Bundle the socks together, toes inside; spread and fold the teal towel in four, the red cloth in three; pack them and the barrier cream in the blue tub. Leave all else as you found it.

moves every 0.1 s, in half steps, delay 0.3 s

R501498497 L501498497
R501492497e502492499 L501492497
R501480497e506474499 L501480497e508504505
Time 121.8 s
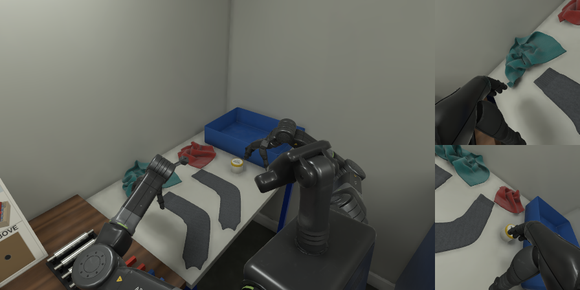C532 R545670486500600500430500572096t515488623i521606624m504606625r487607622l472604602e629660456 L445671431500600500570500429096t515512623i521394624m504394625r487393622l472396602e438643340

R502464496501500502500e509456495 L502464496501500502500e515502505
R502454496e507448493 L501454494e519490505
R501444494e503442493 L500442496e521476504
R500442496e498444497 L501442497e522472505
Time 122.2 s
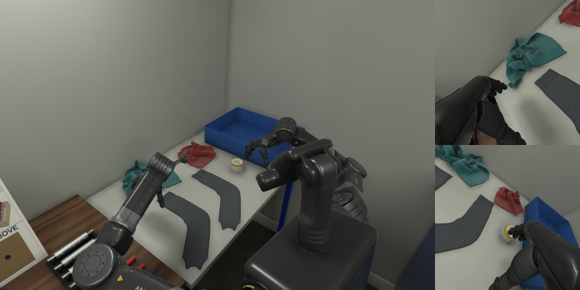C532 R545667486500600500430500571096t515488623i521606624m504606625r487607622l472604602e630656455 L445668431500600500570500428096t515512623i521394624m504394625r487393622l472396602e439643341

R498448497e500448496 L501450497e520470502
R499450498e500448496 L499452498e519468500
R499452498e501452494 L499456498e517468501
R499456498e501452494 L499456498e516468499
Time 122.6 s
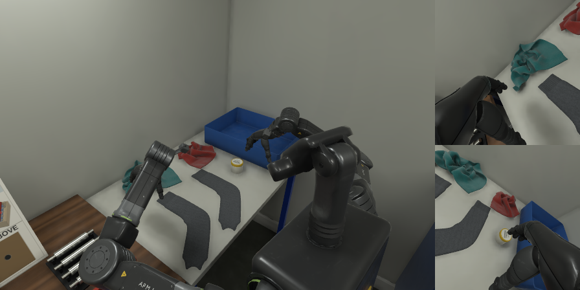C532 R545655486499600500430500571096t515488623i521606624m504606625r487607622l472604602e631644454 L445656431499600500570501429096t515512623i521394624m504394625r487393622l472396602e443637341

R501458497e503454493 L501458497e516468499
R501454497e501452494 L501456497e514466501
R499454498e500452496 L501456497e514468501
R498456497e501452497 L498458497e515468502
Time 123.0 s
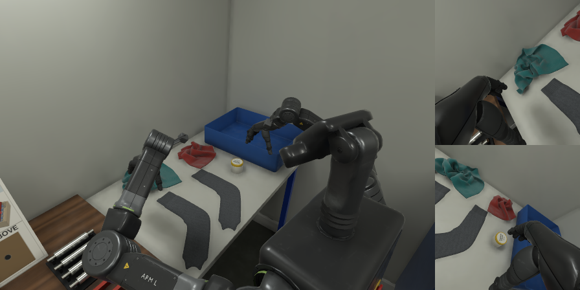C532 R545648486499600500430500571096t515488623i521606624m504606625r487607622l472604602e631636453 L445648431499600500570500429096t515512623i521394624m504394625r487393622l472396602e446632341

R498458497e502452496 L499458498e515470502
R499456498e502452496 L499458498e515470505
R501458497e501454497 L499460498e516474507
R501464497e502456496 L499466498e517480504
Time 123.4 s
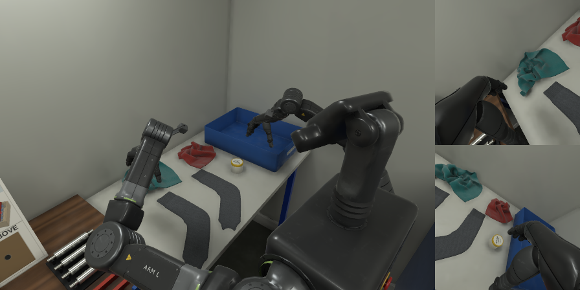C532 R545638486499600500430500571096t515488623i521606624m504606625r487607622l472604602e631624452 L445639431500600500570500429096t515512623i521394624m504394625r487393622l472396602e450623342

R501476497e504462495 L501478497e517490504
R499488498e503476498 Le512502504
L500498496499500498500
hold
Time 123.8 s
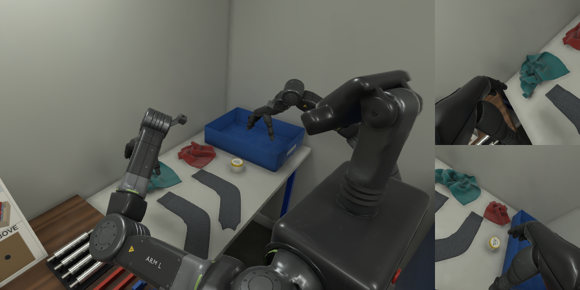C532 R545631486500600500430500571096t515488623i521606624m504606625r487607622l472604602e631617452 L445632431499600500570500429096t515512623i521394624m504394625r487393622l472396602e452619343

L501494497
hold
hold
R500498496
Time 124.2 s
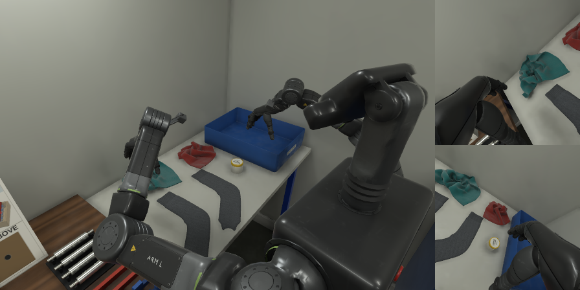C532 R545631487499600500430500571096t515488623i521606624m504606625r487607622l472604602e632614451 L445632431500600499570499429096t515512623i521394624m504394625r487393622l472396602e453620343

R498500492497500502500
R492504486491502505500
R485506479486504511500
R478510469479506515500e503500498
R475512459472508520500e511498495
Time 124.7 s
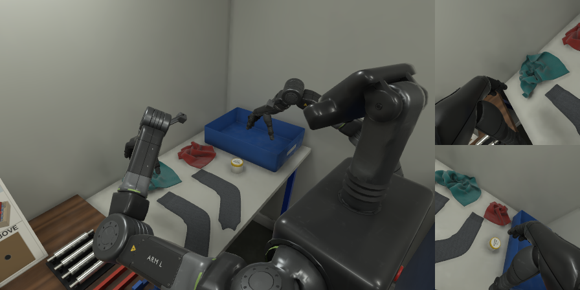C532 R544632485498600497430500572096t515488623i521606624m504606625r487607622l472604602e632614451 L445632431500600499570499429096t515512623i521394624m504394625r487393622l472396602e453620343

R471510452465510524500e513498494
R469510446457512526500e509502495
R466506441450516529500e512504493
R463504436441520529500e512506493
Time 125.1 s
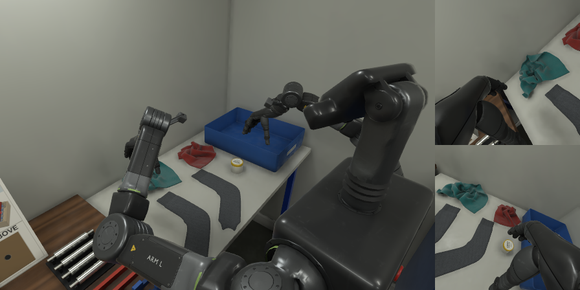C532 R539634478484596479434505575096t515488623i521606624m504606625r487607622l472604602e634615450 L445632431500600499570499429096t515512623i521394624m504394625r487393622l472396602e453620343

R461494432430526531500e518502491
R459484434421530532500e516500492
R461472440414534532500e518498491
R459462448404540531500e514502492
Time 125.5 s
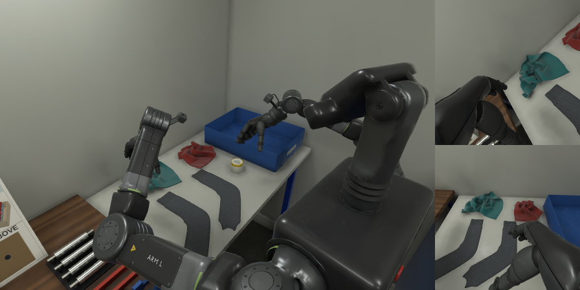C532 R531635466464580451440521578096t515488623i521606624m504606625r487607622l472604602e636615449 L445632431500600499570499429096t515512623i521394624m504394625r487393622l472396602e453619343

R460452461397542528500e512504493
R460442477387544527500e509504495
R460436496382546526500e505504497
R460432515376546524500e502504499
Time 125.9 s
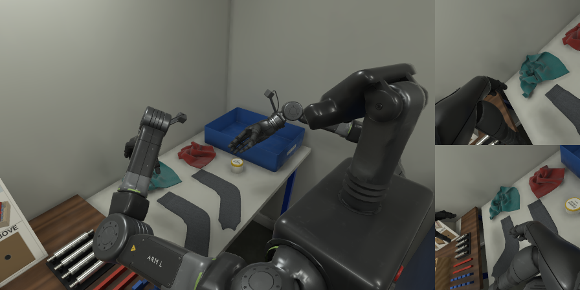C532 R521626453432520429452561563096t515488623i521606624m504606625r487607622l472604602e639616447 L445632431500600499570500429096t515512623i521394624m504394625r487393622l472396602e453619343

R464436529374544524500e494506501
R468444543369542524500e489508505
R470456554365540524500
R473470559365536522500
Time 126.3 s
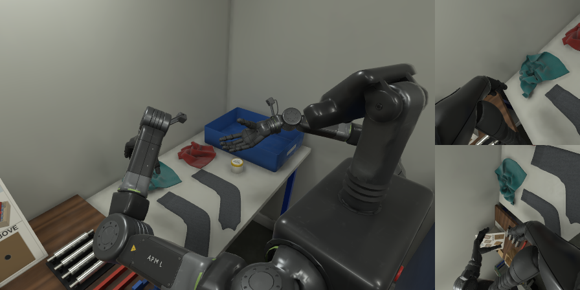C532 R513612456417464458453586519096t515488623i521606624m504606625r487607622l472604602e640616447 L445632431500600499570499429096t515512623i521394624m504394625r487393622l472396602e453620343

R476488557365534522500
R479506553365532522500
R481526545367530521500
R483540534371530519500e466500514
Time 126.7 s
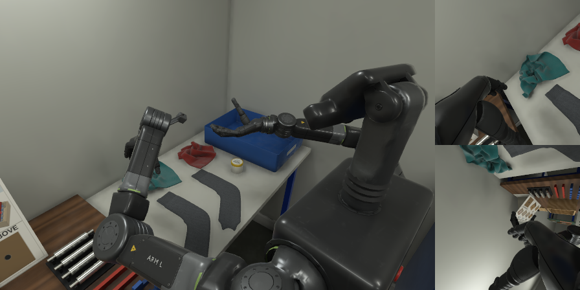C532 R507604472425447540434558452096t515488623i521606624m504606625r487607622l472604602e635618449 L445632431500600499570499429096t515512623i521394624m504394625r487393622l472396602e453620343

R486556520373532515500e466494514
R490564506377532514500e466494514
R493574493382534511500e468496513
R497576480390536509500e465496512
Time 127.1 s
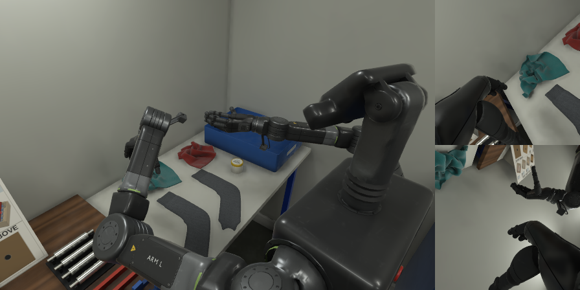C532 R504612481441490580419502441096t515488623i521606624m504606625r487607622l472604602e630619451 L445632431500600499570499429096t515512623i521394624m504394625r487393622l472396602e453620343

R500572469400538505500e467494511
R506570461408540500500e467492511
R511566456416540497500e469490510
R516562453426540494500e470490509
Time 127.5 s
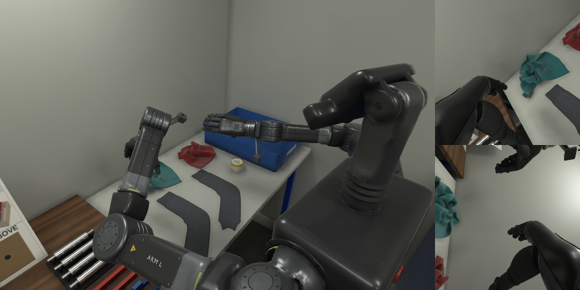C532 R503630480460553575410461480096t515488623i521606624m504606625r487607622l472604602e623618454 L445632431500600499570500429096t515512623i521394624m504394625r487393622l472396602e453620343

R519554451435540493500e474492507
R522544451443540491500e474490507
R524538455452536490500e480492505
R522532459460532489500e480492505
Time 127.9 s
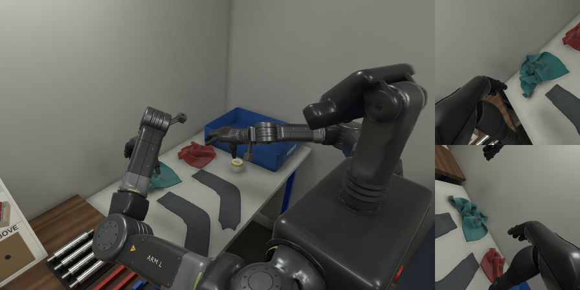C532 R507647469480591538412467533096t515488623i521606624m504606625r487607622l472604602e616616456 L445632431500600499570499429096t515512623i521394624m504394625r487393622l472396602e453619343

R522526463468530489500e482492504
R521520469474526488500e482492504
R517514473479520489500e486494504
R514510480486516492500e489498502
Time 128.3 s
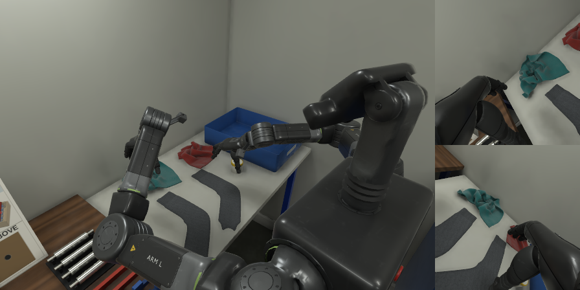C532 R512654461492599514420485558096t515488623i521606624m504606625r487607622l472604602e613615457 L445632431500600499570499429096t515512623i521394624m504394625r487393622l472396602e453619343

R510504487490510495500e494496501
R506500491495506496500
hold
R500498496
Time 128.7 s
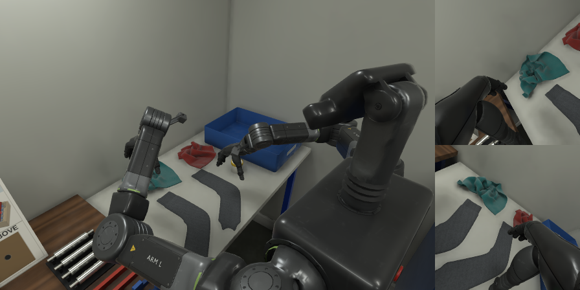C532 R515657456499600501429498570096t515488623i521606624m504606625r487607622l472604602e611614457 L445632431500600499570499429096t515512623i521394624m504394625r487393622l472396602e453619343

hold
hold
hold
hold
hold
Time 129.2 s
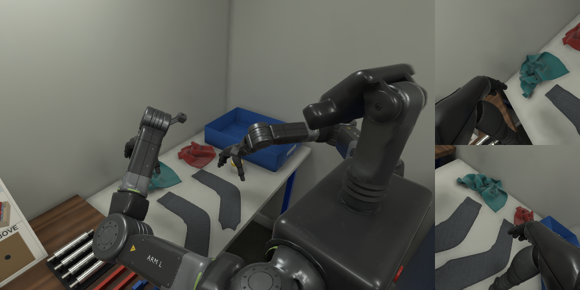C532 R516658455500600500430500571096t515488623i521606624m504606625r487607622l472604602e610613458 L445632431500600499570499429096t515512623i521394624m504394625r487393622l472396602e453620343

R500494496
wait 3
B501499501
B504492503
B510481507
B516469512
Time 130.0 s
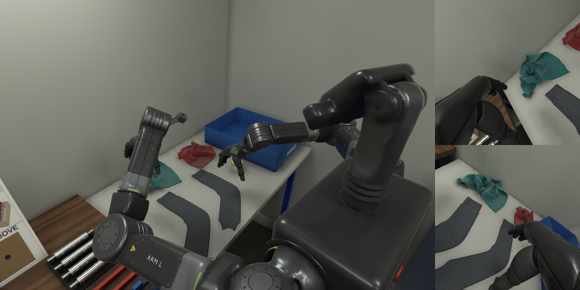C532 R516657455500600500430500571096t515488623i521606624m504606625r487607622l472604602e610613458 L445632431500600499570499429096t515512623i521394624m504394625r487393622l472396602e453620343

B522459516
B526451519
B528447521
B529446522
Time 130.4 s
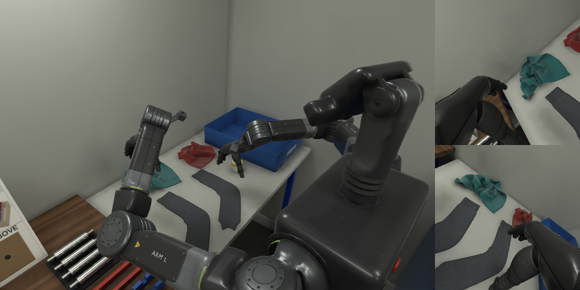C532 R516657463500600501428500569096t515488623i521606624m504606625r487607622l472604602e610613473 L445632437500600500572500431096t515512623i521394624m504394625r487393622l472396602e458619353

B528448521
B526452519
B523458517
B518467513
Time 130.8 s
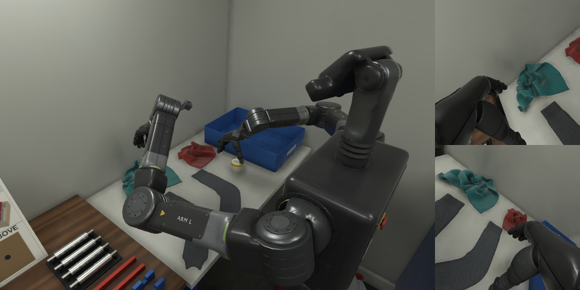C532 R516657484500600500424500565096t515488623i521606624m504606625r487607622l472604602e609613494 L447632454500600499576499435096t515512623i521394624m504394625r487393622l472396602e463620367

B511478509
B505490504
hold
hold
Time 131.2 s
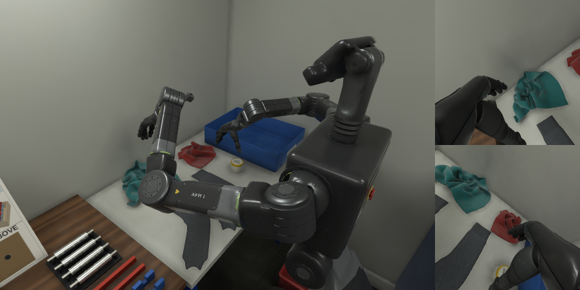C532 R514658503500600500421500561096t515488623i521606624m504606625r487607622l472604602e606613519 L447632470500600499579499439096t515512623i521394624m504394625r487393622l472396602e468620383

hold
hold
hold
hold
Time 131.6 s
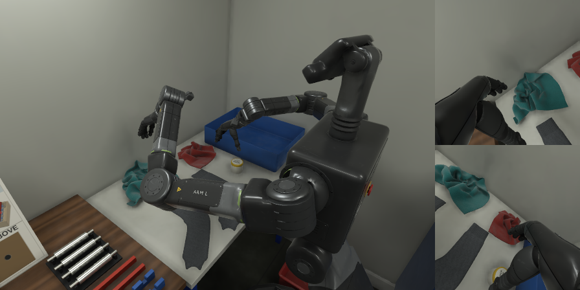C532 R514657502500600500420500561096t515488623i521606624m504606625r487607622l472604602e606613520 L447632468500600500579500439096t515512623i521394624m504394625r487393622l472396602e468620383

hold
hold
hold
hold
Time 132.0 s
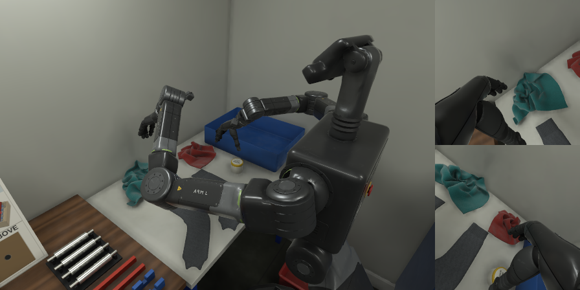C532 R514657504500600500421500561096t515488623i521606624m504606625r487607622l472604602e607613520 L447632470500600499579499439096t515512623i521394624m504394625r487393622l472396602e468620384

R497502499t500501501i500499501m500498500r500498500l500499501 L512506493500504500500t500499500i500501500m500502500r500502500l500501501
R492508498t500507501i500493501m500493500r500493500l500495503 L527518486500510500500t500493501i500507501m500507500r500507500l500505503
R482516497t500511501i500488501m500488500r500488500l500492504 L547536473501520502500t500489501i500512501m500512500r500512500l500508504
R476520499t500515501i500486501m500488500r500488500l501492504 L563550461503526501500t500485501i500514501m500512500r500512500l501508504
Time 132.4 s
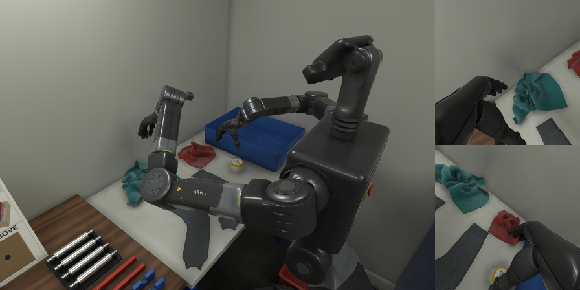C532 R514657503500600500421500561096t515488623i521606624m504606625r487607622l472604602e607613520 L447632469500600500579499439096t515512623i521394624m504394625r487393622l472396602e468620384

R471526499t500513500i500488500m500488500r500488500l501492504 L576560456502532499500t500487500i500512500m500512500r500512500l501508504
R470528497500500500500t500512500i500489500m500488500r500488500l500493503 L582562454502534499500t500489500i500510500m500512500r500512500l500507503
R469528500t500513500i500489500m500488500r500488500l500491502 L585564455500534500500t500490500i500505500m500504500r500507500l500508502
R469528500t500507500i500495500m500489500r500490500l500491501 L583566456500534500500t500497500i500501500m500501500r500501500l500505501
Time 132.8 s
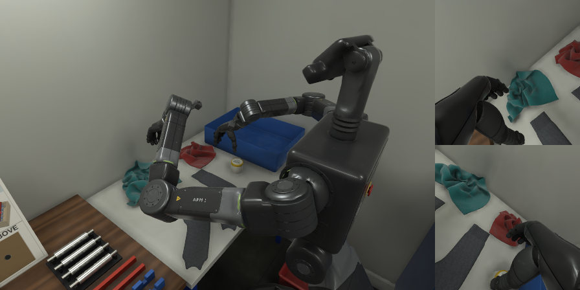C532 R511660504500600500421500561080t515499624i521594626m504595625r488595622l472597606e604615519 L456639465499600500571501430080t515501624i521406626m504405625r488405622l472403606e467627377

R469528500500500500500t500504500i500495500m500495500r500495500l500495500 L583566456500536500500t500497500i500501500m500501500r500501500l500504500e510542440
R471528499t500498500i500500499m500499500r500497500l500495500 L583564456502534499500t501486499i500508500m500506500
R471526499t500507499i500495499m500499499l500496500 L585564455502534499500t500501500i500502500m500502500r500502500
R469528500500502500500t500501500i500498500m500498500l500498500 L585566455502534499500m500501500
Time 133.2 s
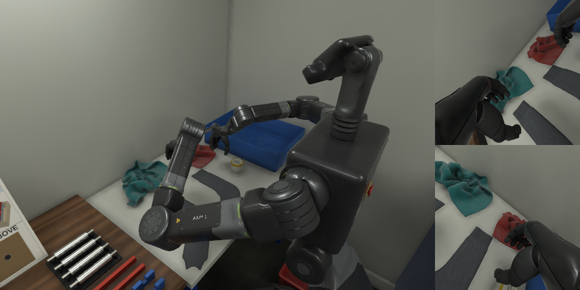C532 R504667504501600500421501561052t515514624i521581626m504581625r488581622l473586609e598618518 L472652456499600501553501415060t515489624i521415626m504413625r488415622l473413609e469639366

R469528500t500505500i500497500m500498500l500498500 L583566456502534499500
R469530500t501513498i500492499m500495499l500499500 L582566457503534501500
R465538500500500500500t500499500i500501500m500500501 L580568458500534500500
R461550501m500501500e465518484 L578572459500532500500
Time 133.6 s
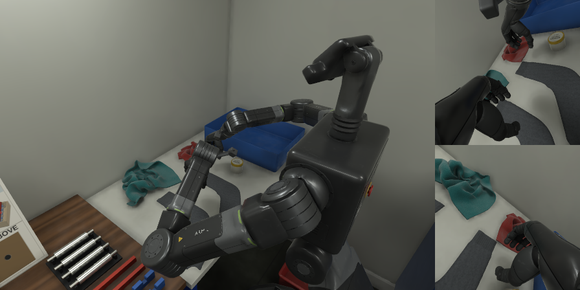C532 R498673504501600499421501561045t515517624i521577625m504578625r488578622l472581609e592622516 L490666448499600502531503405054t515486624i521418626m504416625r488416622l472414609e472647354

R456562501t499492501i500505501 L571574463500528500500
R456568501m500501500 L563574468502526499500
R465556500 L545558474500518500500
R478536499 L529538482500512500500
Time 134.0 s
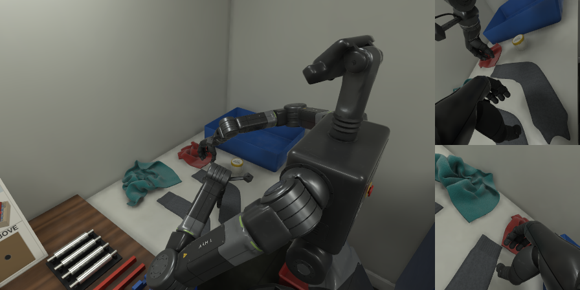C532 R491681505502600499421502561042t515519624i521576625m504577625r488578622l472580609e585625513 L506680439500600503507503400058t515490624i521417626m504416625r488416622l472414609e477653344

R490516499 L516516492
hold
hold
hold
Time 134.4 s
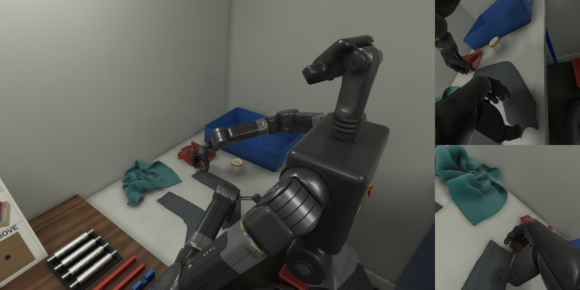C532 R483693505502600499421502561046t515516624i521578625m504578625r488578622l472580609e578631509 L516693434500600504493504400058t515490624i521417626m504416625r488416622l472414609e482657337

hold
hold
R503498501
hold
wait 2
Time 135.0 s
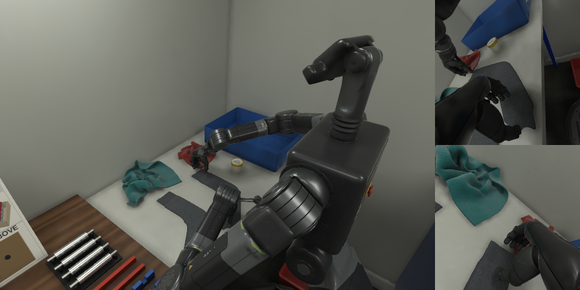C532 R483694505501600499421502561046t515516624i521578625m504578625r488578622l472580609e578631508 L516693434500600504493504400058t515490624i521417626m504416625r488416622l472414609e482657337

R500510496 L499510494
R499522494 L498522492
R498534492 L496534490500502500500
R497534495 L499536494
R499528498 L500528496
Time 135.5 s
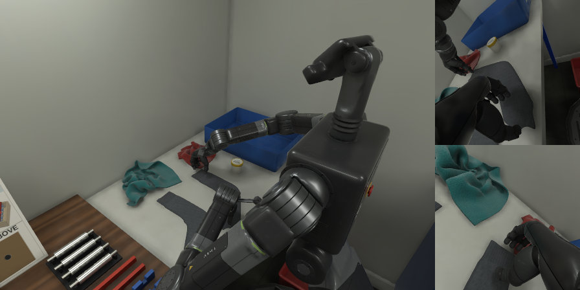C532 R483695505502600499421502562046t515516624i521578625m504578625r488578622l472580609e578631508 L516695434500600504493504400058t515490624i521417626m504416625r488416622l472414609e482657337

R502518499 L502518499
L500508500
R503506498
hold
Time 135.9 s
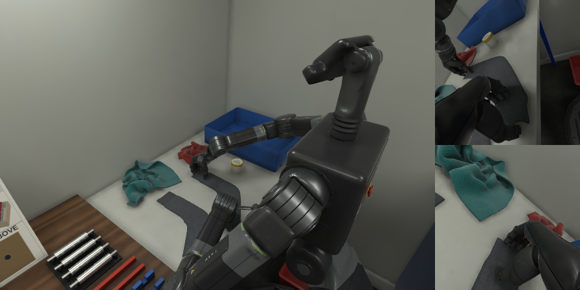C532 R482701504501600499421501562046t515516624i521578625m504577625r488578622l472580609e577635506 L515701433500600503492503400058t515490624i521417626m504416625r488416622l472414609e484658334

Lt500499500
hold
Rt500505500i500495500m500496501r500495500l500495500 L500502500t500495500i500505500m500505500r500505500l500506500
R505506497 L499502503
Rt500505500i500495500m500496500r500495500l500495500 L501502506t500495500m500505500r500505500l500506500
R507506496t500505500i500495500m500495500r500495500l500495500 L501502506t500495500i500505500m500505500r500505500l500506500
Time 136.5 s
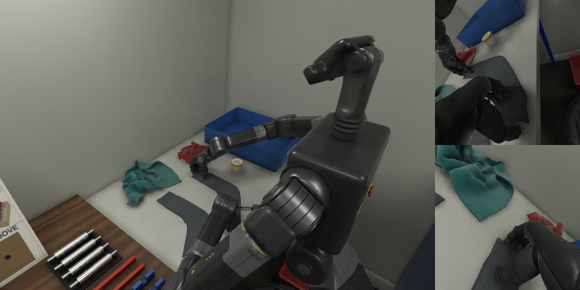C532 R482701504501600500421501561046t515516624i521577625m504577625r488578622l472580609e577635506 L515702433500600503492503400058t515490624i521417626m504416625r488416622l472414609e484658334

R507506496497502499500i500495500r500495500l500495500 L501502506t500495500i500505500m500505500r500505500l500506500e497498507
R508506498t500504500i500495500m500496501r500495500l500495500 L500502507t500495500i500505500m500505500r500505500l500506500
R508506498t500505500i500495500m500496501r500495500l500495500 L500502507t500495500i500506500m500505500r500505500l500506500
R507506496i500495500m500496501r500495500l500495500 L500502504t500495500i500506500m500505500r500505500l500506500
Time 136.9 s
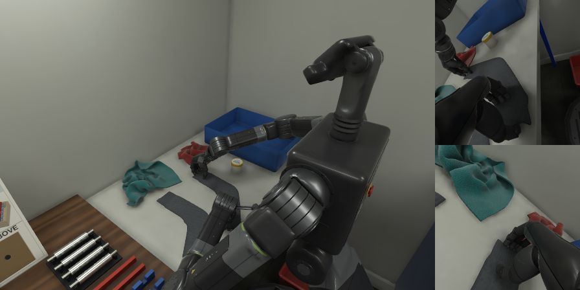C532 R482701504501600500421501561036t515521624i521572625m504572625r488572622l472574609e577635506 L516701434500600503492503400051t515488624i521422626m504422625r488422622l472422609e484659335

R507506496t500505500i500495500m500496501r500495500l500495500e501496502 L500502504t500495500i500506500m500505500r500505500l500505500
R507506496t500505500i500495500m500496500r500495500l500495500 L501502506t500494500i500506500m500505500r500505500l500505500
R507506496t500505500i500494500m500496500r500495500l500495500 L500502507t500494500i500506500m500505500r500505500l500505500
R507506496t500506500i500494500m500496501r500495500l500495500 L500502507t500494500i500506500m500505500r500505500l501505500
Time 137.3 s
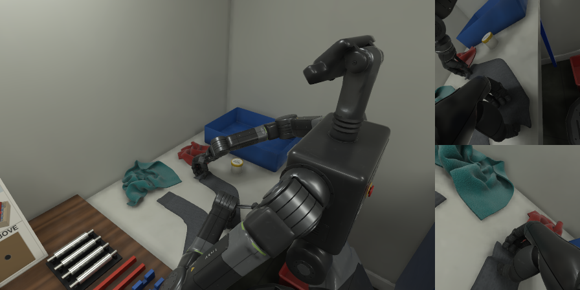C532 R483701503501600499422501562026t515525625i521566626m504566625r488566622l472567609e578636506 L516701435500600503492503400041t515485624i521429626m504429625r488428622l472430609e484658336

R508506498t501506500i500494500m500496501r500494500l501495500 L501504506t500494500i500507500m500505500r500505500l501505500
R508506498t501506500i500494500m500496501r500494500l501495500 L501504506t500494500i500507500m500505500r500505500l500505500
R508506498t501506499i500494499m500495500r500494500l500495500 L500504504t500494500i500507500m500505500r500505500l500505500
Rt500507499i500493499m500495500r500494500l500495500 L499504506t501493500i500507499m500505500r500505500l500505500
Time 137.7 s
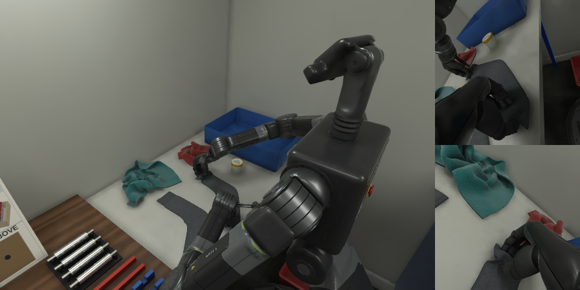C532 R484701502501600499421501562014t514530625i521558626m504560625r488559622l472560609e578635507 L516701436500600504492504400028t515479625i521436626m504436625r488435622l472437609e484659338

R506506499i500494499m500496500r500494500l500495500 L500504504t500493500i500508499m500505500r500505500l500505500
R507506496t500506500m500496501r500495500l500495500 L500504504t500493500i500507499m500505500r500505500l500505500
R507506496t500501500i500495499m500496501l500496500 L500504504t500493499i500506499m500505500r500505500l500505500
R507506496i500498499m500495500 L500504504t500492499i500506499m500505500r500505500l500505500
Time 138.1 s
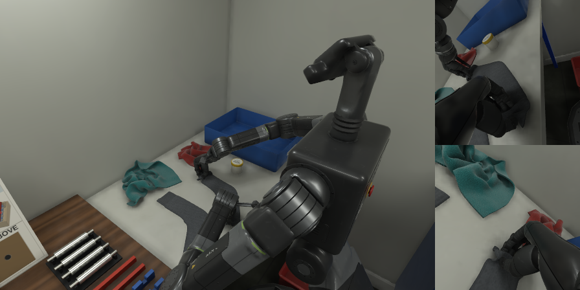C532 R485701502501600499422501562003t515535625i521552626m504553625r488551622l472554609e579635507 L516701438500600504492504400016t515473625i521444626m504442625r488441622l472443609e484659339

R508506498t501507498i500496499m500499499 L500504504t500492499i500505499m500505500r500506500l500504500
R510506496t501513497i499495499m500499499 L501502506m500505500r500506500
R510506496t501515496i499495498m500499499 L501502506t501493500m500505500
R507506496 L499504506t501495500i500501500m500501500
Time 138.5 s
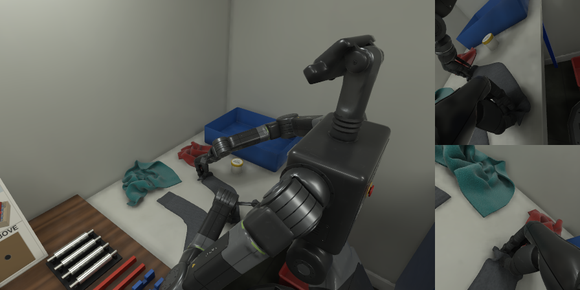C532 R485701501501600499422501562000t515534625i521550626m504549626r488547622l472550609e579635507 L516701438500600504492504400005t514468625i521450625m504448625r488447622l472448609e484659340

L499504503t501491498i499504499m500501500
R505506497 L499504503t502485495i499507497m500503498
hold
Lt502486496
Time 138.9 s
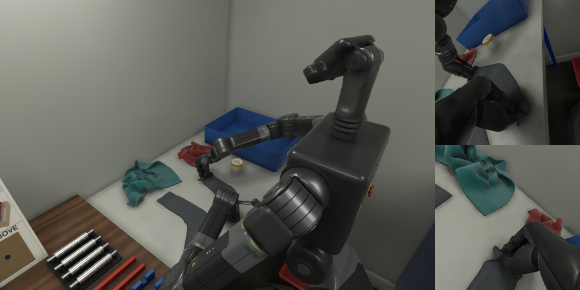C532 R486701501501600499422501562000t515536625i521550626m504550625r488547622l472549609e580635507 L516701440500600504492504400001t514467626i521451625m504452626r488452622l472451609e484659341

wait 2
R504500500 L499496498
R503490498 L499488498
R501474497 L500472496
R496456490 L498458489499500498500
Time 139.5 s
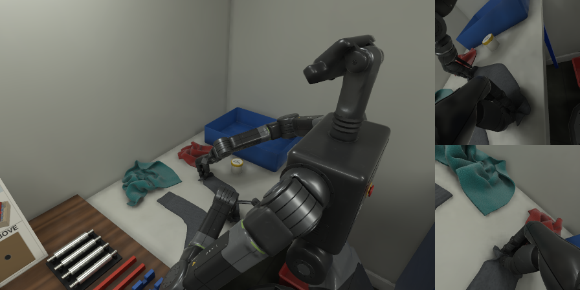C532 R486701501501600499422501562000t515536625i521550626m504550625r488547622l472549609e580635507 L516701440500600504492504400000t514466625i521451625m504452625r488453622l472451609e484659342

R492446472 L493446474496498498500
R486442455503498501500 L488442458493498497500
R479440435503496501500e466480495 L483440442491498496500
R476438426e456480489 L479440431488498496500
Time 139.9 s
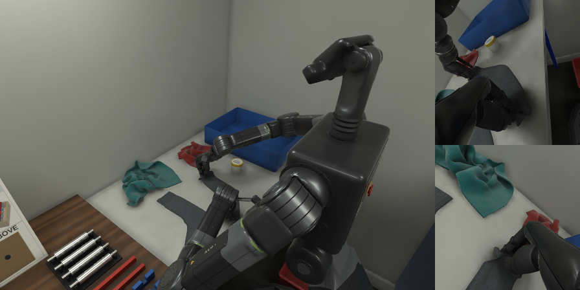C532 R486696499501600499422502562000t515536625i521550626m504550625r488547622l472549609e580633508 L515695439501600503492503400000t514466625i521451625m504451626r488453622l472451609e482657341

R475440421501498502500e453482484 L477440425487498494500
R473440422501498502500e450484479 L478440426487498494500
R477442428501498502500e450484477 L480444433487498494500
R478448434501498502500e453484477 L482450441487498494500
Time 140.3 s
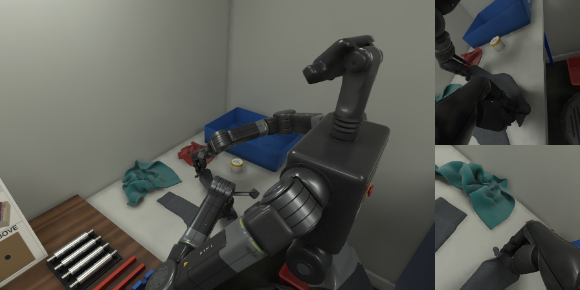C532 R482685489500600500421500561000t515536625i521550626m504550625r488547622l472549609e574630507 L512685428503600498494498400000t514466625i521451625m504451626r488453622l472451609e477651335

R484462451501498502500 L488462453
R490476469 L494476471493500497500
R498486485 L499486487
L501494497
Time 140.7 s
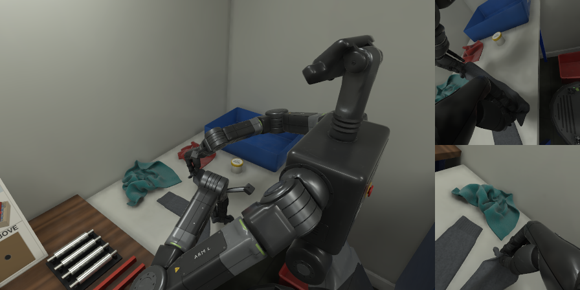C532 R476673472499600501420498560000t515536625i521550626m504550625r488547622l472549609e562626502 L507673413508599489495489401000t514466625i521451625m504451626r488453622l472451609e472638323

hold
hold
hold
hold
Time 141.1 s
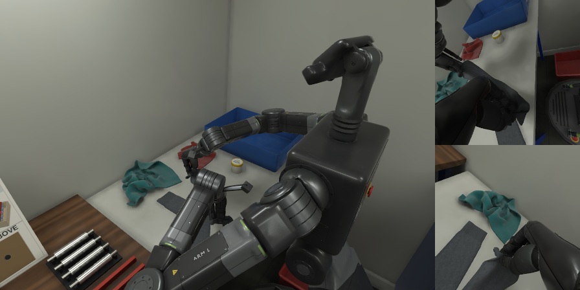C532 R476671469499600501420498559000t515536625i521550626m504550625r488547622l472549609e561626501 L507671410509599486495487401000t514466625i521451625m504451626r488453622l472451609e472636322

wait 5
R497506499 L499506498504500502500
R491516496 L491516494508500505500
R478530488 L479530485511500507500
R468542482 L469542479515500509500
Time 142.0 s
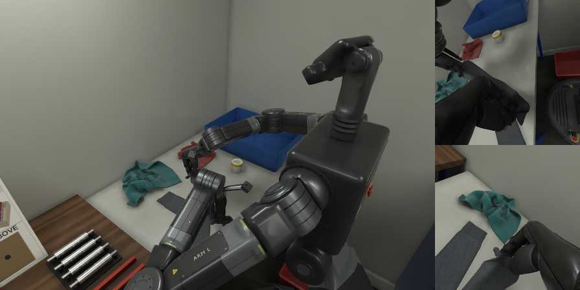C532 R475671469499600501420498559000t515536625i521550626m504550625r488547622l472549609e561626501 L506671410508599487495488401000t514466625i521451625m504451626r488453622l472451609e472636321

R461552479 L462552476518500510500
R457556480 L458558474517500508500
R456556478 L457558475510500505500
R456556478e468518452 L456556478
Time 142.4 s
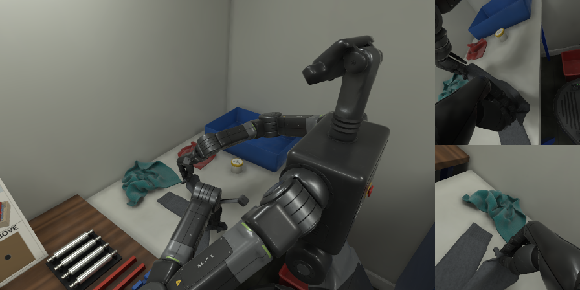C532 R469680466499600501419499559000t515536625i521550626m504550625r488547622l472549609e556630495 L500679407503600497495497400000t514466625i521451625m504451626r488453622l472451609e477633309

R457554480e468514452 L457554480
R461552482 L458552481
R469544484 L467544485
R476534487 L476534487
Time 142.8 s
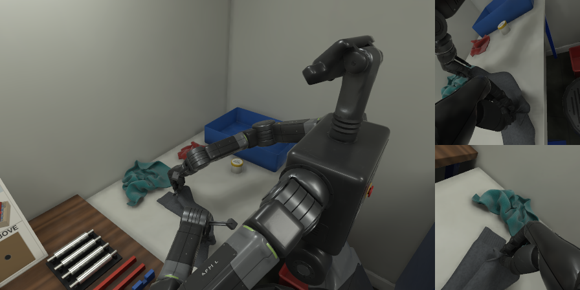C532 R459692462499600501419499559000t515536625i521550626m504550625r488547622l472549609e549634485 L491692402500600502495502400000t514466625i521451625m504451626r488453622l472451609e481629301

R486524492 L486522492
R492512495 L492512495
L499504498
R500500500
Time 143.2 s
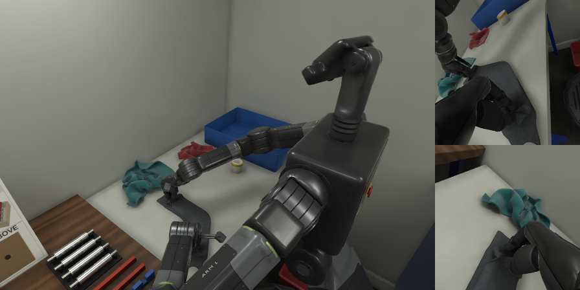C532 R454699459499600501419499559000t515536625i521550626m504550625r488547622l472549609e546637478 L485699399501600502495502400000t514466625i521451625m504451626r488453622l472451609e481629300

L503500501
hold
R503498501
Rt501510497i500496499m500501500r500502500l499502500 L502498499t502490497i500503499m500500499r499497500l499497501
R499498503t500498499i500509501m500512501r499511501l498511501 L502498496t501504499i500488502m500486501r499489501l497486503
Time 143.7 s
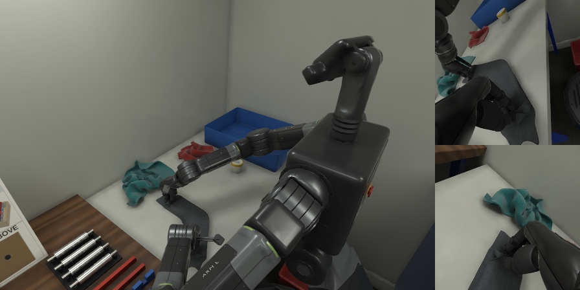C532 R453701459499600501419498559000t515536625i521550626m504550625r488547622l472549609e545637476 L484700399500600502495502400000t514466625i521451625m504451626r488453622l472451609e481629300

R498500504t500485499i500520501m500518500r499523502l499523501 L501498494t501519500i500473502m500472502r499471502l498473502
R496498505t500480500i500520500m500521500r499530501l500524500 L501498494t500525500i500470501m500470501r500471501l500472500
R498498504t500479499i500520499r501520499 L503498493i499480499m500481499r501480499l502481498
R498498504t500484499m500511500l501509499 L503500493t500510499i499486498m501487497r501491498l502491498
R498500504t500489499r501502498l502506499 L503500493i500494498m500494498r501494498l502493498
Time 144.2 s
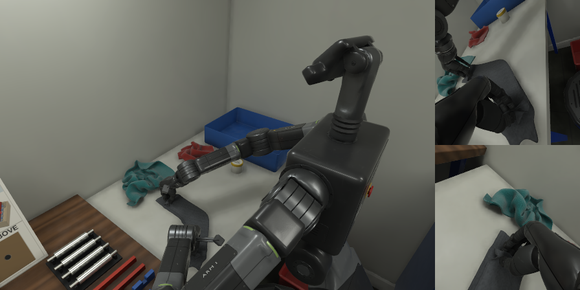C532 R452701459499600501419498559018t515530624i521562627m504563626r487563624l470565611e545637476 L484700398500600502495502400026t515475625i522435627m504432627r486434624l469432612e482628300

R498498504 L501498494m500497500r500495499
R498498504t501498500l501502500 L503498493i500499500
R498498504t501500500 L502498492
R498498504t500504500 L502498492m500501500
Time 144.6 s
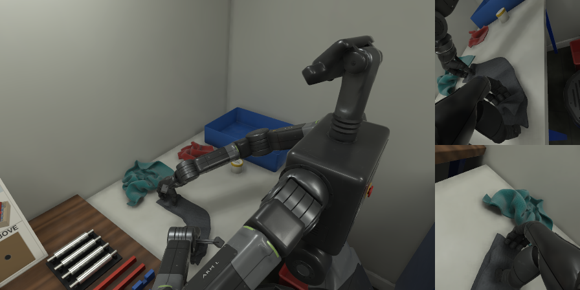C532 R451701460499600501419498559051t515511624i521577625m504577625r488578622l472579609e544637475 L484701397500600502495502400058t515489624i521417625m504416625r487418622l472416609e482627299

R498498504t500505501 L501498494
R496498505t500506501 L501500494
R496498505 L501500494
R498498504t500504500 L500498493
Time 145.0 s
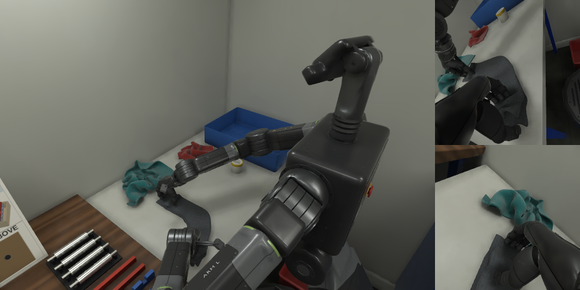C532 R451701460499600501419498559051t515511624i521578625m504577625r488578621l473580609e544637475 L484700395500600502495502400059t515490624i521416625m504416625r487416621l472414609e482626298

R498500504 L502498492
R498500504t500503500 L502498492
R499500506 L501500494
R499494506 L501494494
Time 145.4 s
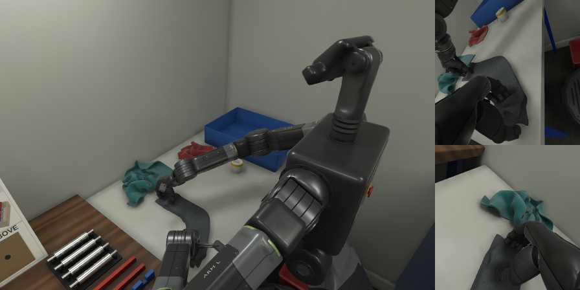C532 R450701461499600501419499559047t515515625i521578625m504577625r488578621l473580609e543637474 L484701394500600502495502400059t515490624i521416625m504416625r487416621l472414609e482625297

R498486504 L501486494
R498470504 L502468496
R501448502t499499500 L502448499
R503448501e496474517 L503448501
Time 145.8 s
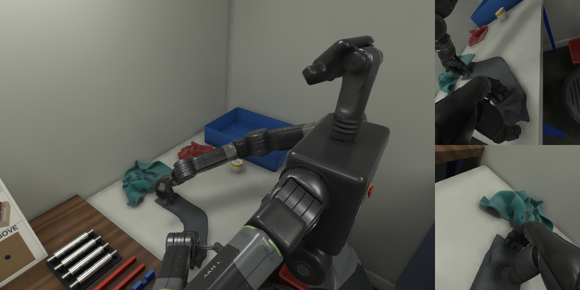C532 R449701462499600501419499559045t515517625i521578625m504577625r488578621l473580609e543636474 L484701392500600502495502400059t515490624i521416625m504416625r487416621l472414609e483623296

R503470501t500498500 L503470501
R503492501t500499500
hold
hold
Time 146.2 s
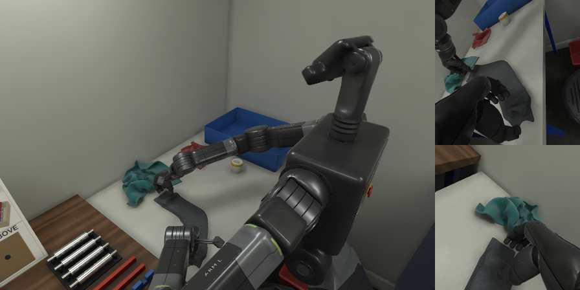C532 R448692462498600501419498559045t515517625i521578625m504577625r488578621l473580609e543632477 L484692392500600502495502400059t515490624i521416625m504416625r487416621l472414609e483618294

R507486503 Lt500503500i500498500m500497500r500497500l501500501
R515474509
R537466526500498500500 L504498502i500498500l500499500
R558464542 L504500502503500501500l500498499
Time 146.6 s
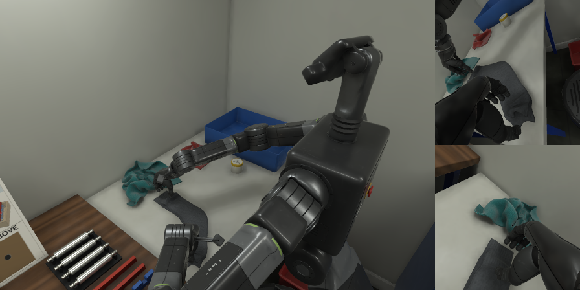C532 R449691462499600501419498559046t515517625i521578625m504577625r488578621l473580609e543632477 L484692392500600502495502400059t515490624i521416625m504416625r487416621l472414609e483618294

R578466558499496498500
R588470563e576488585 L503500501l500498500
R594476565499496498500e584486582 L501500502
R594476565499496498500e588486575 L501502502503500501500
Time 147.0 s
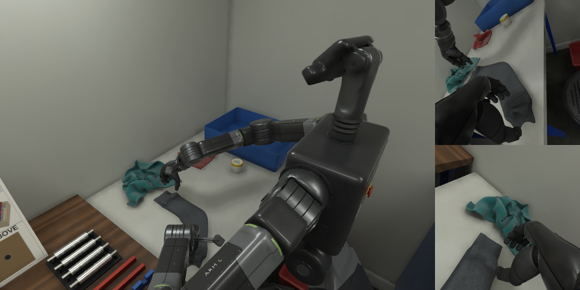C532 R459684470499600501419498558046t515517625i521578625m504577625r488578621l473580609e552631490 L484692392500600503495503400064t515493624i521414625m504414625r487413621l473412609e483618294

R595476566499496498500e593484567
R593474567499496498500 L503500501
R591476564499496498500 L503500501502500499500
R585478558499496498500 L504502502
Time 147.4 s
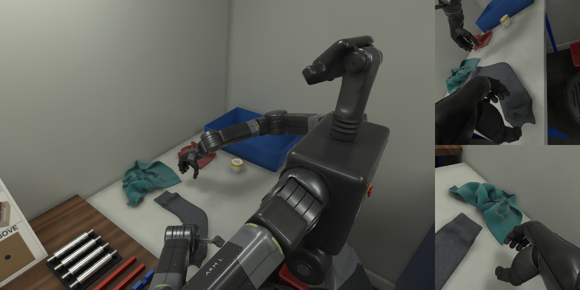C532 R477680483499600501417499556046t515517625i521578625m504577625r488578621l473580609e569628506 L484692392500600504495504400064t515493624i521414625m504414625r487413621l473411609e483618294

R565482545499496498500 L501502502
R541488529 L502502503
R517496513
R506498506 L500500500
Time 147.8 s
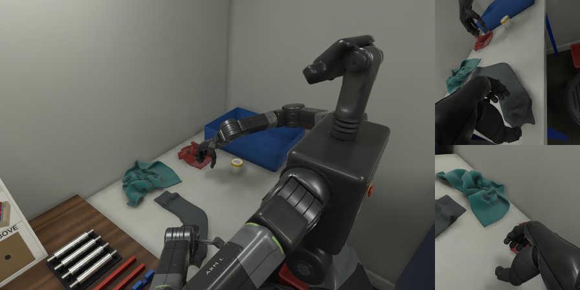C532 R493675494499600501416499554046t515517625i521578625m504577625r488578621l473580609e584625513 L484693393501600505495505400064t515493624i521414625m504414625r487413621l473411609e483618294

hold
hold
L501498502501500502500
hold
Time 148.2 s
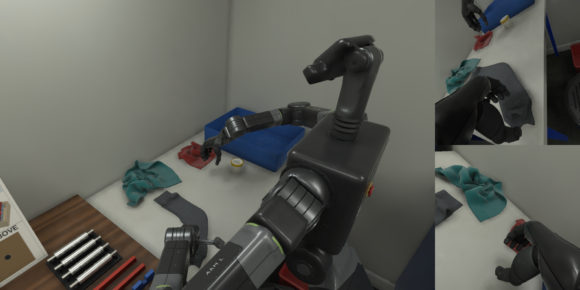C532 R496675496500600500415500553046t515517625i521578625m504577625r488578621l473580609e590624515 L484693393501600505495505400064t515493624i521414625m504414625r487413621l473411609e483619294

hold
hold
L493510504
L485522507
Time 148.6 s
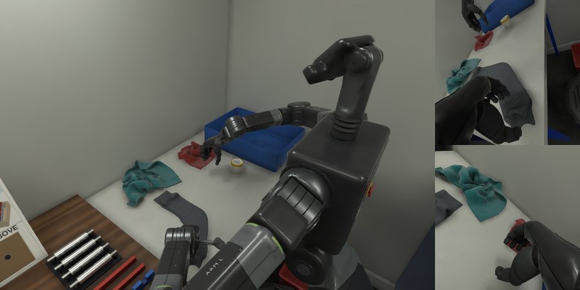C532 R496675496500600500415500553046t515517625i521578625m504577625r488578621l473580609e590624515 L484693393500600505495505400064t515493624i521414625m504414625r487413621l473411609e483618294

L484532508
L489536505
L495530503
L498520501
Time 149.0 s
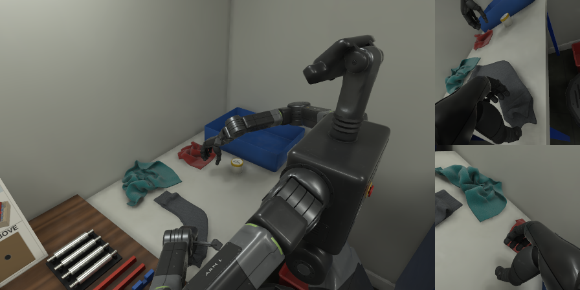C532 R496675496500600500415500553046t515517625i521578625m504577625r488578621l473580609e590624515 L482696394500600505495505400064t515493624i521414625m504414625r487413621l473411609e483620295

hold
hold
hold
L501504502t500496500i500503500m500503500r500503500l500501500
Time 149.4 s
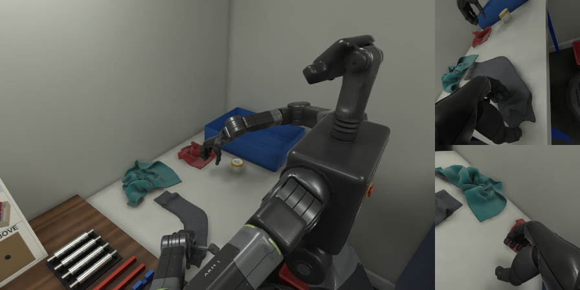C532 R496675496500600500415500553046t515517625i521578625m504577625r488578621l473580609e590624515 L481701394500600505495505400064t515493624i521414625m504414625r487413621l473411609e483624297

L502504503t500494500i500505500m500505500r500505500l500503500
L501504506i500505500m500505500r500505500l500503500
L501504506t500493500i500505500m500505500r500505500l500504500
L501504506i500505500m500505500r500505500l500504500
L501504506t500494500i500505500m500505500r500505500l500504500
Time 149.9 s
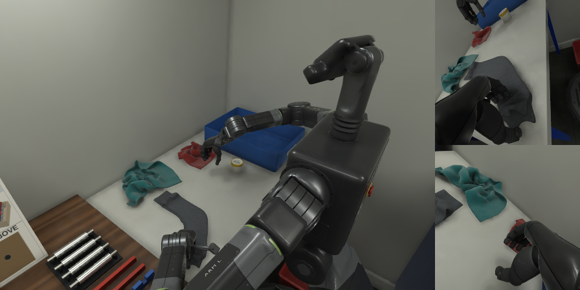C532 R496675496500600500415500553046t515517625i521578625m504577625r488578621l473580609e590624515 L481701395500600505495505400062t515493624i521416625m504416625r487416621l473413610e482624297

L501504506t501494500i500505500m500505500r500505500l500504500
L500504504i500505500m500505500r500505500l500504500
L500504504t500495500i500505500m500505500r500505500l500504500
L500504504t500495500i500505500m500505500r500505500l500503500
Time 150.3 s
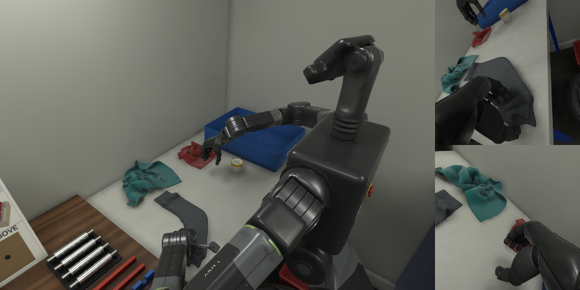C532 R496675496500600500415500553046t515517625i521578625m504577625r488578621l473580609e590624515 L481701396500600505495505400053t514489624i521422625m504421625r487422621l473418609e482626298

L501504506i500505500m500505500r500505500l500504500
L501504506t500495500i500505500m500505500r500505500l500504500
Lt500495500i500505500m500504500r500505500l500504500
L502504503t500495500i500505500m500504500r500505500l500504500
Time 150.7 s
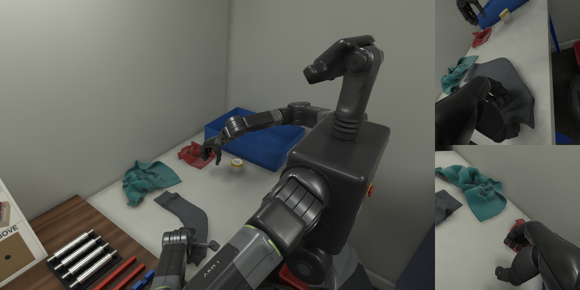C532 R496675496500600500415500553046t515517625i521578625m504577625r488578621l473580609e590624515 L481701397500600506495506400044t515485624i521427625m504427625r487428621l473423609e482627298

L502504503t500495500i500505500m500504500r500505500l500504500
L500504504t500495500i500505500m500504500r500505500l500504500
L502504503t500496500i500505500m500504500r500505500l500505500
L502504503t500496500i500505500m500504500r500505500l500505500
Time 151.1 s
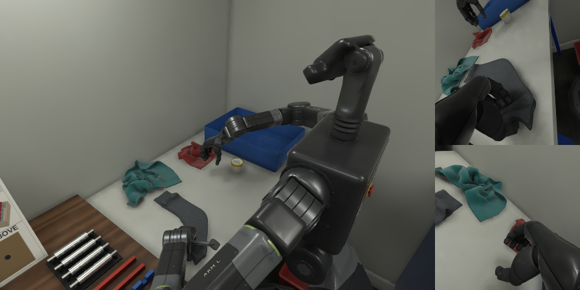C532 R496675496500600500415500553046t515517625i521578625m504577625r488578621l473580609e590624515 L481701399500600506495506400032t515480624i521433625m504433625r487435621l473428609e482628299

L502504503t500496501i500505500m500504501r500505500l500505500
L502506503t500496501i500505500m500504501r500505500l500506500
L502506503t500495500i500506500m500504500r500505500l500506500
L502506503t500493500i500506500m500505500r500505500l500506500
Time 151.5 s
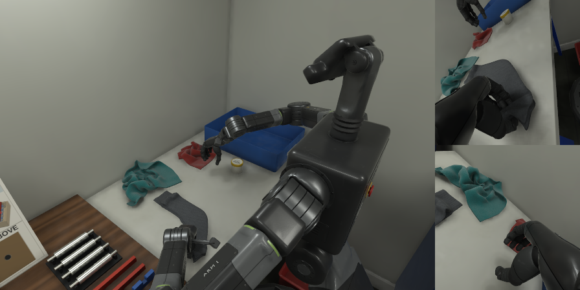C532 R496675496500600500415500553046t515517625i521578625m504577625r488578621l473580609e590624515 L481701400500600506495506400022t515475624i521438626m504438625r487441621l472434610e482629300

L502506503t500492499i500506500m500505500r500505500l500506500
L501506502t500493500i500506500m500504501r500505500l500506500
L501506502t500493500i500506499m500505500r500505500l500506500
L501506502t500494500i500507498m500505500l500506500
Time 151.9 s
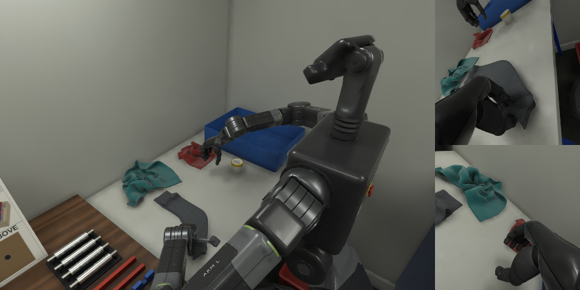C532 R496675496500600500415500553046t515517625i521578625m504577625r488578621l473580609e590624515 L481701401500600506495506400013t515471625i521444626m504443625r487447622l472440610e481630301

Lt501493499m500505500l501505500
Lt501496499i500502500m500505500
Lt501490497i500503499m500501499
Lt501485496i499506498m500502498
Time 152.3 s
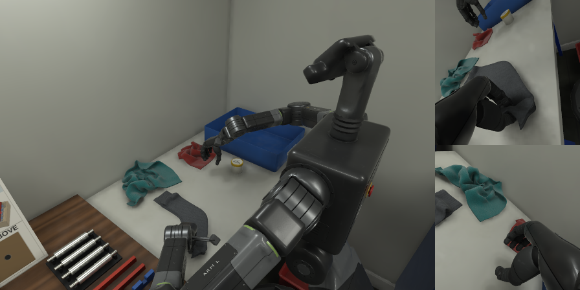C532 R496675496500600500415500553046t515517625i521578625m504577625r488578621l473580609e590624515 L481701403500600506495506400004t514467626i521449626m504448625r487452622l472448610e481631302

Lt501483496i499506498
hold
Lm501503499
L502500499
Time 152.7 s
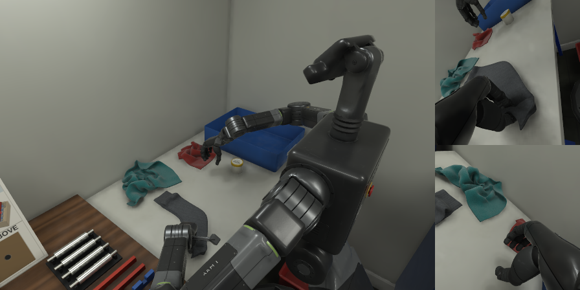C532 R496675496500600500415500553046t515517625i521578625m504577625r488578621l473580609e590624515 L481701403500600506495506400003t514467626i521450626m503449625r487453622l473451610e481631302

L502492503
L502474511
L504452521
L505444535
L507450550e480514536
L510462562m500505498e478526551
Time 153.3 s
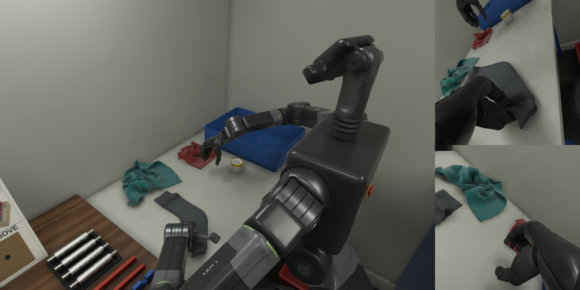C532 R496675496500600500415500553046t515517625i521578625m504577625r488578621l473580609e590624515 L481698404500600505495505400003t514466626i521449626m504448626r487453622l473451610e480630303

L510476569
L509492572
L509506572t502484495i500508497
L510520566
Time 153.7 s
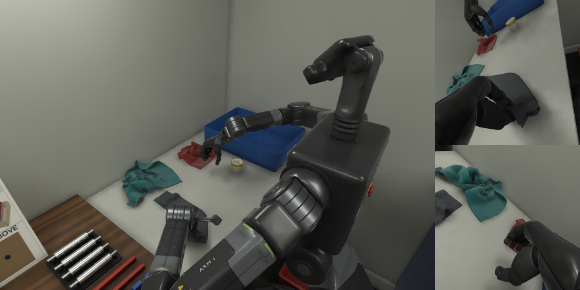C532 R496675496500600500415500553046t515517625i521578625m504577625r488578621l473580609e590624515 L483689414500600505495505400003t514466626i521449626m504448626r487453622l473451610e476635312

L508534559
L506538544i499508497
L506532525
L503518512
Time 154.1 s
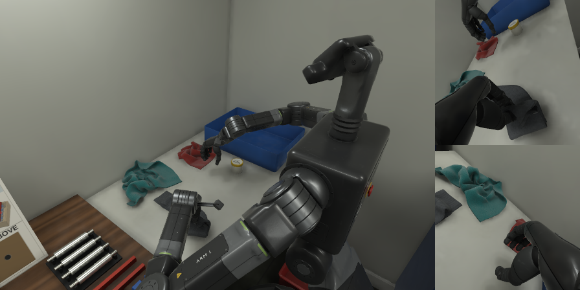C532 R496675497500600500415500553046t515517625i521578625m504577625r488578621l473580609e590624515 L484692429500600505495505400002t515466626i522449626m504448626r487453622l473451610e475644326

L502506503
hold
hold
L502498499
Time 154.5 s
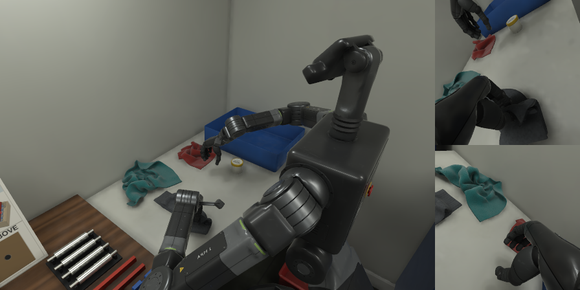C532 R496675497500600500415500553046t515517625i521578625m504577625r488578621l473580609e590624515 L485697434500600505495505400002t515465626i522448626m504448626r487453622l473451610e476647329

Lt501485496m500504498
L501498502t501492497i499501499m500499499r500494501l499495500
L502498503t500504499i499488501m500488500r499487501l498486501
L501496506t500512499i499486499m500482500r500477500l499479500
L501496506t500515499i499482500m501484499r500483500l500483500
L501496506i500487499m500490499r501491499l501491499
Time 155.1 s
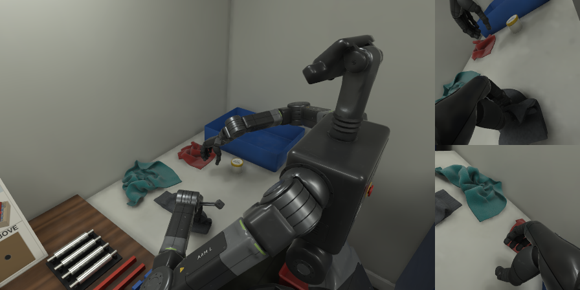C532 R496675497500600500415500553046t515517625i521578625m504577625r488578621l473580609e590624515 L485698434500600505495505400003t515465626i522448626m504447626r487452622l473450610e476647330

L503498505t500505500i500493500r501494499l501493499
L503498505t500501500
L500496504
L500486504
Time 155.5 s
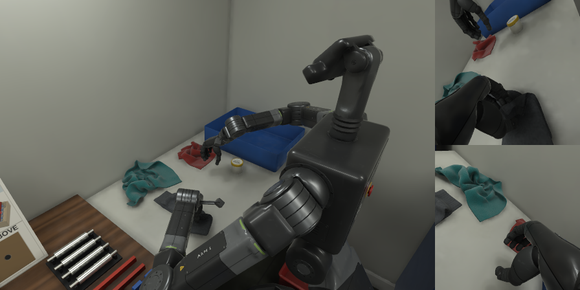C532 R496675497500600500415500553046t515517625i521578625m504577625r488578621l473580609e590624515 L485697435500600505495505400033t515478624i521430626m504429625r487431622l472430610e476648331

L502474503
L503456501
L502448499
L502462499
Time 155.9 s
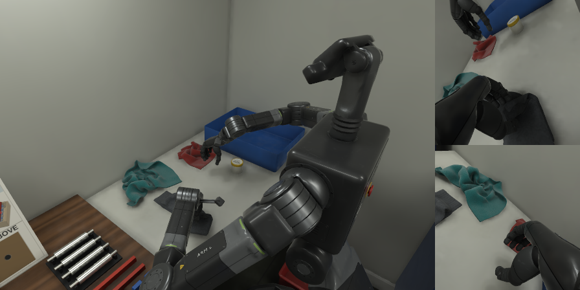C532 R496675497500600500415500553046t515517625i521578625m504577625r488578621l473580609e590624515 L485696437500600505495505400036t515479624i521428626m504428625r488427621l472425609e475648332

hold
hold
hold
hold
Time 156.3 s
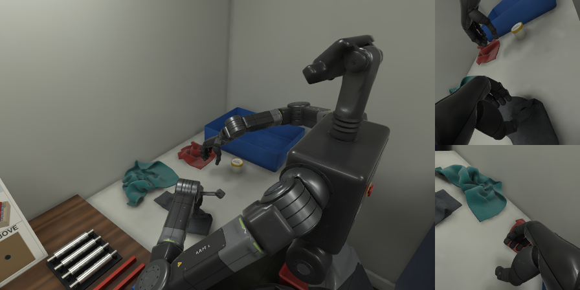C532 R496675497500600500415500553046t515517625i521578625m504577625r488578621l473580609e590624515 L485688437500600505495505400036t515479624i521428626m504428625r488427621l472425609e474645333

L501498494503498501500t500504500i500496500m500496500r500496500l500496500
L499498491507496500500
L498500482513492499500
L497502476519488500500
L497502472519486500500
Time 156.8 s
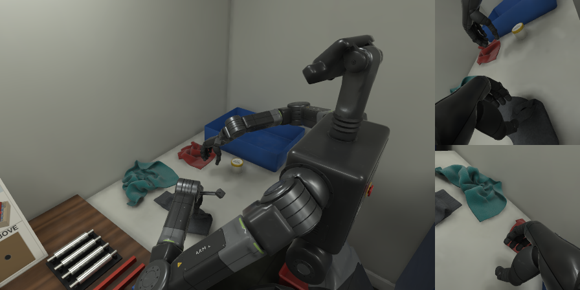C532 R496675497500600500415500553046t515517625i521578625m504577625r488578621l473580609e590624515 L485688436500600507496507400040t515480624i521426626m504426625r488425621l472423609e474645332

L498502471517486501500
L498502478512488500500
L499502484507490500500
hold
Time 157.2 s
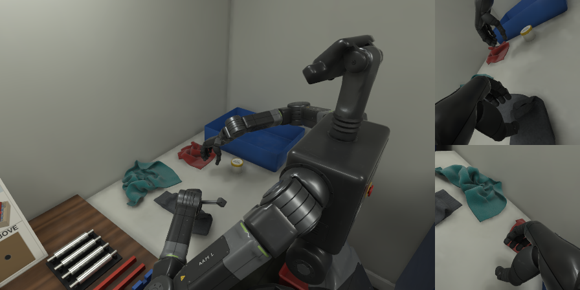C532 R496675497500600500415500553046t515517625i521578625m504577625r488578621l473580609e590624515 L484689431499598520506520402044t515483624i521424626m504424625r488423621l472421609e479646320

hold
hold
hold
L503498489500508500500
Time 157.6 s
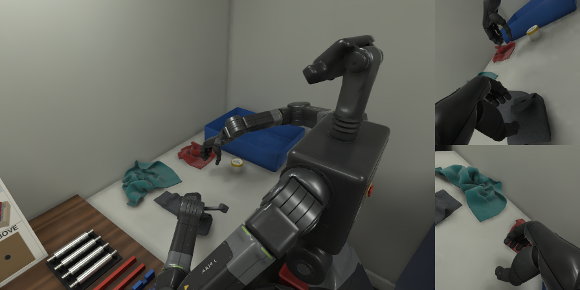C532 R496675497500600500415500553046t515517625i521578625m504577625r488578621l473580609e590624515 L483689430498597523510523403044t515483624i521424626m504424625r488423621l472421609e481646317

L505498478500516500500
L507500465500524500500
L509508461500528500500
L504524469500522500500
L503540482500512500500
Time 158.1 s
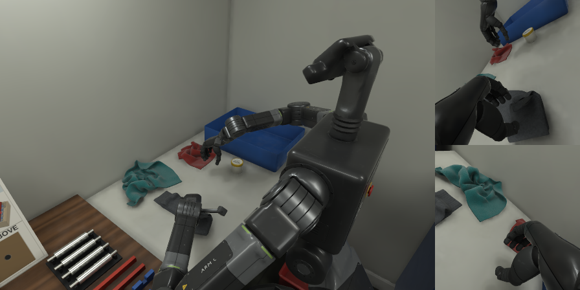C532 R496675497500600500415500553046t515517625i521578625m504577625r488578621l473580609e590624515 L484689426500597523500523403044t515483624i521424626m504424625r488423621l472421609e479641314

L503546493499506498500
L503544498
L503532501500500500500
L502520499
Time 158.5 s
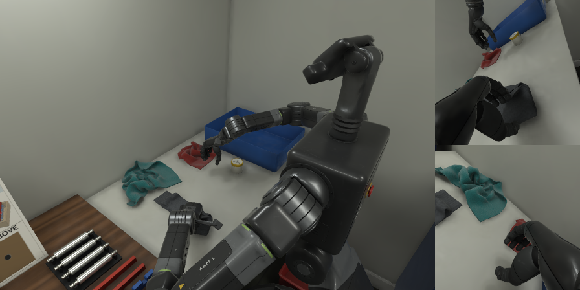C532 R496675496500600500415500553046t515517625i521578625m504577625r488578621l473580609e590624515 L485696421502597523490523403044t515483624i521424626m504424625r488423621l472421609e478638312

L502508499
hold
hold
hold
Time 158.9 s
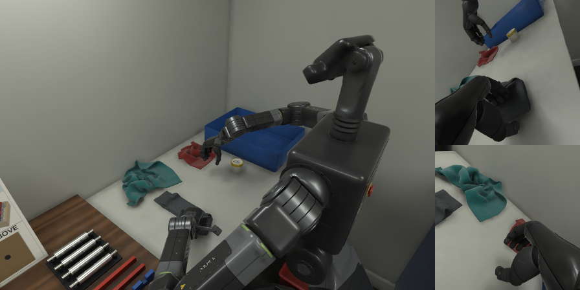C532 R496675496500600500415500553046t515517625i521578625m504577625r488578621l473580609e590624515 L485700421502597523490523403043t515482624i521424626m504424625r488423621l472421609e479640312

hold
L502508503t500498501i500504500m500502501r500502500l500503500
L503508505t500495501i500506500m500505501r500505500l500505500
L501508506t500495500m500505500l500505500
L502508508i500506500m500506500r500504500l500505500
L502508508t500495500i500506500m500506500r500504500l500505500
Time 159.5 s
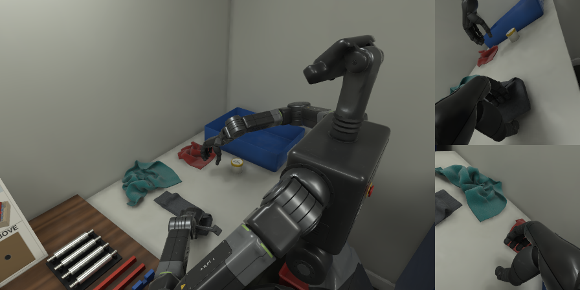C532 R496675496500600500415500553046t515517625i521578625m504577625r488578621l473580609e590624515 L485700422502598522490522403042t515483624i521426626m504425626r488424621l472423609e479640313

L502506508i500506500m500506500r500504500l500505500
L501506506t500497500i500507499m500506499r500504500l500505500
L501506506t500496500i500507499m500506499r500504500l500505500
L503506505t500496500i500506500m500506500r500504500l500505500
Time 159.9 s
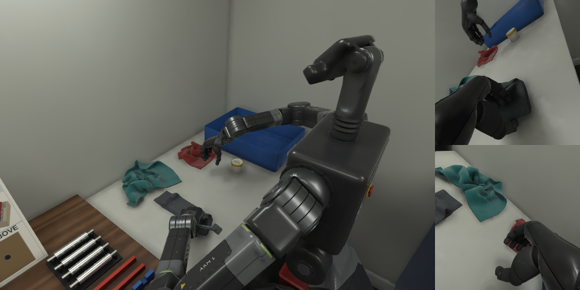C532 R496675496500600500415500553046t515517625i521578625m504577625r488578621l473580609e590624515 L485700423503597522489522403029t515477624i521433626m504432626r488430621l472429609e479641314

L503504505t500496500m500505500r500504500l500505500
L503504505t500496500i500505500m500505500r500504500l500505500
L501504506t500495500i500506500m500506500r500504500l501505500
L501504506i500506500m500506500r500504500l501505500
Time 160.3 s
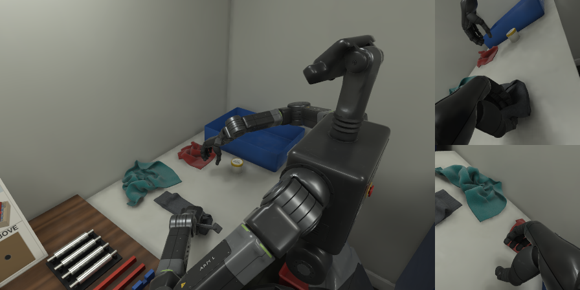C532 R496675496500600500415500553046t515517625i521578625m504577625r488578621l473580609e590624515 L485700424502597522489523403020t515473624i521439625m504437625r488434621l472435609e479642315

L503504505t500495500i500506500m500506500r500504500l500505500
L502504503t501494500i500507499m500506500r500504500l500505500
L502506503t501493499i500507498m501507499r500504500l500505500
L502506503t501497499m501505499r500504500l500505500
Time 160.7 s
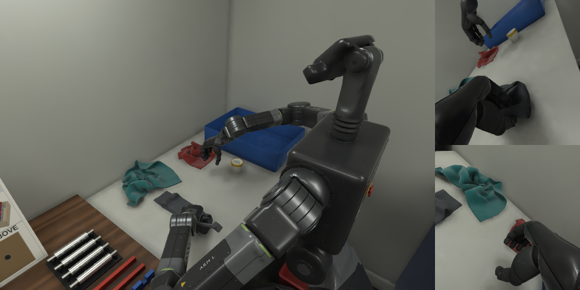C532 R496675496500600500415500553046t515517625i521578625m504577625r488578621l473580609e590624515 L485700426503597523489523403012t514471625i521445626m504443626r488439621l473441609e479642316

L502506503t501491498m500503499r500509500l500505500
Lt501486497i499506498m500503498r500509500
Li499506498
hold
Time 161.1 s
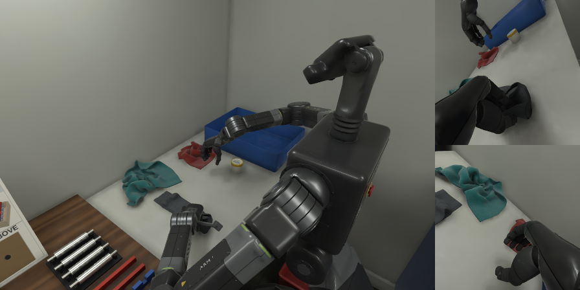C532 R496675496500600500415500553046t515517625i521578625m504577625r488578621l473580609e590624515 L486700427502597523489523403007t515471625i521450626m504447626r488444621l472447609e479643316

Lt501486496i499507497m500503499
hold
hold
L499496503497498499500
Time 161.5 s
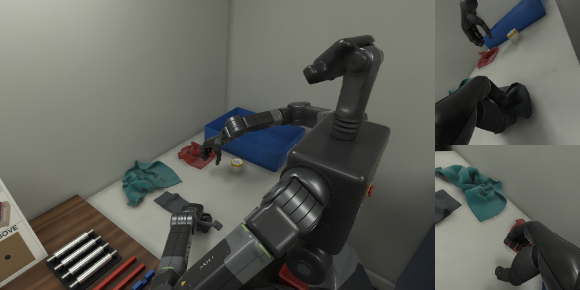C532 R496675496500600500415500553046t515517625i521578625m504577625r488578621l473580609e590624515 L486700427502597523489523403005t515469625i521450626m504448625r488452622l472451609e479643317

L499486506493492500500
L496468512490486499500
L493456519487480501500
L487454524484474501500
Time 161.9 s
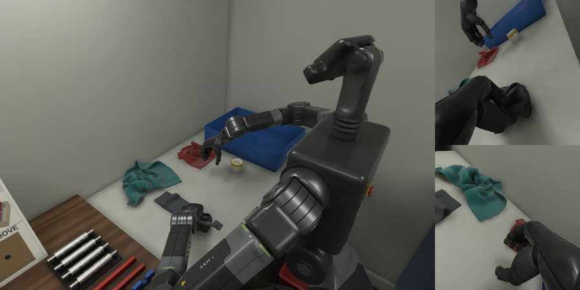C532 R496675496500600500415500553046t515517625i521578625m504577625r488578621l473580609e590624515 L485700427502598522490522403005t515468625i521449626m504448625r488452622l472451609e479644317

L486462527483470499500
L486470530480468498500
L484478531480468498500
L482484532479468496500
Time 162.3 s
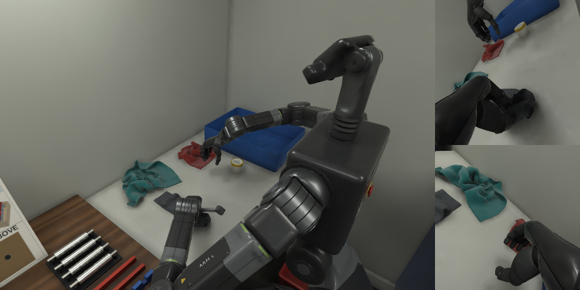C532 R496675496500600500415500553046t515517625i521578625m504577625r488578621l473580609e590624515 L484693430500599514503514401004t515468625i521449626m504448625r488453622l472451609e478646322

L480488533481468495500
L480492536481468495500
L480496536480468494500e492500578
L480500533480468491500
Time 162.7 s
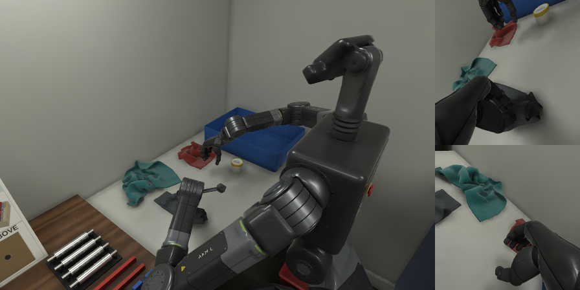C532 R496675497500600500415500553046t515517625i521578625m504577625r488578621l473580609e590624515 L480689437502600498528498404004t514468625i521449626m504448625r488453622l472451609e476650338

L480502533483468492500
L481508530482468490500
L482510528484468489500
L482512525484468489500
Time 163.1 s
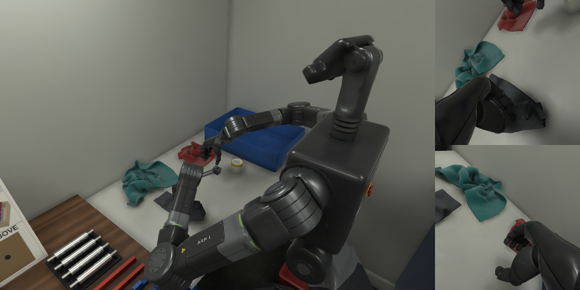C532 R496675497500600500415500553046t515517625i521578625m504577625r488578621l473580609e590624515 L475689444509599486548483414004t514468625i521449626m504448625r488453622l472451609e475650354

L484516524485470488500
L485518521485470488500
L487520517488472488500
L492514510492478491500
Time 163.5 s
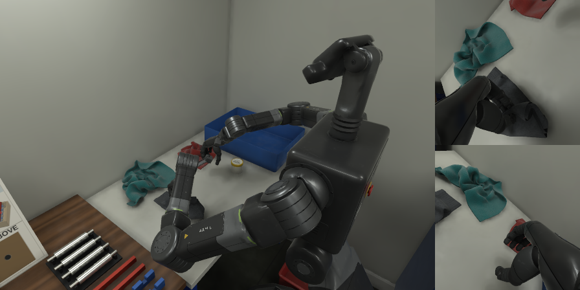C532 R496675497500600500415500553046t515517625i521578625m504577625r488578621l473580609e590624515 L472691449522595477564469430004t514468625i521449626m504448625r488453622l472451609e477650366

L496510505494486494500
L498504501
L499500498500498500500
hold
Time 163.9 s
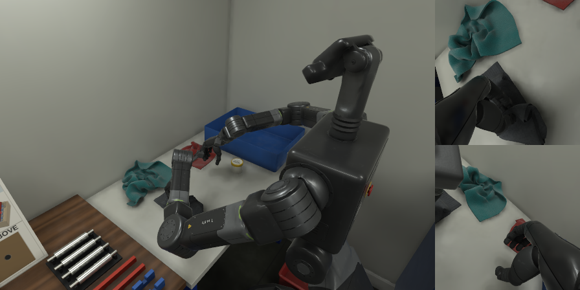C532 R496675497500600500415500553046t515517625i521578625m504577625r488578621l473580609e590624515 L470694452533591475572459444004t514468625i521449626m504448625r488453622l472451609e478650372

hold
hold
hold
hold
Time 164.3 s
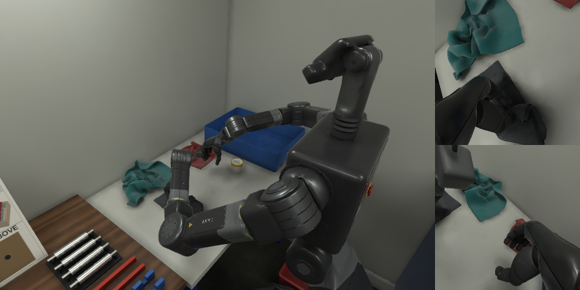C532 R496675497500600500415500553046t515517625i521578625m504577625r488578621l473580609e590624515 L470695453534591475573458447004t514468625i521449626m504448625r488453622l472451609e479650373

hold
L499498498
hold
hold
L501498497
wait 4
L500498500t502489497i500506498m501501499r500498500l500499500
L497498502t502497498i500496500m500494500r499491501l499491501
L495498503t501505499i500484501m500487499r499479502l499483501
L494498501t501508500i500483501m500487500r500485500l500482500
L495498503t501509500i500484499m500488500l501489499
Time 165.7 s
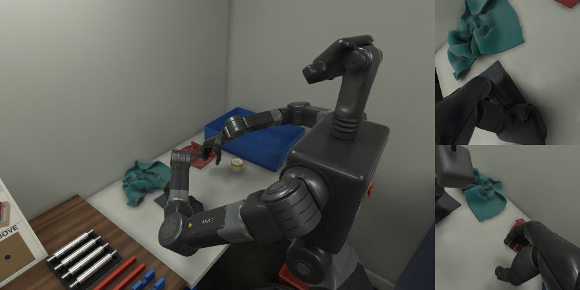C532 R496675497500600500415500553046t515517625i521578625m504577625r488578621l473580609e590624515 L469695453534591475573458446005t514468625i521448626m504446625r487450622l472449609e479650373

L495498503t500505501i500493499r501494499l501493499
L497498502t500502500i500498499l501496500
L496498500
L494498501t500499500
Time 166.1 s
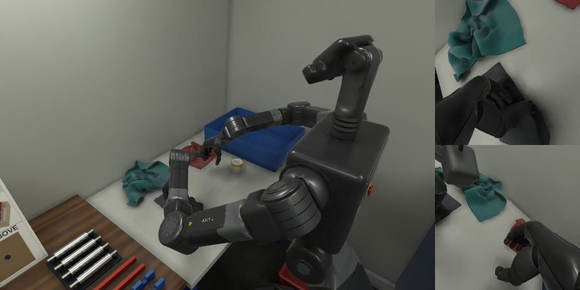C532 R496675497500600500415500553046t515517625i521578625m504577625r488578621l473580609e590624515 L468695454534591475573458446029t515475624i521431626m504432625r487435622l472432609e479649374

L494498501
L495498503
L495498503
L495498503
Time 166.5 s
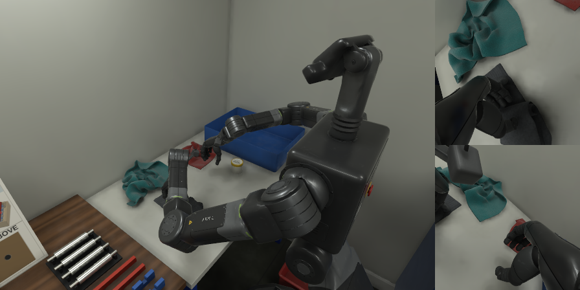C532 R496675497500600500415500553046t515517625i521578625m504577625r488578621l473580609e590624515 L467695454534591475573458446031t515476624i521430625m504430625r488430622l473428610e479649375

L497498502
L497498502
L494498501
L494498501
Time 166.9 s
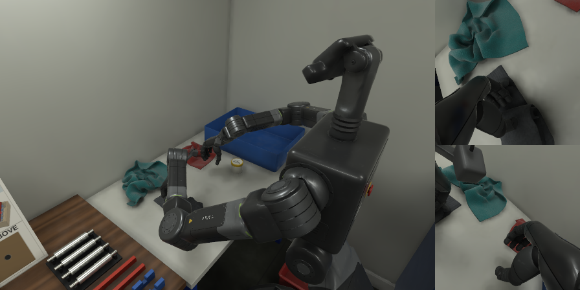C532 R496675497500600500415500553046t515517625i521578625m504577625r488578621l473580609e590624515 L466695455534591475573458446030t515476625i521430625m504430625r488430622l473428610e479648376

L495496503
L497486502
L498474501
L499454498
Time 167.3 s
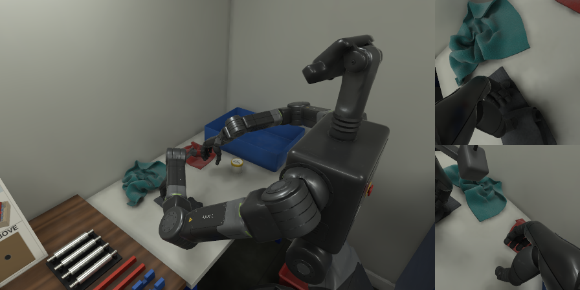C532 R496675497500600500415500553046t515517625i521578625m504577625r488578621l473580609e590624515 L464695456534591475573458446030t515476625i521430625m504430625r488430622l473428610e479647377

L499444498
L501458497
hold
L501496497
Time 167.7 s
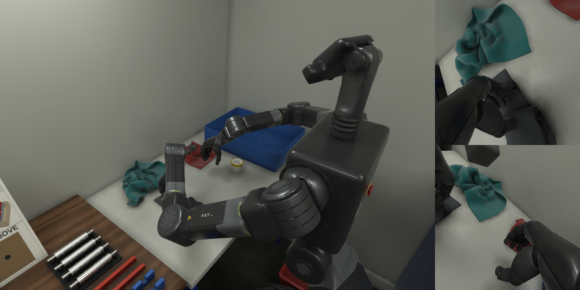C532 R496675497500600500415500553046t515517625i521578625m504577625r488578621l473580609e590624515 L464687457534591475573458446030t515475625i521430625m504430625r488430622l473428610e477645378

hold
hold
L504496495502502503500t500505500i500495500m500495500r500495500l500495500
L507496493507506507500t500510500i500490500m500490500r500490500l500490500
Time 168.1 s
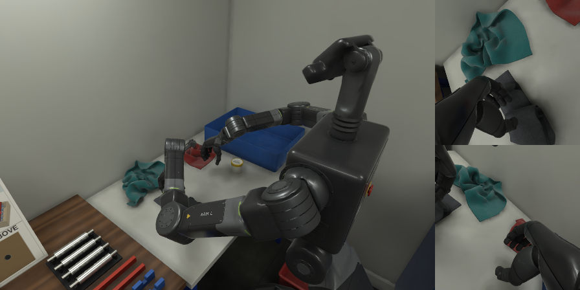C532 R496675497500600500415500553046t515517625i521578625m504577625r488578621l473580609e590624515 L464686457534591475573458446030t515476625i521430625m504430625r488430622l473428610e477644378

L512498488516510514500
L516498483520512518500e493518446
L518496480523514521500
L520496479524516523500
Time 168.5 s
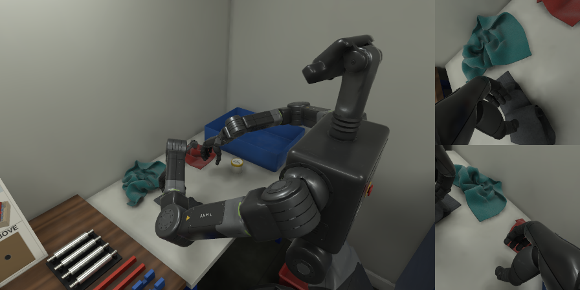C532 R496675497500600500415500553046t515517625i521578625m504577625r488578621l473580609e590624515 L465685456529593479573464442046t515483625i521422625m504422625r488422622l473420610e476646374

L520498479525518525500
L521498477525518525500
L520498479525518522500
L521498477525518522500
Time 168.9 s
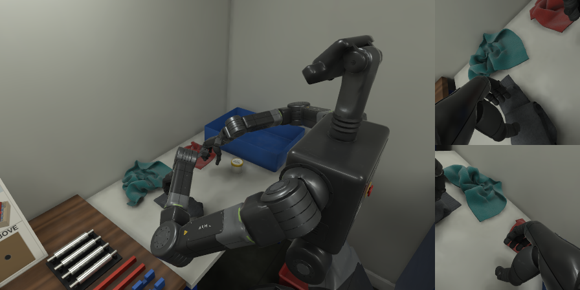C532 R496675497500600500415500553046t515517625i521578625m504577625r488578621l473580609e590624515 L468685453511599493570487430050t515485625i521421625m504420625r488420622l473419610e476650361

L520500476524518523500
L520504476521520520500
L522510475516522514500
L524516474511526510500
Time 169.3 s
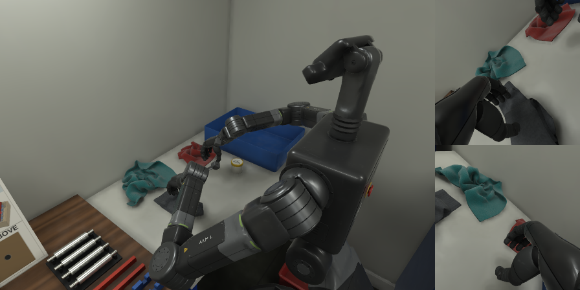C532 R496675497500600500415500553046t515517625i521578625m504577625r488578621l473580609e590624515 L471685449494599510560511421050t515485625i521421625m504420625r488420622l473419610e478653347

L521516477507522503500
L516512483503516501500
L506504491
hold
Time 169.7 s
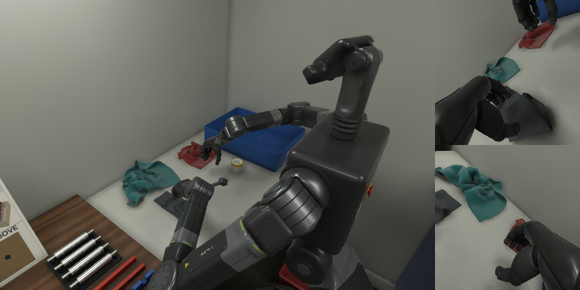C532 R496675497500600500415500553046t515517625i521578625m504577625r488578621l473580609e590624515 L475688445489598519547522414050t515485625i521421625m504420625r488420622l473419610e479654338

hold
L504508495500504500500
L505520490500508500500
L507536484500512500500
L507544484500512500500e502496480
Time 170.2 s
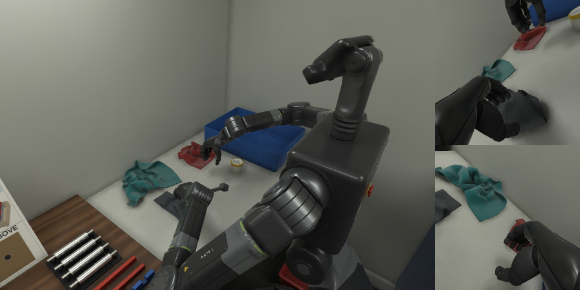C532 R496675497500600500415500553046t515517625i521578625m504577625r488578621l473580609e590624515 L476689444490597520543523412050t515485625i521421625m504420625r488420622l473419610e479653334

L507542489500508500500
L502532496500504500500
L503522498
L502514499
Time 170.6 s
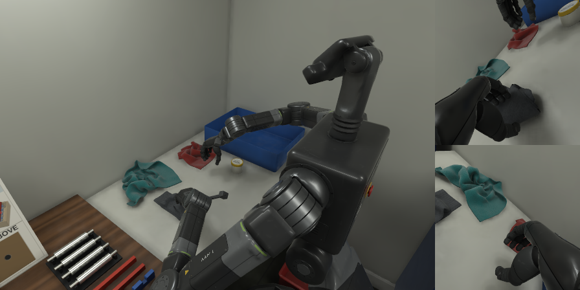C532 R496675497500600500415500553046t515517625i521578625m504577625r488578621l473580609e590624515 L477697441492597521536522409050t515485625i521421625m504420625r488420622l473419610e480652330

Li500501500
hold
hold
Lt501501500
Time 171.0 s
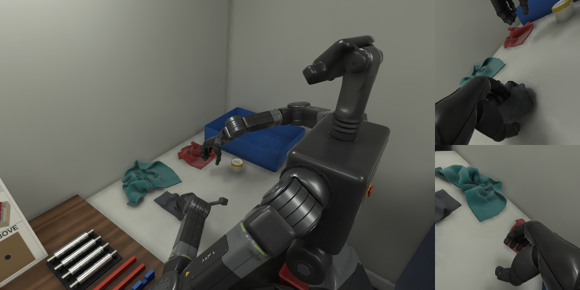C532 R496675497500600500415500553046t515517625i521578625m504577625r488578621l473580609e590624515 L478700441492597521534523409050t515485624i521420625m504420625r488420622l473419610e480653330

Lt501502500
Lt500495500i500505500m500505500r500505500l500503500
L501508502
L500508504i500505500m500505500r500506500
L499508506t501496500i500505500m500505500r500506500l500503500
L498508504t501496500i500505500m500505500r500506500l500503500
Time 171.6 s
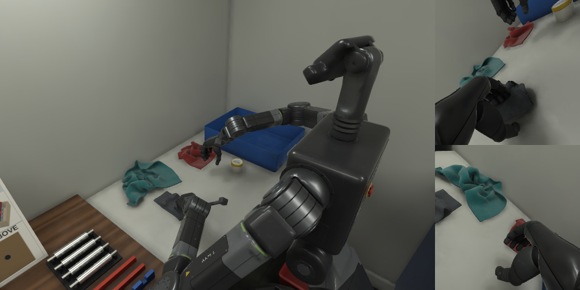C532 R496675496500600500415500553046t515517625i521578625m504577625r488578621l473580609e590624515 L478700441492597521534522409047t515484624i521422625m504423625r488422622l473420610e480653330

L498508504i500505500m500505500r500506500l500503500
L499506506t500496500i500505500m500505500r500506499l500503500
L499506506t500497500i500505500m500505500r500506499l500503500
L498506504t500496500i500505500m500504500r500506500l500504500
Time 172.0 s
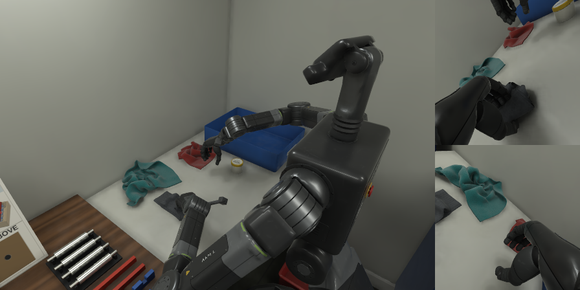C532 R496675497500600500415500553046t515517625i521578625m504577625r488578621l473580609e590624515 L477700442492597521534523409037t515479624i521427625m504428625r488430622l473424610e480653331

L499506503t500496500i500505500m500504500l500504500
L499506503t500496500i500505500m500504501r500505500l500504500
L499506503t500496500i500506500r500506500l500505500
L499506503t500495500i500506500m500504501r500506500l500505500
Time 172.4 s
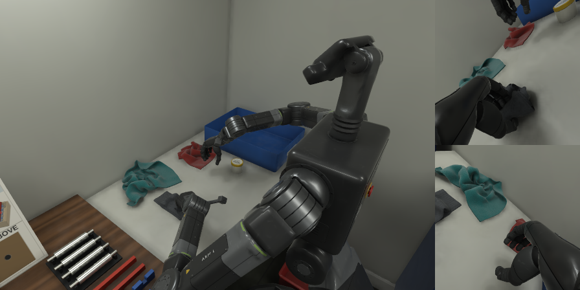C532 R496675497500600500415500553046t515517625i521578625m504577625r488578621l473580609e590624515 L477700443492597522534523409029t515476624i521431625m504433625r488435622l472427610e480654332

L498508504t500495500i500506500m500505500r500506500l500506500
L498508504t500494499i500507499m500505500r500506499l500506500
L499508503t500493499i500508499m500505500r500507499l500506500
L499510503t500497499i500507499m500505500r500506499l500506500
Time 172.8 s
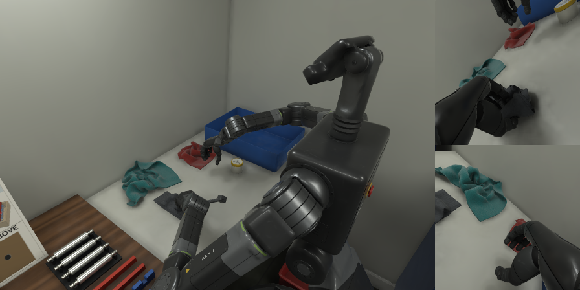C532 R496675497500600500415500553046t515517625i521578625m504577625r488578621l473580609e590624515 L476700445492597522534523409022t515474625i521436626m504437625r488441622l472433610e480654333

L498510504i500502499m500505500r500506500l500506500
L498510504m500505500r500506500l500506499
L499510503m500505500l500507499
L499510503t500494499i500501500m501500500r500498499l501503500
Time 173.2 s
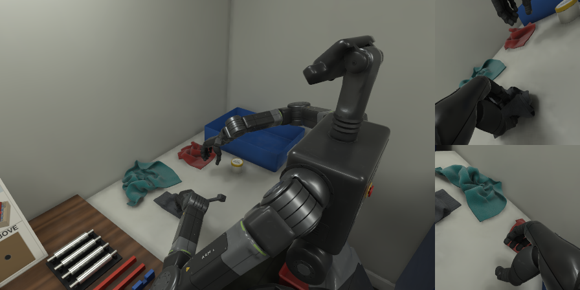C532 R496675496500600500415500553046t515517625i521578625m504577625r488578621l473580609e590624515 L476700446492597522534523409016t515474625i521442626m504443625r487448622l472441610e480654335

Lt500489498i500504499m501500499
Lt501486497i500505499m501501499
L501510497r500499500
Lm500502500
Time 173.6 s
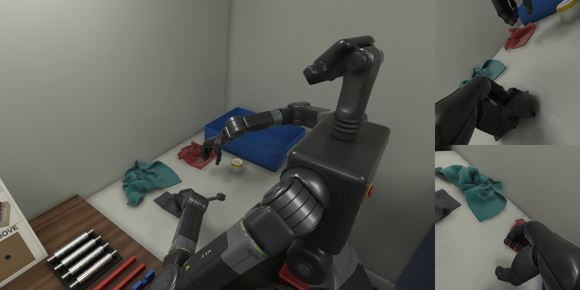C532 R496675496500600500415500553046t515517625i521578625m504577625r488578621l473580609e590624515 L475700447492597522534523409016t515475625i521442625m504446625r487451622l472447609e480654336

hold
hold
Lr500501500
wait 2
L499500498497498499500
L497488502494496499500
L491468505492494495500m500503499
L486450511490490495500i499506498l500501500
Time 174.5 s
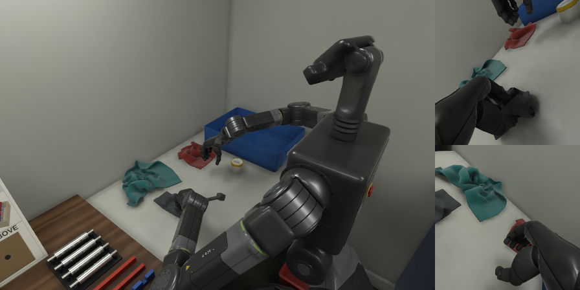C532 R496675496500600500415500553046t515517625i521578625m504577625r488578621l473580609e590624515 L475700447492597522534523409013t516471624i521442625m504445625r487449621l473447610e480654336

L481440514484486493500
L475442520480482491500t501491498
L466452525477480489500e473468571
L461462529474478485500e477466577
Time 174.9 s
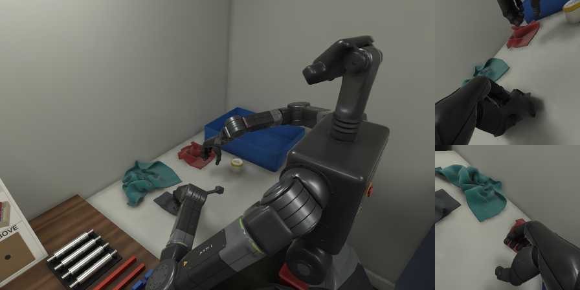C532 R496675497500600500415500553046t515517625i521578625m504577625r488578621l473580609e590624515 L473693448494599515540517410011t515470624i521443625m504445625r487449622l473447610e476651341

L457474529474476485500t501490498e484470580
L455486530476474484500r500501500e491474581
L455498530477474481500m500504499
L455504530477476481500i500506499r500502500l500501500
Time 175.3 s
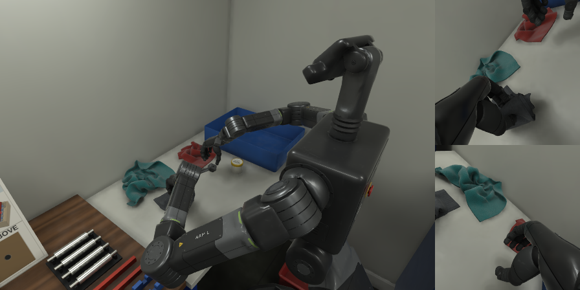C532 R496675497500600500415500553046t515517625i521578625m504577625r488578621l473580609e590624515 L466684453502600498553498415011t515470624i520443625m504445625r487449622l473448610e472645356

L457516529477476481500
L459524525479476480500
L466534521481476481500t502489497i500506498m500504498r501502500l500501500
L470538516484478482500
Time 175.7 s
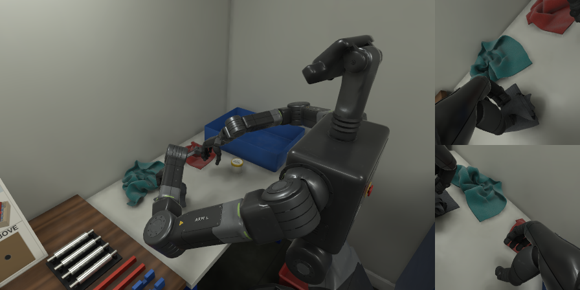C532 R496675497500600500415500553046t515517625i521578625m504577625r488578621l473580609e590624515 L458684458515598485564479427010t514470625i521444625m504445626r487450622l473448610e471641369

L480532510487484487500
L487522506493490493500m501504499r500501499
L496510500496494498500
L499504498
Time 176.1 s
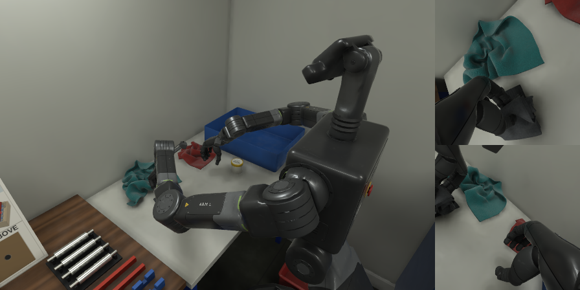C532 R496675497500600500415500553046t515517625i521578625m504577625r488578621l473580609e590624515 L451692463534591474571458444010t514470625i521445626m503446625r488451622l473449610e476636387

hold
hold
hold
L499498498t501490498i500503499m500502499r500499500l499499500
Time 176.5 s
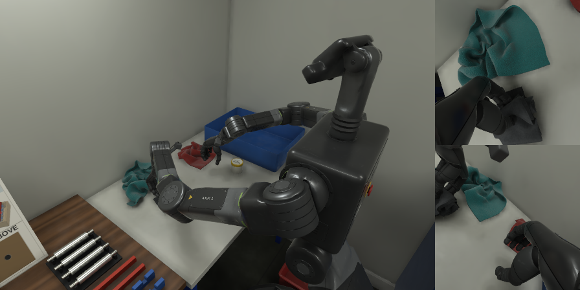C532 R496675497500600500415500553046t515517625i521578625m504577625r488578621l473580609e590624515 L450694464537589473572454448010t514470625i521445625m504446626r487451622l473450610e477636389

L497498499t501497499i500496500m500494500r499491501l499492501
L496498500t501505499i500487500m500487499r500484501l499483501
L495498503t501508500i500485500m500488499r500483500l500481500
L495498503t501508500i500487499m500487499r501488499l501487499
L495498503503500501500t500506500i500494500m500493500r500491499l501493499
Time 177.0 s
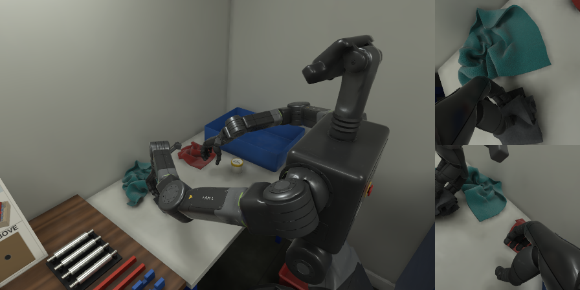C532 R496675497500600500415500553046t515517625i521578625m504577625r488578621l473580609e590624515 L450694464536589473572455448013t514470625i521442626m504442626r487446622l472445610e477635390

L494498501t500502500i500499500l501495499
L494498501r500497500
L497498502t500499500l500498500
L497498502
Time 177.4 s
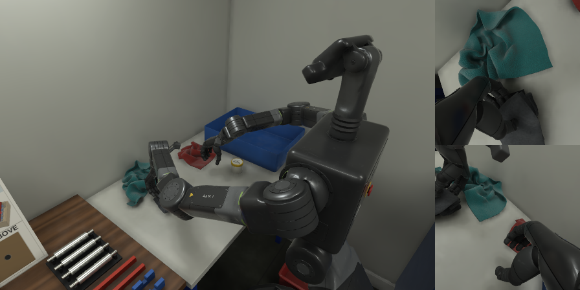C532 R496675497500600500415500553046t515517625i521578625m504577625r488578621l473580609e590624515 L448694465536589474572455447036t515479624i521428625m504429625r487430622l472429610e478635391

L496498500
L495498503
L495498503501500502500
L497498502
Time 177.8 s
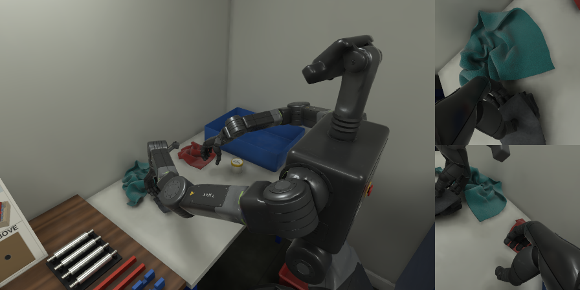C532 R496675497500600500415500553046t515517625i521578625m504577625r488578621l473580609e590624515 L447694466536589474572455447035t515478624i521429625m504428625r487428622l472426609e478634392

L496498500
L496498500
L494498501
L494496501
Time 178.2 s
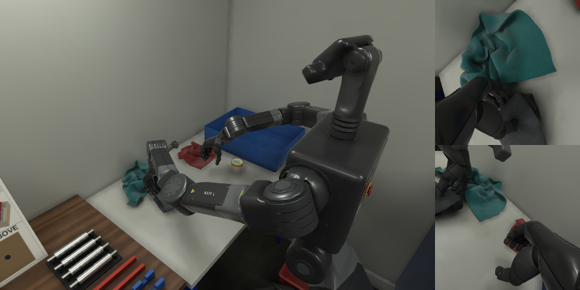C532 R496675497500600500415500553046t515517625i521578625m504577625r488578621l473580609e590624515 L446694467536590474572456447035t515478624i521429625m504428625r487428622l472426609e479633394

L497486502
L498472501
L499454498499500498500
L501444497
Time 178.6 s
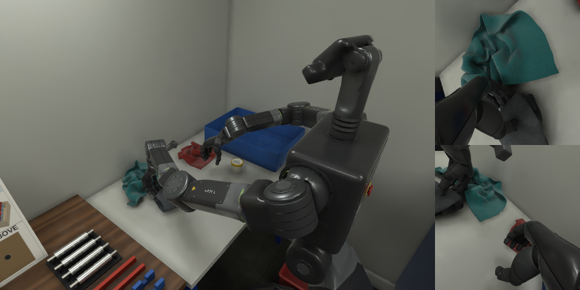C532 R496675497500600500415500553046t515517625i521578625m504577625r488578621l473580609e590624515 L445694467536590474572456447035t515478624i521429625m504428625r487428622l472426609e479631396

L501458497
hold
L501496497
hold
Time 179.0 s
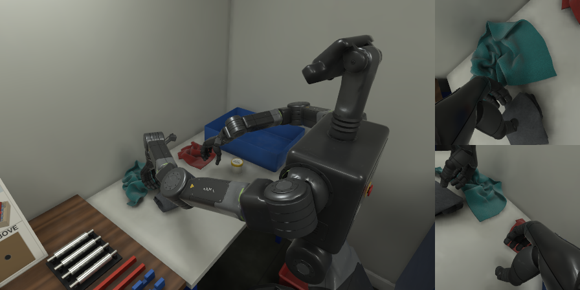C532 R496675497500600500415500553046t515517625i521578625m504577625r488578621l473580609e590624515 L444685468536589474572455447035t515478624i521429625m504428625r487428622l472426609e478629396

hold
hold
hold
hold
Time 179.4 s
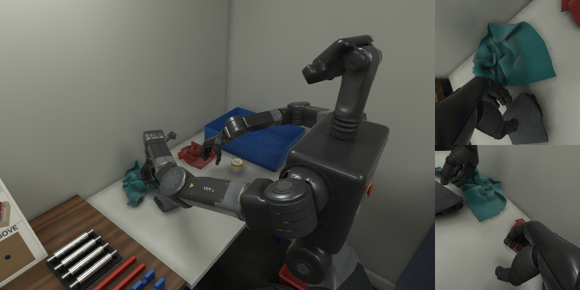C532 R496675497500600500415500553046t515517625i521578625m504577625r488578621l473580609e590624515 L444685468537589473572455447035t515478624i521429625m504428625r487428622l472426609e478628396

R497498495t500494500i500505500m500505500r500505500l500505500 L502488492
R491500489t500489500i500511500m500511500r500511500l500511499 L503478482502502503500
R474502476t500484500i500515500m500516500r500515500l500514498e467500492 L503470458507506507500
R459504464t500482500i500517500m500517500r500515500l500514496 L505466436512510512500e456528398
R442504451t500482499i500516499m500518500r500514500l500512495 L507464411516512514500
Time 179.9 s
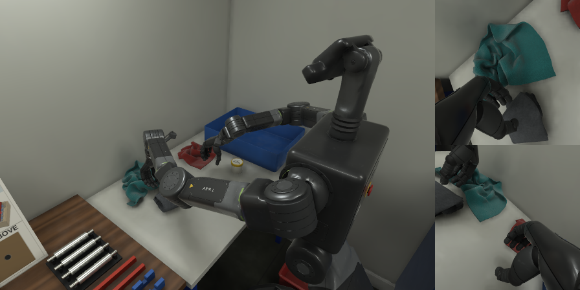C532 R496675496500600500415500553051t515514625i521580626m504580626r488581621l472583610e590624515 L445683467536589474572455447035t515478624i521429625m504428625r487428622l472426609e477628395

R434504442t500487498i500512498m500513499r500514500 L510466398518514517500
R430506440l500506497 L512470389518516517500
R430508440 L513468391519518519500
R428508441m500501500e420506450 L512468389519518519500
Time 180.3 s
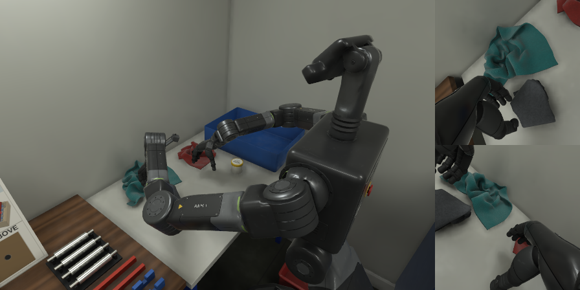C532 R484677487500600500415500553096t515490624i521603625m504604626r487602622l472601604e577626510 L445676451524595481572469437035t515478624i521429625m504428625r487428622l472426609e468635368

R428508441e423502447 L512468389519516519500
R429510442e429502442 L511470392517516516500
R429516442 L511472395516518514500
R433522445 L508474401511518510500
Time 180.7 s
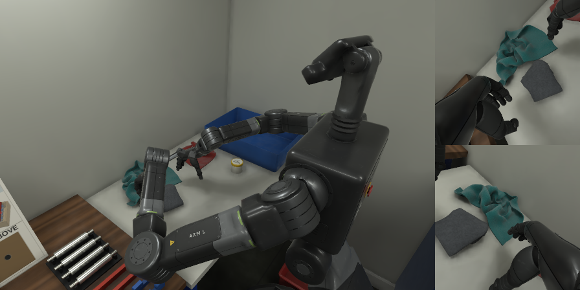C532 R469679475500600500415500553096t515488623i521605624m504606625r487607622l472604602e561627500 L447671429508599492567489426035t515478624i521429625m504428625r487428622l472426609e467636338

R437528447 L506478410506516506500
R453524461 L504482434503512501500
R470518474 L503488458500508500500
R487508490 L502494480499506498500
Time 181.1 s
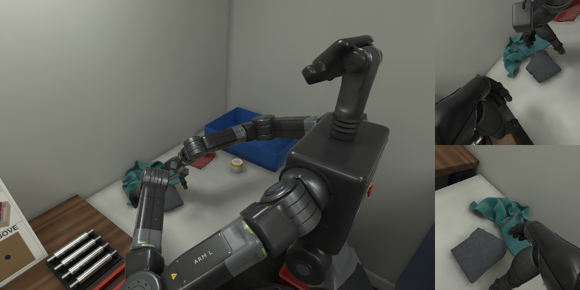C532 R455683464501600500415500553096t515488623i521605624m504606625r487607622l472604602e548629486 L448666409500600500558500418035t515478624i521429625m504428625r487428622l472426609e473628312

hold
L502498499500500500500
hold
hold
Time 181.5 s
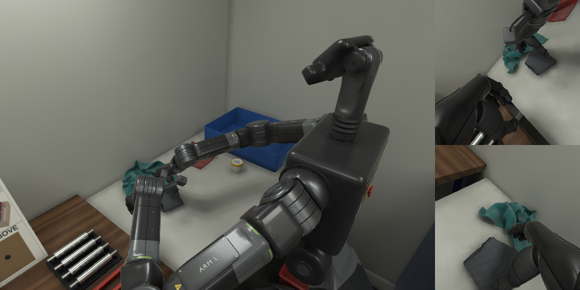C532 R451686460500600500415500553096t515488623i521605624m504606625r487607622l472604602e544630481 L448665404500600500554500416035t515478624i521429625m504428625r487428622l472426609e475624306

hold
hold
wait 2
L503496501
hold
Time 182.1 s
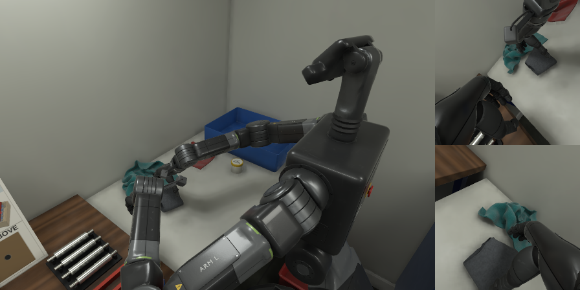C532 R451686460500600500415500553096t515488623i521605624m504606625r488607622l472604602e544630481 L448665403500600500554500416035t515478624i521429625m504428625r487428622l472426609e475624306

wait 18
R504510495
R506524491
R508542490
R506552494e501520486
R505556497e499518484
R504548500
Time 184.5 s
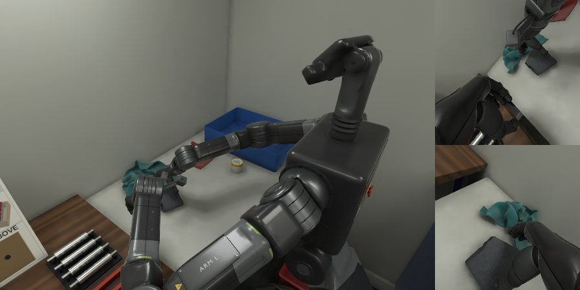C532 R451689459500600500415500553096t515488623i521605624m504606625r487607622l472604602e544633479 L448665403500600500554500416035t515478624i521429625m504428625r487428622l472426609e475624306

R503534501
R503520501
hold
R503500501
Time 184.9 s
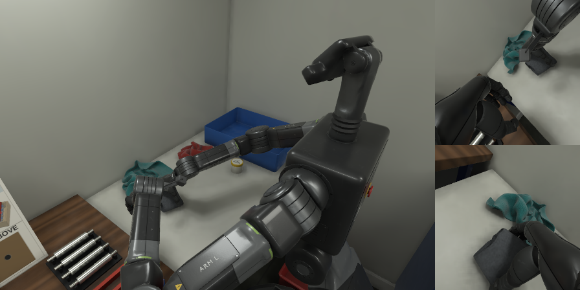C532 R452699458500600500415500553096t515488623i521605624m504606625r487607622l472604602e544635477 L448664403500600500554500416035t515478624i521429625m504428625r487428622l472426609e475624306

hold
hold
hold
hold
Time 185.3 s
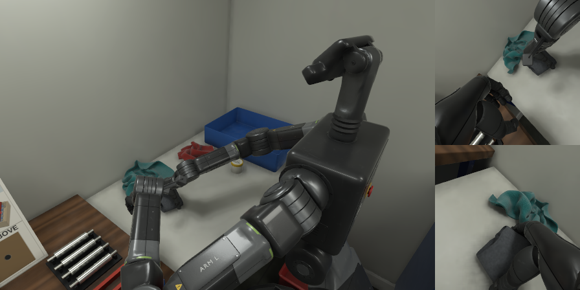C532 R451702458500600501415499553096t515488623i521605624m504607625r487607622l472604602e545637476 L448665403500600500554500416035t515478624i521429625m504428625r487428622l472426609e475624306

Rm501500501
Rt500508502i500492502m501496501r500497500l500498501
Rt500514502i500486502m500490501r500491500l500494503
R503500501t500516501i500484501m500488500r500488500l500492504
Rt500512500i500487500m500489500r500488500
Rt500509500i500488500m500489500r500488500l500495502
Rt500511500i500487500m500488500r500488500l500493503
Rt500513500i500487500m500488500r500488500l500489503
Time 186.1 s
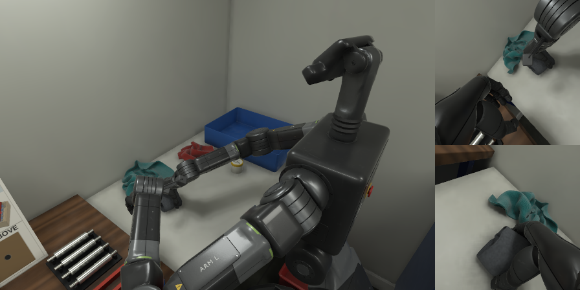C532 R451702458499600501415499553081t515500625i521594625m504599626r488599622l472599605e545637476 L448665403500600500554500416035t515478624i521429625m504428625r487428622l472426609e475624306

Ri500488500m500488500r500488500l500485502
Rt500510500i500488500m500488500r500488500l500487500
Rt500509500i500495500m500488500r500488500l500490500
Rt500509500i500495500m500489500r500495500l500490500
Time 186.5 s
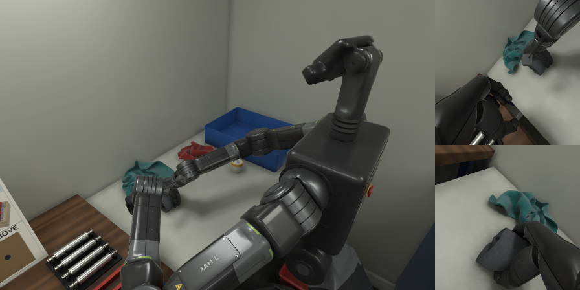C532 R451702458500600500415499553056t515511625i521579625m504585625r488584622l472590609e545637476 L448664403500600500554500416035t515478624i521429625m504428625r487428622l472426609e475624306

Rt500510500m500495500r500495500l500495500
Rt500505499m500496499r500497500l500495500
Rm500499500r500496500
Rt501506498i500497499m500497499r500492500l500492500
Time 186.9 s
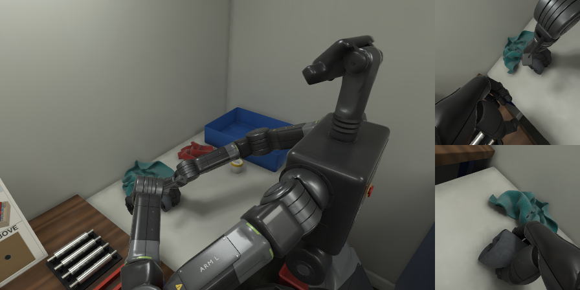C532 R452702458500600500415500553035t515519625i521569625m504569626r488571622l472573609e545637476 L448664403500600500554500416035t515478624i521429625m504428625r487428622l472426609e475624306

Rt501511498i500495499m500496499
Rt501513498i500494499m500496499
hold
Rt500508498i500496499m500497499l501498500
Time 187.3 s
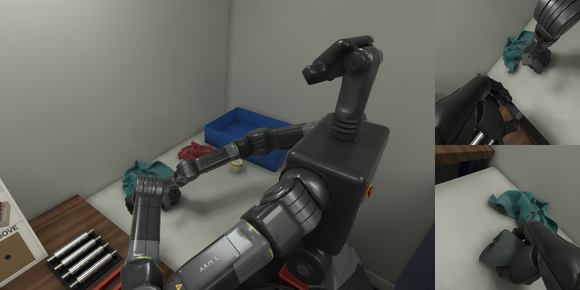C532 R451702458500600500415500553030t515523624i521567625m504568625r487566622l472569609e545637476 L448665403500600500554500416035t515478624i521429625m504428625r487428622l472426609e475624306

Rt500505499m500497500r500498500
Rt499502500i500498500m500498500r500497500l500498500
Rt499499500i500499500l500498500
Rt499499500
Ri500499500m500499500r500498499l500498500
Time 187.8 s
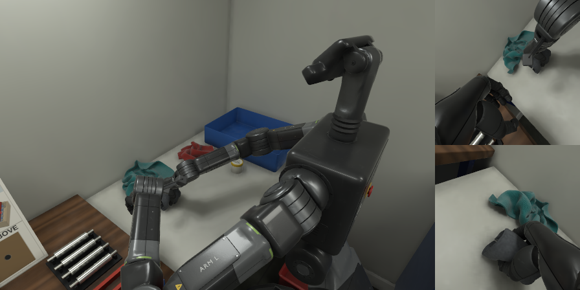C532 R451702458500600500415500553017t516531623i521563624m504564625r487561622l473563609e545637476 L448664403500600500554500416035t515478624i521429625m504428625r487428622l472426609e475624306

hold
Rt499500500
R503492501
R503482501i500500501
R507464503
R515444505
R528432511r500499500
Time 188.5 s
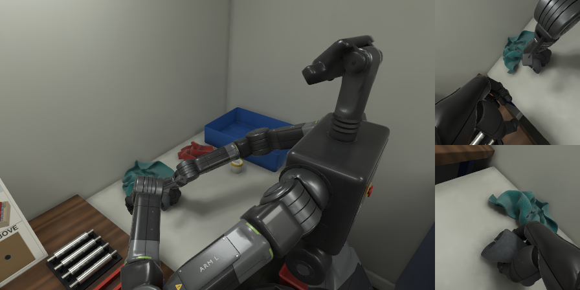C532 R452701459500600500415500553021t516527624i521563625m504563625r487559622l472560609e545636477 L448665403500600500554500416035t515478624i521429625m504428625r487428622l472426609e475624306

R543430516
R543442516e525476548
R534460514
R519478507r500499500
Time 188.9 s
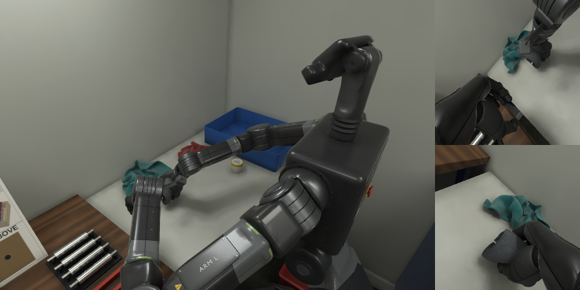C532 R454692460500600500415500553022t516527624i521564626m504563625r487559622l472560609e547634482 L448665403500600500554500416035t515478624i521429625m504428625r487428622l472426609e475624306

hold
hold
R503498501
hold
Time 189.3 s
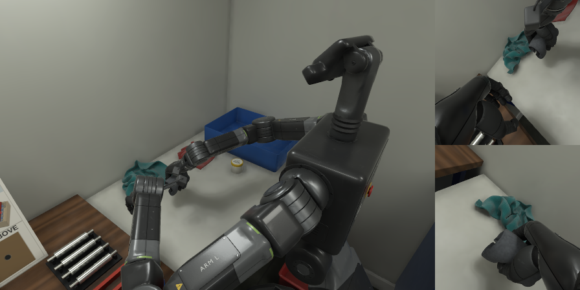C532 R461684462500600500415499553022t516527624i521564626m504563625r487559622l472560609e551630489 L448664404500600500554500416035t515478624i521429625m504428625r487428622l472426609e475624306

R508498502
R520498506
R540500515
R567500529
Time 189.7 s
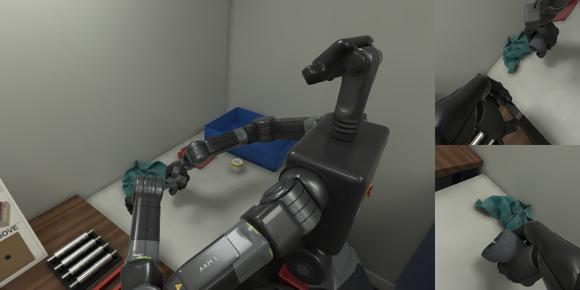C532 R461684462500600500415500553022t516527624i521564626m504563625r487559622l472560609e551630490 L448665403500600500554500416035t515478624i521429625m504428625r487428622l472426609e475624306

R591502538
R606502543e584500564
R612502544e592494561
R610502545e597494555
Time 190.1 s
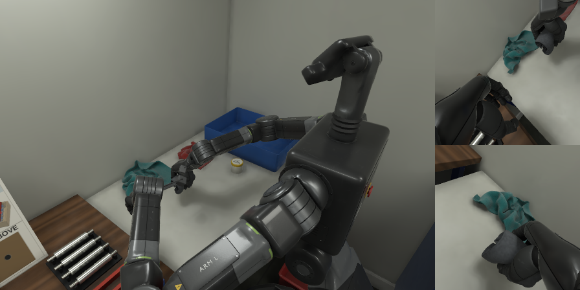C532 R468684465500600501415500553022t516527624i521564626m504563625r487559622l472560609e557631495 L447665403500600500554500416035t515478624i521429625m504428625r487428622l472426609e475624306

R609502543e600494549
R609502543e603490542
R609502543e609486536
R610502545e614480529
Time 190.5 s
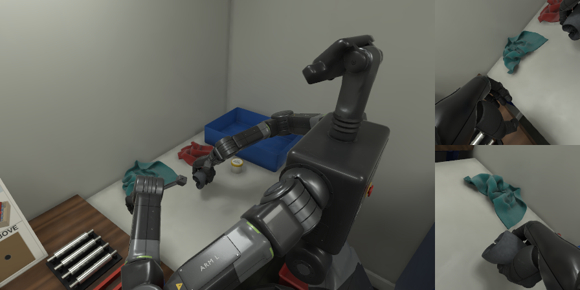C532 R492685475499600500415499553022t516527624i521564626m504563625r487559622l472560609e581631510 L448664404500600500554500416035t515478624i521429625m504428625r487428622l472426609e475624306

R610504545e617474522
R610504545
R609502543
R609502543
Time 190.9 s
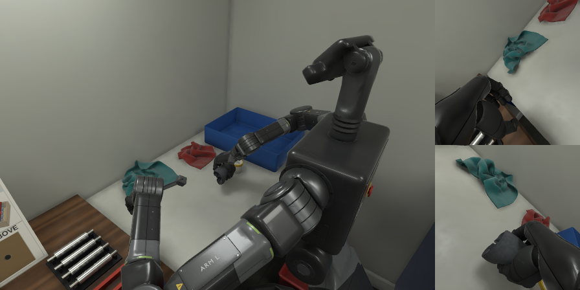C532 R511685483499600500415499553022t516527624i521564626m504563625r487559622l472560609e598628515 L448664403500600500554500416035t515478624i521429625m504428625r487428622l472426609e475623306

R606504543
R606508543
R600514540
R582530534
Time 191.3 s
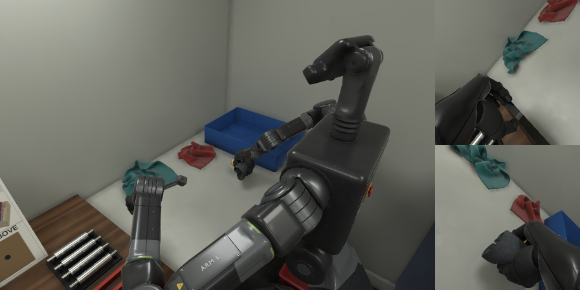C532 R536686493500600500415499553022t516527624i521564626m504563625r487559622l472560609e630619515 L448664404500600500554500416035t515478624i521429625m504428625r487428622l472426609e475624306

R563544527
R538552516
R520550509
R507538503
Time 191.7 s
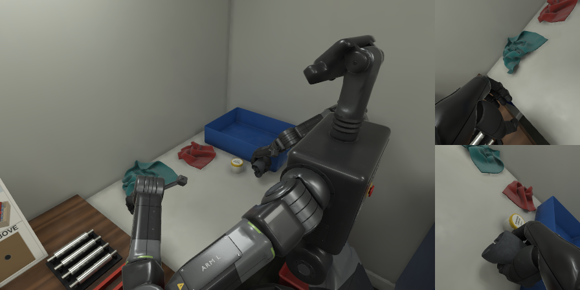C532 R554689500500600500415499553022t516527624i521564626m504563625r487559622l472560609e644612511 L448664403500600500554500416035t515478624i521429625m504428625r487428622l472426609e475623306

R501524502
hold
hold
hold
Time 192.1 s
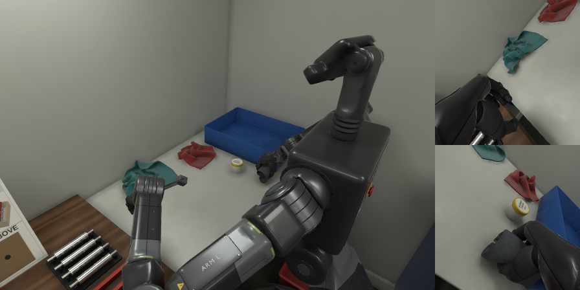C532 R559700502500600500415500553022t516527624i521564626m504563625r487559622l472560609e646613510 L448664404500600500554500416035t515478624i521429625m504428625r487428622l472426609e475624306

R500500500
hold
Rt499497501i500504500m500505501r500505501l500505501
Rt499483502i500518501m500519502r500517502l497519502
Rt500472501i500531500m500529501r500531501l499532498
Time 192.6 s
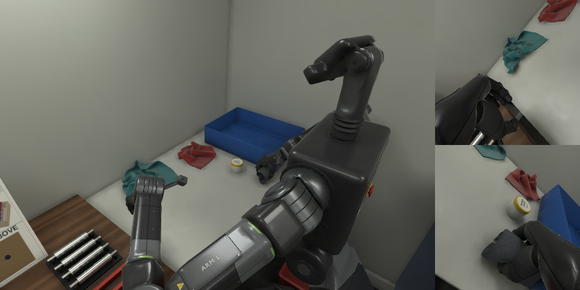C532 R559701502500600500415500553022t516527624i521564626m504563625r487559622l472560609e646613510 L448664404500600500554500416035t515478624i521429625m504428625r487428622l472426609e475624306

Rt500473499i500529499m500523500r501532499l500528496
Rm500518498l503518495
Rr500512498l502510496
Rl501505498
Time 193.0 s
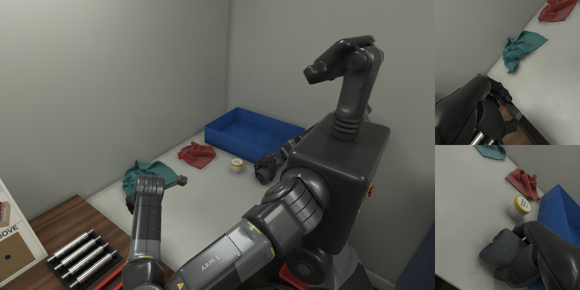C532 R559701502500600500415500553065t515507626i521587627m504585627r487582624l470585610e646613510 L448664404500600500554500416035t515478624i521429625m504428625r487428622l472426609e475624306

hold
hold
hold
hold
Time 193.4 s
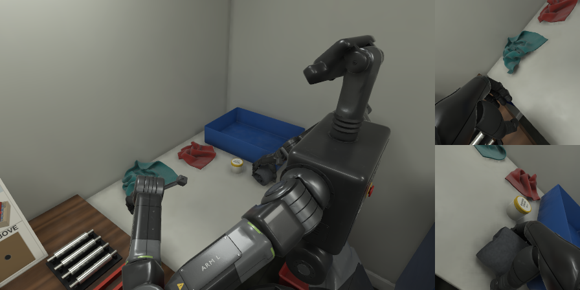C532 R559701502500600500415500553088t515495624i521598625m504598625r487599622l472599605e646613510 L448664404500600500554500416035t515478624i521429625m504428625r487428622l472426609e475624306

R497498499
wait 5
R500486500t500505500i500496500m500496500r500497500l500497501
R498468501t500511500i500491500m500490500r500491500l500492503
R496440500t500513500i500488500m500488500r500488500l500491503
R487422498500496500500t500512500i500488500m500488500r500488500l500492502
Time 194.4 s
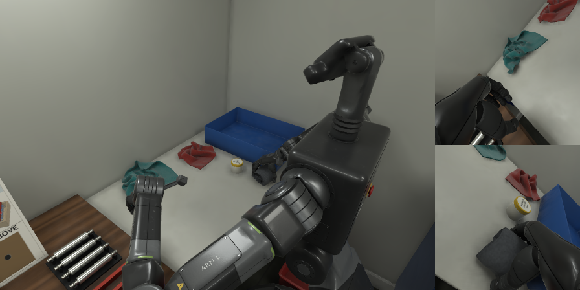C532 R559700502500600500415500553086t515496624i521597625m504597625r487598622l472598606e646613510 L448664404500600500554500416035t515478624i521429625m504428625r487428622l472426609e475624306

R465426496503490501500t500512500i500488500m500488500r500488500l500491501
R442448493506482499500t500504500i500499500m500499500r500494500
R414472490509474499500t500508500i500497500m500499500r500494500l500494500e433526529
R398486490509470499500t500501500i500497500m500497500l500496500
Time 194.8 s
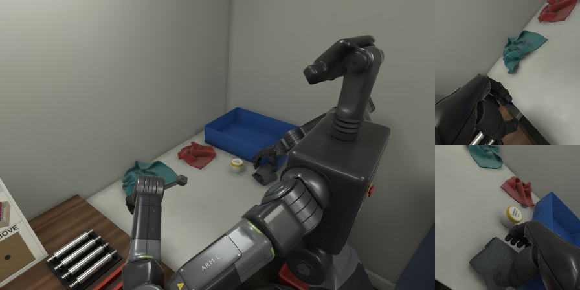C532 R557688502500600501414499552060t515509624i521584625m504584625r487585622l472588609e648609509 L448664404500600500554500416035t515478624i521429625m504428625r487428622l472426609e475624306

R388492489512468500500i500498500m500498500
R388494486512468500500t500505500i500496500m500496500
R388494486512468500500t501500500i500499500m500499500
R388494486510468501500t500504500i500497500m500498500
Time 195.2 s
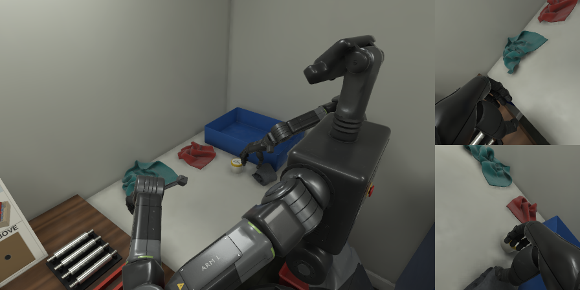C532 R539683501500600506406497535049t515516624i521579626m504580625r487578622l472580609e637613514 L448664404500600500554500416035t515478624i521429625m504428625r487428622l472426609e475623306

R388494486511466503500t500498500i500500499e396508507
R391494487511466503500i500500499
R392494489512468500500i500501500
R391494487512468500500
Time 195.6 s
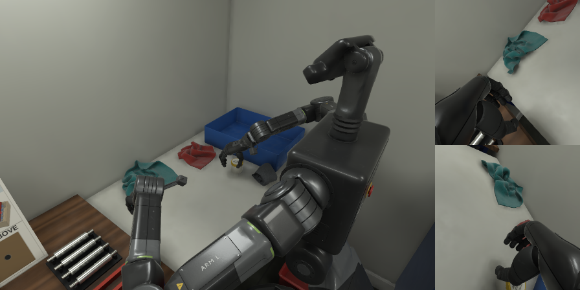C532 R513682498497599515401496509044t515518624i521576625m504578625r487578622l472580609e611619518 L448664404500600500554500416035t515478624i521429625m504428625r487428622l472426609e475624306

R391494487511468503500
R391492487511466503500
R394492488511468503500
R394496488510468501500
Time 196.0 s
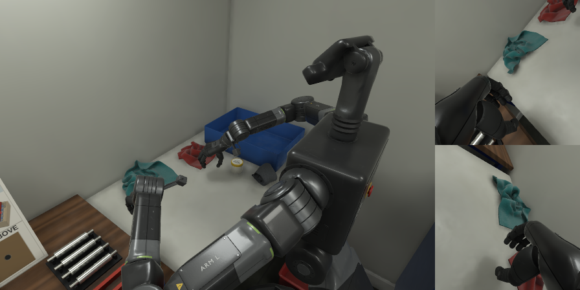C532 R490681496493597521401496486046t515516624i521578625m504577625r487578622l472580609e590619516 L448664404500600500554500416035t515478624i521429625m504428625r487428622l472426609e475624306

R399508489510468501500e406492457
R405518490508470502500
R415540491506474501500
R428552493501478502500
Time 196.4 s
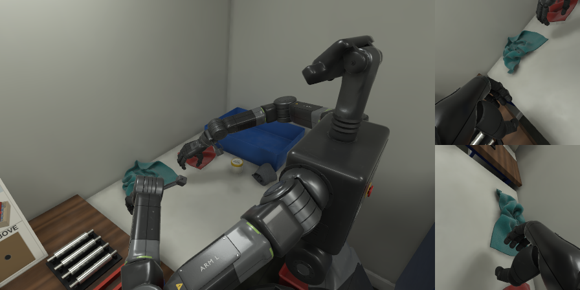C532 R471681493489596525406498466046t515516624i521577625m504577625r487578622l472580609e575618512 L448664404500600500554500416035t515478624i521429625m504428625r487428622l472426609e475624306

R450548495499484503500
R471534499501490502500
R488518500
hold
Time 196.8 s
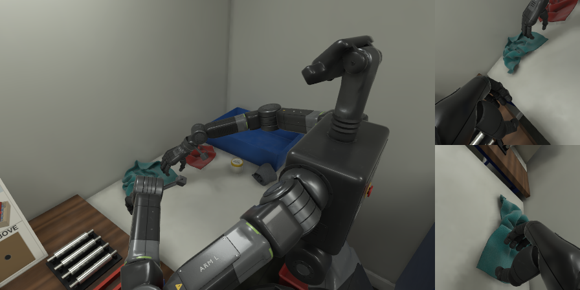C532 R453689492484595525414499450046t515516624i521577625m504577625r487578622l472580609e557621500 L447665403500600500554500416035t515478624i521429625m504428625r487428622l472426609e475624306

hold
hold
hold
hold
R506498501
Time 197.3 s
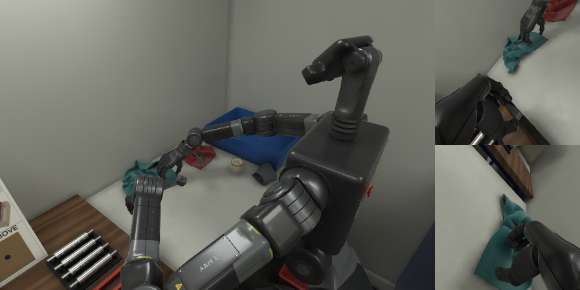C532 R450692491483595526415499447046t515516624i521577625m504577625r487578622l472580609e553625494 L448664403500600500554500416035t515478624i521429625m504428625r487428622l472426609e475624306

R506496501
hold
hold
hold
R506512501494502499500
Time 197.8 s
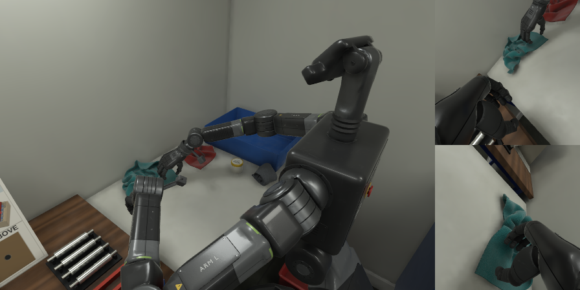C532 R451692491483595526415499447046t515516624i521577625m504577625r487578622l472580609e553625494 L448665403500600500554500416035t515478624i521429625m504428625r487428622l472426609e475624306

R509526504491506496500
R511538503490506495500
R508538502493506497500
R506532501
R504520502
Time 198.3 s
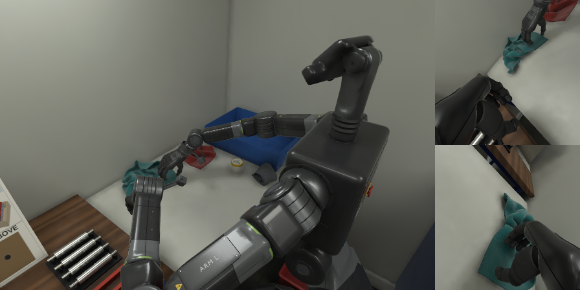C532 R452696492485596522414498450046t515516624i521577625m504577625r487578622l472580609e553628492 L448665403500600500554500416035t515478624i521429625m504428625r487428622l472426609e475624306

R503508501500500500500
hold
Rt500501500
hold
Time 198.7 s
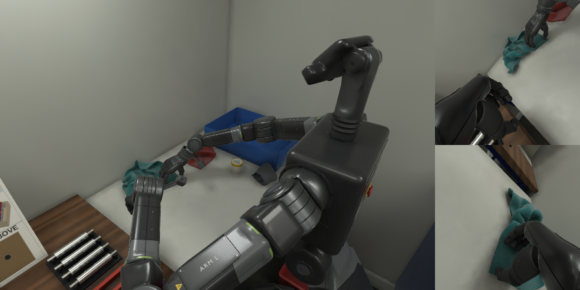C532 R452701492486597520413498451047t515516624i521577625m504577625r487578622l472580609e552631490 L448664403500600500554500416035t515478624i521429625m504428625r487428622l472426609e475624306

hold
R503506501t501505500i500496500m500495500r500495500l500494500
R500506500
R499506498i500495500m500495500r500495500l500494500
R499506498t501505500i500496500m500495500r500494500l501494500
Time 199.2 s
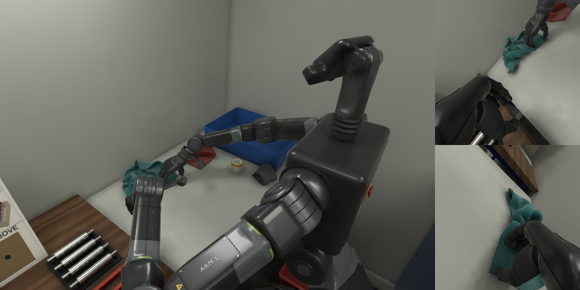C532 R452701492486597520413498451045t514516624i521576625m504576625r487577622l472578609e552631490 L448664403500600500554500416035t515478624i521429625m504428625r487428622l472426609e475624306

R499506498i500496500m500495500r500494500l501494500
R498506497t501504500i500496500m500495500r500494500l500495500
R498506497t501505500i500496500m500495500r500494500l500495500
R499506498t501505500i500497500m500495500r500494500l500495500
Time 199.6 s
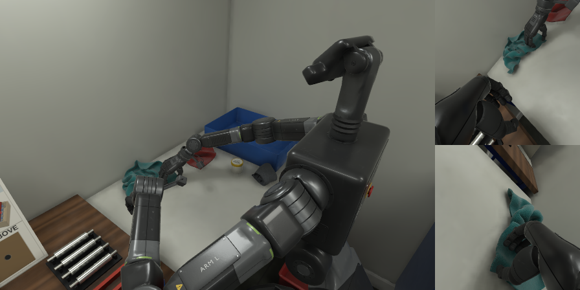C532 R451701491486597520413498451035t514521624i521571625m504569625r487569622l473570609e550631489 L448664403500600500554500416035t515478624i521429625m504428625r487428622l472426609e475624306

R499506498t501505500i501497501m500495500r500494500l500495500
R499506498t501505500i500497501m500495500r500494500l500495500
R499506498t501506500i500497501m500495500r500494500l500495500
R501506497t501506500i500495500m500495500r500494500l500495500
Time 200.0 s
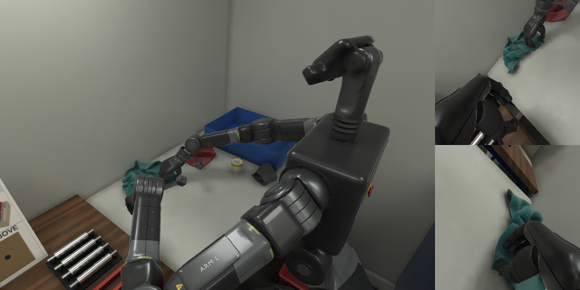C532 R450701491486597520413498451027t514524624i521567625m504564625r487563622l472565609e549631487 L448664403500600500554500416035t515478624i521429625m504428625r487428622l472426609e475624306

R501506497t501506500i500495500m500495500r500494500l500495500
R499506498t501506500i500495500m500495500r500494500l500495500
R499506498t500506500i500495500m500495500r500494500l500495500
R499508498t501507500i500494500m500495500r500494499l500495500
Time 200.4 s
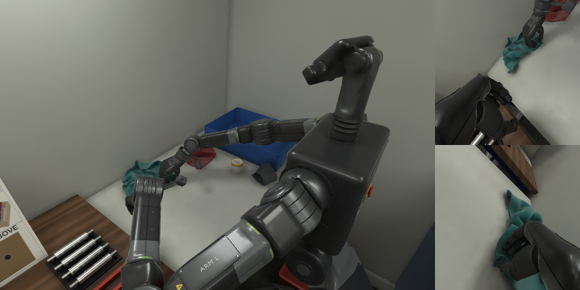C532 R448701490486597520413498451015t515530625i521561625m504558625r487556622l472558609e548631486 L448664403500600500554500416035t515478624i521429625m504428625r487428622l472426609e475624306

R499508498t501504499i500494500m500494500l500495500
R499508498i500494500m500494500l501496500
Ri501494499m500494499
Ri501493498m500496499
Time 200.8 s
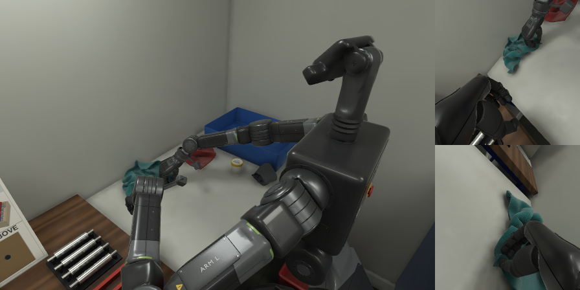C532 R447701489486597520413498451007t513532625i521556626m504553626r487548622l472552609e547631484 L448664403500600500554500416035t515478624i521429625m504428625r487428622l472426609e475624306

Rt502510498i500497498
Rt502515497i499496498m500497498
hold
R507502500
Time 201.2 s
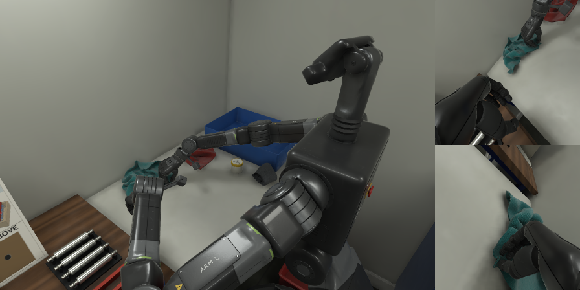C532 R447701489486597520413498451004t514530625i522550625m504548626r487547621l473549609e546631483 L448664403500600500554500416035t515478624i521429625m504428625r487428622l472426609e475624306

R507496500i500495499
R512482497t503513496
R520462495t502514496m501495498e526472545
R533446489i499494498m501495498
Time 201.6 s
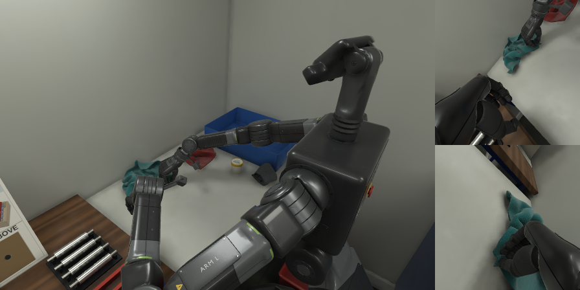C532 R447701489486597520413498451002t513533625i521551625m503550626r487547621l473549609e546631484 L448664403500600500554500416035t515478624i521429625m504428625r487428622l472426609e475624306

R551438483
R567446475499498498500
R579458472495496496500
R591474468492494495500e564474555
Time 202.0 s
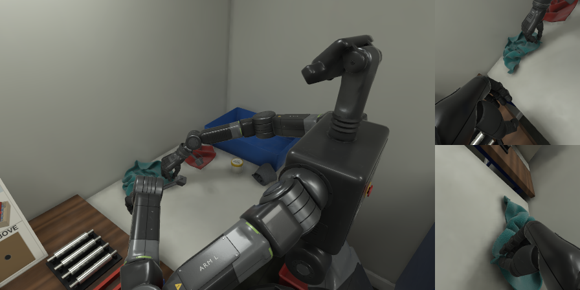C532 R452693488486597521413498451001t514534625i521551626m504549626r487547621l473549609e551626492 L448664404500600500554500416035t515478624i521429625m504428625r487428622l472426609e475623306

R598486465491494494500
R602494463490492492500
R604498462489492493500
R605498464489492493500
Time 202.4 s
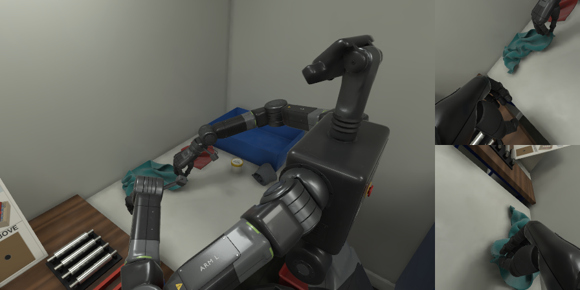C532 R470686480488598517414498448001t514534625i521551626m504549626r487547621l473549609e568618508 L448664403500600500554500416035t515478624i521429625m504428625r487428622l472426609e475623306

R605498464490492492500e566492527
R605498464490492492500e567490525
R604498462490492492500e566494520
R602498463490492492500e569498516
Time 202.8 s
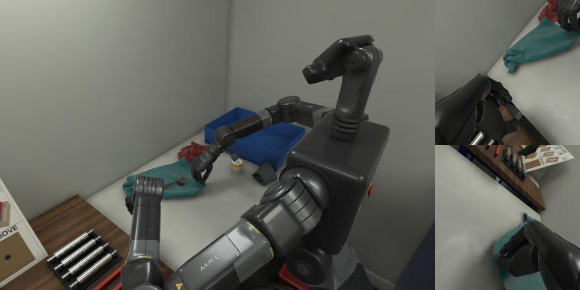C532 R489686474491599510417498444001t514534625i521551626m504549626r487547621l473549609e579618513 L448664403500600500554500416035t515478624i521429625m504428625r487428622l472426609e475623306

R601498466490492492500e567496513
R584492476491492494500
R555478494492492495500
R514462519495492496500
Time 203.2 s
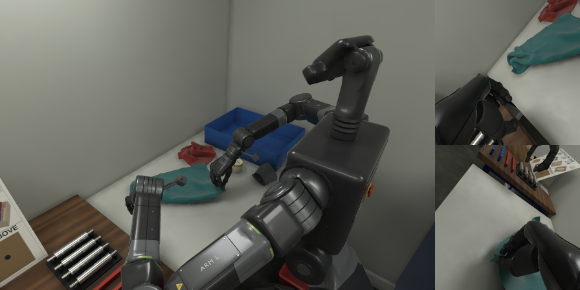C532 R512686465496600503420499440001t515534625i521551626m504549626r487547621l473549609e597617518 L448664403500600500554500416035t515478624i521429625m504428625r487428622l472426609e475624306

R478446544496492498500
R452436560499494498500
R444432565500494500500
R444430565500494500500
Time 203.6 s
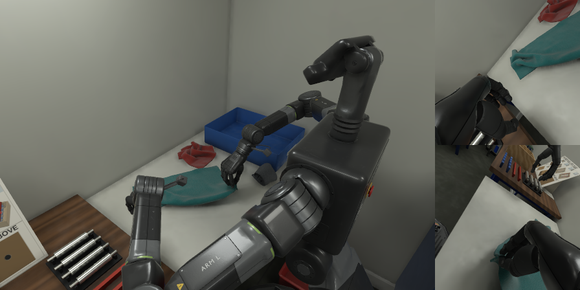C532 R517679468498600499424498435001t515534625i521551626m504549626r487547621l473549609e602613520 L448664403500600500554500416035t515478624i521429625m504428625r487428622l472426609e475624306

R445430564500494500500
R445432564500494500500e460474496
R446432566500494500500
R445430567500494500500
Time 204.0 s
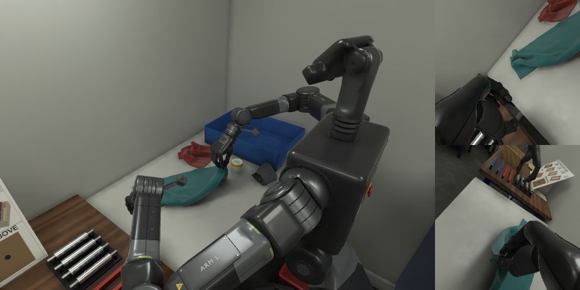C532 R507667479499600499426498433001t515534625i521551626m504549626r487547621l473549609e598609520 L448664404500600500554500416035t515478624i521429625m504428625r487428622l472426609e475624306

R446430566500494500500
R445432564503494501500
R444430565503494501500
R447432563500494500500e428466471
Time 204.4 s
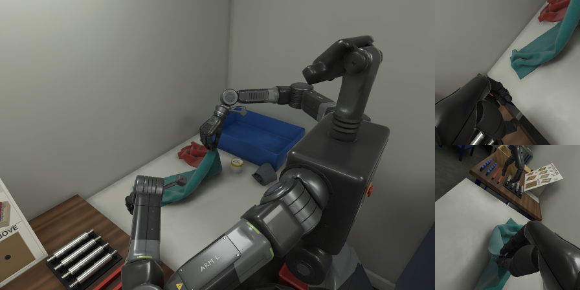C532 R495653493499600498429498429001t515534625i521551626m504549626r487547621l473549609e589605518 L448664404500600500554500416035t515478624i521429625m504428625r487428622l472426609e475624306

R449434562500494500500
R457444552
R471460537503498501500
R488476522
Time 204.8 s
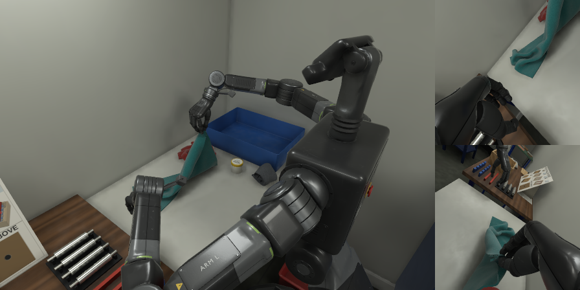C532 R483638508499600498433498426001t515534625i521551626m504549626r487547621l473549609e571598512 L448664404500600500554500416035t515478624i521429625m504428625r487428622l472426609e475624306

R498490508
R502496503500500500500
hold
hold
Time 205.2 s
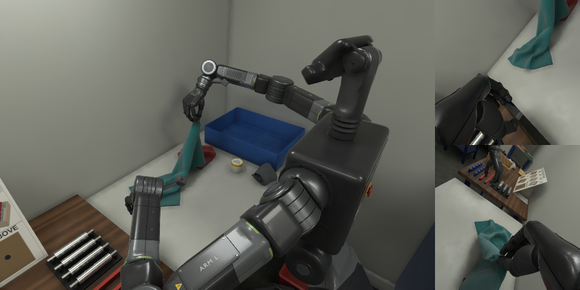C532 R478633513499600499434498425001t515534625i521551626m504549626r487547621l473549609e564595507 L448665403500600500554500416035t515478624i521429625m504428625r487428622l472426609e475623306

hold
hold
hold
hold
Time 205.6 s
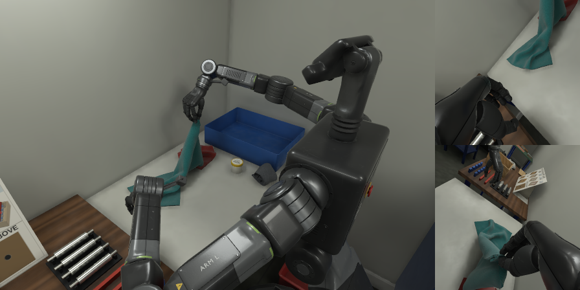C532 R478633513499600499434498425001t515534625i521551626m504549626r487547621l473549609e563595507 L448665403500600500554500416035t515478624i521429625m504428625r487428622l472426609e475623306

hold
hold
hold
hold
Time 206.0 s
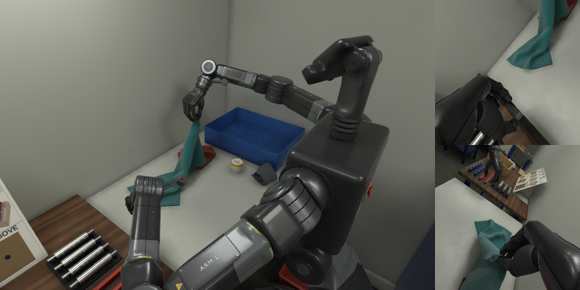C532 R478633513499600499434498425001t515534625i521551626m504549626r487547621l473549609e563595507 L448664404500600500554500416035t515478624i521429625m504428625r487428622l472426609e475623306

hold
hold
hold
hold
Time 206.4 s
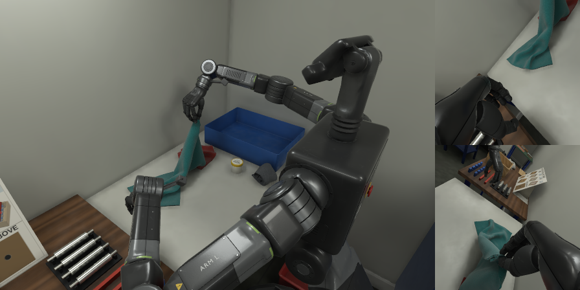C532 R478633513499600499434498425001t515534625i521551626m504549626r487547621l473549609e563595507 L448664404500600500554500416035t515478624i521429625m504428625r487428622l472426609e475623306

hold
hold
hold
hold
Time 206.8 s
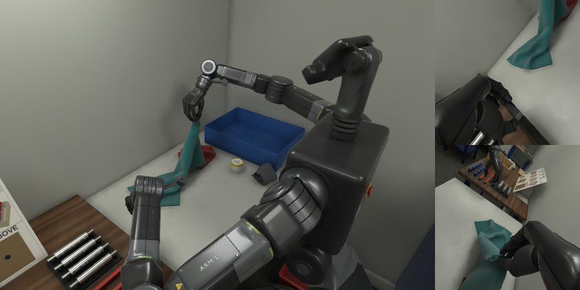C532 R478633513499600499434498425001t515534625i521551626m504549626r487547621l473549609e563595507 L448664404500600500554500416035t515478624i521429625m504428625r487428622l472426609e475623306

hold
hold
hold
hold
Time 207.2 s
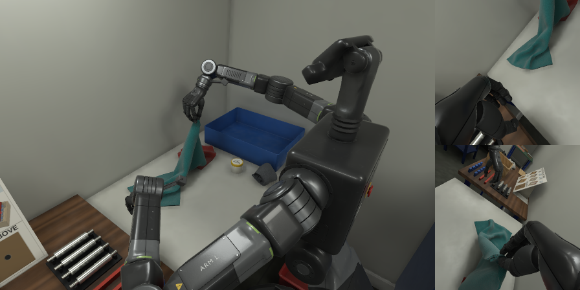C532 R478633513499600499434498425001t515534625i521551626m504549626r487547621l473549609e563595507 L448664404500600500554500416035t515478624i521429625m504428625r487428622l472426609e475623306

hold
hold
hold
hold
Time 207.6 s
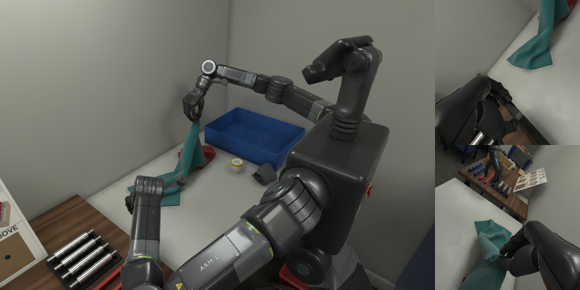C532 R478633513499600499434498425001t515534625i521551626m504549626r487547621l473549609e563595507 L448664404500600500554500416035t515478624i521429625m504428625r487428622l472426609e475623306

hold
hold
hold
hold
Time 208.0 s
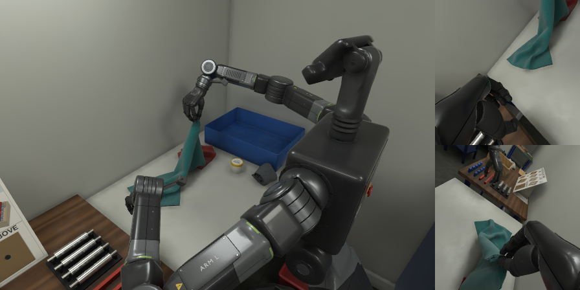C532 R478633513499600499434498425001t515534625i521551626m504549626r487547621l473549609e563595507 L448664404500600500554500416035t515478624i521429625m504428625r487428622l472426609e475623306

hold
hold
hold
hold
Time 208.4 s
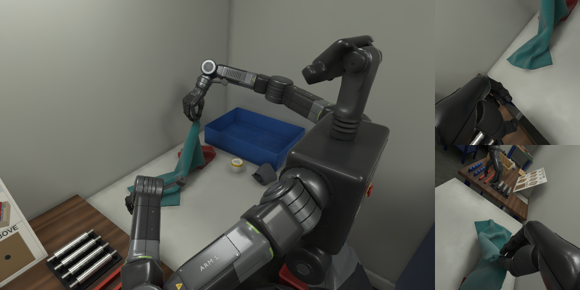C532 R478633513499600499434498425001t515534625i521551626m504549626r487547621l473549609e563595507 L448664404500600500554500416035t515478624i521429625m504428625r487428622l472426609e475623306

hold
L504502510500494500500t500503500i500496500m500496500r500496500l500496500
L506506522500488500500t500507500i500493500m500493500r500493500l500493500
L509512541500478500500
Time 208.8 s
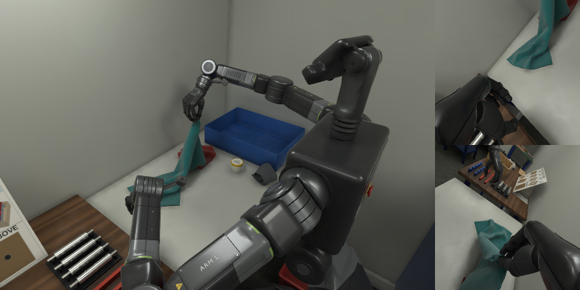C532 R478633513499600499434498425001t515534625i521551626m504549626r487547621l473549609e563595507 L448664404500600500554500416035t515478624i521429625m504428625r487428622l472426609e475623306

L511516556500468500500
L513522567499462503500
L513522572499460503500
L513522572501460502500
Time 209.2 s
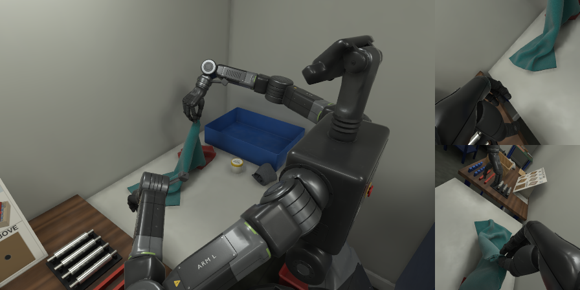C532 R478633513499600499434498425001t515534625i521551626m504549626r487547621l473549609e563595507 L448667409500600500563500422047t515484624i521422626m504422625r487422622l472419609e474628310

L513522572501458502500e495542602
L512522570499460503500
L513522572499460503500
L513522572501460502500
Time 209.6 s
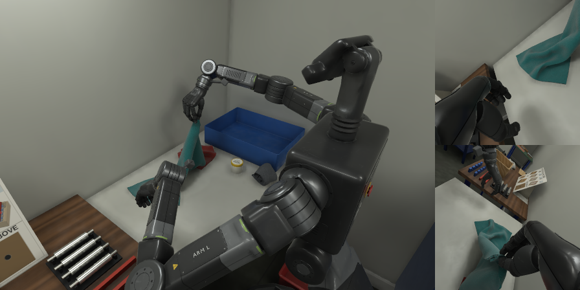C532 R478633513499600499434498425001t515534625i521551626m504549626r487547621l473549609e563595507 L450672424500600501582500443048t515485624i521422625m504421625r487421622l472419609e471640329

L514524569501460502500
L512532570501460502500
L512542570500460500500
L513550567500460500500
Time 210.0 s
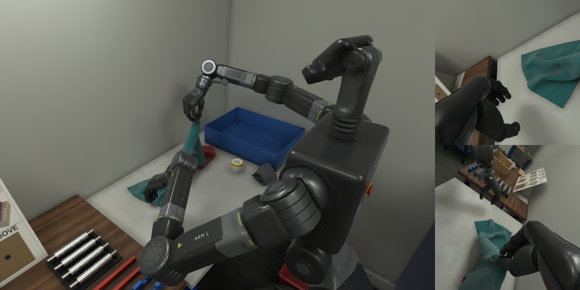C532 R478633513499600499434498425001t515534625i521551626m504549626r487547621l473549609e563595507 L453677440499600501596501473048t515485624i521422625m504421625r487421622l472419609e473648355

L512554561499464503500
L509546546499472503500
L506530529501482502500
L503514512
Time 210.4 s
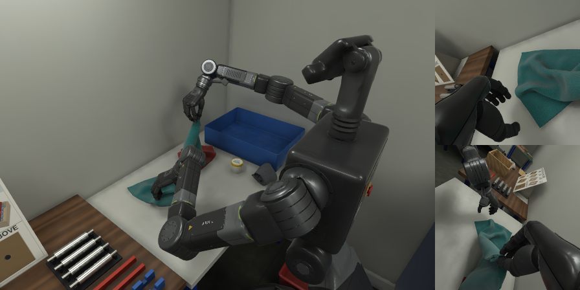C532 R478633513499600499434498425001t515534625i521551626m504549626r487547621l473549609e563595507 L455688454499600500600501500048t515485624i521422625m504421625r487421622l472419609e481652375

hold
L501498497500500500500
hold
hold
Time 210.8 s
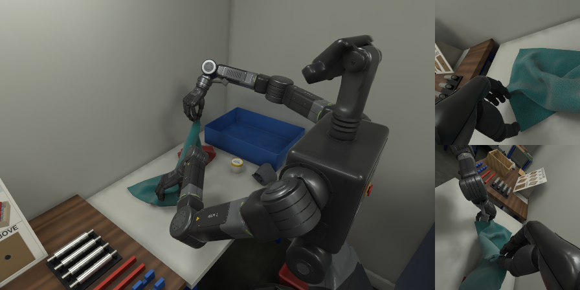C532 R478633513499600499434498425001t515534625i521551626m504549626r487547621l473549609e563595507 L456692458498600500600502509048t515485624i521422625m504421625r487421622l472419609e485652381

hold
hold
hold
L501500497
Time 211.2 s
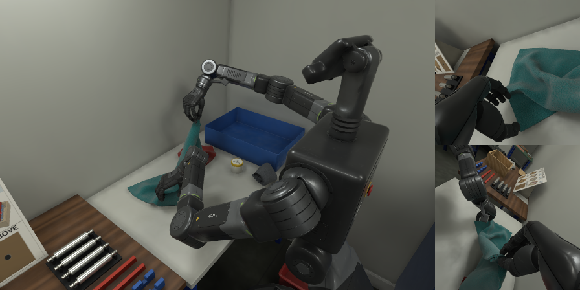C532 R478633513499600499434498425001t515534625i521551626m504549626r487547621l473549609e563595507 L456692458498600499600502509048t515485624i521422625m504421625r487421622l472419609e485652381

L499514498
L499528498e502502499
L496538498
L491538496
L491530496
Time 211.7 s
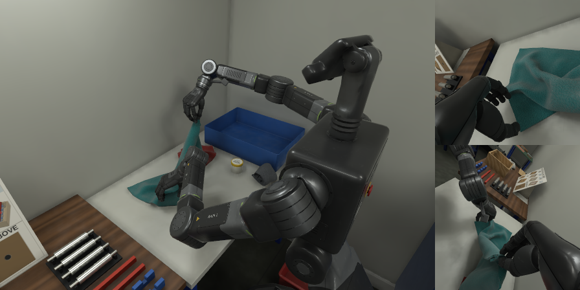C532 R478633513499600499434498425001t515534625i521551626m504549626r487547621l473549609e563595507 L456693458498600499600502509048t515485624i521422625m504421625r487421622l472419609e485653381

L494518499
hold
hold
Lt501499500
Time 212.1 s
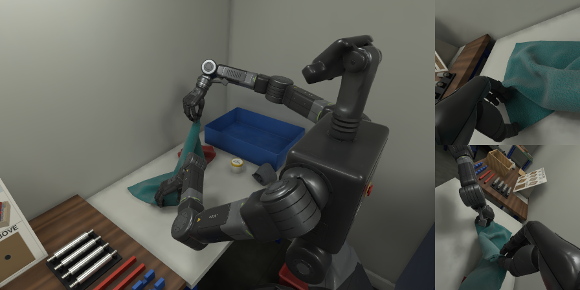C532 R478633513499600499434498425001t515534625i521551626m504549626r487547621l473549609e563595507 L454701458498600499600502509049t515485624i521422625m504421625r487421622l472419609e486654381

hold
hold
hold
Li499500500
hold
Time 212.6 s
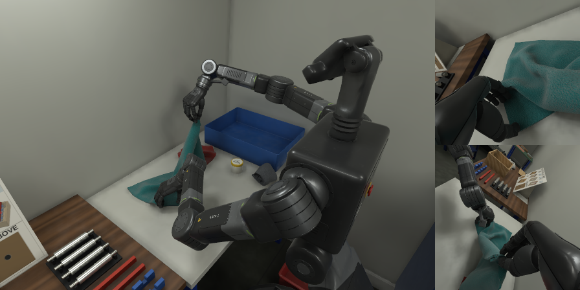C532 R478633513499600499434498425001t515534625i521551626m504549626r487547621l473549609e563595507 L454701458498600500600502508049t514485624i521422625m504421625r487421622l472419609e486654381

L498504497t501494500i500505500m500505500r500505500l500504500
L495504496t501495500
L495504496i500505500r500505500l500504500
L495504496t500496500i500505500m500504500r500505500l500504500
L495504496t500496500i500505500m500504500r500505500l500504500
L494504494i500505500m500504500r500505500l500504500
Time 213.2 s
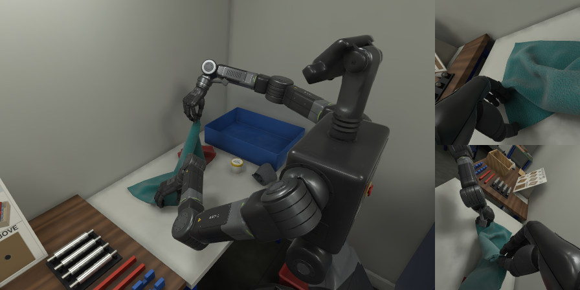C532 R478633513499600499434498425001t515534625i521551626m504549626r487547621l473549609e563595507 L453701458498600500600502508042t515483624i521425625m504426625r487425622l472423609e486654381

L494504494t501495500i500505500m500504500r500505500l500504500
L494504494i500505500m500504500r500505500l500505500
L494504494t501495500i500505500m500504500r500505500l500505500
L495504496t500495500i500506500m500504500r500505500l500505500
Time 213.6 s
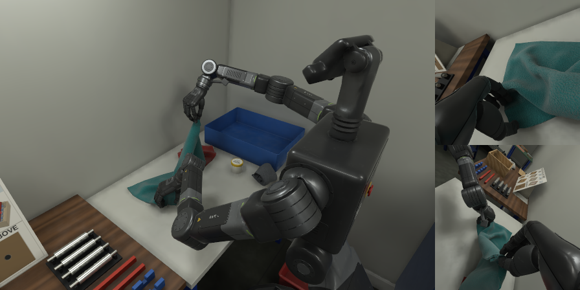C532 R478633513499600499434498425001t515534625i521551626m504549626r487547621l473549609e563595507 L452701458498600500600502508036t514481624i521430625m504430625r487431622l472427609e486654381

L495504496t500495500i500506500m500504500r500505500l500506500
L495504496t500495500i500506500m500504501r500505500l501506500
L494504494t500495500i500506500m500504501r500505500l501506500
L494504494t500494500i500506500m500505500r500505500l500506500
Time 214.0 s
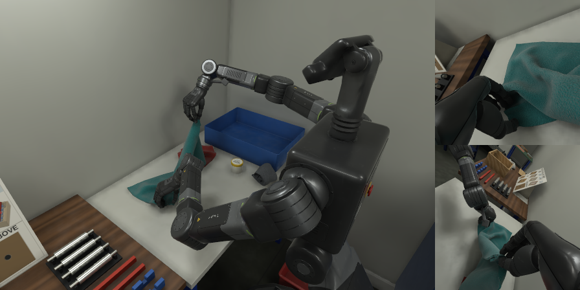C532 R478633513499600499434498425001t515534625i521551626m504549626r487547621l473549609e563595507 L451701458498600500600502508027t515477624i521435626m504435625r487437622l472432609e485653381

L495504496t500494500i500507500m500506500r500505500l500506500
L495504496t500494500i500507500m500505500r500506500l500506500
L495504496t501493500i500507499m500505500r500506500l500506500
L495504496t501493500i500508498m500506500r500506500l500506500
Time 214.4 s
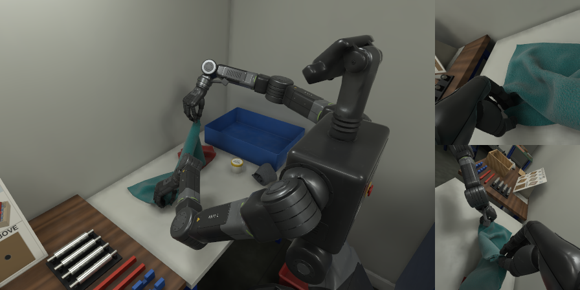C532 R478633513499600499434498425001t515534625i521551626m504549626r487547621l473549609e563595507 L450701458498600500600502508017t515473625i521442626m504440626r487443622l473440610e485653381

L495504496t501492499r500505500l500506500
L495504496t501496499m500506499
L495506496t501495499i500502499
L497506495t502490498i499504499m500502499
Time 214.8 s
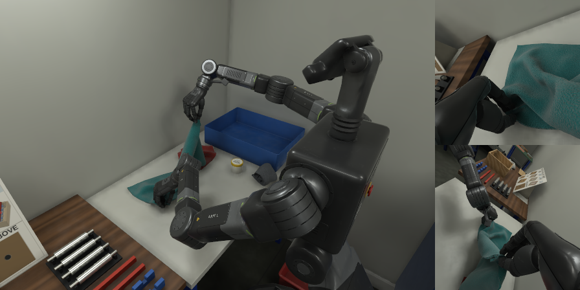C532 R478633513499600499434498425001t515534625i521551626m504549626r487547621l473549609e563595507 L449701458498600500600502508006t514468625i521449626m504446626r487450622l472447610e485653381

Lt502484496i499506498m500502498
hold
Lm500503498
hold
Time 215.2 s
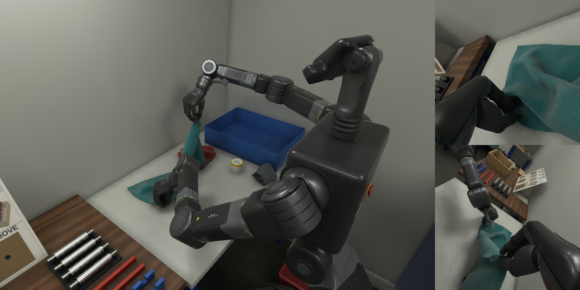C532 R478633513499600499434498425001t515534625i521551626m504549626r487547621l473549609e563595507 L448701458498600500600502508004t514468625i521451625m504449626r487453622l472452610e485652381

L500504496
L499498494
L498488492
L493472488500500500500
L487452487500504500500
L479436480500510500500
L472426473500518500500e460472461
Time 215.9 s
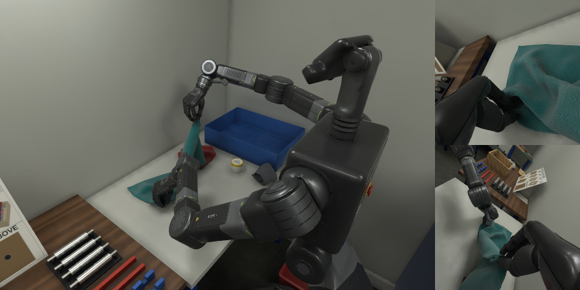C532 R478633513499600498434498425001t515534625i521551626m504549626r487547621l473549609e563595507 L447700457498600499600502508003t514467625i521450626m504448626r487453622l472452610e484652381

L462420465500526500500
L457416461500532500500
L454414460502534499500
L453414458500536500500
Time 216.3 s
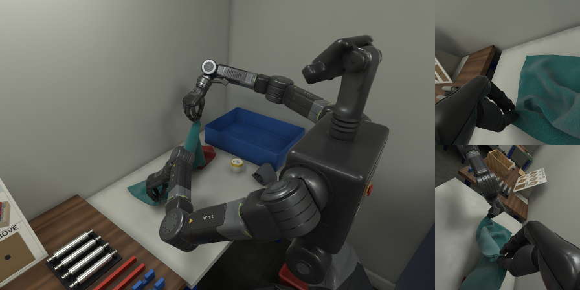C532 R478633513499600499434498425001t515534625i521551626m504549626r487547621l473549609e563595507 L443687453498600500600502499003t514467625i521450626m504448626r487453622l472452610e479649376

L454414460500536500500
L454412460500536500500
L454412460500534500500e471450452
L454412460500534500500e473448453
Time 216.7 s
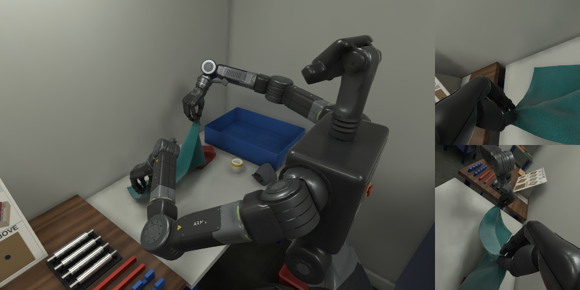C532 R478633513499600499434498425001t515534625i521551626m504549626r487547621l473549609e563595507 L433670445498600500597502475003t515467625i521450626m504448625r487453622l472452610e470642364

L457418461502534499500
L462426465502530499500
L472442473500522500500
L482462483500514500500
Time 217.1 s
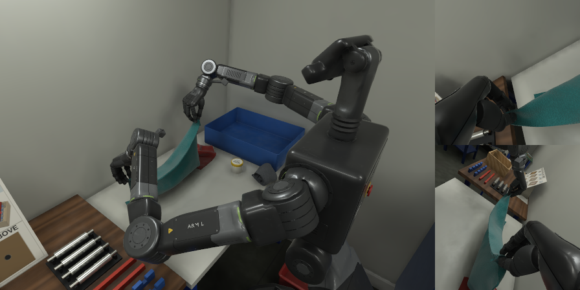C532 R478633513499600499434498425001t515534625i521551626m504549626r487547621l473549609e563595507 L423653438498600500588502452003t515467625i521450626m504448625r487453622l472452610e464632354

L493480493500508500500
hold
hold
hold
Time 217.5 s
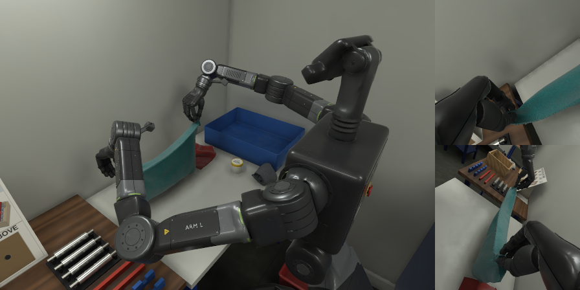C532 R478633513499600499434498425001t515534625i521551626m504549626r487547621l473549609e563595507 L418643433499600501580502440003t516467625i521450626m504449625r487453622l472452610e462626349

hold
hold
hold
L504498500
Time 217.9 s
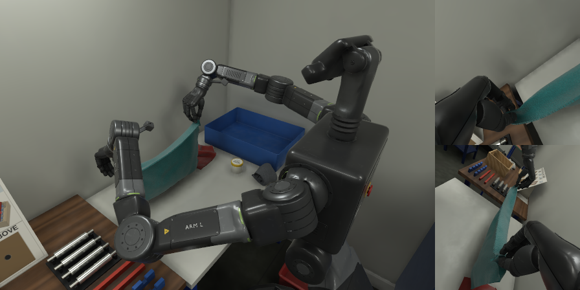C532 R478633513499600499434498425001t515534625i521551626m504549626r487547621l473549609e563595507 L418642433499600501580502439003t516467625i521450626m504449625r487453622l472452610e462625349

hold
hold
hold
hold
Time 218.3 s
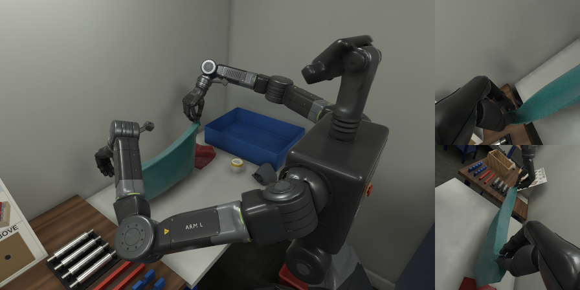C532 R478633513499600499434498425001t515534625i521551626m504549626r487547621l473549609e563595507 L418642433499600501580502440003t516467625i521450626m504449625r487453622l472452610e462625349

hold
hold
hold
hold
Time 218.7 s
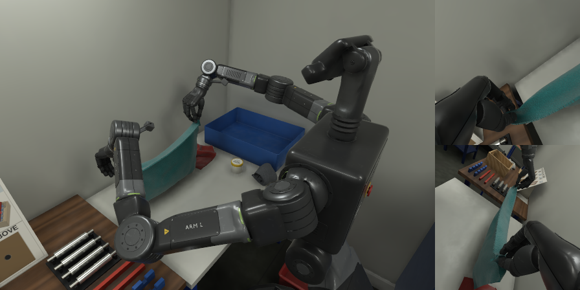C532 R478633513499600499434498425001t515534625i521551626m504549626r487547621l473549609e563595507 L418642433499600501580502440003t516467625i521450626m504449625r487453622l472452610e462625349

hold
hold
hold
hold
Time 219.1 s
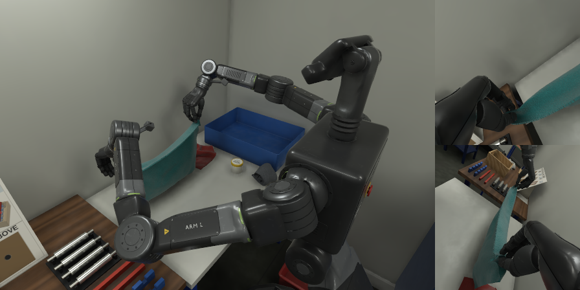C532 R478633513499600499434498425001t515534625i521551626m504549626r487547621l473549609e563595507 L418642433499600501580502440003t516467625i521450626m504449625r487453622l472452610e462625349

R510504494 L510502494
R519512486 L519510486
R536524475 L535524474
R551532464 L549532465
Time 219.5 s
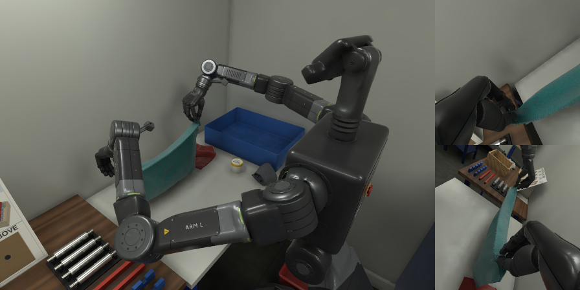C532 R478633513499600499434498425001t515534625i521551626m504549626r487547621l473549609e563595507 L418643433499600501580502440003t516467625i521450626m504449625r487453622l472452610e462625349

R562540455e576520536 L560540456
R566544450e573518530 L564544451
R567548449e574518525 L567548449
R567548449 L567548449
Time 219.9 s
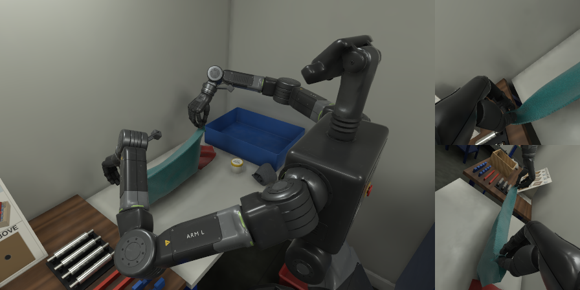C532 R486639507499600499434499425001t515534625i521551626m504549626r487547621l473549609e573598513 L425648427498600501580502440003t516467625i521450626m504449625r487453622l472452610e464629342

R568552451 L564548451
R567556452 L559548454
R563564454 L553550460
R557564455 L547552466e523500453
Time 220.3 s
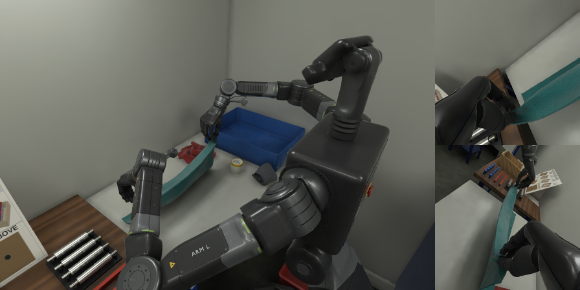C532 R499649497499600499434499425001t515534625i521551626m504549626r487547621l473549609e589602518 L439658417498600501580502440003t516467625i521450626m504449625r487453622l472452610e468633328

R555566457 L543552467
R557568458 L543552467
R558570457 L546552467
R558566457e538518498 L546550467
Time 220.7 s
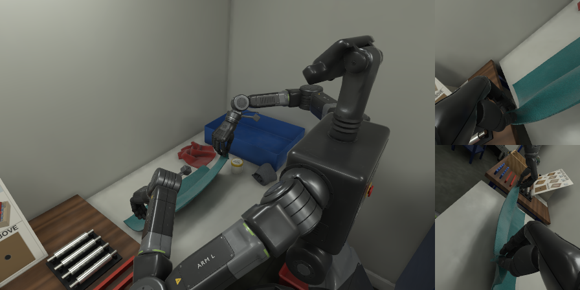C532 R513663487499600499434498425001t515534625i521551626m504549626r487547621l473549609e603608520 L450670408498600501580502440003t516467625i521450626m504449625r487453622l472452610e475635314

R558566457e536516497 L545552466
R557568458e533518496 L543552467
R557570458e532524495 L543552467
R553566460e525522494 L542550469
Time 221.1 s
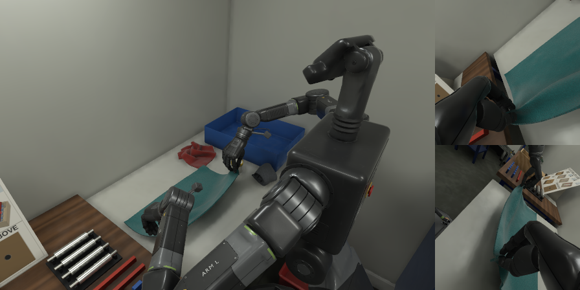C532 R523676479499600499434498425001t515534625i521551626m504548626r487547621l473549609e609612520 L458680402498600501580502440003t516467625i521450626m504449625r487453622l472452610e479635308

R546562465 L537550473
R539556471 L531546478
R527548479 L522544482
R518540487 L518540487
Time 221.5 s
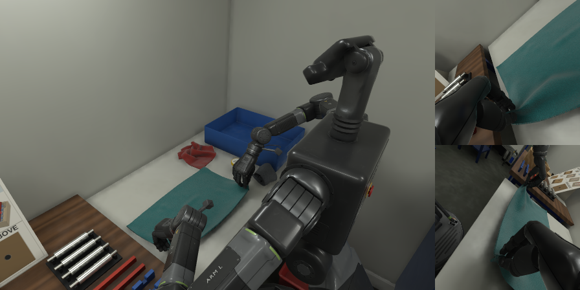C532 R534690471499600499434498425001t515534625i521551626m504548626r487547621l473549609e615616519 L467691396499600501580502440003t516467625i521450626m504449625r487453622l472452610e483635302

R512528493 L511528491
R507518496 L507518496
R503508498
hold
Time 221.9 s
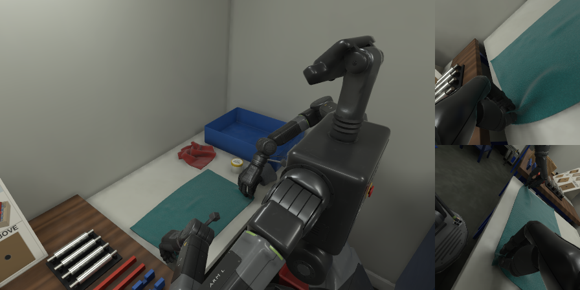C532 R539700466499600499434498425001t515534625i521551626m504548626r487547621l473549609e617621518 L471700392499600501580502440003t516467625i521450626m504449625r487453622l472452610e487637299

hold
L500502500
hold
R503504501t501511497i500497499m500499499r500503501l499502501 L502502499t500489497i500504499m500500499r500497500l499497500
R504504502t501499499i500511502m500511501r500509501l498510502 L503502498t499501499i500491501m500489501r499489501l498486502
R506504506t500487499i500520501m500524500r499525501l498522501 L507502496t499514499i500478501m500478501r499470502l499474501
R506504506t500482499i500523500m500527500r500526501l500524500 L507502496t499518499i500477500m500476500r499473500l500475500
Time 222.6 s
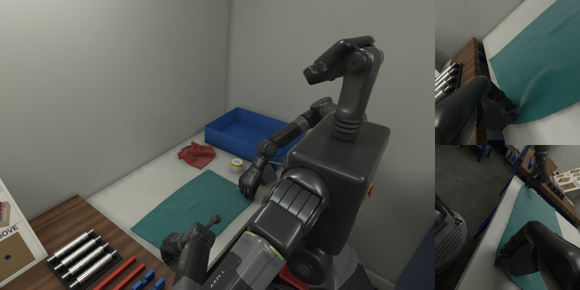C532 R540701466498600499434498425001t515534625i521551626m504548626r487547621l473549609e617621517 L471701392498600501580502440003t516467625i521449626m504448625r487453622l472451610e488637299

R504502507t500480500i500523497m501523499r501517500l501516499 L506502494t500520499i500475497m500480499r501481499l502485499
R504502507t500485499i500520496m501516498r501510499l501509499 L504502495t500514499i500480496r501492498l501490498
R504502507t500489500i500514497m501510499l501506499 L505500497t500510499i499485496m500496499r501497499l501495499
R503502505t500494500 L505500497m500499500
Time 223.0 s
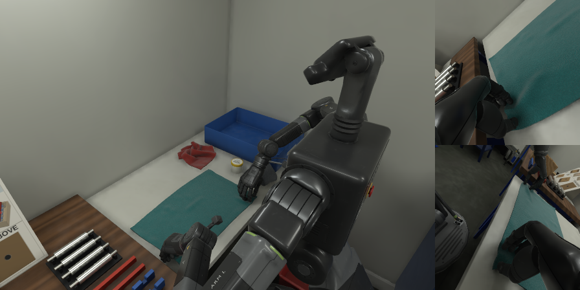C532 R541701467499600499434498425033t515522624i521568626m504571625r487571623l471572611e618621517 L473701391498600501580502440035t515479624i521431626m504427626r486426623l471426611e488637298

R503500505t500502500i500497501 L505500497i500500501
R503498505t500506500i500493502m499500500 L505500497t500494501i500504503r500502500l501502500
R503500505m499498501 L505500497t500488500i501507502m500501500
R504500507i500496501m499497501 L504500495t501487500i500506501
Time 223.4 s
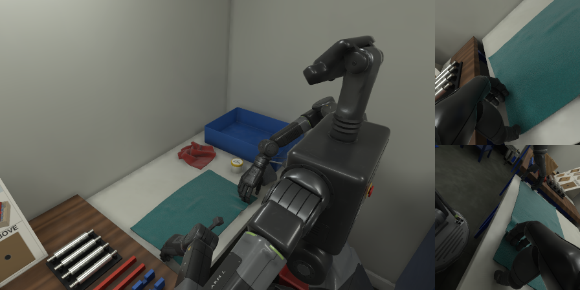C532 R541702468499600499434498425058t515511624i521584623m505584624r488578622l472579609e620620517 L474701390499600501580502440058t515490623i520414622m504420625r487421622l472419609e488636297

R504500507i500497501m500496502 L504500495
R506500506m500496501 L505500497t500494499i500504500m500502500r500502500l500502500
R506502506m500496501 L505500497t500498500r500503500l500503500
R506502506m500497500 L505500497m500502500r500503500
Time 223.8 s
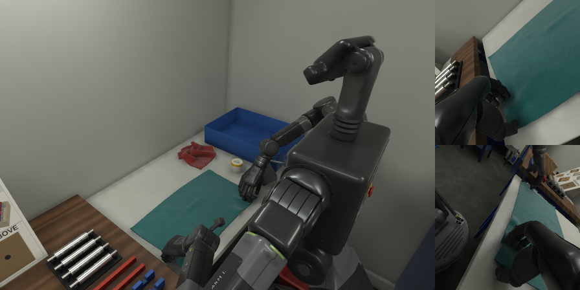C532 R542701469499600499434498425049t515516624i521578625m504582625r488578622l472579609e620620517 L475701389499600501580502440043t515479624i521420625m504421625r487423622l473421609e489636297

R504494507 L505494497t500502501r500503500l500502500
R503482505m500498500 L505480497l500502500
R501464502 L503464498r500502500
R501448502i500501500m500500499 L500448500t500507501i500499501m500499501r500494500l500495500
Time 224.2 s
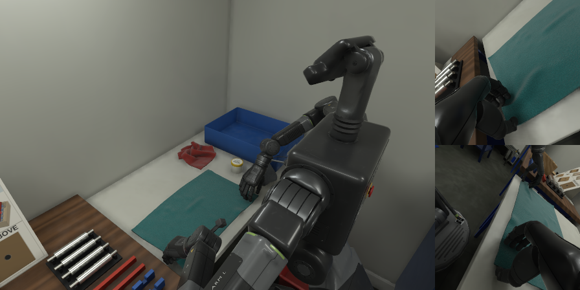C532 R543701470498600498434498425046t515516624i521577626m504578626r488578622l472579609e622620517 L476701389499600501580502440038t516475623i521422625m504423625r487426622l473424609e489635296

R500452500m500501500 L499450503t500507501m500498501l500494500
R498474501m500501500 L500472500t500506500
R498492501
hold
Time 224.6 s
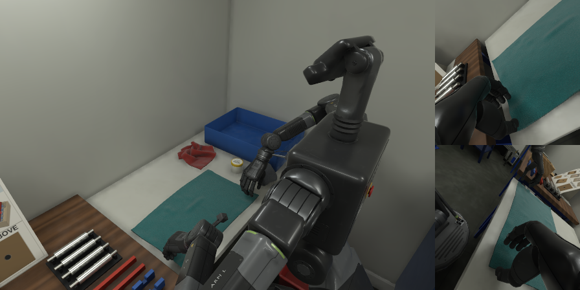C532 R544693470499600499434498425046t515516624i521577626m504577625r488578622l472579609e625616517 L476692388498600501580502440045t515482625i521422625m504422625r487423622l473421610e487631295

Ll500499500
hold
hold
L497500502
R497500499 L495500503
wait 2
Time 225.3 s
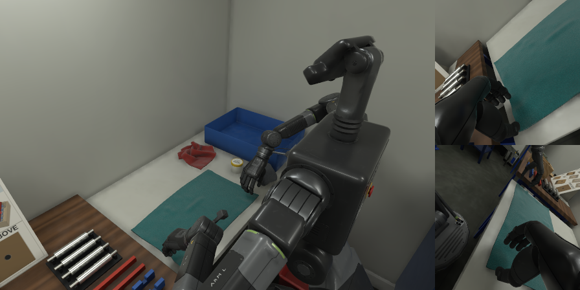C532 R544692471499600499434498425046t515516624i521577626m504577625r488578622l472579609e625616517 L476691388499600501580502440047t515484624i521422626m504422626r487421622l472419610e487630295

hold
R498500504500504500500t500498501i500503500m500503500r500503500l500503500 L498498504t500503500i500497500m500498500r500498500l500498500
R493498507500512500500t500494501i500506500m500506500r500506500l500507500e498492501 L494498506t500505500i500495500m500495500r500495500l500495500
R486498511500522500500l500506500 L489496509t500505500
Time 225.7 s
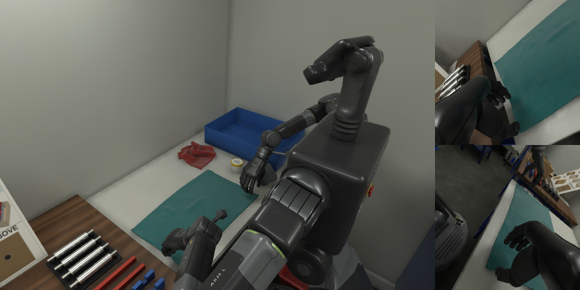C532 R543692470499600499434498425046t515516624i521577626m504577625r488578622l472579609e624616517 L476692389499600501580502440048t515484624i521422626m504422626r487421622l472419610e487630295

R480496513500530500500 L486496511
R479498515500536500500 L483498515
R477496516500540500500 L482496516
R475496517500540500500 L480496517
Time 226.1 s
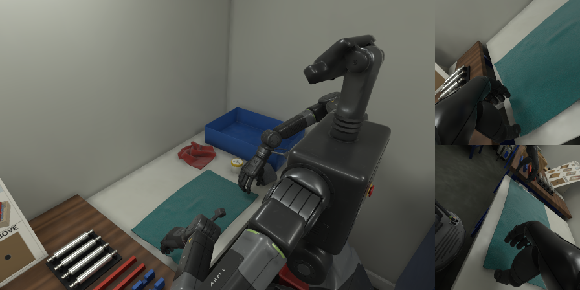C532 R541692472499600499426498433057t515511625i521582626m504583625r487583622l472586609e624615518 L474691390499600501580502440056t515489624i521418626m504417626r487417622l472414610e487631296

R475496517500540500500 L482496516
R475496517500540500500 L482496516
R475496517500540500500 L482496516
R474496516501540502500 L480496517
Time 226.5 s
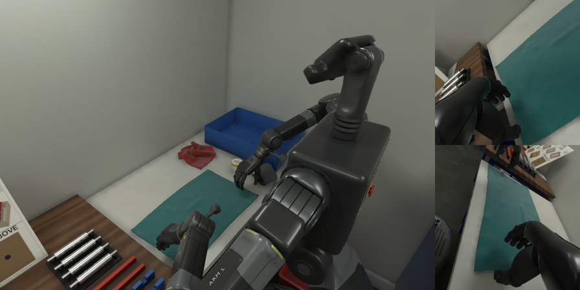C532 R536691476499600499409498458058t515510625i521583626m504583625r487584622l472586609e625617517 L470691393499600501580502440057t515489624i521417626m504417625r487416622l472414610e485634299

R474496516501540502500 L482496516
R475496517500540500500 L482496516
R475496517500540500500 L482496516e489504516
R475498517500542500500 L480498517500498500500
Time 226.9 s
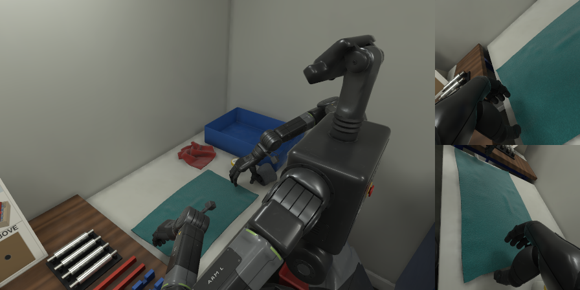C532 R531691479498600500402498482058t515510625i521583626m504583625r487584622l472586609e624620517 L467690396499600501580502440057t515489624i521417626m504417625r487416622l472414610e485636301

R477498516500540500500 L482500516
R475502517500540500500 L482502516
R475508517500540500500e467524497 L481506514
R475510517501540502500e464524494 L482510516
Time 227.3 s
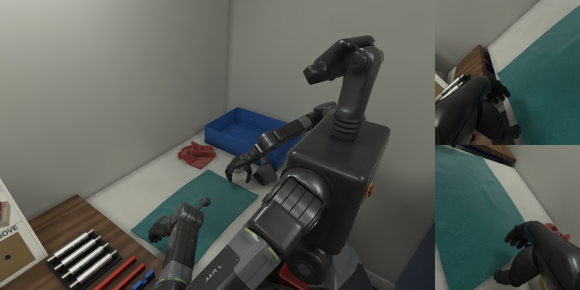C532 R526690482498600500401498511058t515510625i521583626m504583625r487584622l472586609e621625516 L463690400499600501580502440057t515489624i521417626m504417625r487416622l472414610e483637304

R477512516502540499500 L482512516
R479512515500538500500 L482512516
R480512513500536500500 L483510515
R484508512500526500500 L488508512
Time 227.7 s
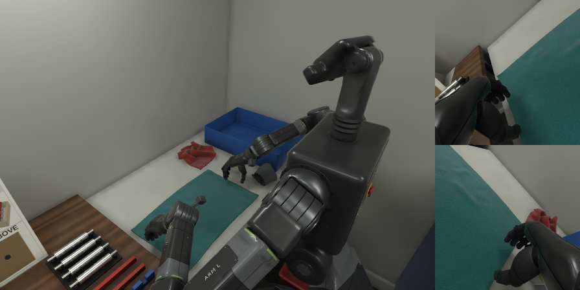C532 R521692486498600501409498542058t515510625i521583626m504583625r487584622l472586609e613631514 L459692403499600501580501440057t515489624i521417626m504417625r487416622l472414610e482640309

R488504507502518499500 L493504507
hold
R500500500
hold
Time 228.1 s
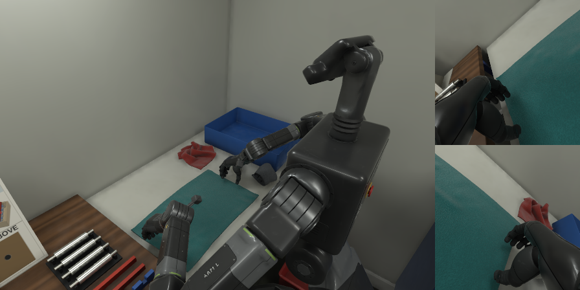C532 R517694489499600501419499559058t515510625i521583626m504583625r487584622l472586609e607636513 L456694406499600501580501440057t515489624i521417626m504417625r487416622l472414610e481642311

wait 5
R500508500 L502510499
R500520500 L502522499
R502532499 L503530501
R502532499 L501530502
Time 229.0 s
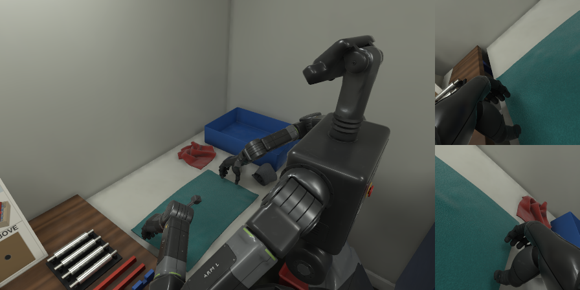C532 R517694489499600501420498559058t515510625i521583626m504583625r487584622l472586609e607636512 L456694406499600501580502440057t515489624i521417626m504417625r487416622l472414610e481642311

R502526499 L503526501
R501516502 L500516500
L500506500
R503508501t501501499
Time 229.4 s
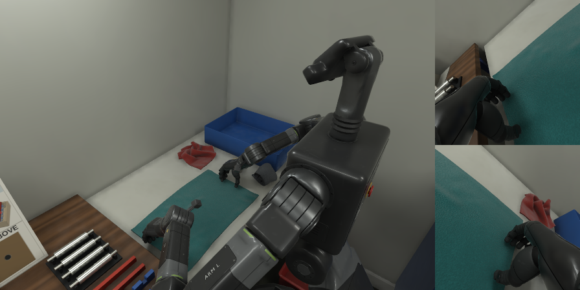C532 R517700489499600501420499559058t515510625i521583626m504583625r487584622l472586609e607638511 L456699406499600501580501440057t515489624i521417626m504417625r487416622l472414610e483644311

Ri500501499 Li500499500
hold
hold
Rt500507500i500495500m500495500r500495500l500496500 Lt500494501i500504500m500505500r500505500l500504500
Lt500494500
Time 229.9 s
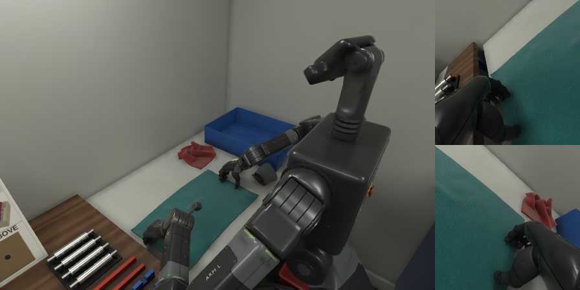C532 R517701489499600501420498559059t515509624i521583625m504583625r487584622l472586609e607639511 L456701406499600501580502440058t515490624i521417626m504417625r487416622l472414610e483645312

Ri500494500r500495500l500496500 Li500505500m500505500r500505500
Ri500495500m500495500r500495500l500496500 Li500505500m500505500r500505500l500503500
Rt501505500i500495500m500495500r500495500l500496500 Lt500496500i500505500m500505500r500505500l500504500
Ri500496500m500495500r500495500l500496500 Lt500496500i500506500m500505500r500505500
Ri500496500m500495500r500495500l500496500 Lt500496500i500506500m500505500r500505500l500503500
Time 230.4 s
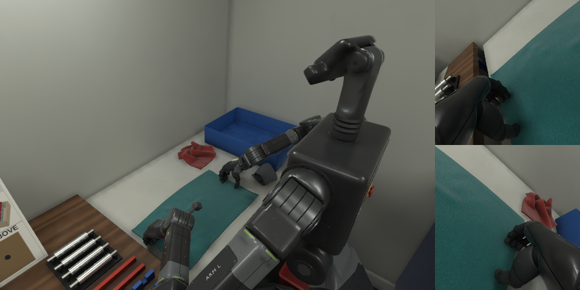C532 R517701489499600501420498559051t514513624i521579625m504579625r488579622l472582609e607639511 L456701406499600501580502440050t515486624i521420626m504421625r487421622l472418610e483645312

Rt500505500i500496500m500496500r500495500l500496500 Lt500496500i500506500m500505500r500505500l500504500
Ri500496500m500496500r500495500l500496500 Lt500496500i500506500m500505500r500505500
Rt500505500i500496500m500496500r500495500l500496500 Lt501495500i500506499m500505500r500505500l500504500
Ri500496500m500496500r500495500l500495500 Li500507499m500505500r500505500l500504500
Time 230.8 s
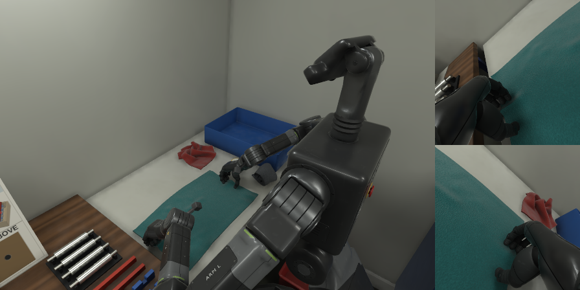C532 R517701489499600501420498559044t515514624i521574625m504574625r488573622l472577609e607639511 L456701406499600501580502440042t515483624i521426626m504426625r487427622l472422610e483645312

Rt501505500i500496500m500496500r500495500l500495500 Lt500495500i500506500m500505500r500505500l500504500
Rt501505500i500496500m500496500r500495500l500495500 Lt500495500m500505500r500505500l500504500
Ri500496500m500496500r500495500l500495500 Lt500495500i500504500m500504500r500505500l500505500
Rt501505500i500496500m500496500r500495500l500494500 Lt500495500i500506500m500505500r500505500l500505500
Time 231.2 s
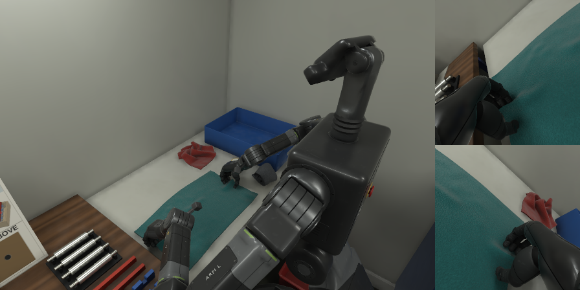C532 R517701489499600501420498559038t514517624i521570625m504569625r488567622l472572609e607639511 L456701406499600501580502440032t515480624i521433625m504432625r487433622l472427610e483645312

Rt500505500i500496500m500496500r500495500l501494500 Lt500494500i500506500m500505500r500505500l500506500
Rt500505500i500496500r500494500l501494500 Lt501494500i500506500m500505500r500505500l500506500
Rt500506500i500495500m500496500r500494500l500494500 Lt501494500i500507500m500505500r500506500l500506500
Ri500495500m500496501r500494500l500494500 Lt500494499i500507499m500505500r500506500l500506500
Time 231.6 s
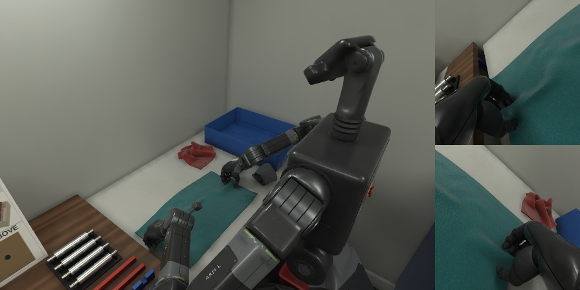C532 R517701489499600501420498559031t515519624i521565625m504564625r488561622l472565610e607639511 L456701406499600501580502440023t514476624i521438626m504438625r487440622l472433610e483645312

Rt501506500i500495500r500494500l500494500 Lt500493500i500507499m500505500r500506500l501506500
Rt501506500i500495500m500496500r500494500l500494500 Lt500495499i500508498m500505500r500506500l501506500
Rt501506500i500495500m500495500r500495499l500494500 Lt501498499i500504499m500505500r500505499l500506500
Rt500507500i500494500l500495499 Lt501498499i500502499m500505500l500506499
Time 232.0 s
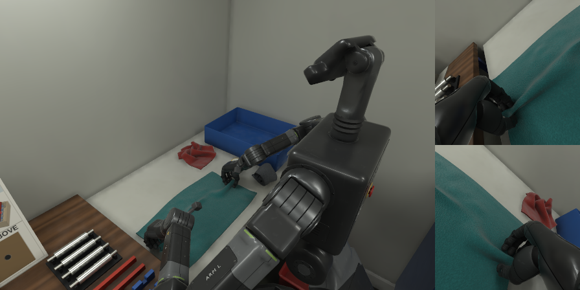C532 R517701489499600501420498559021t514523624i521559625m504559625r487553622l472557610e607639511 L456701406499600501580502440012t514472625i521445626m504444625r487447622l472441610e483645312

Rt500507500i500494500m500496500 Lm500505500l500506499
Rt500507500i500494499m500495500r500499500 Lt501494499i500502499m500500499r500501500
Rt500508500i500494498 Lt501490498i499505499m500501499
Rt501503499m500495500 Lt501487497i499506498
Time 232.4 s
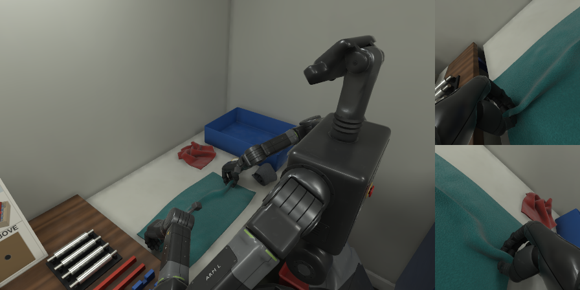C532 R517701489499600501420498559010t515528624i521554626m504553625r487548621l472549609e607639511 L456701406499600501580502440008t514472625i521448625m504449626r487453621l472449609e483645312

Rt501508498m500499499 Lm500502499
Rt501512497i499494498m500498499
Rt501514497i499494498m500498499
hold
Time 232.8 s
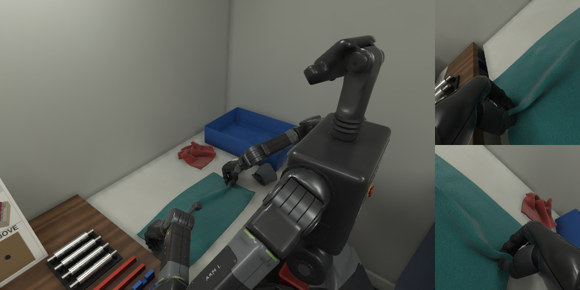C532 R517701489499600501420498559005t514530625i522550625m504550626r487547622l472549609e607639511 L456701406499600501580502440006t514470624i521449626m504449625r487453621l472452609e483645312

hold
hold
R501500502t501514497 L500496500
R501490502 L500484500
R498468504i499493498 L497464502
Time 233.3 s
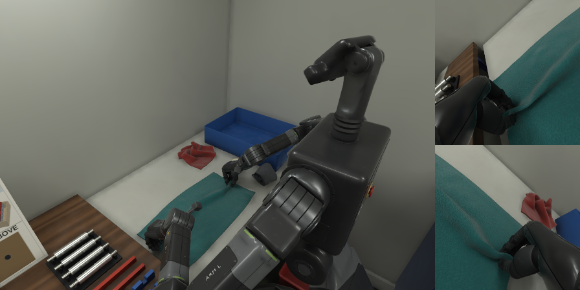C532 R517701489499600501420498559004t514531625i521550625m504550626r487547622l472549609e607639511 L456701406499600501580502440005t514469624i521449625m504449625r487453621l472452609e483645312

R495446508m501496498e497472514 L493444507t502490498
R487428517i499492497e492462517 L483428515
R480420524t502514496e487460517 L475420525
R470414532500502500500 L468414532m501504499
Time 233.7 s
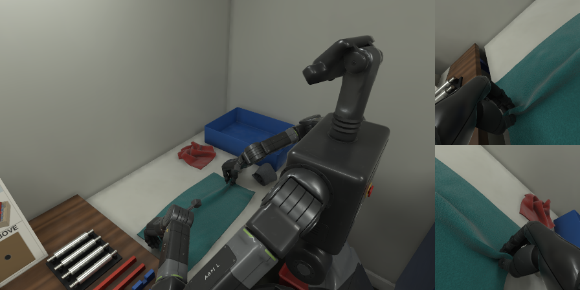C532 R517697489499600501420498559003t514532625i521550626m504550626r487547622l472549609e607638511 L456697406499600501580502440005t514469624i521449625m504449625r487453621l472452609e482644311

R468412536 L464412536
R467410539 L461410536500502500500i500506498
R470416535 L464416534t502490497
R477434528 L474434526
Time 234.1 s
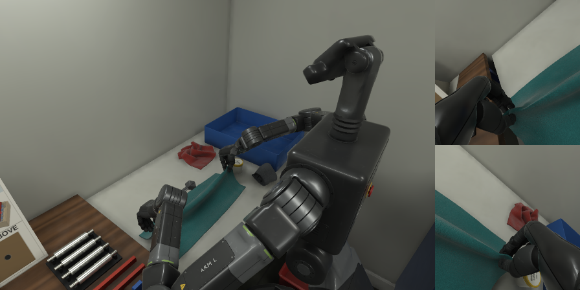C532 R512681495499600501420498560003t514531626i521549625m504550626r487547622l472549609e604631515 L450680411499600501580502440005t514468624i521449625m504449626r487453621l472452609e477641316

R487458517 L484458517
R495478508 L493478507
Le494492501
Re501496502
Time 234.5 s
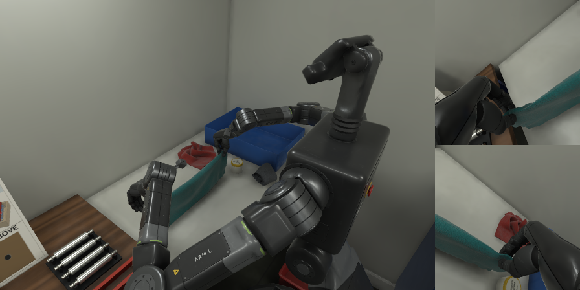C532 R506666501499600501420499560003t514531626i521549625m504550626r487547622l472549609e600624517 L443666417499600501580501440004t514469624i521450625m504449626r487453621l472452609e472638325

hold
hold
hold
hold
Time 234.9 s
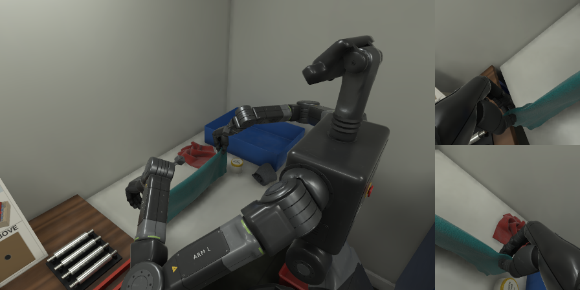C532 R506664502499600501420498560003t514531626i521549625m504550626r487547622l472549609e599622517 L443664418499600501580502440004t514469624i521450625m504449626r487453621l472452609e470636326

hold
hold
R504496500
hold
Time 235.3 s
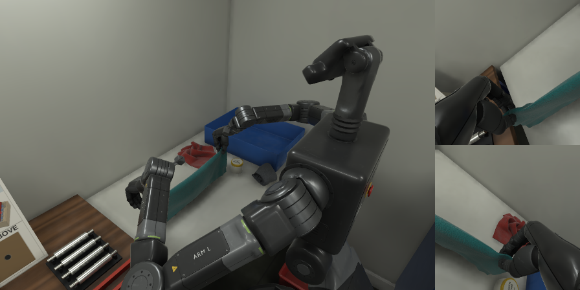C532 R506665502499600501420498560003t514531626i521549625m504550626r487547622l472549609e600622517 L443664418499600501580502440004t514469624i521450625m504449626r487453621l472452609e470636326

hold
R502498499
hold
hold
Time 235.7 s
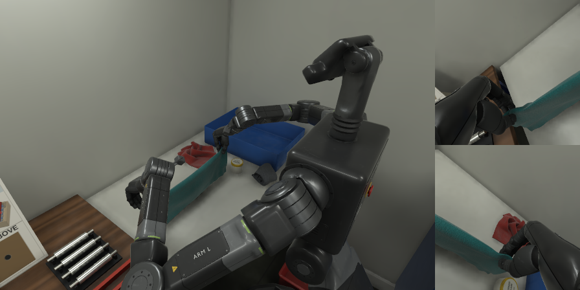C532 R506664502499600501420498560003t514531626i521549625m504550626r487547622l472549609e600622517 L443664418499600501580502440004t514469624i521450625m504449626r487453621l472452609e470636326

hold
hold
hold
hold
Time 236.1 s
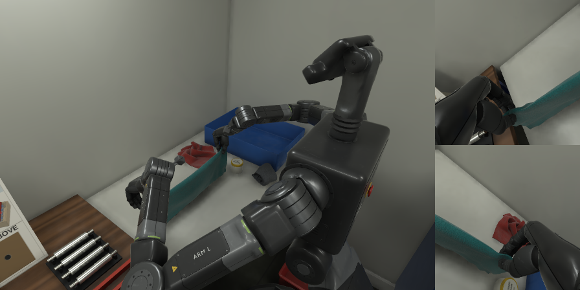C532 R506664502499600501420498560003t514531626i521549625m504550626r487547622l472549609e600622517 L443664418499600501580502440004t514469624i521450625m504449626r487453621l472452609e470636326

hold
hold
hold
hold
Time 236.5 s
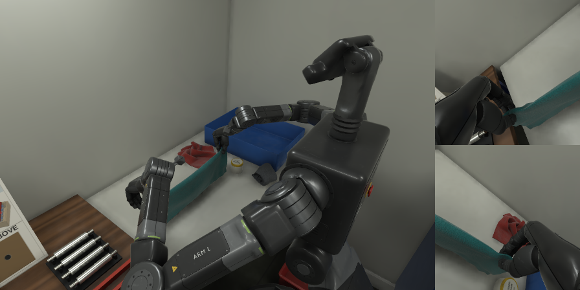C532 R506664502499600501420498560003t514531626i521549625m504550626r487547622l472549609e600622517 L443664418499600501580502440004t514469624i521450625m504449626r487453621l472452609e470636326

hold
hold
hold
hold
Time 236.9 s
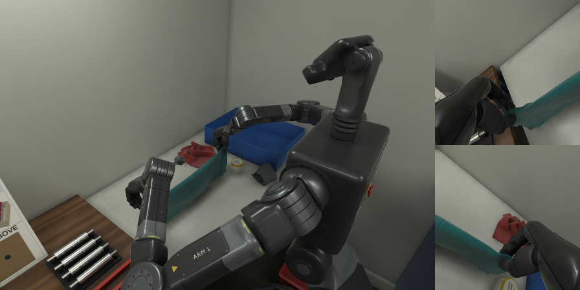C532 R506664502499600501420498560003t514531626i521549625m504550626r487547622l472549609e600622517 L443664418499600501580502440004t514469624i521450625m504449626r487453621l472452609e470636326

hold
hold
hold
hold
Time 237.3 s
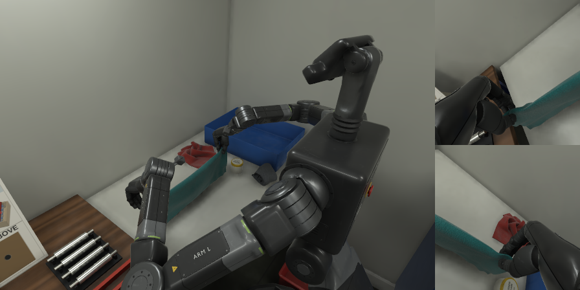C532 R506664502499600501420498560003t514531626i521549625m504550626r487547622l472549609e600622517 L443664418499600501580502440004t514469624i521450625m504449626r487453621l472452609e470636326

R509502495 L509502495
R516506488 L516506488
R529516478 L529516478
R539526471 L538524470
R546536465 L547536466
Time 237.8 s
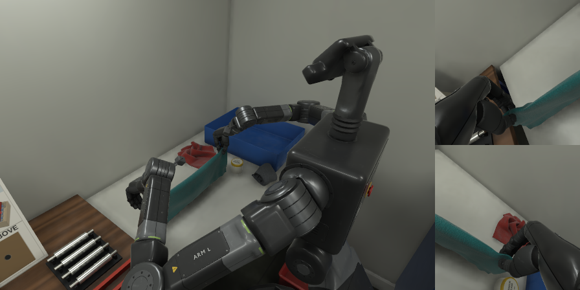C532 R507665501499600501420498560003t514531626i521549625m504550626r487547622l472549609e600622517 L443665418499600501580502440004t514469624i521450625m504449626r487453621l472452609e470636326

R550544462 L550544462
R555550459e535518495 L553550460
R557552458e536518494 L555552459
R557552458e534520491 L557552458
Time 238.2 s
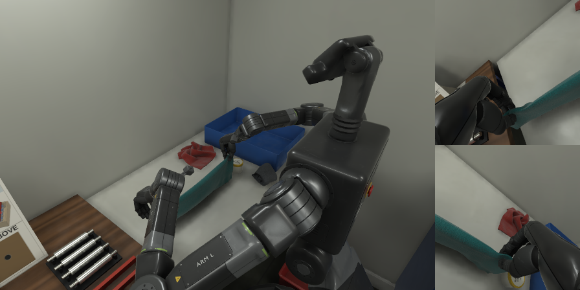C532 R514671495499600501420498560003t514531626i521549625m504550626r487547622l472549609e605625517 L451671412499600501580502440004t514469624i521450625m504449626r487453621l472452609e474637319

R557552458e533522489 L557552455
R557552455e530522488 L558552457
R557550455 L557550458
R553548460 L553548460
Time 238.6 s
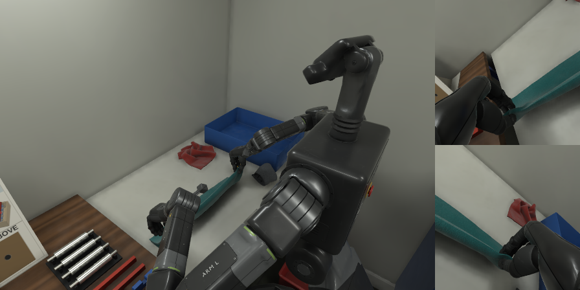C532 R526682487499600501420498560003t514531626i521549625m504550626r487547622l472549609e612629515 L462682403499600501580502440004t514469624i521450625m504449626r487453621l472452609e479637309

R549546465 L548546463
R539540471 L539540471
R527532479 L527532479
R516524488 L516522488
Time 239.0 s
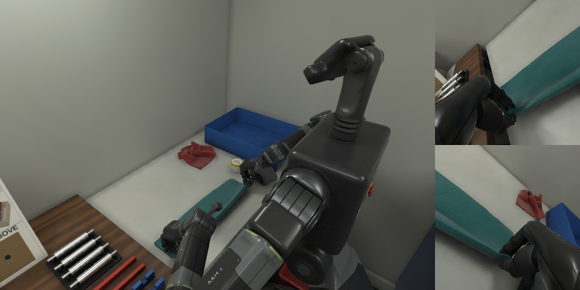C532 R537692478499600501420498560003t514531626i521549625m504550626r487547622l472549609e618634513 L474692395499600501580502440004t514469624i521450625m504449626r487453621l472452609e485636301

R509514495 L507514493
R503506498 L503506498
hold
hold
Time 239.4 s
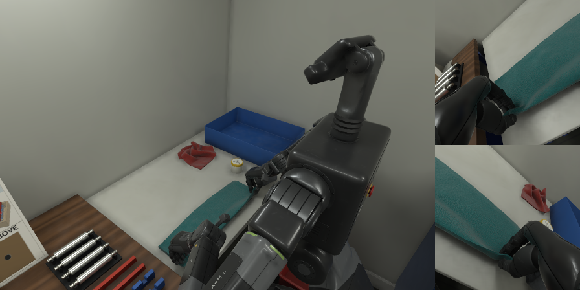C532 R542699474499600501420498560003t514531626i521549625m504550626r487547622l472549609e622638510 L479698391499600501580502440004t514469624i521450625m504449626r487453621l472452609e489636297

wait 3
R498500504 L498500501
L497500502
hold
R498500501
hold
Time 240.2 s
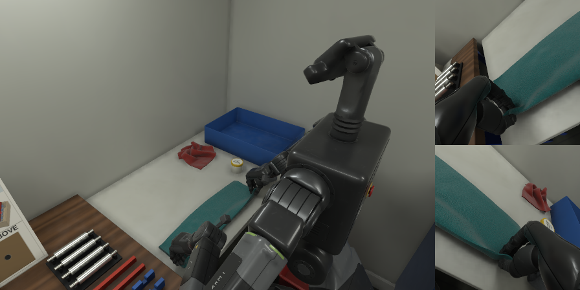C532 R542699474499600501420498560003t514531626i521549625m504550626r487547622l472549609e622638510 L479699390499600501580502440004t514469624i521450625m504449626r487453621l472452609e489637297

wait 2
R502500499t501513496i499495498m500498499r500502500l500502501 L502498499t501491498i499504499m500502499r500498500l500498501
R503500498t501505498i500507502m500506500r500508501l498509501 L505498497t501497499i500495501m499494500r500491501l498491501
R505500497t501497499i500515501m500512500r500518501l499519501 L505498497t501504500i500489500m499485500r500480502l499482501
R505498497t501495499i500519500m500517500r500515500l500521500 L505500497t501506500i500484500m500485500r500481500l500481500
R505498497t500492500i500517499m500514500r501509499l501512499 L505500497t501507500i500482499m500488499
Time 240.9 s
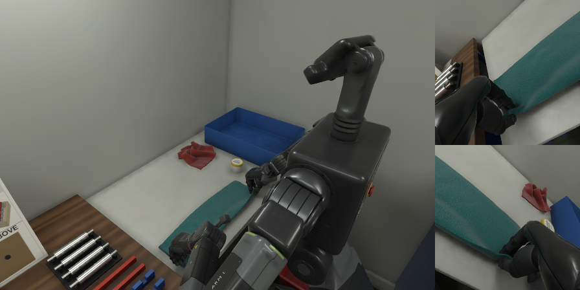C532 R542699474499600501420498560004t514531625i521549625m504550626r487548621l472550609e622638510 L479699390499600501580502440005t514469624i521449626m504449626r487452621l472450609e489636297

R505500497t500496500i500509499r500508499l502505499 L505500497t500504500i500489499m500495500l501493499
R505500497i500502500m500503500 L505500497i500497499m500498500r500498500
R505500497 L505498497
R505500497 L505498497
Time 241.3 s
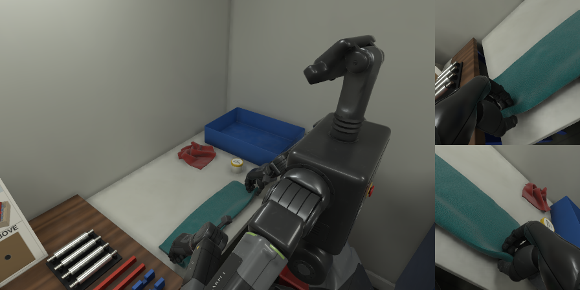C532 R543699473499600501420498560027t515526624i521568626m504567625r488564621l472570609e623638510 L480699390499600501580502440027t515474624i521432626m504433625r487433622l472431610e489636296

R505500497 L505498497t500499500
R505498497 L505500497
R505496497 L503498498
R503488498498502497500 L502488499498500497500
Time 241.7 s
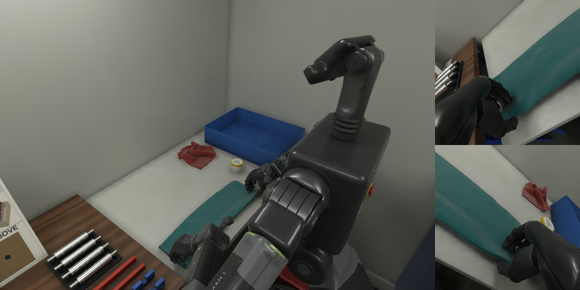C532 R544699472499600501420498560028t515525624i521568626m504569625r487569621l473570609e623638510 L481699389499600501580502440029t515475624i521431625m504432625r487431622l472429609e489636296

R502476499496502493500 L502476499495500491500
R498458501493500488500e482478516 L498458501490500487500
R497450502492498486500e478472518 L497448502489500486500
R497462502494498490500 L497462502493500488500
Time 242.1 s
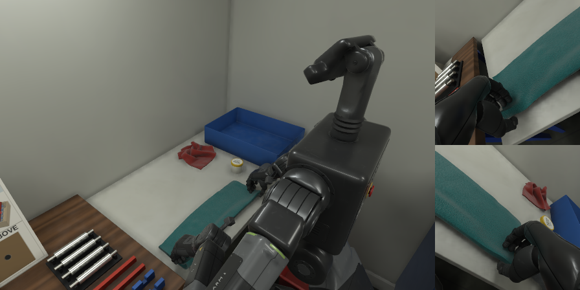C532 R546698472500600501420499561028t515525624i521568626m504568625r487569621l473570609e623638510 L482698388500600501580501440028t515474624i521431625m504432625r487431622l472429609e489635296

L499484503
hold
hold
L500498500
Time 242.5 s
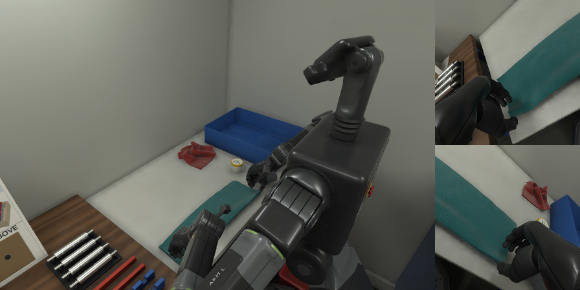C532 R545690472507600496420508560028t515525624i521568626m504569625r487569621l473570609e620634512 L482690388508600495579491440028t515474624i521431625m504432625r487431622l472429609e486632297

R497500499t500495500i500505500m500505500r500505500l500505500 L499498503500502500500t500506500i500495500m500494500r500494500l501494500
R495500496499496498500t500489500i500511500m500510500r500510500l500511500 L501498509499506498500t500512500i500489500m500488500r500488500l501489500
R488498488499486498500t500484500i500515500m500515500r500514500l500514500 L501500521499516498500t500517500i500484500m500484500r501487500l500484500
R480498482500476500500t500482500i500517500m500517500r500516500l500514500 L504500533502526499500t500517500i500483500m500483500r500485500l500487500
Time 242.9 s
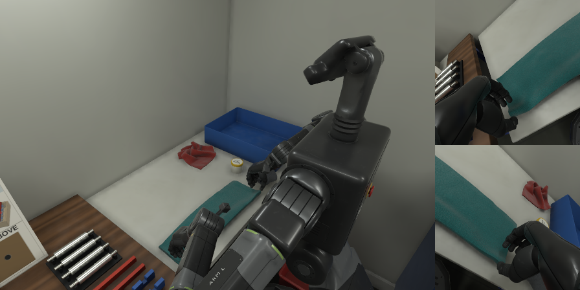C532 R546690471508600496420508560028t515525624i521568626m504569625r487569621l473571609e620634513 L482689388509599495579490440028t515475624i521431625m504432625r487431622l472429609e486632297

R474500474499468503500r500512500l500510500 L506498544503532501500t500512500r500488500
R471500468499464503500 L507500550503536501500
R470498467499462503500l500503499 L508500551504538502500l500497499
R468498468499462506500 L508498551506540501500e485510528
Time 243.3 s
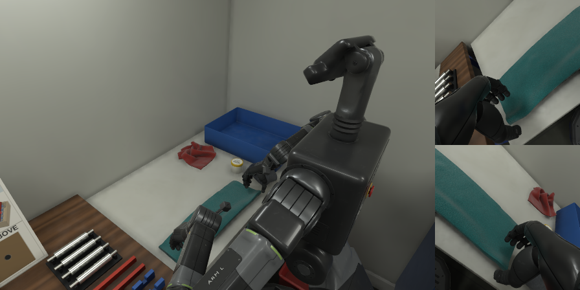C532 R543690469508600497414509550064t515508625i521586626m504586626r487586621l472588609e618634513 L483689393509599494571489430065t515493625i521413625m504413626r488415622l472411609e485633299

R470498467499462506500 L507498550506540501500l500498499
R471498468499462506500 L505498551506538501500
R471500468498462504500 L508498551506538501500
R470500467498462504500e470494504 L508498551506540501500
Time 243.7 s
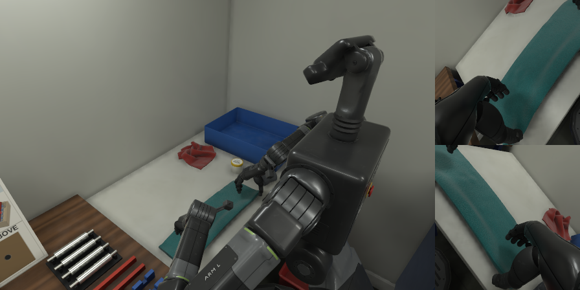C532 R536690462506600498403507525072t515503624i521590626m504590625r487590621l472592608e614635513 L484689403506600494549492413072t515497624i521410625m504409626r487409622l472408608e482637305

R470498467500462504500e465492505 L508498551506540501500l500501500
R470498467500462504500e464492503 L508498551506540501500l500499500
R470498467499462506500 L508498551506540501500l500499500
R470498467499462506500 L508500551506538501500
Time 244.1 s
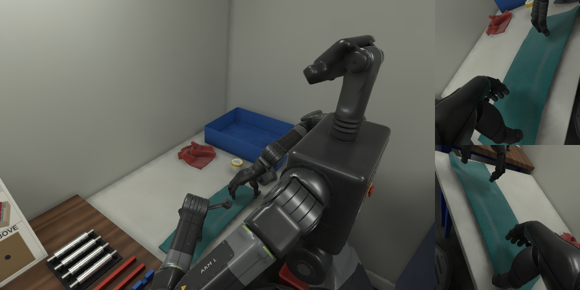C532 R529690454504600499400504495072t515503624i521590626m504590625r487590621l472592608e606634513 L486689415503600497519496402072t515497624i521410625m504409626r487409622l472408608e478641315

R470498467499462506500 L507498550506538501500
R470498467498462504500 L507498550504540502500
R470500467498462504500 L507498550504540502500
R470502467499462503500 L509502549504538502500
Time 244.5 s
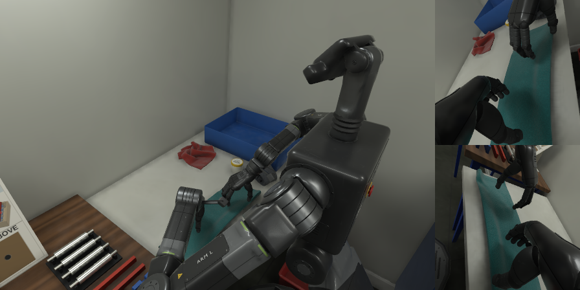C532 R523690447501600500405500468072t515503624i521590626m504590625r487590621l472592608e599633513 L488690425502600499492499400072t515497624i521410625m504409626r487409622l472407608e475642325

R472506466499462503500 L509506549503536501500
R469508465499460503500 L508510547503536501500
R470510467500462500500 L507510545502536499500
R470510467500462500500e435476486 L507510545502536499500
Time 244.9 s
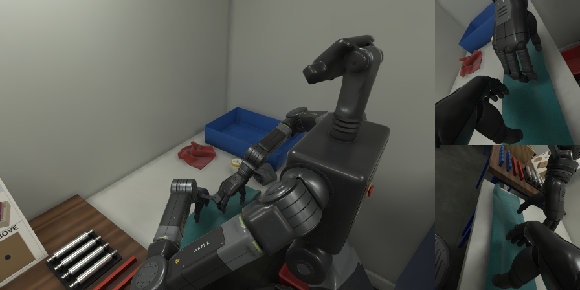C532 R517690441499600499416499446072t515503624i521590626m504590625r487590621l472592608e591631513 L489690434500600501468501405072t515497624i521410625m504409626r487409622l472407608e472643333

R476508472500468500500e445478487 L506508536500530500500
R483506480498478501500e463486490 L504504526501520502500
R493502488498488501500 L504502514501510502500
hold
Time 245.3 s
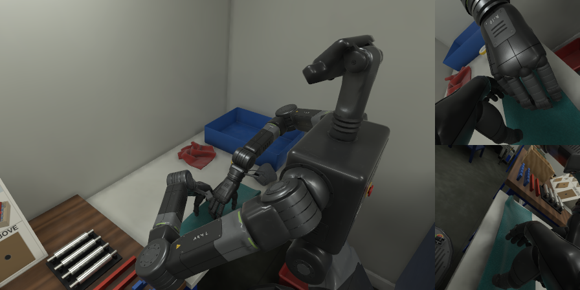C532 R510693434499600499435499424072t515503624i521590626m504590625r487590621l472592608e576626510 L490693445502600501443502418072t515497624i521410625m504409626r487409622l472407608e471645349

hold
R502498499 L502498499500500500500
hold
hold
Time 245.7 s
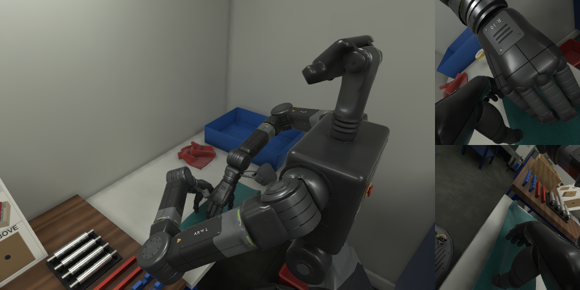C532 R509694432499600498439498421072t515503624i521590626m504590625r487590621l472592608e574625509 L490693447501600502439502420072t515497624i521410625m504409626r487409622l472407608e471645351

hold
R503498498 L503498498
R505498497
hold
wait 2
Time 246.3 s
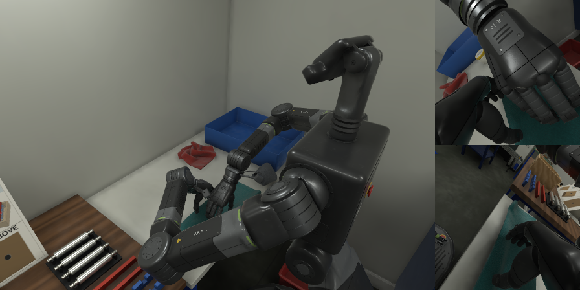C532 R509694432499600498439498421072t515503624i521590626m504590625r487590621l472592608e574625509 L490693446501600502439502421072t515497624i521410625m504409626r487409622l472407608e471645351

R502510499 L502510499
R502524499 L502522499
R502534499 L502532499
R502534499 L502534499
R503526501 L503528498
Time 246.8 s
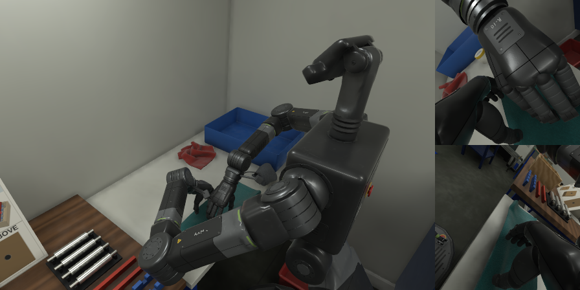C532 R510695432499600498439498421072t515503624i521590626m504590625r487590621l472592608e574626509 L490695446501600502439502420072t515497624i521410625m504409626r487409622l472407608e471645351

R503516501 L504516500
Rm500501500 L502508499
R503510501502500499500
Rt500501500 Lt501498500
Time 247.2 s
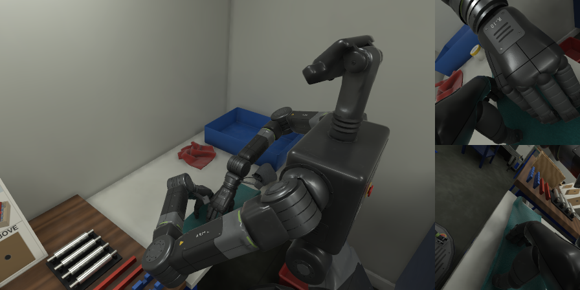C532 R510701432499600498439497421072t515503624i521590626m504590625r487590621l472592608e574629507 L491701446501600502439502420073t515498624i521410625m504410625r487409622l472407608e473648351

hold
hold
Rt500506500i500496500m500495500r500495500l500495501 Lt500493500i500506500m500505500r500504500l500505501
hold
Ri500496500m500495500r500495500l500495501 Li500506500r500504500l500505501
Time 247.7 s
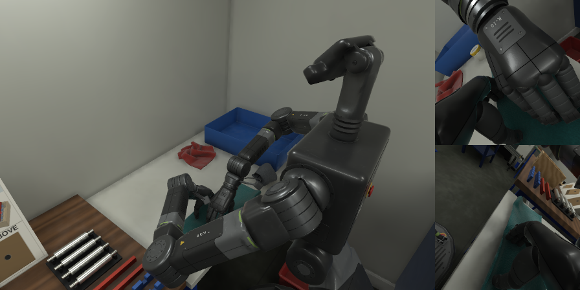C532 R510701432499600499439498421072t515502624i521590626m504589625r487590621l472592608e574629507 L491701446501600502439502420073t515498624i521410625m504410625r487409622l472407608e473648351

Rt500507500i500495500m500495500r500495500l500495500 Lt500493500i500506500m500505500r500505500l500506500
Ri500495500m500495500r500495500l500495500 Li500506500m500505500
Rt500507500i500495500m500495500r500495500l500496500 Lt501494500m500505500r500505500l500505500
Rt500507500i500495500m500495500r500495500l500496500 Lt501493500i500505500m500505500r500505500l500505500
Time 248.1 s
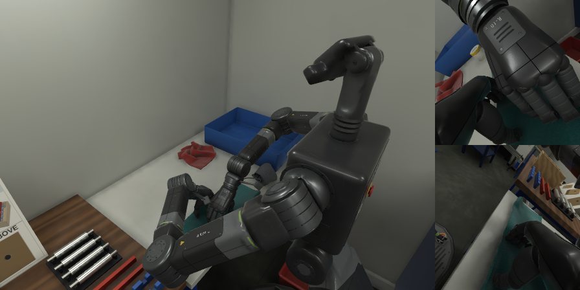C532 R510701432499600499439498421066t515505624i521587625m504586625r487584621l472586609e574630507 L491701447501600502439502420064t514494624i521415625m504415625r487414622l472414609e473648352

Ri500495500m500495500r500495500l500495500 Li500505500m500505500r500505500l500505500
Rt500507500i500495500m500495500r500495500 Lt500494500i500505500m500505500r500505500l500505500
Ri500495500m500495500r500495500l500496500 Lt500494500i500505500m500505500r500505500l500505500
Rt501507500i500495500r500495500l500495500 Li500505500m500505500r500505500l500505500
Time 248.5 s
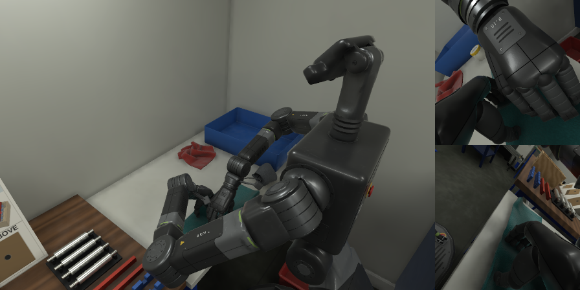C532 R510701432499600499439498421058t514508624i521582625m504581625r487578621l473579609e574630507 L491701447501600502439502420054t515489624i521421625m504420625r487420622l472421609e473648352

Ri500495500m500496500r500495500 Lt501495500m500504500r500506500l500505500
Rt501506500i500495500m500496500r500495500l500495500 Lt501495500i500504500m500504500r500506500l500505500
Rt500506501i500495500m500496501r500495500l500495500 Li500504500m500504500r500506500l500505500
Ri500495500m500496501r500495500l500495500 Lt500495500i500504500m500504500r500506500l500505500
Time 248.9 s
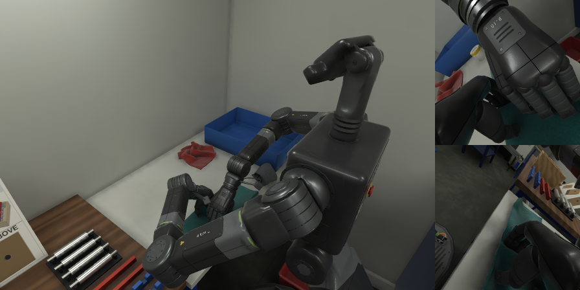C532 R510701432499600499439498421051t514512624i521578625m504577625r487573621l472574609e574630507 L491701447501600502439502420046t514486624i521425625m504425625r487426622l472427609e473648352

Rt500506500i500495500m500496500r500495500l500495500 Li500504500m500504500r500506500l500505500
Rt500506500i500495500m500495500r500495500l500495500 Lt500495500i500504500m500504500r500506500l500505500
Rt501507500i500495500m500495500r500495500l500495500 Lt500495500i500504500m500504500r500506500l500505500
Ri500495500m500495500r500495500l500495500 Li500505500m500504500r500506500l500505500
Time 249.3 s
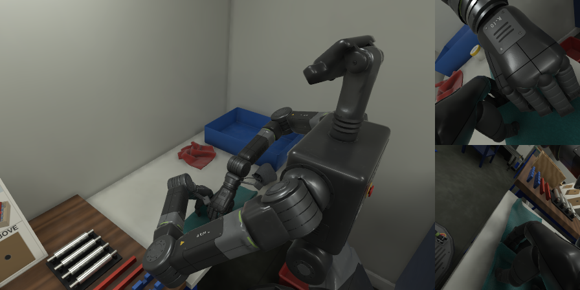C532 R510701432499600499439498421044t514514625i521574625m504573626r487567621l472569609e574629507 L491701447501600502439502420039t515483624i521429625m504429625r487433622l472433609e473648352

Rt501507500i500495500m500495500r500495500l500495500 Lt501495501i500505500m500504501r500506500l500505500
Rt500508500i500495500m500495500r500495500l500494500 Lt501495501i500505500m500504501r500506499l500505500
Ri500494500m500495500r500495500l500494500 Lt501494500i500505500m500504500r500506499l501505500
Rt500503500i500494500m500495500r500494500l500494500 L501508497t500492500i500506500m500505500r500506499l501505500
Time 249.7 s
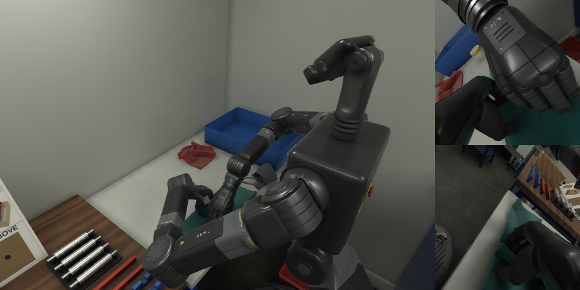C532 R510701432499600499439498421036t515517625i521569625m504568625r487561622l472562609e574629507 L491701447501600502439502420032t514480624i521433625m504434625r487440622l472439609e473648352

Ri500494500m500495500r500494500l501494500 Lt500492500i500506500m500505500r500505500l500505500
Ri500494500m500495500r500494499l501494500 Lt500493499i500507499m500505500r500505500l500505500
Ri500494500m500495500r500493499l500495500 Lt500492499i500507499m500505500r500505500l500505500
Ri500494500m500495500r501493499 Lt501492499i500507499m500505500
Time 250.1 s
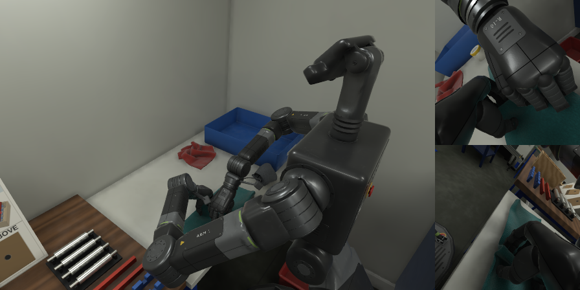C532 R509700432499600499439498421028t514519625i521562626m504562625r487555622l472554609e573629507 L491700447501600502439502420020t515474625i521439626m504440625r487448622l472446609e473648352

Ri500493499m500495500 Lt501498500m500505500
Ri500493499m500495500 Li500507500m500506500
Ri500493499m500495500 Li500501499m500506499
Rm500495500 Lt500495499i500502499m500502499l500499500
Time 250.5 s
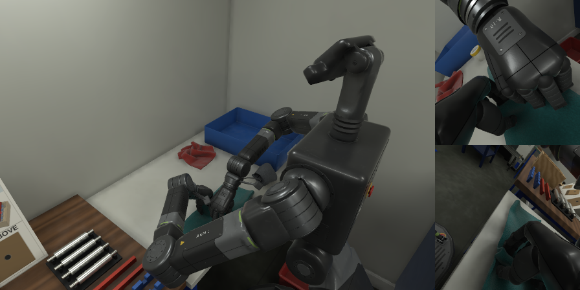C532 R509700432498600499439498421022t514519625i521555626m504556625r487550622l472549609e573629507 L491700447501600502439502421013t515471625i521443626m504444626r487452622l472451609e473648352

Ri500495499m500495500 Lt500489498i499505498m500503498l500500499
Ri500496499m500495500 Lt501485497i499508498
Rt501514498m500499499r500499500
Rt502520497i499495498m500498498 Ll500500501
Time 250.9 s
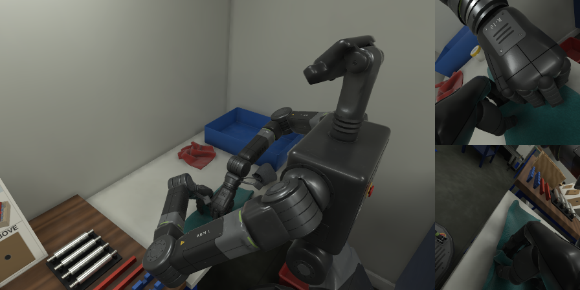C532 R509700432498600499439498421017t514519625i521550626m504551626r488548622l472549609e573629507 L491700447501600502439503421012t515472625i521444626m504446626r487452622l472451609e473648352

Rt502520497i499495498 Lm501504499
hold
Li500507498
Rm501497499
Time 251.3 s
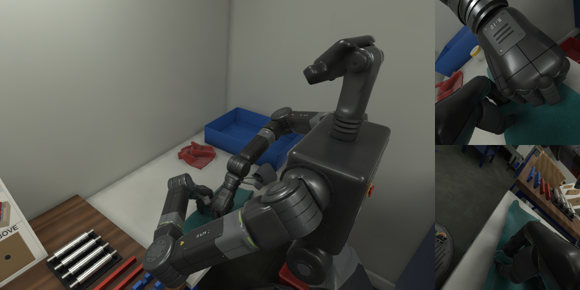C532 R509701432498600499439498421011t513524625i521549625m504550625r487548622l472549609e573629507 L491700447501600502439502421009t515470625i521446626m503446626r487452622l472451609e473648352

Lm500504498
Li499507497m500505498
R504510502 L498508497t500486496
R504504502 L498500497
R503494501 L498490497
R502474499 L497472495t501487497
R498454492t502514497m500496498 L494452490
R488440477 L485438476
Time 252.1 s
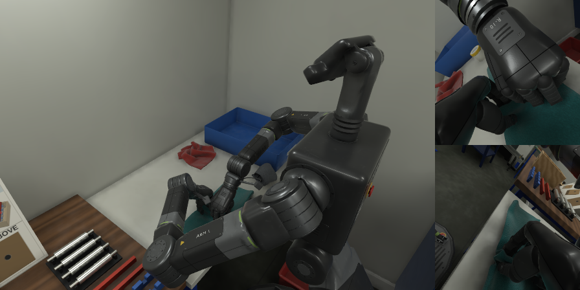C532 R509700432499600499439498421010t513525625i521550625m504551626r487548622l472549609e573629507 L491700447501600502439502421008t515470625i521446626m504446626r487452622l472451609e473648352

R479434459 L476432461
R469430446i500493497e444470478 L468430447e478458453
R462430439 L461428440e480454444
R460428435 L457428435e485454441
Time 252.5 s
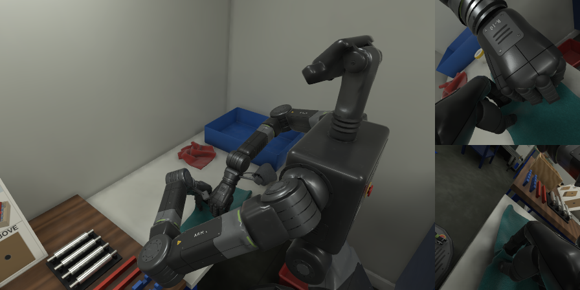C532 R508691429499600499439498421009t513527625i521550625m504551626r487548622l472549610e569625507 L489691443501600502439502420008t515469625i521446626m504447626r487452622l472451609e470643347

R460428435 L459428436
R463428436 L460428435
R463430436 L460428435
R463430436 L460428435
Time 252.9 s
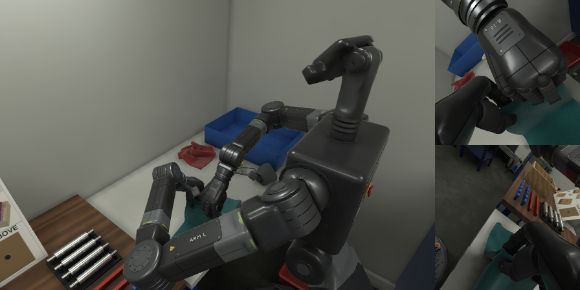C532 R500677417499600499439499421008t514527625i522549625m504551626r487548622l472549610e556618500 L481677431501600502440502420008t515469625i521446626m504447626r487452622l472451609e467634335

R461428437 L461428437
R462428439 L460428438
R463430440e454458444 L460428438
R464432442e457458442 L462430439
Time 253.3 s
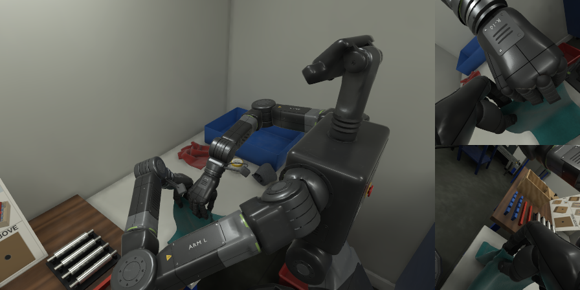C532 R492665405499600499439499421008t514527625i522549625m504551626r487548622l472549610e547613492 L473664420501600502440502420008t515469625i521446626m504447626r487452622l472451609e467628326

R467436443e464464442 L465434444
R477452458e474470455 L474450457
R486466473e484468470 L483464473
R495486489e492482486 L494484487
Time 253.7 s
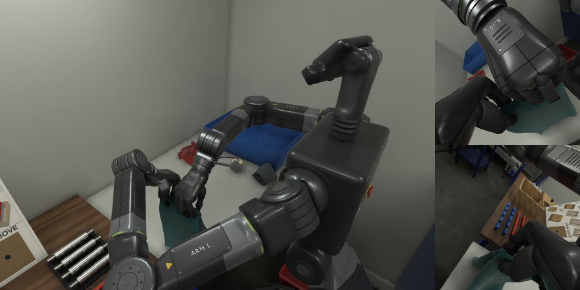C532 R484651393499600499439499421008t514527625i522549625m504551626r487548622l472549610e538605481 L465650407501600502439502420008t515469625i521446626m504447626r487452622l472451609e467620317

R501492497e496490493 Le501494494
hold
L501496502
hold
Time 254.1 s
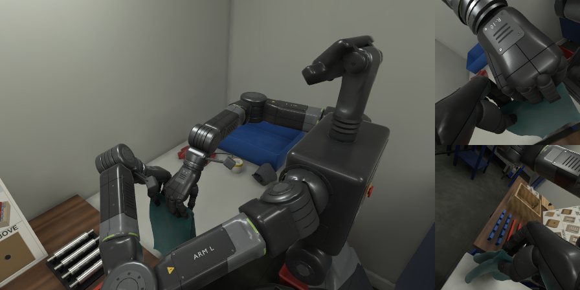C532 R480644386499600499439499421008t514527625i522549625m504551626r487548622l472549610e534599474 L461643400501600502439502420008t515469625i521446626m504447626r487452622l472451609e468617314

hold
hold
hold
hold
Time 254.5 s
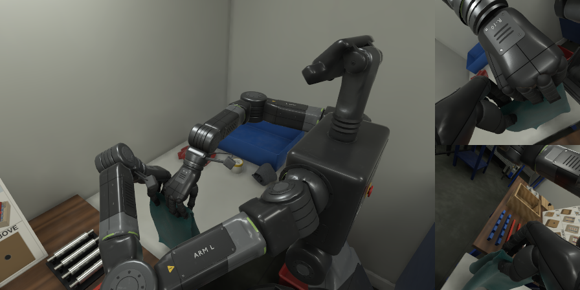C532 R480643386499600499439498421008t514527625i522549625m504551626r487548622l472549610e534599474 L461643400501600502439502420008t515469625i521446626m504447626r487452622l472451609e468616314

hold
hold
hold
hold
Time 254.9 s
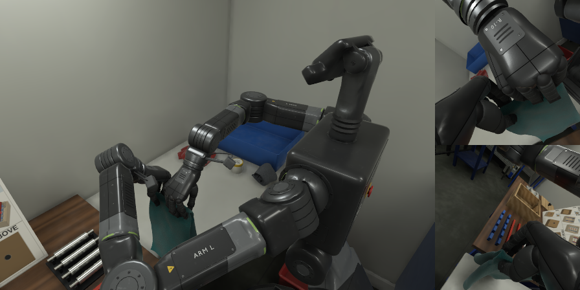C532 R480643386499600499439498421008t514527625i522549625m504551626r487548622l472549610e534599474 L461643400501600502439502420008t515469625i521446626m504447626r487452622l472451609e468616314

hold
hold
hold
hold
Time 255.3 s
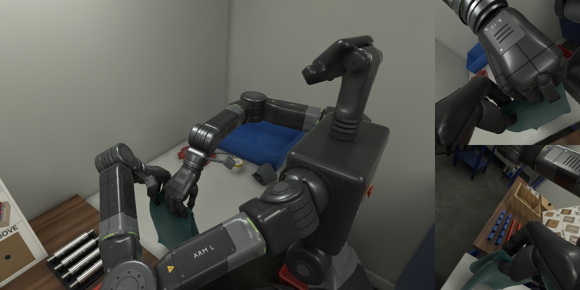C532 R480643386499600499439498421008t514527625i522549625m504551626r487548622l472549610e534599474 L461643400501600502439502420008t515469625i521446626m504447626r487452622l472451609e468616314

hold
hold
hold
hold
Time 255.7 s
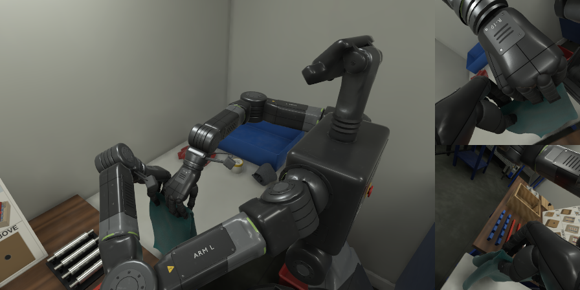C532 R480643386499600499439498421008t514527625i522549625m504551626r487548622l472549610e534599474 L461643400501600502439502420008t515469625i521446626m504447626r487452622l472451609e468616314

hold
hold
hold
hold
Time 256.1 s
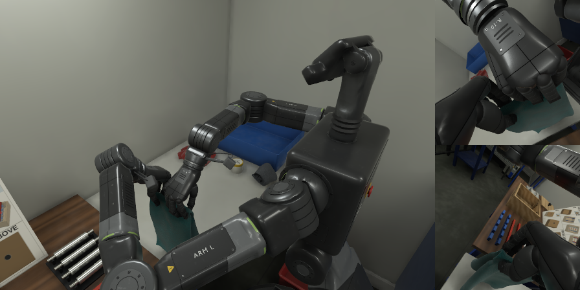C532 R480643386499600499439498421008t514527625i522549625m504551626r487548622l472549610e534599474 L461643400501600502439502420008t515469625i521446626m504447626r487452622l472451609e468616314

hold
hold
hold
hold
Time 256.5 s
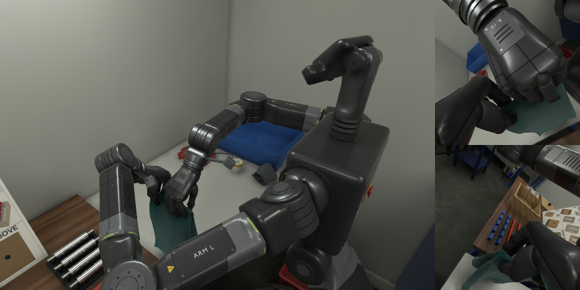C532 R480643386499600499439498421008t514527625i522549625m504551626r487548622l472549610e534599474 L461643400501600502439502420008t515469625i521446626m504447626r487452622l472451609e468616314

R509502506 L507500507
R514506515 L514506515
R524516528 L523516526
R532526537 L530526538
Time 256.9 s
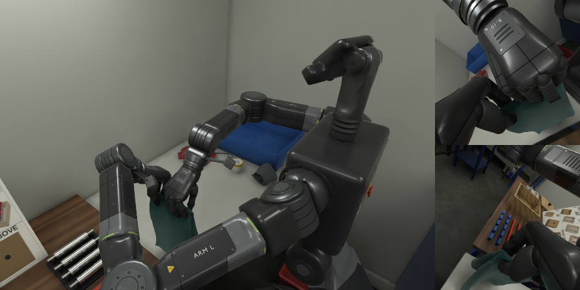C532 R480643386499600499439498421008t514527625i522549625m504551626r487548622l472549610e534599475 L461643400501600502439502420008t515469625i521446626m504447626r487452622l472451609e468616314

R537536545 L538536547
R540544550 L541542552
R545548554 L544546553
R546548556e542524554 L545548554
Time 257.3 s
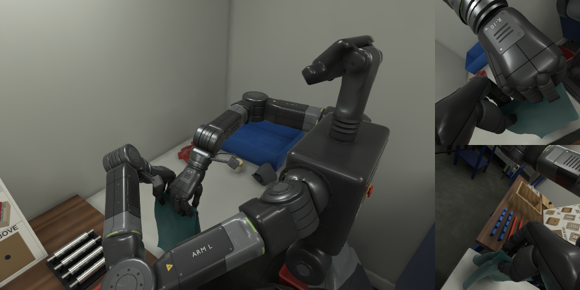C532 R484648392499600499439498421008t514527625i522549625m504551626r487548622l472549610e538602482 L465648406501600501439502421008t515469625i521446626m504447626r487452622l472451609e467619318

R547548558e547522553 L547548558
R547550558e550524551 L547548561
R548552560 L546550559
R547554558 L545552557
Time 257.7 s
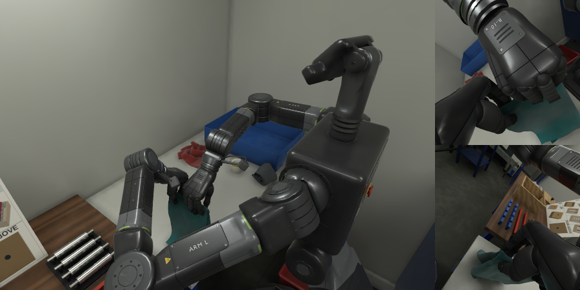C532 R493658403499600498439498421008t514527625i522549625m504551626r487548622l472549610e547608493 L474658417501600501439502420008t515469625i521446626m504447626r487452622l472451609e466626326

R545556554 L545556554
R544558553 L544558553
R541560552 L540558550
R541562552 L540560550
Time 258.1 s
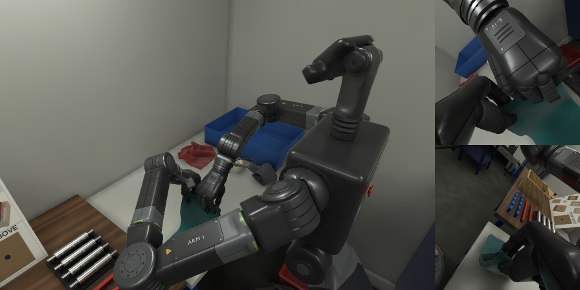C532 R502669415499600499439498421008t514527625i522549625m504551626r487548622l472549610e559614503 L483669429501600501439502421008t515469625i521446626m504447626r487452622l472451609e466633337

R540562550 L540560550e513532548
R540560550 L540560550e513530548
R539558549 L538556550
R537554545 L536554544
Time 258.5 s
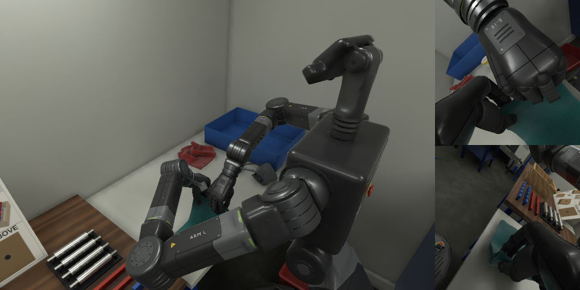C532 R509680424499600499439498421008t514527625i522549625m504551626r487548622l472549610e568619508 L490680439501600501439502420008t515469625i521446626m504447626r487452622l472451609e468639344

R532544537e538506512 L529544536
R525536529 L524536528
R515522517 L516520518
R511514510 L509512511
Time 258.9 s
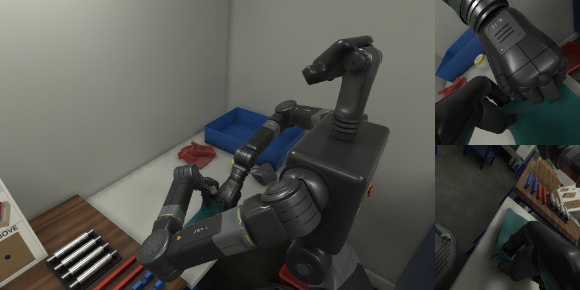C532 R517692434499600498439498421008t514527625i522549625m504551626r487548622l472549610e579624512 L497692449501600501439502420008t515469625i521446626m504447626r487452622l472451609e471645354

hold
R503502501
hold
hold
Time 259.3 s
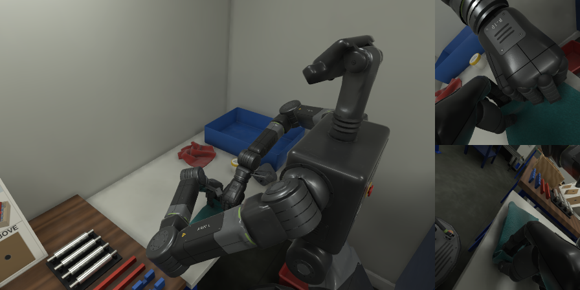C532 R520698439499600498439498421008t514527625i522549625m504551626r487548622l472549610e584624513 L501698453501600501439502420008t515469625i521446626m504447626r487452622l472451609e474648359

R503500501i499494498 L503498501
R505500504t502510498i499500500m500501500r500504500l499505500 L504500502t500492498i500502499m500500499r500495500l499495500
R506500506t502504499i499511501m500511500r500513500l499512501 L505500504t500499499i500493500m500491500r500486501l498487501
R506500506t501499500i499513500m500512500r500517500l500518500 L506498506t500505499i500487499m500488499r500483501l500481500
R505500504t501498500i499517500m500513499r501513499 L506498506t500506499i500487499m500487499r501489499
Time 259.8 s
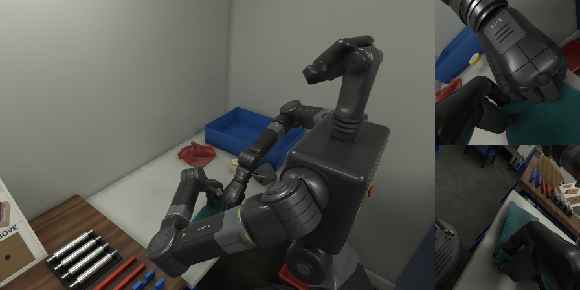C532 R520698439499600499439498421009t514527625i522550625m504551626r487548622l472549610e584624513 L501698453501600501439502420008t515469625i521446626m504447626r487452622l472451609e474648359

R505498504t501496500i500515499m500513500r500510499l501507499 L505498504t500506499i500490499r501492499l501492499
R505498504t501498500i500512499m500512500l501505499 L505500504t500504500i500496500m500496500r500494499l501495499
R505498504i500508499m500509500 L505498504t499503500i500500501
R504498502i500504499l500503500 L505498504i500501500
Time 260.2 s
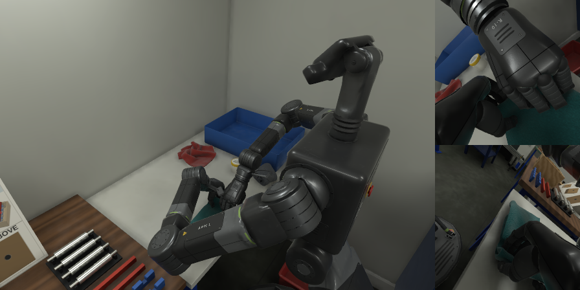C532 R521698441499600498439498421025t515526624i521567626m504566625r488566621l472567609e585624514 L502698455501600501439502421027t515474624i521432625m504432625r488436621l472432609e475649360

R504498502t500503500i500505500m500504500r500499500 L505498504t500499500i500499500r500501500l500501500
R505500504t500508499i500499501m500499501l500500501 L507498503t500493499i500502499m500501500r500505500l500504500
R505498504t500511498i500495501m500497500l500499500 L507496503t501489498i500503499m500502499
R505490504t500498500i500497501m500496501r500501500l500500499 L505490504
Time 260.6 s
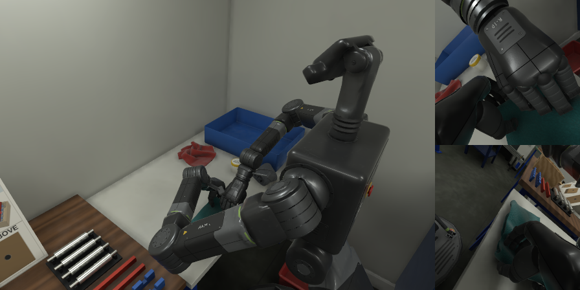C532 R522698441499600498439498421034t515525624i521574624m504573624r487569621l473571609e586623514 L503698456501600501439502420031t515477624i521431625m504431625r487431621l473429609e475649361

R504480502i500496500m500495500 L504480502m500501500
R503462501t500498501i500499500m500501500r500499500l500499500 L503462501t500497500i500501500m500501500l500501500
R502450499t500507499i500497500m500500499 L502450499t500499500
R501462497t500498500m500499500r500500501l500500501 L501460497r500501500l500502500
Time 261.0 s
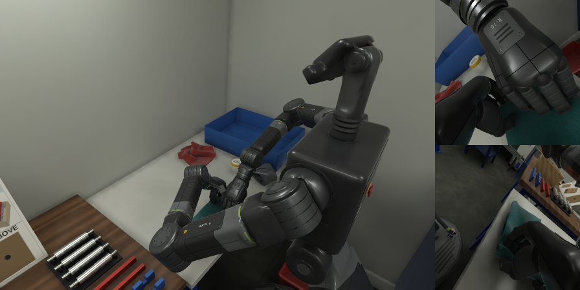C532 R523697443499600499439498421026t515530624i521572625m504571625r487568621l472570609e588622515 L504697457501600501439502420020t516468622i521434624m504433624r487436621l473433609e475649362

R501484497i500498500r500501500l500501500 Lt500502501
Lt499503501i500499500
Li500499501m500500501r500501500
R502498499 Lt500502501
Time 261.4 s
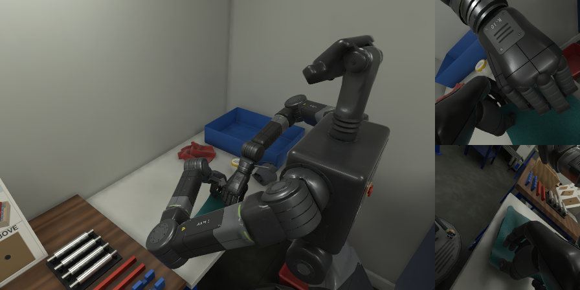C532 R523690443499600499439498421025t515530624i521569625m504570625r487568622l472570609e589619516 L504689457501600502439502420018t516467623i521434624m504433624r487436621l472434609e473646363

L502498499t500506501i500498501m500498501r500494500l500494500
Li500499500
hold
hold
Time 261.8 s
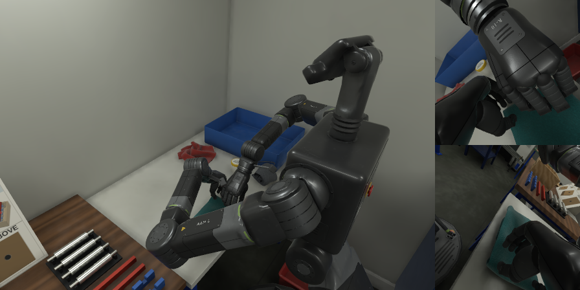C532 R523690443499600499439498421028t515525624i521569625m504569625r487569621l472571609e589618516 L504689457501600501439502420023t515471624i521433625m504433625r487436621l472434609e473646363

R500488500t500494500i500506500m500506500r500506500l500506500 L501486497
R498476501500502500500t500493500i500507500m500507500r500507500l500507500 L498470497500498500500
R493466511500510500500 L490458492500494500500
R489466523500520500500 L483458487500488500500
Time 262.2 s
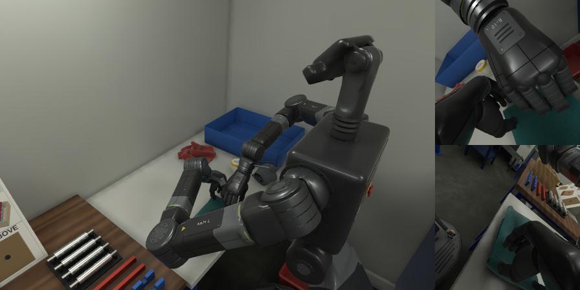C532 R523690443499600499439498421028t515525624i521569625m504569625r487569621l472571609e589618516 L504689457501600501439502420028t515475624i521432625m504432626r487431621l472429609e473646363

R483476537500528500500 L472468482500484500500
R478488544500536500500 L463480478500480500500
R475494548500540500500 L460488473500478500500
R477496550500540500500 L460490473500476500500
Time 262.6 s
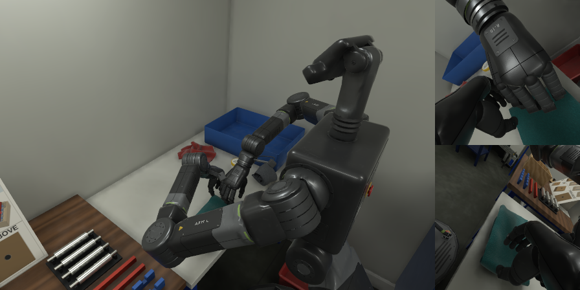C532 R521683448499600498430498429042t515519624i521575625m504576625r487575621l473577609e592616518 L500681455501600502445502416028t515475624i521432625m504432626r487431621l472429609e471643360

R474496553501540502500e517502501 L463490474498476501500
R474496553500540500500 L463490474498478501500
R475494551500540500500 L461490475500478500500
R477496550502542499500 L461490475500476500500
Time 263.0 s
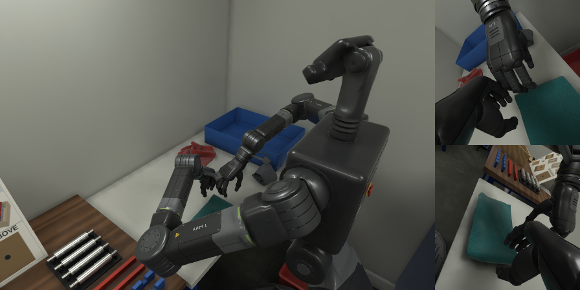C532 R515683458499600499413498451042t515519624i521575625m504576625r487576621l473577609e596617518 L492679450501600501460501408028t515475624i521432625m504432626r487431621l472429609e469642352

R477496550503542501500 L461490475500476500500
R475496548501540502500 L461490475500478500500
R475494548501540502500 L461488475500478500500
R475494551500540500500 L461488475498478501500
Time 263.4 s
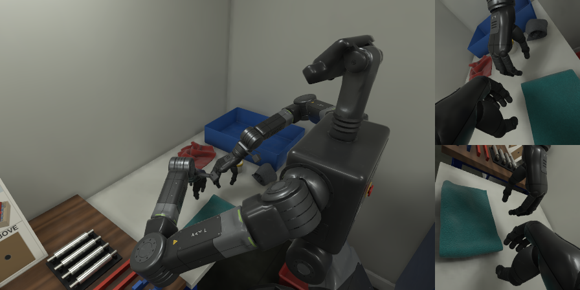C532 R510682469499600499402499478042t515519624i521575625m504576625r487576621l473577609e598618518 L484678445501600501476501403028t515475624i521432625m504432626r487431621l472429609e468640345

R477496550500540500500 L461490475498476501500
R475496551500540500500 L461490475500476500500
R475496548502540499500e482502497 L461490475500476500500
R475494548503540501500 L462488476500478500500
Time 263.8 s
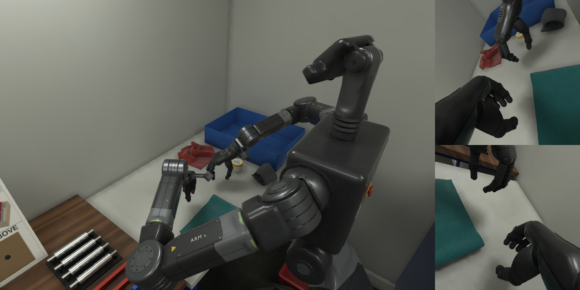C532 R505682478498600499400498503042t515519624i521575625m504576625r487576621l473577609e598620518 L476676441500600501489501401028t515475624i521432625m504432626r487431621l472429609e468639340

R477494550501540502500 L464488475500478500500
R475496551500540500500 L463490474498478501500
R476496552500540500500 L461490475498476501500
R477494550502540499500 L462488476500476500500
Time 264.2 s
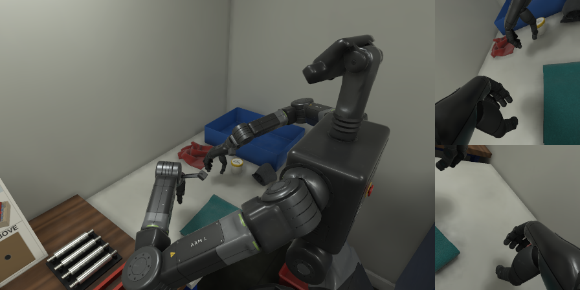C532 R500681488498600500405498531042t515519624i521575625m504576625r487576621l473577609e595621517 L468674436501600501506501400028t515475624i521432625m504432626r487431621l472429609e468637335

R477494550503540501500 L461488475501476502500e498484478
R474494549501540502500 L461488475501478502500
R475494551501540502500e466500490 L461488475498478501500
R477496550500540500500e460496489 L462490476498476501500
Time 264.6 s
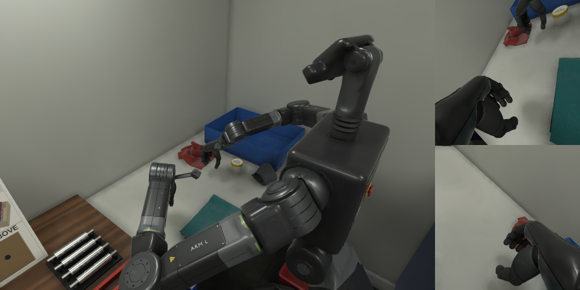C532 R494681500499600501420499559042t515519624i521575625m504576625r487576621l473577609e588623515 L459672430500600501525500403028t515475624i521432625m504432626r487431621l472429609e468634329

R478500551502540499500 L461488475500476500500
R478504551502540499500 L461488475500476500500
R476514552501540502500 L457484472500478500500
R477530550500540500500 L454480472500478500500
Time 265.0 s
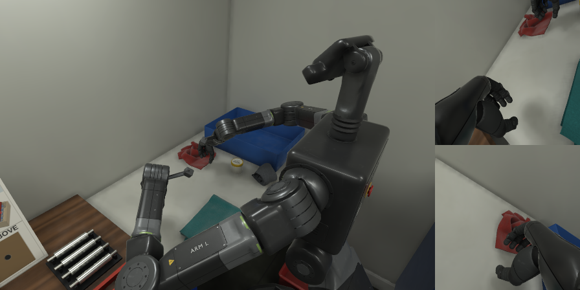C532 R489681511499600501440499580042t515519624i521575625m504576625r487576621l473577609e581623513 L451670426500600500540500408028t515475624i521432625m504432626r487431621l472429609e468632325

R478544549500538500500 L453478470500478500500
R478546544503536501500 L454478472498478501500
R484538535503528501500 L465482477498484501500
R490524522501518502500 L479486485500490500500
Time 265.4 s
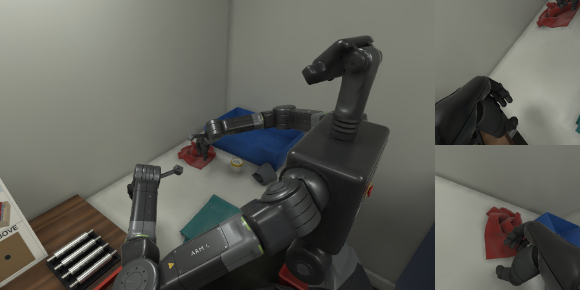C532 R484686521500600501464499593042t515519624i521575625m504576625r487576621l473577609e571627507 L441667420500600500554500416028t515475624i521432625m504432626r487431621l472429609e468629322

R497510511 L493492493
hold
L503496501
hold
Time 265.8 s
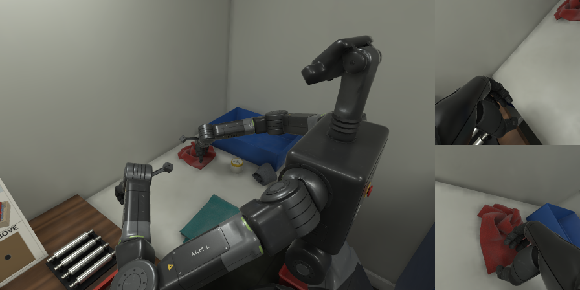C532 R481692526500600501478499598042t515519624i521575625m504576625r487576621l473577609e565629503 L435665416501600500561500421028t515475624i521432625m504432626r487431621l472429609e468628321

hold
R500514500
R498528501500502500500
R498540501e485512483
R498538501
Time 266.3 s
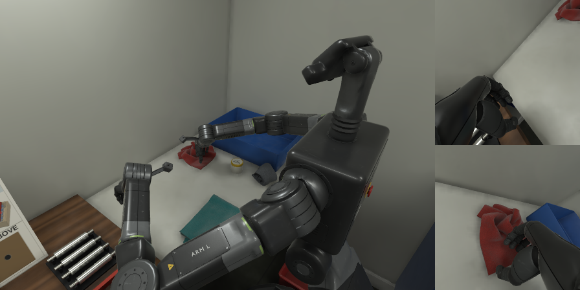C532 R481692526499600502478498598042t515519624i521575625m504576625r487576621l473577609e565630502 L435664416500600500561500421028t515475624i521432625m504432626r487431621l472429609e468628321

R500530500
R503518501
R503508501
hold
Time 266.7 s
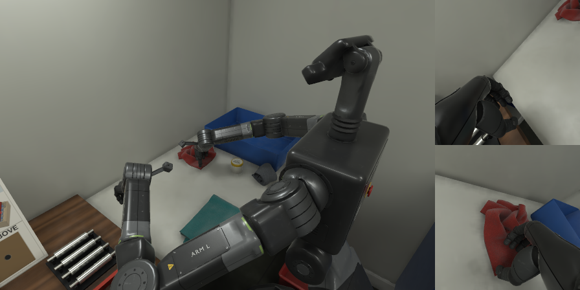C532 R480700527500600502479498598042t515519624i521575625m504576625r487576621l473577609e563632499 L435664416500600500561500421028t515475624i521432625m504432626r487431621l472429609e468628321

hold
hold
R504506502t500505500i500495500m500496500r500495500l500494500
R502506503
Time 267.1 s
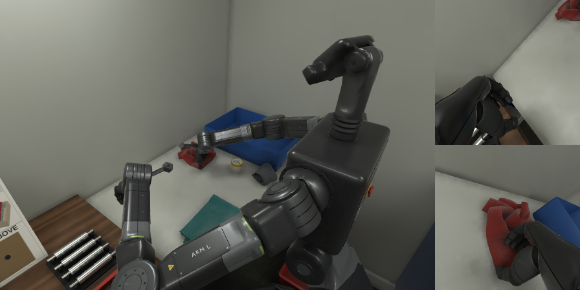C532 R480701527499600502479498598042t515518624i521575625m504575625r487576621l473577609e563633499 L435664416500600500561500421028t515475624i521432625m504432626r487431621l472429609e468628321

R503506505i500495500m500496500l500494500
R503506505t501505500i500495500m500496500r500496500l500495500
R504506507i500495500m500496500r500496500l500495500
R504506507t501504500i500495500m500496500r500496500l500495500
R504506507t500504500i500495500m500496500r500496500l500495500
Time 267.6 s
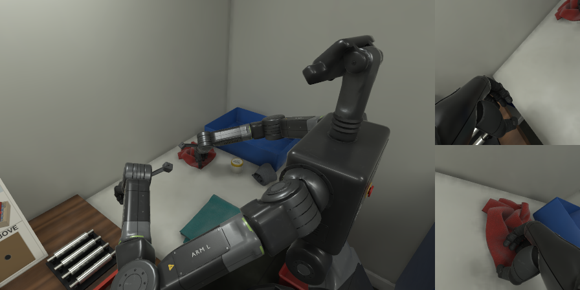C532 R480701527499600502479498598036t514521624i521571625m504572625r487571621l473572609e562633499 L435665416500600500561500421028t515475624i521432625m504432626r487431621l472429609e468628321

R503506505t500505500i500495500m500496501r500496500l500495500
R503506505i500495500m500496501r500496500l500495500
R503506505t500505500i500495500m500496500r500496500l500495500
R504506507t500505500i500494500m500495500r500496500l500495500
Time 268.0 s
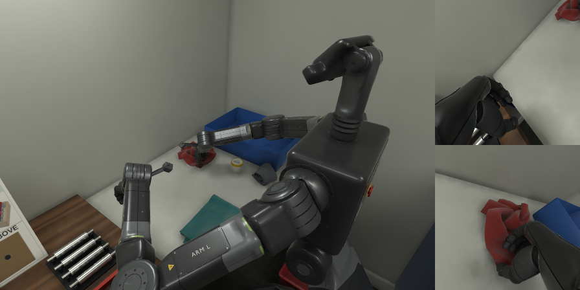C532 R479701528499600502479498598028t515523624i521566625m504567625r487566621l473566609e562632499 L435664416500600500561500421028t515475624i521432625m504432626r487431621l472429609e468628321

R504506507t500505500i500494500m500495500r500496500l500495500
R504506507t500505500i500494500m500495500r500495500l500495500
R503506505t501506500i500494500m500495500r500495500l500495500
R503506505t501506500i500494500m500495500r500495500l500495500
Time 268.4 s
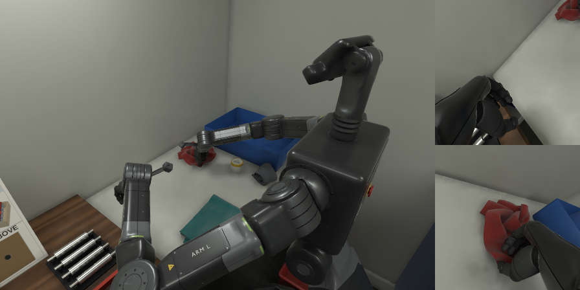C532 R479701530499600502479498598016t515529624i521559626m504561625r487561621l473559609e562632498 L435664416500600500561500421028t515475624i521432625m504432626r487431621l472429609e468628321

R503506505t500506500i500493499m500495500r500495500l500495500
R503506505t500506500i500494498m500495500r500495500l500496500
R503506505t500503499m500495500r500495500
Rm500494500r500495500
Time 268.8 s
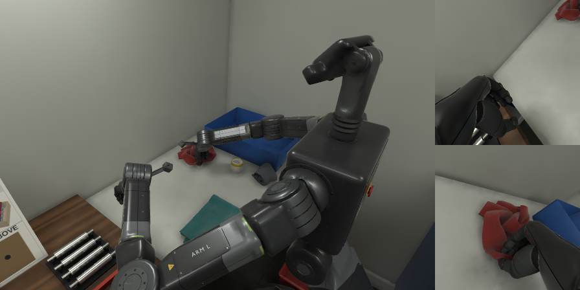C532 R479701531499600502479498598005t515533625i521552626m504555625r487555621l473552609e561632498 L435664416500600500561500421028t515475624i521432625m504432626r487431621l472429609e468628321

Rt501508498i500498499m500499499r500496500
Rt501513497i499497499m500499498
Rt501516496i499495498m500499498
hold
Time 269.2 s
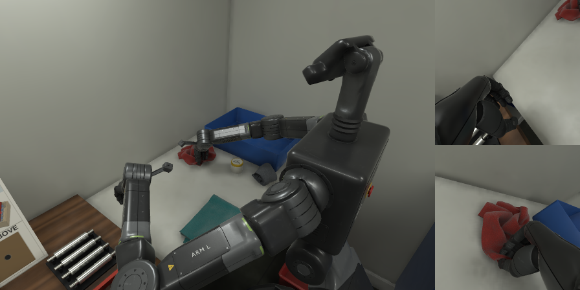C532 R479701532499600502479498598004t514531625i521550625m504550626r487549622l473549609e561632498 L435665416500600500561500421028t515475624i521432625m504432626r487431621l472429609e468628321

hold
R504500500
R505492497
R503478489
R498464478
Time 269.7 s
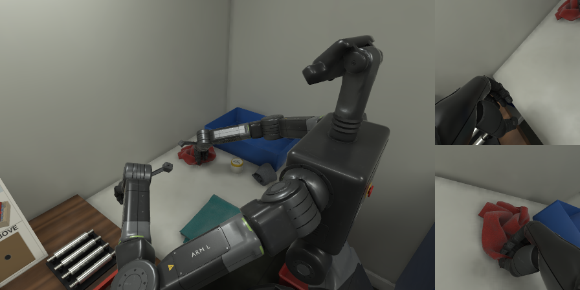C532 R479701531499600502479498598002t514534625i521551626m504552625r487547622l473549609e561632498 L435664416500600500561500421028t515475624i521432625m504432626r487431621l472429609e468628321

R492456460
R486460443
R483468426e478488490
R481480415
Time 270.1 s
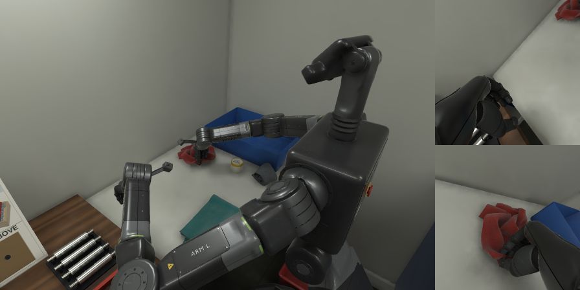C532 R478697528499600502479498598002t514534625i521551626m504552625r487547622l473549609e562631499 L435664416500600500561500421028t515475624i521432625m504432626r487431621l472429609e468628321

R481490411499502498500
R478496408
R480496407
R484498404500502500500
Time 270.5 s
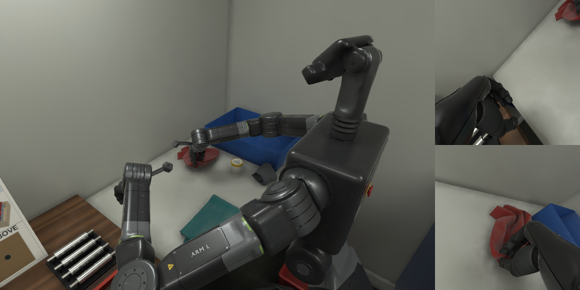C532 R474691513499600502479498598002t514534625i521551626m504552625r487547622l473549609e559629498 L435664416500600500561500421028t515475624i521432625m504432626r487431621l472429609e468628321

R488498404e469506461
R494498403e469504461
R498498409e473506463
R500500416e474508462
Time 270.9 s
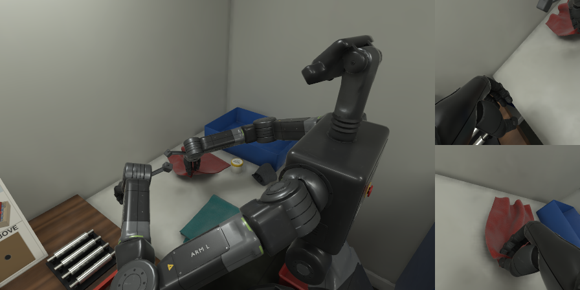C532 R470691494500600502481498598002t514534625i521551626m504552625r487547622l473549609e552631490 L435665416500600500561500421028t515475624i521432625m504432626r487431621l472429609e468628321

R500498439500502500500
R501496460
R503498482
hold
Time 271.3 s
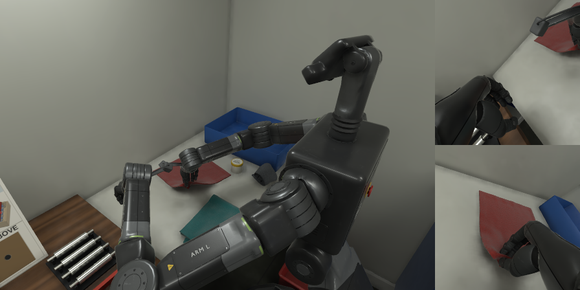C532 R469691475500600502481498598002t514534625i521551626m504552625r487547622l473549609e546633481 L435665416500600500561500421028t515475624i521432625m504432626r487431621l472429609e468628321

hold
hold
hold
R503502493
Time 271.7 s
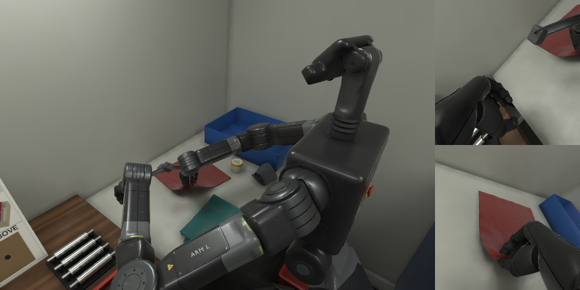C532 R469691472500600502482498598002t514534625i521551626m504552625r487547622l473549609e545633480 L435664416500600500561500421028t515475624i521432625m504432626r487431621l472429609e468628321

R505506485
R508514471
R509520461
R511526456
R512528458
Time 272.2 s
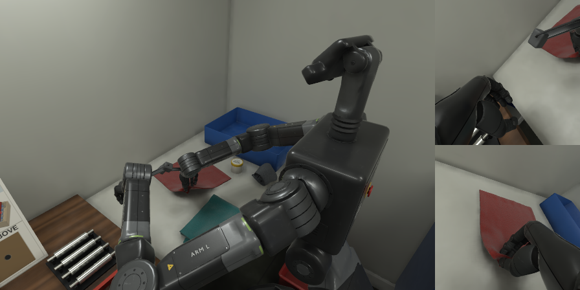C532 R469693469500600502482498598002t514534625i521551626m504552625r487547622l473549609e545634479 L435664416500600500561500421028t515475624i521432625m504432626r487431621l472429609e468628321

R510528463
R507524472
R506516482
R506510491
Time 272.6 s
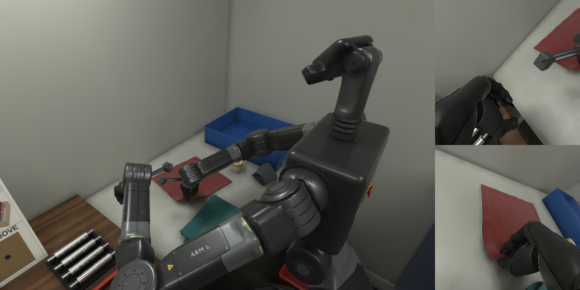C532 R471698462500600502481498598002t514534625i521551626m504552625r487547622l473549609e544637475 L435665416500600500561500421028t515475624i521432625m504432626r487431621l472429609e468628321

R504504495
hold
hold
R504502495i500494498
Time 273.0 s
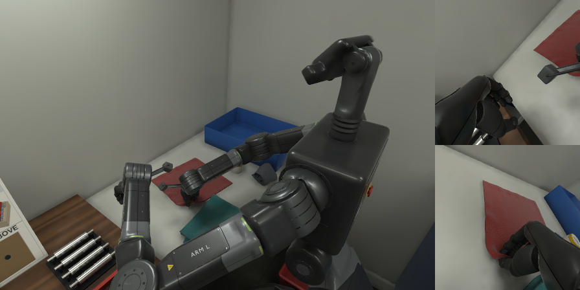C532 R471701458500600502482498598002t514534625i521551626m503552625r487547622l473549609e544640472 L435664416500600500561500421028t515475624i521432625m504432626r487431621l472429609e468628321

R505502492t501506498i500501500m500504500r500507501l498506501
R505502492t501494499i500515501m500513500r499517501l498515502
R505502492t501485499i500521500m501517500r499524500l500526500
R505502492t501482500i500520500m501520500r500518500
R504502495t500484500i500519498m501517500r501509499
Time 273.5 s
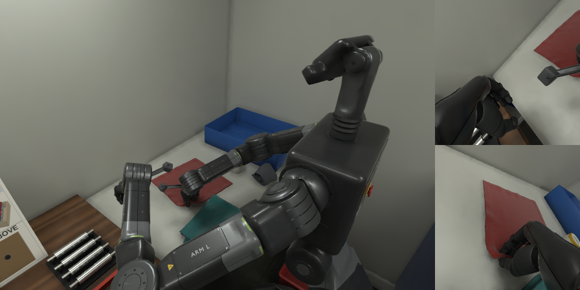C532 R471701457500600502482498598004t514535625i521553626m503554625r487551622l472552610e544640471 L435664416500600500561500421028t515475624i521432625m504432626r487431621l472429609e468628321

R504502495t500489500i500513498m500513500r501507499l501506499
R504502495t500492499i500509498m500508499
R506502494t500494500m500504500
R505502492t500500501i500503501m500504500r501500500l500499500
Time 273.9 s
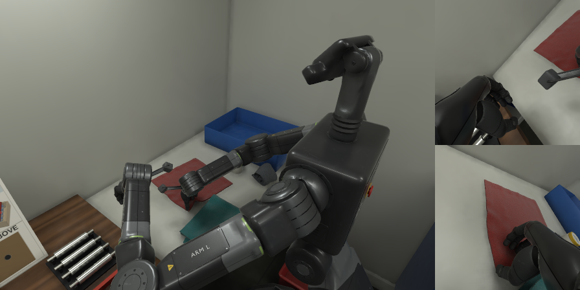C532 R472701456500600502481498598042t515518624i521576625m504576625r487571622l472576609e544640471 L435665416500600500561500421028t515475624i521432625m504432626r487431621l472429609e468628321

R505500492t500508501i500497502m500499501r500499500
R505500492t500512499i500494501m500497500
R504502495
R504500495t500507499i500496500m500497500
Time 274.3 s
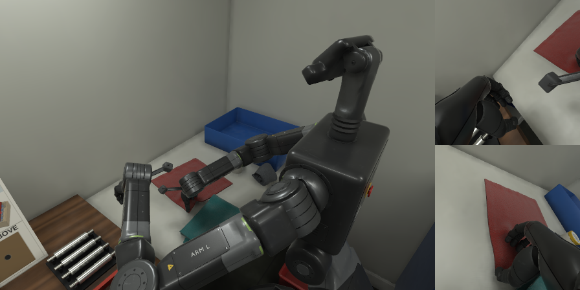C532 R472701454500600502482498598049t515518624i521582625m504582625r488575621l473577609e544641470 L435664416500600500561500421028t515475624i521432625m504432626r487431621l472429609e468628321

R504488495t500504500i500497500m500498500r500499500l500499500
R504474495i500497500m500498500r500498500l500498500e494486506
R502454499m500498500r500497500l500497500e492476514
R503444501t500490501i500500501m500498501r500502500l500502500
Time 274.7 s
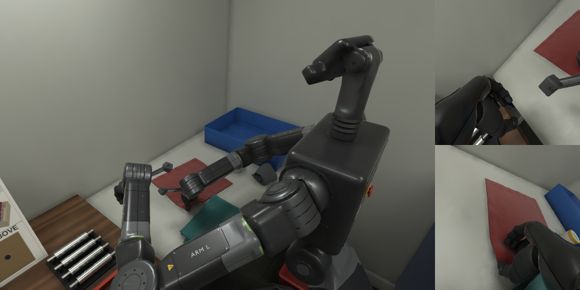C532 R472701453500600502482498598034t515528623i521576625m504578625r487575621l473577609e543641469 L435665416500600500561500421028t515475624i521432625m504432626r487431621l472429609e468628321

R504458502i500501500
R503482501
hold
hold
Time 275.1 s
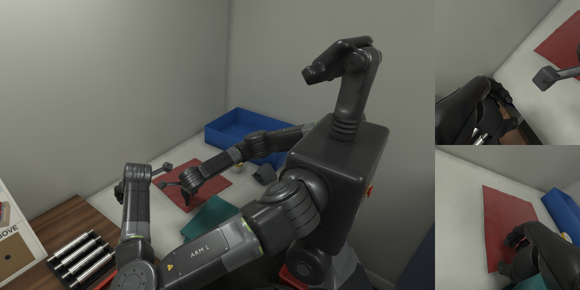C532 R472693453500600502481498598036t515524624i521575626m504576625r487574621l473576609e542637472 L435665416500600500561500421028t515475624i521432625m504432626r487431621l472429609e468628321

hold
R506498513500496500500t500494500i500505500m500506500r500505500l500505500 L506504513t500505500i500495500m500495500r500495500l500495500
R509496530500492500500t500493500i500507500m500507500r500507500l500507500 L508512528501498502500t500511500i500489500m500489500r500489500l500489500
R515496559500486500500l500505500 L512522554501496502500t500513500i500487500m500487500r500487500l500487500
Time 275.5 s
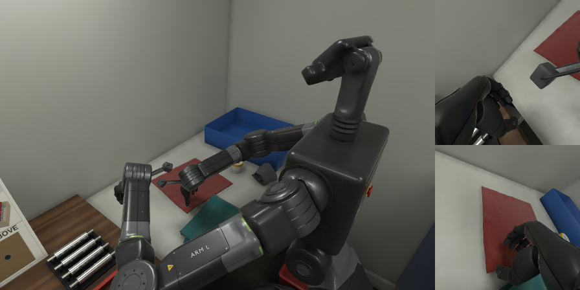C532 R472692453500600502482498598042t515519624i521575625m504575625r487576621l473578609e542637472 L435664416500600500561500421028t515475624i521432625m504432626r487431621l472429609e468628321

R519496580498482501500t500497500l500503500 L516532575
R524496596498476501500e552484581 L518540590500496500500
R524494600500474500500e557478582 L520544593501494502500
R525492602500474500500e562478577 L520544593501494502500
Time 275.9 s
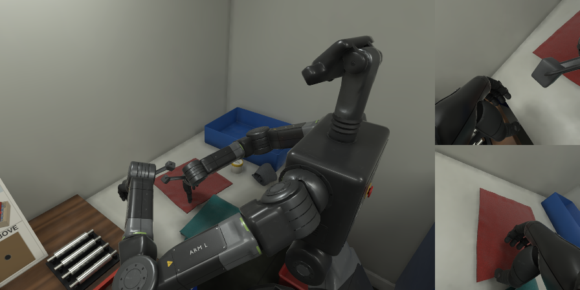C532 R474692461500600502475498597054t515512624i521582625m504582626r487582621l473584609e545636478 L436668423500600501562500422050t515486624i521420625m504420626r487420621l472417609e468631326

R524494600500474500500e565480571 L520544593501496502500
R525494602500474500500e568478564 L519542596501496502500
R526494604500474500500e568478557 L520544598501494502500
R525496606501476502500e568480550 L519544599501494502500
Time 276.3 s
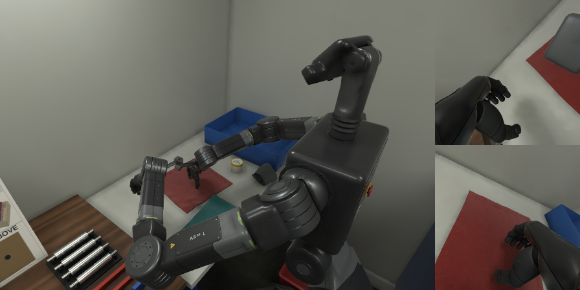C532 R478691481500600501458498591055t515512624i521582625m504582626r487583621l473585609e557633494 L440678443500600500565500424056t515488624i521418625m504418626r487417621l472415609e467638344

R525502602501476502500e563482541 L519542596502494503500
R524510596500476500500 L518538590
R520516586498478501500 L516532584501496502500
R515514563498484501500 L511522564
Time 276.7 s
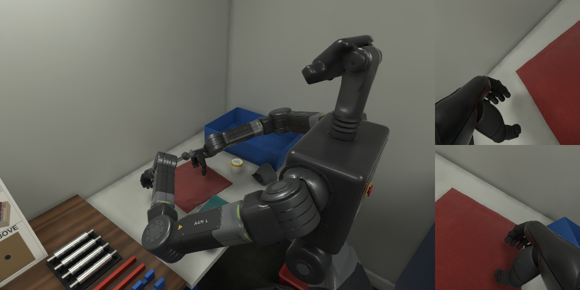C532 R484691505499600502440498580055t515512624i521582625m504582626r487583621l473585609e574627508 L444688465500600501568501427056t515488624i521418625m504418626r487417621l472415609e473643368

R511512540501490502500 L509514541
R506504517 L503506517501498502500
R502500503
R501498497500500500500
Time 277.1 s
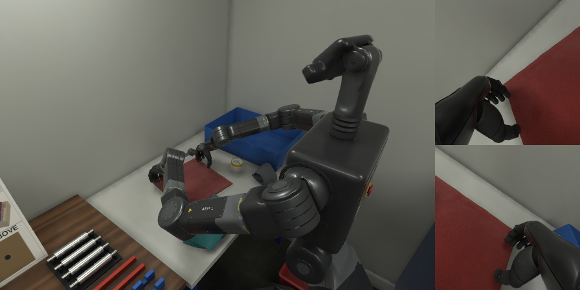C532 R487694518499600501431499573055t515512624i521582625m504582626r487583621l473585609e580626511 L446693478499600500569501428056t515488624i521418625m504418626r487417621l472415609e478643381

R501498497
hold
R501502497 L501504497
R501514497 L501514497
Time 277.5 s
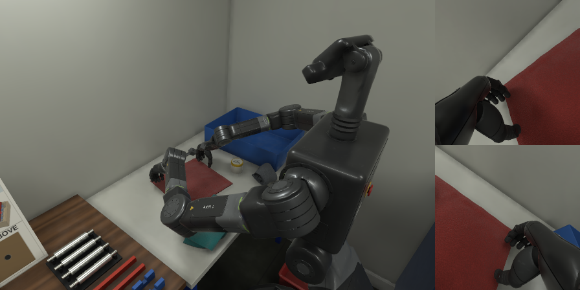C532 R487694520499600501430498572055t515512624i521582625m504582626r487583621l473585609e582627512 L446694480499600501570502428056t515488624i521418625m504418626r487417621l472415609e479643384

R501524497 L501524497
R501532497 L501530497
R499528498 L501528497
R502520499 L501520497
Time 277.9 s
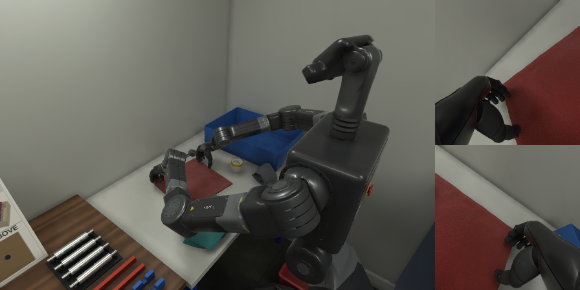C532 R487697520499600501430498572055t515512624i521582625m504582626r487583621l473585609e582627511 L446696480499600501570502428056t515488624i521418625m504418626r487417621l472415609e479644384

R501508497 L502510499
hold
Rm499501500
R502506499
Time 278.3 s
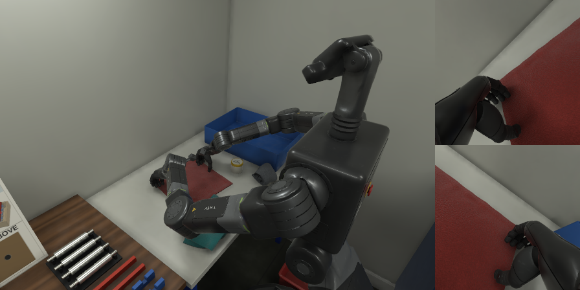C532 R487701520499600501430498572056t515511624i521582625m504582625r487583621l473585609e581630510 L446701480499600501570502428056t515489624i521418625m504418626r487417621l472415609e481646384

hold
Rt500503500i500497500m500497500r500497500l500498500 Lt500496500i500503500m500503500r500503500l500504500
R503506498t500505500i500495500m500495500r500495500l500495500 L502504496t500494500i500505500m500505500r500505500l500506500
R504506495e501496502 L504504495m500505500l500506500
R507506493i500495500m500495500r500495500l499496500 L505504492t501495500i500505500m500505500r500505500l500506500
R507506493t501505500i500495500m500495500r500495500l499496500 L505504492t501496500i500505500m500505500r500505500l500506500
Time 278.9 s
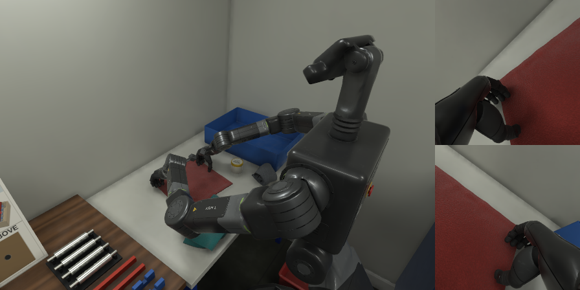C532 R487701520499600501430498572056t515511624i521582625m504582625r487582621l473585609e580630510 L446701480499600501570502428055t515488624i521418625m504418625r487418621l472416609e481646385

R507506493t501505500m500495500r500495500l500495500 L505504492t501496500i500505500m500505500r500505500l500506500
R507506493i500496500m500495500r500495500l500495500 L505504492t501496500i500505500m500505500r500505500l500506500
R507506493t501504500i500496500m500496500r500495500l500495500 L506504491t500496500i500505500m500505500r500505500l500506500
R507506493t501504500i500496500m500496500r500495500l500495500 L506504491t500496500i500505500m500505500r500505500l500505500e494500490
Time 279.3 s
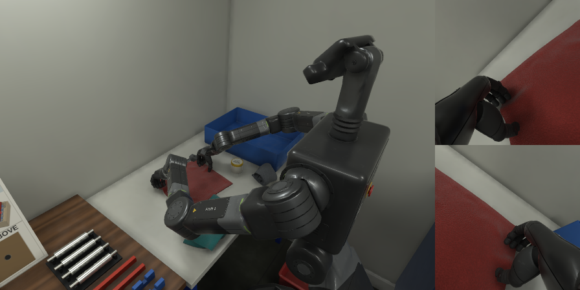C532 R488701519499600501430498572045t514515624i521575625m504575625r487575621l472578609e581630510 L447701479498600501570502428043t515484624i521425625m504425625r487425621l472426609e481646384

R507506493t501504500i500496500m500496500r500495500l500495500 L506504491t501496500i500505500m500505500r500505500l500505500
R507506493i500496500m500496500r500495500l500495500 L505504492t501496500i500505500m500505500r500505500l500505500
R507506493t501503501i500496501m500496501r500495500l500495500 L506504491t501496500i500505500m500505500r500505500l500505500
R509504492t501503501i500496501m500496501r500495500l500495500 L506504491t500496500i500505500m500505500r500505500l500505500
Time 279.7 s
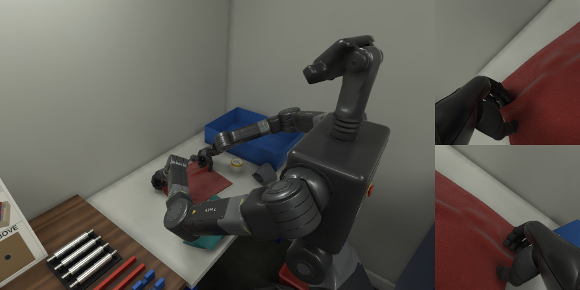C532 R488701518498600501430498572037t514519624i521571625m504571625r487570621l472572609e581630510 L448701478498600501570502428034t514479624i521430625m504430625r487430621l472432609e480646383

R509506492t501503501i500495500m500496500r500495500l500495500 L506504491t500496500i500505500m500505500r500505500l500505500
R509506492t501504500i500493499m500494499r500495500l500495500 L506504491t500496500i500506500m500505500r500505500l501505500
R509506492t500504500i500493499m500494500r500495500l500495500 L506504491t501496500i500506500m500505500r500505500l501505500
R507506493t500504500r500495500l500495500 L505504492t501496501i500506500m500505500r500505500l500505500
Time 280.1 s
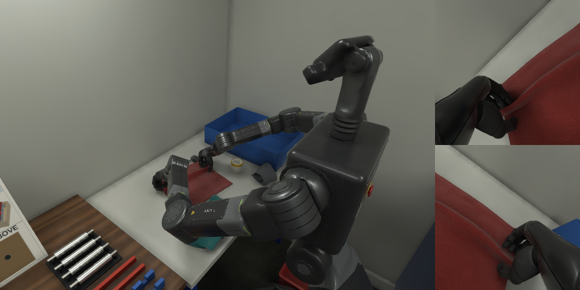C532 R489701517498600501430498572028t514524624i521567626m504566626r487564621l472566609e582630511 L449701477498600501570502428024t515475624i521436626m504436625r487437621l472438609e480647381

R507506493t500503500i500496500m500496500r500495500l500495500 L505504492t501496501i500506500m500505500r500505500l500504500
R507506493t500504500i500496500m500495500r500495500l500495500 L506504491t500496500i500506500m500505500r500505500l500505500
R507506493t500504500i500496500m500495500r500495500l500495500 L506504491t500494500i500507499m500505500r500505500l500505500
R507506493i500496500m500496500r500495500l500494500 L506504491t500494500i500508499m500505500r500505500
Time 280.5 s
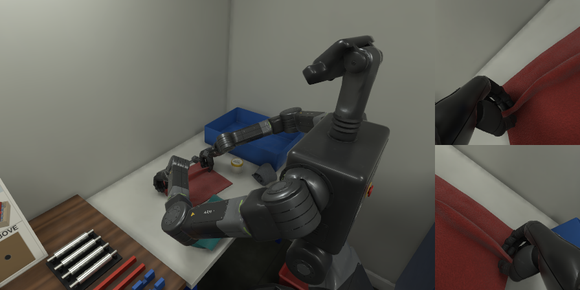C532 R490701516498600501430498572015t515530624i521559625m504559625r487557622l472559609e583630511 L450701477498600501570502428011t515469624i521443626m504443625r487443622l472445609e480647380

R507506493t500504500i500496500m500495500r500495500l500494500 L506504491t500494500i500507498m500506500r500505500l500503500
R507506493i500496500m500495500r500496500l500495500 L506506491t500497499i500503499m500507499r500504500
Rt501504501i500495500m500495500 Lt501491498i499506498m500503498
R507506496t501505501i500494500m500497500 Lt501485496i499508497m501504497
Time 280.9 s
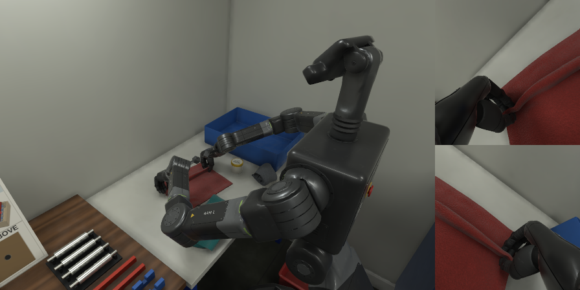C532 R491701516498600501430498572005t514534624i521555625m504554625r487551622l472553609e584630511 L451701476498600501570502428004t515466625i522447626m504447626r487450622l472450609e479648379

Rt501506500i500493499m500500499 L501506494t501484496
Rt501507498i500495498m500496498
Rt501512496i499492497m501494498
Rt501513496i499491497m501493498 Lt501485496
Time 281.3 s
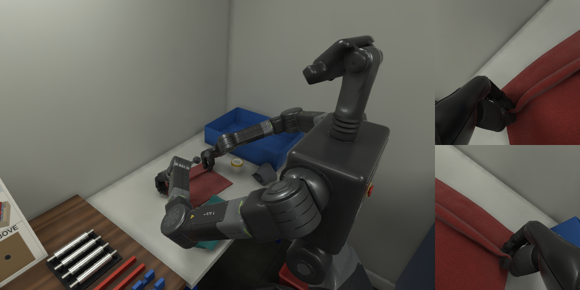C532 R491701515498600501430498572003t515535625i521553626m504552626r487547622l472549609e584630511 L451701475498600501570502428003t514467626i521449626m503449626r487453622l472451609e479648378

hold
hold
hold
R505500497 L501496494
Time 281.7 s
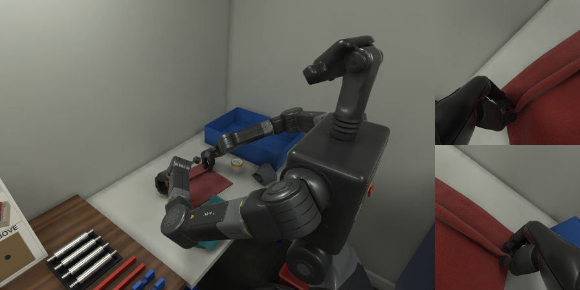C532 R491701515498600501430498572001t515535625i521552626m504551626r487547622l472549609e584630511 L451701475498600501570502428003t515467626i522449626m504448626r487453622l472451609e479648378

R505488497 L501486494
R505472497 L501470494
R502458496 L502456496
R502458496 L502458496
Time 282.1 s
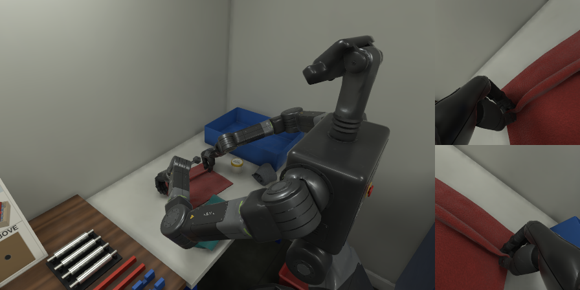C532 R492701515499600501431498572001t515535625i522551626m504551626r487547622l472549609e585630512 L451700475499600501570501428003t515466626i522449626m504448626r487453622l472451609e479648378

R501468497 L502470499
L501486497
hold
hold
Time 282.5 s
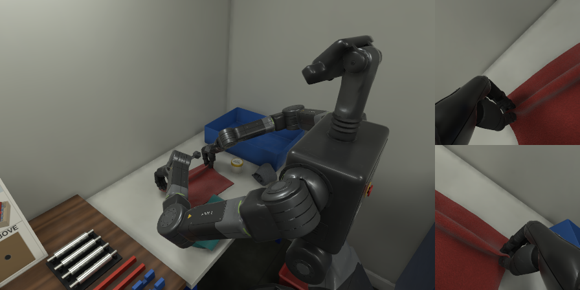C532 R492694515498600501431498572001t515535625i522551626m504551626r487547622l472549609e586628513 L451693474498600501570502428003t515466626i522449626m504448626r487453622l472451609e478646377

R501496497
hold
hold
hold
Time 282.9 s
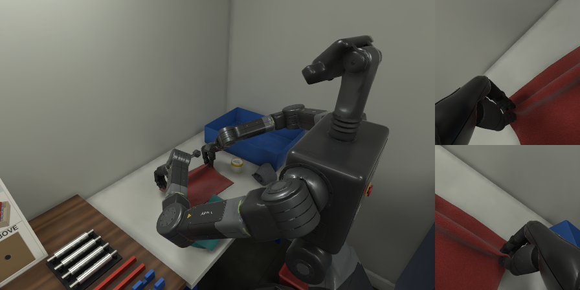C532 R492693515499600501431498572001t515535625i522551626m504551626r487547622l472549609e586627513 L451693475499600501570502428003t515466626i522449626m504448626r487453622l472451609e477646377

hold
R501496497
Re496492500
hold
R499498498
L502498499
hold
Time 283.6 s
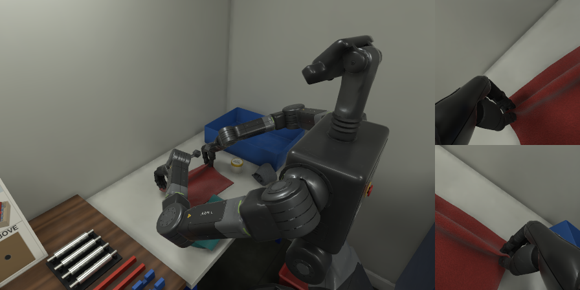C532 R492693515499600501431498572001t515535625i522551626m504551626r487547622l472549609e586626513 L451693474499600501570502428003t515466626i522449626m504448626r487453622l472451609e477646377

hold
R507490493 L505490492
R512482485 L510482487
R522468475 L522470475
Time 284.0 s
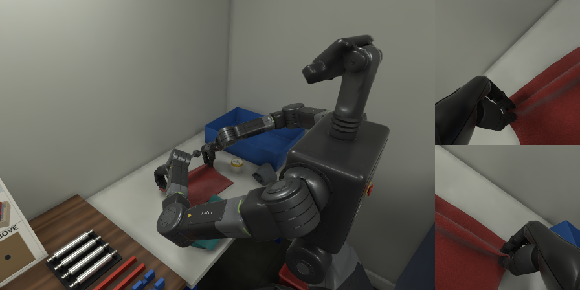C532 R492693515499600501431498572001t515535625i522551626m504551626r487547622l472549609e585626513 L451693475499600501570502428003t515466626i522449626m504448626r487453622l472451609e477645377

R532462464 L535462465
R544466457 L543464455
R549476449 L547476450e489506455
R550498448 L547498447
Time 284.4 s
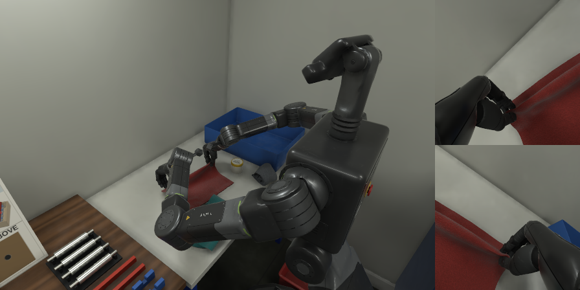C532 R495689511498600501430498572001t515535625i522551626m504551626r487547622l472549609e587625514 L454689472498600501570502428003t515466626i522449626m504448626r487453622l472451609e476646375

R547518450e520508502 L549518449
R541536456 L543536455
R535542462 L536544464
R529546471 L527546472
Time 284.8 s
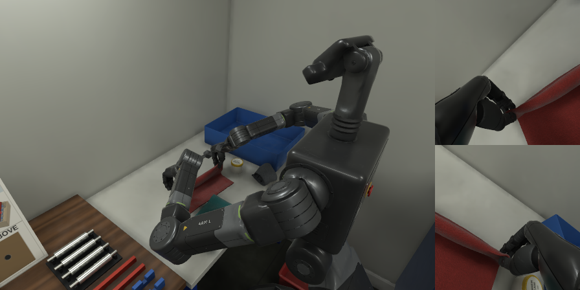C532 R506687501498600501431498572001t515535625i522551626m504551626r487547622l472549609e595625516 L465686461498600501570502428003t515466626i522449626m504448626r487453622l472451609e475649364

R521542477 L521542477
R514532484 L516532483
R509520488 L510520489
hold
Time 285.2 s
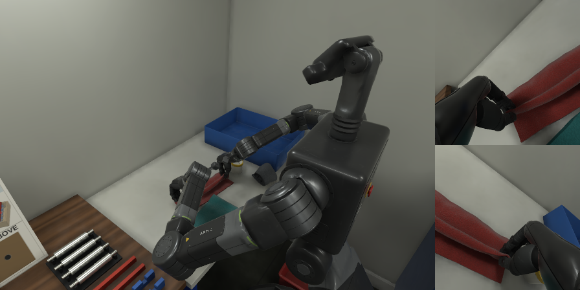C532 R512696495499600501431498572001t515535625i522551626m504551626r487547622l472549609e597630515 L471696454499600501570502428003t515466626i522449626m504448626r487453622l472451609e478653358

L501502497
hold
hold
hold
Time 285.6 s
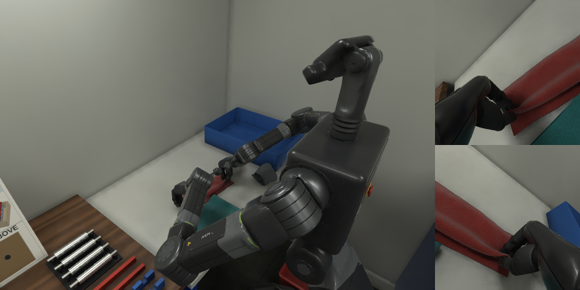C532 R513699493499600501431498572001t515535625i522551626m504551626r487547622l472549609e597631514 L472698453499600501570502428003t515466626i522449626m504448626r487453622l472451609e479655356

R503498498t501512496i499494498m500497498r500502500l500502500 L502498496t501487496i499506498m500503498r500498500l500498500
R506500494t500503498i500504500m500505499r500508501l499507501 L506498494t501496498i499496500m500495499r500492501l499491501
R507500493t500494499i500513500m500512500r499521502l499517501 L506498491t500505499i499486500m500488500r499479502l499484501
R507498493t500491499i499512499m500516500r500516500l500518500 L506498491t500508499i499487499m500485500r500484500l500481500
R506498494t500489500i499516498m500516500r501509499l500511499 L505498492t501510499i500483498m500487500r501491499
R506498494t500494500i499514498m500512499r501505499l501506499 L506498494t500506500i500490499m500493500r501495499
R505498492i500506500m500508499l500504499 L506498494t500502500i500495500m500498500l501497500
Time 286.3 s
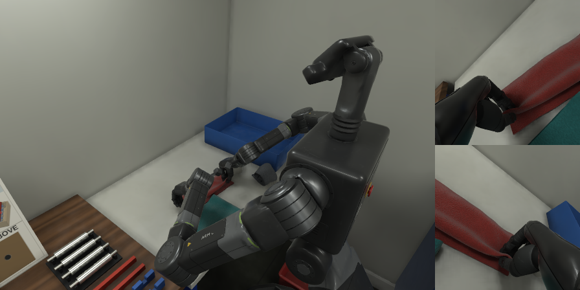C532 R513699493499600501430498572006t515534624i521555627m504555625r487556623l472556610e598631514 L473698453499600501570502428007t515467625i521445627m504443625r487444623l471443610e479655356

R505498492i501500500m500503499r500503500 L507498493i500500501r500497500
R505498492i501497501m500498500l500502500 L507498493i500501500
R506498494m500496501 L506498494i500501500
R506498494 L506500494
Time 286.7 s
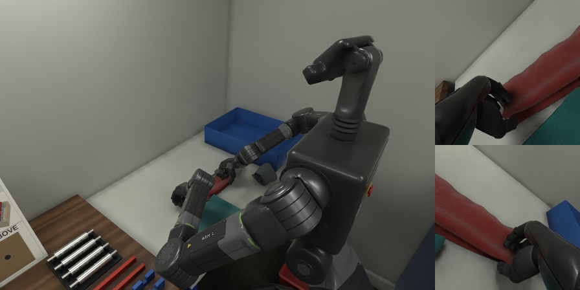C532 R514699492499600501431498572032t515525624i520571625m504572625r488568622l472569609e598632514 L474698452498600501570502428030t515476624i521431625m504431625r488432622l472430609e479655355

R507498493 L506500491
R506498491 L506498491
R506498491 L505498492
R505498492 L506498494
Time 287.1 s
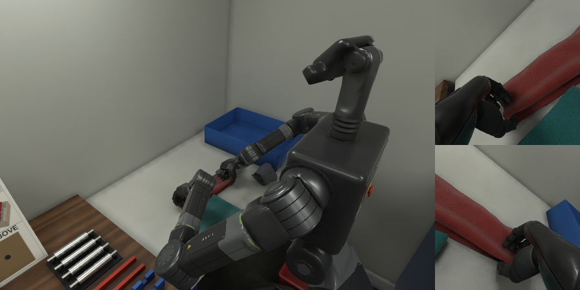C532 R515699491499600501431498572029t515525624i521569626m504569625r488569622l472571609e599632514 L475698451498600501570502428029t515475624i521431625m504432626r488431622l473429610e479655354

R506494494 L506494494
R504470495e500482507 L504470495e490486499
R503450498e499472510 L501450497
R500458500 L502458499
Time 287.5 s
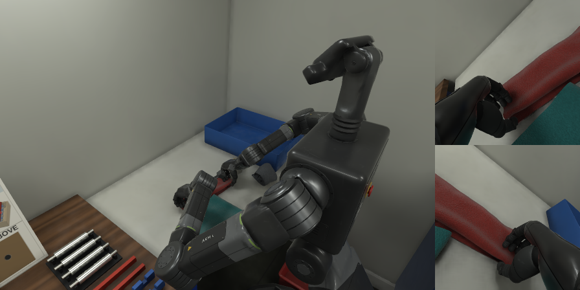C532 R516699489499600501430498572029t515525624i521569626m504569625r488569622l472571609e599632514 L476698449499600501570502428029t515475624i521431625m504432626r488431622l473429610e480656353

L502482499
R501496497
R501498497
hold
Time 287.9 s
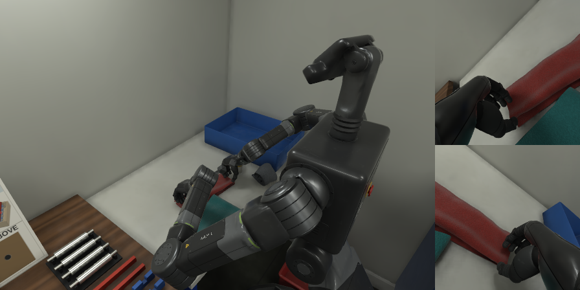C532 R517692489498600501431498572029t515525624i521568626m504569625r488569622l472571609e599629515 L476692449498600501570502428029t515475624i521431625m504432626r488431622l473429610e477653353

Rt500495500i500506500m500505500r500506500l500506500 L498496497
R500498500500504500500t500494500i500507500m500507500r500507500l500507500 L494488494
R500498500499512498500t500494500m500506500 L484478486
R498498501498522497500 L472472477500502500500
R498498504498530497500 L461470470
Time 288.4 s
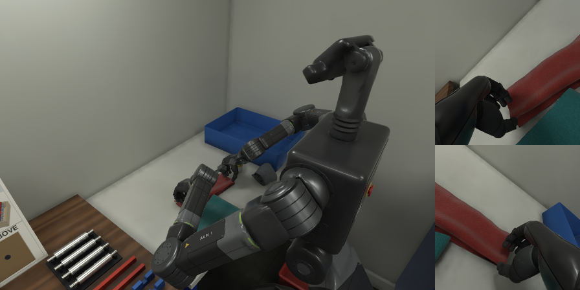C532 R517692489499600501431498572034t515523624i521571626m504571625r488572622l472574609e599629515 L476691449499600501570502428029t515475624i521431625m504432626r488431622l473429610e477653353

R496496505498536497500 L454468467
R496498505498538497500 L451470467500502500500
R496498505498540497500 L451470467
R498498504498538497500e467510488 L453470466499502498500
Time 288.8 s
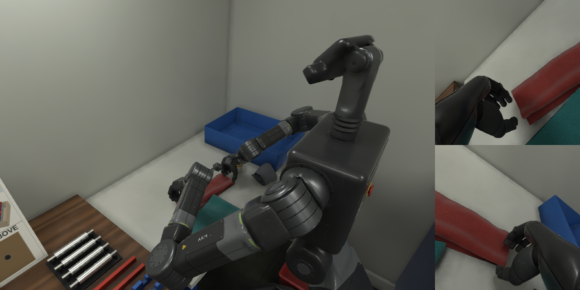C532 R517692490501600500444501583042t515518624i521575626m504575625r488576622l472578609e594631513 L470686444499600501569501428029t515475624i521431625m504432626r488431622l473429610e474649348

R499496506498538497500 L453470466
R499498506498538497500 L450470465500502500500
R499500506498538497500 L453470466500504500500
R497498507498538497500 L453470466e487466463
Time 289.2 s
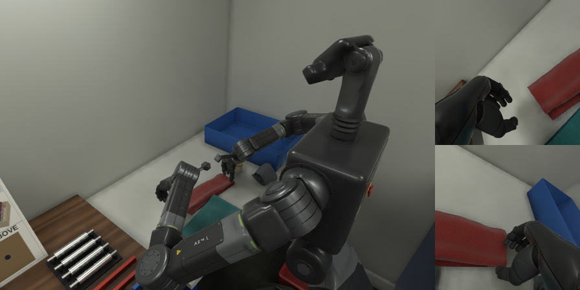C532 R516692491502600497468504595042t515518624i521575626m504575625r488576622l472578609e588634511 L460680438499600500568501427029t515475624i521431625m504432626r488431622l473429610e471643340

R497496507496538498500 L453470466500502500500
R499498506495538496500e472502489 L453470466500502500500
R499498506497538495500e470490493 L453468466
R500498507498540497500e468484494 L454470467
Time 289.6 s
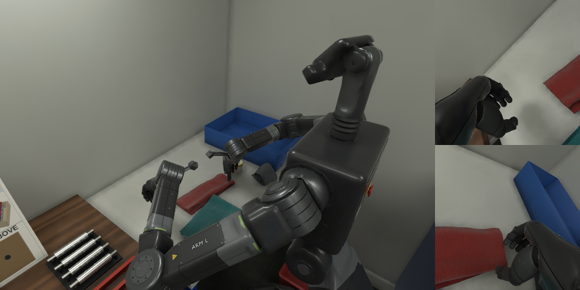C532 R515692492504600495492506600042t515518624i521575626m504575625r488576622l472578609e584636508 L451675432499600500567501426029t515475624i521431625m504432626r488431622l473429610e469639335

R499498506499540498500e472482496 L455472469500502500500
R500498507499538498500e472482496 L460476473
R498498508499538498500e475482497 L466478479500498500500
R500498507499538498500e476482496 L471480483
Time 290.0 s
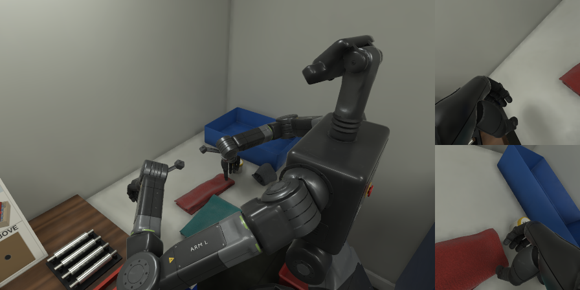C532 R514692493504599491523508597042t515518624i521575626m504575625r488576622l472578609e577634506 L440669424500600500566500425029t515475624i521431625m504432626r488431622l473429610e468632328

R499498506500538500500e479482496 L473482486
R499498506500538500500e479482496 L474482485500498500500
R500498507500536500500e483482499 L476484487500496500500
R500496504500530500500e486484499 L479486489
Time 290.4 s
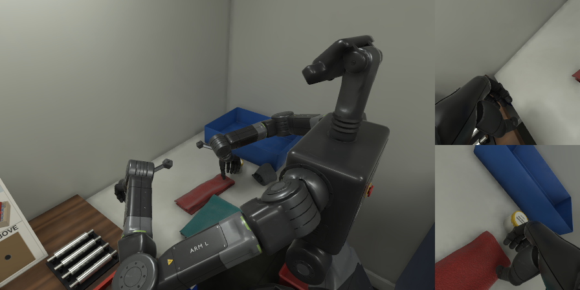C532 R514692495503599489545508589042t515518624i521575626m504575625r488576622l472578609e573632506 L433665420500600500566500425029t515475624i521431625m504432626r488431622l473429610e467629326

R502498503500522500500 L486490492
R502498503500512500500e493490500 L495492496
hold
hold
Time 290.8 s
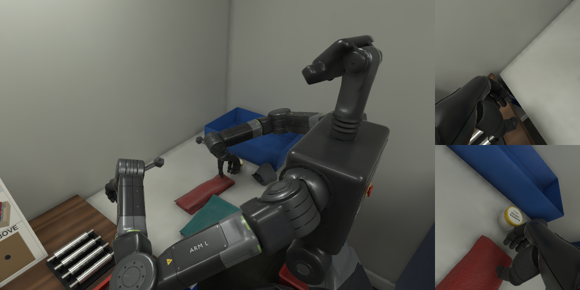C532 R513692496500599489567508573042t515518624i521575626m504575625r488576622l472578609e569628505 L427663417500600500568500426029t515475624i521431625m504432626r488431622l473429610e467628325

R502500499498500501500
R502498499
R503498501 L502498499
hold
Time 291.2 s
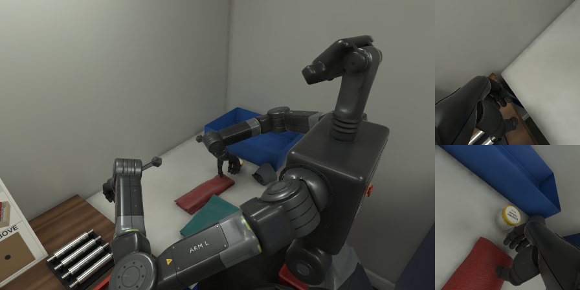C532 R513692496499599489570508571042t515518624i521575626m504575625r488576622l472578609e568627505 L426662417500600500568500426029t515475624i521431625m504432626r488431622l473429610e467627325

R504498502
R504500502
R504500502
hold
hold
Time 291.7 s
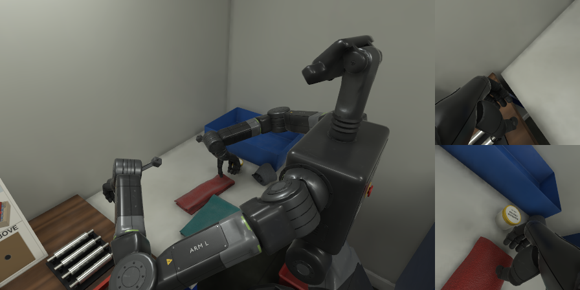C532 R513692496499599489570509571042t515518624i521575626m504575625r488576622l472578609e569627506 L426662417500600500568500426029t515475624i521431625m504432626r488431622l473429610e467627325

hold
R502512499e494496499
R502528499e491494496
R502538499e491502494
R502538499
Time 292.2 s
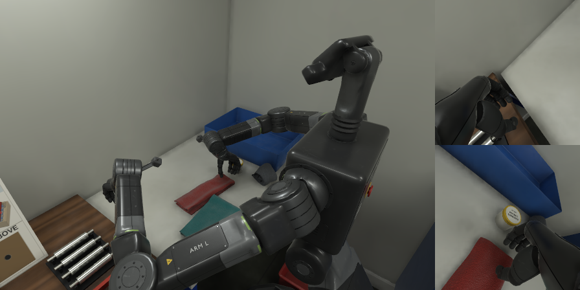C532 R513692496499599489570509571042t515518624i521575626m504575625r488576622l472578609e568627506 L426662417500600500568500426029t515475624i521431625m504432626r488431622l473429610e467627325

R502532499
R502520499
hold
hold
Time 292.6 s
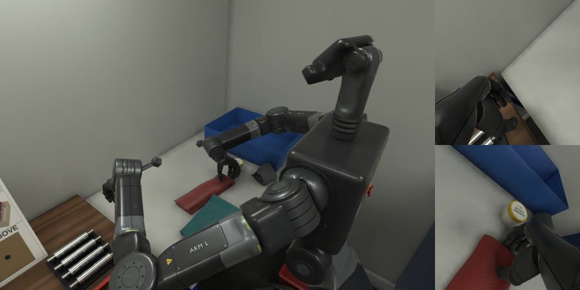C532 R513699496499599489570509571042t515518624i521575626m504575625r488576622l472578609e567627505 L426662417500600500568500426029t515475624i521431625m504432626r488431622l473429610e467627325

hold
R502506499t500503500i500497500m500497500r500497500l500497500
R501506497t500505500i500495500m500495500r500494500l500495500
R500506496m500495500
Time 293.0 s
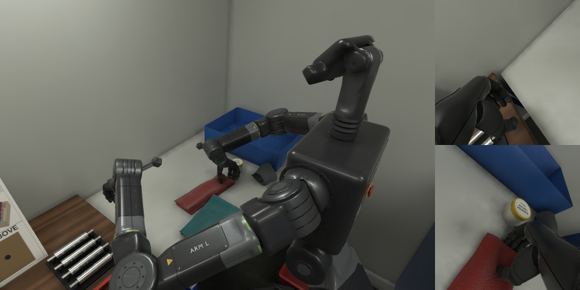C532 R513701496499599489570509571042t515519624i521575626m504575625r488576622l472578609e567629504 L426662417500600500568500426029t515475624i521431625m504432626r488431622l473429610e467627325

R499504494t501504500i500494500m500495500r500494500l500495500
R499504494t501504500i500494500m500495500r500494500l500495500
Ri500494500m500494500r500494500l500495500
R500504496t501503501i500494500m500494500r500494500l500495500
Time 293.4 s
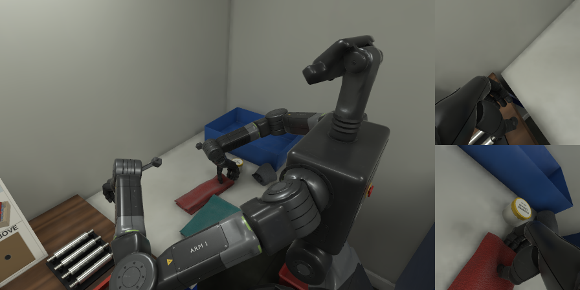C532 R512701495498599489570509571033t514523624i521571626m504570626r488569622l472573609e566629503 L426662417500600500568500426029t515475624i521431625m504432626r488431622l473429610e467627325

R500504496i500494500m500494500r500494500l500495500
R499504494t501503501i500494500m500494500r500494500l500495500
R501506494t501504500i500494500m500494500r500494500l500495500
R500506496t501505500i500493500m500494500r500494499l500495500
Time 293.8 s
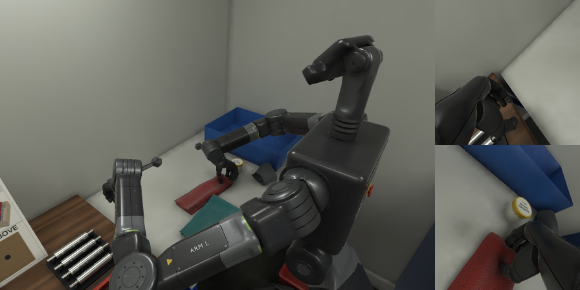C532 R511701495498599489570509571021t514527624i521563626m504563626r488562622l472566609e566629503 L426662417500600500568500426029t515475624i521431625m504432626r488431622l473429610e467627325

R499506494t501505500i500493499m500494499r500494499l500495500
R499506494t501505500i500492499m500493499r500494500l500495500
R500506493t501505500i500492499m500493499r500495500l500495500
R500506493t501501500m500493499r500495500l500495500
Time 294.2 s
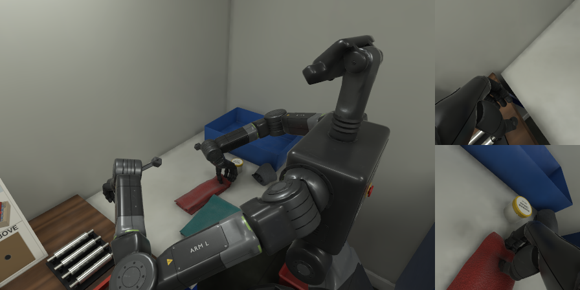C532 R510701494498599489570509571011t514531624i521558626m504557626r488555621l472560609e565629502 L426662417500600500568500426029t515475624i521431625m504432626r488431622l473429610e467627325

R499506494i499497499m500492499r500496500l500494500
R499508494t502507499i499494498m500496498r500497500l500493500
R498508492t502512497i499492497m501496497
Rt503514497i499491497
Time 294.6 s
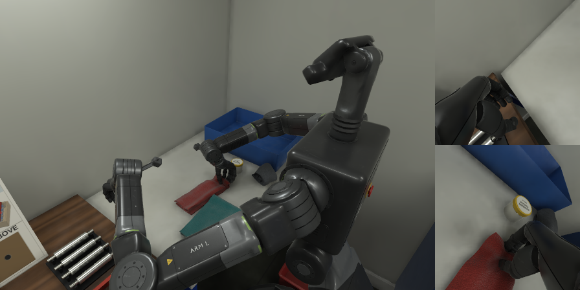C532 R510701493499599489570509571009t513530625i522554627m504553627r488549622l472554609e564629502 L426662417500600500568500426029t515475624i521431625m504432626r488431622l473429610e467627325

hold
hold
R502500496
R502494496
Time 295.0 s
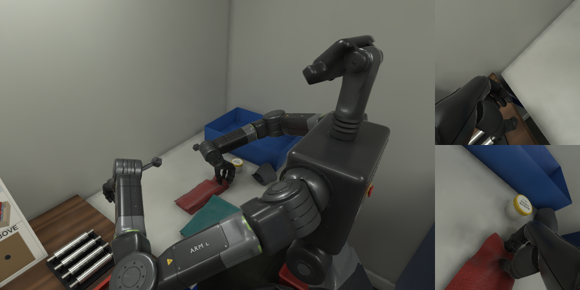C532 R509701493499599489570509571007t513532625i521554626m504554626r487548622l472549609e564629501 L426662417500600500568500426029t515475624i521431625m504432626r488431622l473429610e467627325

R501478497t502512497
R500458496502498499500e494476506
R495436491503496498500e484450508
R489424486505492497500e473430505
R483412480504490495500e460412496
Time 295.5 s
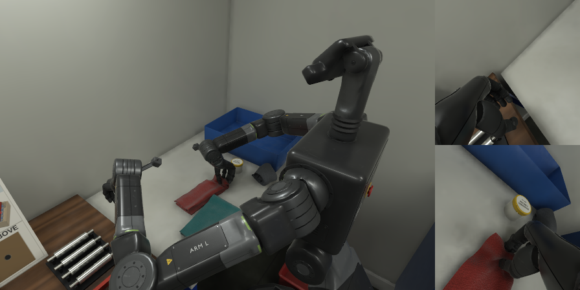C532 R509698492499599489570509571007t514532625i521554626m504554626r488547622l472548609e563627502 L426662417500600500568500426029t515475624i521431625m504432626r488431622l473429610e467627325

R479404478506488494500e458398488
R483398480506484494500e462384484
R492398486507480496500e477386486
R504398500503476498500e499380491 Le499502503
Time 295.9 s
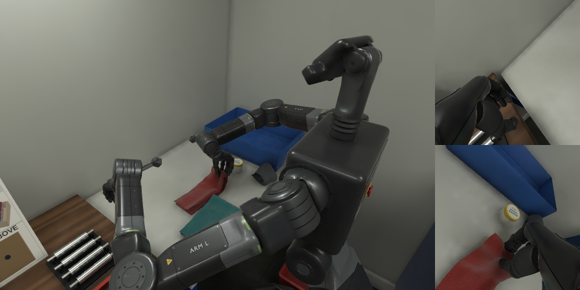C532 R507685490501600491566506575007t514532625i521554626m504554626r488547622l472548609e559616503 L426662417500600500568500426029t515475624i521431625m504432626r488431622l473429610e467627325

R518398510503474501500e517372494
R529396520501472502500e539382502
R534396524501470502500e558408514
R537398526501470502500e567442525
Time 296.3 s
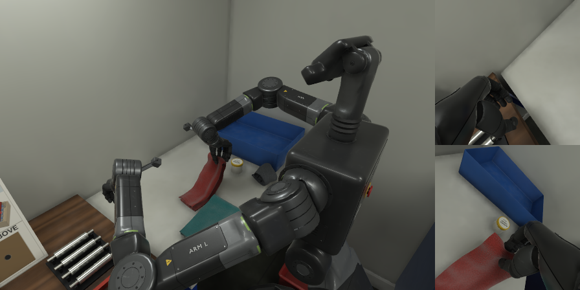C532 R505662487505600496554500584007t515532625i521554626m504554626r488547622l472548609e556585500 L426662417500600500568500426029t515475624i521431625m504432626r488431622l473429610e467627325

R539402530501468502500
R546410533501468502500
R553420533501466502500
R562428532501464502500
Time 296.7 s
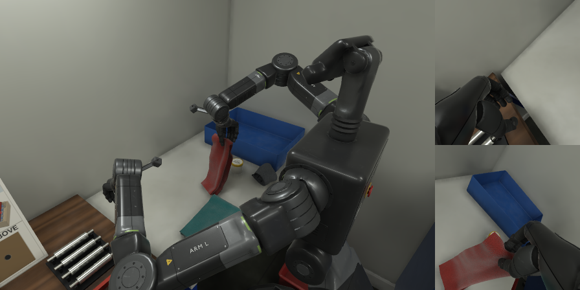C532 R511641492504600498535500594007t516532625i521554626m504553626r488547622l472548609e570570505 L426662417500600500568500426029t515475624i521431625m504432626r488431622l473429610e467627325

R568436534499462503500
R571440536499462503500
R572440538501462502500
R572444538501462502500e625514512
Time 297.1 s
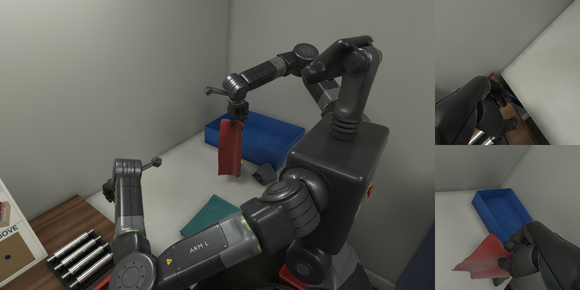C532 R522625499502600500511500599006t517532625i521554626m504553626r488547622l472548609e591565510 L426662417500600500568500426029t515475624i521431625m504432626r488431622l473429610e467627325

R574448537499462503500e625526505
R577460537500462500500e626542502
R578472539500462500500
R580484542500462500500
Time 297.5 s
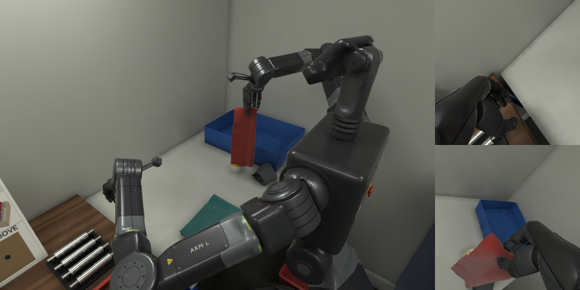C532 R536614507500600500483500599006t518532625i521554626m504553626r488547622l472548609e617568513 L426662417500600500568500426029t515475624i521431625m504432626r488431622l473429610e467627325

R583492543500460500500
R583496543500460500500
R583498543500462500500
R582498541502462499500
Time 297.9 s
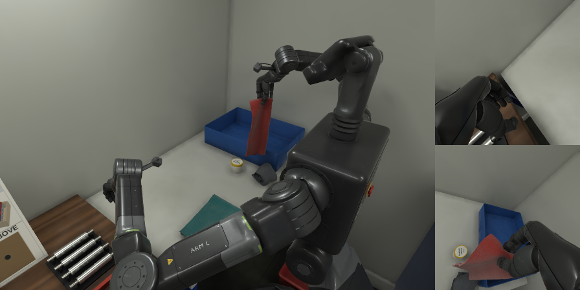C532 R550609514500600500461500592006t518532625i521554626m504552625r488547622l472548609e635578513 L426662417500600500568500426029t515475624i521431625m504432626r488431622l473429610e467627325

R581498540502462499500m500497499
R572500538500464500500
R562500532500470500500
R544498522501478497500
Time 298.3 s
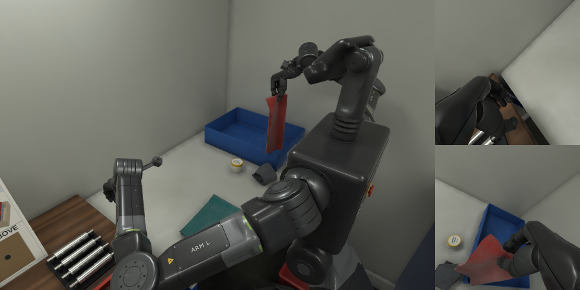C532 R569609524500600500435500576005t518533625i521554626m504552625r488547622l472548609e656600505 L427662417500600500568500426029t515475624i521431625m504432626r488431622l473429610e467627325

R527498514501486497500m500497499
R510498505
hold
Rt498512496i500491497
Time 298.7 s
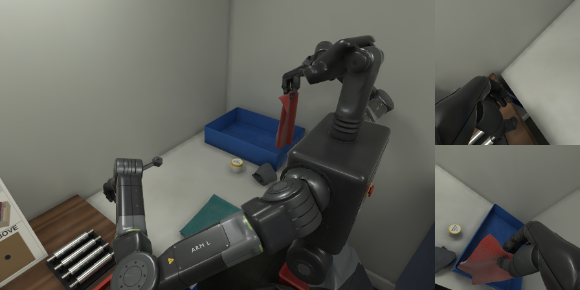C532 R581609530500600500422500562005t518532625i521554626m504551625r488547622l472548609e661607501 L427662417500600500568500426029t515475624i521431625m504432626r488431622l473429610e467627325

hold
hold
hold
hold
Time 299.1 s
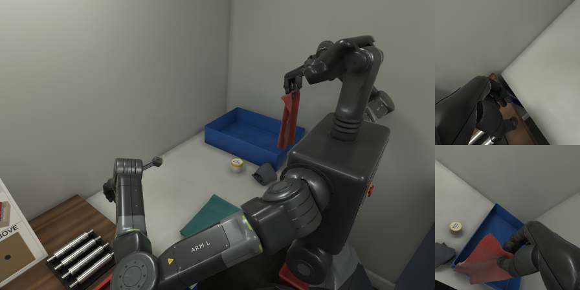C532 R582609531500600500421500561005t518532625i521553626m504551625r488547622l472548609e661607500 L427662417500600500568500426029t515475624i521431625m504432626r488431622l473429610e467627325

R495498496
hold
hold
hold
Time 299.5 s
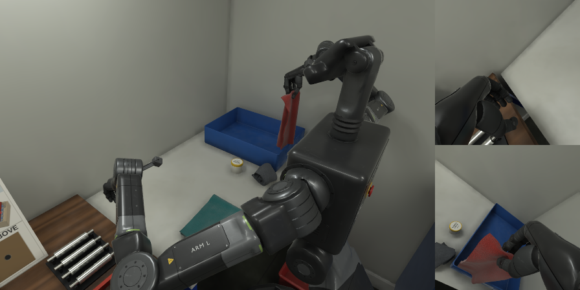C532 R582609531500600500421500561005t519532625i522553626m504551625r488547622l472548609e661607500 L427662417500600500568500426029t515475624i521431625m504432626r488431622l473429610e467627325

hold
hold
hold
hold
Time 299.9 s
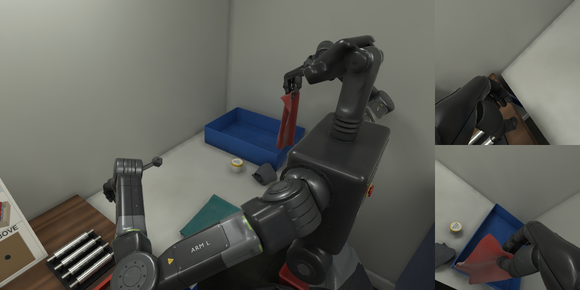C532 R581609530500600500421500561005t519532625i522553626m504551625r488547622l472548609e661607501 L427662417500600500568500426029t515475624i521431625m504432626r488431622l473429610e467627325

hold
hold
hold
hold
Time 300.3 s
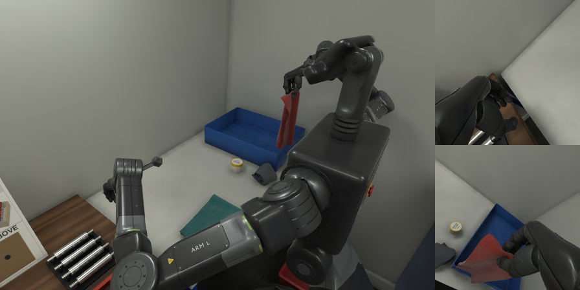C532 R581609530500600500421500561005t519532625i522553626m504551625r488547622l472548609e661607501 L427662417500600500568500426029t515475624i521431625m504432626r488431622l473429610e467627325

hold
hold
hold
hold
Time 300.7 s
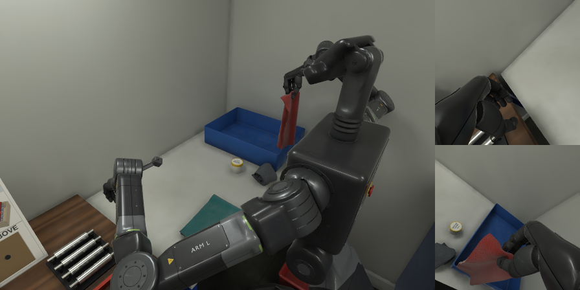C532 R581609530500600500421500561005t519532625i522553626m504551625r488547622l472548609e661607501 L427662417500600500568500426029t515475624i521431625m504432626r488431622l473429610e467627325

hold
hold
hold
hold
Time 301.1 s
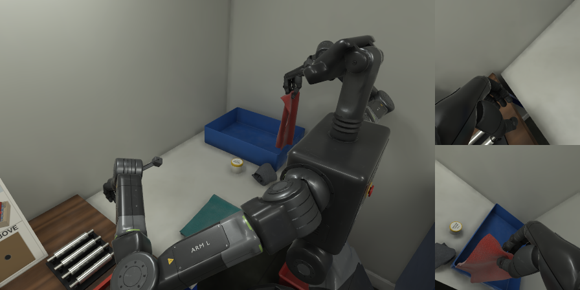C532 R581609530500600500421500561005t519532625i522553626m504551625r488547622l472548609e661607501 L427662417500600500568500426029t515475624i521431625m504432626r488431622l473429610e467627325

hold
hold
hold
hold
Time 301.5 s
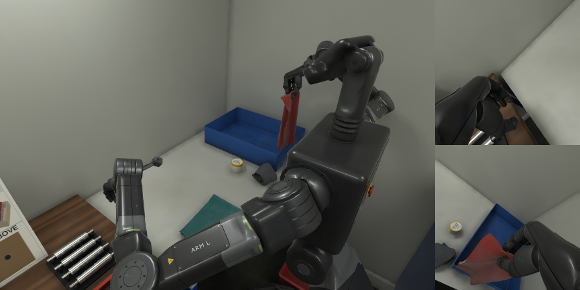C532 R581609530500600500421500561005t519532625i522553626m504551625r488547622l472548609e661607501 L427662417500600500568500426029t515475624i521431625m504432626r488431622l473429610e467627325

hold
hold
hold
hold
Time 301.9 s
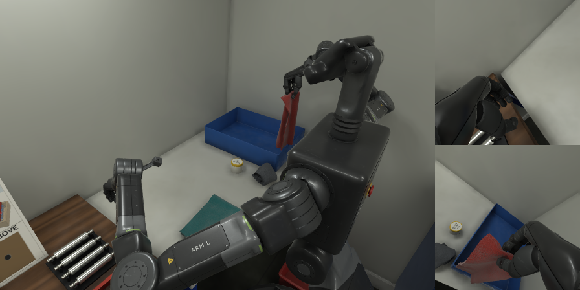C532 R581609530500600500421500561005t519532625i522553626m504551625r488547622l472548609e661607501 L427662417500600500568500426029t515475624i521431625m504432626r488431622l473429610e467627325

hold
R499512498e499512498
R499530498
R499556498
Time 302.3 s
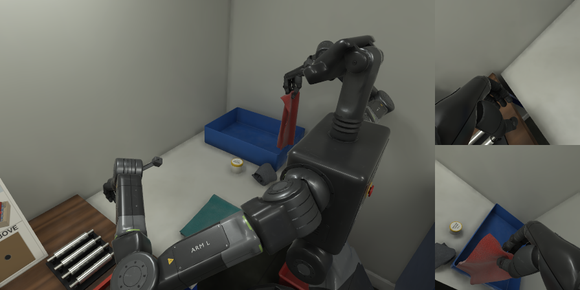C532 R581609530500600500421500561005t519532625i522553626m504551625r488547622l472548609e661607501 L427662417500600500568500426029t515475624i521431625m504432626r488431622l473429610e467627325

R500578500 L500500500
R497592502
R493594504e520536471
R485586509e510526482
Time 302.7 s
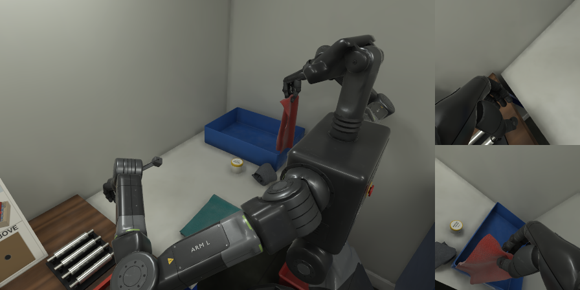C532 R581617530500600500421500561005t519532625i522553626m504551625r488547622l472548609e664612497 L427662417500600500568500426029t515475624i521431625m504432626r488431622l473429610e467627325

R474576516
R464566525
R456562532
R449554539501500502500
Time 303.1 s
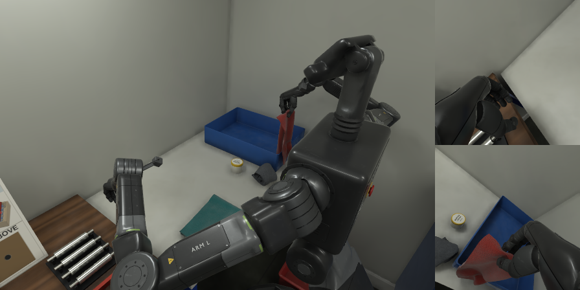C532 R579636532500600500421500561005t519532625i522553626m504551625r488547622l472548609e666617494 L427662417500600500568500426029t515475624i521431625m504432626r488431622l473429610e467627325

R443550545
R438548548
R436550549
R437550546e433450548
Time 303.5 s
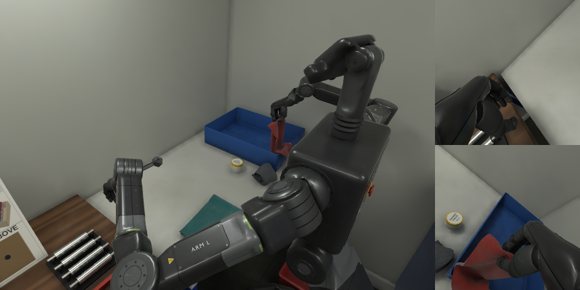C532 R572647538500600500421501561005t519532625i522552626m504551625r488547622l472548609e664611498 L427662417500600500568500426029t515475624i521431625m504432626r488431622l473429610e467627325

R438554545e428468544 Le499504503
R442556543e427482542
R439562542e422490541
R441564541
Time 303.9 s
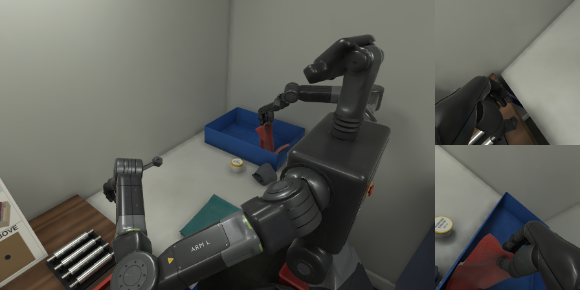C532 R559658547500600500421501561005t519532625i522553626m504551625r488547622l472548609e652599508 L427662417500600500568500426029t515475624i521431625m504432626r488431622l473429610e467627325

R442562540
R445562541
R445562541
R445560541
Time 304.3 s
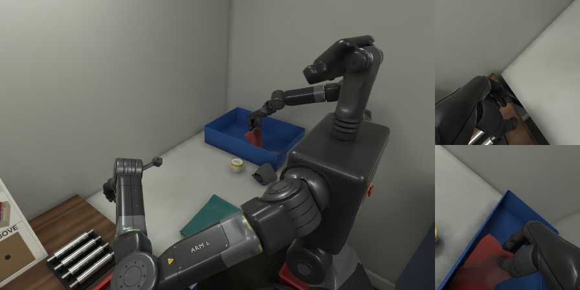C532 R548671556500600500421501561005t519532625i522553626m504551625r488547622l472548609e637597515 L427662417500600500568500426029t515475624i521431625m504432626r488431622l473429610e467628325

R448558537
R457552529
R467546523
R477538516
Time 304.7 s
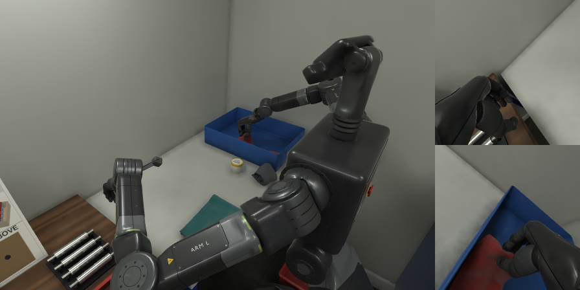C532 R537684565500600499421501561005t519532625i522553626m504551625r488547622l472548609e619600520 L426662417500600500568500426029t515475624i521431625m504432626r488431622l473429610e467628325

R483532510
R490524506
R495516503
hold
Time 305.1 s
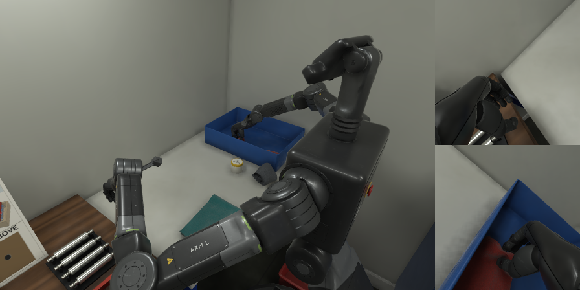C532 R529695570500600500421500561005t519532625i522553626m504551625r488547622l472548609e606609520 L426662417500600500568500426029t515475624i521431625m504432626r488431622l473429610e467628325

hold
R500500500
hold
hold
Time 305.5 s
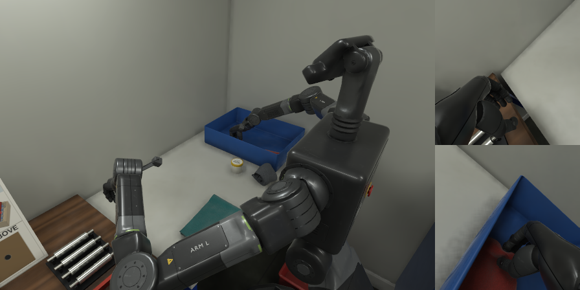C532 R528698571500600500421500561005t518532625i522553626m504551626r488547622l472548609e604610520 L426662417500600500568500426029t515475624i521431625m504432626r488431622l473429610e467628325

hold
R500500500t497510497i499495498m500500499r500502500l499503500
R497500502t497501499i499506500m500510500r500508500l498512501
R495500503t497490500i499518500m500519501r498527502l498524501
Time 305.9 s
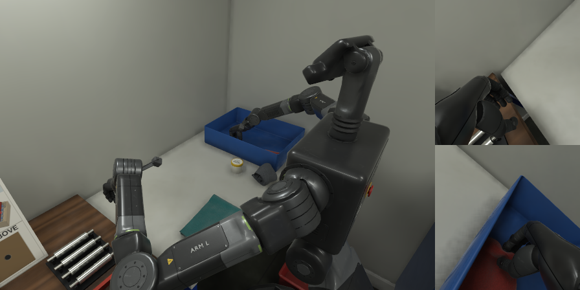C532 R528698571500600500421500561005t518532625i522553626m504551626r488547622l472548609e604611520 L426662417500600500568500426029t515475624i521431625m504432626r488431622l473429610e467628325

R495498503t497486500i500521499m500521500r499526500l500524500
R495498503t498485500i500518499r500520499
R497500502t499488499i500508499m500508499r501507498l501508499
R497500502t499491499m500503500l501504499
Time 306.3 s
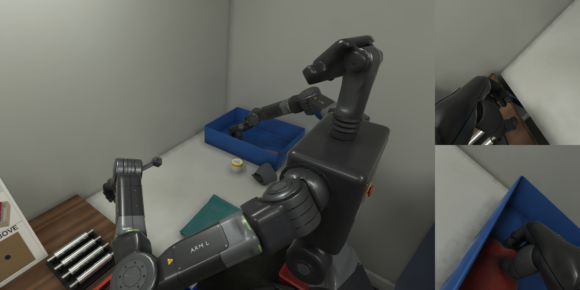C532 R527698572500600500421500561027t516526625i521567626m504568626r486569623l471570611e602611520 L426662417500600500568500426029t515475624i521431625m504432626r488431622l473429610e467628325

R497498502
R495498503
R495498503t500498500
R495498503t500500501
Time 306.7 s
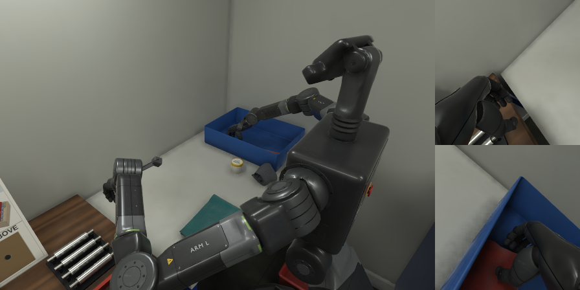C532 R526699573500600500421500561046t515515624i521575625m504576625r487576621l472578609e601612520 L426662417500600500568500426029t515475624i521431625m504432626r488431622l473429610e467628325

R495498503t500502501
R496498505t501504501
R495498503t501505500
Rt501505500
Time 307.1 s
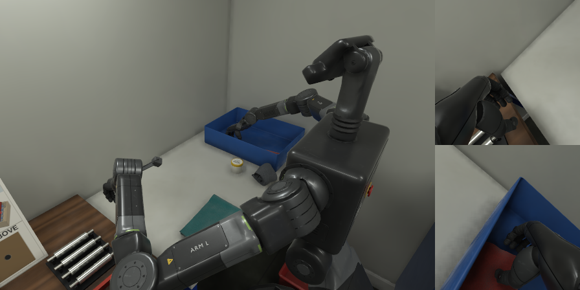C532 R524699574500600500421500561048t514513624i521575625m504576625r487576621l472578609e600613519 L426662417500600500568500426029t515475624i521431625m504432626r488431622l473429610e467628325

Rt500505500
Rt500504500
Rt500504500
hold
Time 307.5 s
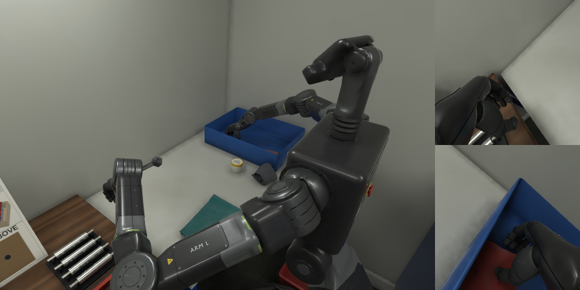C532 R524698574500600500421500561043t515517625i521575625m504576625r487576621l472578609e599614519 L426662417500600500568500426029t515475624i521431625m504432626r488431622l473429610e467628325

R502490499t501502500i500501500m500501500r500501500l500501500e497488502
R502478499
R500452500t500500499
R502426499t500499500
R502402496t500498500
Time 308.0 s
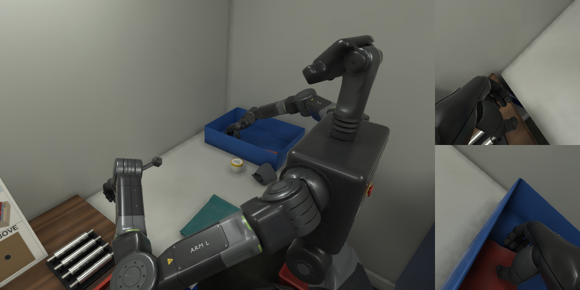C532 R524698574500600500421500561042t515519625i521576625m504576626r487576621l472579609e599613519 L426662417500600500568500426029t515475624i521431625m504432626r488431622l473429610e467628325

R502396487500504500500
R498404471500510500500t500499500
R497426445500518500500e528440499 Le500500500
R497450427499526498500e522454498
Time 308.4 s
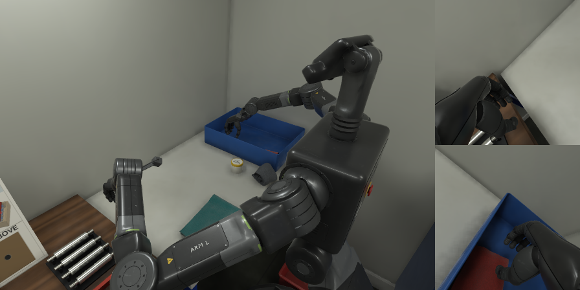C532 R524682574500600500421500561043t515518624i521576625m504577626r487577621l472579609e603605520 L426662417500600500568500426029t515475624i521431625m504432626r488431622l473429610e467628325

R496468420499532498500e521482499
R496486425497536499500e507500500
R496498432498538501500e493496500
R496502439500540500500
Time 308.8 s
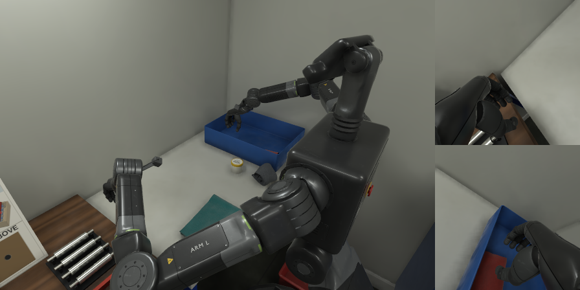C532 R523668561500600500433500574044t515518624i521576625m504577626r487577621l472579609e611593520 L426662417500600500568500426029t515475624i521431625m504432626r488431622l473429610e467628325

R497504441500540500500
R497504438500540500500
R496504437500538500500
R495506430499536498500
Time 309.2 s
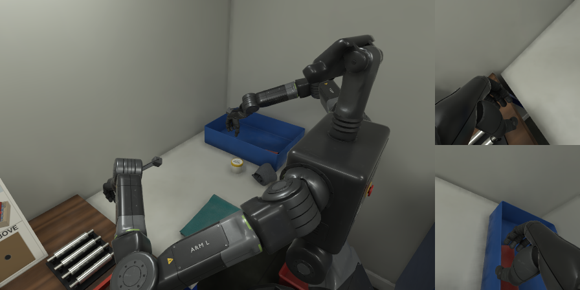C532 R522669548500600500455500590044t515518624i521576625m504577626r487577621l472579609e608593520 L426662417500600500568500426029t515475624i521431625m504432626r488431622l473429610e467628325

R494512422497534495500
R491516409496532493500e432500492
R489516399496532493500e422500487
R491518393495530491500e422506484
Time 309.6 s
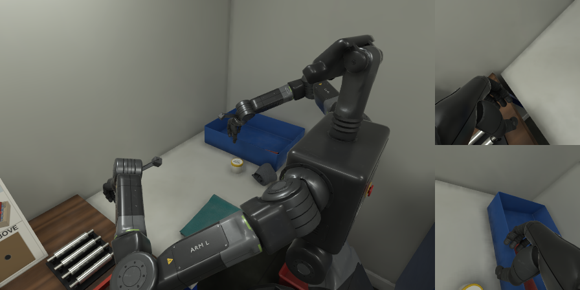C532 R521670536500600500477500597044t515518624i521576625m504577626r487577621l472579609e602593520 L426662417500600500568500426029t515475624i521431625m504432626r488431622l473429610e467628325

R491520390493530493500e419514479
R491520390493530493500
R491518390495530491500e415512468
R491520393494530490500e413516462
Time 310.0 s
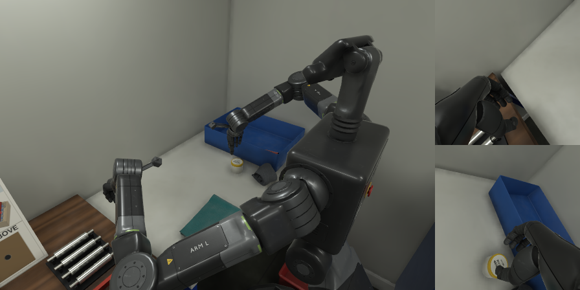C532 R519674516505600497499503600044t515518624i521576625m504577626r487577621l472579609e588594518 L426662417500600500568500426029t515475624i521431625m504432626r488431622l473429610e467628325

R491520393495530491500e418520459
R491520393495530491500e427530458
R491518393493530493500e432532455
R493522394493530493500e434534449
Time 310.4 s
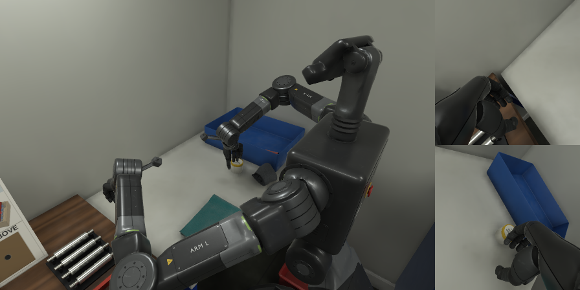C532 R517678493509599491521506598044t515518624i521576625m504577626r487577621l472579609e571597512 L426662417500600500568500426029t515475624i521431625m504432626r488431622l473429610e467628325

R492526395496528493500e435530444
R492532399497524495500e441534442
R491538409496520498500e452542445
R494538426497516499500e465540454
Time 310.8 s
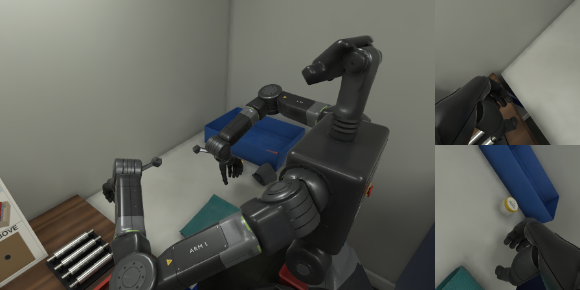C532 R515683471512598486541508591044t515518624i521576625m504577626r487577621l472579609e556603502 L426662417500600500568500426029t515475624i521431625m504432626r488431622l473429610e467628325

R496528448498510501500
R499516472
R501506490500502500500
hold
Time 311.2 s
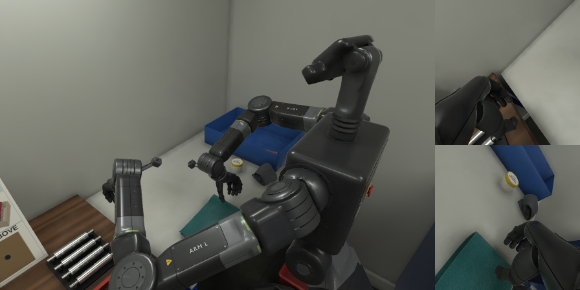C532 R513690454512598483553508584044t515518624i521576625m504577626r487577621l472579609e546611491 L426662417500600500568500426029t515475624i521431625m504432626r488431622l473429610e467628325

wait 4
R506498501
hold
R504498502
hold
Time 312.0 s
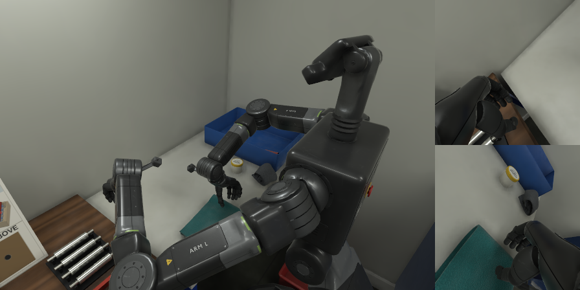C532 R513692451512598483555508583044t515518624i521576625m504577626r487577621l472579609e544613488 L426662417500600500568500426029t515475624i521431625m504432626r488431622l473429610e467628325

hold
hold
R503512501
R502528499
R502540499
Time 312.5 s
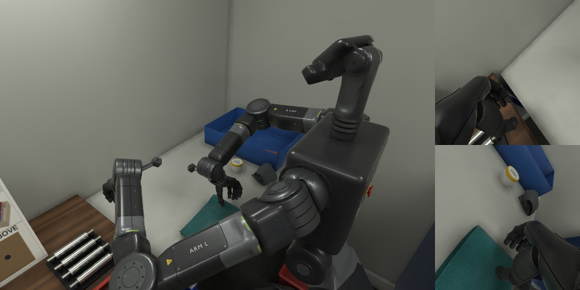C532 R513692452512598483555508583044t515518624i521576625m504577626r487577621l472579609e544613489 L426662417500600500568500426029t515475624i521431625m504432626r488431622l473429610e467628325

R502540499
R504532500
R503518501
R504510500
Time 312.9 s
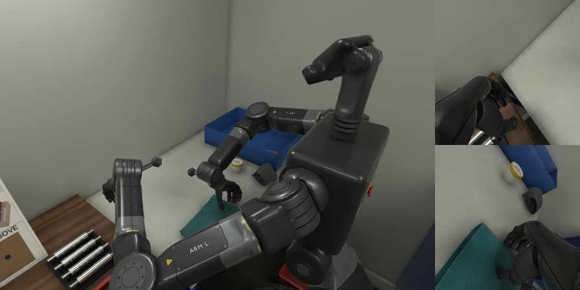C532 R513698452512598483555508583044t515518624i521576625m504577626r487577621l472579609e544616487 L426662417500600500568500426029t515475624i521431625m504432626r488431622l473429610e467628325

hold
hold
R503508498t501504500i500495500m500495499r500495500l500494500
R501508494
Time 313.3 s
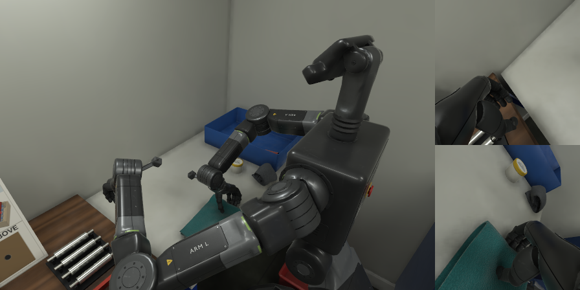C532 R513701452511598482555509583044t514518624i521576625m504577626r487577621l472579609e544619487 L426662417500600500568500426029t515475624i521431625m504432626r488431622l473429610e467628325

Rm500495500l500494500
R503506493i500496500m500496500r500496500l500495500
R503506493t501503500i500496500m500496500r500496500l500495500
R502508492t501503501i500496500m500495500r500496500l500495500
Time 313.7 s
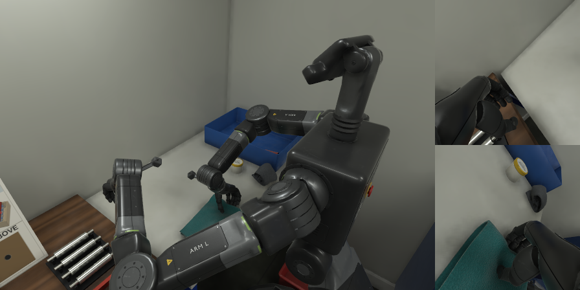C532 R512701451511598482554509583037t514520624i521572625m504572625r487572621l472573609e544619487 L426662417500600500568500426029t515475624i521431625m504432626r488431622l473429610e467628325

R500508493i500495500m500496500r500496500l500495500
Rt501502501i500495500m500496500r500496500l500495500
R503508493t502502501i500495500m500495500r500496500l500495500
R502508492t502503501i500494500r500496500l500495500
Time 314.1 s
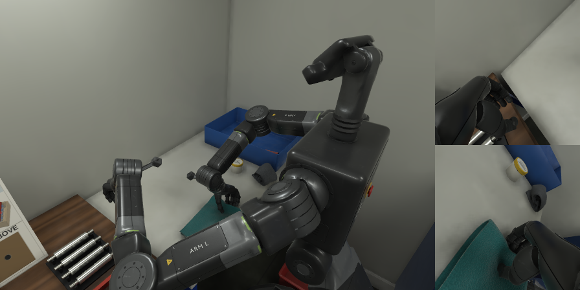C532 R512701450511598482555509583030t514524624i521569625m504568625r487568621l472568609e543619486 L426662417500600500568500426029t515475624i521431625m504432626r488431622l473429610e467628325

R501508490t502503501i500494500m500495500r500496500l500495500
R502508492t502504501i500494500m500495500r500496500l500495500
R502510492t502504500i500493499m500495500r500496500l500495500
R502510492t502505500i500492499m500494500r500496500l500495500
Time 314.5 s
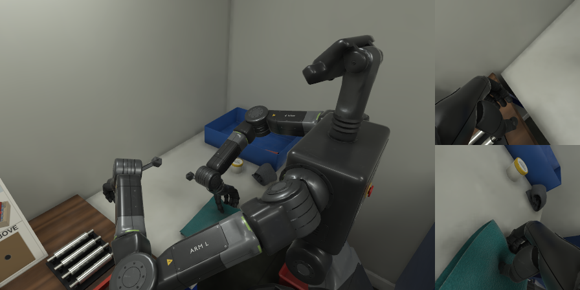C532 R511700449511598482555509583020t513528624i521564626m504563625r487562621l472561609e543619485 L426662417500600500568500426029t515475624i521431625m504432626r488431622l473429610e467628325

R502510492t501505500i500493499m500494499r500496500l500495500
R500510493t501500500i500493499m500493499r500495500l500495500
R499510491t501503500i500496499m500497499r500493500l500498500
R501510490t502508498i500494498m501496498r500494500l500499500
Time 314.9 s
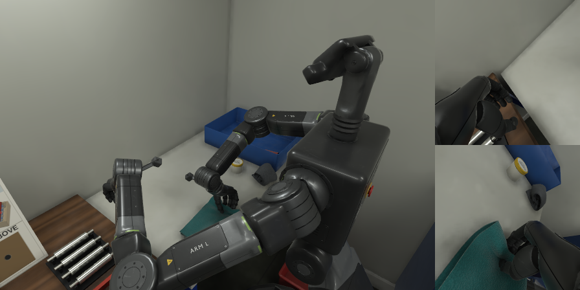C532 R510700448511598482555509583013t514531624i521559626m504559626r487558621l472555609e542619484 L426662417500600500568500426029t515475624i521431625m504432626r488431622l473429610e467628325

R502510492t502511498i499493498m501496498
hold
Rt502509498
Rt502509497i500492497m500495498r501497500l500499500
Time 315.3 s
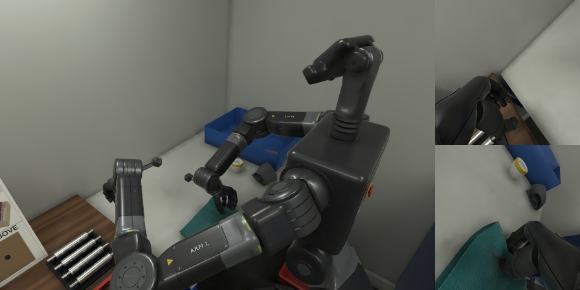C532 R510700447511598482555509583011t514532624i521558626m504558626r487552622l472552609e542620483 L426662417500600500568500426029t515475624i521431625m504432626r488431622l473429610e467628325

hold
R503506498
R503500498t502510498
R502486496
R501468494m500496499e493476500
R496446490502496499500
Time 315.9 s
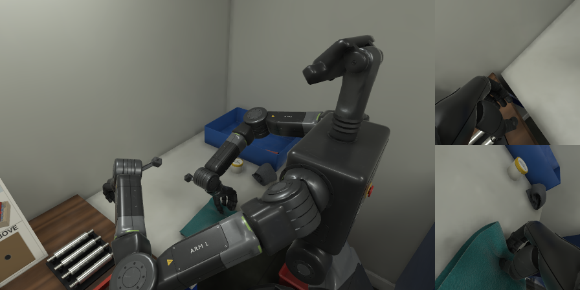C532 R510700447511598482554509583009t514532624i521557626m504557625r488550622l472552609e542619483 L426662417500600500568500426029t515475624i521431625m504432626r488431622l473429610e467628325

R492426484505492497500e488470491
R487410475507490496500e488490484
R485402472510488496500e483486475
R488398477508484498500e479450478
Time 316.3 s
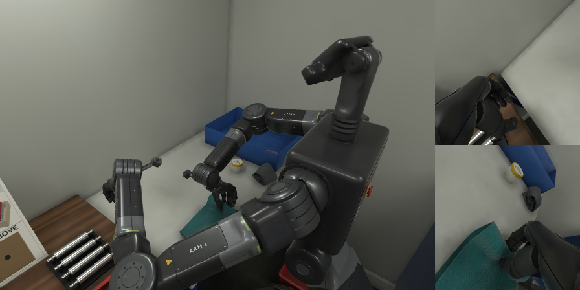C532 R509690445513598484552507585008t515533624i521557626m504556626r488550622l472552609e540614482 L426662417500600500568500426029t515475624i521431625m504432626r488431622l473429610e467628325

R496396490507480500500l500499500e483416487
R511396507506476501500e500402507
R524396528505474504500e516390523
R531396539504472507500e534372528
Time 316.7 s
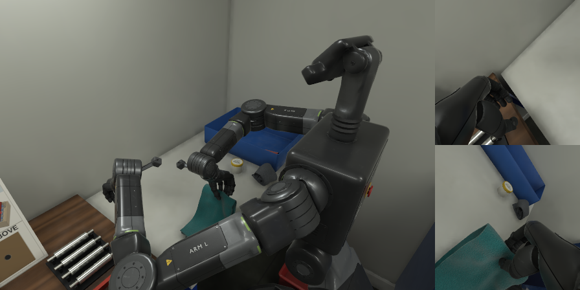C532 R506670441516598491543502590008t515533624i521557626m504556626r488550622l472551609e537605479 L426662417500600500568500426029t515475624i521431625m504432626r488431622l473429610e467628325

R537398545502472508500e551356525
R542402549502472508500e566354520
R545410554501474506500e583362520
R552422562500474504500e594396531
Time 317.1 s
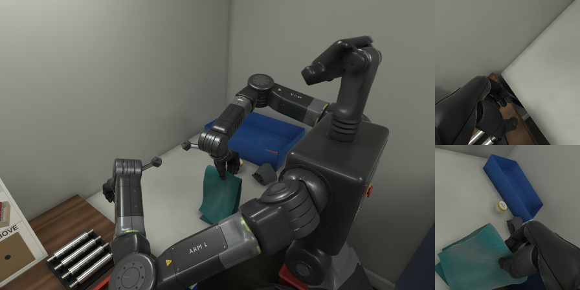C532 R511650448512599497525500597008t516533624i521557626m504556626r488550622l473551609e543579485 L426662417500600500568500426029t515475624i521431625m504432626r488431622l473429610e467628325

R558434572500474504500e603442557
R565446580500474504500
R567450583500474504500
R570452584500474504500
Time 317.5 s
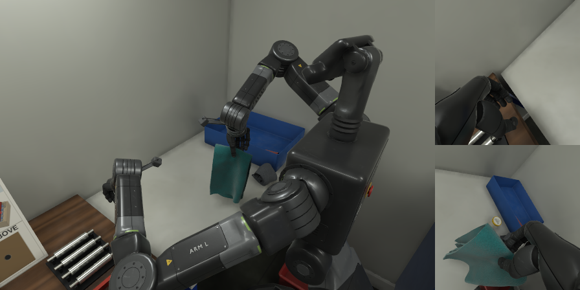C532 R520635459509600499508500600008t517533624i521557626m504556626r488550622l473551609e557560489 L426662417500600500568500426029t515475624i521431625m504432626r488431622l473429610e467628325

R571452581500476504500
R571452581500476504500
R569452582499474506500
R570458584499474506500
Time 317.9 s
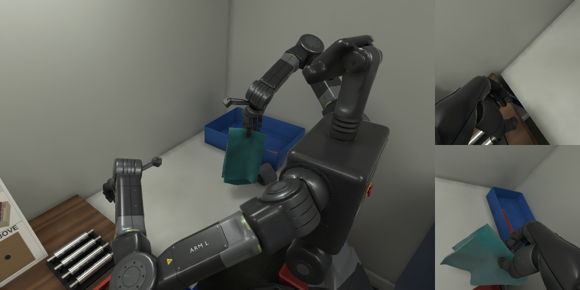C532 R535624478505600500487501599008t517533624i521557626m504555626r488550622l473551609e590558506 L426662417500600500568500426029t515475624i521431625m504432626r488431622l473429610e467628325

R570462584500476504500e654568513
R570470584502476503500e644578501
R570480584501476502500e631594492
R571490585500476500500e618600482
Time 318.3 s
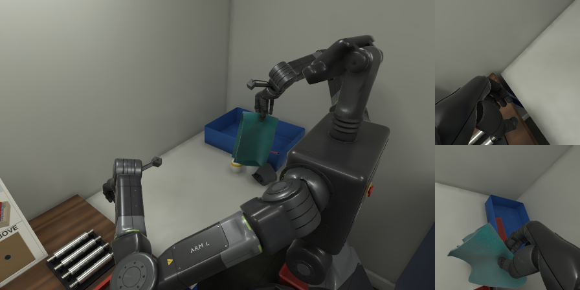C532 R548615495501600499470501595008t518533624i521557626m504555626r488550622l473551609e623569513 L426662417500600500568500426029t515475624i521431625m504432626r488431622l473429610e467628325

R571494585502476499500
R570496586502476499500
R570498586503478501500
R570500586502478499500
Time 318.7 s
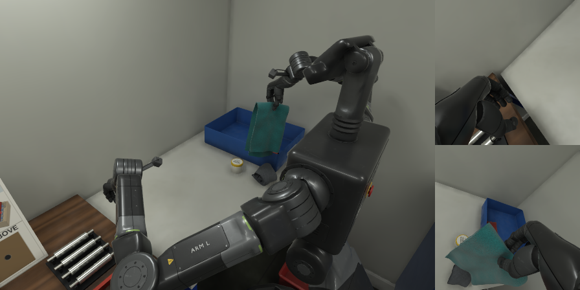C532 R561613510500600499456501590008t518533624i521557626m504555626r488550622l473551609e642584511 L427662417500600500568500426029t515475624i521431625m504432626r488431622l473429610e467628325

R570498584502478499500
R568498585500476500500
R568498585500476500500e520540479
R568498585502478499500
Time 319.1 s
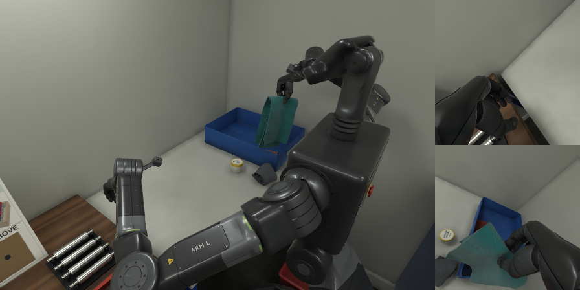C532 R575613528500600500443500582007t518533624i521557626m504555626r488550622l473551609e657601504 L427662417500600500568500426029t515475624i521431625m504432626r488431622l473429610e467628325

R568498585503478501500
R565500580502478499500
R558498572502480499500
R545496557502484499500
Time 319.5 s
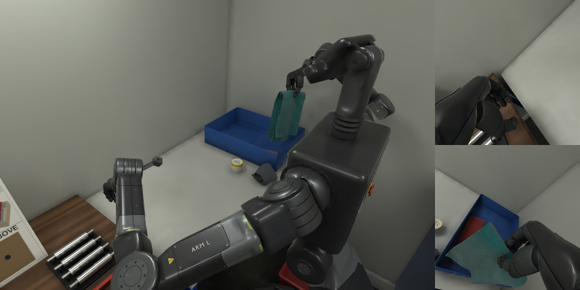C532 R590613546500600499430500572007t518533624i521557626m504555626r488550622l473551609e662609500 L427662417500600500568500426029t515475624i521431625m504432626r488431622l473429610e467627325

R530496538503490501500
R516496518502494499500
Ri500492498
hold
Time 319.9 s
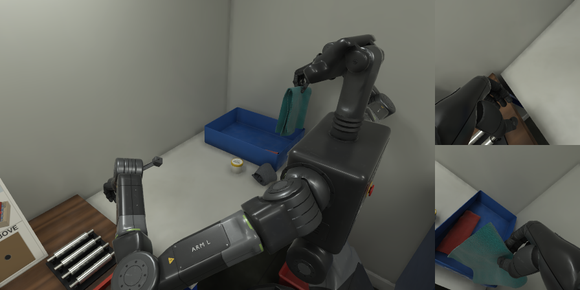C532 R601613560500600499422500562007t519533624i521557626m504555626r488550622l473551609e662609499 L427662417500600500568500426029t515475624i521431625m504432626r488431622l473429610e467627325

hold
Rt497510497m500497498r500499499
hold
Rm500497499
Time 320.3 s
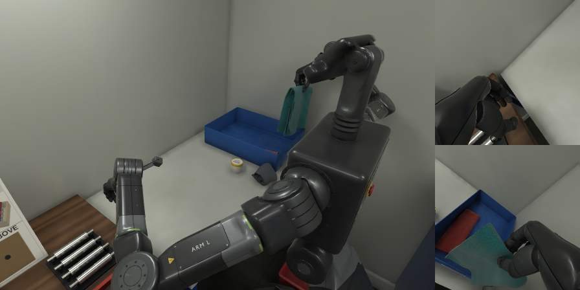C532 R602613561500600500421500561007t519533625i522556626m504555626r488550622l473551609e662608500 L427662417500600500568500426029t515475624i521431625m504432626r488431622l473429610e467627325

R496498498r500499500
R495496496
R495496496
hold
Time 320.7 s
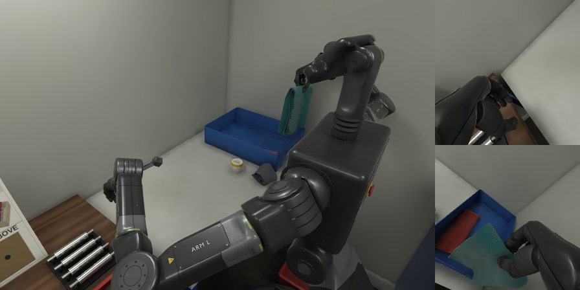C532 R602613561500600500421500561007t519533625i522556626m504555625r488549621l473551609e662609500 L427662417500600500568500426029t515475624i521431625m504432626r488431622l473429610e467627325

Rl500499500
hold
hold
hold
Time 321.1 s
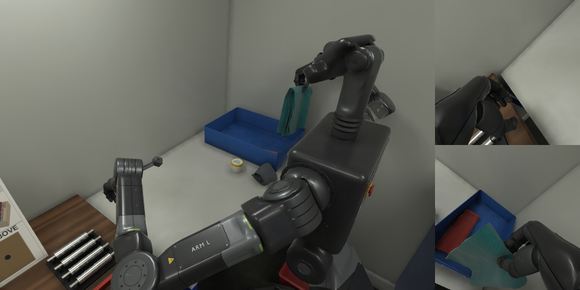C532 R602613561500600500421500561007t519533625i522556626m504555625r488549622l473550609e662608500 L427662417500600500568500426029t515475624i521431625m504432626r488431622l473429610e467627325

hold
hold
hold
hold
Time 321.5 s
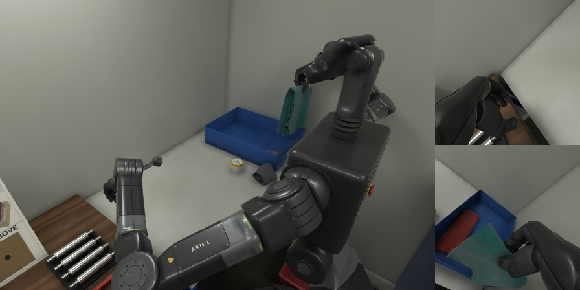C532 R602613561500600500421500561007t519533625i522556626m504555625r488549622l473550609e662608500 L427662417500600500568500426029t515475624i521431625m504432626r488431622l473429610e467627325

hold
hold
hold
hold
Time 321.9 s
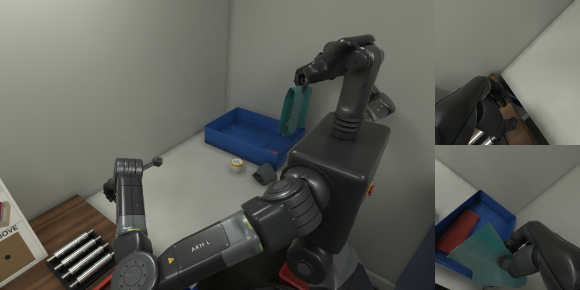C532 R602613561500600500421500561007t519533625i522556626m504555625r488549622l473550609e662608500 L427662417500600500568500426029t515475624i521431625m504432626r488431622l473429610e467627325

hold
hold
hold
hold
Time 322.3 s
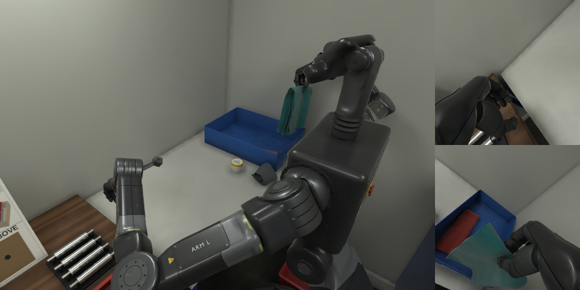C532 R602613561500600500421500561007t519533625i522556626m504555625r488549622l473550609e662608500 L427662417500600500568500426029t515475624i521431625m504432626r488431622l473429610e467627325

R493498504
R488500512
R481504523
R477510531
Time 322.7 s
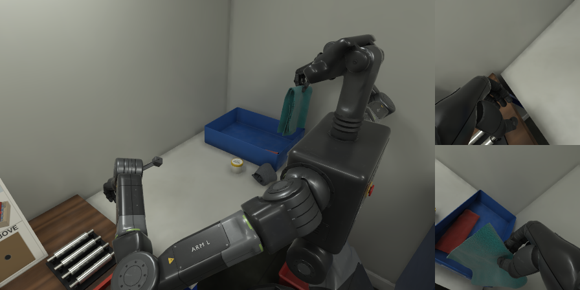C532 R602613561500600500421500561007t519533625i522556626m504554625r488549622l473550609e662608500 L427662417500600500568500426029t515475624i521431625m504432626r488431622l473429610e467627325

R476526529
R480544521501498502500e497504502
R488564512e504520495
R495574503
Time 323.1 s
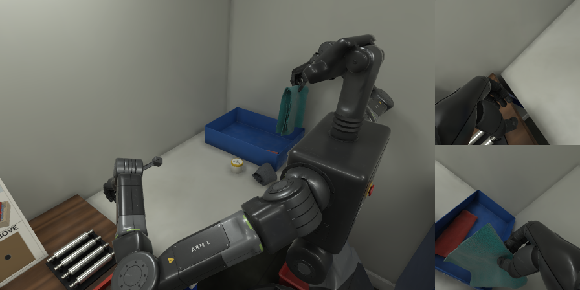C532 R598615567500600500421500561007t519533625i522556626m504555625r488549622l473550609e660605502 L427662417500600500568500426029t515475624i521431625m504432626r488431622l473429610e467627325

R496580500
R492582502
R484578508502500499500
R473572514
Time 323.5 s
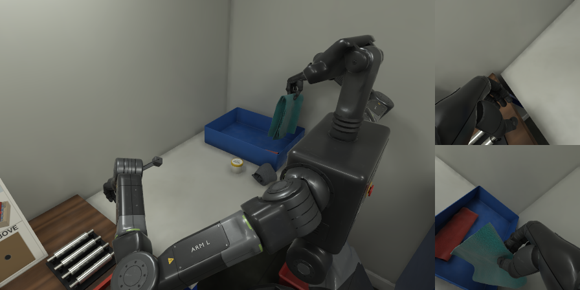C532 R596631569500600500420500560007t519533625i522556626m504554625r488549622l473550609e662609500 L427662417500600500568500426029t515475624i521431625m504432626r488431622l473429610e467628325

R461564521504500500500
R451558528507500500500
R443552533509500499500
R437550539511502498500
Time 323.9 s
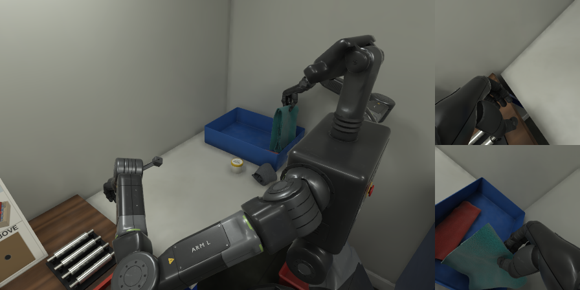C532 R591646572500600501420500560007t519533625i522556626m504555625r488549622l473550609e661607501 L427662417500600500568500426029t515475624i521431625m504432626r488431622l473429610e467628325

R434548541512502497500
R432548542512500497500e434476541 Le500500500
R432552539512500500500
R433560536512500500500
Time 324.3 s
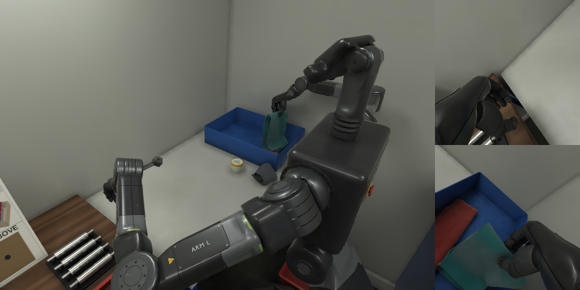C532 R579658581502600507421497561007t519533625i522556626m504555626r488549622l473550609e651599508 L427662417500600500568500426029t515475624i521431625m504432626r488431622l473429610e467628325

R436562537511500498500
R442560536511500498500
R441562534511502498500
R443562533511502498500
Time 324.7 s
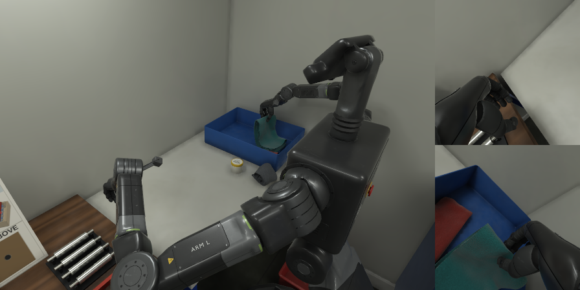C532 R568668588503599514420494560007t519533624i522556626m504555626r488549622l473550609e640598514 L427662417500600500568500426029t515475624i521431625m504432626r488431622l473429610e467628325

R443562533511500498500
R445560534510500501500
R454556528510500501500i499492497
R466550521510500501500
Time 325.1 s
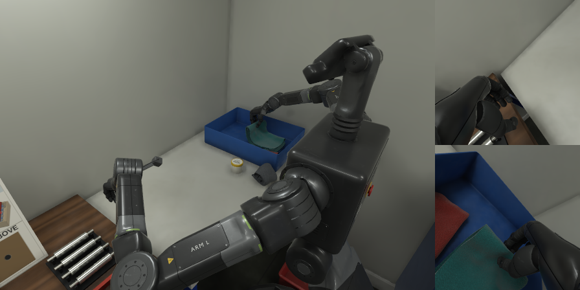C532 R556682595505598519421492561007t519534624i522556626m503555626r488549622l473550609e623602519 L427662417500600500568500426029t515475624i521431625m504432626r488431622l473429610e467628325

R477540512508500502500
R485534507508500502500
R490524504507500503500
R496516500
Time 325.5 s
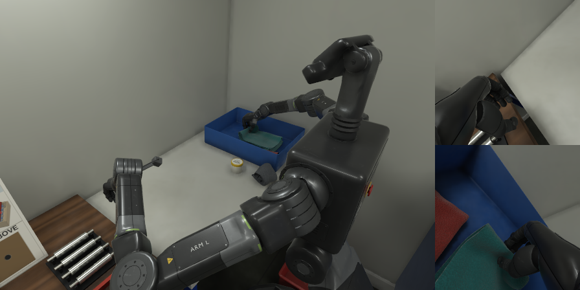C532 R547694601505597526421488560007t518534624i522557626m503555626r488549622l473550609e606615519 L426662417500600500568500426029t515475624i521431625m504432626r488431622l473429610e467628325

R500510500m501496498
hold
hold
R501506497500500500500
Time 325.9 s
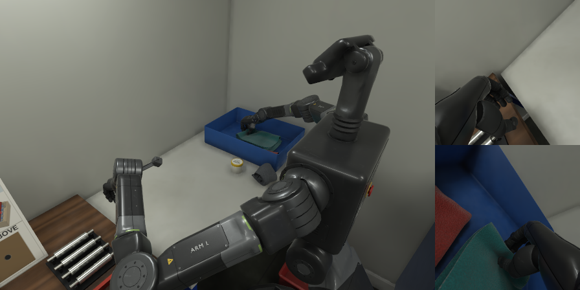C532 R546697602504596528421485560007t518534624i522557627m504555626r487549622l473550609e603620518 L427662417500600500568500426029t515475624i521431625m504432626r488431622l473429610e467628325

hold
hold
hold
R497506499t498507498i499494498m500498499r500501500l499503501
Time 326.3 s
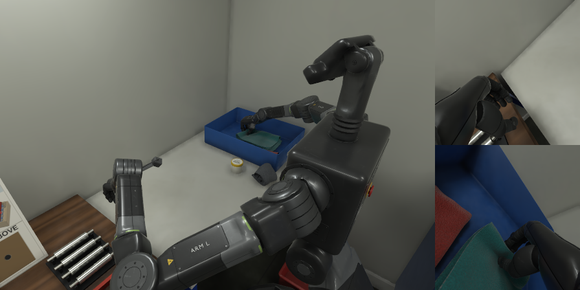C532 R546697602504596528421485560007t518534624i522557626m504555626r487549622l473550609e603620518 L426662417500600500568500426029t515475624i521431625m504432626r488431622l473429610e467628325

R497506502t497497500i500504500m500508500r499512501l498511502
R494506501501500502500t497487500i500516499m500516499r499523501l499524501
R497506502t498484500i500518499m500513499r500523500l501525499
R497506502t499483500i499516498m500515499r501515499
R498506501502500499500t500484501i500507499m500508500r501508499
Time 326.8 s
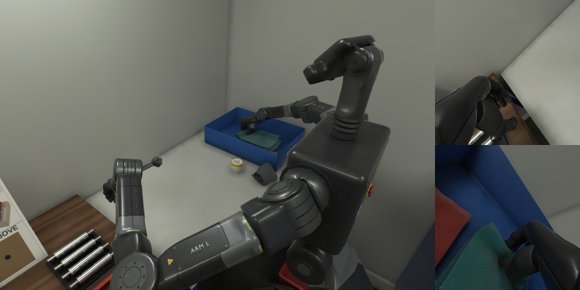C532 R545697603504596528421485560009t517534624i521558627m504557626r487552622l472553610e602620518 L427662417500600500568500426029t515475624i521431625m504432626r488431622l473429610e467628325

R498504501t500485501l500503499
R500504500t501486501l500501500
R501506502t501487500
R500506500t502489501
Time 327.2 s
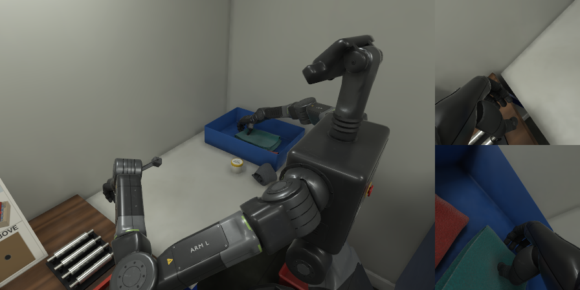C532 R543698604503595530421484560039t514522623i521577625m504576625r487576622l473578609e599622517 L426662417500600500568500426029t515475624i521431625m504432626r488431622l473429610e467628325

R498506501
R498506501t503493501
R500508500501500502500
R500508500t503496501
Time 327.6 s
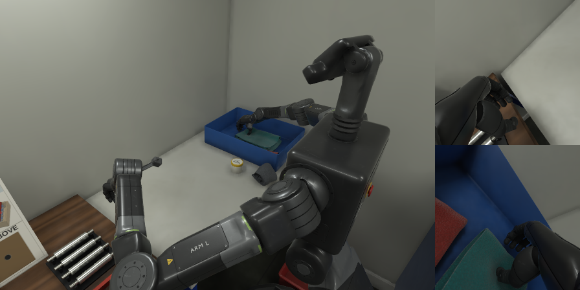C532 R542697605504595530421484560047t513515623i521577625m504576625r488577622l473579609e597623517 L426662417500600500568500426029t515475624i521431625m504432626r488431622l473429610e467628325

Rt503498501
Rt503500501
Rt504502501
Rt504502501
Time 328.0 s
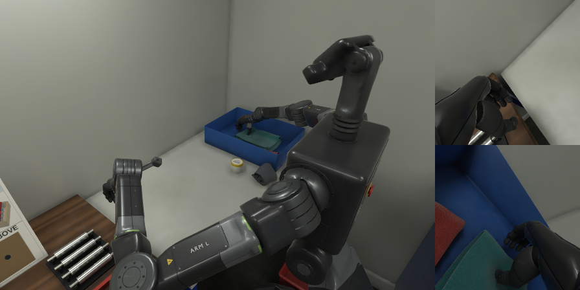C532 R541697605503595530422484560051t514511624i521577625m504576625r488577622l473579609e595624516 L426662417500600500568500426029t515475624i521431625m504432626r488431622l473429610e467628325

Rt504503501
R502502499t504494500i500508500m500509500r500508500l500508500
R502488499498498501500t505487499i500513500m500514500r500514500l500513499
R500460500497498499500t505480498i500518500m500518500r500517500l500516497
R502426499494500499500t504479498m500513500r500513499e531432521
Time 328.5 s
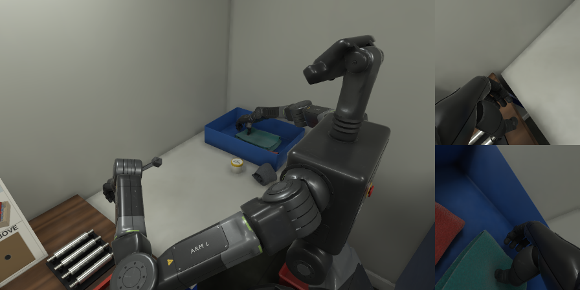C532 R542697605504595530421484560051t514512625i521578625m504578625r487578622l473581610e595624516 L427662417500600500568500426029t515475624i521431625m504432626r488431622l473429610e467628325

R502402496493500500500t501487498l500505498e533420520
R504396491490500499500t497500500l500502499
R498406482484496501500t496506501
R497428472476494503500t496507501
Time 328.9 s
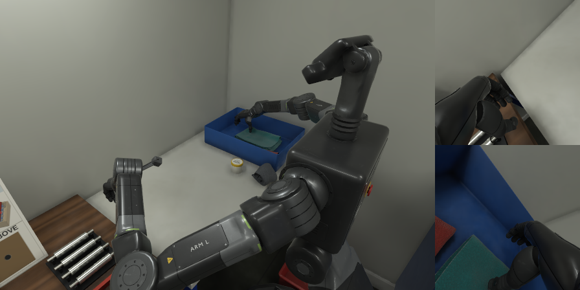C532 R541687606504596527421487560089t519492623i521596625m504595625r487595622l473596607e598617518 L426662417500600500568500426029t515475624i521431625m504432626r488431622l473429610e467628325

R494452456472492503500t498504501
R492466444470492504500
R489478429477490505500
R488488411485488502500
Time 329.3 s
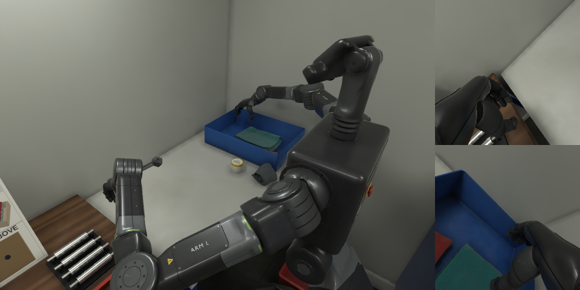C532 R541671601503599515419493559085t515496624i521596625m504596625r487597621l473596607e604606520 L427662417500600500568500426029t515475624i521431625m504432626r488431622l473429610e467628325

R487496398492488502500e560472498
R484500390496490500500e555468494
R483502388498490501500
R481502389500488500500
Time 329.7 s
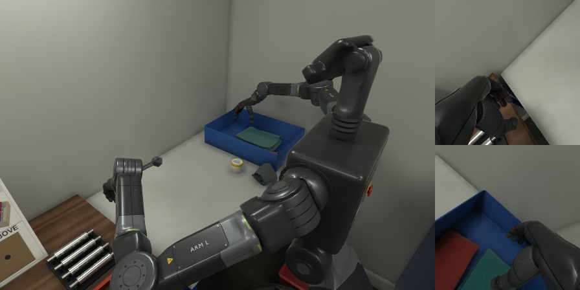C532 R538668583500600501415500552084t515497624i521596625m504596625r487597621l473596607e615600520 L427662417500600500568500426029t515475624i521431625m504432626r488431622l473429610e467628325

R482504387500488500500
R482502387498488501500
R484502386497488499500e518490496 Le498500501
R484502386497488499500
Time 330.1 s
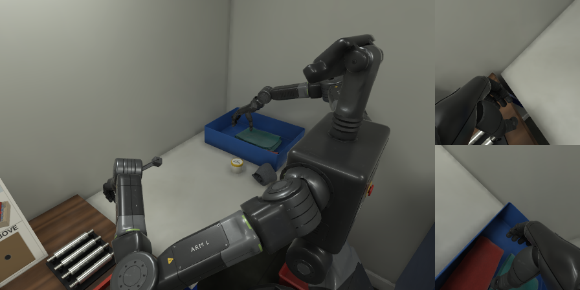C532 R534669560500600501411500546084t515497625i521596625m504596625r487597621l473596607e624596519 L426662417500600500568500426029t515475624i521431625m504432626r488431622l473429610e467627325

R484508390500488500500
R484520395500488500500
R484536402500490500500
R485550411497490499500
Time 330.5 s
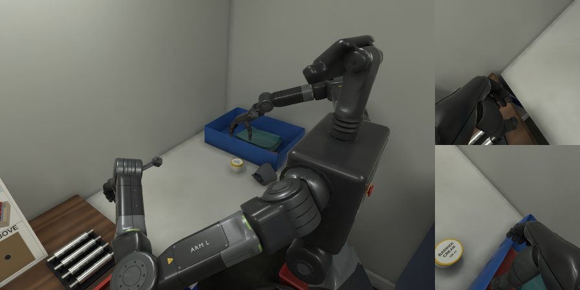C532 R531670538500600500408500538084t515497625i521596625m504596625r487597621l473596607e627595518 L427662417500600500568500426029t515475624i521431625m504432626r488431622l473429610e467627325

R489548429498490501500
R493536450e482510504
R496520470500496500500
hold
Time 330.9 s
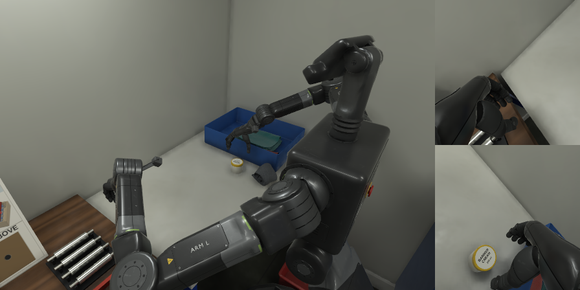C532 R528679520500600500405500531084t515497625i521596625m504596625r487597621l473596607e623599519 L426662417500600500568500426029t515475624i521431625m504432626r488431622l473429610e467627325

hold
hold
hold
hold
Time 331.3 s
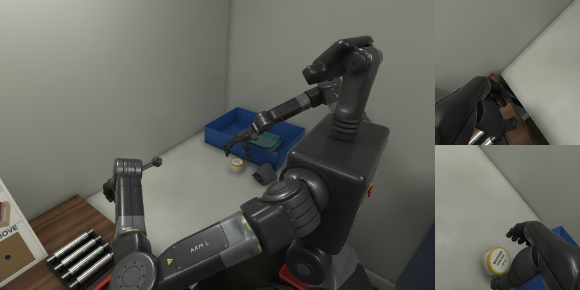C532 R527682516500600500404500530084t515497625i521596625m504596625r487597621l473596607e621599520 L426662417500600500568500426029t515475624i521431625m504432626r488431622l473429610e467628325

R503498501
R504498500
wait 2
R502498499
hold
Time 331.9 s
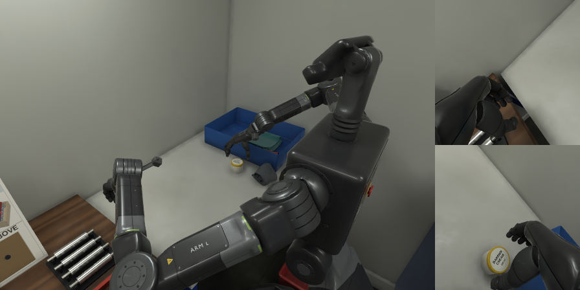C532 R527682516500600500405500530084t515497625i521596625m504596625r487597621l473596607e621599520 L426662417500600500568500426029t515475624i521431625m504432626r488431622l473429610e467628325

R502500499
R502508499
R500520500
R500536500
R500548500
R502552499
R502548499
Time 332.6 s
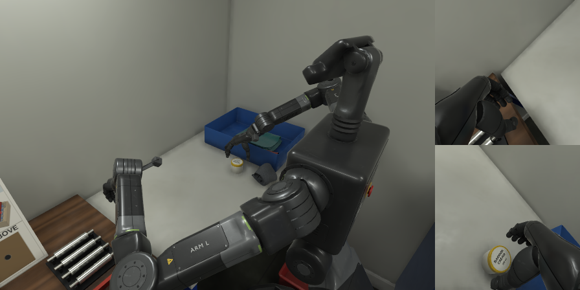C532 R527685516500600500404500530084t515497625i521596625m504596625r487597621l473596607e620601520 L426662417500600500568500426029t515475624i521431625m504432626r488431622l473429610e467628325

R502534499
R502522499
hold
R502502499
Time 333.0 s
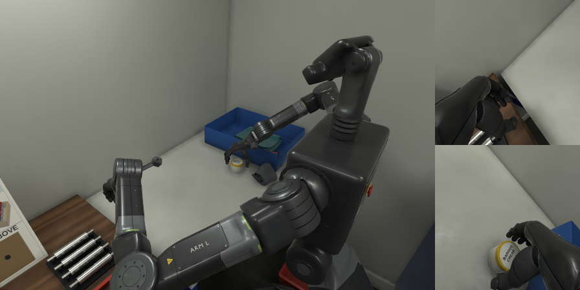C532 R527695516500600500404500530084t515497625i521596625m504596625r487597621l473596607e617606520 L426662417500600500568500426029t515475624i521431625m504432626r488431622l473429610e467628325

hold
hold
hold
Rt500505500i500493500m500494500r500494500l500495502
Rt500511500i500487500m500489500r500488500l500489502
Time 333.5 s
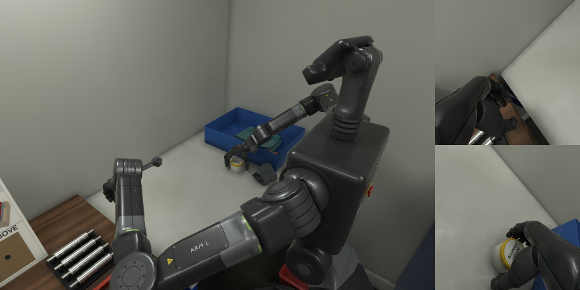C532 R527697517500600500405500530084t515497625i521596625m504596625r487597621l473596607e617607520 L426662417500600500568500426029t515475624i521431625m504432626r488431622l473429610e467628325

Rt500511500i500486500m500488500r500487500l500488502
Rt500511500i500487500m500488500r500487500l499489500
Rt500510500i500494500m500488500r500488500l499496500
Rt500510500i500495500m500495500r500495500l500495500
Rt500499500i499500500m500500499r500495500l500496500
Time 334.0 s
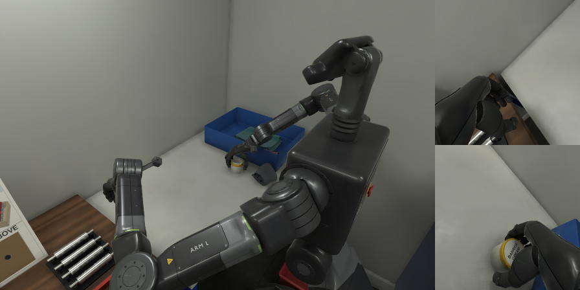C532 R527697517500600500405500530062t515507625i521583625m504585625r487585621l473583609e617607520 L426662417500600500568500426029t515475624i521431625m504432626r488431622l473429610e467628325

Rt500506499i500496500m500498499
Rt501514498i500492499m500495499
Rt501521497i500489499m500493499
hold
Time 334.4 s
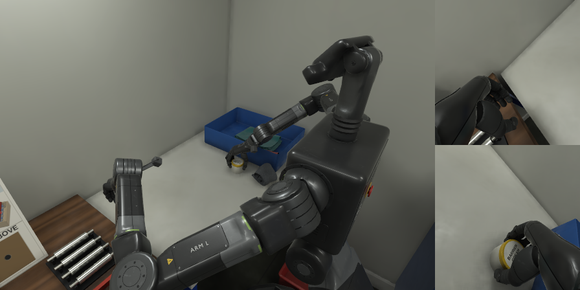C532 R527697517500600500405500530053t515512625i521578625m504581625r487576621l473577609e617607520 L426662417500600500568500426029t515475624i521431625m504432626r488431622l473429610e467628325

Rt500522496i499488498m500490498r500497500l500497500
Ri499487498l500496500
hold
Rm501490499r501496499
R502496499
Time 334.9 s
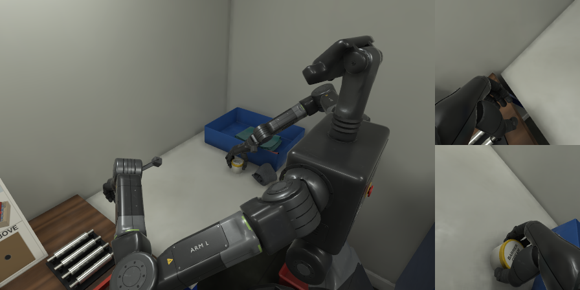C532 R527697517500600500405500530049t516514624i521576625m504580625r487574622l473575609e617607520 L426662417500600500568500426029t515475624i521431625m504432626r488431622l473429610e467628325

R502486499
R502472499
R502450499
R501430497e516462499
R501418497e518454498
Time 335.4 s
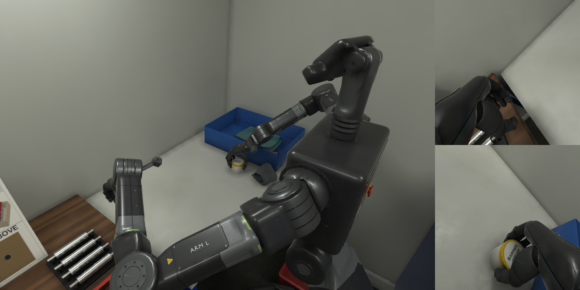C532 R527697517500600500404500530049t516513624i521575625m504579626r488573621l473573609e617607520 L426662417500600500568500426029t515475624i521431625m504432626r488431622l473429610e467628325

R502414499e521462496
R499416503e521468496
R497420511e517470497 Le500500500
R490432534500504500500
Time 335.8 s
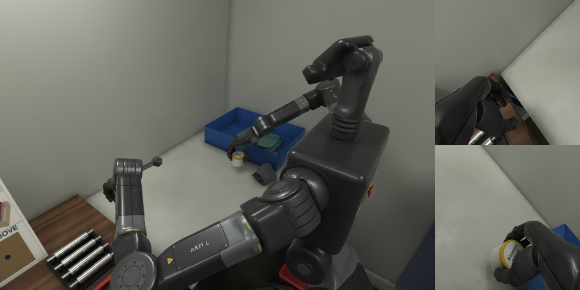C532 R527684517500600500405500530049t516513624i521575625m504579626r488573621l473573609e620600520 L426662417500600500568500426029t515475624i521431625m504432626r488431622l473429610e467627325

R485448556500510500500
R477466577500518500500
R474484591500528500500
R473494597500534500500t499523496i500489498m500492498r500498500
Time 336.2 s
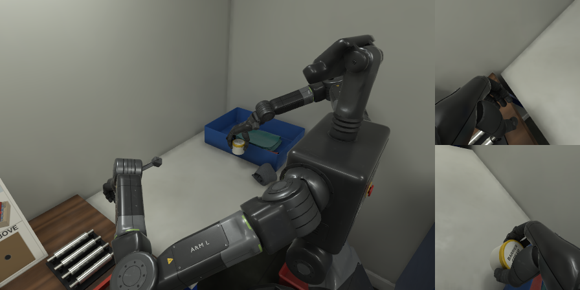C532 R526668521500600500405500532049t516513624i521575625m504579626r488573621l473573609e623593519 L427662417500600500568500426029t515475624i521431625m504432626r488431622l473429610e467627325

R473494597500538500500e449496505
R473496594502540499500e444494504
R473496594503540501500e438496503
R473498594503538501500
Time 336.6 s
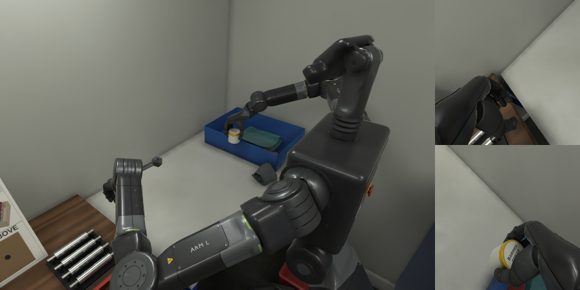C532 R521665537500600499412500547049t516513624i521575625m504579626r488574621l473573609e618593520 L426662417500600500568500426029t515475624i521431625m504432626r488431622l473429610e467627325

R473498597503538501500
R473500597503536501500
R473506594503532501500
R478524582501524502500
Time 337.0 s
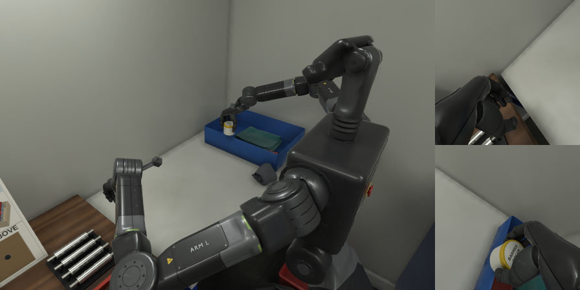C532 R516665557500600499428501569049t515513624i522575625m504579626r487574622l473573609e606592520 L426662417500600500568500426029t515475624i521431625m504432626r488431622l473429610e467627325

R483544564503514501500
R492566540
R496580517e460554485
R502588503503500501500e467552485
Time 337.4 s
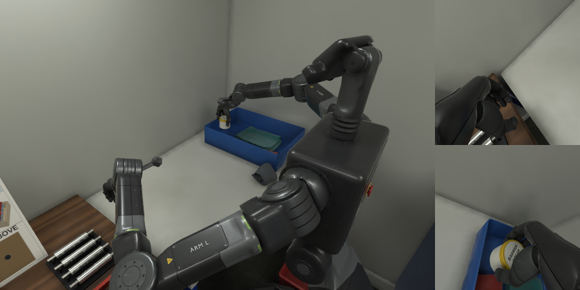C532 R509668578500600499445501584049t515513624i522575625m504579626r487574622l473573609e587600518 L426662417500600500568500426029t515475624i521431625m504432626r488431622l473429610e467627325

R502586499504500502500e472552485
R503574498505500504500
R501556497507500503500
R502532499507500503500
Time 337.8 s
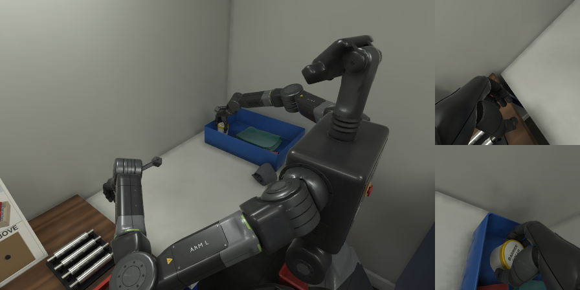C532 R508685582500600500446500584049t515513624i522575625m504579626r487574622l473573609e580611515 L426662417500600500568500426029t515475624i521431625m504432626r488431622l473429610e467627325

R501516497
hold
R502500496
hold
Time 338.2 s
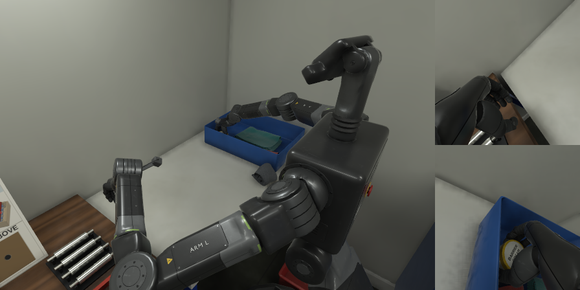C532 R508695582498600504446496584049t515513624i522575625m504579626r487574622l473573609e579616514 L426662417500600500568500426029t515475624i521431625m504432626r488431622l473429610e467627325

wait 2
Rt500511499i499494499m501495499r500498500
Rt500499500i500499500m500499500r500499500
Ri500501500m500501500r500501500l500501500
Rt500499500i500502500m500502500r500502500l500502500
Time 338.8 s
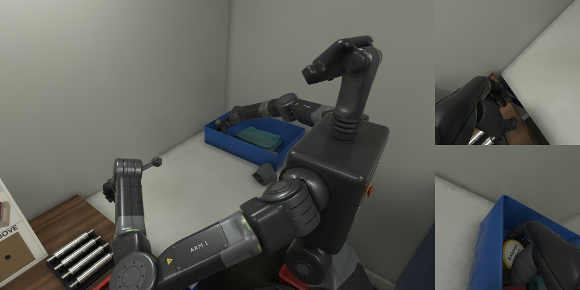C532 R508696581497600504446495584049t514513624i522575625m504579626r487574622l473573609e579616514 L426662417500600500568500426029t515475624i521431625m504432626r488431622l473429610e467627325

Rt500499500i500503500m500503500r500503500l500503500
Rt500498500i500503500m500503500r500503500l500504500
Rt500492500i500510500m500508500r500512500l500513500
Rt500489500i500515500m500512500r500516500l500519498
Rt500491500i499512500m500509500r500514500
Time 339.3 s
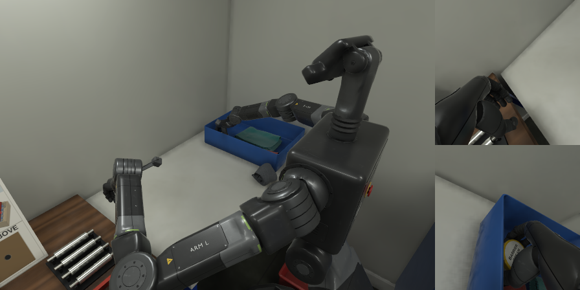C532 R508696581497600504446495584054t515511624i522578625m504582626r487577622l473575609e579617514 L426662417500600500568500426029t515475624i521431625m504432626r488431622l473429610e467627325

hold
hold
Rt501500500
hold
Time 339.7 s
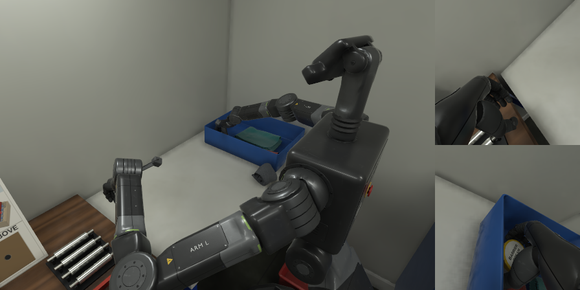C532 R508696581497600504446495584076t514501624i522592626m504593626r487591622l473593608e579617514 L426662417500600500568500426029t515475624i521431625m504432626r488431622l473429610e467627325

hold
R502482499t500494500i500507500m500506499r500506500l499505498
R502464499t500489499i500511499m500512499r500510500l499509496
R502434499497500499500t500489499i500511499m500512500r500509500l499509495
R502412496493500497500r500508499
R508398490e529434517
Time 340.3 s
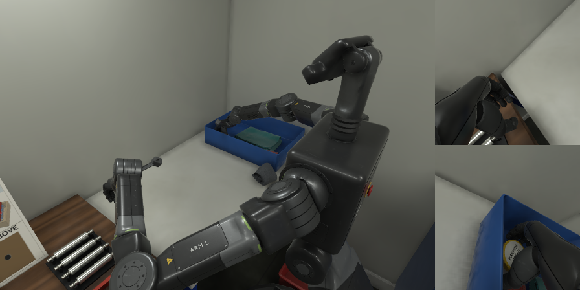C532 R508695582497600504446495584081t515499624i521595626m504594626r487595622l472595607e579616514 L426662417500600500568500426029t515475624i521431625m504432626r488431622l473429610e467627325

R516404476495500496500e538430516
R531422455
R545446432
R556470416
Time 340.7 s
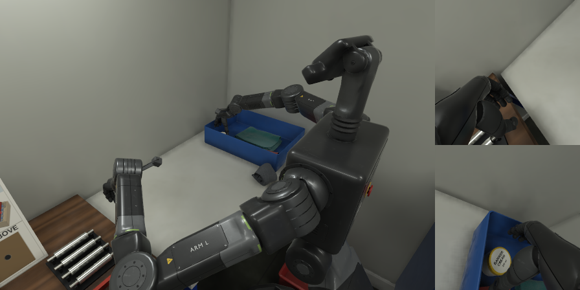C532 R509677580499600502446498584096t515488623i521605624m504606626r487606621l472601604e587602518 L426662417500600500568500426029t515475624i521431625m504432626r488431622l473429610e467627325

R561488408
R563498405e587484500
R565502404e581492497
R563504405e574500494
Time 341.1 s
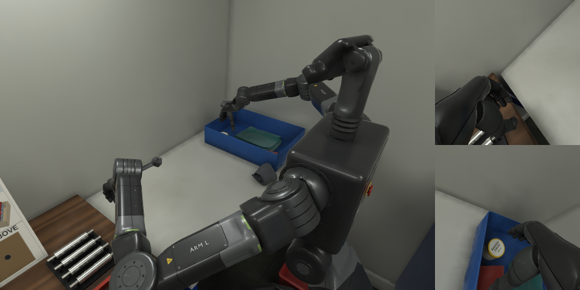C532 R518668567500600501446499584096t515488623i521605624m504606626r487607621l472601604e605593520 L426662417500600500568500426029t515475624i521431625m504432626r488431622l473429610e467627325

R562504403e573514493
R562504403e569524490
R565504404e567524487
R565506404e563516485
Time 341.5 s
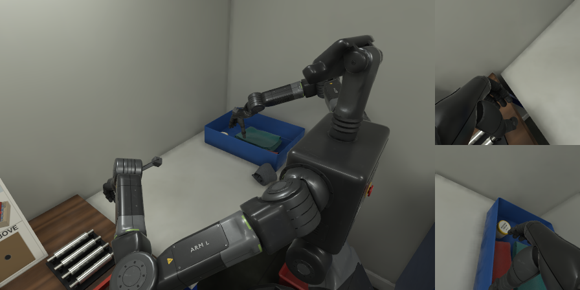C532 R530668550500600501447499585096t515488623i521605624m504606626r487607621l472601604e617592520 L426662417500600500568500426029t515475624i521431625m504432626r488431622l473429610e467627325

R563504405e558512483
R560506407497496499500
R555512414499492498500
R544524431499484498500
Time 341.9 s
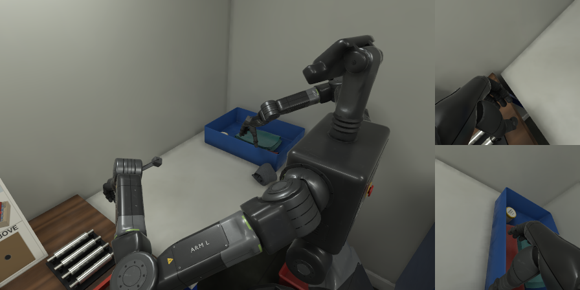C532 R544669528499600501446499584096t515488623i521605624m504606626r487607621l472601604e634597516 L427662417500600500568500426029t515475624i521431625m504432626r488431622l473429610e467627325

R533534447499476498500
R523542460497468499500
R518546465497462499500
R516546469500462500500
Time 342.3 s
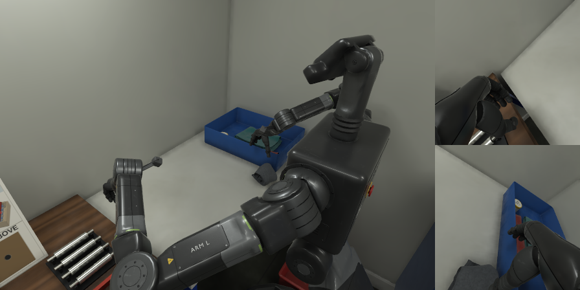C532 R554672512500600501440499580096t515488623i521605624m504606626r487607621l472602604e643600513 L427662417500600500568500426029t515475624i521431625m504432626r488431622l473429610e467627325

R515544472500464500500
R511532479500474500500
R506520487500484500500
R503508493500492500500
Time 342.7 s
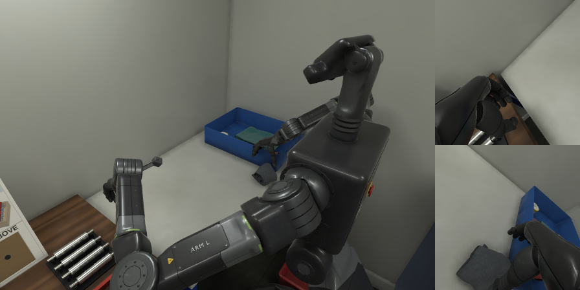C532 R558682505500600500422500562096t515488623i521605624m504606626r487607621l472602604e648602510 L427662417500600500568500426029t515475624i521431625m504432626r488431622l473429610e467627325

hold
hold
hold
hold
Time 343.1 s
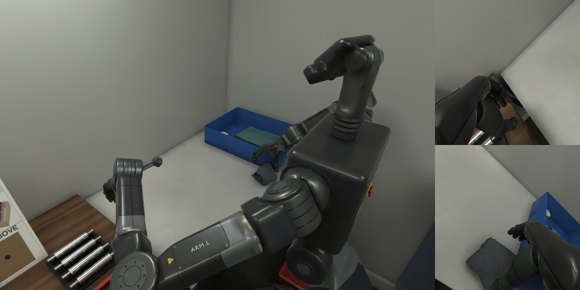C532 R559686503500600500415500553096t515488623i521605624m504606626r487607621l472602604e649603510 L427662417500600500568500426029t515475624i521431625m504432626r488431622l473429610e467627325

hold
R497498499
hold
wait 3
Rl500502499
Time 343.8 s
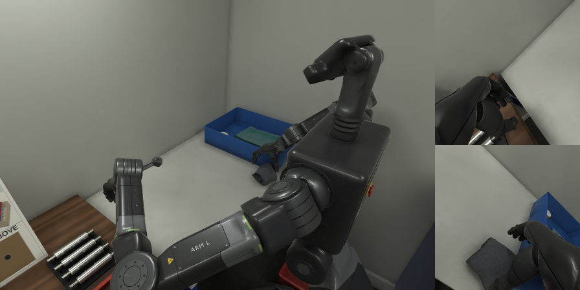C532 R559686503500600500416500553096t515488623i521605624m504606626r487607621l472602603e648603510 L427662417500600500568500426029t515475624i521431625m504432626r488431622l473429610e467627325

hold
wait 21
R500512496
R500526493
R500544493e484518508
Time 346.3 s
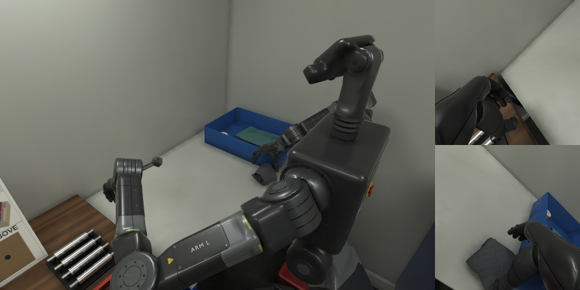C532 R559686503500600500416500553096t515488623i521605624m504606626r487607621l472604602e648603510 L427662417500600500568500426029t515475624i521431625m504432626r488431622l473429610e467627325

R501554494
R501556494
R500546500
R500534500
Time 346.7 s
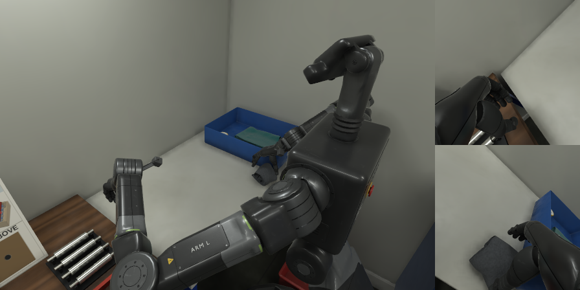C532 R559692502500600500415500553096t515488623i521605624m504606626r487607621l472604602e644606512 L427662417500600500568500426029t515475624i521431625m504432626r488431622l473429610e467627325

R500520500
R500508500
hold
hold
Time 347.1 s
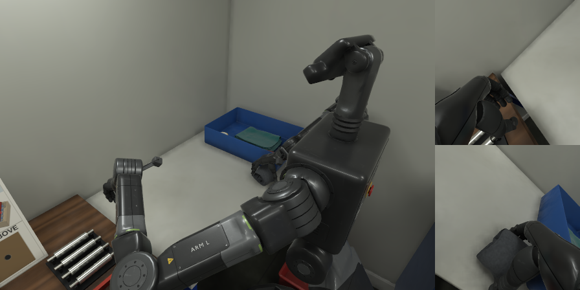C532 R559701502500600500415500553096t515488623i521605624m504606626r487607621l472604602e641608513 L427662417500600500568500426029t515475624i521431625m504432626r488431622l473429610e467627325

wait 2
Rt500502501i500498501r500499500
Rt500511501i500490501m500494499r500493500l500496502
Rt500516501i500485501m500488500r500488500l500491504
Rt500512501m500488500r500487500l500492504
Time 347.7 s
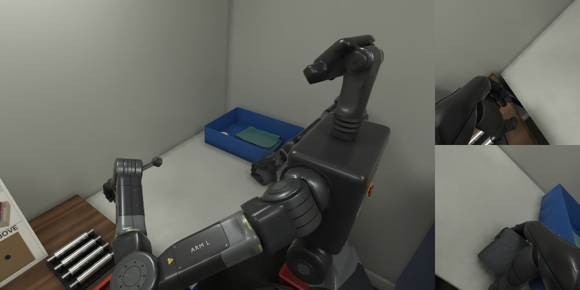C532 R559702502500600500416500553096t515488623i521605624m504606626r487607621l472604602e640609513 L427662417500600500568500426029t515475624i521431625m504432626r488431622l473429610e467627325

Rt500508500i500490499m500487500r500487500
Ri500488500m500488500r500487500l500494503
Rt500503498i500487500m500488500r500487500l500490503
Rt500507499i500487500m500488500r500488500l500488502
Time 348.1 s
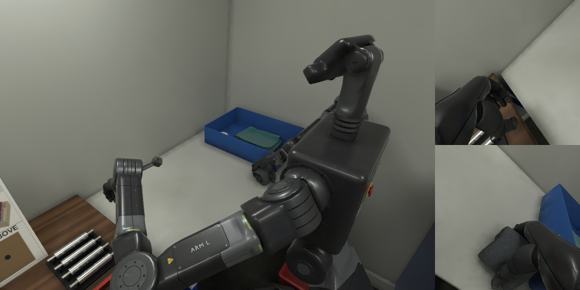C532 R559702502500600500416500553079t515501625i521592625m504597625r487595621l472597606e640609513 L427662417500600500568500426029t515475624i521431625m504432626r488431622l473429610e467627325

Rt500512500i500488500m500488500r500488500l500490501
Rt500512500i500489500m500488500r500488500l500489500
Rt500512500i500495500m500488500r500495500l500489500
Rt500511500i500495500m500495500r500495500l500489500
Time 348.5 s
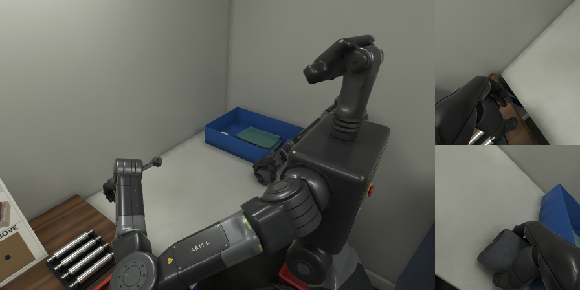C532 R559702502500600500415500553060t515506624i521578625m504583625r487580621l472586609e640609513 L427662417500600500568500426029t515475624i521431625m504432626r488431622l473429610e467627325

Rt500510500m500495500l500496500
Rt500502500i500496500m500499500r500493500l500494500
Rt500505499i500492499m500496500r500492500l500492500
Rt501510498i500490498m500495499r500492500l500491500
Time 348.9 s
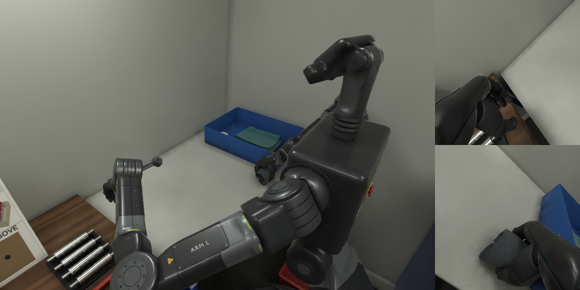C532 R559702502500600500415500553035t515519624i521569625m504569625r487570621l472573609e640609513 L427662417500600500568500426029t515475624i521431625m504432626r488431622l473429610e467627325

hold
Rt500509498i500494499m500495499r500496500l500496500
Rt500505499l500497500
Rt499502500r501497500l500497500
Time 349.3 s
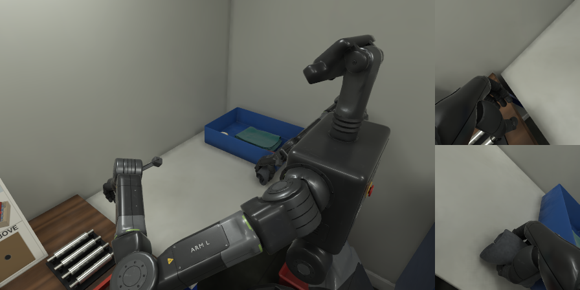C532 R559702502500600500416500554024t516525624i521563625m504566625r487562622l472564610e640609513 L427662417500600500568500426029t515475624i521431625m504432626r488431622l473429610e467627325

Rt499501500i500497500r501497500l500497500
Rt499501500r500497499
Rt499501500i500498500m500499500r500497499l500498500
Rt499501500
Rr500497500l500498499
hold
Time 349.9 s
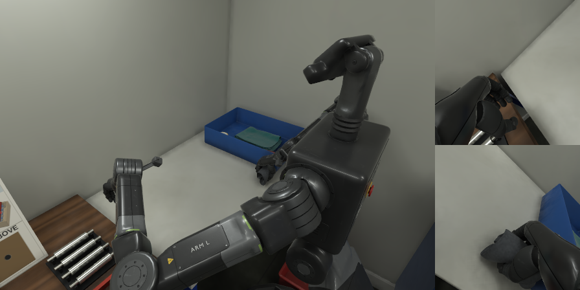C532 R559702502500600500416500553019t516526624i521560625m504562625r487557622l472558610e640609513 L427662417500600500568500426029t515475624i521431625m504432626r488431622l473429610e467627325

R502498499m500498501
R502490499
R499478498
R499456498i500497500r500498499l500499500
R498438501
R497422502m500499499
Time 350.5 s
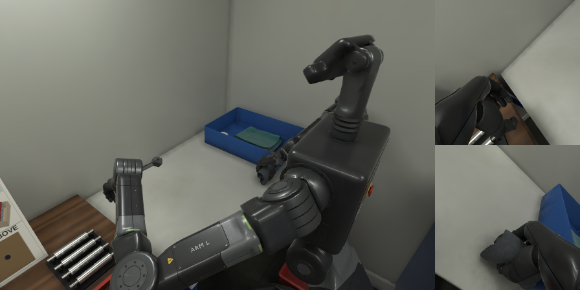C532 R559701502500600500416500554020t516525624i521560625m504560626r487555622l472556609e641609513 L427662417500600500568500426029t515475624i521431625m504432626r488431622l473429610e467627325

R495412503t499503500m500498499r501498500l500499500
R493404504
R493400504
R493404504t500504499i500497499r500498500l501499500
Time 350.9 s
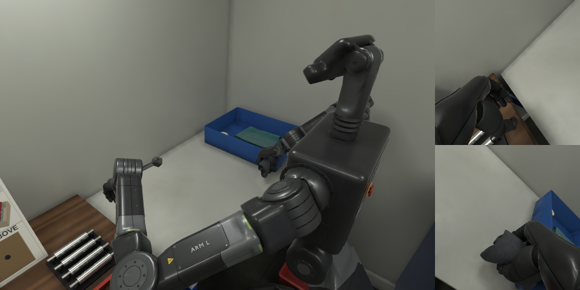C532 R558688502500600500416500554019t516525624i521559626m504560626r487554622l472556609e646605511 L427662417500600500568500426029t515475624i521431625m504432626r488431622l473429610e467627325

R493416504
R495440503l500499500
R497462502t499504500r500498499
hold
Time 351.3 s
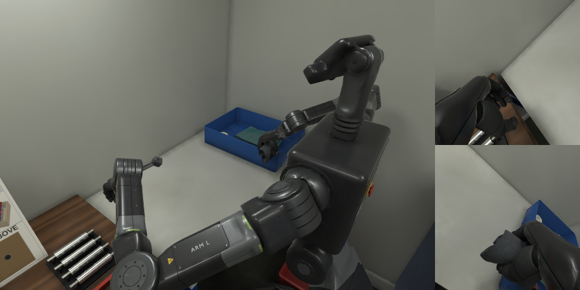C532 R557668503500600500416500554019t516525625i521558626m504559625r488553622l472555609e653602507 L427662417500600500568500426029t515475624i521431625m504432626r488431622l473429610e467627325

R498494501
hold
Rm500498500l501499500
Rt499505499
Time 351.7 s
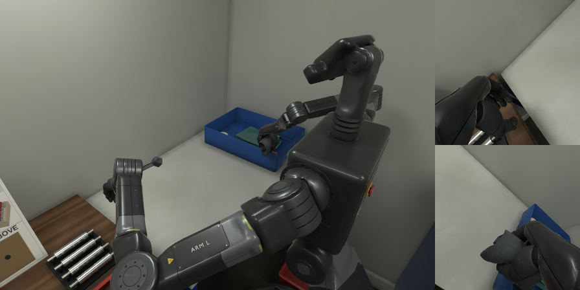C532 R557662504500600500415500553019t516525625i521558626m504559625r487553622l472554609e654601506 L427662417500600500568500426029t515475624i521431625m504432626r488431622l473429610e467627325

R496496509
R493496523i500497500l500499500
R483492548
R475490574r500498500
R469488594t499505499i500496499l500499500
R467488603
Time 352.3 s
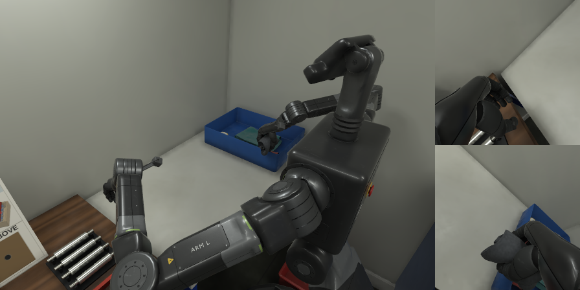C532 R556661506500600500416500554018t516525625i521558626m503558626r487553622l473553609e654601507 L427662417500600500568500426029t515475624i521431625m504432626r488431622l473429610e467627325

R465488604501500502500
R466488605502502503500e460490522
R466494605505508504500e455490523
R468502604506514506500e455492523
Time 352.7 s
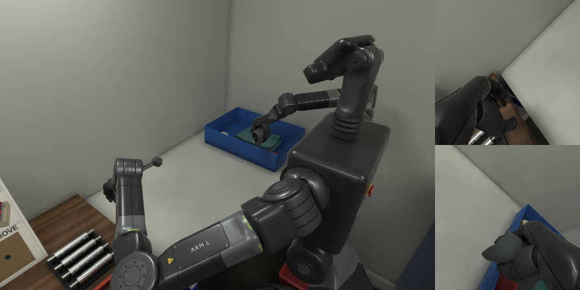C532 R550660523501600500415501553017t516525625i522557626m503558626r487552623l472553609e649601510 L427662417500600500568500426029t515475624i521431625m504432626r488431622l473429610e467627325

R468510602509518506500
R468512602510522508500
R469514599511522510500
R468516602511524510500
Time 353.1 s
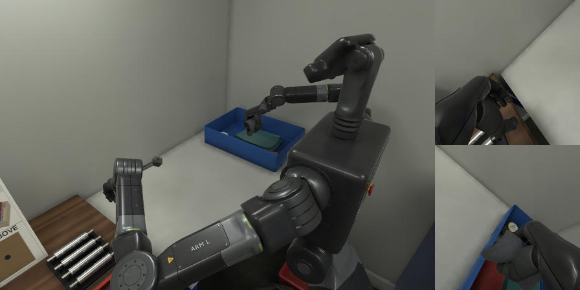C532 R543659545498600501418498557017t515525625i522557626m503558626r487552623l472552609e640599514 L427662417500600500568500426029t515475624i521431625m504432626r488431622l473429610e467627325

R468516602511524510500
R468516602511522510500e431508514
R470516600511522510500e423508512
R469514599512522509500e416514509
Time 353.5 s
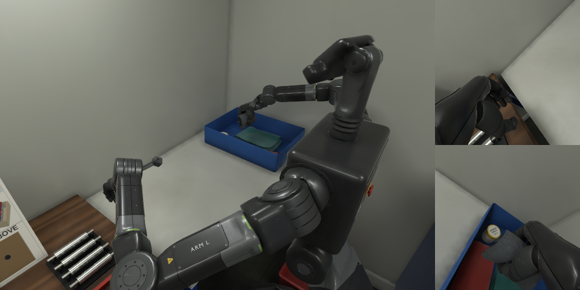C532 R535663569492599509430488570017t515525625i522557626m503558626r487552623l472552609e625601519 L427662417500600500568500426029t515475624i521431625m504432626r488431622l473429610e467627325

R470526589513520510500e420532504
R476544576513516510500e425544499
R482562558516512511500
R487576543520506509500
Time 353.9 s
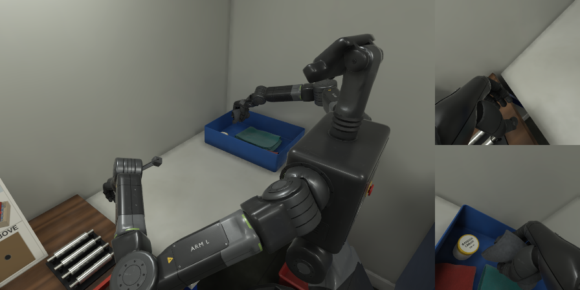C532 R529666588488598516440481578017t515525625i522557626m503558626r487552623l472552609e613602520 L426662417500600500568500426029t515475624i521431625m504432626r488431622l473429610e467627325

R491586527517502508500
R493586519513500506500
R496568509
R498546501
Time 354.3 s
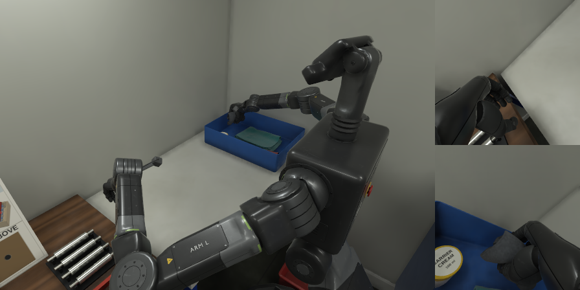C532 R524677602484595527448469580017t514526625i522557626m503558626r487552622l472552609e600612519 L426662417500600500568500426029t515475624i521431625m504432626r488431622l473429610e467628325

R501532497500500500500
R499524498e456514482
R498516501e460520480
R498510501500502500500e470528481
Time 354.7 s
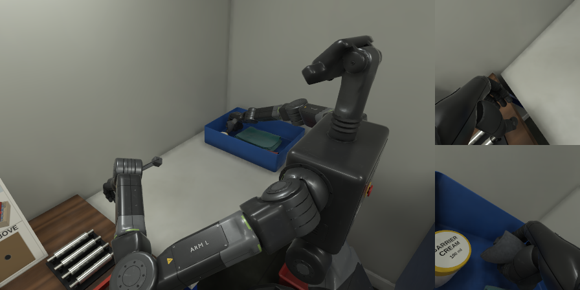C532 R523691605481593532449463578017t515526625i522557626m503558626r487552622l472552609e590623515 L426662417500600500568500426029t515475624i521431625m504432626r488431622l473429610e467628325

R503512498e483526484
hold
hold
hold
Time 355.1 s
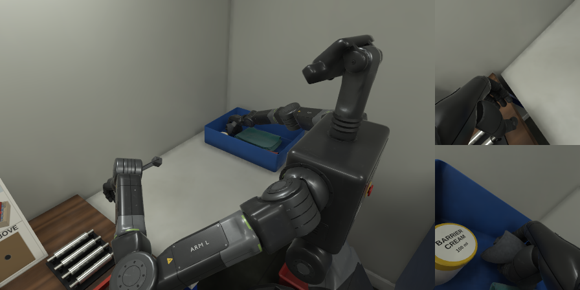C532 R523696605481593531449464578017t515526625i522557626m503558626r487552622l472552609e583627512 L426662417500600500568500426029t515475624i521431625m504432626r488431622l473429610e467627325

hold
hold
R501498497t501503500i499499500m501500500r500501500l500502501
Rt500493501i500513502m500513502r499515502l497513503
Rt500479500i500528501m500527501r499534501l497530501
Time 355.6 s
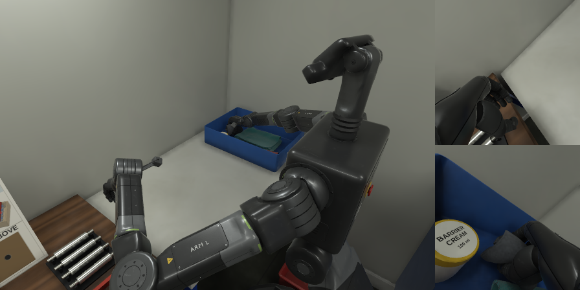C532 R523697605482593531450464579017t514526625i522557626m503558626r487552622l472552609e583629511 L426662417500600500568500426029t515475624i521431625m504432626r488431622l473429610e467627325

Rt500473499i500531499m500531500r500536500l499537497
Rt500477499i499525498r502525498l501527496
Rt500485498i500515497m500515498r502513498l501517495
Rt501489498i500507499r501508498l502508497
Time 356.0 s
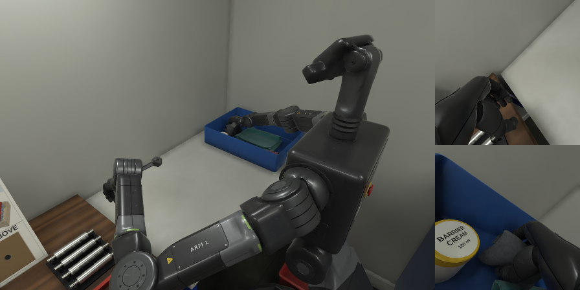C532 R523697605482593531450464579048t515513626i522576628m504576627r486575625l469573612e582629511 L426662417500600500568500426029t515475624i521431625m504432626r488431622l473429610e467627325

Rt501491498
Ri500501500
Rt501492499l501500500
hold
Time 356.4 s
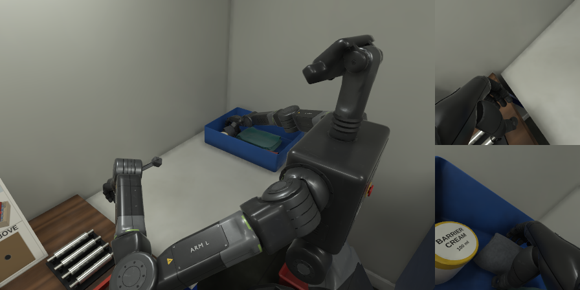C532 R523696605481593531450464579082t515499624i521596625m504596625r488596622l471597606e582629511 L426662417500600500568500426029t515475624i521431625m504432626r488431622l473429610e467627325

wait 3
Rt500496499
hold
hold
Rt500497499
hold
R502502496
R501490497499498498500t500498499e509480511
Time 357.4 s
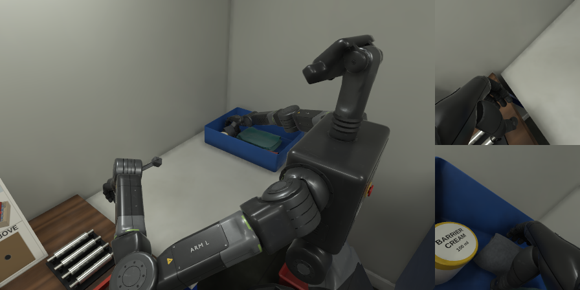C532 R523696605482593531450464579086t515496624i521596625m504597625r488597622l472598606e582629511 L426662417500600500568500426029t515475624i521431625m504432626r488431622l473429610e467627325

R502476496497498499500e518458522
R510450496493500497500t500501500e535434530
R512426493491500496500t500503501e550426532
R513408490490500495500e557428528
R508400483490500495500t500502501e553428521
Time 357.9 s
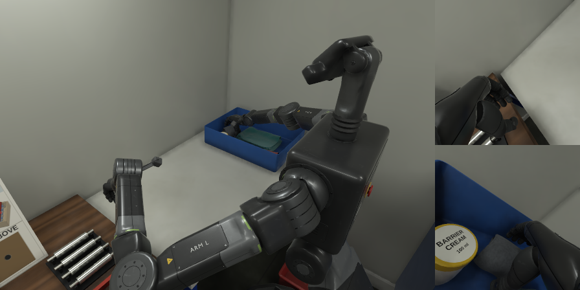C532 R523695605482594530449465579087t515494623i521596625m504597625r488597622l472597606e584625513 L426662417500600500568500426029t515475624i521431625m504432626r488431622l473429610e467628325

R505408462489496493500e555430518
R501426436488490491500e560432510
R499442414487486490500
R496450402484484489500
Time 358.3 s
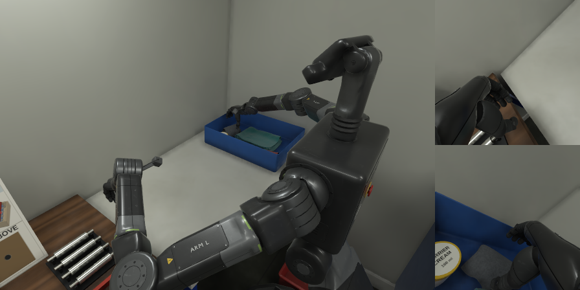C532 R525676603486596522448473581085t515497624i521596625m504597625r488597622l472597606e598606520 L427662417500600500568500426029t515475624i521431625m504432626r488431622l473429610e467627325

R495458393484482489500
R493460389487482490500
R492462392487482490500
R493462396487482490500e523470495
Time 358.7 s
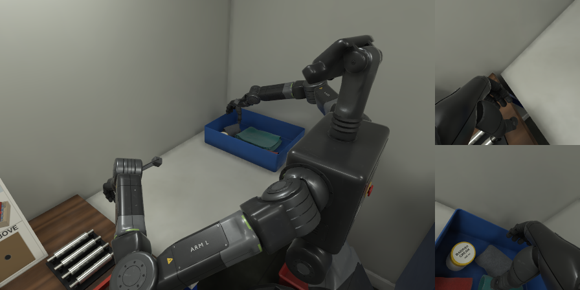C532 R525664585491599512438485577084t515497624i521596625m504597625r488597622l472597606e609596521 L427662417500600500568500426029t515475624i521431625m504432626r488431622l473429610e467627325

R494470414488484491500e514474496
R496478437490488492500e508486498
R499488463
hold
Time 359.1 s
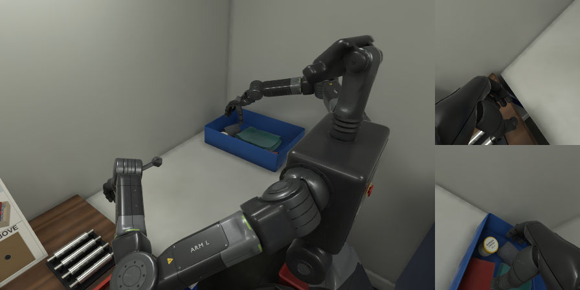C532 R523657564497600504429495570084t515497624i521596625m504597625r488597622l472597606e615591520 L427662417500600500568500426029t515475624i521431625m504432626r488431622l473429610e467627325

hold
hold
hold
hold
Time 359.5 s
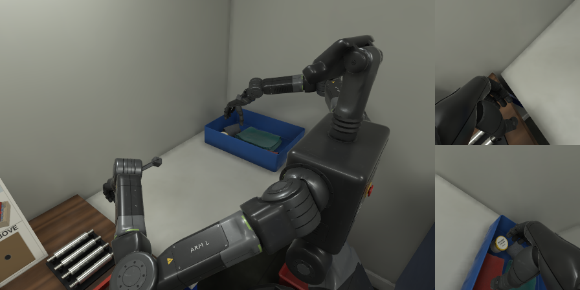C532 R523655557500600501426500568084t515497624i521596625m504597625r488597622l472597606e616590520 L426662417500600500568500426029t515475624i521431625m504432626r488431622l473429610e467627325

hold
R502498496
hold
hold
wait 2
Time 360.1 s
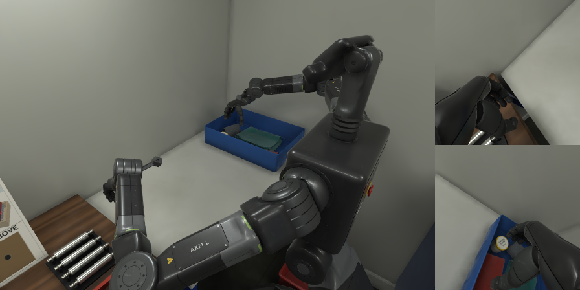C532 R523655557500600500426500568084t515497624i521596625m504597625r488597622l472597606e616590520 L426662417500600500568500426029t515475624i521431625m504432626r488431622l473429610e467627325

hold
hold
hold
hold
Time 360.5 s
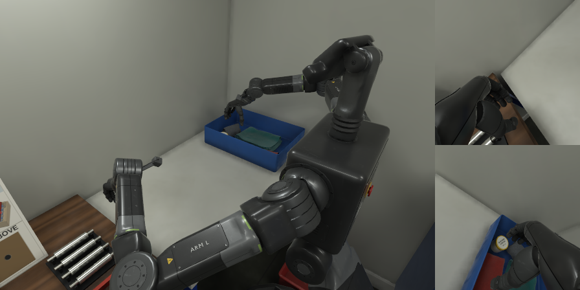C532 R523655557500600500426500568084t515497624i521596625m504597625r488597622l472597606e616590520 L426662417500600500568500426029t515475624i521431625m504432626r488431622l473429610e467627325

hold
hold
hold
hold
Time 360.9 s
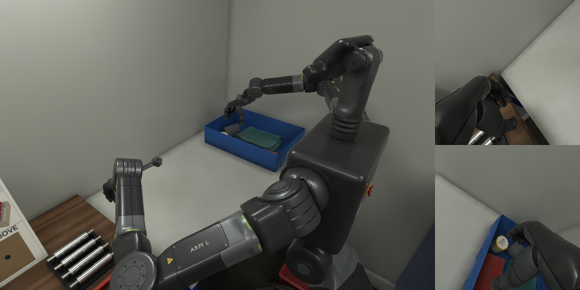C532 R523655557500600500426500568084t515497624i521596625m504597625r488597622l472597606e616590520 L426662417500600500568500426029t515475624i521431625m504432626r488431622l473429610e467627325

done
